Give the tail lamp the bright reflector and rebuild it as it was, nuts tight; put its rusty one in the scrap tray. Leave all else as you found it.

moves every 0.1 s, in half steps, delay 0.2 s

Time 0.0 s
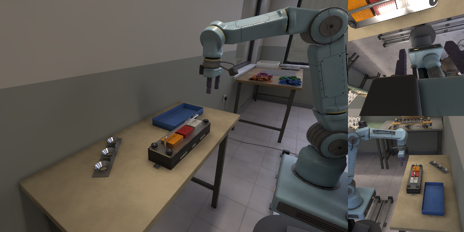C523 R536550426500600500554500584072e615490408

hold
R500496500
R500484500e500484500
R500470500e500468500
R500458500e500460500
R500448500e500458500
R500450500e500458500
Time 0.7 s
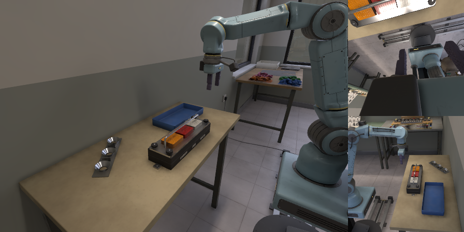C523 R536545426500600500554500584072e615487408

R500458500e500458500
R500460500e500460500
R500460500e500460500
R500462500e500460500
R500460500e500458500
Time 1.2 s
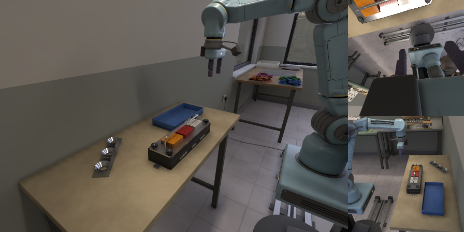C523 R536532426500600500554500584072e615475408

R500460500e500458500
R500460500e500458500
R500468500e500460500
R500482500e500470500
hold
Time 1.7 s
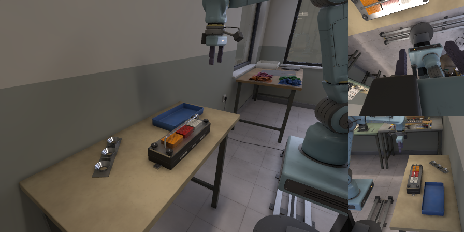C523 R536521426500600500554500584072e615464408

hold
R500498500
hold
hold
B500502500
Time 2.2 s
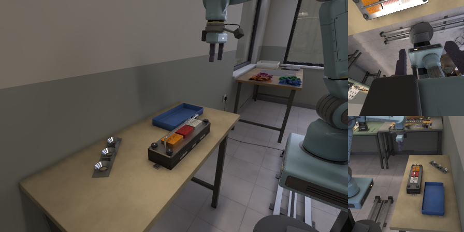C523 R536520426500600500554500584072e615460408

B500509500
B500519500
B500531500
B500540500
B500549500
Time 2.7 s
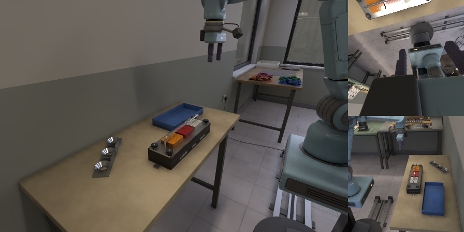C523 R533520421500600500554500584072e613460405

B500555500
B499559500
B499562500
B500563500
B500564500
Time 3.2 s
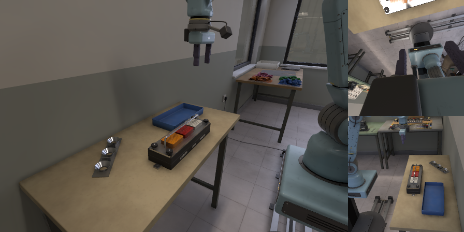C523 R517520397500600500554500584072e598460382

B500561500
B500556500
B500550500
B500542500
B500533500
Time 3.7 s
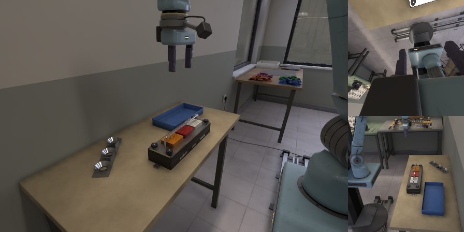C523 R499520369500600500554500584072e580460354

B500524500
B500513500
hold
R501500502
hold
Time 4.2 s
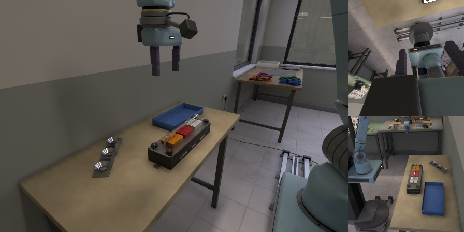C523 R491520357500600500554500584072e571460340

hold
hold
hold
R496516511500542500460
R494532521500584500500
R494546528500600500500
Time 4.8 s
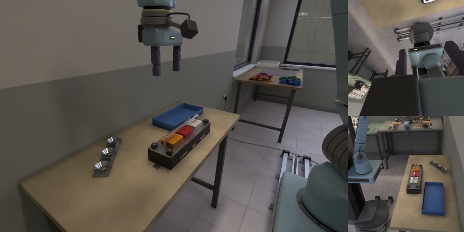C523 R491520358500600500558500582072e571460340

R498552533500602500500
R501556536500602500500
R502560537500602500500
R506564539500604500500
R509566539500608500500
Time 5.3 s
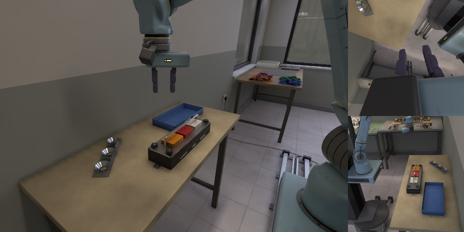C523 R491534366500600500600500501032e566462340

R512566540500610500500
R515566537500612500500
R515564534500610500500
R517564530500610500500
R520566528501610502500
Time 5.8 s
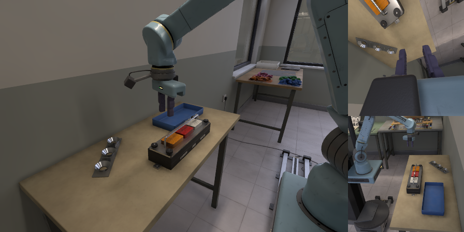C523 R494552377501600500552500414032e558466340

R520566525501610502500
R519566523500610500500
R517566520500610500500
R516564516500608500500
R515564511500608500500e436554460
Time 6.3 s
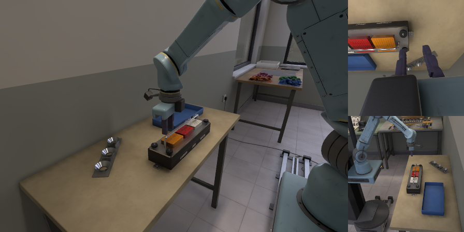C523 R499571384501600500451500413032e547472337

R510556510500598500500e428568440
R504534502501574502500e439564439
R504522502501560502500e447562442
R503522500500556500500e441584437
R500516500500540500500e452576448
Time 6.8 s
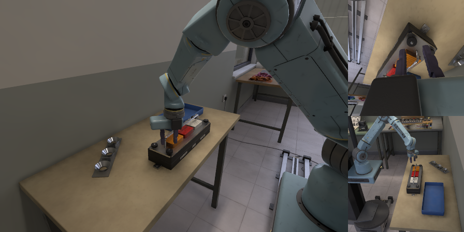C523 R502584386500600500402500483032e531487325

Re480538475
hold
hold
R499504498
R500524497e484526493
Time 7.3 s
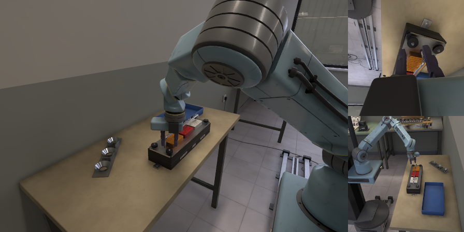C523 R502587386500600500400500506032e522501315

R500542497e471548487
R496536498e475546489
R496520498e486530493
R497508500e495514497
Re497504500
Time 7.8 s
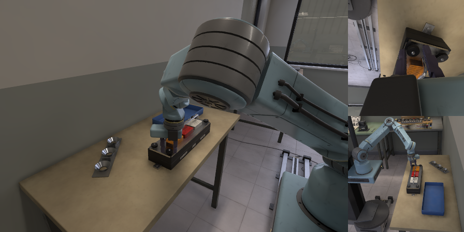C523 R501593386500600500400500506032e517508313

hold
hold
R500500500500500500468e497508497
R497500500500492500500e497510497
R497500505500450500500e506484513
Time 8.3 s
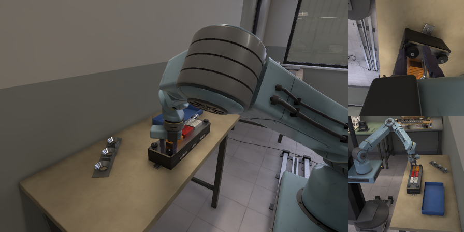C523 R501594386500600500400500506032e517510313

R498500510500406500500
R496500511500386500500
R493500511500380500500
R491500508500382500500
R489500506500382500500
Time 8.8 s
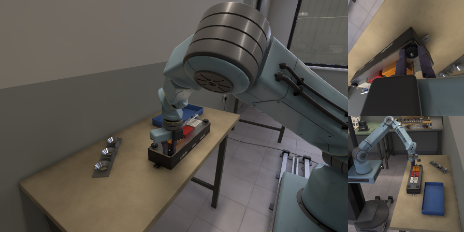C523 R500594388500600500420500440023e519504319

R487500503500382500500
R486500501500382500500
R486500496500380500500
R486500493500382500500
R488500492500382500500
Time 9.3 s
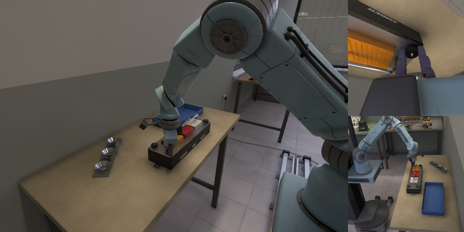C523 R498594389500600500520500402023e526492332

R490500488500382500500
R493500488500384500500
R496500485499384498500
R497500484499382498500
R502500483499384498500
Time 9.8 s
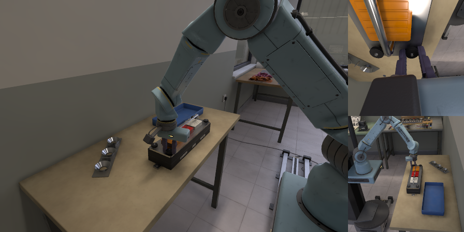C523 R495594387500600501597500477023e533485343

R506500485499384498500
R507500486499382498500
R511500488500382497500
R512500490500382497500
R513500494500382497500
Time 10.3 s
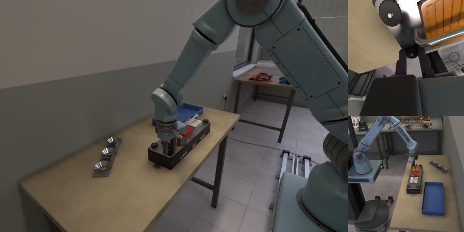C523 R496594384499600500564500577023e540481354

R515498496500382500500
R516498500500382500500
R515498503500380500500
R512498505502382499500
R512498508502384499500
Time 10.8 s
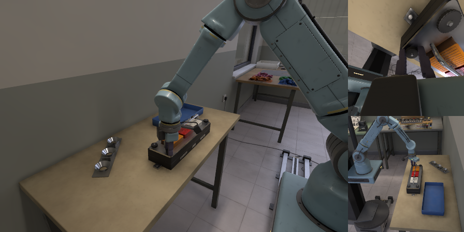C523 R499594383500600500457500590022e547479365

R509498511500382500500e520504538
R505498512499382498500
R503500513500384500500
R500500513500392500500
R499500508500432500500
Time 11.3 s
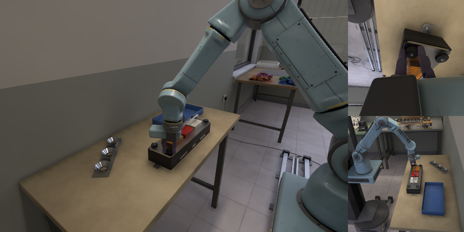C523 R501594386500600500400500501022e552480376

R500500503500476500500
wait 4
R500500503
hold
hold
R507500496500548500510
R511500491500596500508
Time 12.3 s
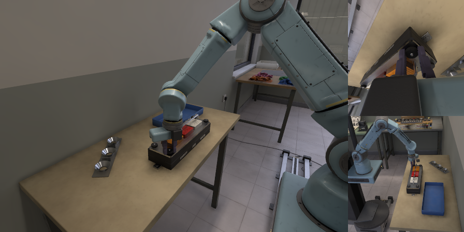C523 R500594387500600500408500460022e555482382

R507498486500614500500
R497500484500616500500
R493500485500618500500
R490500488500618500500
R487500490500620500500
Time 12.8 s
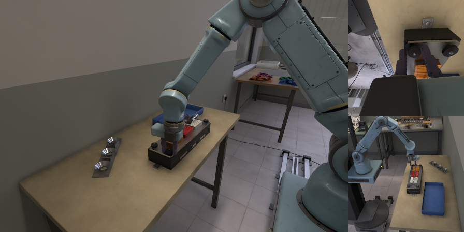C523 R501594384500600500412500547031e552479373

R486500493500618500500
R486500496500616500500
R484500500500618500500
R484500503502616499500
R487500506500616500500e469510453
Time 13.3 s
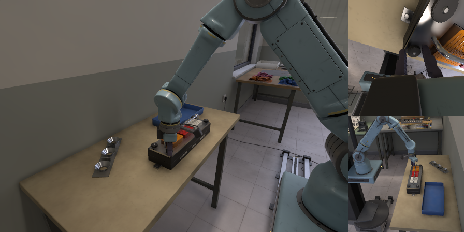C523 R498594382500600500506500600031e545479362

R486500509500618500500e472512456
R489500512500618500500e472516463
R494500515500618500500
R497500515500616500500
R500502516500616500500
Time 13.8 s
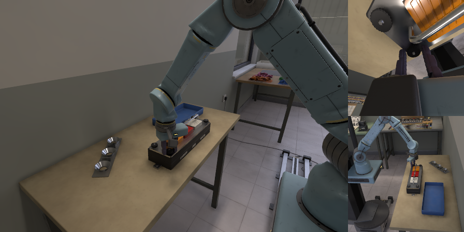C523 R494594385500600500593500537031e538482350

R501500514500616500500
R506500513500618500500
R510500512500618500500
R513502510500618500500
R514500507500618500500
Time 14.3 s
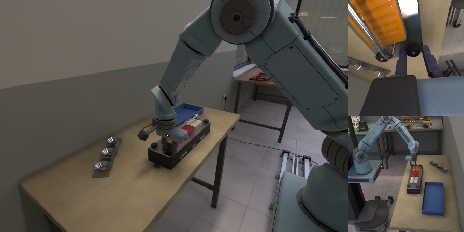C523 R495594389500600500574500433031e531487341

R515500503498618501500
R516500500500618500500
R516500497500616500500
R513502494500616500500
R511502491500618500500
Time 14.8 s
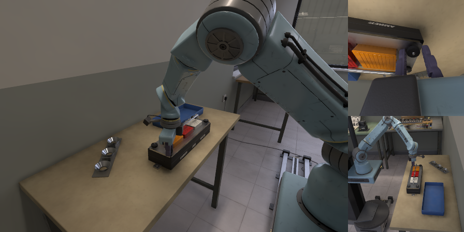C523 R499594390500600500471500404031e524494330

R507500486500612500500
R505500491500570500500
R500500497500524500500
hold
R500500500
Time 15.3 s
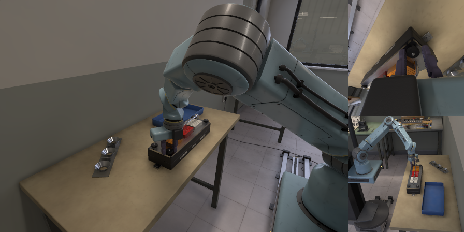C523 R501594387500600500408500462031e519504318

R500500500500500500469
hold
R497500500500494500500
R497500503502454499500
R495500507502408499500
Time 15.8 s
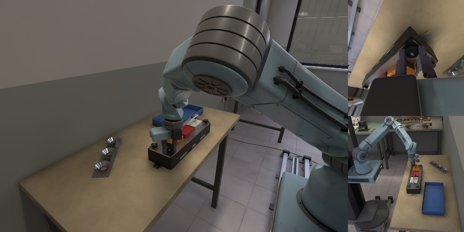C523 R501594387500600500408500462024e519504318

R492500506500386500500
R489500506500380500500
R490500503500382500500
R487500500500382500500
R487500497500382500500
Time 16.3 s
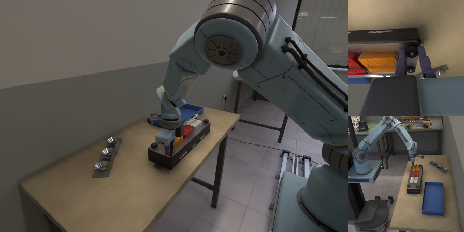C523 R499594389500600500473500404023e523496327

R488500495500380500500
R491500492500382500500
R491500489500382500500
R494500487500384500500
R497500487499384498500
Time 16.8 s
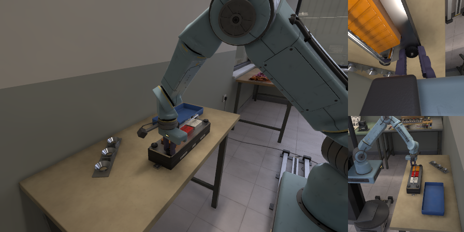C523 R496594388500600500576500435023e530487339

R500500487499384498500
R501500486499384498500e523486531
R504500486499382498500e523486531
R508500488499382498500e522488533
R510500490502382499500e524488535
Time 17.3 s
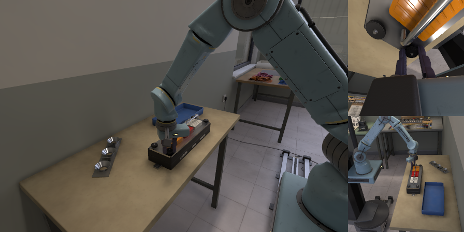C523 R495594385500600500592500540023e537482349

R512500493502384499500e525490537
R513500494502382499500e525492537
R513500497500384497500e523494538
R513500500502382499500e523496538
R513500503500382500500e523496538
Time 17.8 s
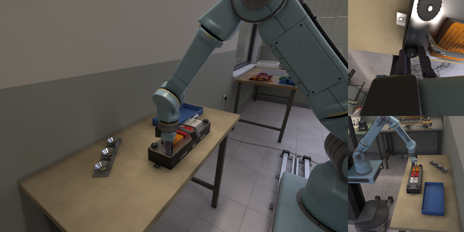C523 R498594383500600500503500600023e544479360

R512500505500380500500
R511500507500382500500
R508500509499382498500
R506500511499384498500
R503500510499386498500
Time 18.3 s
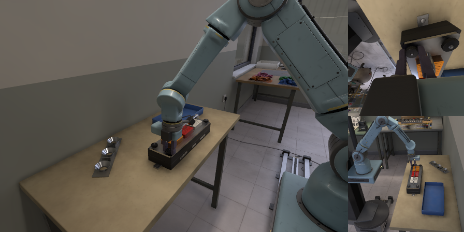C523 R500593385500600500411500546023e550479371

R500500510499390498500
R499500506500426500500
R500500503500472500500
hold
hold
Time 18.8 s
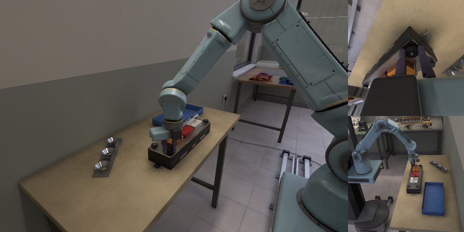C523 R500593387500600500408500460023e555481382

R506500495500548500510
R512500490500596500508
R508498488500616500500
R497500487500618500500
R491500486500618500500
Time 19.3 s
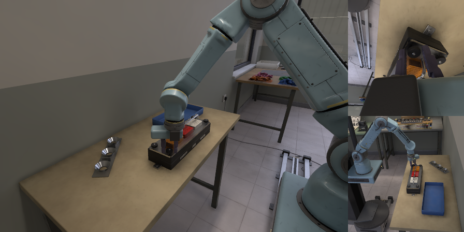C523 R502593386500600500400500505031e554480378

R490498488500618500500
R487500490500618500500
R485500491500620500500
R486500496500616500500e471504452
R484500500500616500500
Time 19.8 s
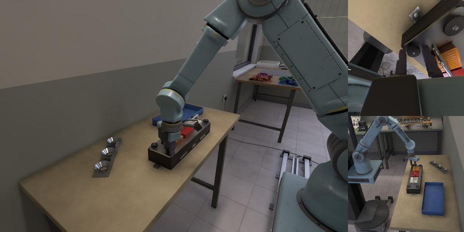C523 R499593383500600500462500592031e548478366

R484500503500618500500
R487500506500616500500
R488500510500618500500
R489502512500618500500
R493502514500618500500
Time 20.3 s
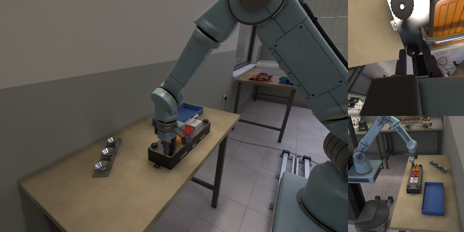C523 R495593383500600500567500574031e541480355

R497500515500616500500
R500500516500618500500
R503500516500616500500
R506500513500618500500
R510500512500618500500
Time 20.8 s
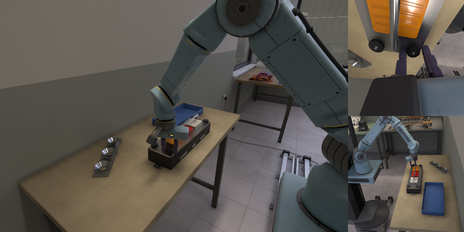C523 R494593387500600500596500472031e534484345

R513500510500616500500
R514500507498616501500
R514502504498618501500
R517502502500618500500e472538450
R515500496500616500500e472540448
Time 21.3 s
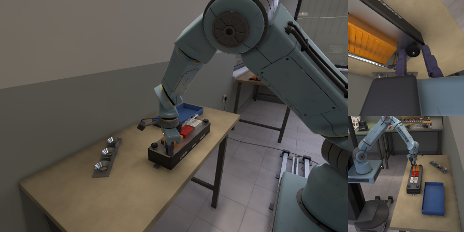C523 R497593390500600500515500401031e527490335

R514500491500618500500
R511500491500618500500
R508502488500612500500
R504500492500572500500
R500500497500526500500
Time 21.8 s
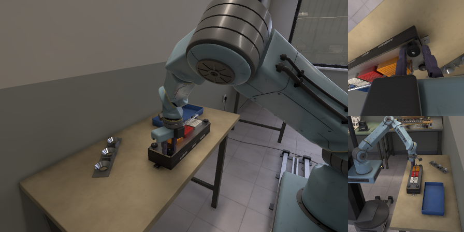C523 R501593389500600500418500443031e520501321

hold
hold
R499500498500498500469
R496500498500490500500
R494500502502450499500
R494500508500406500500
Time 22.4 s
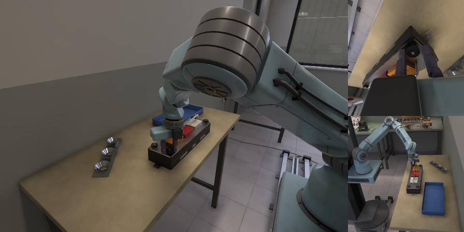C523 R501593388500600500408500462030e518505317

R491500508500384500500
R489500506500382500500
R490500503500382500500
R487498500500382500500
R487498497500380500500
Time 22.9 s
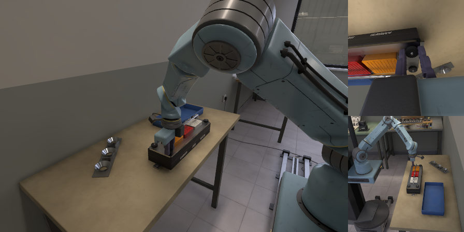C523 R499593389500600500465500407023e523496326

R489498496500380500500
R491498492500382500500
R492498491500384500500
R495498488500384500500
R497498487500382500500
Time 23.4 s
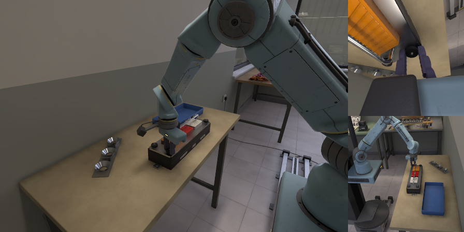C523 R496593388500600500570500428023e530487339

R500498487499382498500
R503498487499384498500
R505496488500382500500
R508496488500382500500
R511496491502384499500
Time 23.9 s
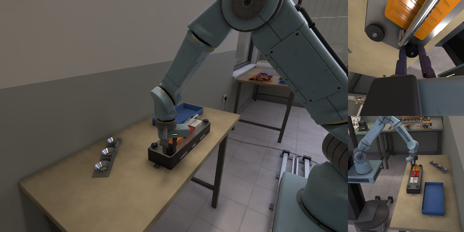C523 R495593385500600500595500532023e537482350

R512496493502382499500
R513496497502382499500
R514496499502384499500
R514496501502382499500
R514496504502384499500
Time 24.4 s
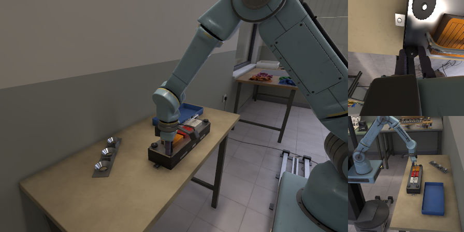C523 R497593383500600500512500599023e544479360

R511496507500384500500
R509494508500382500500
R508494509500380500500e522502533
R505494512500382500500e521504535
R502494512500384500500
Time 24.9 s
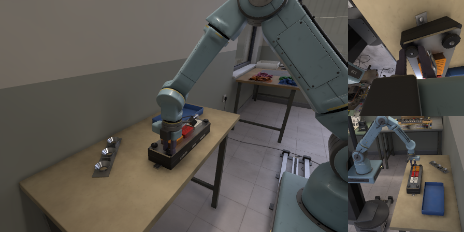C523 R500593385500600500416500554023e551479372

R499494511500388500500
R498494510500388500500
R495498509500390500500
R496502508499426498500
R500502503499472498500
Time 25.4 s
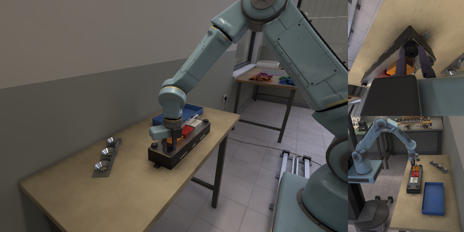C523 R500592387500600500413500450023e556481382

hold
hold
R500482500
R500466497500508500500
R501472486500546500500
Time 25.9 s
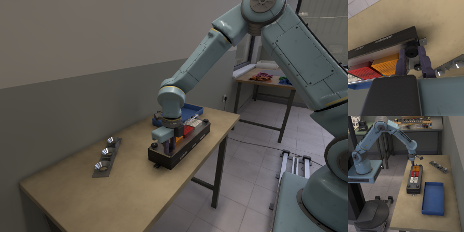C523 R500592388500600500435500424023e557483386

R501490476500586500500
R497504468500598500500
R498510466501598502500
R495516463501600502500
R493520459500600500500
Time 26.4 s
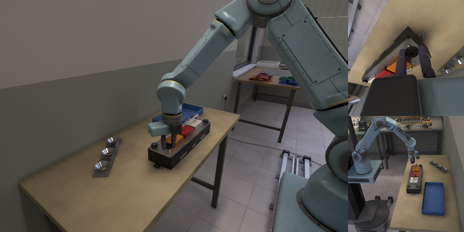C523 R500588384500600500406500467023e557478378

R490522459500602500500
R487522459500606500500
R487522459500608500500
R484524459500610500500
R483526460502612499500
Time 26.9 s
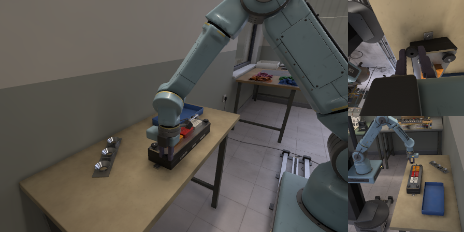C523 R498593373500600500419500559023e548478365

R481524464502610499500
R480524467500612500500e464518437
R481524471500612500500e465520438
R481524474500612500500e467522441
R485524481500610500500
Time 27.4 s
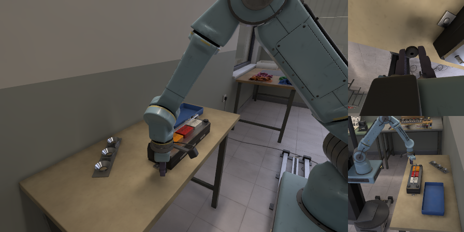C523 R493600363500600500512500599023e538481349

R488522489500610500500
R492520496500612500500
R494520502500612500500
R498522507500610500500
R499518508500594500500
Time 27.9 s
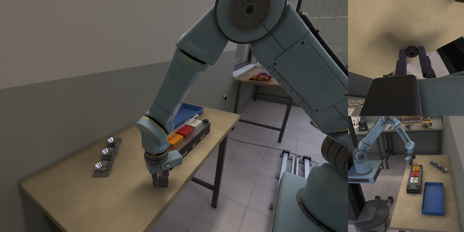C523 R489606359500600500593500537023e530488335

R501508504500550500500
hold
R501508502
hold
R501506502500500500510
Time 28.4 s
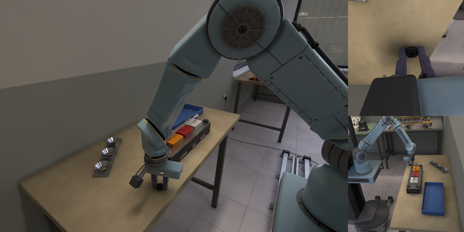C523 R489609360500600500596500473023e526492328

R498504501500500500509
R497502503
R497496503
R498488504501516502500
R504476507500560500500
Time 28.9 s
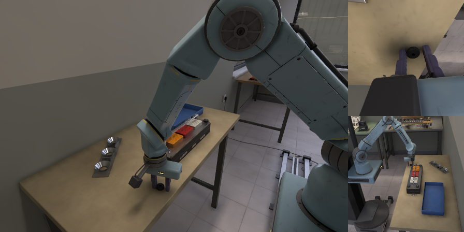C523 R488609360501600500596499473032e526492329

R506458513500596500500
R505434525500608500500
R503422544500612500500
R500428575500614500500
R493440599500612500500
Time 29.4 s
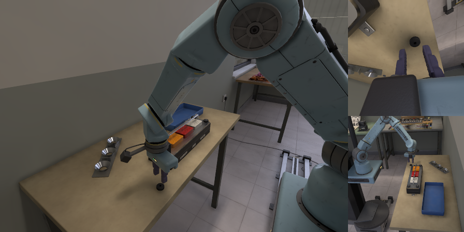C523 R489597365500600500554500416032e528491321

R491448609500612500500
R491458606500612500500
R492478594500612500500
R496500573500614500500
R501526530500610500500
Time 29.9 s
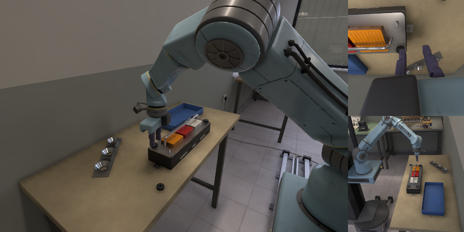C523 R487582391500600500452500412032e523496324

R506544498502610499500
R503552485502612499500
R500546487500594500500e469580466
R498530494500550500500e479558478
R497516497e490532490
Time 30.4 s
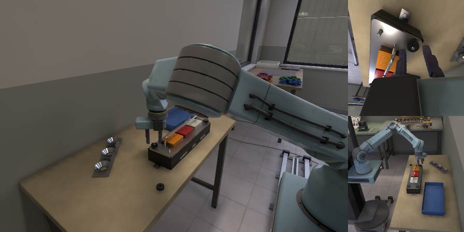C523 R487591395500600500400500498032e513515322

R498506501
hold
R500500500
hold
hold
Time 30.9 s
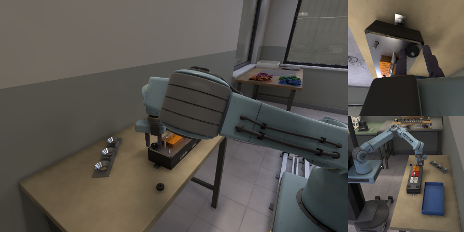C523 R487594395500600500401500512032e510524319

R498500501500500500468
R497500503500492500500e497508500
R497502505500450500500e502492509
R496502508500406500500
R495502509500386500500
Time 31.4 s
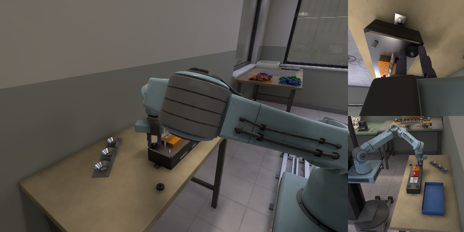C523 R487594395500600500400500504023e509524319

R495502509500382500500
R494502508500382500500
R491502505500380500500
R490500503499382498500
R488500502499380498500
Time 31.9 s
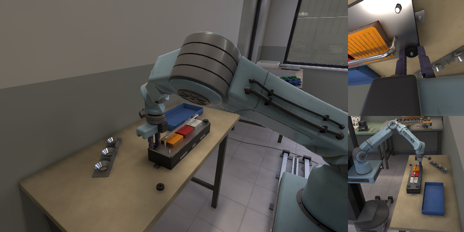C523 R485594398500600501449500414022e514512328

R489500499500382500500
R489500496500380500500e519468536
R491500492499382498500
R492500491499384498500
R494500489499382498500
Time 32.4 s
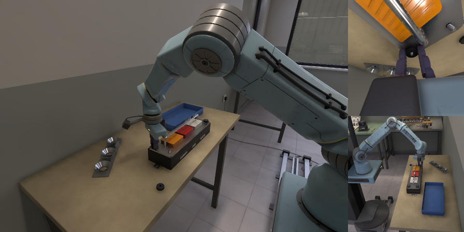C523 R482594398500600501556500417022e520501338

R495500488499384498500
R498500488499382498500
R501500489499382498500
R504500489500384500500
R507500489500382500500
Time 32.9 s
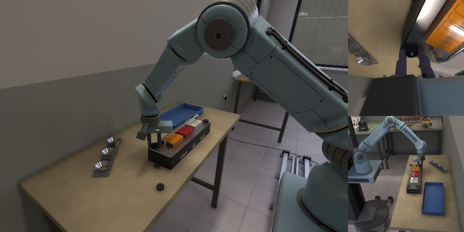C523 R481594395500600500599500515022e526493349

R508500491500382500500
R509500492499382498500e524486532
R512500495499382498500
R513500497500382500500
R513500500500382500500
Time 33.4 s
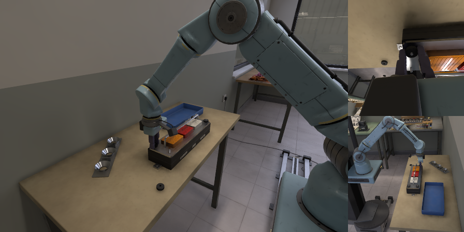C523 R483594393501600500529500596022e533488358

R513500503500384500500
R511500504500384500500
R511500507499382498500
R508500509499382498500
R505500509499384498500
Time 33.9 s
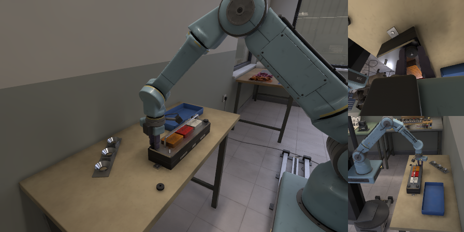C523 R486594394500600501427500568022e540486370

R503500510499384498500
R500500510499390498500
R501500507499430498500
hold
R502500499500496500500
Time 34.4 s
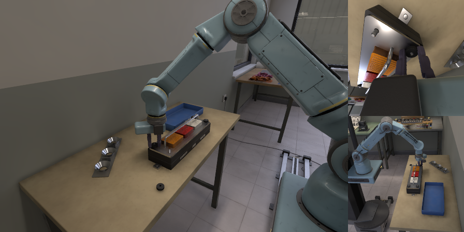C523 R486594396500600500404500471022e546488382

hold
hold
R506500495500548500510e492492478
R511500488500596500509e485484460
R504500486500616500500e480486454
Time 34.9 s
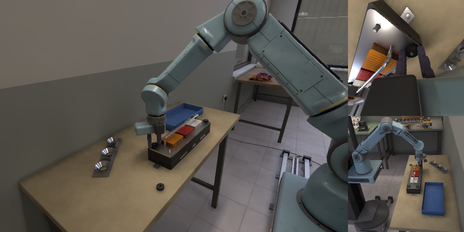C523 R486594396500600500405500469022e547489383

R497500487500618500500
R491500486500620500500
R490498488500618500500
R488500492500618500500
R485500494500616500500
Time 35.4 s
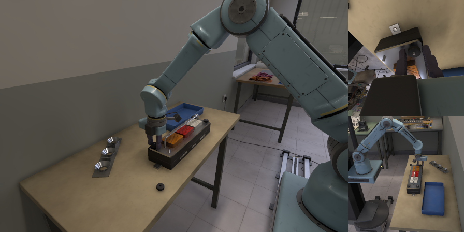C523 R486594393500600500430500571031e542486371

R483500496500616500500
R484500500500618500500
R485500504502618499500
R485500507502620499500e468518454
R488500510500618500500e470520457
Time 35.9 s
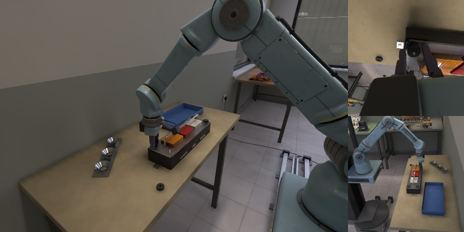C523 R482594392500600500534500594031e535487360

R492502512500618500500
R494502515500618500500
R497500515500616500500
R501500517500616500500
R504500515500616500500
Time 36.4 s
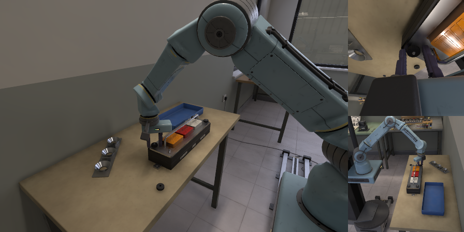C523 R480594395500600500600500509031e527493349

R507500512500618500500
R512500511500616500500
R513502510500618500500
R514502507500618500500e475536461
R514502501500618500500
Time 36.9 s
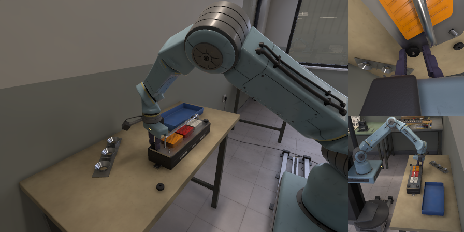C523 R482594399500600500552500415031e520500341

R516500497500618500500
R517500496500618500500
R513500494500616500500
R510502490500616500500
R507500486500612500500
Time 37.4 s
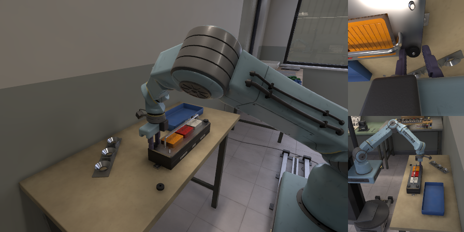C523 R486594399500600500445500416031e515510330

R502500490500574500500
hold
R500502500502504499500
hold
hold
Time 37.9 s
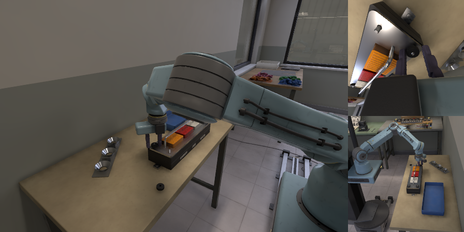C523 R487594397500600500405500468031e511518323

R498498501500498500469
R497500500500490500500
R495500504500450500500
R494500508500406500500
R492500509500386500500e518456534
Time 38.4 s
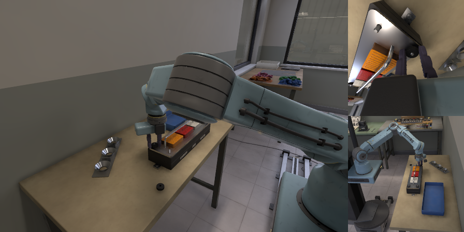C523 R486594397500600500408501461023e511518323

R489500506500382500500e518458537
R488500505500380500500e519458539
R488500502500382500500e522460539
R489500499500384500500e522464539
R489500496499382498500
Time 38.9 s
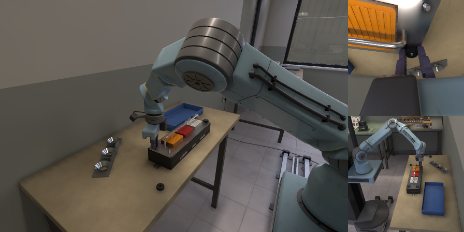C523 R484594398500600501492501400022e516507332

R489500493499380498500
R491500492497382500500
R493500488497382500500
R495498488500382500500
R499498486500382500500
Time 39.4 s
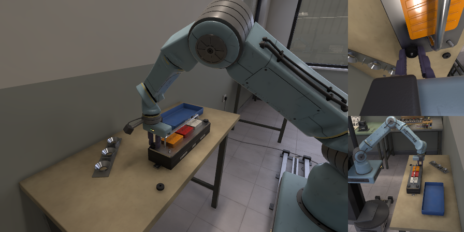C523 R481594397500600500586500449022e522498343

R501498486500382500500
R504498486500382500500
R505498488499382498500
R510498490499382498500e523484531
R511498491500384500500
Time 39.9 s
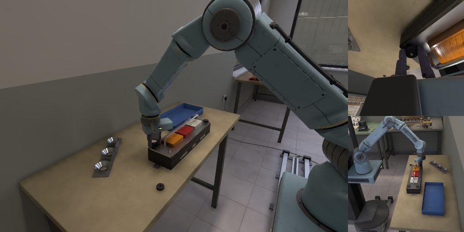C523 R481594394500600500583500556022e529491353

R512498493500382500500
R513498497500382500500
R513498500500384500500
R513498503500382500500
R512498505500382500500
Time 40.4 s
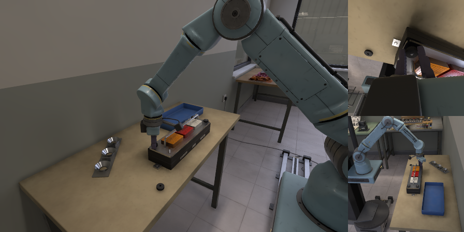C523 R484594393500600500485500599022e536487363

R511498507500382500500
R508498509500382500500
R506498511500382500500
R502498512500386500500
R500498510500394500500
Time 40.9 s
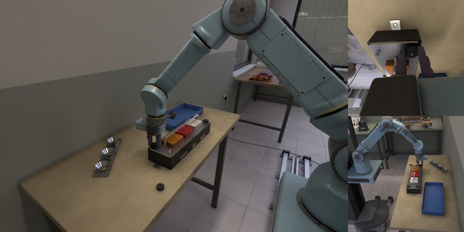C523 R486594394500600500404500528022e543487375

R501498507500432500500
R500498503500474500500
hold
hold
hold
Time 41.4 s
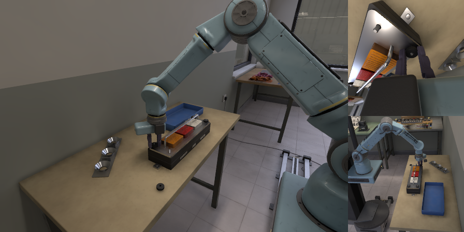C523 R486593396500600500406500465022e547489383

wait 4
R506496495500548500510
R511496488500596500509e488482458
R509496485500616500500
R497500484500618500500
R490502488500618500500
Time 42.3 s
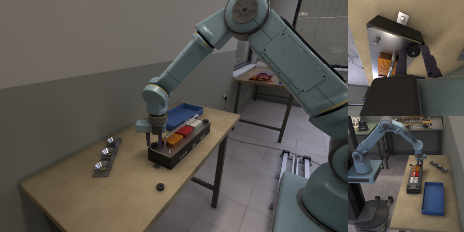C523 R488593395500600500401500511031e546487379

R488500489500618500500
R488500492500618500500
R486500493500618500500
R486500496500616500500
R484500500500618500500
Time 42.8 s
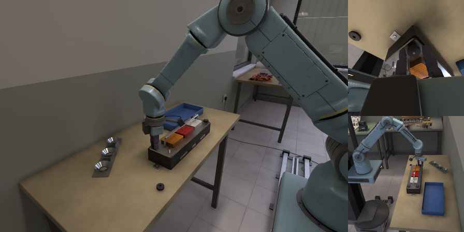C523 R485593392500600500468500595031e539486367

R484500506500616500500e468516454
R485500507500618500500
R486500509500618500500
R492500512499618498500
R494502515500618500500
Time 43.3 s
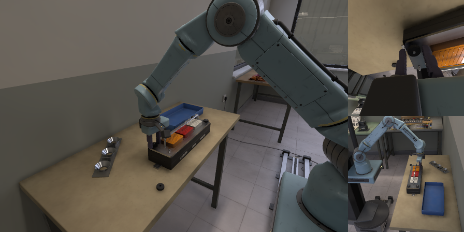C523 R481593392500600500571500570031e531489355

R497502515500616500500
R500500516500618500500
R504500515500618500500
R509500514500618500500
R511502514500618500500
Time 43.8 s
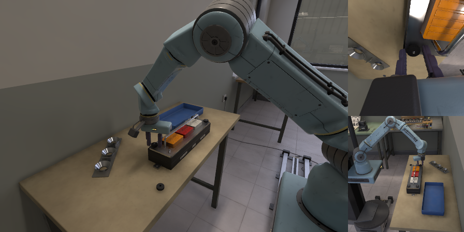C523 R480593397500600500594500466031e524495346

R513500510500618500500e475532463
R514500504500618500500e475534461
R514500501500618500500e478536461
R516502500500618500500e478538461
R515502496500618500500e480540460
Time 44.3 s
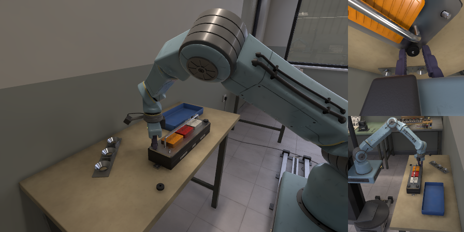C523 R483593399501600500510500401031e518503336

R514500491500618500500e480542460
R512500490500618500500
R507500489501612502500
R502502490500574500500
R502502496500526500500
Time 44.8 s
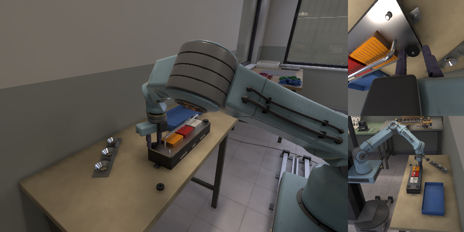C523 R487593397500600500415500448031e512514326

R501500502
hold
R500500500500500500500
R500500500
R499500498500500500469
R496500498
R496500501500476500500
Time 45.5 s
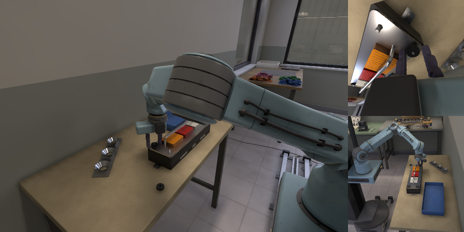C523 R487593397500600500405500468031e511518322

R495500507500430500500
R492500509500396500500
R491500508500384500500
R488498505500382500500
R487498503500382500500
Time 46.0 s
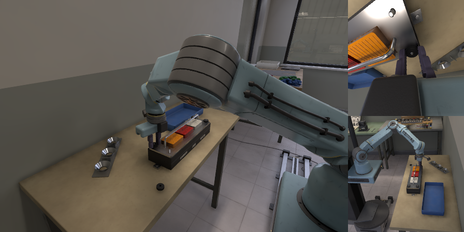C523 R486593398500600500438500422023e513513327

R487498500500382500500
R487498497500382500500
R488498495500382500500e521470532
R490498490500382500500
R491496489500380500500
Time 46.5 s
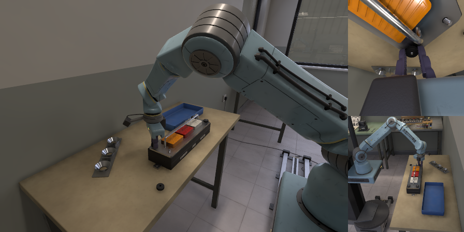C523 R483593398500600500544500410023e519501338

R494496487500380500500
R496496485499384498500
R499496486499382498500
R503496485499382498500
R506496485499382498500
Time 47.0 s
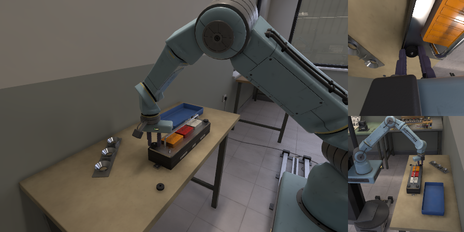C523 R481593396500600501600500501023e526494347

R507494486499382498500
R510494490499380498500
R511494491500382500500
R513494494500384500500
R513494497502382499500e525488531
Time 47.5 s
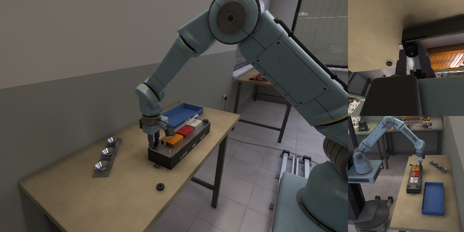C523 R482593393500600500542500591023e533488358

R513494500502384499500e523490531
R513494503500384500500e526492535
R512492505500382500500
R509492508500382500500
R508492509500382500500
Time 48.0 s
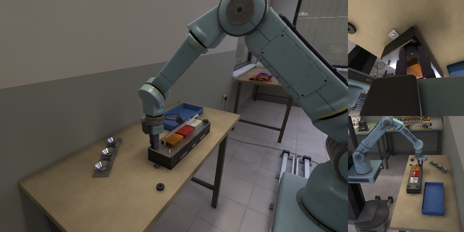C523 R485593393500600500437500577023e540486368

R503492510500382500500
R502492512500384500500
R499492511500388500500
R498492510500390500500
R496502508499404498500
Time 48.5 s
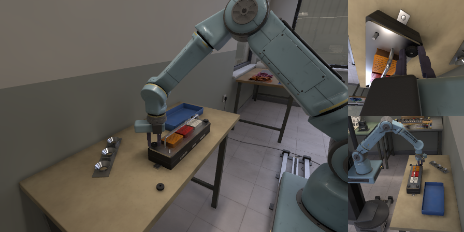C523 R486592396500600500403500477023e546487380

R497502505499444498500
R498502501500482500500
hold
hold
hold
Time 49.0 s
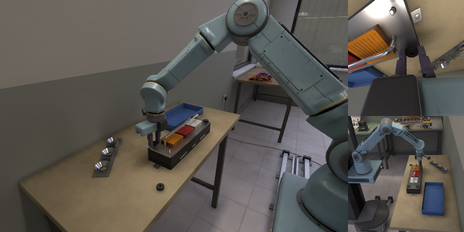C523 R485592397500600500430500428023e549490386

hold
hold
R500502500
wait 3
R500480500
R502462499500508500500
R504454492500548500500
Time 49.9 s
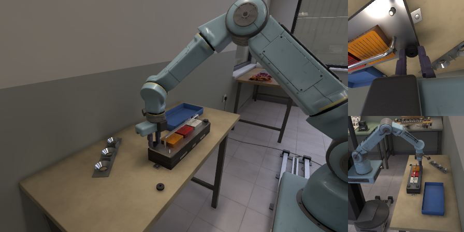C523 R485592397500600500430500429023e549490386

R509454485500588500500
R516462466500604500500
R523472453500602500500
R525484443500600500500
R526494440500596500500e501468435
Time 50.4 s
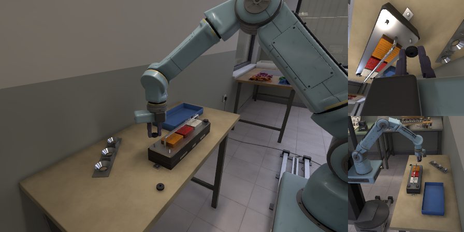C523 R487581393500600500403500475023e552481378

R524500438500598500500
R521502441500596500500
R520504442500598500500
R518510444500598500500
R516518448499596498500
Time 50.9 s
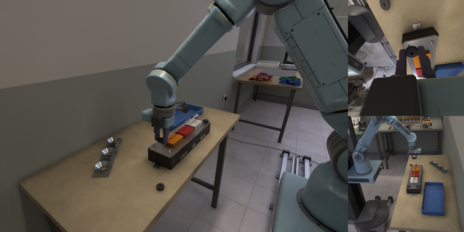C523 R494579377500600500423500563023e553473361

R508536462499602498500
R498554478500608500500
R492564494502608499500
R493566501500612500500
R491562505500612500500
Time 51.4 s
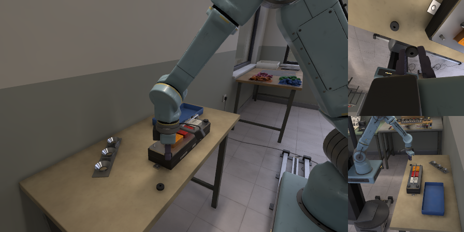C523 R497587366500600500508500600023e547473348

R492558509500610500500e446544469
R492552509500612500500
R495542509500610500500
R499532511500612500500
R500524510500604500500
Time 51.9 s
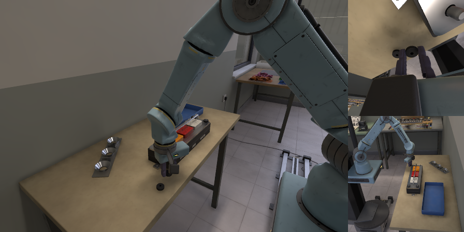C523 R495604367500600500591500541023e533485341

R501512507500568500500
R500506503500524500500
hold
R500506500
R500506500500498500510
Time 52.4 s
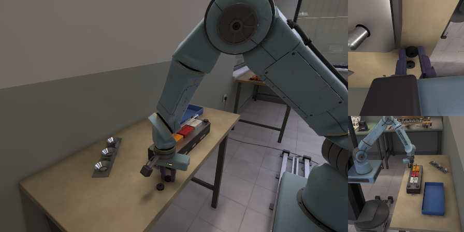C523 R495608369500600500595500469022e527491334

R498504501500498500509
R497500500
R497492500
R497490500500504500500
R499482506500536500500
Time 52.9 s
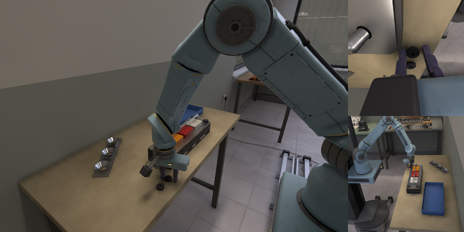C523 R495608369500600500595499469032e527491335

R505468509500572500500
R508442509500588500500
R510420512500590500500
R519414536500592500500
R531424565500592500500
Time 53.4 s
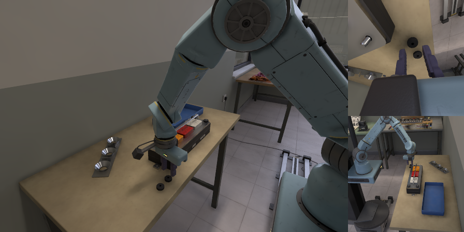C523 R495598371500600500565500424032e529489328

R539450592500592500500
R546476607502592499500
R547490614502594499500
R546490610500592500500
R548490608500592500500
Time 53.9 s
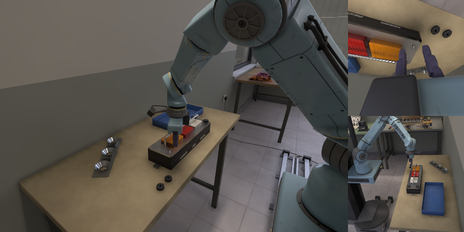C523 R505584393500600500483500401032e530487328

R548490608500592500500
R544492604500592500500
R543492602500592500500
R539490600502590499500
R539490600502592499500
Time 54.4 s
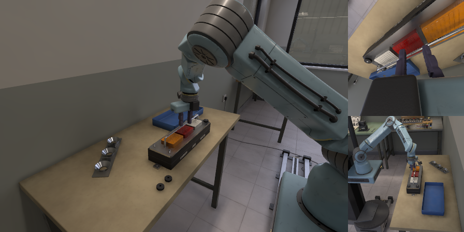C523 R517581422500600499413500451032e522498345

R536492597501592502500
R533492597501588502500
R525500578502574499500
R514510555502558499500
R509514542501548502500e496552539
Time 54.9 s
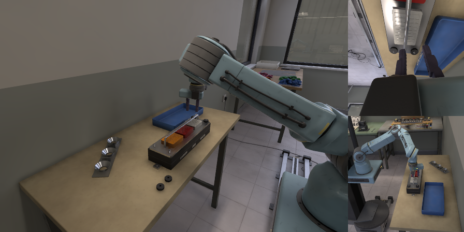C523 R527578449500600500406500534032e519513367

R511518538500544500500e487580534
R506536523500526500500e479598525
R501550507e480590511
R500536500e488554502
R500514500500500500500
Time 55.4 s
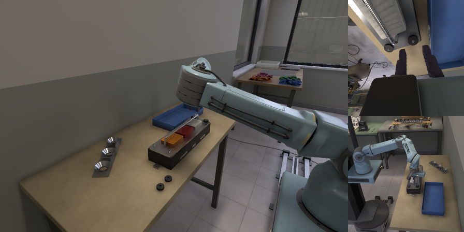C523 R529585459500600500424500565032e517532378

hold
hold
R497516500e496526501
R496530501e493550501
R495530504
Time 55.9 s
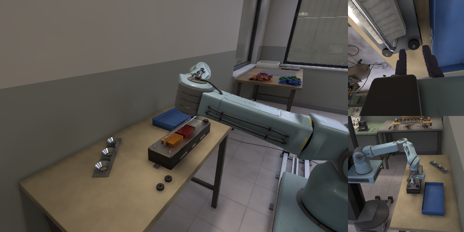C523 R529588459500600500424500565032e515539379

R498518504
R498506501
hold
hold
hold
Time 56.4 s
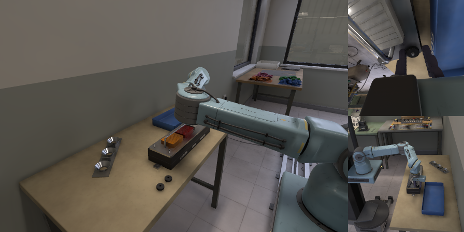C523 R528594459500600500424500565032e515546379

R498500501500500500468
R498500504500492500500
R501500507500452500500
R503500510500410500500
R502500512500388500500
R500500513501380502500e516448510
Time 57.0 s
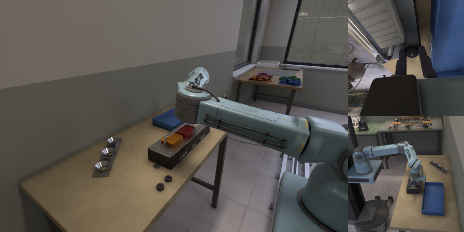C523 R528594460500600500415500553024e515544380

R497500513500378500500e517454512
R495500512500380500500e521452516
R493500511500380500500e523452515
R489500509500378500500e524452514
R487500506498380501500e524456514
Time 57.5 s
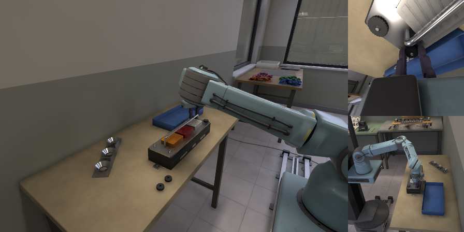C523 R529594463501600500413500450023e520531383

R487500503500380500500e523460512
R486500499500382500500e525460511
R486500496498380501500e527458511
R486500493498382501500e526460510
R490500490500380500500
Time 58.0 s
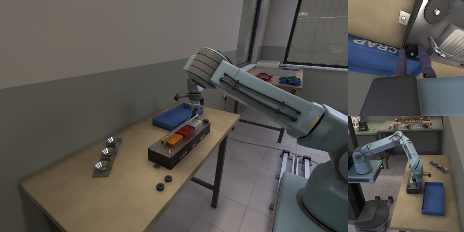C523 R526594464500600500509500400023e526519386

R490500488500380500500
R493500485499380498500
R497500484499382498500
R499500483499382498500
R503500485499380498500e535468510
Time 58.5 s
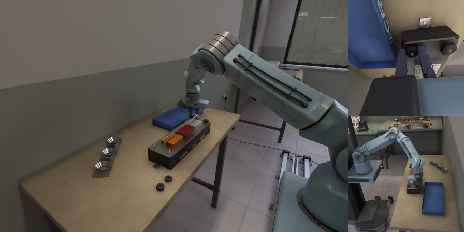C523 R523594463500600501594500465023e534508389

R506500485499380498500e535472510
R509500485499380498500e537472514
R511500488499382498500
R512500490499380498500
R515500493500382497500
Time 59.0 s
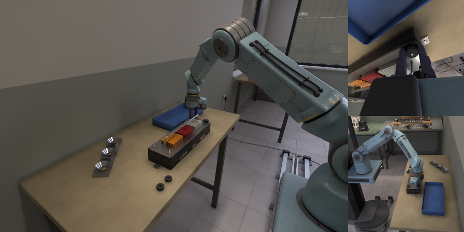C523 R524594460499600500572500569023e544500393

R515500496502380499500
R516500500500380500500
R514500504500380500500
R512500505500382500500e539496522
R509500508500382500500e536500522
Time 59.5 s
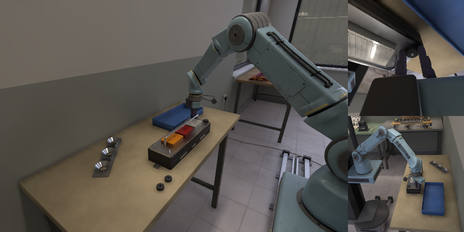C523 R527594459500600500468500595023e556495399

R508500509500386500500e536502525
R505500506500428500500
R503500503500474500500
hold
hold
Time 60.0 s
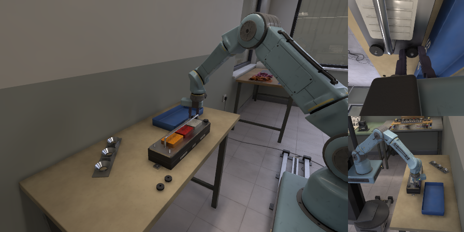C523 R529593460500600500403500526023e565495405

R501498492500548500510
R503498485500594500508
R497498484500614500500
R487500490500616500500
R484500493500616500500
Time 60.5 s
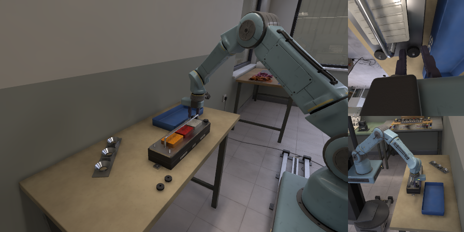C523 R529593459500600500417500556032e563494402

R485500497500616500500e450510471
R484500500500616500500
R483502501500618500500
R487500506500618500500
R488500510500616500500
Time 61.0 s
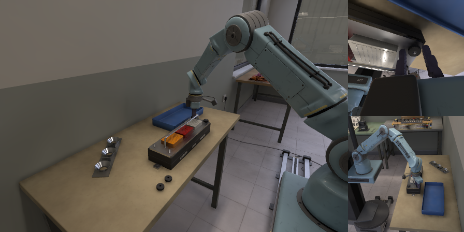C523 R525593457500600500513500599031e551495395

R489500512499616498500
R493500514499614498500e456536484
R497502515500616500500
R499502514500616500500
R503500516500616500500
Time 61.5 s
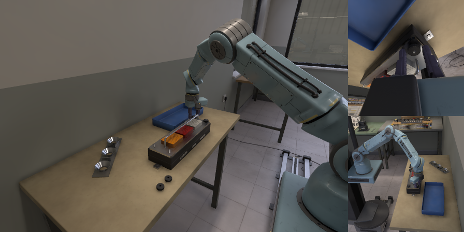C523 R522593460500600500595500531031e539503390

R504502515500616500500
R509502514500616500500e471540493
R512500511500616500500e472540492
R514500507500616500500e475538492
R517500504500616500500e475538492
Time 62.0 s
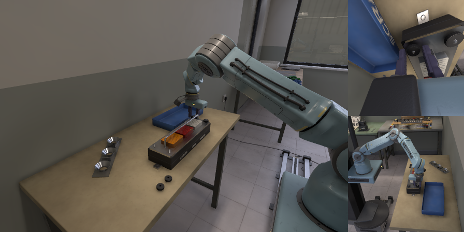C523 R523593464500600500570500428031e531513388

R516502500500616500500
R516502497500618500500
R515502496501618502500
R512500493501616502500e476542486
R511500488500616500500e476544483
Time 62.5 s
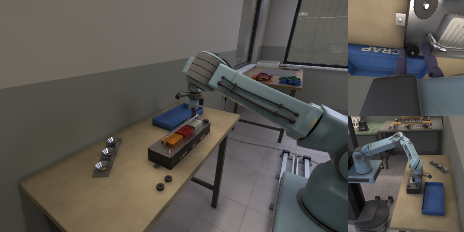C523 R527593465501600500466500406031e524523386

R507502486500618500500e477548485
R504502486500618500500e479548484
R501502486500616500500e480550485
R499500486500612500500e483548486
R494500487500608500500e485552489
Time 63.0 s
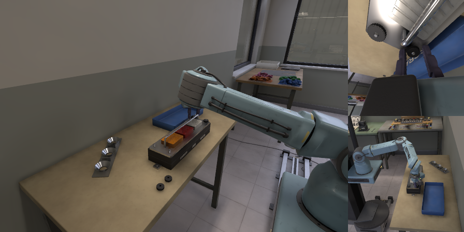C523 R530594462500600500401500489031e518536381

R494500492500574500500e492534494
R497502497500530500500e496516495
hold
hold
R500500503500498500469
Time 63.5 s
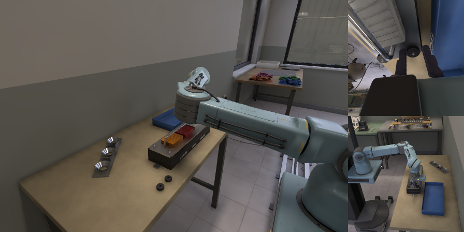C523 R529593459500600500421500561031e515546379

R497500505500492500500
R498500507500452500500
R504500507500410500500
R503500510500390500500
R502500512500382500500
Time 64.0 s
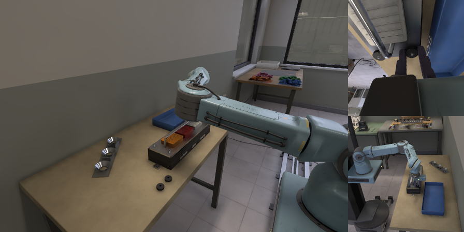C523 R529594460500600500408500540023e515544380

R497500513500380500500e519452513
R496500511500382500500e520456515
R492500509500384500500e521456513
R491500508500382500500e524454514
R488500505500382500500e524458514
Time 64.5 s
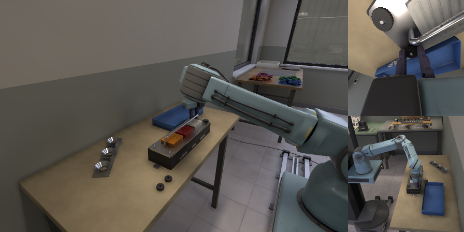C523 R528594463500600500424500435022e520530383

R487500503500382500500e525460511
R486500499500380500500e525460511
R486500496500382500500
R486500493500382500500
R488500489500382500500
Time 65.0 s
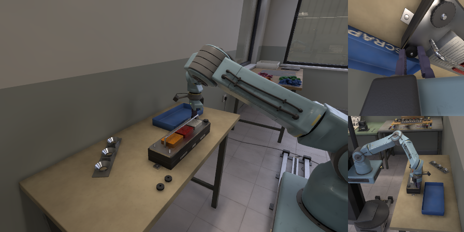C523 R526594464500600500526500403022e527518386

R490500488500382500500
R493500485500382500500e525466505
R494500484500382500500
R499500483500382500500
R502500483500384500500
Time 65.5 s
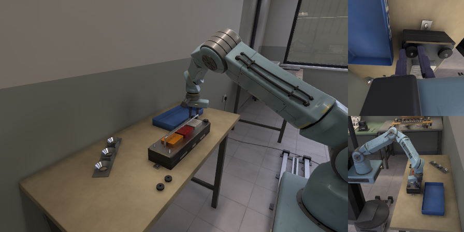C523 R523593462500600500598500482022e535508389

R504500483500382500500
R507500484499382498500
R509500485499384498500
R511498488499384498500e538478515
R512498490499382498500e537482516
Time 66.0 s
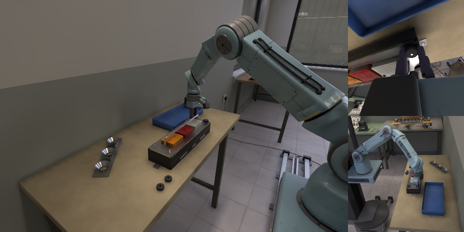C523 R524593459500600500559500581022e545499393

R513498494499382498500e539484519
R513498497499382498500
R513498500500382500500
R511498501500388500500
R507498499500428500500
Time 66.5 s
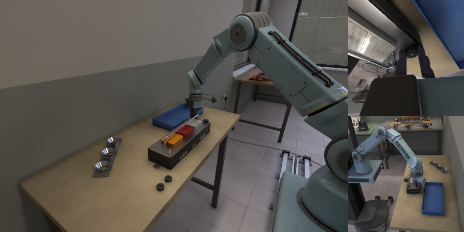C523 R527593459500600500452500588022e556495399

R503498497500472500500
hold
hold
R498500488500552500510
R496500483500602500509
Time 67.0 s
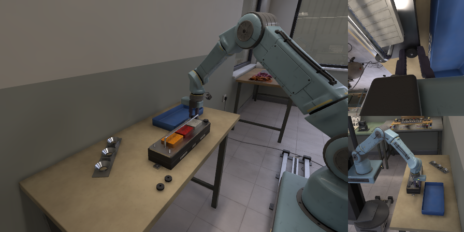C523 R528593460500600500419500559022e562494402

R490500485498620501500e453504468
R487502497500620500500
R486502501499620498500
R486500501500616500500
R487502506500618500500
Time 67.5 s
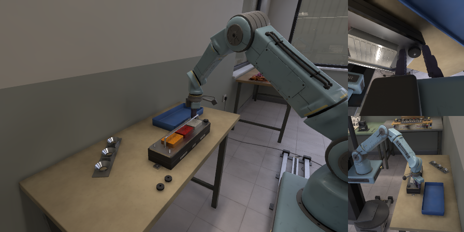C523 R525593457500600500501500600031e553495396

R486502509500618500500
R489500512500616500500
R495500512500618500500e456534484
R497500515500618500500e457538486
R497502515500618500500e463538489
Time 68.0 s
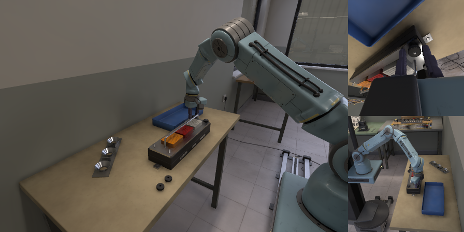C523 R522593459500600500590500543031e542501391

R503500516500618500500e468536493
R507500515498618501500e469538494
R510500512498616501500
R512502511500618500500
R514502507500616500500
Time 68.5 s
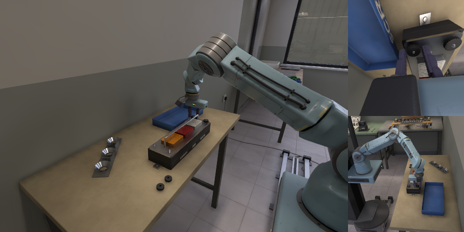C523 R523593464500600500577500437031e532511388

R515500506500618500500
R517500502500618500500e475540489
R516502497500618500500e474544488
R515502493500618500500e476542486
R514500491500618500500e476542486
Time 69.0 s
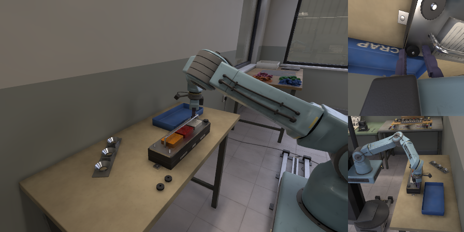C523 R527593465500600500477500403031e525521386

R510500490500618500500e477542485
R507500486500620500500e477546485
R506502485500618500500e479548484
R500500484500616500500e480548482
R497500487500614500500e484548487
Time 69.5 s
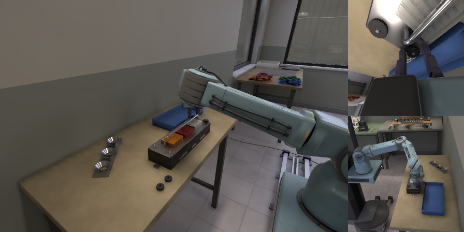C523 R530593462500600500402500480031e519533382

R493500488500608500500e487548490
R496502493500570500500
R500502497
hold
hold
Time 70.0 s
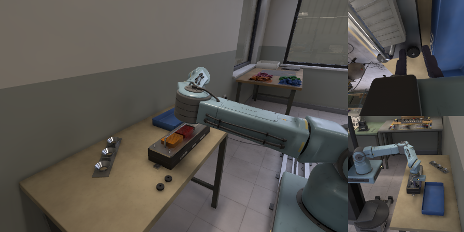C523 R529593459500600500421500561031e515545379

R497500503500500500469
R495500504500492500500
R499500506500452500500
R505498509500410500500
R502498512500390500500
R500498513500384500500e516452510
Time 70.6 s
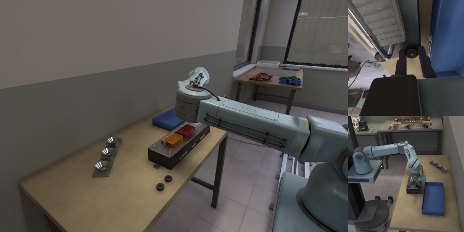C523 R529594460500600500412500548023e515543380

R497498513500382500500e517456512
R495498512500382500500e520454512
R492498509500382500500e521452513
R489498509501382502500e523454512
R487498506500382500500e525454511
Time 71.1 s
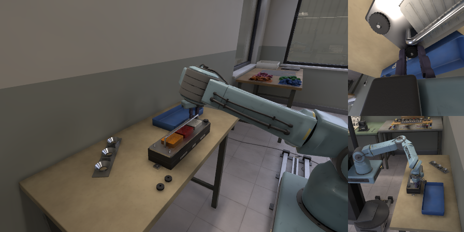C523 R529594463501600500417500445022e520530383

R486498501500382500500e525456511
R484496500498382501500e525460511
R485496497498382501500
R486496493498382501500
R487496490498384501500
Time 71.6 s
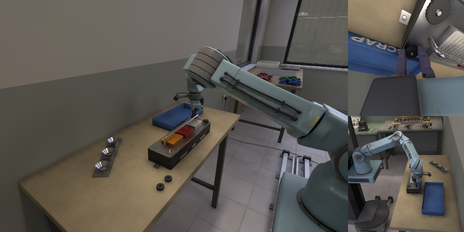C523 R526593464501600500514500401022e526519386

R490496488500380500500
R491496486500380500500
R494496484497382500500e530466509
R497496484499384498500e529470507
R500496484499382498500e535466510
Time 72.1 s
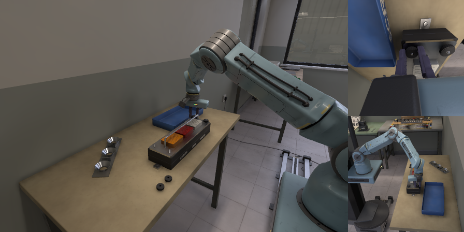C523 R523593463500600501596500471022e535507389

R503494485500382500500e539466512
R504494486500382500500e540468514
R508494488499382498500e541472515
R508494491499382498500e542476517
R509494492500382500500e544478518
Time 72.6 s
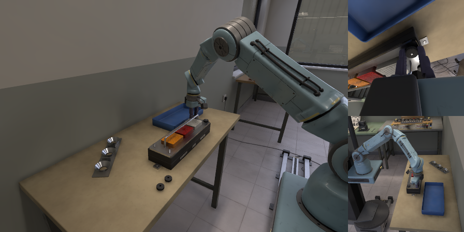C523 R524593460500600500568500573022e544499393

R510494497498382501500e545482520
R512494498500380500500
R510494502500380500500
R508494504500382500500
R505494506500384500500
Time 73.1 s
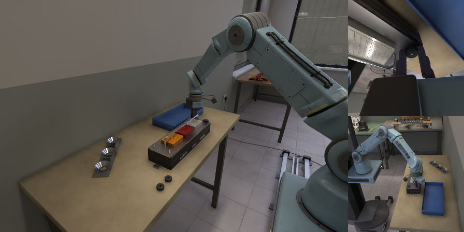C523 R527593459500600500463500593022e556495398

R504494507500392500500
R502500506498428501500
R500500503498470501500
hold
hold
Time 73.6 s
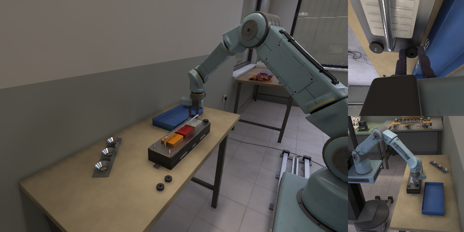C523 R528592461500600500402500521022e566494405

R499482498
R500466500500508500500
R507468505500548500500
R513486513500590500500e477496485
R518504522500610500500e470510491
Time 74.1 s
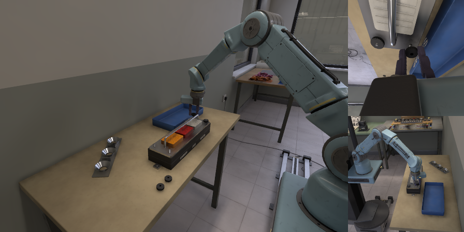C523 R528589461500600500402500520022e567493404

R521516529500612500500e473520502
R522524533500610500500e474528509
R521526535500610500500
R519526536500612500500
R522526539500612500500
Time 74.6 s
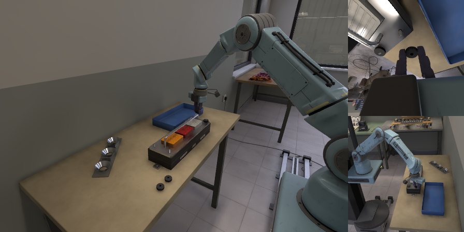C523 R533590467500600500462500592022e561496403

R521526542500610500500
R521528545500610500500
R521528545500610500500
R522528546500610500500e478562521
R521528545500612500500
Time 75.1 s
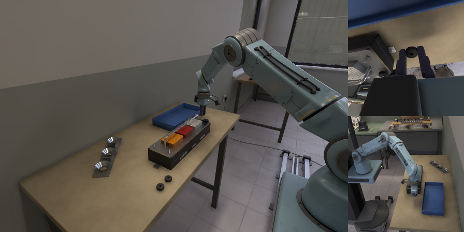C523 R539597478500600500563500578022e555508408

R519530539500610500500
R518530532500612500500
R512528524500610500500
R508526516500612500500
R508524509500604500500
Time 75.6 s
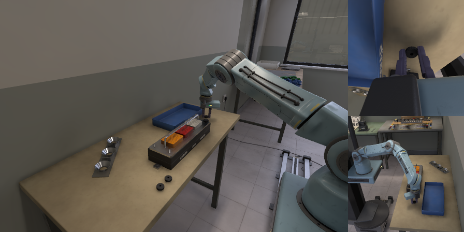C523 R545605489500600500599500483022e550524413

R504514505500564500500
hold
hold
hold
R498506501500500500510
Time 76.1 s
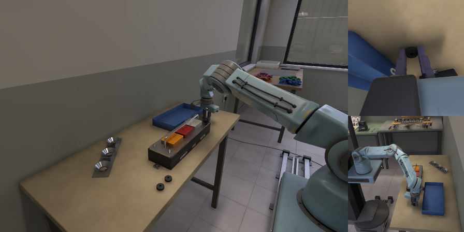C523 R546609492500600500563500422022e548532415

R497504503
R498500504
R500492503501506502500
R505480503500546500500
R510464502500588500500e487502490
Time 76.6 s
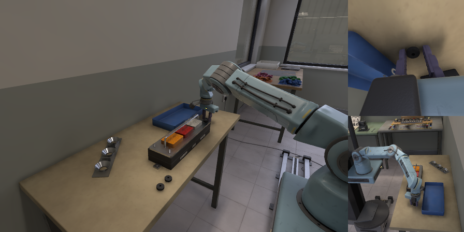C523 R546609492500600500562500422032e548533415

R510448484500608500500
R506434457500612500500
R499430426500612500500
R494438404500612500500e425454409
R491442391500612500500e422466399
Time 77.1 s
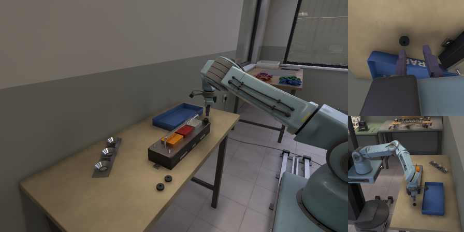C523 R548596486500600500481500402032e543528409

R489446390500610500500e429478398
R488462391499612498500e434496401
R488482401497612500500e440518412
R492514437497610500500e451554447
R496540467499612498500
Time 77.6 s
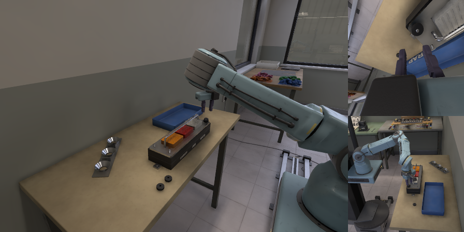C523 R545582457500600500405500469032e523520382

R494554484499612498500
R494548487500602500500
R495534494500562500500
R496520501500520500500
hold
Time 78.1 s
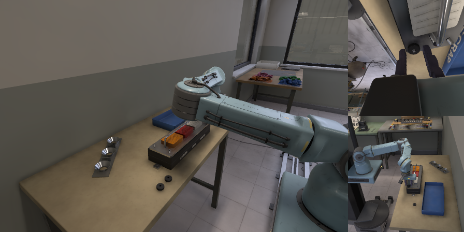C523 R543592449500600500422500563032e513540374

hold
hold
R497500503500500500468
R497500505500492500500
R501500507500450500500
R503500510500404500500e512452508
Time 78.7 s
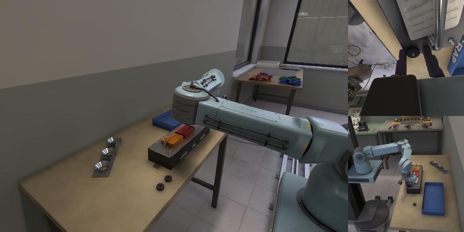C523 R543594450500600500425500566031e513544374

R502500512500384500500e515446509
R500500513500380500500e519442510
R497500513500378500500e522438511
R495500512500378500500e524442514
R490500510500378500500e526444512
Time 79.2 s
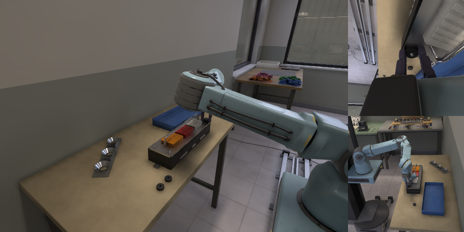C523 R543594452500600500400500491023e516532376

R488500507500380500500e527446511
R487500506500380500500e530446511
R484500503500380500500e530448511
R484500500500380500500e532450510
R485500497500378500500e533452509
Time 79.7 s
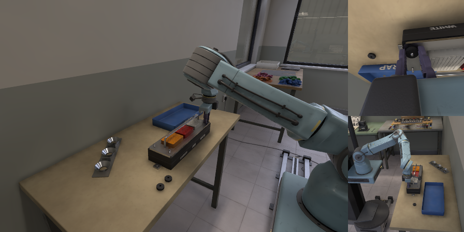C523 R542594455500600500466500406023e523517380

R486500493500380500500e535452508
R487500490500380500500e536454509
R488500489500378500500e539454509
R491500486500380500500e540458511
R493500485500380500500e541460513
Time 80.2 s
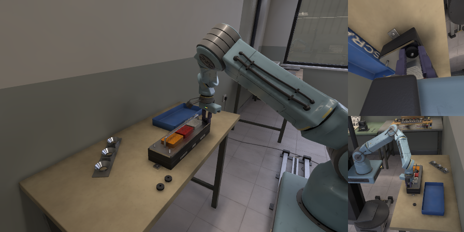C523 R539594455500600500570500429023e532504383

R497500484499380498500e544462513
R500500484499380498500e545464514
R503500485499380498500e545468514
R505500488499378498500e547472516
R508500488500382500500e546476519
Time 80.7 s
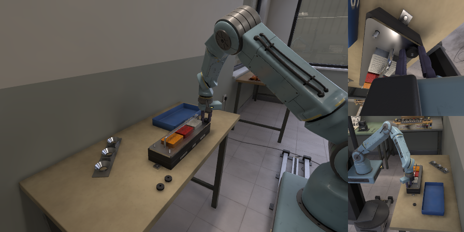C523 R537594452500600500595500532023e544494386

R509500492500380500500
R511500494500382500500
R512500498500380500500
R511500501500382500500
R510500502500382500500
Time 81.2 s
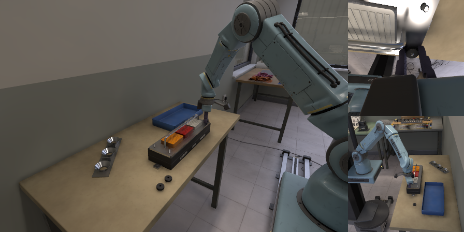C523 R540594449500600500511500599023e557487392

R508500506500382500500e542496523
R506500508500382500500e537500524
R503500510500390500500
R501500507500432500500
R497500503500474500500
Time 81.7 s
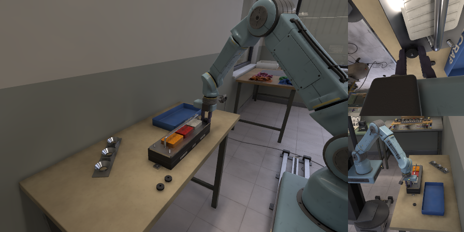C523 R543594450500600500415500553023e570486398

hold
hold
R499500493500552500510
R500500484500602500508
R497500484500620500500
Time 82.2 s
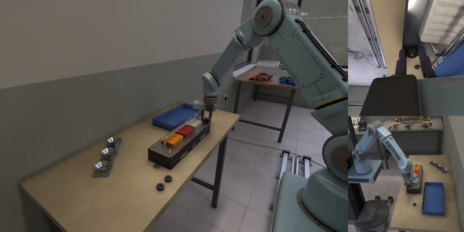C523 R543594451500600500403500524023e573486400

R490498490500620500500
R485500494498620501500e446508472
R483500496500618500500
R484500500500618500500
R485500504500616500500
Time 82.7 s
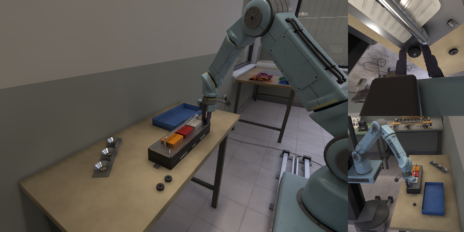C523 R541594448500600500473500596031e562485393

R486500509500618500500
R486500509500618500500
R490500510499616498500e445532480
R493502514499616498500
R496502517500620500500
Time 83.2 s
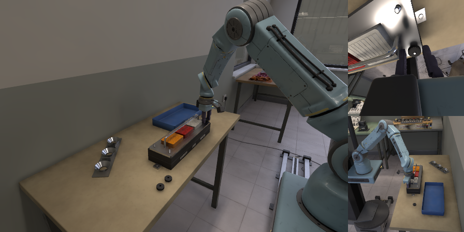C523 R537594449500600500575500566031e549490387

R501500517500616500500
R504500515500616500500
R506502513500620500500e457546489
R510500512500620500500e458548490
R512502511500618500500e464546494
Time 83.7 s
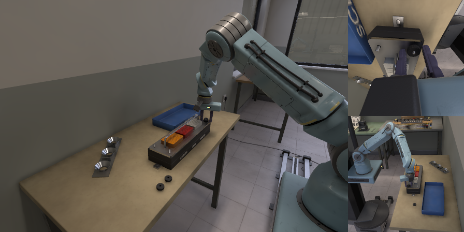C523 R537594453500600500592500461031e536500384

R515500509500618500500e466546494
R515502503500618500500e468546493
R516502500500616500500e471546493
R516500497500618500500e472548492
R515500493500618500500e473548489
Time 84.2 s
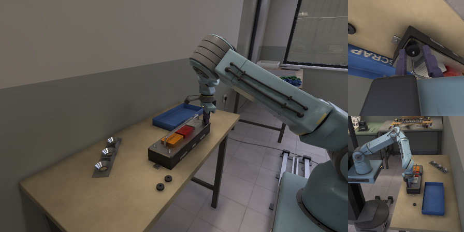C523 R540594456501600500504500400031e526513381

R512502490501618502500e471552487
R510502490501616502500e474552488
R507500486500616500500e474554485
R503500485500618500500e476560486
R499502486500610500500
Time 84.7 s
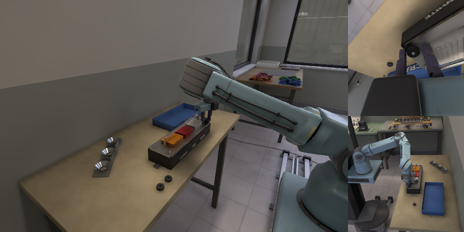C523 R544594454500600500412500453031e518527378

R498502491500568500500
hold
R500500500500502500500
hold
R500500500500500500469
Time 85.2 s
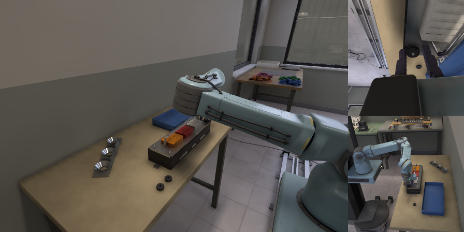C523 R544594451500600500404500527031e514538375

R498500501
R497500503500490500500
R498500507500448500500
R498500510500406500500
R496500511500386500500
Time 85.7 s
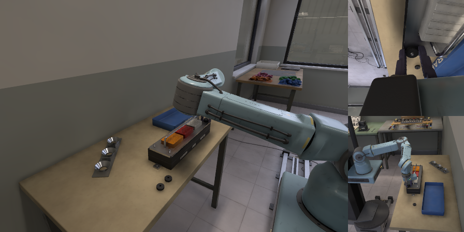C523 R543594452500600500402500519024e514537375

R493500511500382500500e523446512
R492500509500380500500e523452512
R489500509500380500500
R488500505500380500500
R487500503500380500500
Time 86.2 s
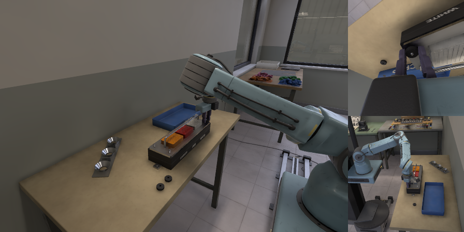C523 R542594454500600500436500423023e520523378

R486500499500382500500
R486500496500380500500e531454506
R486500493500382500500e531456506
R490500490500382500500e535454508
R490500488500382500500e538454508
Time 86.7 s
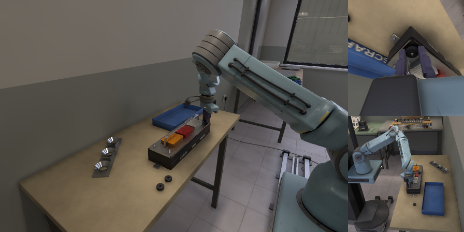C523 R539594455500600500543500410023e528509381

R493500485500382500500e540456508
R496500485500380500500e542458510
R500500484500382500500e543462511
R503500485500380500500e547464513
R506498485500380500500e548466515
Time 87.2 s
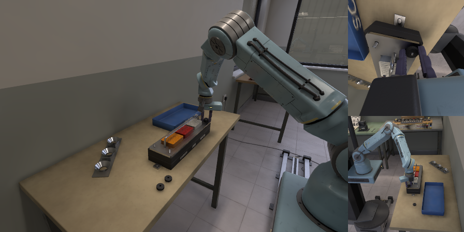C523 R537594452500600500600500499023e539498384

R507498486500382500500
R510498490500384500500
R511498491499380498500
R512498493500380500500
R513498497500380500500
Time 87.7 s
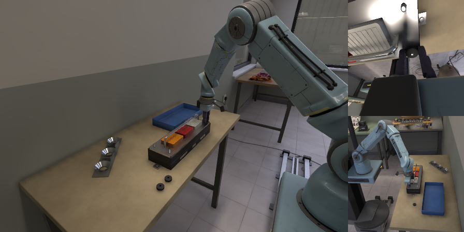C523 R539593450500600500544500590023e552489389

R513498500500382500500e543488521
R513498503500382500500
R511498504500382500500
R508498506500382500500
R506498508500390500500
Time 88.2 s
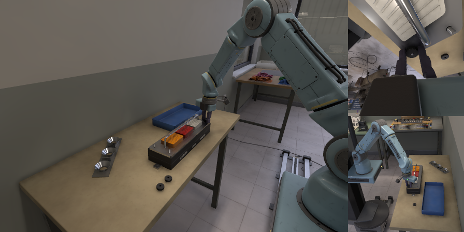C523 R542593450500600500437500578023e565485395

R504498505500432500500
hold
hold
hold
R501498492500550500510
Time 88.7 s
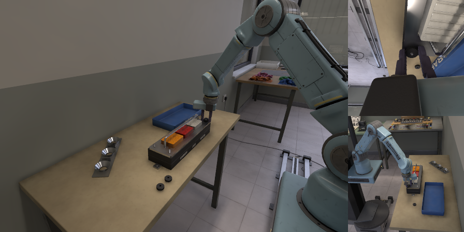C523 R543593451500600500403500524023e574486400

R502500483500600500507e463494471
R497500484500618500500e453496468
R488500492500618500500e452502473
R485500494500618500500e450506474
R483500496500616500500e450510474
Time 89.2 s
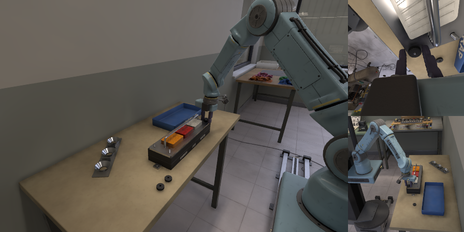C523 R543593449500600500442500581031e567485396

R484500500500616500500e450514477
R485500504500616500500e450518477
R485500507500618500500e448522478
R486500509500616500500e451524481
R492500512500616500500e450528484
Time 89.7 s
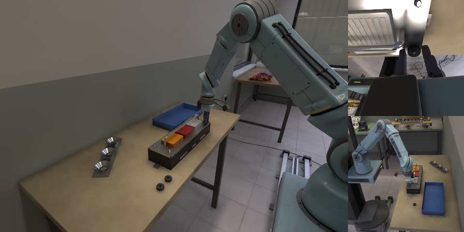C523 R538593449500600500548500588031e554488389

R493500514500616500500
R496502514500616500500
R500502516500616500500
R503500516498618501500
R504500515498616501500e460546492
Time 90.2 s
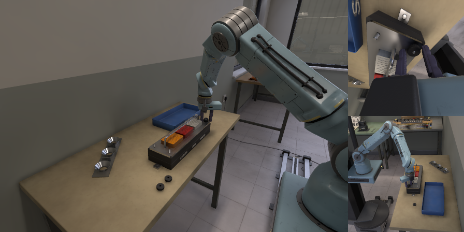C523 R536593452500600500600500496031e541496384

R509500514500616500500e458548490
R512502511499614498500e464546494
R516500507500616500500e466544494
R515502503500618500500e468546493
R516502500500616500500e471546493
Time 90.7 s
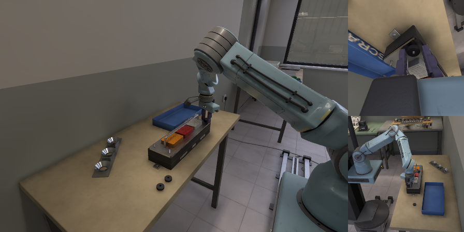C523 R539593456500600500540500408031e530508382

R516502497500618500500e472548492
R515500496500616500500e471552490
R511500491500616500500
R511502488500618500500
R509502485500618500500
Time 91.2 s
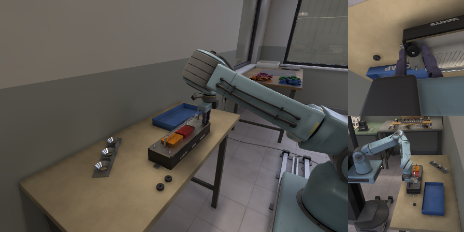C523 R543593455500600500436500423031e521521380

R504500486500616500500
R501500486500616500500e479558487
R496500485500618500500e480566488
R493502488500608500500
R495502494500568500500
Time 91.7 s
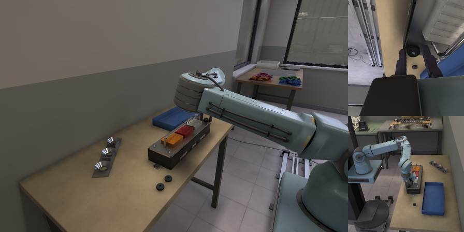C523 R544593451500600500403500524031e515535376

R499500498500522500500
hold
hold
R498500501500500500469
R497500503500492500500
R499500506500450500500
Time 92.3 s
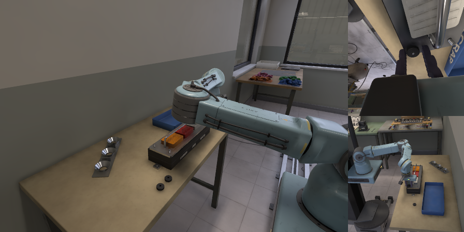C523 R543593450500600500421500561031e513543375

R505500509500404500500
R503500510500384500500
R500500513500380500500e519442510
R497500513500382500500e519446508
R496500511500382500500e523444509
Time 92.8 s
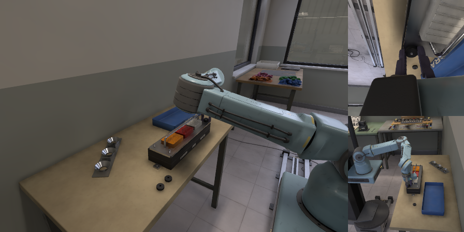C523 R543593452500600500400500506022e515534376

R492500509500384500500e525448511
R491500508500380500500e527446511
R489498506500380500500e529446510
R487498503500382500500e530448509
R487498500500382500500e533450509
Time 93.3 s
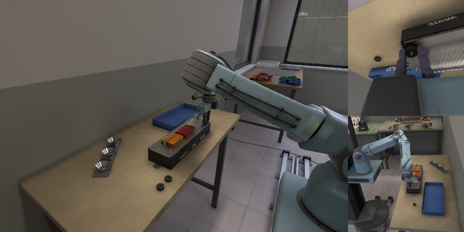C523 R542593455500600500451500413022e522519379

R487498497500382500500e533452509
R488498495500382500500e536452509
R488498492500380500500e536454509
R491498489498382501500e539456509
R493498488498384501500e540458511
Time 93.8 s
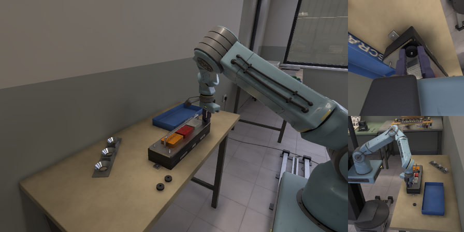C523 R539593455500600500558500419022e531506382

R497498487500384500500
R499496486500384500500
R501496486500382500500
R504496486499382498500
R508496488499382498500
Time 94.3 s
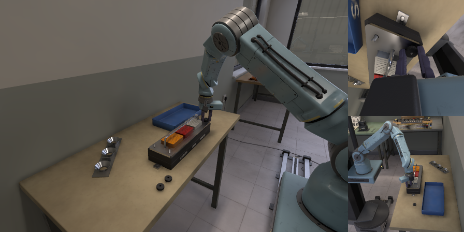C523 R538593452500600500599500517022e542495385

R510496490500384500500e544476516
R511496491500384500500
R512496495500382500500
R513496497500382500500
R513496500500382500500
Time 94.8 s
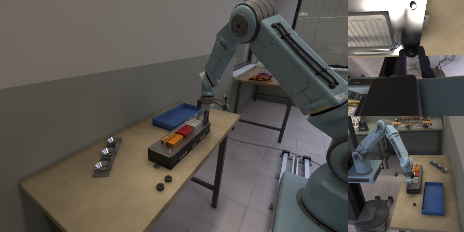C523 R539593450500600500527500596022e555488390

R513494503500382500500
R509494505500382500500e542496520
R508494506500382500500
R506496508500390500500
R505502506500432500500
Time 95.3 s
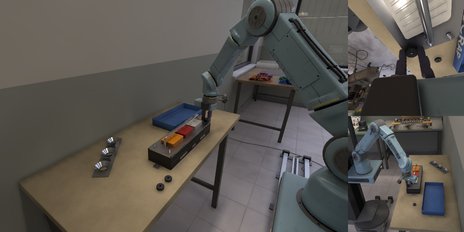C523 R542593450500600500425500566022e568485397

R503502503500476500500
hold
hold
R502478499
R499456498
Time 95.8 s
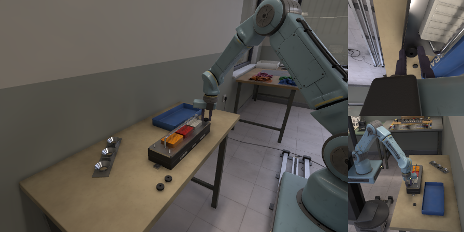C523 R543592452500600500402500518022e574485400

R500446500
R503452503500508500500
R515470511499550498500
R529490523499592498500
R536514535500612500500e477514506
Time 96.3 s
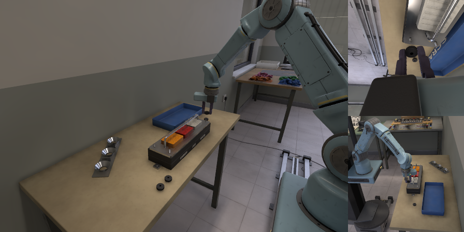C523 R543582452500600500402500521022e576481396

R540530539501614502500e473524517
R540540542500616500500
R540540545500616500500
R538540546502614499500
R538538549502612499500
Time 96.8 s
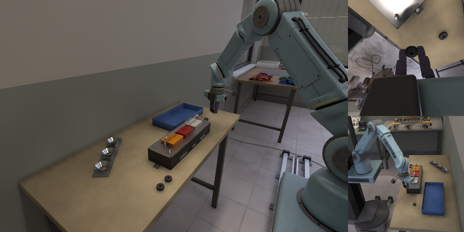C523 R553586461500600499465500594022e571485398

R540540552500616500500
R539540554500614500500e471562534
R539542554500616500500
R535544552500614500500
R530542543500614500500
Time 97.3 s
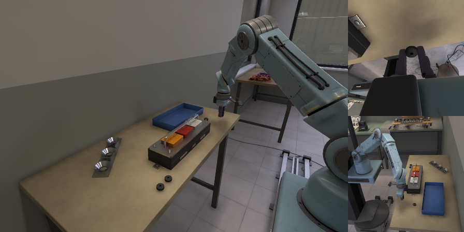C523 R564597475500600500568500574022e564499408

R520540530500616500500
R511534520502616499500
R505524512500606500500e465552505
R501514507500566500500
R500508503500522500500
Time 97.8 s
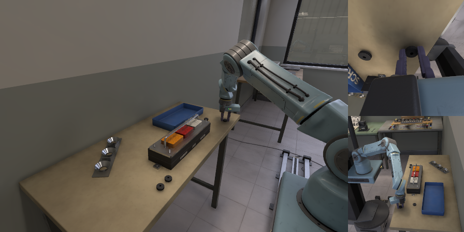C523 R570608485500600500596500474022e557517415

hold
hold
R499506498500498500510
R497502500
R496500501
R496496501500492500500
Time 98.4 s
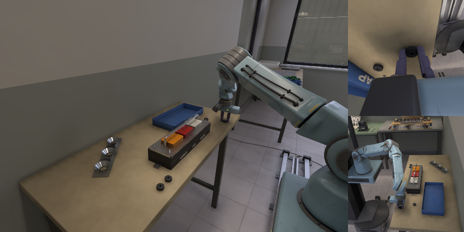C523 R571608486500600500584500446022e554521415

R497482497500460500500
R498464494500426500500
R499438493500412500500
R491418486500410500500
R470420460500410500500
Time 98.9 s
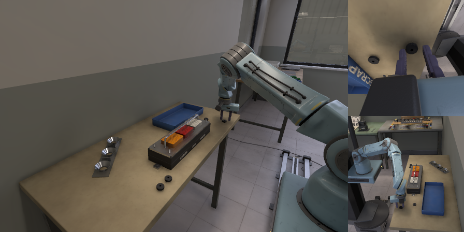C523 R570605485501600500596500473032e557516414

R444438435500408500500
R428460419500408500500e488430435
R423476413500408500500
R422484411499408498500
R422484411499408498500
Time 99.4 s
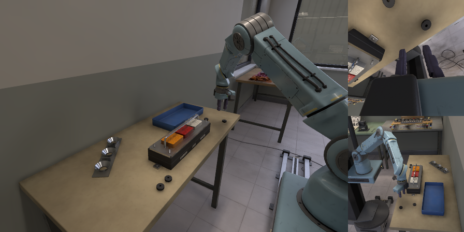C523 R559587473500600501583500556032e560495401

R423486413500410500500
R426486416500412500500
R427486418497412500500
R424484417497410500500
R423484419500410500500
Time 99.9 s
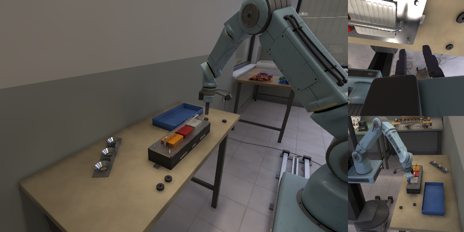C523 R538583448500600501511499599032e559482386

R425488422500410500500e492484465
R433504431500410500500e487494477
R442520442500416500500
R466532465498448501500
R490538490498484501500
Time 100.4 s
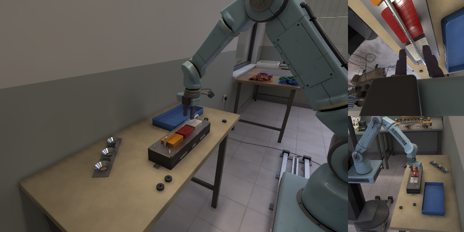C523 R518580427500600500431500572032e558477377

R500532503
R495520504
hold
hold
R500500500
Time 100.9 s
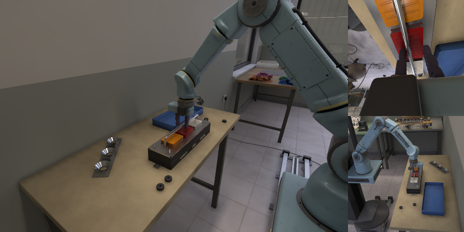C523 R513588423500600500416500554032e555481380

hold
R500502500500500500468
hold
R498500501
hold
hold
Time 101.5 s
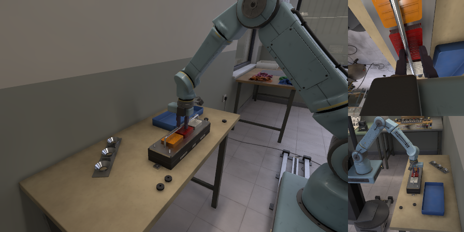C523 R513588423500600500416500554020e554481380

hold
R500496500
R500482500
R498462501
R498446501
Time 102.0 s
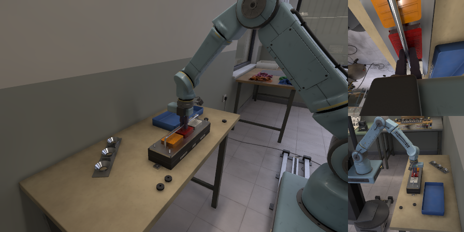C523 R513588423500600500416500554007e554481380

R500440500
R500458500
hold
hold
hold
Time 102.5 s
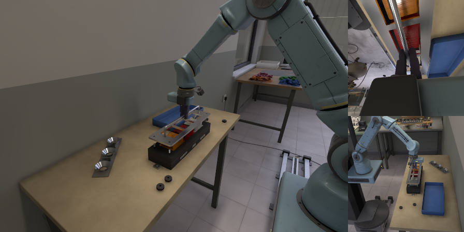C523 R513576423500600500416500554007e559476377

R477500472500518500500
R449502444500536500500
R430502421500540500500
R426502416500540500500
R422502414500538500500e450510440
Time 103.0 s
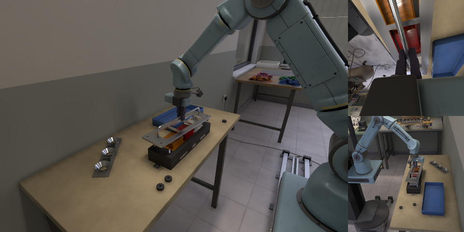C523 R507577417500600500424500565007e555476373

R420502413500538500500
R421502410500538500500
R420502413500540500500
R422502414500540500500
R419504411500540500500
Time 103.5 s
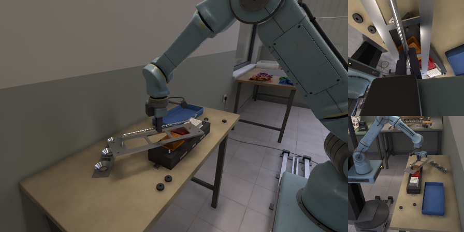C523 R486578393500600499455501589007e542480357

R422504414501538502500
R422502414500538500500
R420502413500540500500
R419504411500540500500e454550437
R422504414500540500500
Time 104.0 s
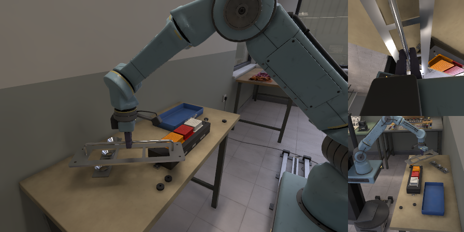C523 R464579370500600500492500600007e530488342

R423510416500540500500
R433536428500540503500
R449564444500540503500
R473576470500540500500
R491570495500536500500
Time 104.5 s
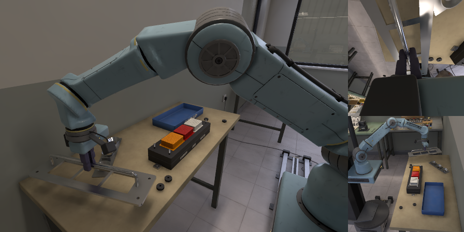C523 R443584347500600500531500595007e518504328

R500550503500522500500
R501528502
R500516500
R501516502
hold
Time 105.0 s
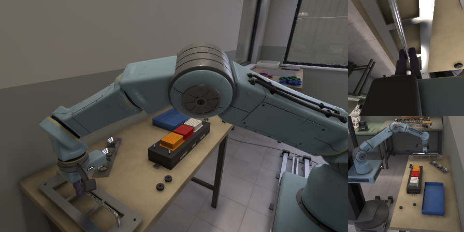C523 R440600343500600500554500584007e512516324

hold
hold
R500504500500502500540
R499502498500502500540
R499498498500500500540
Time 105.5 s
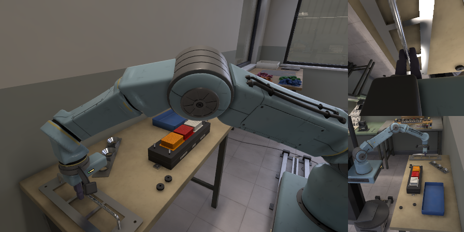C523 R440602343500600500554500584007e512516324

R499490496500500500540
R499472498500500500536
R505454503500496500500
R532450523500476500500
R561456543500454500500
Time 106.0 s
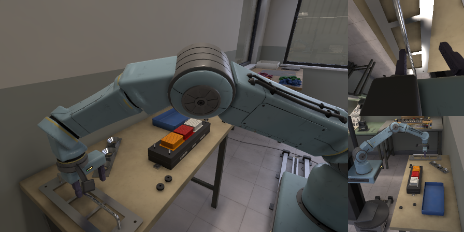C523 R439598342500600500554500584069e512515324

R581472560500444500500
R591484570500440500500e548424543
R596490576500440500500
R598490578500442500500
R597490581502442499500
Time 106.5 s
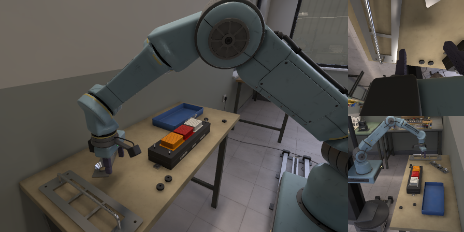C523 R459589357500600500511500599070e522496332

R596490582502440499500
R595490585499440498500
R594490586499442498500
R594490589500442500500
R591494586500442500500
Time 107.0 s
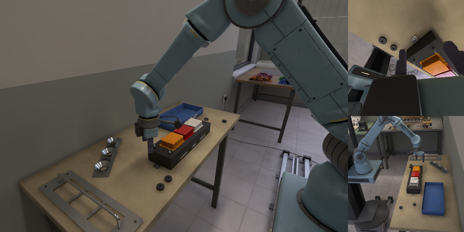C523 R485587379500600500456500590070e537482350

R580508579502442499500
R567522569500446500500
R539536541500468500500e506512539
R511542514500490500500e484520516
R497532500e482518507
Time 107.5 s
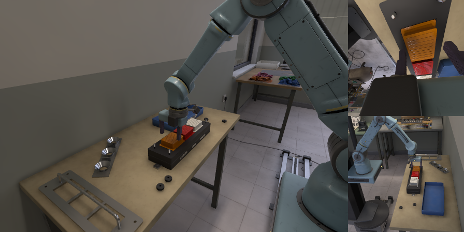C523 R506589400500600500417500556070e552477369

R497518503e489510506
R497506503
hold
hold
hold
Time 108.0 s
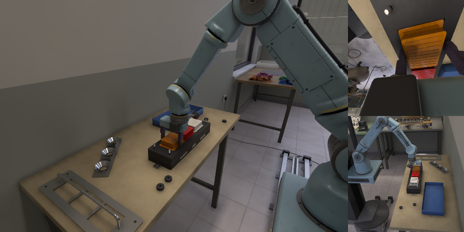C523 R506595401500600500416500555070e549480372

R498500501500500500482
hold
hold
hold
hold
R500500500500500500491
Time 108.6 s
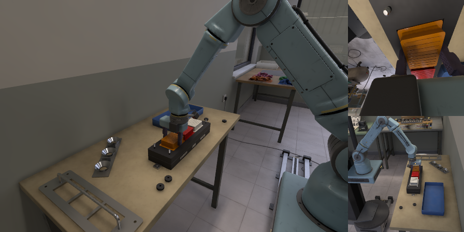C523 R506595401500600500416500555057e548480372

R500490500
R498472501
R498458501
R499456498
R481466505
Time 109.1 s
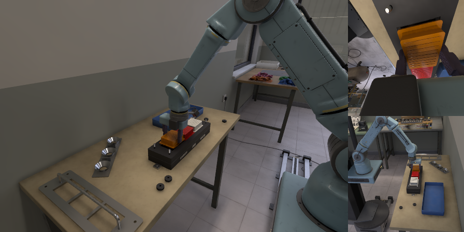C523 R506591402500600500416500555057e550479371

R447480518
R416502527
R400518530
R402538532
R414560527
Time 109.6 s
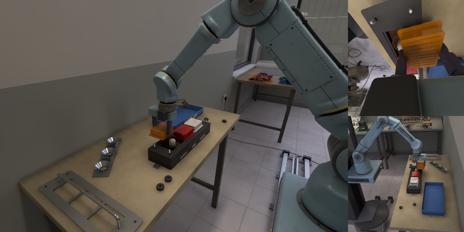C523 R493586406500600499416501555057e547481371

R442574517
R475580508
R495568504
R501546502
R502524499
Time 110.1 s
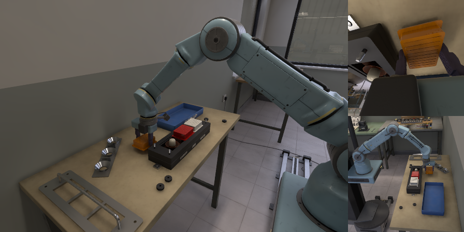C523 R477603410500600499416501555057e532500377

hold
hold
R503504500500500500513
R504502499
R503500497
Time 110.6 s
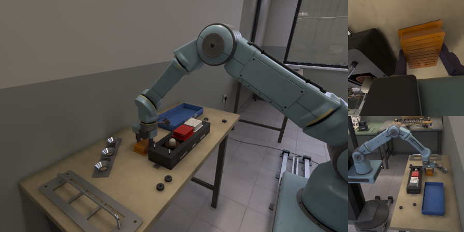C523 R477607410500600500416500555057e530503379

R502490499
R502474499
R506454501
R527436504e529454484
R554428512
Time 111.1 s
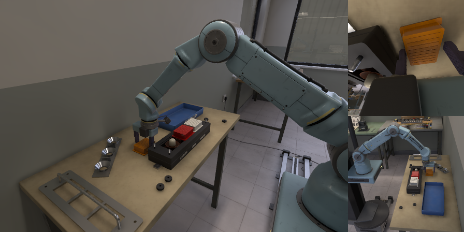C523 R478604410500600500416500555070e532501378

R582442518
R602462523
R613472524
R612476522
R603492521
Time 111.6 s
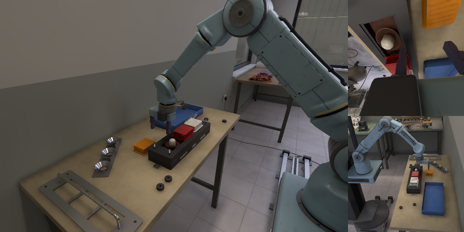C523 R498589414499600500416500555070e545486377

R585512518
R549530512
R517540504
R497532503
R495518504
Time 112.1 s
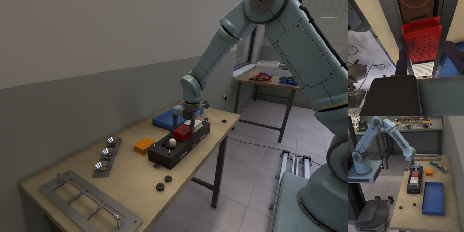C523 R519591419499600500416500555070e558479380

hold
hold
hold
R500500500500500500482
R498500501
hold
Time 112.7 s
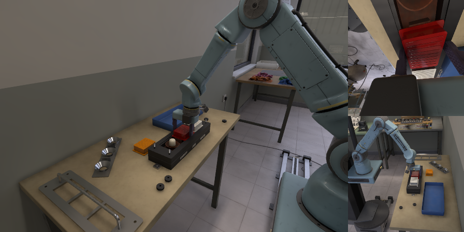C523 R518595419500600500416500555070e556481382

hold
hold
hold
R500500500500500500492
R498500501
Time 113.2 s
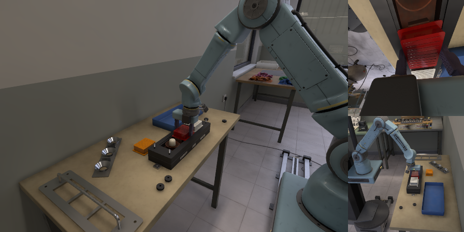C523 R518595420500600500416500555057e556481382

R498498501
R497484500
R497470500
R500464500
R497464503
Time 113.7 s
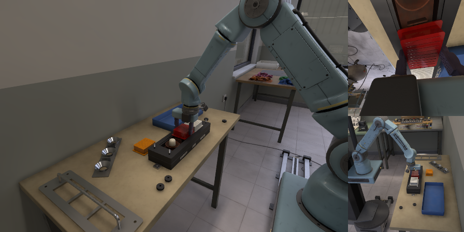C523 R517592420500600500416500555057e557481382

R471476516
R442494530
R422516541e445550522
R412528544e436564526
R416546543
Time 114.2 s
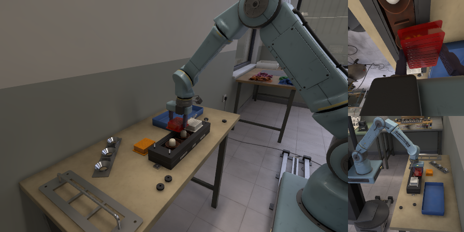C523 R509587424500600500416500555057e556481381

R428560538
R457570523
R484570508
R498552501
R500532500
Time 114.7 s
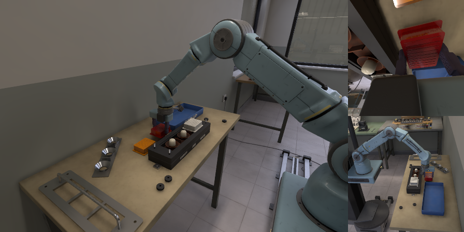C523 R492602433500600499416500555057e541500389

R500516500
hold
hold
R502504499502500499513
R503504497
R504500499
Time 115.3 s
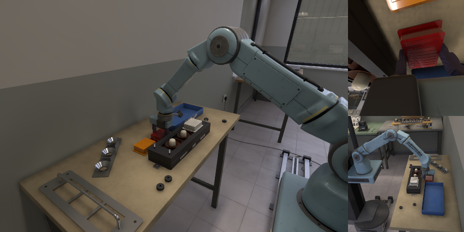C523 R492607433500600500416500555057e539504391

R503490500
R502472499
R504452499
R523436502
R546430506
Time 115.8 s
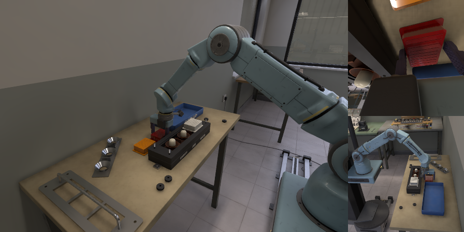C523 R492605433500600500416500555070e540502390

R574442509
R596460509
R607472513
R607478513
R597494511
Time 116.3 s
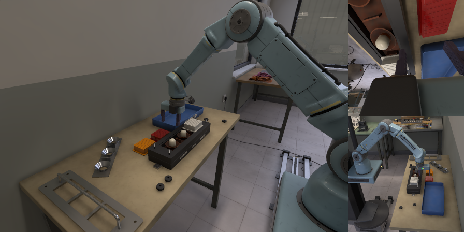C523 R507590434500600501416500555070e552488388

R583512509
R548530505
R514538501e491516515
R497532503e483518511
R495518504e488514507
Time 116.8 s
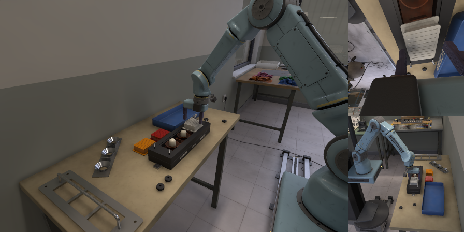C523 R531590437500600501416500555070e565481390

R497508503
hold
R500500500
hold
R500500500500500500482
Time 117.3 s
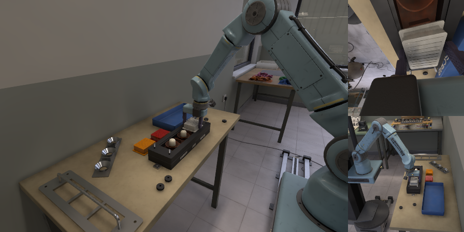C523 R530595438500600500416500555070e563484392

hold
R498500501
hold
hold
R502500499500500500491
R500498500
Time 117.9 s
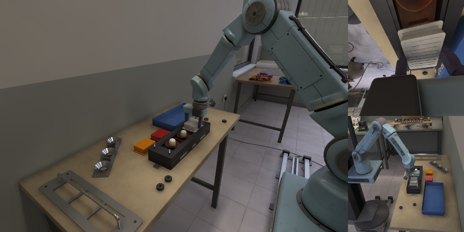C523 R530595438500600500416500555057e563484392

R500484500
R498468501
R500462500
R505464503
R528468518
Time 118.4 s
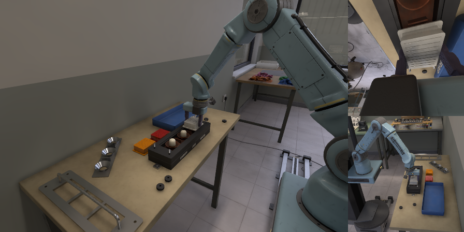C523 R530591438500600501416500555057e564483391

R555476535
R577490553
R588504560
R595516562
R592524559
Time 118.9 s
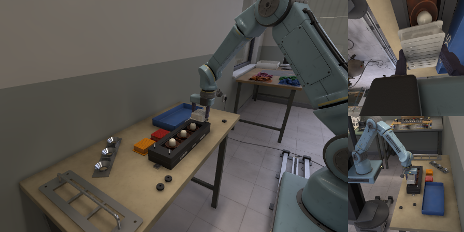C523 R540584445500600500416500555057e572479392

R578548550
R556570537
R529582520e498546545
R509576505500500500500
R500556500
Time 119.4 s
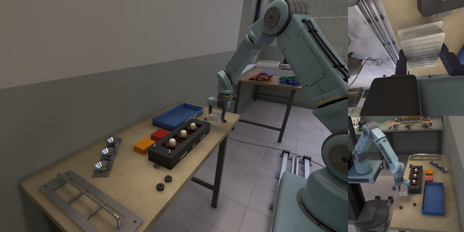C523 R562595459500600500416500555057e582487404

R500532500
R500512500
R499504498
hold
hold
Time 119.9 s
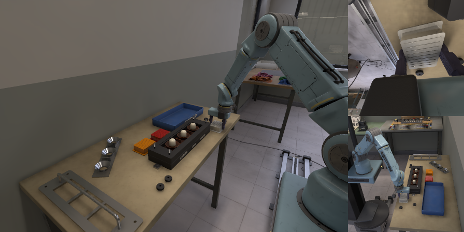C523 R563608460500600500416500555057e580494410

R502504499500500500513
R502502499
R503500497
R502490499
R502470499
R497450497
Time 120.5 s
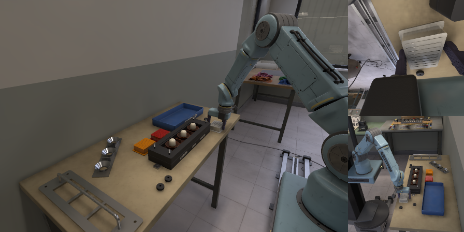C523 R564608460500600500416500555070e580494410

R483430488
R461420481
R431442463
R407474450
R392490441
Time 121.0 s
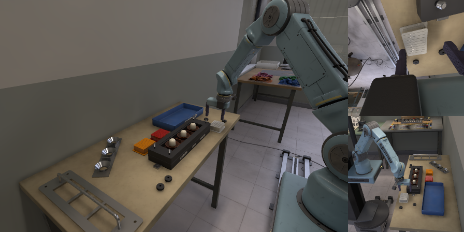C523 R558591457500600501416500555070e581485402

R395494441e437498464
R404498447
R419498458
R455498477
hold
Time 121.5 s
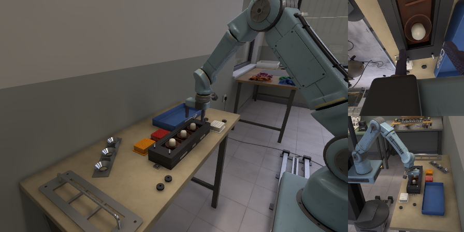C523 R531589441500600500416500555070e566482392

hold
hold
R500512500500500500464
R500520500
R500518500
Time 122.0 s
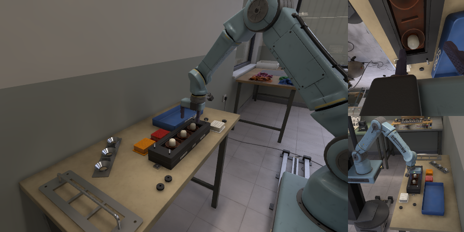C523 R527589440500600500416500555070e563483390

R500514500
R501516502
R501520502
R498518501
R494514502
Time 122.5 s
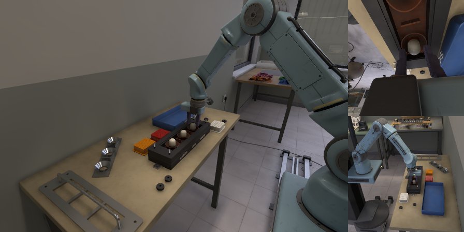C523 R527594440500600500416500555034e562485392

hold
R498502501
hold
hold
R500500500500500500486
R498500501
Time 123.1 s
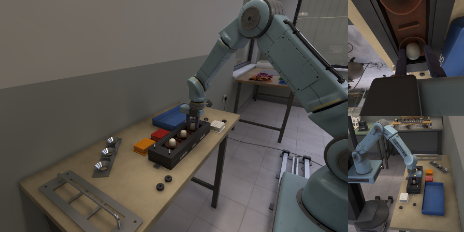C523 R526596440500600500416500555034e561487394

hold
hold
hold
R502500499500500500493
R500492500500500500504
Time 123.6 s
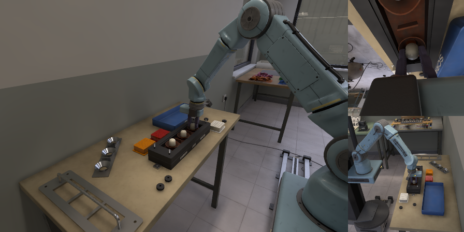C523 R526596440500600500416500555024e560487394

R500476500
R500460500
R500460500
R504462515
R512462540
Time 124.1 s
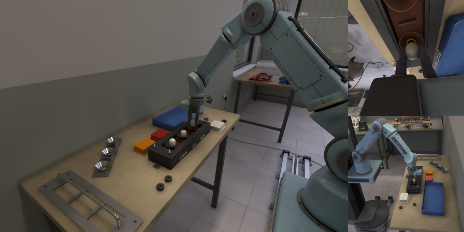C523 R526591440500600500416500555024e562485392

R521472566
R524486586
R528498596
R530506600
R525528583e502556553
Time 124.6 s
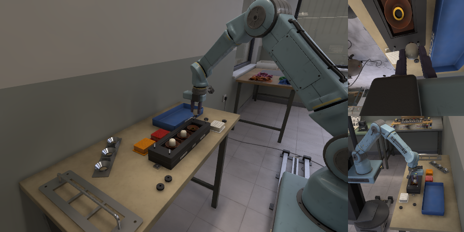C523 R531584456500600500416500555024e566486397

R517560556e493558545
R507580528
R503578510
R501562502
R499540498
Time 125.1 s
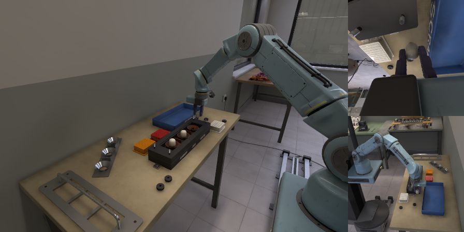C523 R536597473500600500416500555024e566501410

R500520500500500500500
R500508500
R500506500
hold
hold
R500500500
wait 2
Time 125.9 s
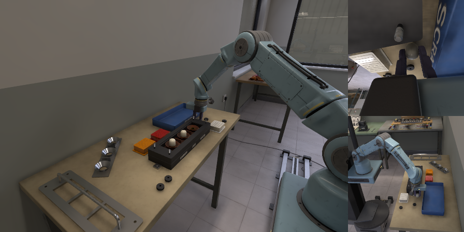C523 R536604473500600500416500555024e565506413

hold
R500502500500500500510
hold
R500504500
hold
R503500500
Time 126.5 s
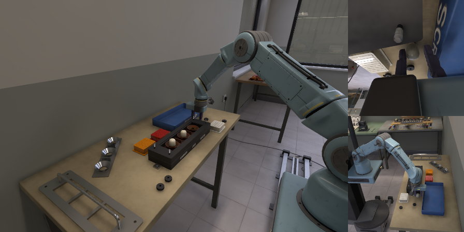C523 R536605473500600500416500555034e565506413

R504496499
R503484497
R502464499
R495450488
R483448457
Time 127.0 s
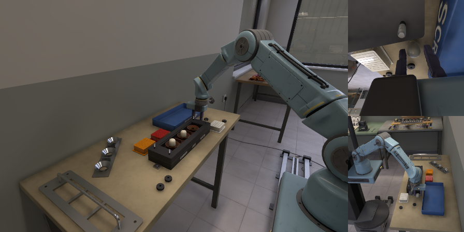C523 R536602472500600500416500555034e566505412

R469456427
R462468410
R460480401
R456484396
R457486398
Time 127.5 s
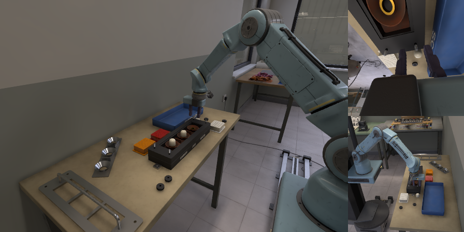C523 R529591456500600500416500555034e565492402

R457486398
R460490401e477470441
R464506413e473482452
R473524432e473496470
R485540466
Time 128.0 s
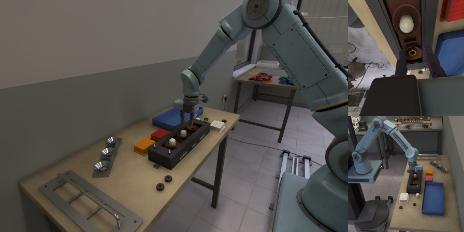C523 R518588428500600500416500555034e559481385

R495542491
R497530503
R495514504
R497504503
hold
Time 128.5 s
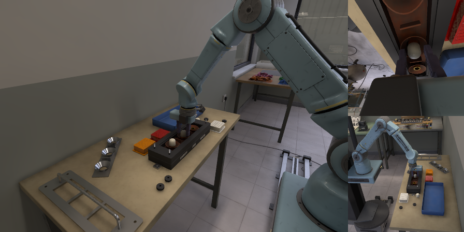C523 R515596422500600500416500555034e554484383

hold
hold
R500500500500500500486
R498500501
hold
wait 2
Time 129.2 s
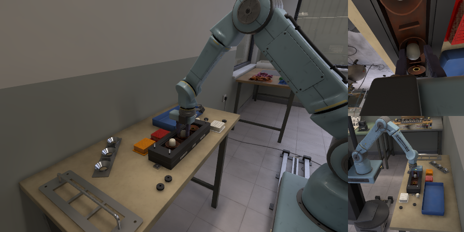C523 R515597422500600500416500555034e553484384

hold
R502500499500500500493
hold
R502494499
R502480499
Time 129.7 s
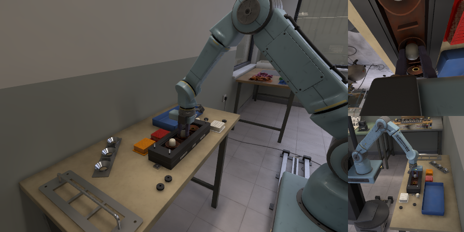C523 R514597422500600500416500555024e553484384

R500462500
R500460500
R489466506
R464474516
R436490529
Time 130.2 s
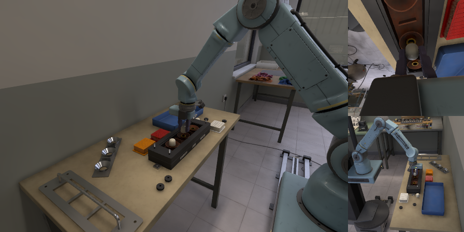C523 R514590422500600500416500555024e555481382

R417512537
R409526541
R406532543
R406532543
R411532542
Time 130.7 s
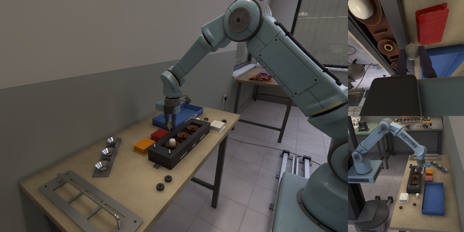C523 R497590430501600500416501555024e547491386

R417536537
R435542531
R454544522
R476536512
R493526504
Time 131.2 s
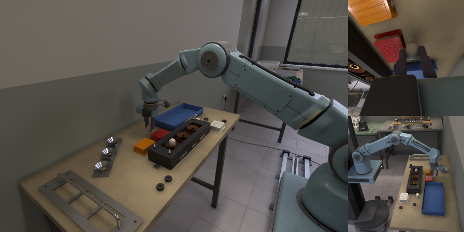C523 R474599440501600500416501555024e532516393

hold
hold
R500500500
hold
hold
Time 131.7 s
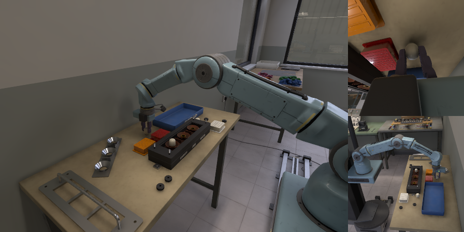C523 R471604442500600500416500555024e530523394

hold
R500502500500500500510
hold
R500504500
hold
hold
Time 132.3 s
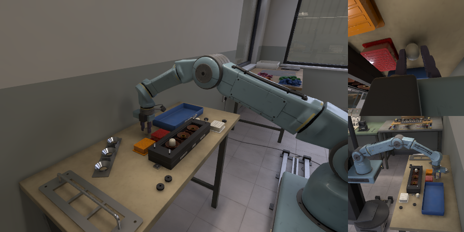C523 R471605442500600500416500555034e530523394

R504498499
R506490498
R503468497
R503450495
R519446476
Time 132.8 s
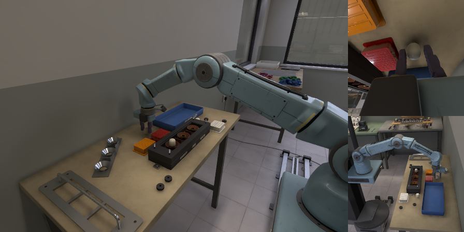C523 R472604442500600500416500555034e531522394

R539454453
R553464436
R561476426
R565482421
R566484420
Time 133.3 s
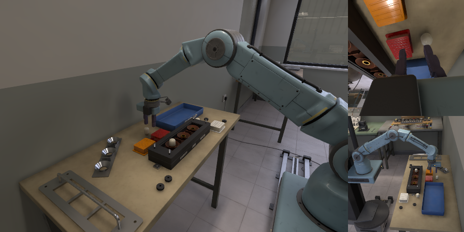C523 R479592432500600500416500555034e537503388

R565484421
R564488424
R557502430
R548518442
R527536467
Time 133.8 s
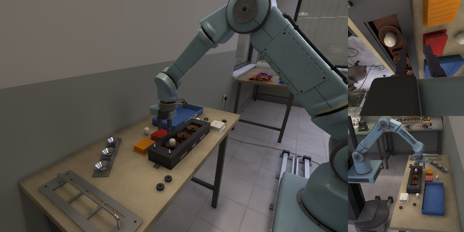C523 R497588411500600500416500555034e548483376

R508542491
R497534503
R497520503e484512503
R497508503
hold
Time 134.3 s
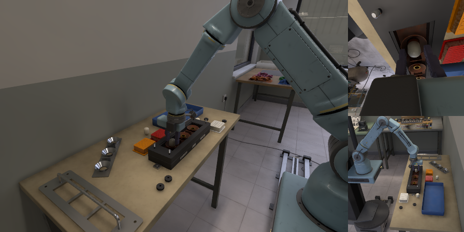C523 R503596403500600500416500555034e548482374

hold
hold
R500500500500500500486
R498500501
hold
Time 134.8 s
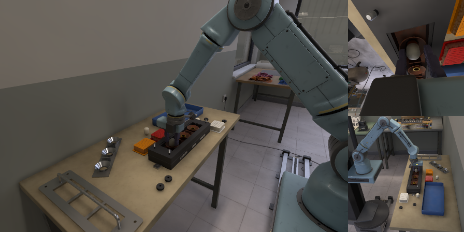C523 R503597404500600500416500555034e547483374

hold
hold
hold
R502490499500500500493
R502476499500500500504
R500462500
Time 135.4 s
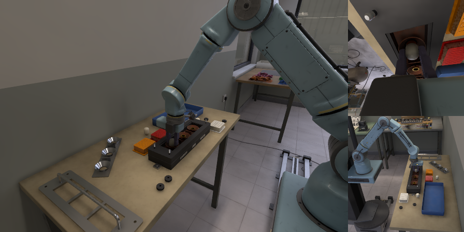C523 R503597404500600500416500555024e547483374

R500460500
R485462494
R460464483
R433470472
R415484466
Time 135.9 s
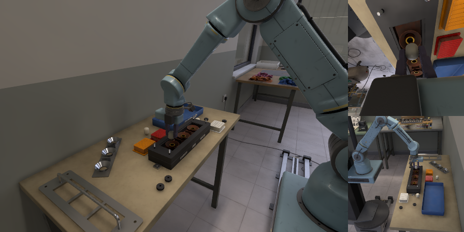C523 R500587403500600500416500555024e550479371

R403498464
R399506462
R416526468
R443560477
R471580490
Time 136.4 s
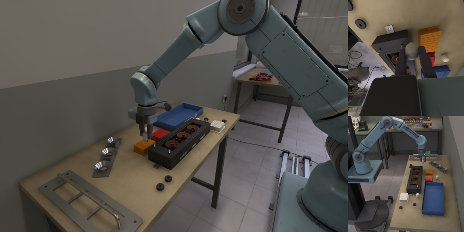C523 R476585393500600500416500555024e539485366

R489578496
R499562498
R501542502
R501522502
hold
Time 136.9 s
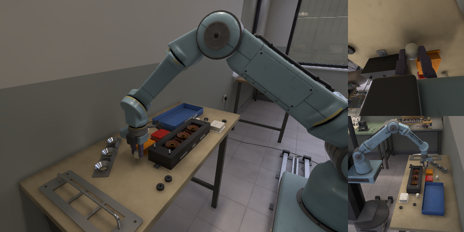C523 R470603391500600500416500555024e528498367

hold
R500500500
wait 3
R500500500500500500510
R500502500
hold
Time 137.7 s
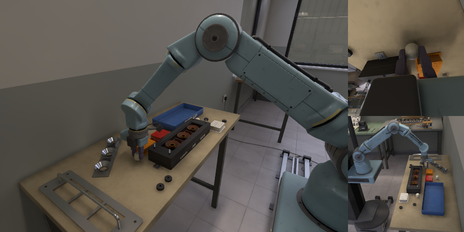C523 R470604391500600500416500555024e528499368

R501502502
R503500500
R503496497
R503486497
R502464499
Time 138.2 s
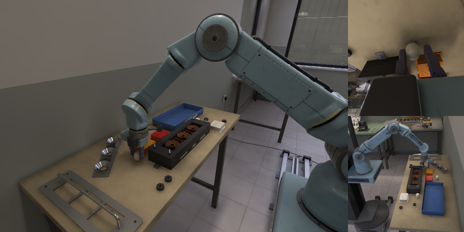C523 R471605391500600500416500555034e528499368

R505442503500512500500
R521432513500544500500
R542438525500572500500
R564462540500582500500
R580484553499584498500
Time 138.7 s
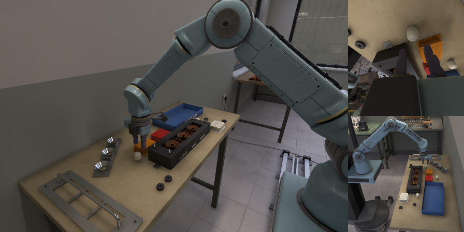C523 R474592393500600500430500572034e532492366

R585498559499582498500
R585504557500580500500
R584508555500582500500
R572514550500580500500e505498506
R549528535500582500500
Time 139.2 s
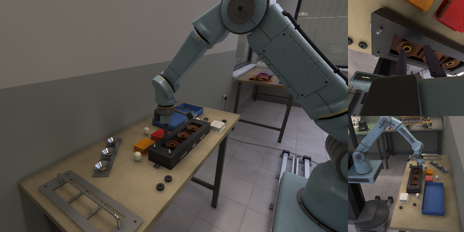C523 R496589407500600500502500600034e541484366

R525530518500568500500
R512520508500536500500
R503508503502510499500
hold
hold
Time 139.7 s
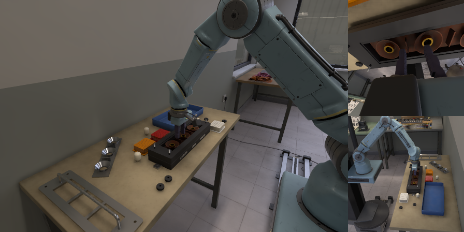C523 R506594414500600500555500584034e540485367

hold
R500500500500500500474
hold
R501502502
R501502502500498500500
R500502500
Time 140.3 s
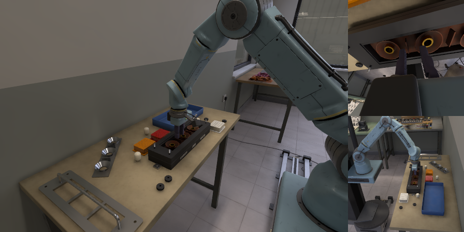C523 R506595414500600500555500584021e539486367

R500506500
R500510500
R500512500
R500512500
R500512500
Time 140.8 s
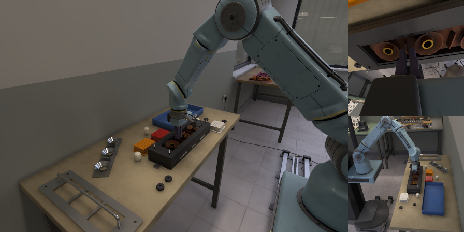C523 R506596414500600500554500584006e539486368

R500512500
R500510500
R500510500
hold
hold
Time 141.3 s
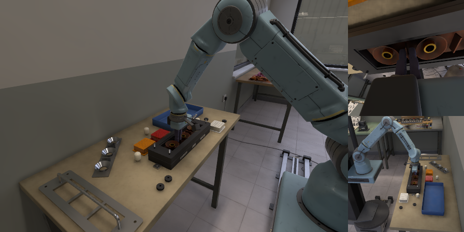C523 R506599414500600500554500584006e538488369

hold
R501500502500500500494
hold
hold
hold
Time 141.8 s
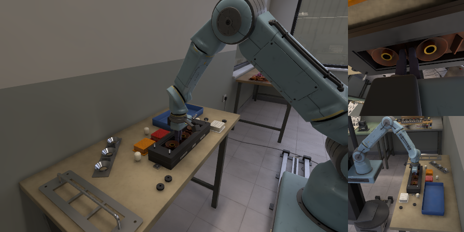C523 R506600414500600500554500584003e538488369

hold
hold
R498496501
R500482503
R501466502
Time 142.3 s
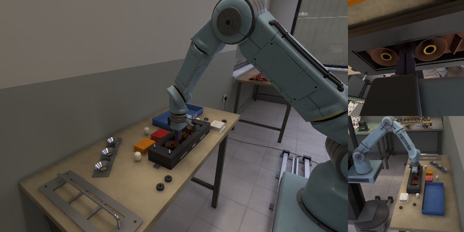C523 R506600414500600500554500584001e538488369

R500458500
R501458507
R500454534
R502456566500502500500
R502474597
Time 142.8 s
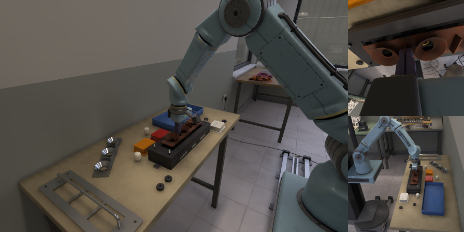C523 R506590416500600500554500584001e541484367

R503492614
R501500621500502500500
R502500622
R502502622
R501502618500502500500
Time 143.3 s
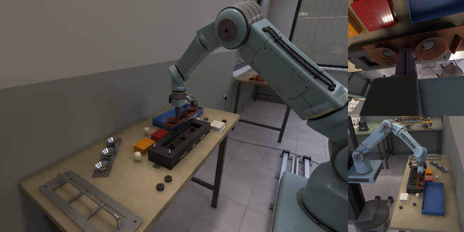C523 R506585445500600500555500583001e542492382

R501506602
R501508590
R502516578
R501540561501502502500
R499554543
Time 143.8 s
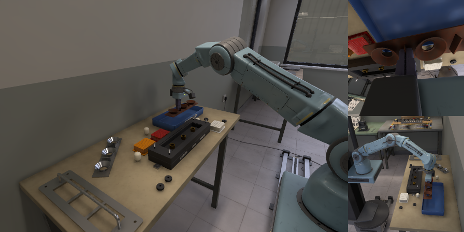C523 R507587473501600499556500583001e544512402

R498536520
hold
R500498500
hold
hold
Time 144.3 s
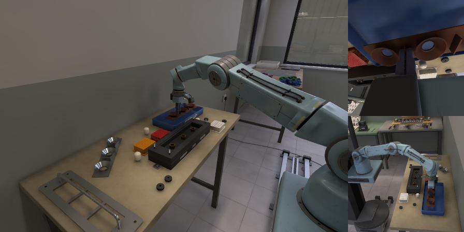C523 R507595481500600500557500582001e545527411

R501516502
R501536502
R501546502
R501542502
R503534503
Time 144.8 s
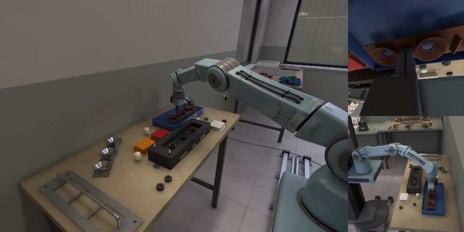C523 R507600481500600500557500582001e545529411

R501526502
R500514500
hold
hold
R499504498500500500510
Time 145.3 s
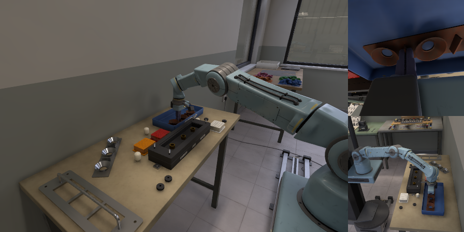C523 R507607481500600500557500582001e545533412

R497502497
R497498497
R499490498500500500494
R500476500500500500493
R497464497500498500494
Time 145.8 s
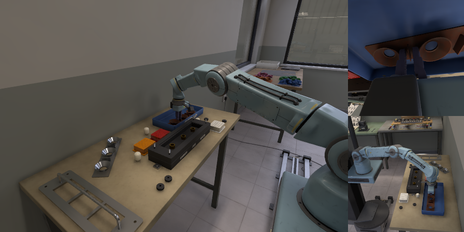C523 R507607481500600500557500582013e544533412

R481462474500492500504
R461466449500486500500e470454457
R443478428500482500500e461454446
R436494416500482500500
R433500412500482500500
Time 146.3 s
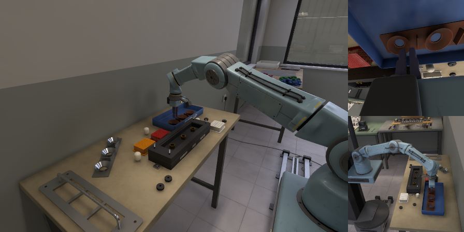C523 R501598473500600500550500586007e542525407

R431498409500482500500
R432500411499482498500
R433500412500482500500
R432502411500482500500
R432500411500482500500
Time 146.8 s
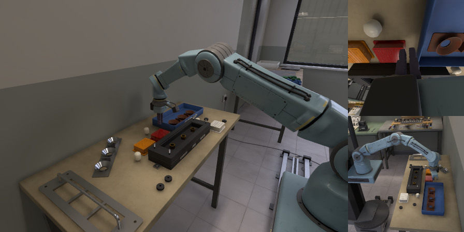C523 R482598449500600500535500594007e532516392

R432500411500482500500
R432500414500482500500
R430500412500482500500
R432500411500482500500
R432500411500482500500
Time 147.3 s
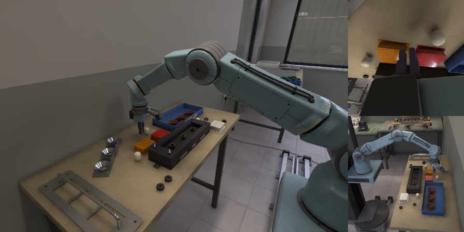C523 R464598424500600500518500598007e523515378

R433502413500482500500e467526450
R433502412500482500500
R434504414500482500500
R444518429500484500500
R457528445500484500500
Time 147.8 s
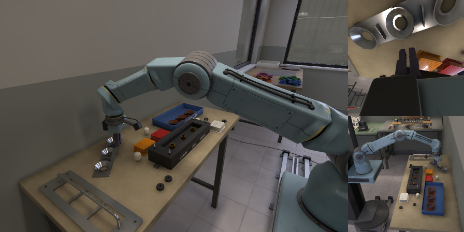C523 R445598400500600500501500600007e515521365

R479520471500490500500
R494506492
R500500500498500501500
hold
hold
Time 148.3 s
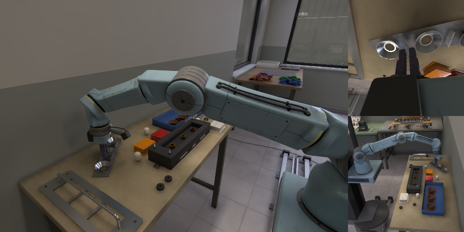C523 R438602390500600500492500600007e510529360

hold
R502504499
R502508499
R502510499
R500512500
R500512500
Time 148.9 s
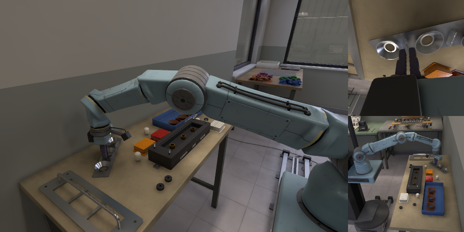C523 R438603390500600500492500600007e511529360

R500512500
R501510502
R500510500
R498510501
R500508500
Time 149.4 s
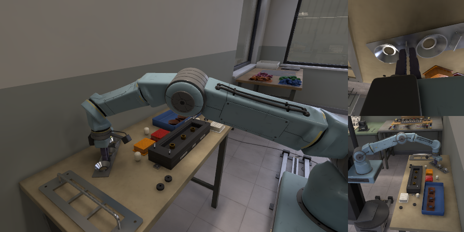C523 R438606390500600500492500600007e510530360

R500504500
hold
hold
hold
R501500502500500500493
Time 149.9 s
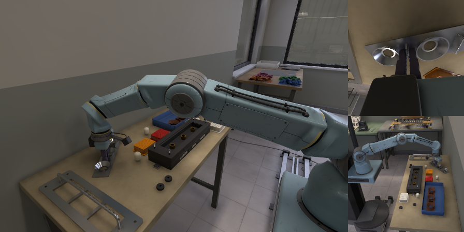C523 R438608390500600500492500600007e510531360

hold
hold
R498500501
hold
hold
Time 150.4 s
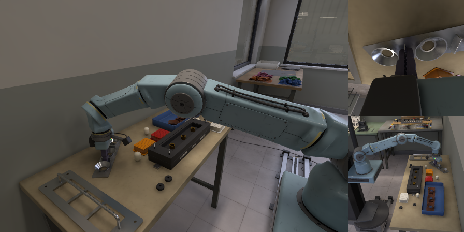C523 R438608390500600500492500600002e510531360

R501494502
R501482502
R500460503500504500500
R498436501500514500500
R515422506500520500500
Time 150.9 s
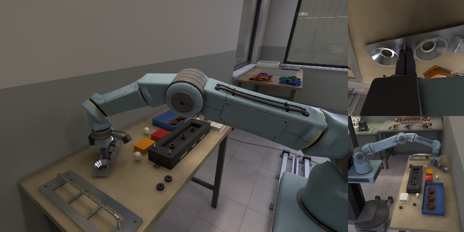C523 R438605391500600500492500600001e510531361

R541422513500520500500
R569440524500520500500
R588468531502522499500
R598490534500522497500
R605498536500520500500
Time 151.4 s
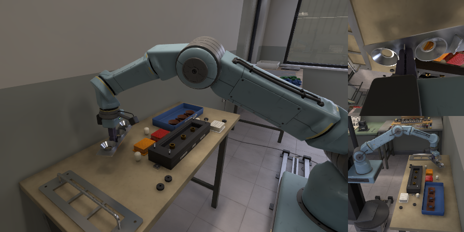C523 R449587395499600500510500599001e517512359

R605498536500520500500e545436502
R606498537500522500500e543446501
R605498536500520497500e543452508
R606498537500520497500e544456513
R605500536500522500500
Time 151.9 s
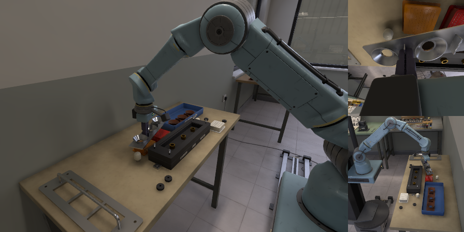C523 R477587404499600500530500595001e529493360

R600506534500522500500
R588516531502522499500
R560528523500522500500
R532530510499516498500
R512518505
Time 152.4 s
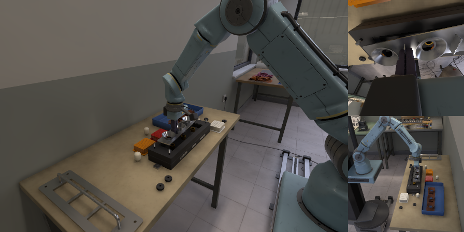C523 R503589414500600500550500587001e540483365

R503508500502502499500
hold
hold
hold
hold
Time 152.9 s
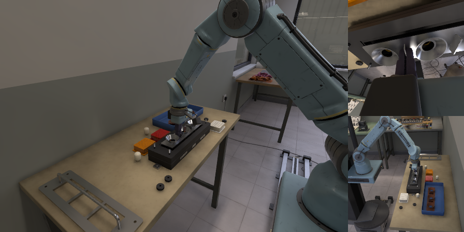C523 R506593414500600500554500584001e540485367

R500500500
R500502503
R500506503
R500510500
R500510497
R500510500
R500510500
R500512500
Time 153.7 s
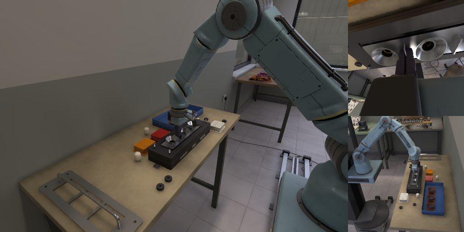C523 R506595415500600500554500584001e539486367

R500512500
R500512500
R500510500
R500510500
R500510500
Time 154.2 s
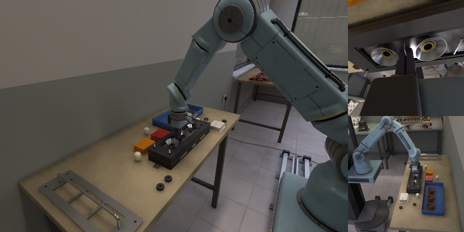C523 R506598415500600500554500584001e538487368

R500508500
hold
hold
R500502500500500500510
hold
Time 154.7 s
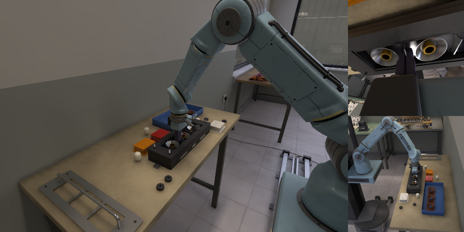C523 R506600415500600500554500584001e537489369

R500500500500500500505
R501496502
R501484502500500500497
R499468498
R500470500500500500505
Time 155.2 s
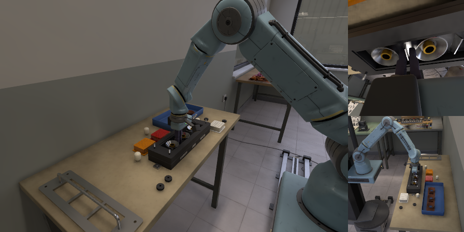C523 R506599415500600500554500584005e537488369

R500484500
hold
hold
hold
hold
hold
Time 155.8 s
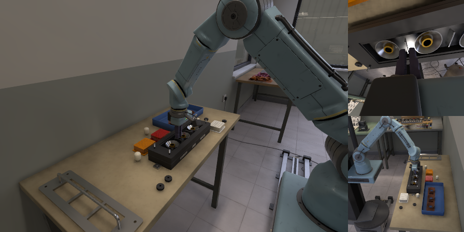C523 R506595414500600500554500584006e539486367

R500498500500500500527
R499494498500494500500
R491480489500466500500
R478468479500434500500
R454474463500420500500
R430486449500418500500
R417494444500418500500e476514483
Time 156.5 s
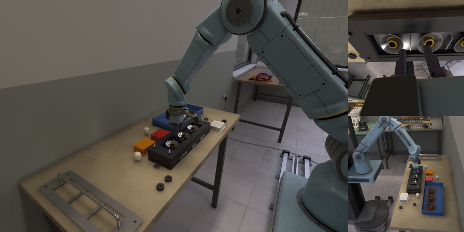C523 R503590412500600500531500595033e542483367

R415498443500418500500
R413504445500420500500
R418512451500420500500
R438532466500418500500
R465548482500424500500
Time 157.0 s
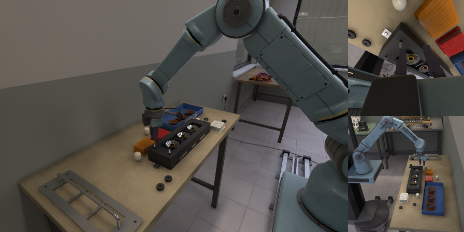C523 R482589397500600500455500589033e536487364

R483536496498454501500
R496514498
R500500500501498502500
hold
R500504500
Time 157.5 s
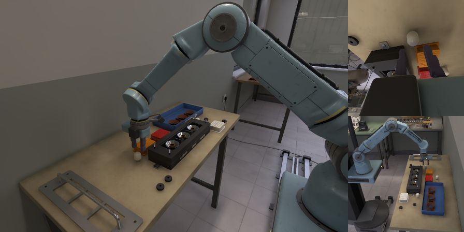C523 R472596392500600499416501555033e531494368

R499516496
R494530492
R494532492
R495522494
R495516497
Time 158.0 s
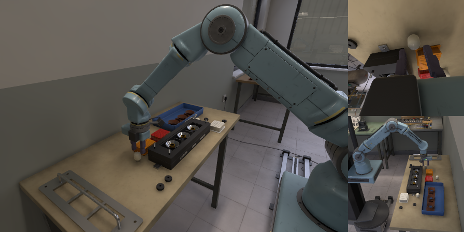C523 R472600391500600500416500554033e530496367

R493514501
R495508504
hold
hold
hold
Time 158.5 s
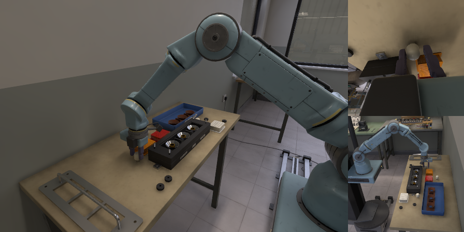C523 R470604391500600500416500554033e528499368

R500500500500500500487
hold
hold
hold
R498500501500500500493
hold
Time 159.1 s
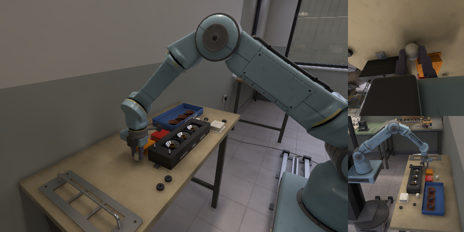C523 R470604391500600500416500554024e528499368

R500492500
R500480500
R500458500
R500434500
R514420504
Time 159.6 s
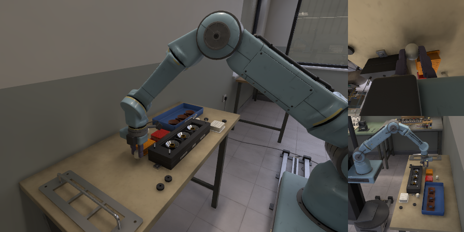C523 R470601391500600500416500554024e528498368

R538422515
R566442526
R589472536
R600496540e553460514
R601506541
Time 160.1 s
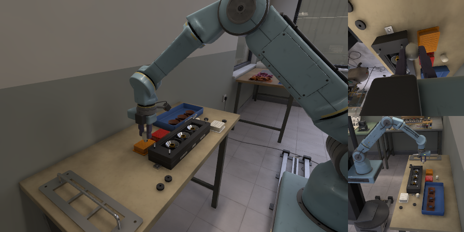C523 R480583395500600500416499554024e539486367

R586516533
R560528523
R530528511
R512518505
R503508500
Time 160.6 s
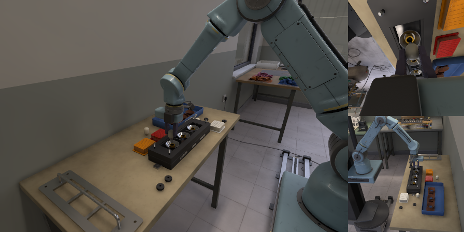C523 R502588404500600500416500554024e551478372

hold
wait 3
R497502500
R497504500
R499508498
R500510500
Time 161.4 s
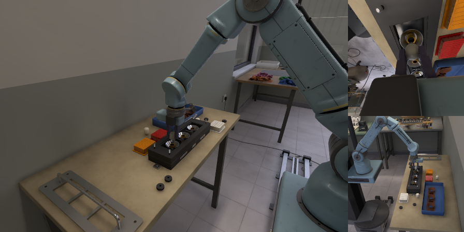C523 R503589404500600500416500554024e550479373

R500512500
R500512500
R500512500
R500512500
R500512500
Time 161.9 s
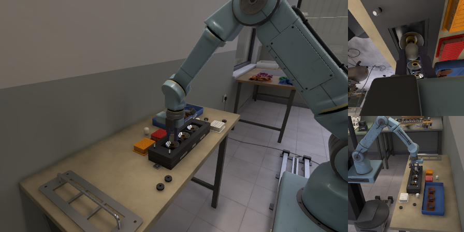C523 R503592404500600500416500554024e549481373

R500510500
R500510500
hold
hold
hold
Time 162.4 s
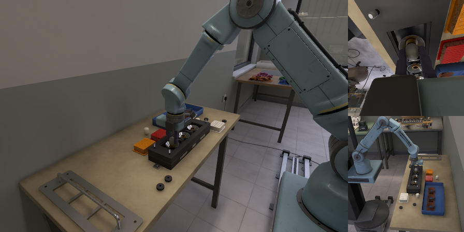C523 R503595404500600500416500554024e548482374

R500512500
R500524500
R500518500
hold
R500508500
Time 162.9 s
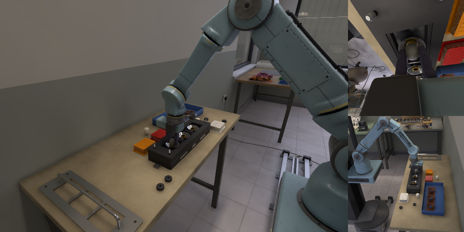C523 R503597404500600500416500554024e547483375

R500500500
R500498500
hold
hold
R500498500500500500510
hold
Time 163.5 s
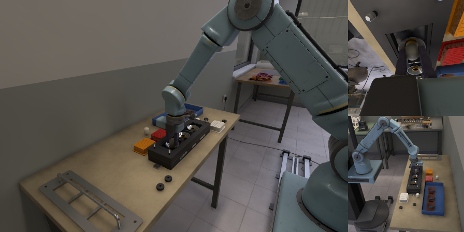C523 R503597404500600500416500554024e547483375

hold
hold
R500498500
R502496499
R503482497
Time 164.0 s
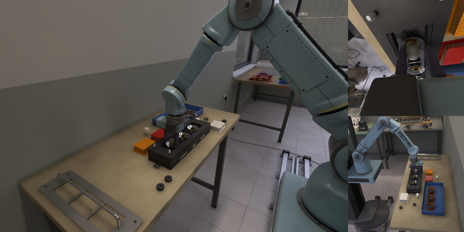C523 R503596404500600500416500554034e547483375

R503462497
R491458515
R469468541
R453490562
R444508574
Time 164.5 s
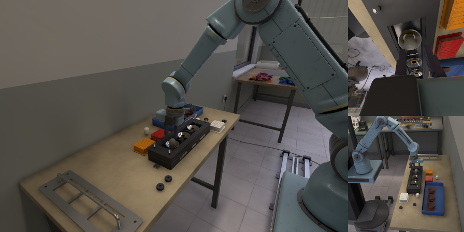C523 R501589406500600500416499554034e550480373

R443520578
R440524581
R438522579
R438522579500500500500
R443522575
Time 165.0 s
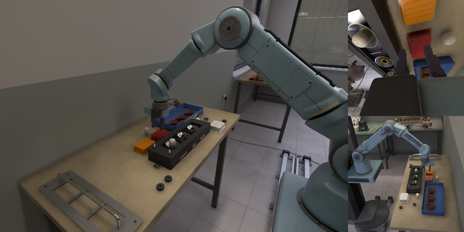C523 R486592426500600500416500554034e542494384

R452518565
R469512544
R485506520
hold
hold
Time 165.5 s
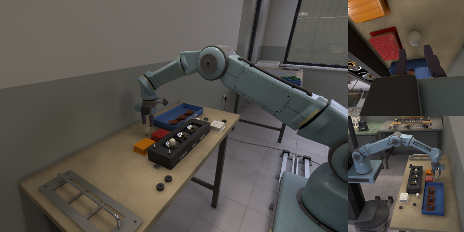C523 R474597443500600500416501554034e534517395

hold
hold
R496516495
R494532492
R492534491
R495524494
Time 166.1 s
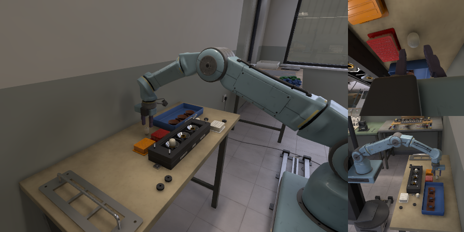C523 R473599442500600500416500554034e533518395

R495516497
R494514502
R495506504
hold
hold
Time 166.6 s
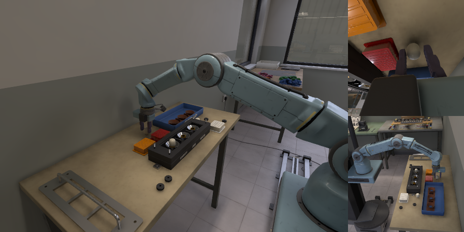C523 R471604441500600500416500554034e531522395

hold
R500502500500500500486
hold
R498500501
hold
R500500500
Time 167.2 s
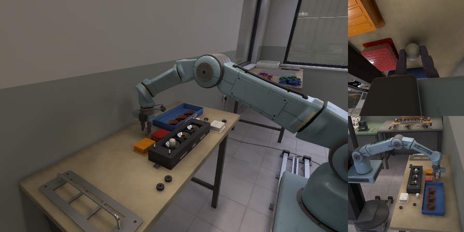C523 R471604442500600500416500554025e531523395

R500500500500500500493
R500492500500500500504
R500480500
R513464494
R536454484e522430482
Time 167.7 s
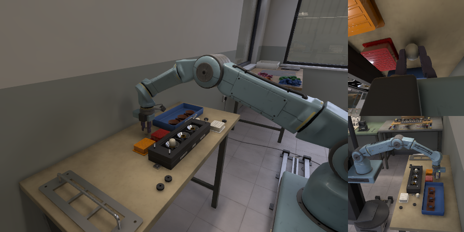C523 R471604442500600500416500554024e531523395

R561454473
R579464464
R589472460
R595472455
R598472456
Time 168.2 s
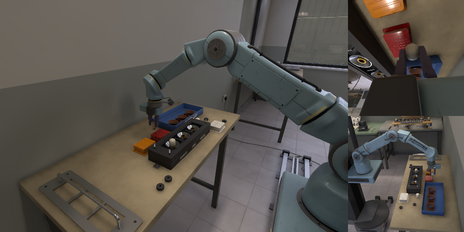C523 R483594437500600500416500554024e539504391

R598474456
R589484460
R570500468
R543512480
R518512490
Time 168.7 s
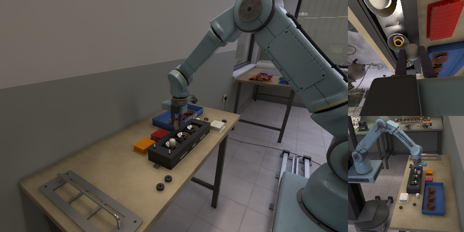C523 R509587425500600500416500554024e555482383

R504506499
hold
hold
hold
hold
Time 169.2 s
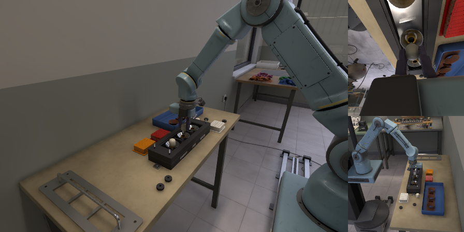C523 R515589422500600500416500554024e558480383

R497502500
R496506498
R499508498
R500510500
R500510500
R500512500
R500512500
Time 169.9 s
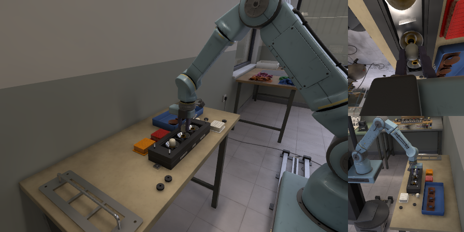C523 R514591422500600500416500554024e557481384

R500512500
R500512500
R500510500
R500510500
hold
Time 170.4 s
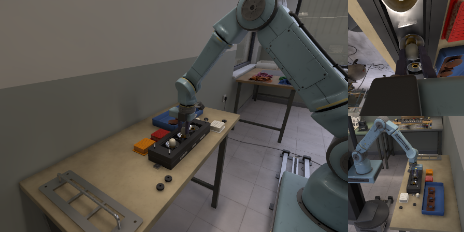C523 R514594422500600500416500554024e556483385

R500502500
hold
hold
R500512500
R500524500
R500520500
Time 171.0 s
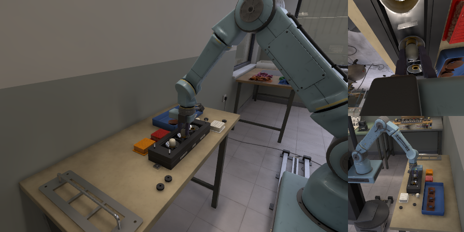C523 R514595422500600500416500554024e555483385

R500514500
R500506500
R500498500
hold
hold
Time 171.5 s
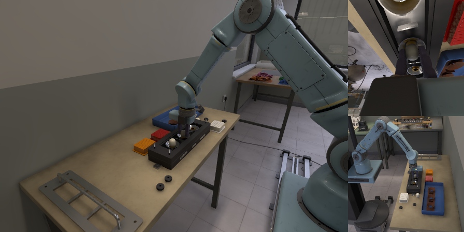C523 R514597422500600500416500554024e555484386

R500496500500500500510
Re496498493
hold
hold
hold
hold
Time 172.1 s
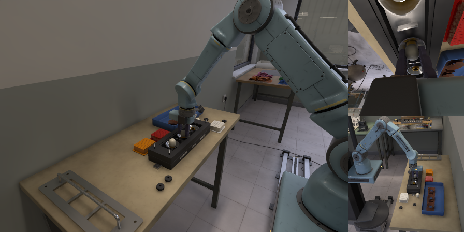C523 R514597422500600500416500554024e554484385

hold
R502498499
R503492497
R503472497
R505456506
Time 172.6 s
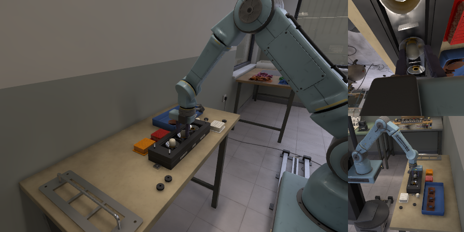C523 R515596422500600500416500554034e554484385

R516462536
R532480570
R541500593
R544514601
R545522602
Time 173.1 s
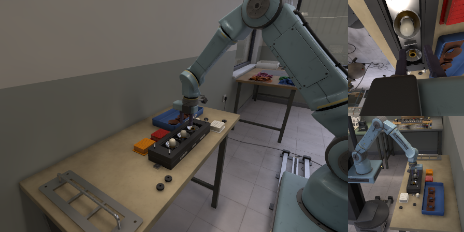C523 R519588432500600500416500554034e560481386

R547522604
R548522606
R544522601
R541518591
R534516573
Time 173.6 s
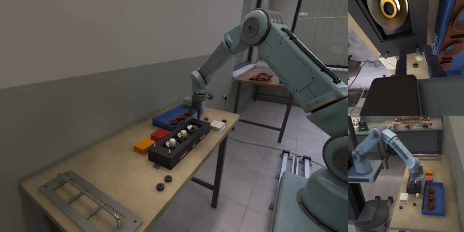C523 R532594461500600500416500554034e566492403

R520510543
R506504513
R498498501
hold
R499502498
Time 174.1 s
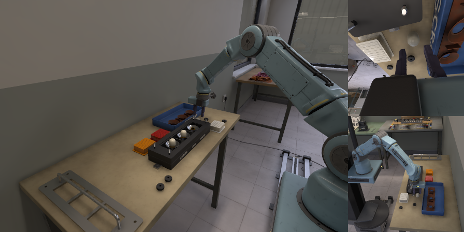C523 R538596474500600500416500554034e570502413

R496516495e489506499
R494530492
R492532491
R495522494
R494516499
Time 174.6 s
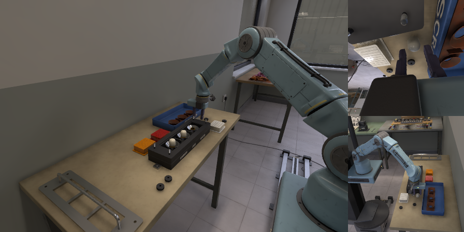C523 R537601473500600500416500554034e568503413

R494514502
R496508501
hold
hold
hold
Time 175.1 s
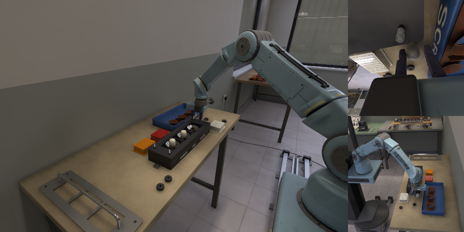C523 R536604472500600500416500554034e567506414

R500500500500500500486
R498500501
hold
hold
R500500500500500500493
hold
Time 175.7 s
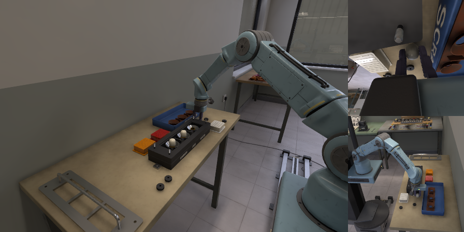C523 R535604472500600500416500554024e567506414

R500498500
R500488500
R500474500
R500450500
R497430497
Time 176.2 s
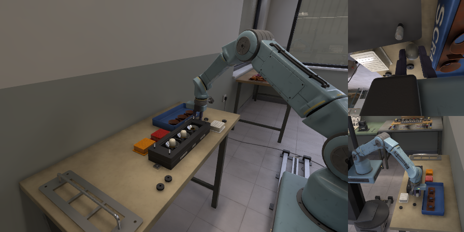C523 R535602472500600500416500554024e567505413

R492422478
R487428453
R480454426
R472484404
R470504398
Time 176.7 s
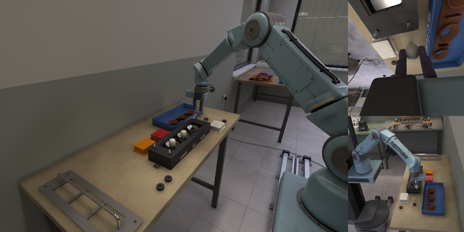C523 R533584465500600500416499554024e569494406

R471510402
R480520428
R488530453
R495524481
R498510494
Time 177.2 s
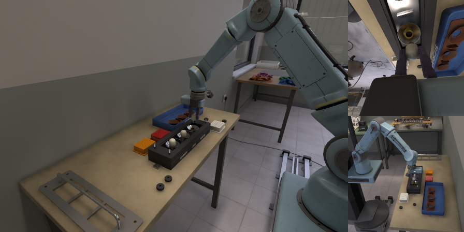C523 R527587442500600500416500554024e566483393

R500502500
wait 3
R500502500
R500504500
R500508500
R500510500
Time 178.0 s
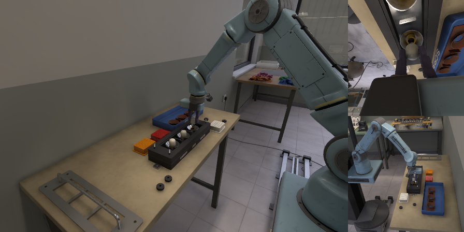C523 R526590440500600500416500554024e564484393

R500510500
R500512500
R500512500
R500512500
R500510500
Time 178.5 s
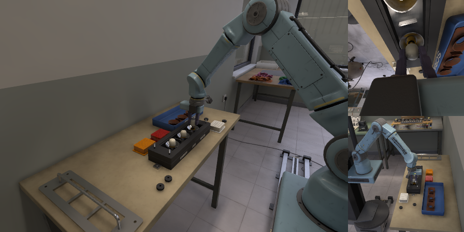C523 R526592440500600500416500554024e564485394

R500512500
R501510502
hold
hold
R500512500e490506500
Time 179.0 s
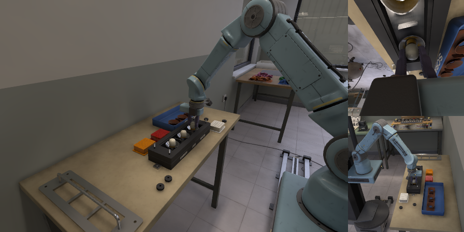C523 R526595440500600500416500554024e563486395

R500522500
R500520500
R500514500
R500506500
R500498500
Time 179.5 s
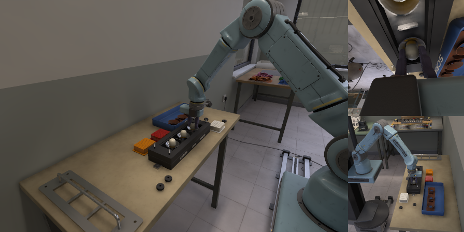C523 R526596440500600500416499554024e562487395

hold
hold
R501498502500500500510
hold
R500498500
hold
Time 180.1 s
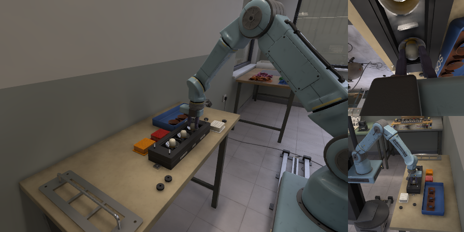C523 R526596440500600500416500554027e562487395

hold
R502496499
R503492497
R503476497
R502462499
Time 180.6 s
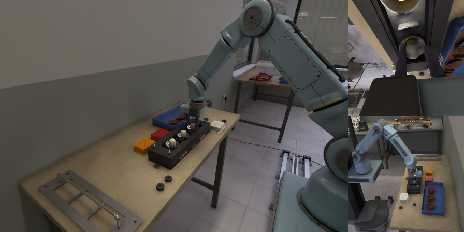C523 R527596440500600500416500554034e562487395

R500470500
hold
hold
hold
R500498500500500500536
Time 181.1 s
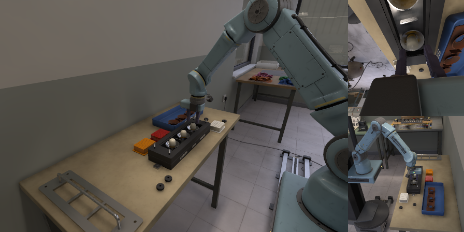C523 R527590440500600500416500554034e564483392

R497496500
R480490498
R457488494
R430502490
R410516488
R399526487
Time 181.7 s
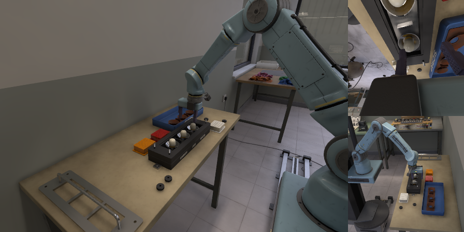C523 R522588439500600500416500554070e562484392

R400532486
R423544488
R451550494500500500500
R477532498
hold
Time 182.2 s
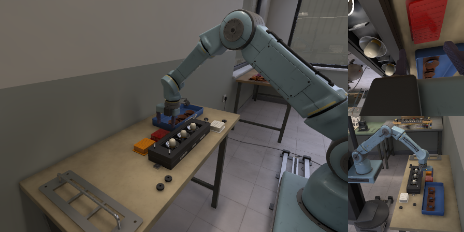C523 R498596436500600500416500554070e547496392

R500500500
hold
R499504498
R494516492
R489528486
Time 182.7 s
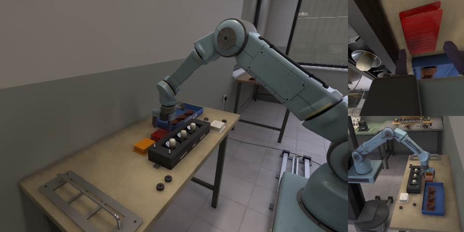C523 R495600436500600500416500554070e544500393

R490528485
R493522488
R493516495
R493514501
R494506502
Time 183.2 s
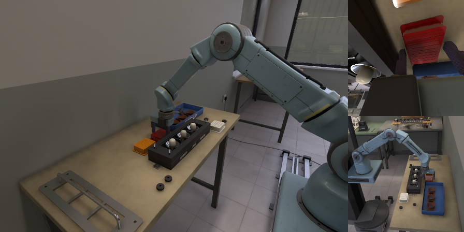C523 R493606433500600500416500554070e541502392

hold
R500500500
hold
R500500500500500500482
R498500501
hold
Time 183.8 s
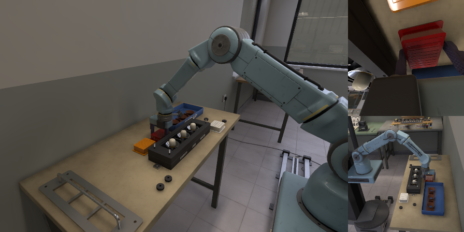C523 R492608433500600500416500554070e540504393

hold
hold
R500500500500500500491
R500498500
R500486500
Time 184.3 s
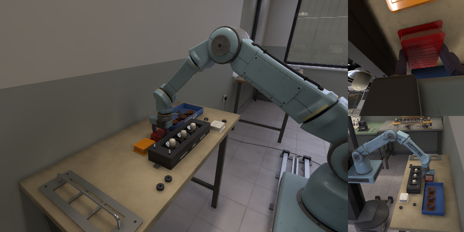C523 R491608433500600500416500554057e540504393

R500472500
R502450499e509472482
R507434496
R534432482
R564442468
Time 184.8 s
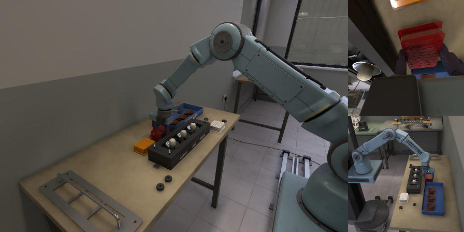C523 R492601433500600500416500554057e542501391

R582456458
R588470456
R584488457
R567502465
R538522479
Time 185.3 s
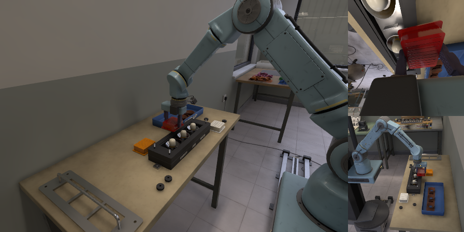C523 R508587425500600500416500554057e555483383

R512532493
R500524500
hold
R500500500
hold
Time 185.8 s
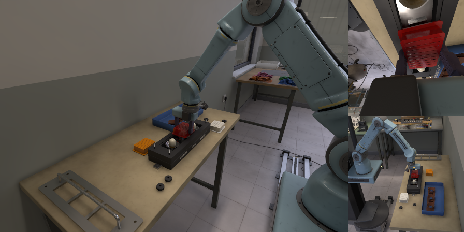C523 R518592420500600500416500554057e558480383

hold
hold
R500502500
R500504500
R500512500
R500520500
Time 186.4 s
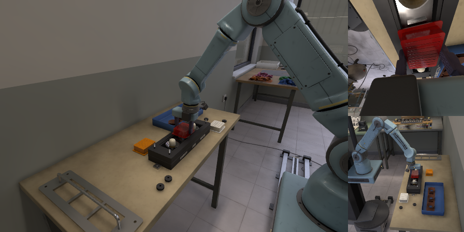C523 R518592420500600500416500554057e558480383

R500516500
hold
hold
R500502500500500500513
hold
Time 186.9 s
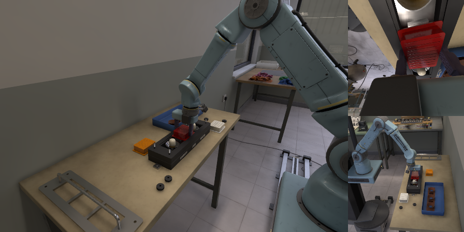C523 R518595420500600500416500554057e557482384

hold
hold
hold
R502496499
R505490496
R503472497
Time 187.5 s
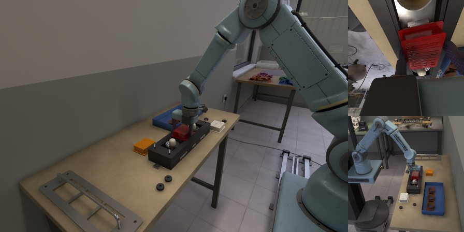C523 R518595420500600500416500554070e557482384

R507456505
R529460526
R555478548
R572500565e533500530
R577514571
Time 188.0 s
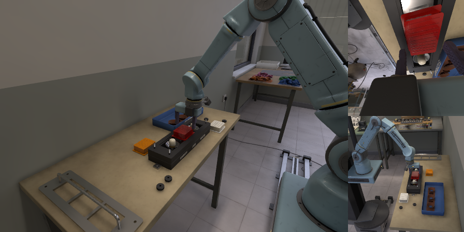C523 R523587423500600500416500554070e562477382

R581522573
R584522574
R581522573
R581522573
R582522575
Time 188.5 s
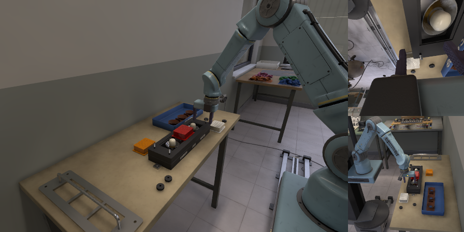C523 R544591443500600500416500554070e572480393

R581524570
R568528561
R551530546
R529520526
hold
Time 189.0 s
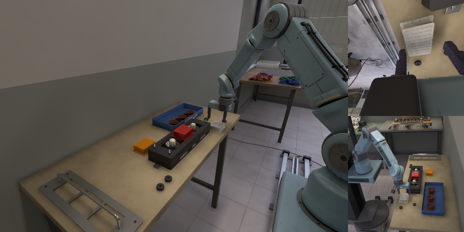C523 R564598461500600500416500554070e584488406

R500500500
hold
R499502498
R494514492
R490528485
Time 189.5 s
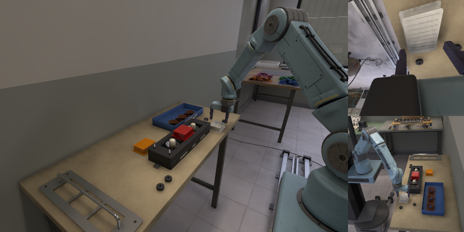C523 R567600463500600500416500554070e586490409

R489528483
R491520486
R492516496
R491514502
R494508502
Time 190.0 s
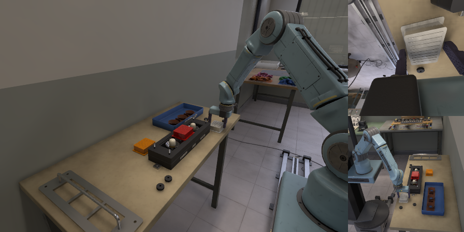C523 R564606460500600500416500554070e584492410

hold
hold
R500500500500500500482
hold
R498500501
hold
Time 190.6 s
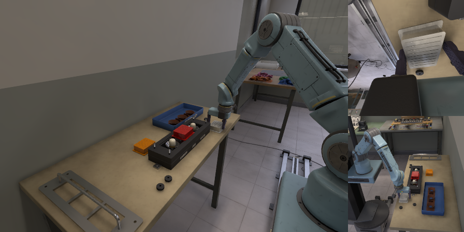C523 R563607460500600500416500554070e583493411

hold
hold
R500494500500500500492
R500482500
R500462500
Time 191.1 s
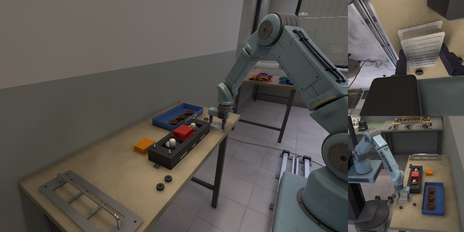C523 R563607460500600500416500554057e583493411

R502440499e501466470
R488426492
R465422477
R440436461
R421460448
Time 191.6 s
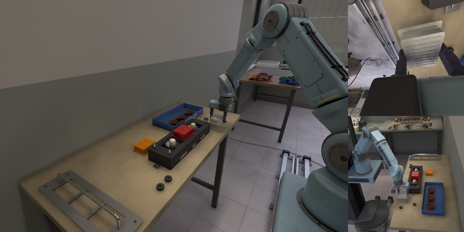C523 R562595460500600500416500554057e583486405

R412480443
R408486441
R413496445
R422510450
R444528463
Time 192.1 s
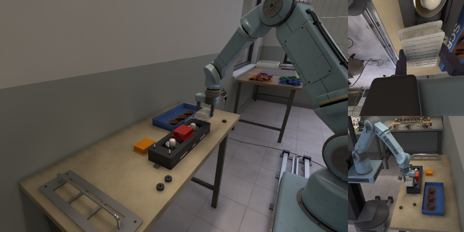C523 R542584446500600500416500554057e574479393

R473542483
R495540497
hold
hold
hold
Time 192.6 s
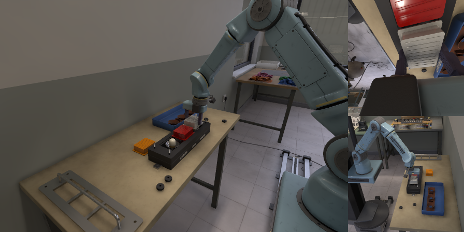C523 R529592438500600500416500554057e565483392

hold
R500502500
R500506500
R500514500
R500518500
R500512500
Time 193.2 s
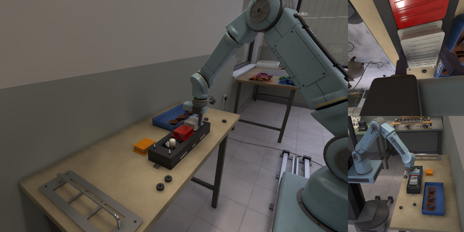C523 R529592438500600500416500554057e565483393

R500504500
hold
hold
R500502500500502500513
hold
R500502500500500500500
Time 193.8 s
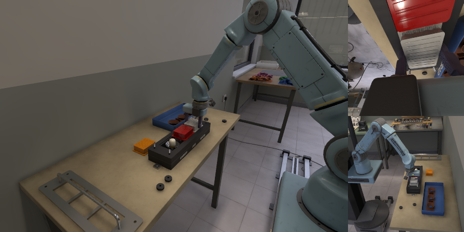C523 R529595438500600500416500554057e565484394

hold
R502498499
R503496497
R504482499
R503462500
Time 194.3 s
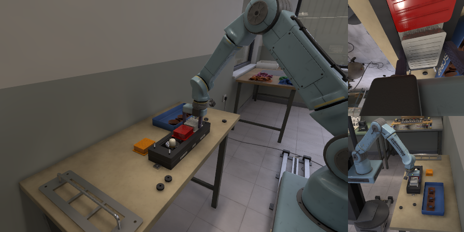C523 R530595438500600500416500555070e565484394

R480454491
R443464472
R409482456
R396500449e436516470
R392512447
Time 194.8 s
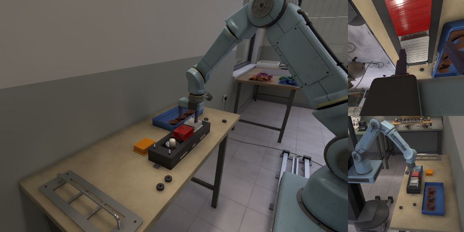C523 R522586434500600500416500555070e564481389

R387514445
R389518447
R390522448
R408538454
R439560470
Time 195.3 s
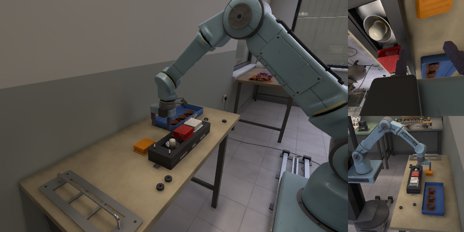C523 R492590419500600500416500555070e547488382

R467558485
R489528496
hold
hold
R500500500
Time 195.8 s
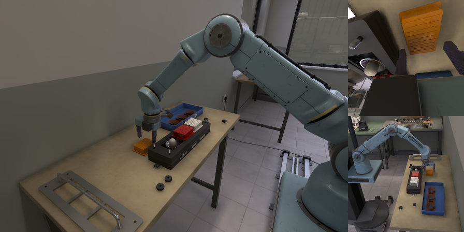C523 R480600413500600500416500555070e535498380

R496508495
R491522489500498500500
R490530485
R490526485
R492520491
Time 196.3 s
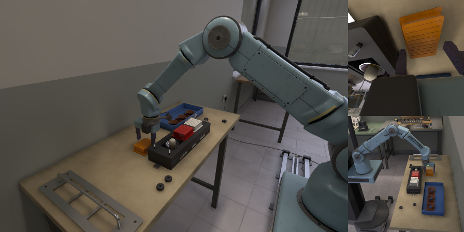C523 R479603412500600500416500554070e534499380

R492514499
R495510504
hold
hold
hold
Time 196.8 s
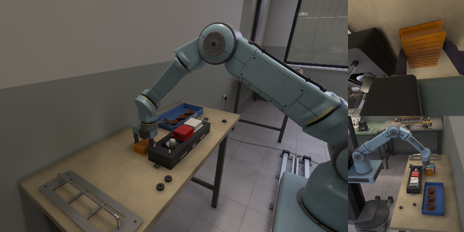C523 R477608410500600500416500554070e531503380

R500500500500500500482
R498500501
hold
hold
hold
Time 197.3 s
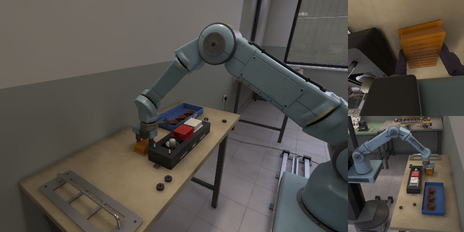C523 R477608411500600500416500554057e531503380

R500500500500500500492
R499492498
R497480500
R498460501
R500436500
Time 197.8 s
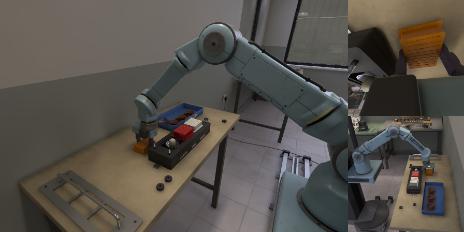C523 R477606410500600500416500554057e531503380

R519422495
R550422485
R577442478e557424471
R597466470
R601490469
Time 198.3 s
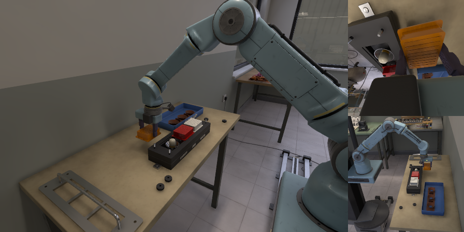C523 R484589409500600500416500554057e539491376

R592506473
R566522479
R528532490
R504530499
R500516500
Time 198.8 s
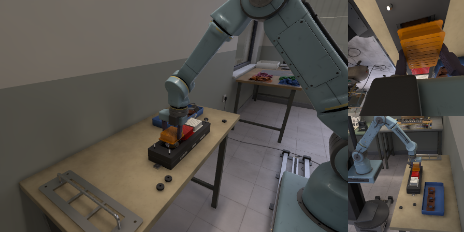C523 R506589402500600500416500554057e552477372

hold
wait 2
R500500500
R500504500
R500514500
R500520500
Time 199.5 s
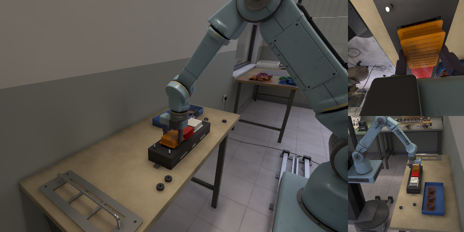C523 R506592402500600500416500554057e551479373

R500514500
hold
hold
hold
R500502500500500500513
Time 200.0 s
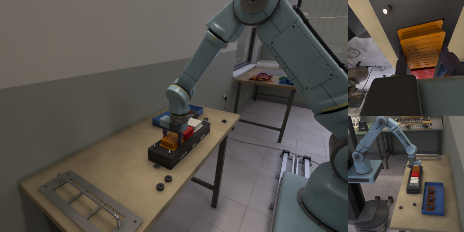C523 R506595402500600500416500554057e550480374

hold
hold
hold
R502498499
R503496497
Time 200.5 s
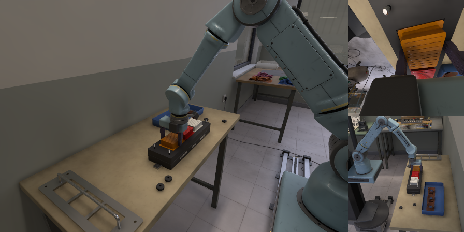C523 R506595402500600500416500554070e550480374

R503482497
R502462499
R483454483500514500500
R453462456500538500500
R426482432500554500500
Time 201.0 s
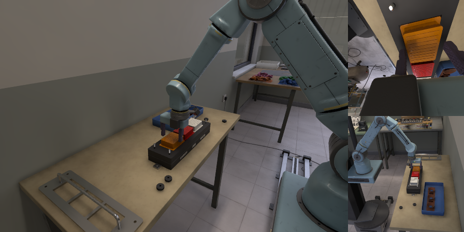C523 R506589401500600500417500555070e552478372

R413500419500558500500
R410512416500558500500e436528431
R409514414500558500500
R409512414500558500500
R407512416500558500500
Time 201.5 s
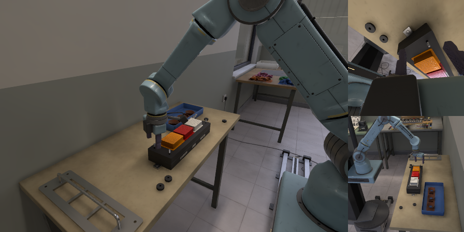C523 R485587381500600500455500589070e541480357

R409514417500558500500
R406514414500560500500
R409514417500558500500
R407514418498558501500
R415514425498558501500
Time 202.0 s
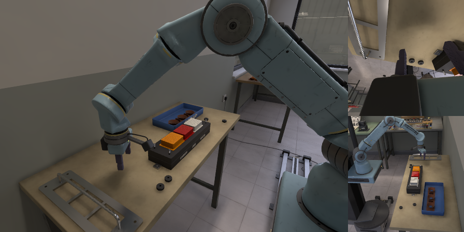C523 R460591358501600500509500600070e526492338

R425512434501558502500
R445508452501544502500
R475504479500520500500
hold
R500500500498500501500
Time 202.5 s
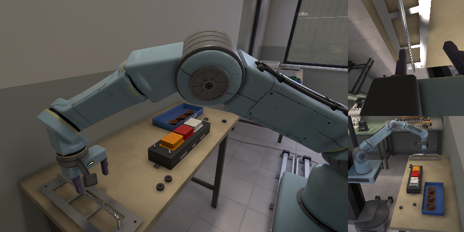C523 R441594340500600500554500584070e515510325

hold
hold
R498510501500500500460
R495518504500498500460
R494518505500498500460
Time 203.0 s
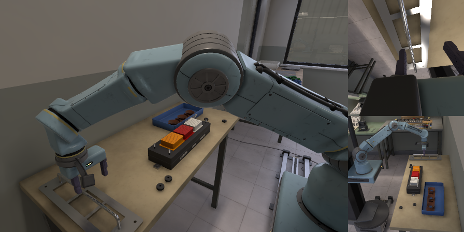C523 R441594340500600500554500584070e514511325

R495514504500500500464
R497516503
R495520504
R499516506
R502512506
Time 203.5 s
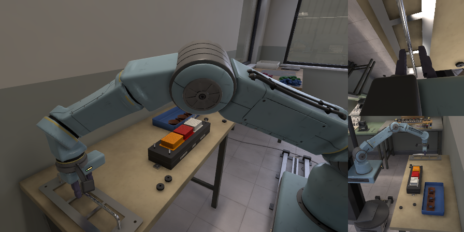C523 R439599341500600500554500584024e512514326

R504508505
R501504502
hold
hold
R500500500500500500476
hold
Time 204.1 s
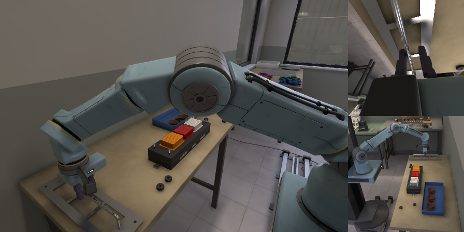C523 R440601342500600500554500584024e512516326

R501500502
Re501502492
hold
hold
R500496500
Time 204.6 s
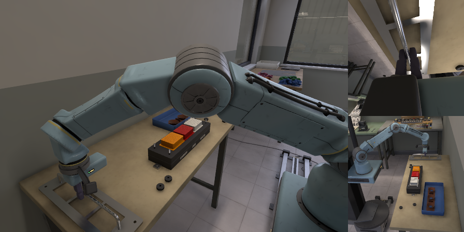C523 R440601343500600500554500584007e512516326

R500482500
R500462500500498500500
R503434503500482500500
R510414510500466500500
R534422535501462502500
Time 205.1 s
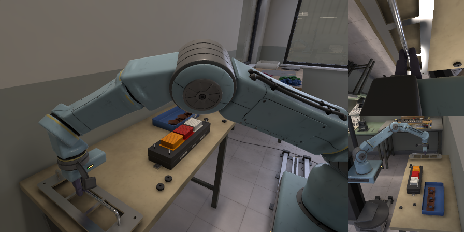C523 R440596342500600500552500586007e513514325

R556442562501460502500
R570466579500460500500
R577482584499460498500
R581490586502460499500
R578490586502462499500
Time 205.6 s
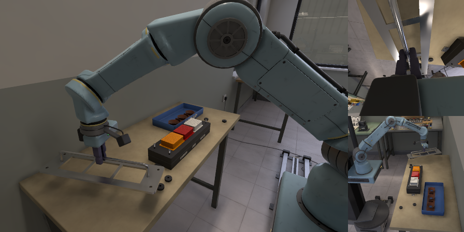C523 R453581357500600500516500599007e522496334

R580490587500460500500
R580490587500460500500
R580490585500462500500
R580490587500460500500e543472550
R578490589500460500500e542476548
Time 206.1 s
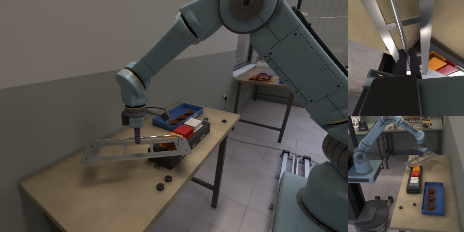C523 R474579381500600500477500597007e535484350

R578490586502460499500e546480553
R580490587502462499500e549482553
R578490586500462500500e548486552
R580490587500460500500
R576494583500462500500
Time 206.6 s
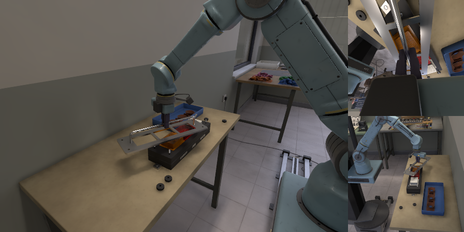C523 R496577405500600500442500581007e548477364

R563508570500462500500
R545520551500464500500
R520520525500478500500
R505512506500492500500
hold
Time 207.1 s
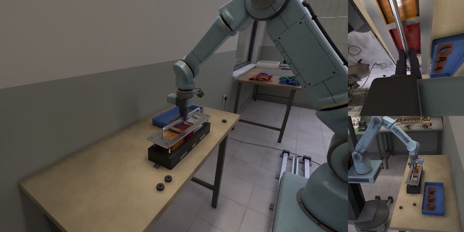C523 R512579423500600500417500556007e558477378

R502500499
hold
R500498500
hold
hold
R500498500
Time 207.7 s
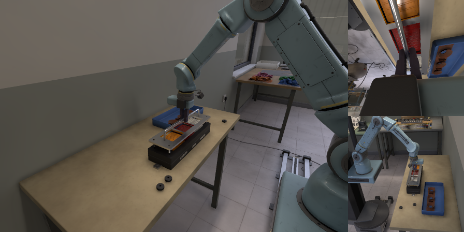C523 R512580423500600500416500555007e558478379

R501500502500498500500
R501504502
R500506500
R500508500
R500510500
R500510500
R500508500
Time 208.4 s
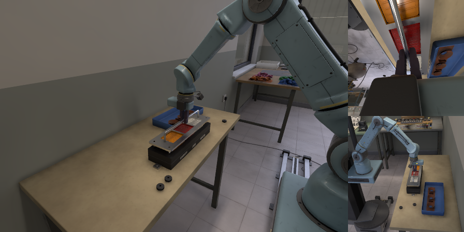C523 R513583423500600500416500554007e558478380

R500508500
R500508500
R500508500
R500508500
R500510500
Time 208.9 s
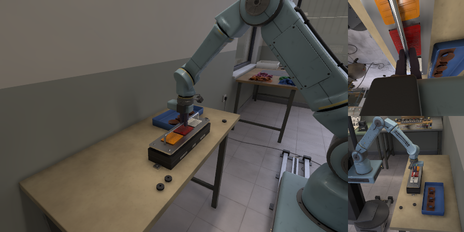C523 R513586423500600500416500554007e556480381

R500510500
R500508500
R500504500
hold
hold
R500498500
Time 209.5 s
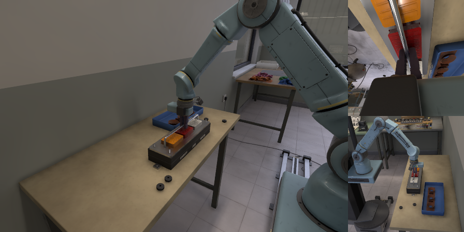C523 R513588423500600500416500554007e555481382

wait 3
R500500500500500500525
R500502500
hold
R500502500
hold
hold
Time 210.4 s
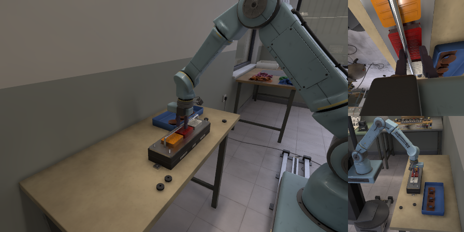C523 R513588423500600500416500554032e555481382

hold
R503496497
R505488496
R503468497
R497456490500512500500
R484462456500546500500
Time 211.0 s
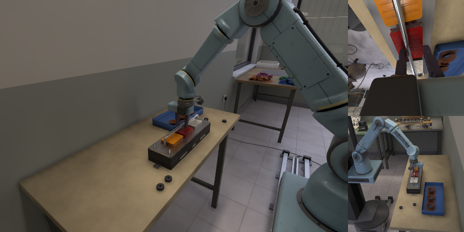C523 R513586423500600500416500554032e556480381

R473476424500578500500
R466494409500588500500
R465506407500588500500
R462512404500590500500
R461514402499592498500
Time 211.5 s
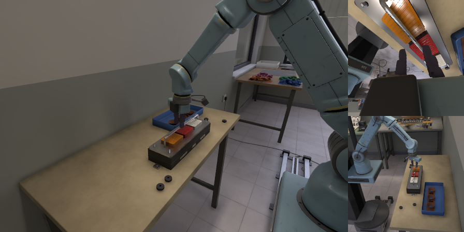C523 R507580406499600500459500591032e554474368

R461514405499592498500e458508418
R459516407500592500500
R461514405500592500500
R462514410500594500500
R463516411499596498500
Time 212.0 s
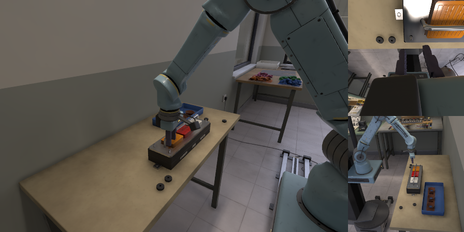C523 R497584380500600500544500590032e544475346

R464532416499600498500
R469554427500602500500
R480572457500604500500e450560433
R494578489498604501500e446566454
R499558506498574501500e462548479
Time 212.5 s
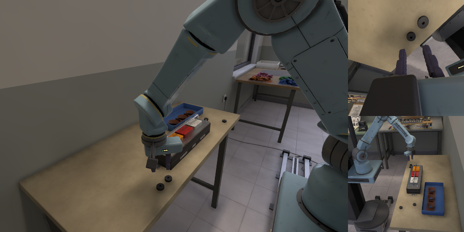C523 R488593358500600500599500517032e534483324

R501524507500530500500
hold
R500498500500500500500
R500500500
hold
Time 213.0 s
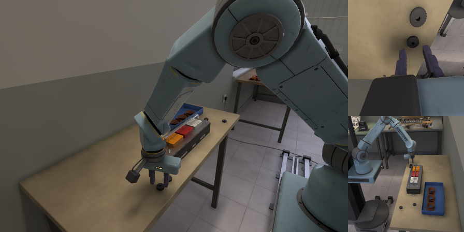C523 R487603358500600500596500473032e526493317

R502512506
R503528510
R506530511
R507518502
R506508501
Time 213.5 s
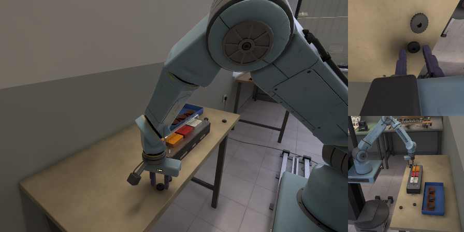C523 R488607360500600500596500473032e525495318

R502504499
hold
hold
R500500500500500500468
hold
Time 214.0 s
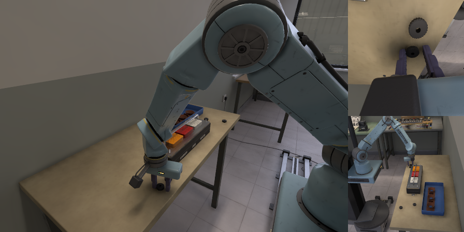C523 R489609360500600500596500473032e524496319

hold
hold
R502500499
hold
R500500500500498500500
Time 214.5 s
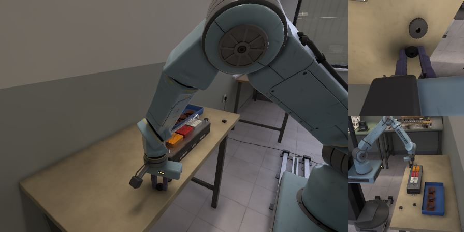C523 R489609360500600500596500473023e524496319

R500492497500466500500
R502482493500420500500
R504476492500394500500
R505478496500390500500
R507478502500388500500
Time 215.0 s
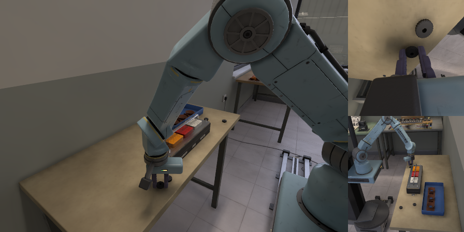C523 R489606359500600500599500513023e526493323

R510478510500390500500
R512476518500390500500
R516476526500390500500
R520476530500390500500e530474553
R520476533500388500500
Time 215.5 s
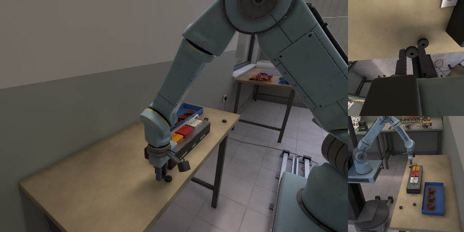C523 R492600361500600500537500593023e533484337

R519476536500388500500
R519478542500388500500
R517476543500388500500
R514476543500388500500
R513478544498392501500
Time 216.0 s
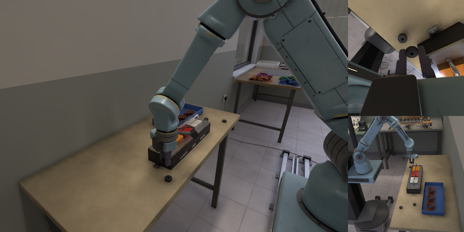C523 R497594371501600500436500577023e542478353

R513478544498392501500
R509480542500394500500e532498546
R505482537500394500500e527500542
R501486533500394500500
R500488531500394500500
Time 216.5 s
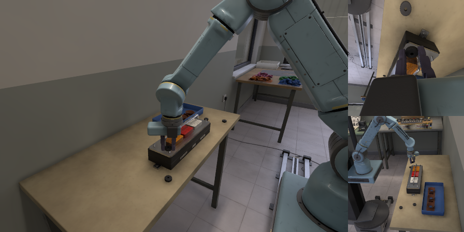C523 R500587383500600500401500484023e552476368

R499492521500414500500
R499494511500456500500
R498498501500488500500
hold
hold
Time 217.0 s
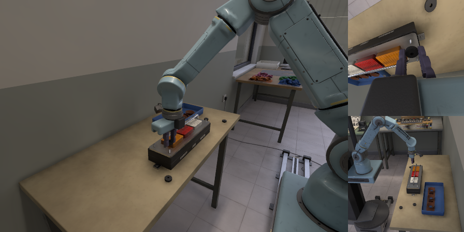C523 R500585388500600500434500425023e558477378

hold
R500502500
R498504501
R498508501
R500512500
R502512499
R500512500
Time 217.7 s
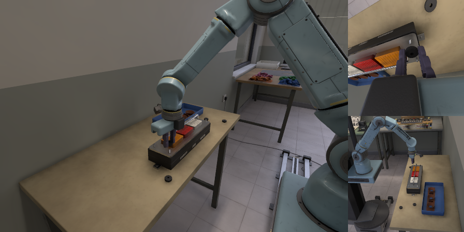C523 R499586388500600500434500425023e557477378

R500510500
R500510500
R500510500
R500512500
R500512500
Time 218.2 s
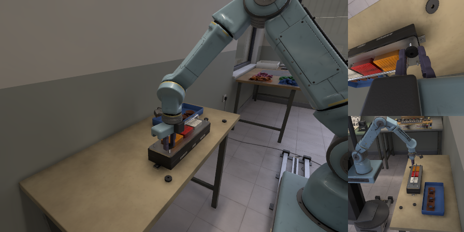C523 R500589388500600500434500425023e556479379

R500512500
R500512500
R500510500
R500508500
hold
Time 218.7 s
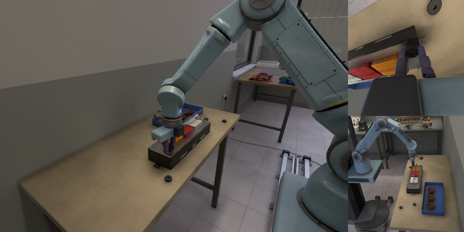C523 R500592388500600500434500425023e554480380

R500502500
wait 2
R505502496500548500500
R506502492500598500500
R507502489500618500500
R505502488500620500500e479490450
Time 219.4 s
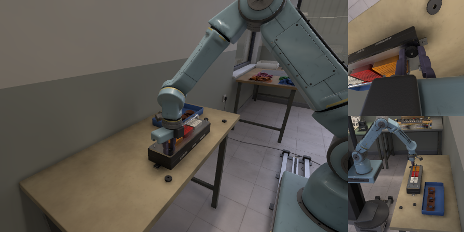C523 R500593388500600500424500435023e553480379

R503502487500616500500e478492451
R500502487500618500500e478496454
R498502488500618500500e478498454
R495502488500620500500e478500454
R494502489500620500500e476502455
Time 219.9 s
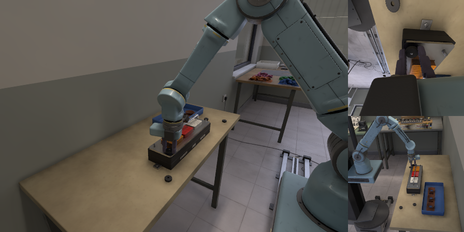C523 R500593385500600500408500539023e548478366

R494502492498620501500e475506453
R491502495500620500500e473508455
R492502496499620498500e472512456
R492502499499618498500
R491502502499620498500
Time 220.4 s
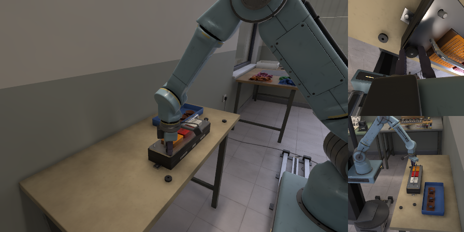C523 R498593383500600500497500600023e541479354

R493502504499620498500
R494502505500618500500
R497502505498618501500
R498502507497618500500
R501502507497620500500e469532456
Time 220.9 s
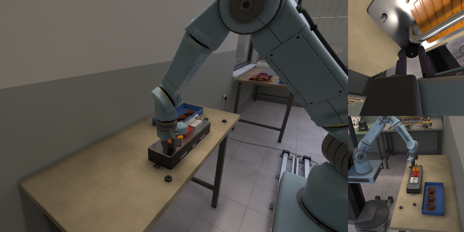C523 R495593385500600501589500546023e534483343

R504502507498618501500
R505502506500618500500
R508502506500618500500
R509502505498620501500
R510502502498620501500
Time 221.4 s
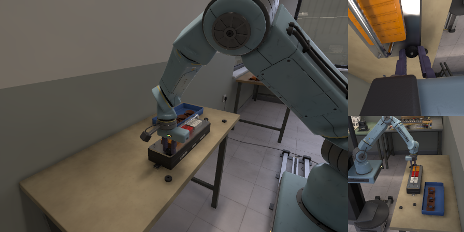C523 R496593388500600500581500441023e526491332

R511502501500620500500
R512502498500620500500e470552454
R512502495500618500500e472556456
R511502494500618500500e476556458
R510502490500618500500e478558461
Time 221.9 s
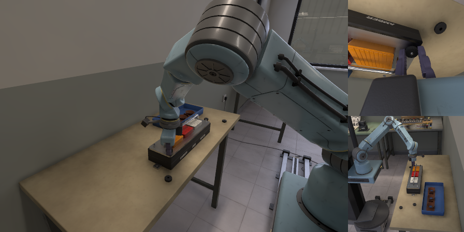C523 R498593389500600500481500402023e519503321

R508502491500610500500e481556464
R505502493500568500500e488538479
R502502496500522500500
hold
hold
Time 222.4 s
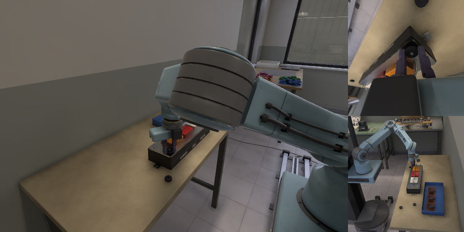C523 R500593388500600500408500460023e514516311

R502502506499450498510
R501502514499400498508
R496500514500382500500
R488498507498378501500
R484498503500380500500
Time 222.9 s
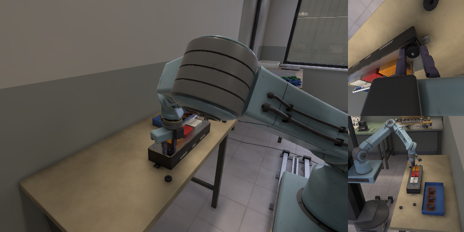C523 R501594389501600500427501432031e515511315

R484500503500382500500
R485500497500382500500
R485498494500382500500e522464536
R485498491500382500500e522466533
R488500489500382500500e525466537
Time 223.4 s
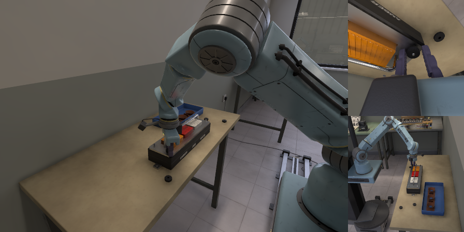C523 R497594390500600500532500405031e522497327

R493500488500382500500e528468537
R496500485500384500500
R500500484500382500500
R503498485500382500500
R506500485500384500500
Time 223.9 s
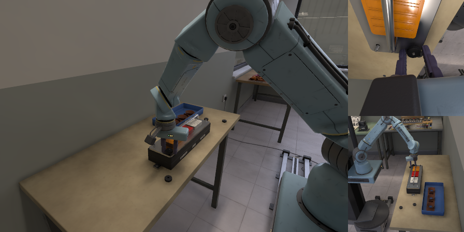C523 R494594387500600500599500488031e529488337

R509500485500384500500
R511500488500382500500
R514500491500382500500
R515500496500384500500
R514498499500382500500e524486535
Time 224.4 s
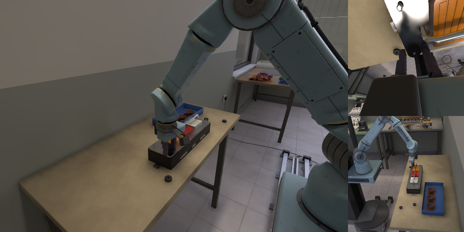C523 R496594383500600500554500584031e537481348

R515500503500384500500
R515500506501382502500
R515500509500382500500
R510500510500384500500
R509500514500382500500
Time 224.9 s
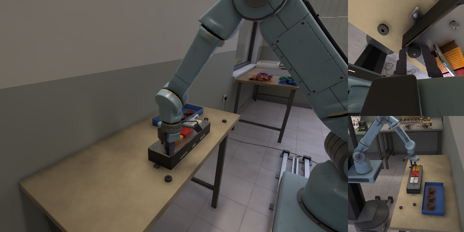C523 R500594383500600500447500585031e544478359

R507500515500382500500
R500500516500384500500
R496502514500392500500
R496500508500434500500
R500500503500476500500e503502503
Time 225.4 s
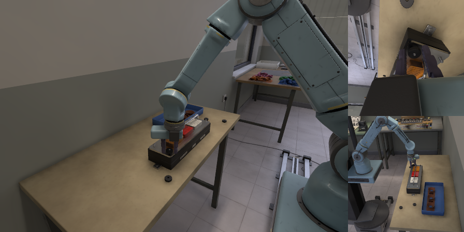C523 R502594386500600500401500488031e551478372

R500500500
hold
hold
hold
R497500500500500500469
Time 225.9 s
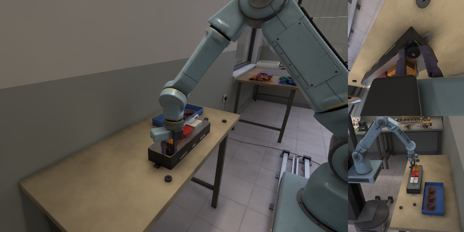C523 R501594387500600500408500460031e552479375

R496500498500508500500
R496500493500550500500
R502500490500596500500
R501500489500614500500
R498500488498620501500
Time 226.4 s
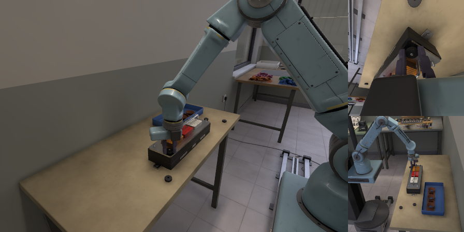C523 R501594386500600500401500484022e551479373

R497500490500620500500
R497500490500618500500e475500451
R494500492500620500500e474502449
R494500492500620500500e473504452
R493500495500620500500e473508455
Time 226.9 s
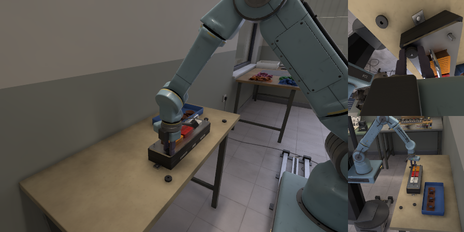C523 R499594384500600500443500582022e545478362

R493500498500618500500e474510456
R493500501500620500500
R493500501500620500500
R494500502499620498500
R495500504497620500500
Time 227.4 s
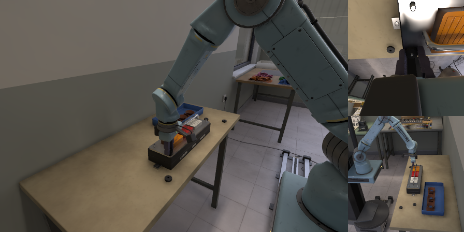C523 R496594384500600500550500587022e538481350

R497502505497618500500
R499502506497620500500e470528454
R502502506498620501500
R502502506498620501500
R505502506498620501500
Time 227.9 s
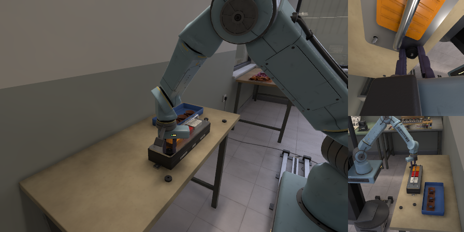C523 R495594387500600500600500493022e531486339

R507502505498620501500
R507502502498620501500
R508502501498618501500e470544454
R509502498498618501500
R510502497500620500500
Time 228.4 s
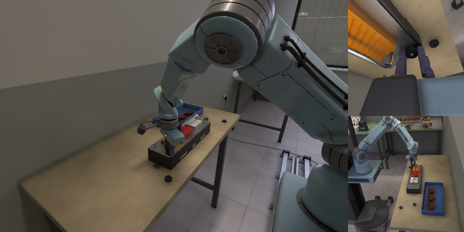C523 R497594389500600500536500407022e523495328

R509502495500620500500
R508502494500620500500
R506502492500618500500
R505502491500610500500
R502502493500568500500
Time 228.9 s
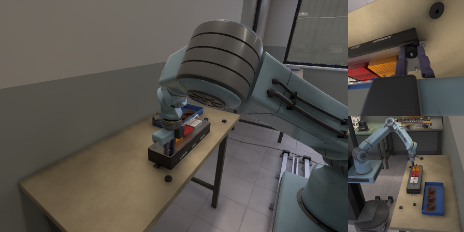C523 R500594388500600500431500427022e517509316

R500502497498524501500
hold
hold
R501502507500452500510
R501502514500404500509
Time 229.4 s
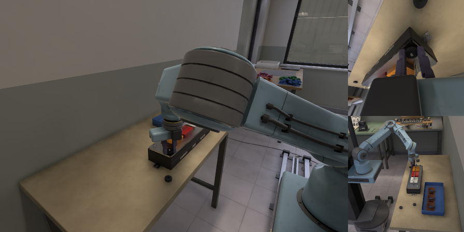C523 R501594387500600500408500462022e514516311

R496502514498386501500e519448542
R488498507498384501500e519452539
R484498503500384500500
R484498503500380500500
R484500500500380500500
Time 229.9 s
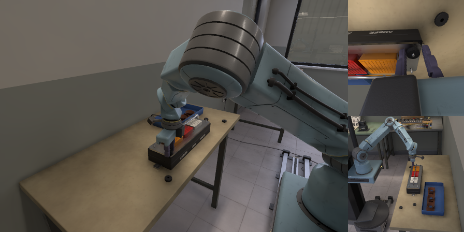C523 R499594389500600500473500404031e518506319

R486500496500382500500
R487498490500382500500
R490498490500384500500
R493500488500384500500
R496500485500382500500
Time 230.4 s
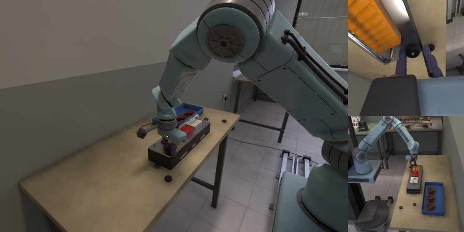C523 R495594388500600500576500435031e525493331

R499500483500382500500e525474531
R500500484500382500500
R504500483500382500500
R508498488500384500500
R512498490500382500500
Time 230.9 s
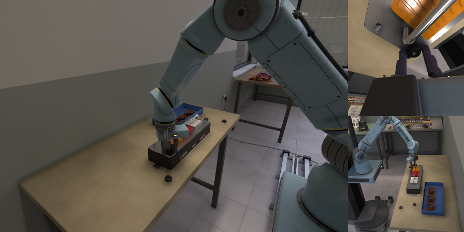C523 R494594384500600500592500540031e532485341

R514500491500384500500
R516500494500382500500
R514500499500384500500
R514500501500384500500
R514500504500384500500e523492538
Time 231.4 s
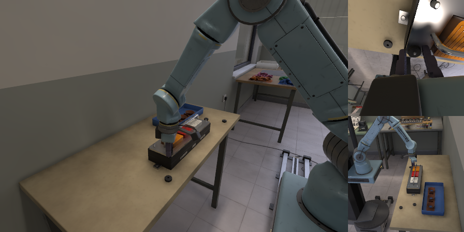C523 R498594382500600500503500600031e540480352

R515500509500382500500e523494538
R512500511500380500500
R509500514500384500500
R504500515500384500500
R501502514500384500500
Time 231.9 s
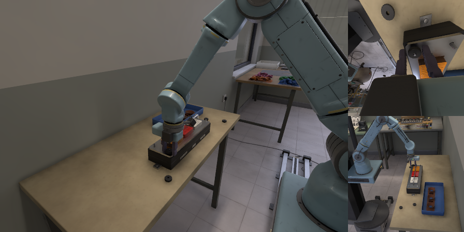C523 R501594384500600500411500545031e547478364

R497500515500390500500
R498500510500428500500
hold
hold
hold
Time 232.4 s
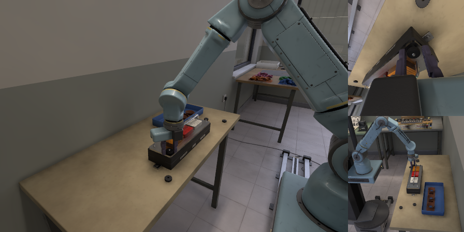C523 R501594387500600500408500460031e552480375

R497500500500500500469
R495500497500508500500
R496500493498550501500
R501500492498594501500
R500500490500614500500e478492451
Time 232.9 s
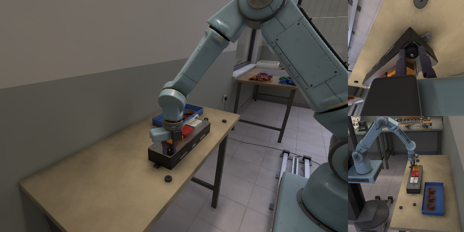C523 R501594387500600500406500467023e552480375

R498500488500618500500
R497500490500618500500
R495500491500620500500
R494500492499620498500
R495500494499618498500
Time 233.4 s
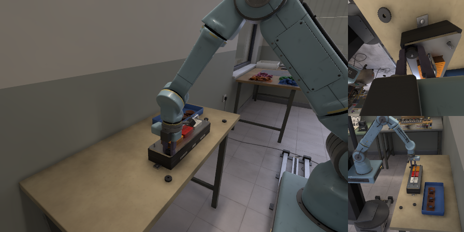C523 R500594384499600500426500568022e546478364

R493500495499620498500
R493500498499618498500e471510452
R494500499499618498500
R494500502499618498500
R495500504499618498500
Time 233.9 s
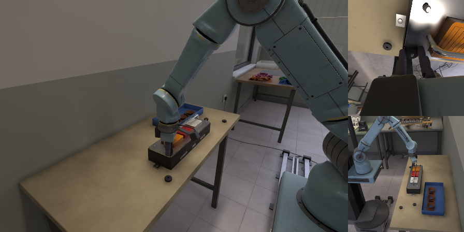C523 R497594384499600500529500596022e540480352

R495500504499618498500
R498500504499618498500
R499500506497618500500
R502500506497618500500e470530454
R504500505497616500500
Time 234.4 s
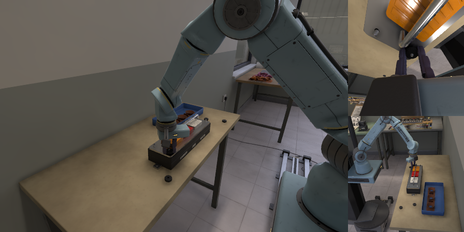C523 R495594386500600501599500514022e532485341

R505500503499618498500
R507500505499618498500
R508500501497620500500
R508500501498620501500
R509500498498618501500
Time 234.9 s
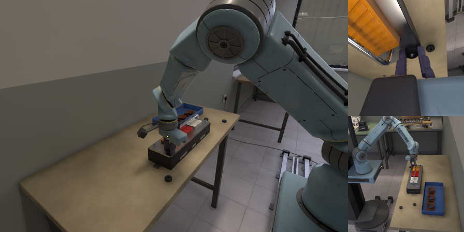C523 R497594389500600501556500417022e524494330

R510502497498618501500
R509502495498618501500e474554456
R509502492498618501500
R508502491500618500500
R505502491500618500500
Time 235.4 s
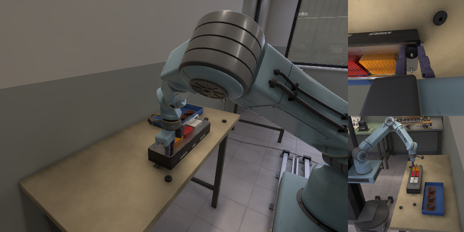C523 R500594389500600500449500414022e518506318

R504502489500618500500
R501502489500610500500
R501502492500570500500
hold
R502502499500506500500
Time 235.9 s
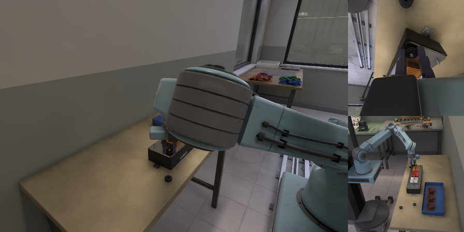C523 R501594386500600500400500500022e513521309

hold
R502502499500502500510
hold
hold
R500500500
hold
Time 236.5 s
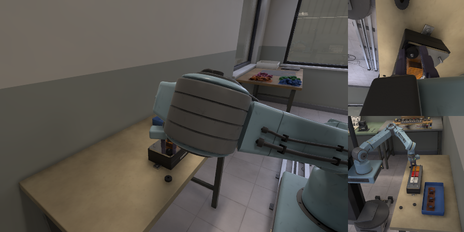C523 R501594386500600500400500505032e512523308

R503498500
R506492501500492500500
R504480507500454500500
R500470510500414500500
R496474501500396500500
R491484486500394500500
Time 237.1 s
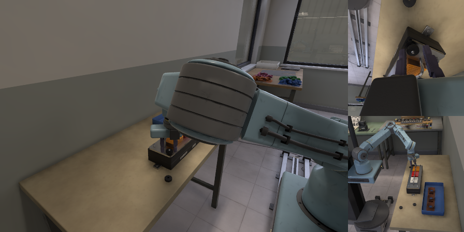C523 R501591387500600500402500481032e513519309

R488496473500394500500
R487504462500392500500e529454497
R485508453500392500500e528458493
R484512449500394500500
R483520451500392500500
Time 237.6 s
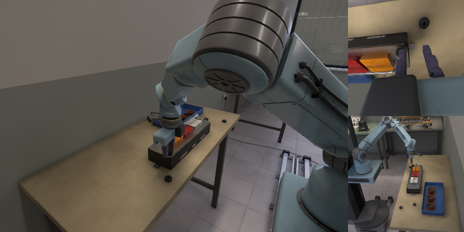C523 R499589380500600500465500406032e522502312

R486530457500392500500
R486540473500394500500
R487544485500392500500
R490540490500392500500
R493530488500400500500
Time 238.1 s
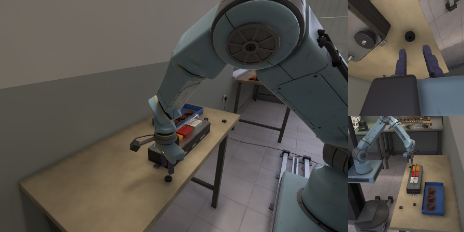C523 R495597369500600500562500422032e527493315

R495518491500438500500
R497506497500480500500
hold
hold
R504516507
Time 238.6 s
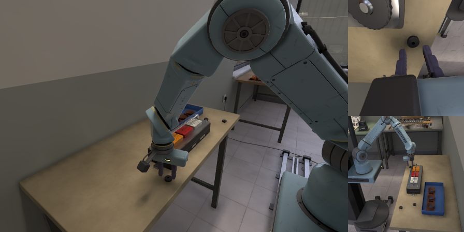C523 R493603368500600500595500469032e527492324

R506532513
R508530509499500498500
R507516499e493512501
R503506497e496506495
hold
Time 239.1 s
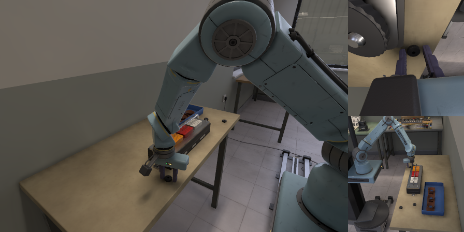C523 R494608369500600500595500469032e524494326

hold
hold
R500500500500500500468
hold
R503500500
hold
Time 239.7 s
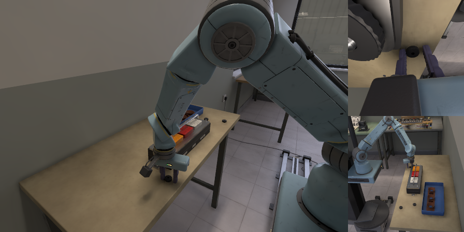C523 R495609369500600500595500469031e524495326

hold
hold
R499498498500492500500
R501490494500452500500
R501478492500412500500
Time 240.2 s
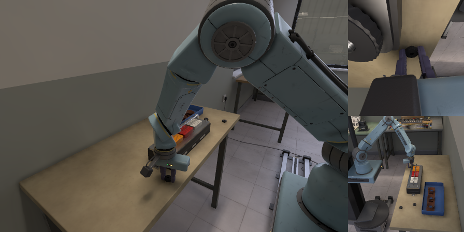C523 R495609369500600500595500469022e524495326

R502468490500392500500
R504464489500390500500
R505454491500390500500
R506444492500390500500
R509438492500390500500e553452521
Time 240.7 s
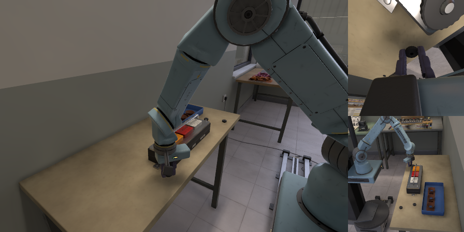C523 R495602367500600500590500545022e531486333

R509436495500390500500e555456522
R508436504500388500500e555460530
R503442516500390500500e548468536
R495460532500394500500e531484544
R487476547500398500500e514498551
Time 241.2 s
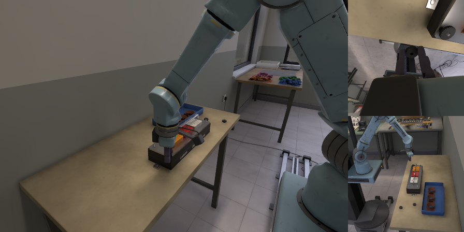C523 R497586366500600500504500600022e546473341

R480488555500400500500
R479496559500400500500
R478500562500400500500
R477500563498400501500
R476504562498400501500
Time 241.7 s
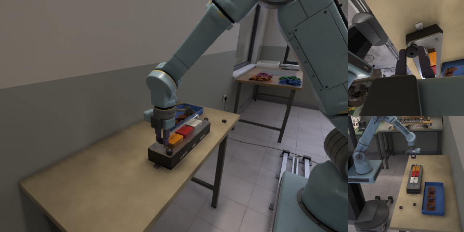C523 R494579378500600500419500558022e549473355

R475512557500398500500
R477518550500398500500
R482526538500394500500e492532550
R488528523500406500500
R492518509500444500500
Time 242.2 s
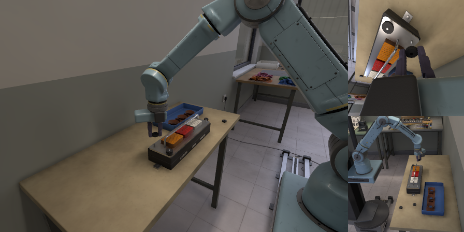C523 R487581394500600500406500466022e548481373

hold
hold
hold
R500500500500500500500
hold
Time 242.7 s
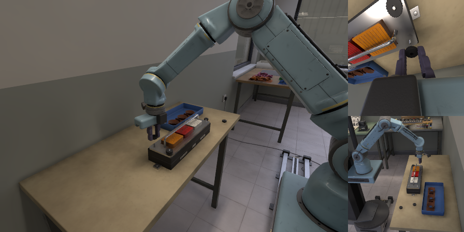C523 R485585397500600500430500429022e547484378

R500502500
R501504502e505504509
R501508502e505506512
R500510500e500506510
R499512498
R502512499
R502512499
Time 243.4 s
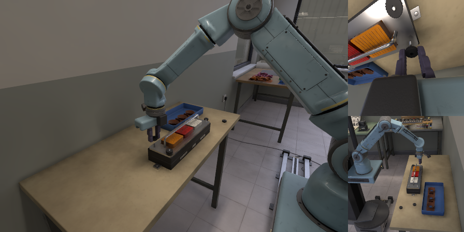C523 R485587397500600500430500429022e548486380

R500510500
R498510501
R500512500
R500512500
R500510500
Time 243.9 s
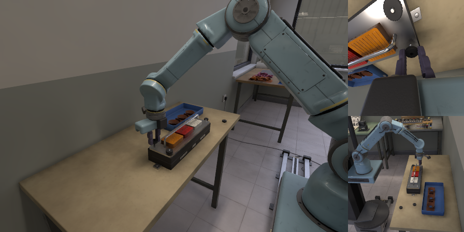C523 R485590397500600500430500429022e547487381

R500510500
R500512500
R500512500
hold
R500504500
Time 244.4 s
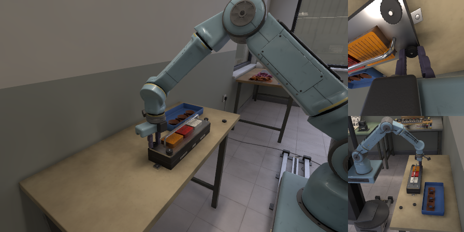C523 R485593397500600500430500429022e546489382

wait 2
R502504496500546500500
R506504492500594500500
R504502489500614500500
R504502489500618500500
R501502489500618500500
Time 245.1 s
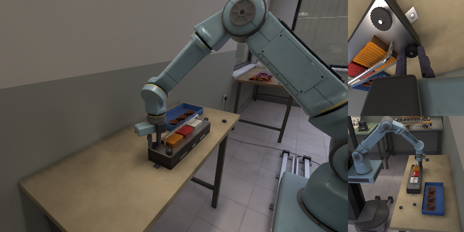C523 R486593397500600500410500456022e544488379

R500502487500618500500
R498502488500618500500
R495502488500618500500
R494502492500620500500e471506449
R494502492500618500500
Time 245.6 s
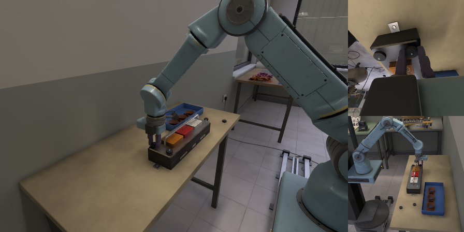C523 R486593394500600500421500562022e539486368

R492502494500620500500
R492502496499620498500
R492502499499620498500
R493502501499618498500
R494502502499618498500e469524456
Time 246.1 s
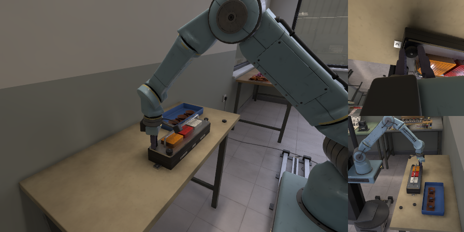C523 R483593393500600500522500597022e532488355

R495502504497618500500
R497504505498620501500
R498504507498620501500
R499504506497618500500
R502504506497620500500e471538462
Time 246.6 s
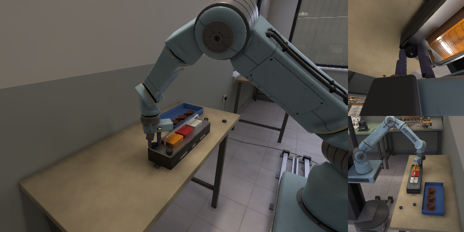C523 R481593395500600501598500522022e524494344

R504504505498618501500
R507504505498618501500
R508504504498618501500
R508504501498620501500
R510504500500618500500e477550462
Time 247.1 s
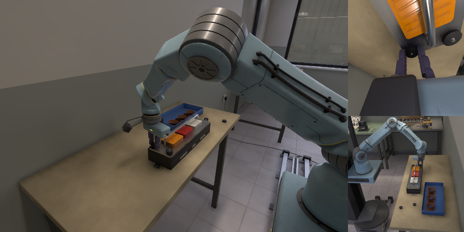C523 R482594398500600500562500422022e517504335

R509504498500618500500e477554462
R509504495500620500500e479552465
R508504494500620500500e480552467
R508504491500618500500e482556466
R505504491500614500500e483558470
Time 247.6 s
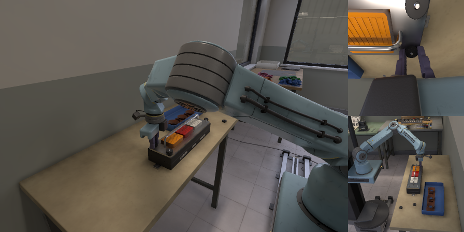C523 R485594398500600500456500410022e512516326

R502504493500574500500
R500504497500528500500
hold
hold
R501502507500452500510
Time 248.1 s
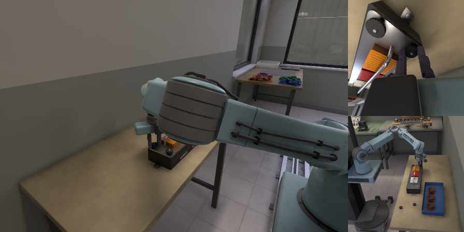C523 R486594396500600500405500467022e509526320

R501502514500404500509
R497502515500386500500
R488500507500382500500
R484498503500382500500e515458531
R484498503500384500500
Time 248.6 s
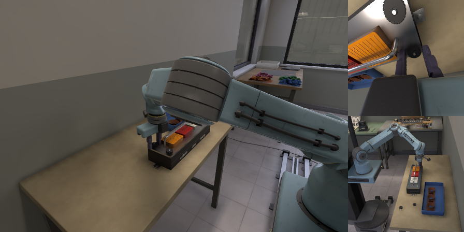C523 R486594399500600500438500421031e511518325

R484500500500384500500
R486500496500380500500
R488500492500380500500
R487498490500384500500
R490498488500384500500
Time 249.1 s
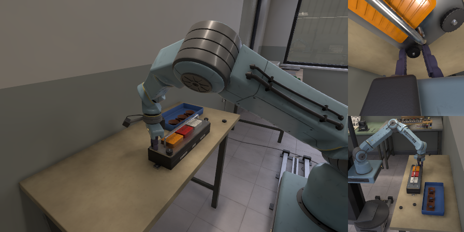C523 R482594399500600500545500411031e516506334

R493500485500382500500e523468528
R499500483500382500500e522470526
R502500483500382500500e524470529
R504500486500384500500
R507500486500382500500
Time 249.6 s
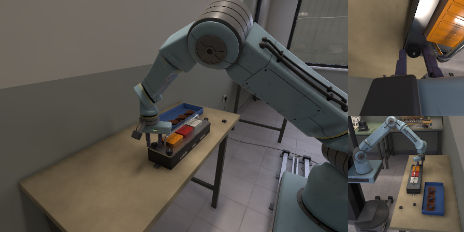C523 R480594395500600500600500502031e522497343

R511498488500382500500
R514498491500382500500
R515500493500382500500
R516500497500384500500
R516500500501382502500
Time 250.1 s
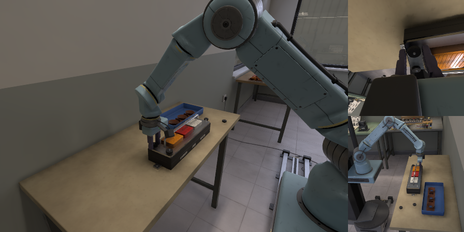C523 R482594392500600499541500591031e530489353

R515500503500382500500e525488537
R514500507500384500500
R512500511500382500500
R510500515500382500500
R506500513500382500500
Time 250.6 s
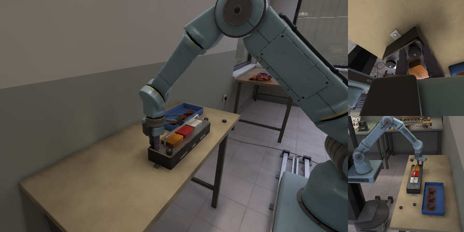C523 R486594392500600500436500577031e537486364

R501500514500382500500
R499500514500388500500
R498500510500430500500
R498502504500472500500
hold
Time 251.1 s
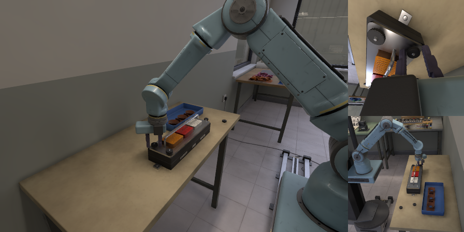C523 R487594396500600500403500477031e544487377

hold
R499498498498502501469
R497498497498510501500
R498500494500550500500e487496475
R500500490500594500500
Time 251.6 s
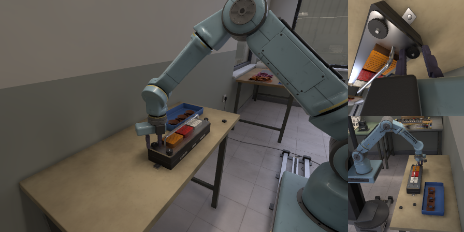C523 R487594396500600500406500466030e544487379

R498500488500616500500
R497500490500618500500
R495500491500618500500
R495500491499618498500
R494500492499620498500e471506449
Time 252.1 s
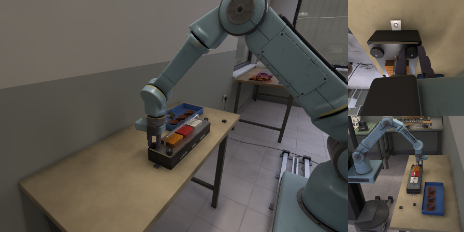C523 R486594394499600500411500545022e540486369

R493500495499618498500
R492502496499620498500
R493502498499620498500
R494502499499618498500
R494502502499620498500
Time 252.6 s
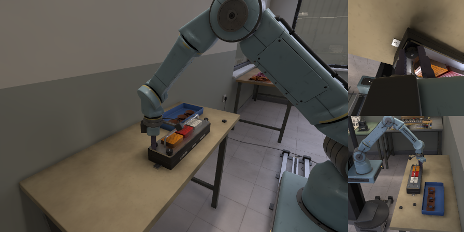C523 R483594393499600500502500600022e533488357

R495502504499618498500
R495502504497620500500e470528457
R498502504497618500500
R499502506497618500500
R502502506497618500500
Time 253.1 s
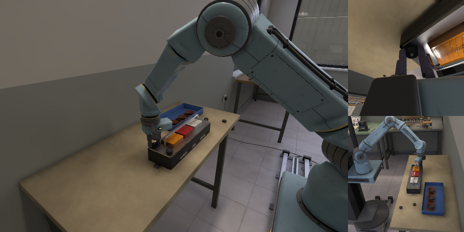C523 R481594395499600501591500541022e525493346

R504502505497620500500
R505502503499618498500
R507502502499618498500e474542462
R508502501497618500500
R507502499498616501500
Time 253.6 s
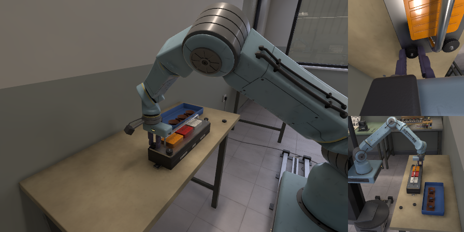C523 R482594398500600501576500435022e519502337

R509502498498618501500
R509502495498620501500e478550464
R508502494498620501500e478554461
R506502492498618501500
R505502491498620501500
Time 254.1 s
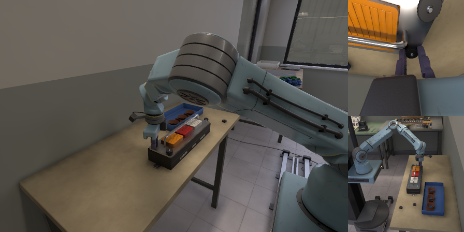C523 R485594398500600500474500403022e513514327

R504502489500610500500
R502502493500568500500
R500502497500526500500
hold
hold
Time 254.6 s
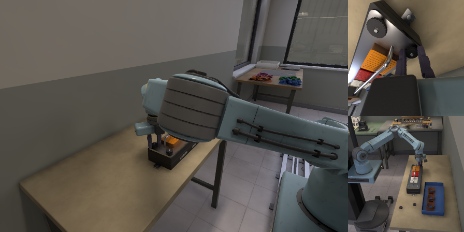C523 R486594396500600500406500466022e509526320

R501502507500452500510
R501502514500404500509
R496502514500386500500e514452533
R489500509500382500500e515454531
R485500504500382500500e517454533
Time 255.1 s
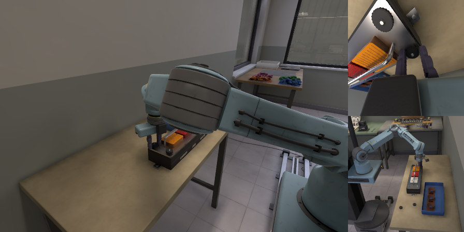C523 R486594398500600500422500437031e510521323

R484498503498382501500e520454533
R484498500500382500500
R485500497500382500500
R486500493500380500500
R490498490500384500500
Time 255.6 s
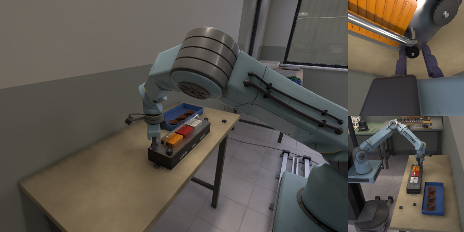C523 R483594399500600500523500403031e515509332

R491498486500382500500
R493500485500382500500e523468528
R497500484500384500500e522472526
R500500484500382500500e524470529
R504498486500380500500
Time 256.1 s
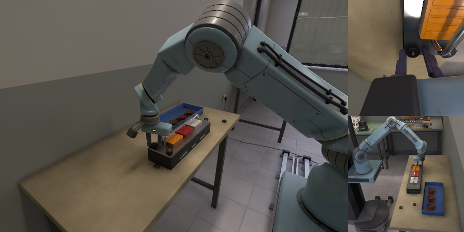C523 R480594396500600500598500479031e521499341

R507500486500382500500
R511500488500382500500
R512500490500384500500
R515500493500384500500
R516500497500382500500
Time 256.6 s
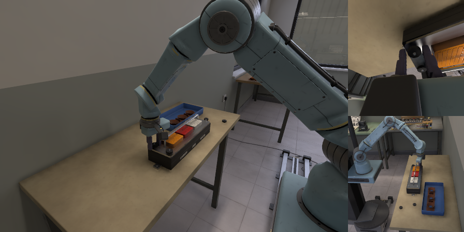C523 R481594392500600500560500580031e528491351

R515500503500384500500e526486535
R515500503500384500500
R514500507500382500500
R512500511500382500500
R509500514500382500500
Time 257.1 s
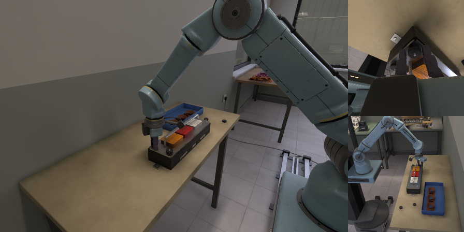C523 R485594391500600500455500589031e536486361

R506500513500384500500
R503500516500384500500
R499500514498388501500
R498500510498428501500
R498500504500474500500
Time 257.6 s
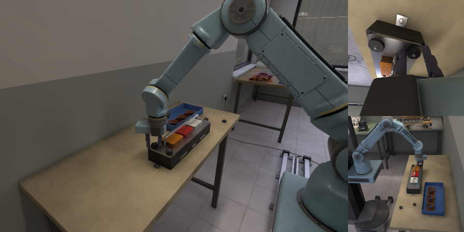C523 R487594395500600500400500498031e543486375

hold
hold
R499500498500502500469
R496500498500510500500
R498500494500550500500e488496476
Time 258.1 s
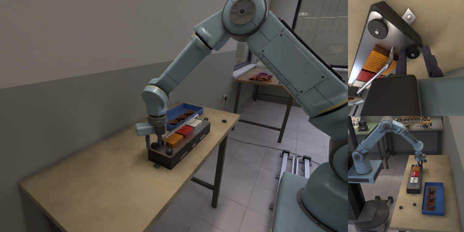C523 R487594396500600500406500465031e544487379

R500500490500594500500
R498500488500614500500
R497500490500618500500
R495500491500618500500
R495500491500618500500e474500449
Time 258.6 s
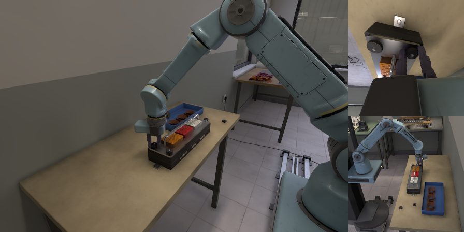C523 R486594394500600500403500524023e541486372

R494500492500618500500
R493500495500618500500
R493500498500618500500
R493500498499618498500
R494500499499618498500
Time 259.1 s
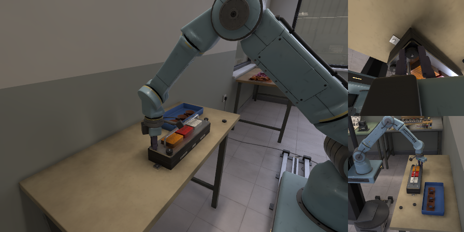C523 R484594392499600500480500598023e534487360

R496500501499620498500
R497500503499620498500e470524454
R498500504497620500500
R501500504497620500500
R501500504497620500500
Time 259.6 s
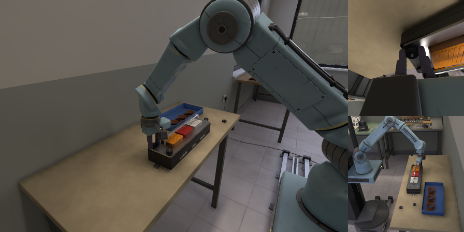C523 R481594394499600501579500561023e527492349

R504500505497618500500e473534460
R505500503497618500500
R507502502497620500500
R507502502497620500500
R507502499497618500500
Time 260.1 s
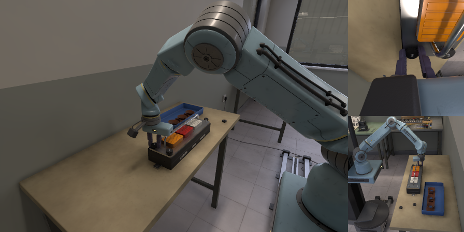C523 R481594397500600501589500455023e520501338

R509502498498616501500
R509502495498618501500e477546462
R508502494498618501500e477550462
R506502492498618501500e479550465
R506502492498620501500e482552466
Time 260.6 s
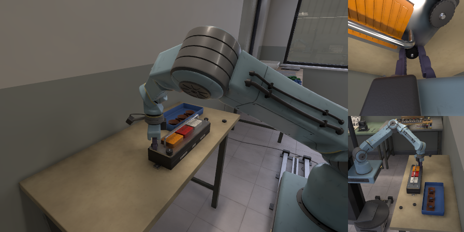C523 R484594398500600500497500400023e514511329

R505502491498618501500e485552469
R504502489500618500500e486554470
R501502489500620500500e486560470
R501502489500610500500e487560475
R499502493500570500500
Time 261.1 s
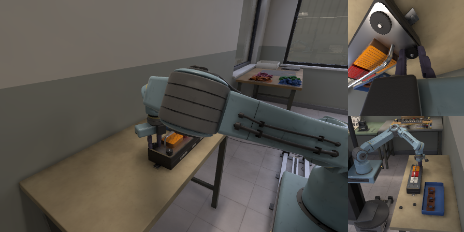C523 R486594396500600500409500459023e509525320

hold
R500502500500506500500
hold
R500502500500502500510
R500502500500502500509
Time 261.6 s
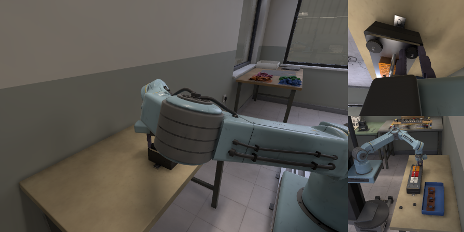C523 R486594395500600500401500511023e507533317

hold
R500500500
hold
R503498500
R506492501500496500500
R505474503500478500500
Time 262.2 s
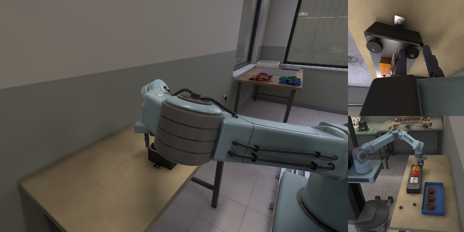C523 R487594395500600500401500512032e507533317

R502456506500458500500
R501446507500450500500
R502446512500448500500
R520454540500448500500
R543466574500448500500
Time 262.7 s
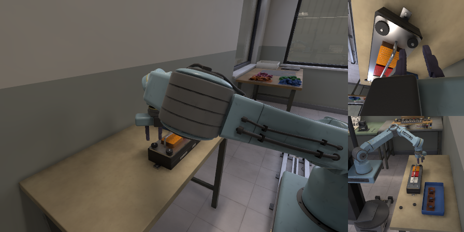C523 R487585396500600500402500481032e510523318

R557486598498450501500
R562500604500450500500
R564506606500450500500
R565506607500448500500
R564506606500448500500
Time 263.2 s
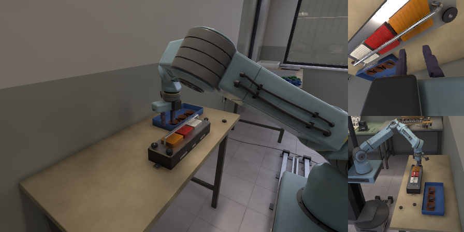C523 R500579419500600500423500436032e515509338

R564506606500448500500e532494605
R564506606500448500500e535500603
R562506604500448500500
R562506604501450502500
R562506604501450502500
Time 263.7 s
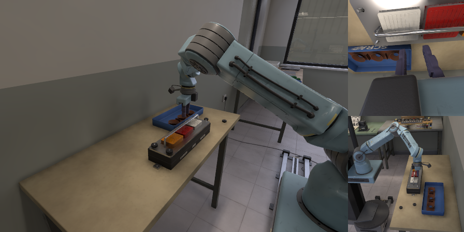C523 R518581448500600499462500407032e523506367

R561506600500448500500
R561506600502448499500
R563508601503448500500
R560516598501448502500
R550544580500448500500
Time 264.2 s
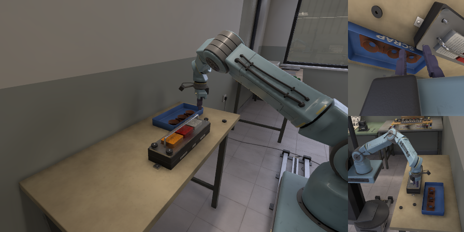C523 R535583476500600500511500401032e538509395

R534574557500448500500
R512588527500450500500
R499586506500454500500
R495552497501472502500
R497516497503490500500
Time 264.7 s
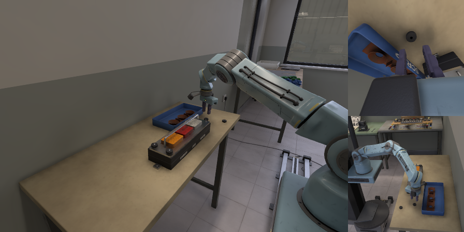C523 R544599492500600499556499417032e552523414

hold
hold
hold
hold
R504516505e498518507
R509530508
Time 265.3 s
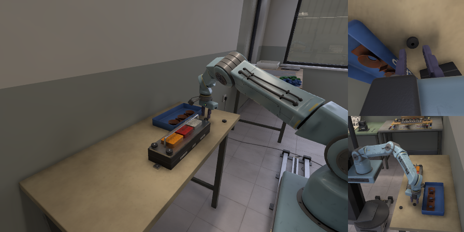C523 R544604491500600500563500422032e552525415

R509530505
R506516498
hold
hold
hold
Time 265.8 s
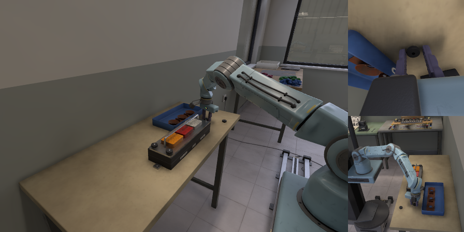C523 R546609492500600500563500422032e552529416

R500500500500500500468
hold
R502500499
hold
hold
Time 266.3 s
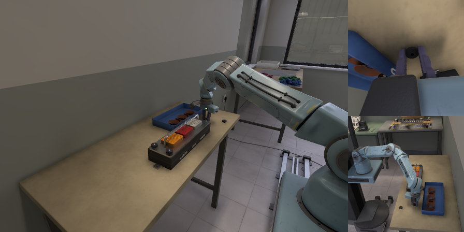C523 R546609492500600500563500422023e552529416

hold
R499494498500474500500
R496484495500430500500
R494476489500400500500
R492476484499390498500
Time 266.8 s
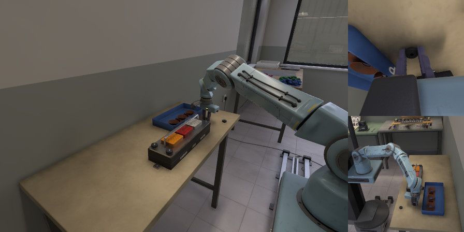C523 R545608491500600500574500433022e552528416

R489476478499388498500
R486474470500388500500
R484474464500388500500
R480474460500390500500
R478476458500390500500e511452478
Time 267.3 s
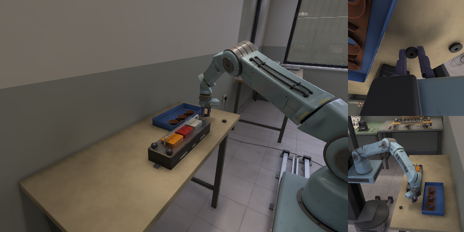C523 R543601485500600500595500530022e557516414

R481476458500390500500
R483478460500390500500
R484478461500390500500
R482478463500388500500
R483480467500390500500
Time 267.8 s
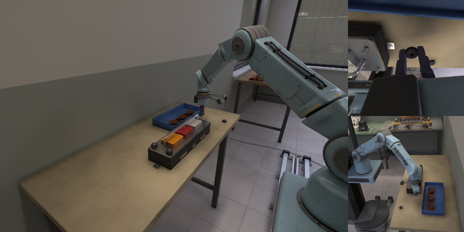C523 R537595474500600500520500598022e562503409

R483480470500392500500
R481478471500392500500
R481480474500390500500
R482480478500390500500
R483484483499390498500
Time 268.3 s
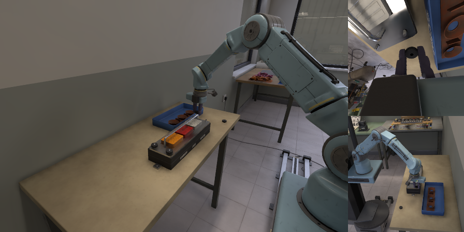C523 R532589465500600500425500566022e569495407

R484486490499390498500
R488490495498416501500
R496496498498458501500
hold
hold
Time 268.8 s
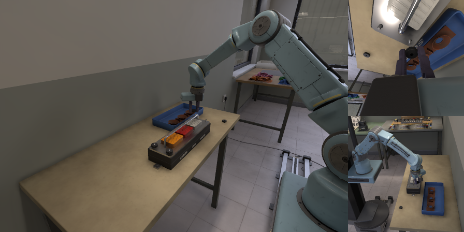C523 R528585462500600500402500481022e575493408

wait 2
R501502502
R503506500
R503510500
R500512500
R500512500
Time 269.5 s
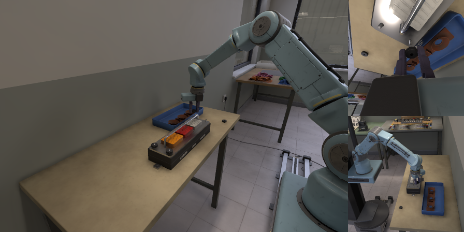C523 R529586462500600500402500480022e576494409

R500510500
R500510500
R500510500
R500512500
R500512500
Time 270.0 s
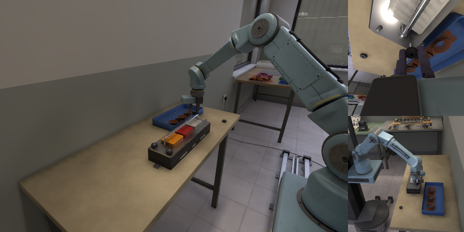C523 R529589462500600500402500480022e575495410

R500512500
R500512500
R500512500
R500512500
R500510500
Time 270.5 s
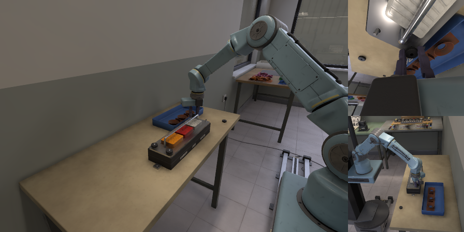C523 R529592462500600500402500480022e575497411

hold
hold
R500502497500544500500
R501502492500590500500e468488477
R498502488502608499500
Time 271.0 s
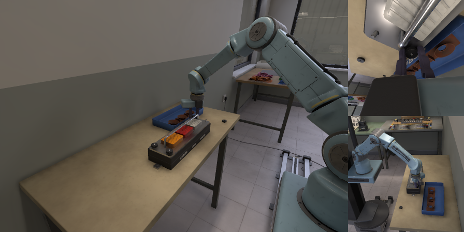C523 R529594462500600500401500484022e575497411

R497502490500612500500
R494502489500616500500
R492502491500618500500
R492502494500618500500
R492502494500616500500
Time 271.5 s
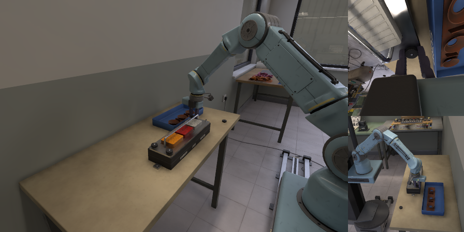C523 R528594459500600500437500578022e566495405

R492502496500618500500
R490502498500620500500
R492502499500618500500
R493502501500618500500
R494502502497620500500
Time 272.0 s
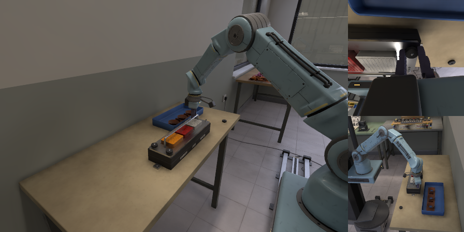C523 R525594459500600500542500591022e555495398

R495502504497618500500e455524480
R497502505498620501500
R499502506498618501500
R502502506498618501500
R502502506498618501500
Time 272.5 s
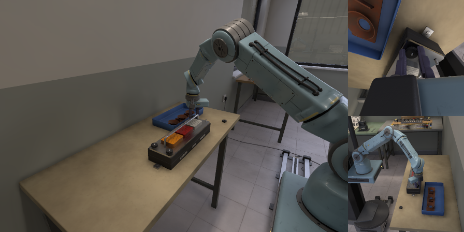C523 R523594462500600501600500500022e543501393

R504502505498620501500
R507502505498620501500
R507502502498618501500e466536487
R508502501500618503500
R509502498500616503500
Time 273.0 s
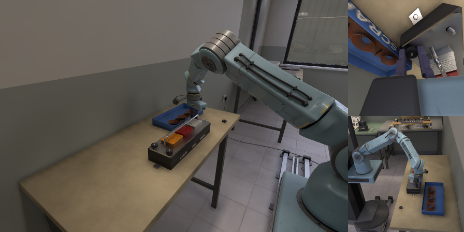C523 R525594464501600500543500410022e534509390

R510502497501618502500
R509502495500620500500
R508502494500618500500e470542483
R506502492501620502500e469546481
R505500491501618502500e470548483
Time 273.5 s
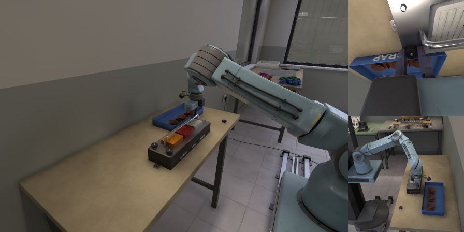C523 R528594464500600500438500422022e526518386

R504500489500616500500
R502500490500616500500
R502500493500582500500
R502500496500534500500
hold
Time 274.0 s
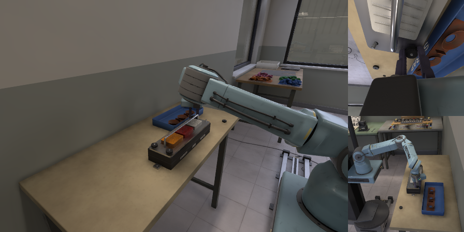C523 R529594461500600500402500518022e519531381

R503500500
R503500500500498500510
R505500503500464500509
R508500509500418500500
R503500513500392500500
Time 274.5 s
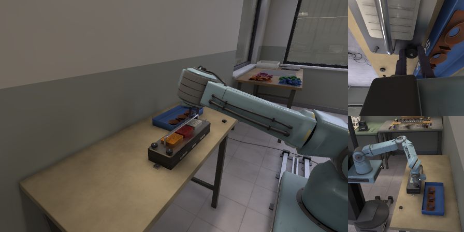C523 R529594461500600500403500523024e518533381

R496500514500384500500e524460517
R492500512500382500500
R489500512500384500500
R486500509500382500500
R485500504500382500500
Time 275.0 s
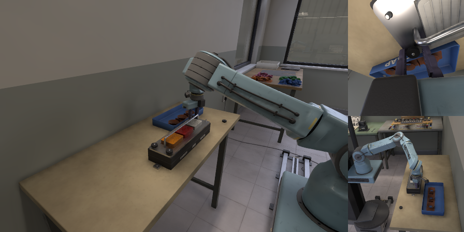C523 R528594464500600500431500427031e524522385

R484500503500380500500
R484498500500382500500e526472512
R486498496500382500500
R488500492500382500500
R490500490500382500500
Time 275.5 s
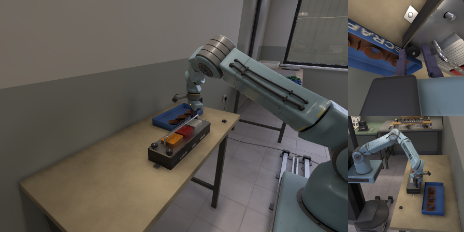C523 R524594465500600500535500406031e532512389

R490500488500384500500
R493500485500382500500
R497498484500380500500
R500500484502382499500
R506500485502384499500e530476509
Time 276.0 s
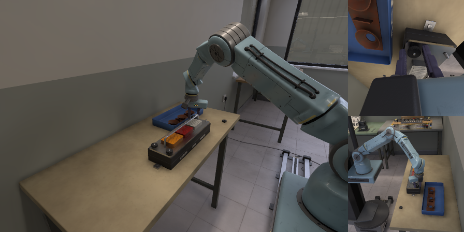C523 R522594462500600500600500492031e541504393

R509500485500382500500
R511500488499382498500
R514500491500382500500
R513500494500382500500
R516498497500382500500
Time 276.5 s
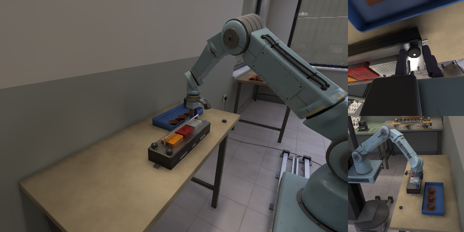C523 R524594458500600500551500586031e551497396

R516500500500382500500
R515500503500382500500
R514500507500382500500
R512500511500382500500
R507500515500386500500e533508525
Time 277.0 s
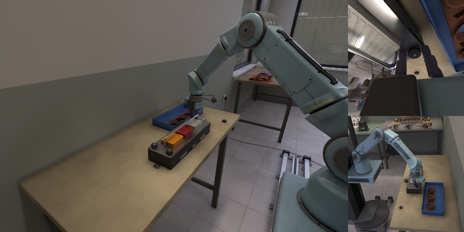C523 R528594458500600500444500583031e563494403

R503500510500414500500e520508518
R501500504500460500500
hold
R500500500498500501500
hold
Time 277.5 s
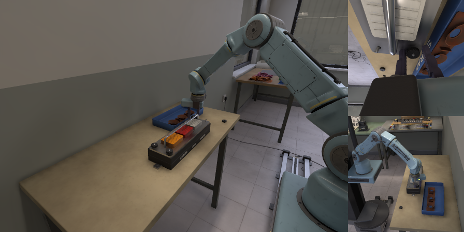C523 R529594460500600500403500524031e570495408

hold
R497500500500500500469
R496500501500508500500
R495500497500548500500
R495500494500590500500
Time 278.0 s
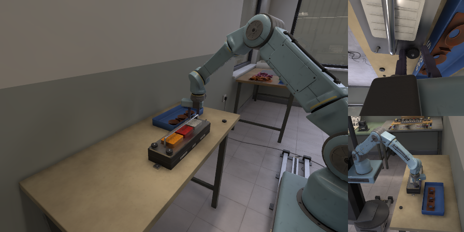C523 R529594460500600500403500524025e571495408

R494500492500612500500
R492500494502618499500
R491500495500620500500
R491500495500618500500
R490500498500618500500
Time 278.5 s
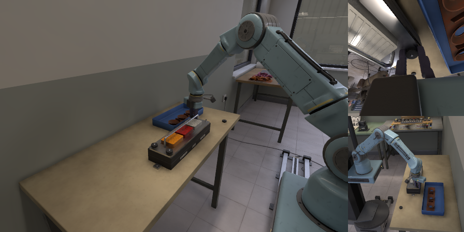C523 R527594459500600500460500591022e563495403

R492500499499620498500
R493500501499618498500e451514475
R493500504499620498500
R495500504499618498500
R495500504499618498500
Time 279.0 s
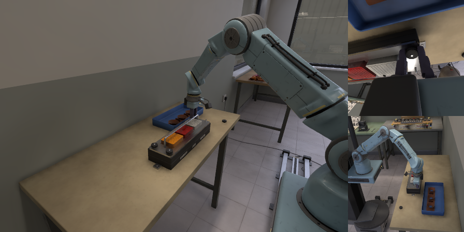C523 R524594460500600500565500576022e552497397

R497502505498620501500
R499502506498620501500
R501502504498620501500
R502502506498620501500e460534483
R503502503498618501500
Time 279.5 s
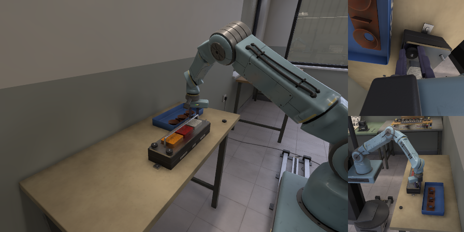C523 R523594463500600501597500474022e541503393

R504502502498618501500
R506502501498618501500
R506502501498618501500
R506502498500620503500
R505502496501618502500
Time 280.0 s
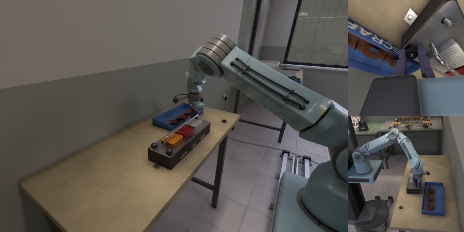C523 R526594464501600500519500402022e532512389

R503502495500618500500e466542481
R502502493500618500500
R501502492501618502500
R501502492501618502500
R498502491500618500500e473552483
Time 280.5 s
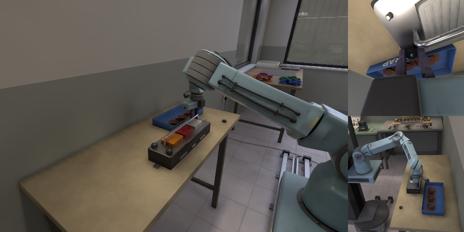C523 R529594463501600500419500441022e524521385

R498502491500612500500e475554482
R496502495500574500500
hold
R498502501
R498502501500500500500
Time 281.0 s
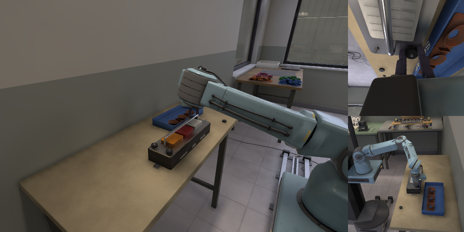C523 R529594460500600500403500525022e518533381

R500502503500494500510
R504502507500456500509
R507500512500412500500
R505500512500388500500
R497500513501382502500
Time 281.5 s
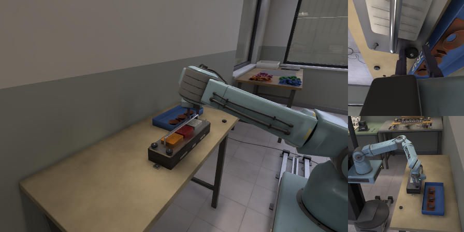C523 R529594461500600500400500504031e519531381

R490500513500382500500
R489500512500384500500e525466518
R488500507500382500500e524470517
R485500504500382500500
R484498503500384500500
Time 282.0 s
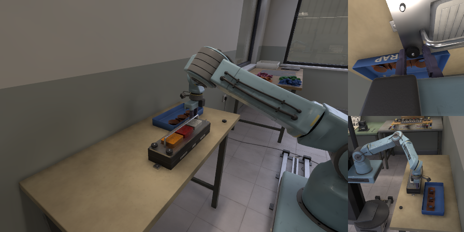C523 R528595464500600500453500412031e526519386

R484500500500382500500
R486500496500382500500
R488500492500382500500
R491500489500384500500
R491500486500382500500
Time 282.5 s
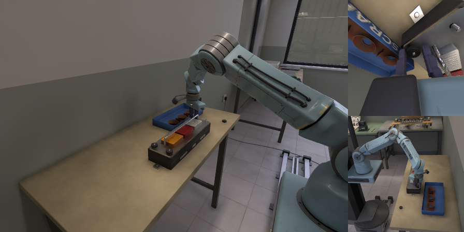C523 R524594464500600500559500419031e534510390

R496498485502382499500e526472507
R499498486502382499500e526474507
R500500484500380500500
R506500485500384500500
R510500487500382500500
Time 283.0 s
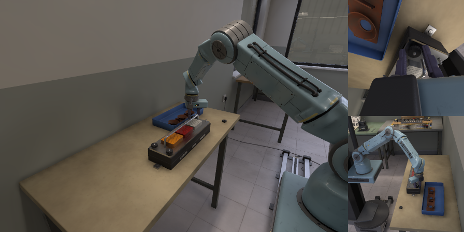C523 R522594461500600500598500519031e542502393

R511500488500382500500
R512500493500384500500
R513500494500384500500
R517500499500382500500
R517500502500384500500
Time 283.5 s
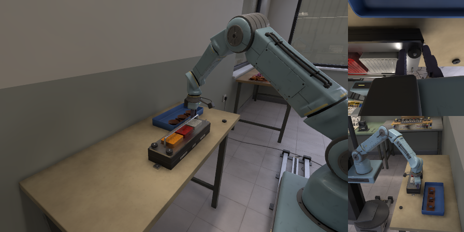C523 R525594457500600500525500597031e554496398

R515500506500382500500
R512500508500380500500e539500522
R510500510500384500500e533504522
R506500513500388500500
R505500512500422500500
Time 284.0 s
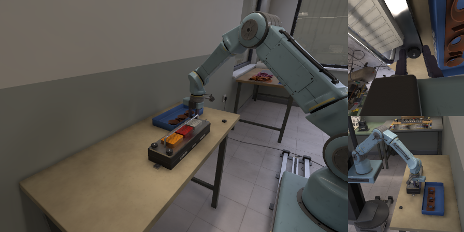C523 R529594459500600500424500565031e566494405

R501500504500468500500
R499500498
hold
R501500502500502500469
R498500501
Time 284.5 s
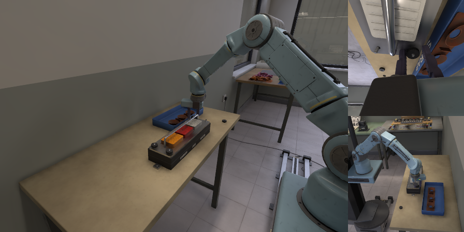C523 R529594460500600500403500524031e571495408

R496500501
R497500497498534501500
R495500491498580501500
R492500491500608500500
R492500491500616500500
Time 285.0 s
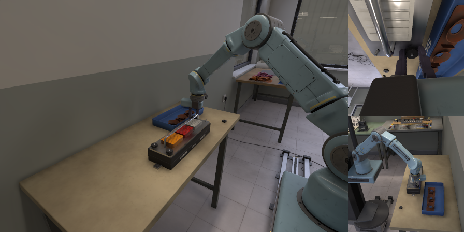C523 R528594460500600500409500542023e570496408

R489500493500616500500
R489500496500616500500
R487500497500618500500
R489500499499620498500e450510474
R488500502499618498500e450516474
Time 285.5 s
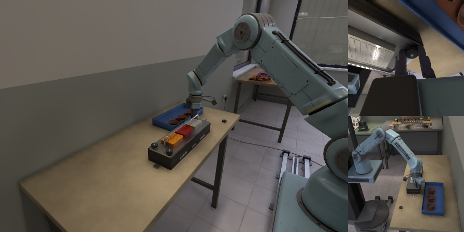C523 R526594459499600500496500600023e560495402

R491500505500618500500e454518478
R492500506500618500500
R494500508500618500500
R496500508498616501500
R498500510498618501500
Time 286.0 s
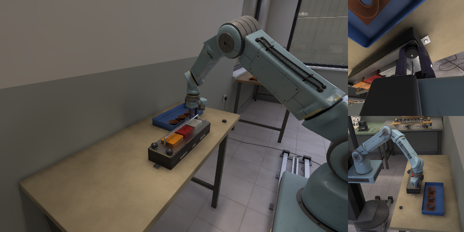C523 R523594460500600500588500547023e547499395

R499500508500618500500
R502500509500620500500
R505500506498620501500
R507500505498618501500e464534485
R508500504500618500500
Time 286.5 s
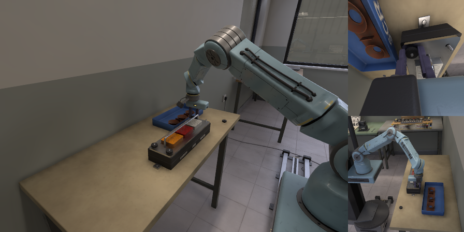C523 R524594463500600500580500440023e538506392

R508502501500616500500
R509502498500620500500
R507502496500620500500
R508502494500618500500
R506502492500618500500
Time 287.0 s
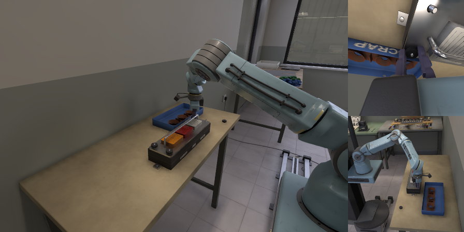C523 R527594464500600500480500402022e529515388

R505502491500618500500e469546481
R501502489501618502500e468548477
R500502487501620502500e471548480
R497502487500620500500e473550480
R495502488500618500500e478548482
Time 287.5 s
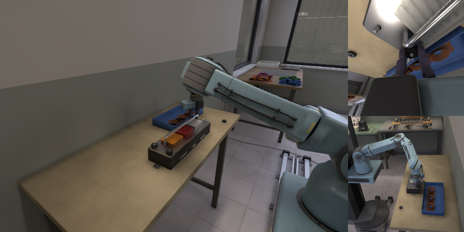C523 R529594462500600500403500475022e521526383

R493502488500616500500e480550485
R492502491500590500500e484548490
R495502494500546500500
hold
hold
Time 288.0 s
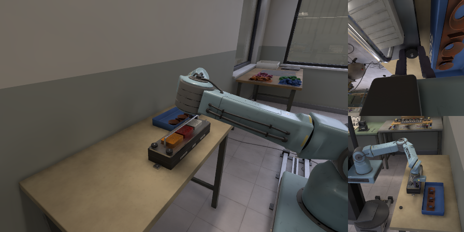C523 R528595460501600500423500563022e516538379

R500500500500500500500
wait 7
R500500500500500500510
R500500500500500500509
R499500498498502501500e500508503
R497502500e498514501
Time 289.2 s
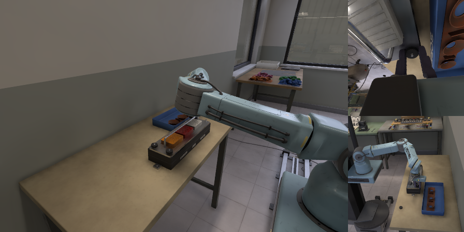C523 R528594460501600500424500565028e515539379

R497502500
R499500498
R500498497e499506498
R506484501500470500500e503486500
R509462508500426500500e515442506
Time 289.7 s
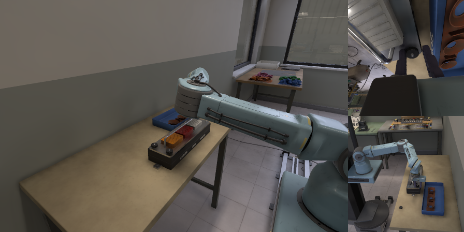C523 R528594459500600500424500566032e515541379

R509448514500400500500e526418512
R506444513500392500500e531416513
R518458522500394500500e541418521
R541480534500396500500
R556506542500398500500
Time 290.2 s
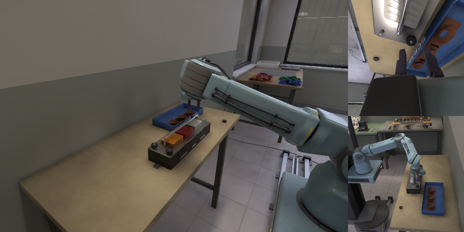C523 R530583462500600500400500493032e520527381

R561526543500398500500
R563536542500396500500
R564540543500394500500
R563540542500394500500
R562540537500394500500
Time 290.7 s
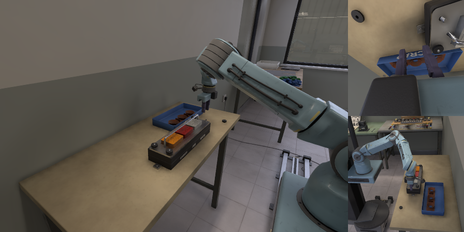C523 R545588473500600500451500413032e534514394

R562540534502392499500
R562542532502390499500e561502549
R557538525500392500500e558502543
R548532517499394498500
R535522510500414500500
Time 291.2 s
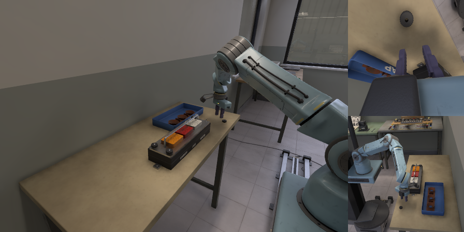C523 R562599483500600500549500413032e551513408

R517510504500458500500
hold
hold
R500500500500500500500
hold
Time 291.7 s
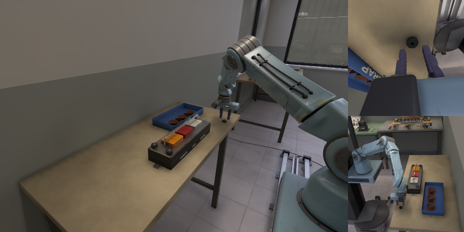C523 R568603485500600500585500447032e561512414

hold
R502518506
R505532512
R506530508
R504516499
hold
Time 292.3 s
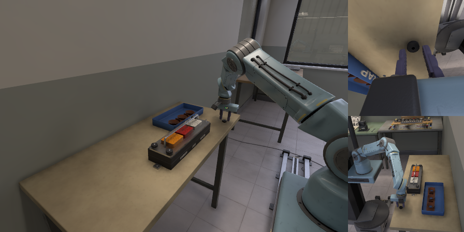C523 R569607486500600500585500447032e561515416

hold
hold
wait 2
R500500500500500500468
hold
hold
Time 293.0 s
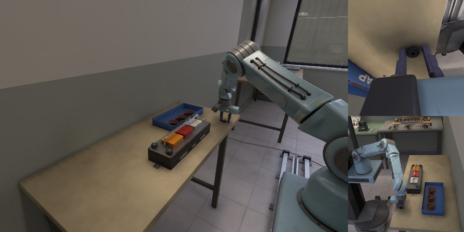C523 R570609486500600500585500447032e561516416

hold
hold
hold
R500494497500474500500
R499484493500428500500
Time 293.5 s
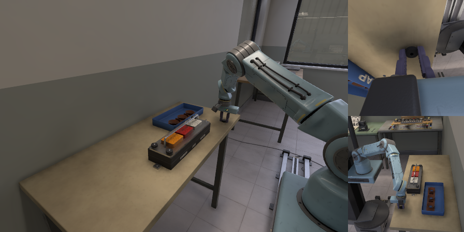C523 R570609486500600500585500447022e561516416

R499474486500396500500
R492468478500390500500
R483466470502386499500
R475468461502386499500
R469472453500386500500
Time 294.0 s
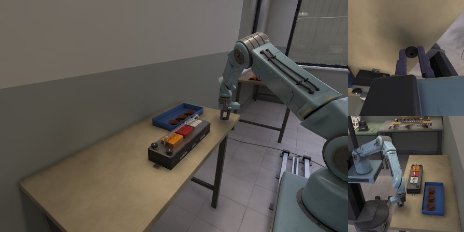C523 R569604483500600500599500512022e568507415

R465474451500388500500
R466476453500388500500e517458476
R468476454499388498500
R468478454499388498500
R469478459500388500500
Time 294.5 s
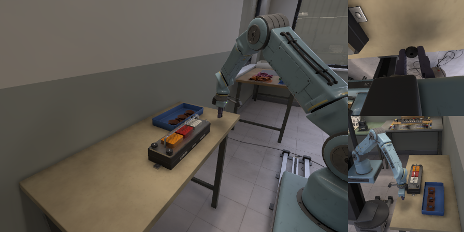C523 R561596471500600500535500594022e574494408

R467478460498388501500
R467478463498388501500
R466478465500388500500
R465478467500388500500
R467480473499386498500
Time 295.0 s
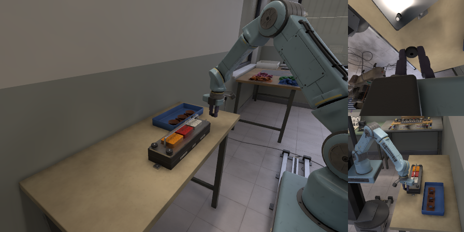C523 R551590459500600500434500575022e580486404

R472484482499388498500
R480490488498414501500
R491496495498460501500
hold
hold
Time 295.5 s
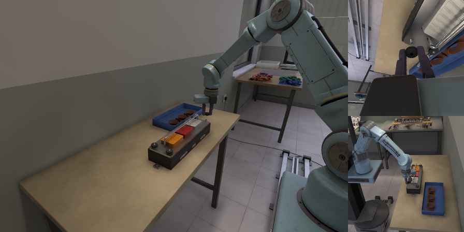C523 R543585453500600500401500484022e586484403

R500500500500500500500
R500502500
hold
R498506501
R498508501
R500510500
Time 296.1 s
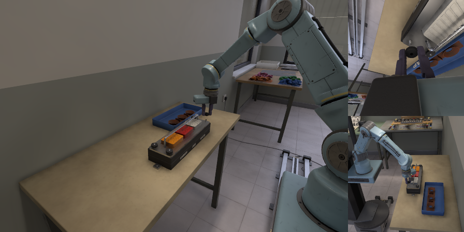C523 R543585453500600500402500480022e586484404

R502510499
R500512500
R500512500
R500512500
R500510500
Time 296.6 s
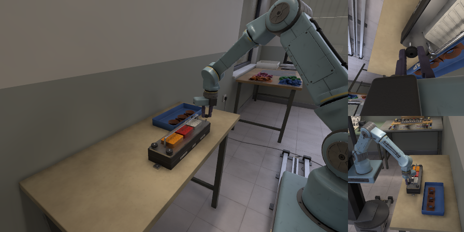C523 R543588453500600500402500480022e585485405

R500512500
R500512500
R500512500
R500510500
R500510500
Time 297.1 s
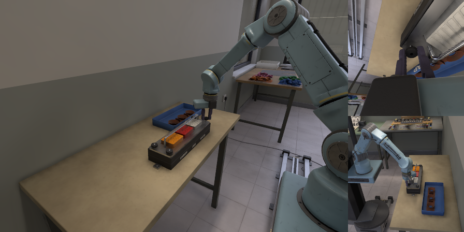C523 R543591453500600500402500480022e585487406

R500510500
R500506500
hold
hold
R499502496500546500500
R498502491500594500500e465490477
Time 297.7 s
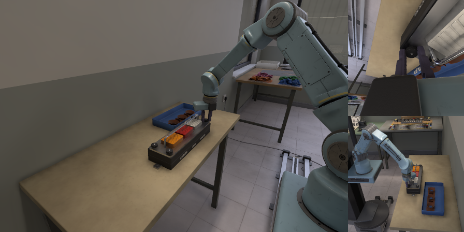C523 R543593453500600500402500480022e584488407

R497502490501616502500e456488472
R495502491501620502500
R494502492500620500500
R492502494500618500500
R489502496500616500500
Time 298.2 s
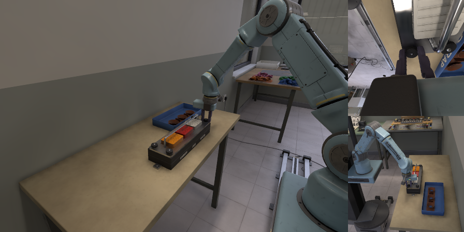C523 R542593451500600500417500556022e576486402

R490502498500618500500
R490502500500620500500
R490502503500618500500
R491502505500618500500
R492502506500618500500
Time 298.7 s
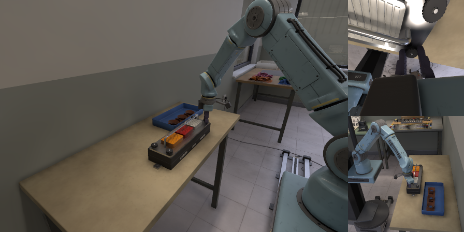C523 R540593450500600500515500599022e565486396

R494502508500618500500e447520479
R495502509500620500500
R498502510500618500500
R499502511500620500500
R500502510500620500500
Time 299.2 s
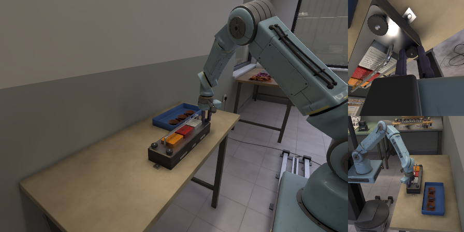C523 R538593452500600500595500530022e552490390

R503502510498618501500
R506502508500618500500
R508502506500618500500
R508502504500616500500e456538484
R508502504500616500500e456542484
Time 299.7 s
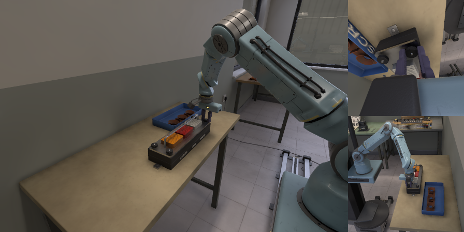C523 R539593454500600500567500426022e540497386

R508502501501618502500e459542485
R509502498501620502500
R507502496500618500500
R506502495500616500500
R505502493500620500500
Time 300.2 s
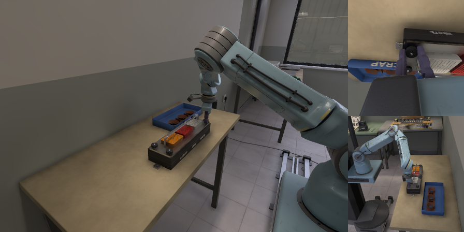C523 R542593455500600500462500407022e529508382

R504502492500618500500
R501502492500620500500
R498502491500616500500e468562483
R497502497500572500500
R498502501502528499500
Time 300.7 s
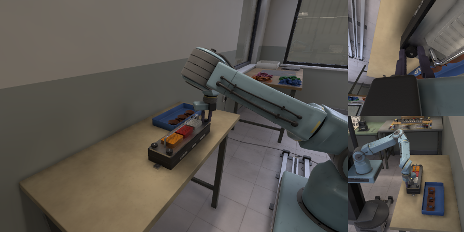C523 R543593452500600499400500494022e520521377

hold
hold
R505502509500452500510
R509502514500404500509
R504502515502384499500
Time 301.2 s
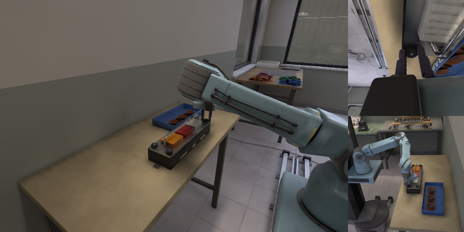C523 R543593451500600500404500526022e517526376

R496500514503382500500
R492498512500380500500
R490498510500382500500
R485498507500382500500e531462516
R485500504500384500500
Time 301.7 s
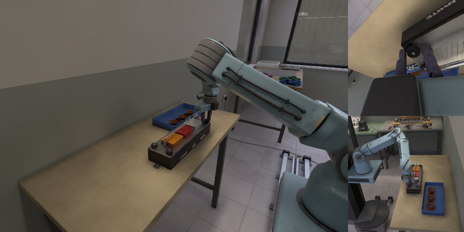C523 R543594455500600500428500431031e526513381

R486500501500384500500
R486498499500382500500
R485500494500380500500
R486500493500382500500
R488500489500382500500
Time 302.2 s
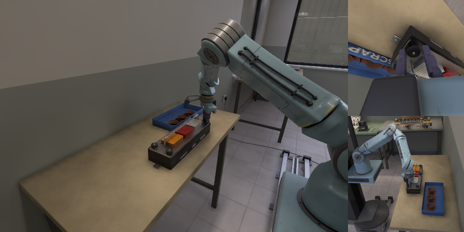C523 R539594456500600500531500405031e536502385

R491500486500384500500
R496500485502382499500
R500498484502382499500
R502498483500384500500
R506500485499384498500e539480512
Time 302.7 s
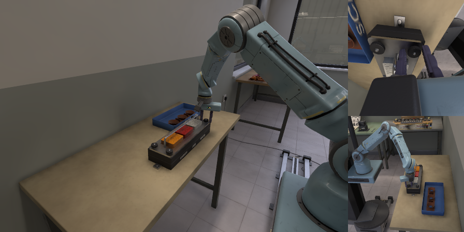C523 R536594453500600500599500488031e547493389

R508500488500384500500e539482512
R511500488500384500500
R515500493500380500500
R515500496500382500500
R514500499500382500500
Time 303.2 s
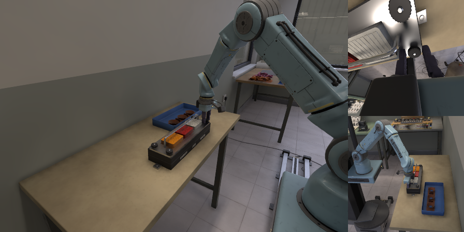C523 R538594449500600500554500584031e559487393

R516500500500384500500
R515500506500382500500
R513500510500382500500
R510500512500382500500
R506500513500388500500
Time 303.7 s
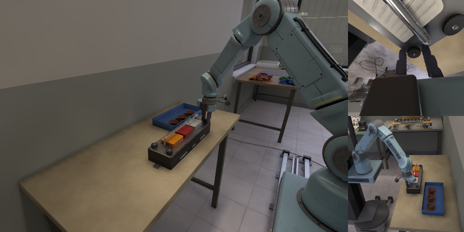C523 R542594449500600500448500585031e572485399

R502500509500428500500
hold
hold
hold
R498500501498500501469
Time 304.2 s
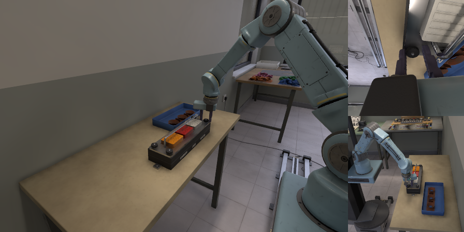C523 R543594451500600500403500524031e580486404

R496500501498508501500
R495500497500550500500
R492500491500594500500e460492476
R492500491500616500500
R490500490500620500500
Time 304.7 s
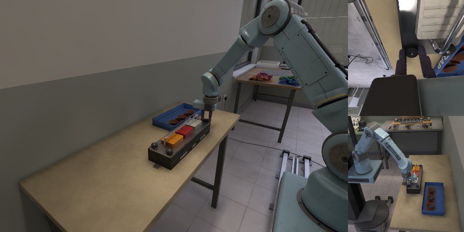C523 R543594451500600500412500548023e579486404

R488500495500618500500
R486500496500620500500
R487500500500620500500
R487500503500620500500
R488500505500618500500
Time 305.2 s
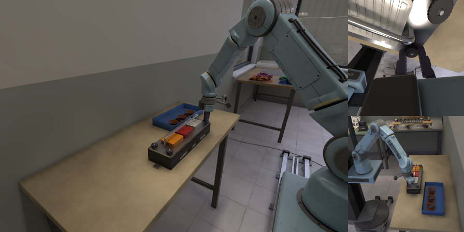C523 R540594449500600500506500600023e567486397

R489500506500618500500
R492500509500618500500e447520479
R493500511500618500500
R496500511500618500500
R499500511500618500500
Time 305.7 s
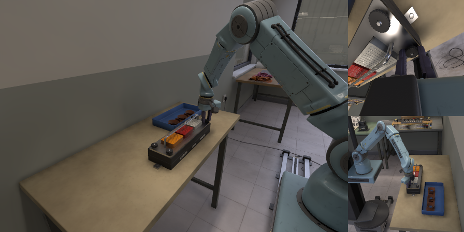C523 R538594451500600500593500538023e554489391

R502500512500618500500
R503500510498618501500
R508502509498618501500
R509502508500618500500e456538484
R509502505500616500500e455540483
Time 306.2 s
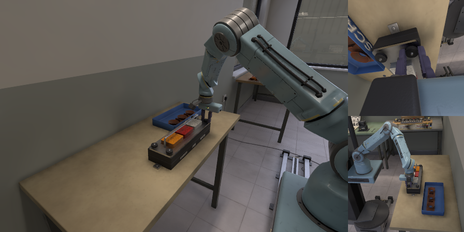C523 R538594454500600500574500433023e542496387

R510502502500618500500
R512502498500618500500
R510502497500618500500
R511502494500618500500
R509502492500618500500
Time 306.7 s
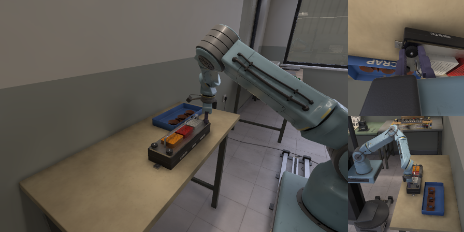C523 R541594455500600500471500404023e531506382

R507502489500616500500
R504502489500618500500e465554482
R501502489500618500500e465560482
R498502488500610500500e471556487
R499502493500568500500e482536491
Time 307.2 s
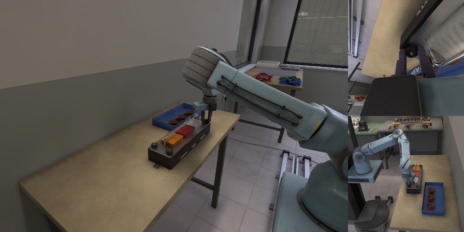C523 R543594453500600500401500485022e521519378

R497502497500524500500
R499502498
hold
R500502500500490500510
R505502506500450500508
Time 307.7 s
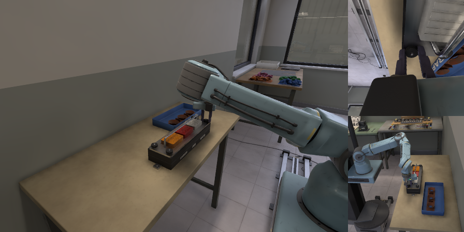C523 R543594452500600500404500527022e517527376

R507502512500408500500
R504500515500388500500
R499500514500382500500
R492500512500382500500
R489500512500380500500
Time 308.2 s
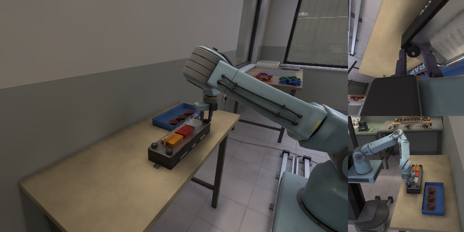C523 R544594454500600500409500459031e522519379

R488498507500384500500
R485498504500384500500e533464515
R486498501500384500500
R483500498499382498500
R485500494500382500500
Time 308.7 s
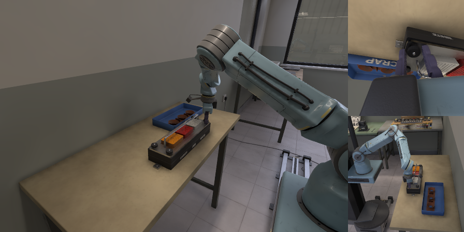C523 R540594456500600500497500400031e532506384

R488500492500382500500
R491498489500380500500
R491500486500384500500
R494500484500384500500
R499500483500382500500
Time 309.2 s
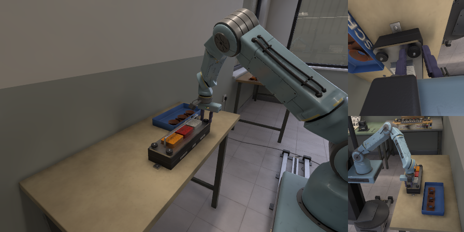C523 R537594454500600500589500455031e542496387

R503500485500384500500
R504500486502382499500e537478511
R508500488502382499500e539482512
R511500488500382500500e544482516
R515500493500384500500e548484520
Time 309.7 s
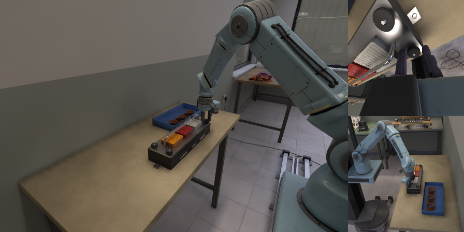C523 R537594450500600500579500561031e554489391

R515498496500384500500e548488520
R516500497500384500500
R516500500500380500500
R515500506500382500500
R512500508500384500500
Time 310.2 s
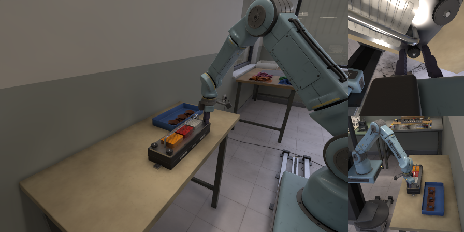C523 R541594448500600500479500598031e567485396

R509500511500382500500
R506500513500388500500
R503500510500426500500
hold
hold
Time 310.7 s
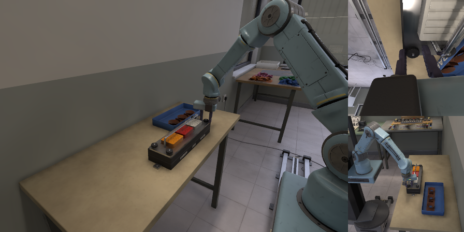C523 R543594451500600500404500529031e579486403

hold
R498500501500500500469
R496500501500508500500
R495500497500550500500
R494502492500594500500
R492502491500616500500
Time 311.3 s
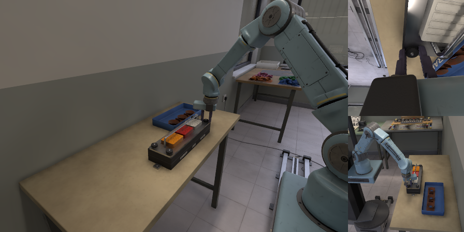C523 R543594451500600500404500526024e580487404

R491502492500620500500
R488502495500620500500e450500474
R487502497500618500500e447502474
R487502500500618500500e450506477
R488502502500618500500e451510478
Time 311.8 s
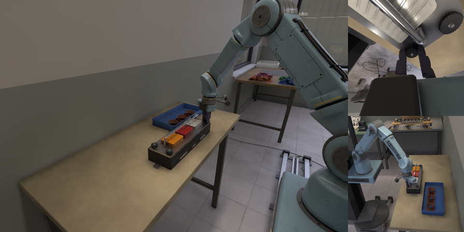C523 R541594449500600500472500596023e569486398

R489502506500618500500
R491502508500618500500
R492502509500618500500
R493502511500620500500
R497502513500618500500
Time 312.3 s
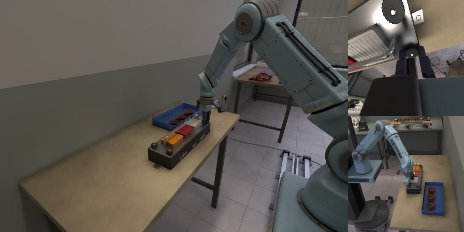C523 R538594450500600500574500567022e556488392

R499502511500618500500
R502502512500618500500
R505502512500618500500e453532484
R506502511500618500500e453536484
R509502508500618500500e457536486
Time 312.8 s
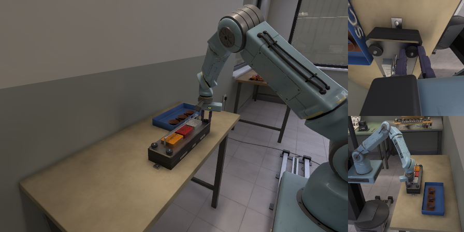C523 R538594453500600500592500461022e545494388

R509502505500618500500e460538486
R511502504500618500500e460540486
R511502501500618500500
R510502500500618500500
R510502497500618500500
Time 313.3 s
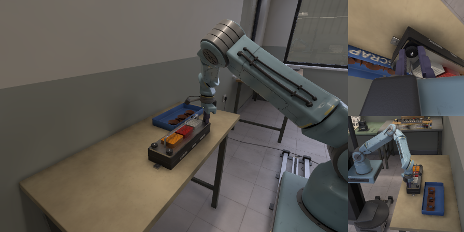C523 R540594455500600500505500400022e533504384

R509502495500620500500
R506502492500618500500
R504502492500618500500
R502502490500620500500e464560481
R500502490502618499500
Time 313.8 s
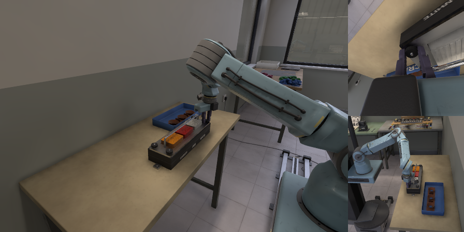C523 R543594454500600499412500452022e523516380

R497502490502618499500
R495502491500612500500
R496502495500570500500
R497502500500526500500
hold
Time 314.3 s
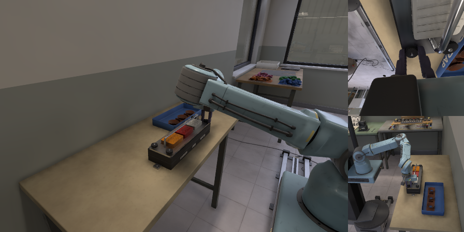C523 R543594451500600500417500556022e515531375

hold
R500500500500500500500
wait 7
R500500500500500500510
R500500500500500500509
R498502501500502500500
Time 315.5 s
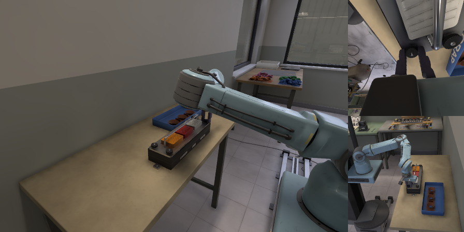C523 R543594450500600500424500564022e515532375

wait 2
R500500500
R502498499
R503482497
R502462499
R500448500e505474493
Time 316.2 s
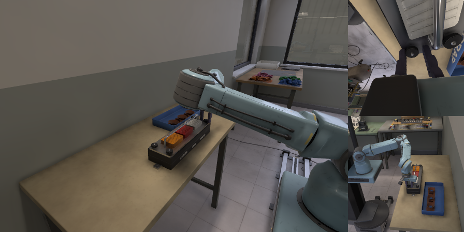C523 R543594450500600500424500565032e515532375

R500446500e503486497
R507446489500490500500e504474489
R517442473500474500500
R524440457500464500500
R526440447500462500500
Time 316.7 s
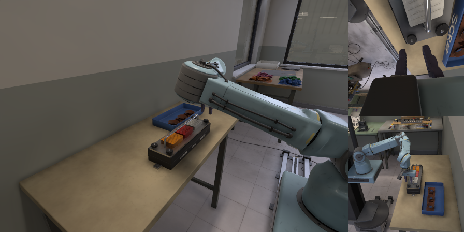C523 R543581449500600500422500563032e516526373

R525446448499462498500
R521456457499462498500
R516472472500472500500
R507488489
hold
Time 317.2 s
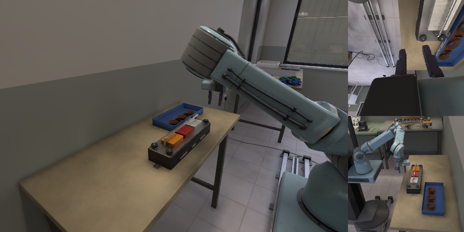C523 R550566437500600500405500532032e521506361

R498500501
hold
hold
hold
hold
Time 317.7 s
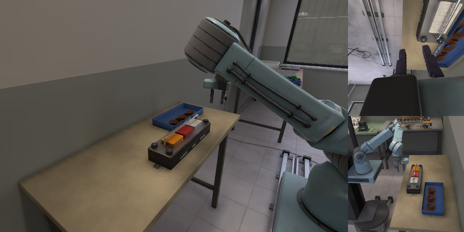C523 R551564435500600500404500527032e522504360

hold
hold
hold
hold
hold
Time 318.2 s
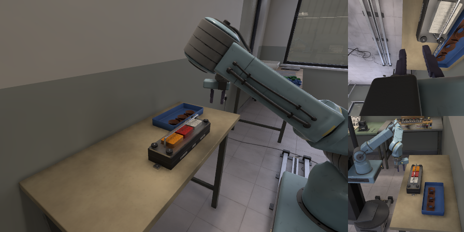C523 R551564435500600500404500527032e522504360

done
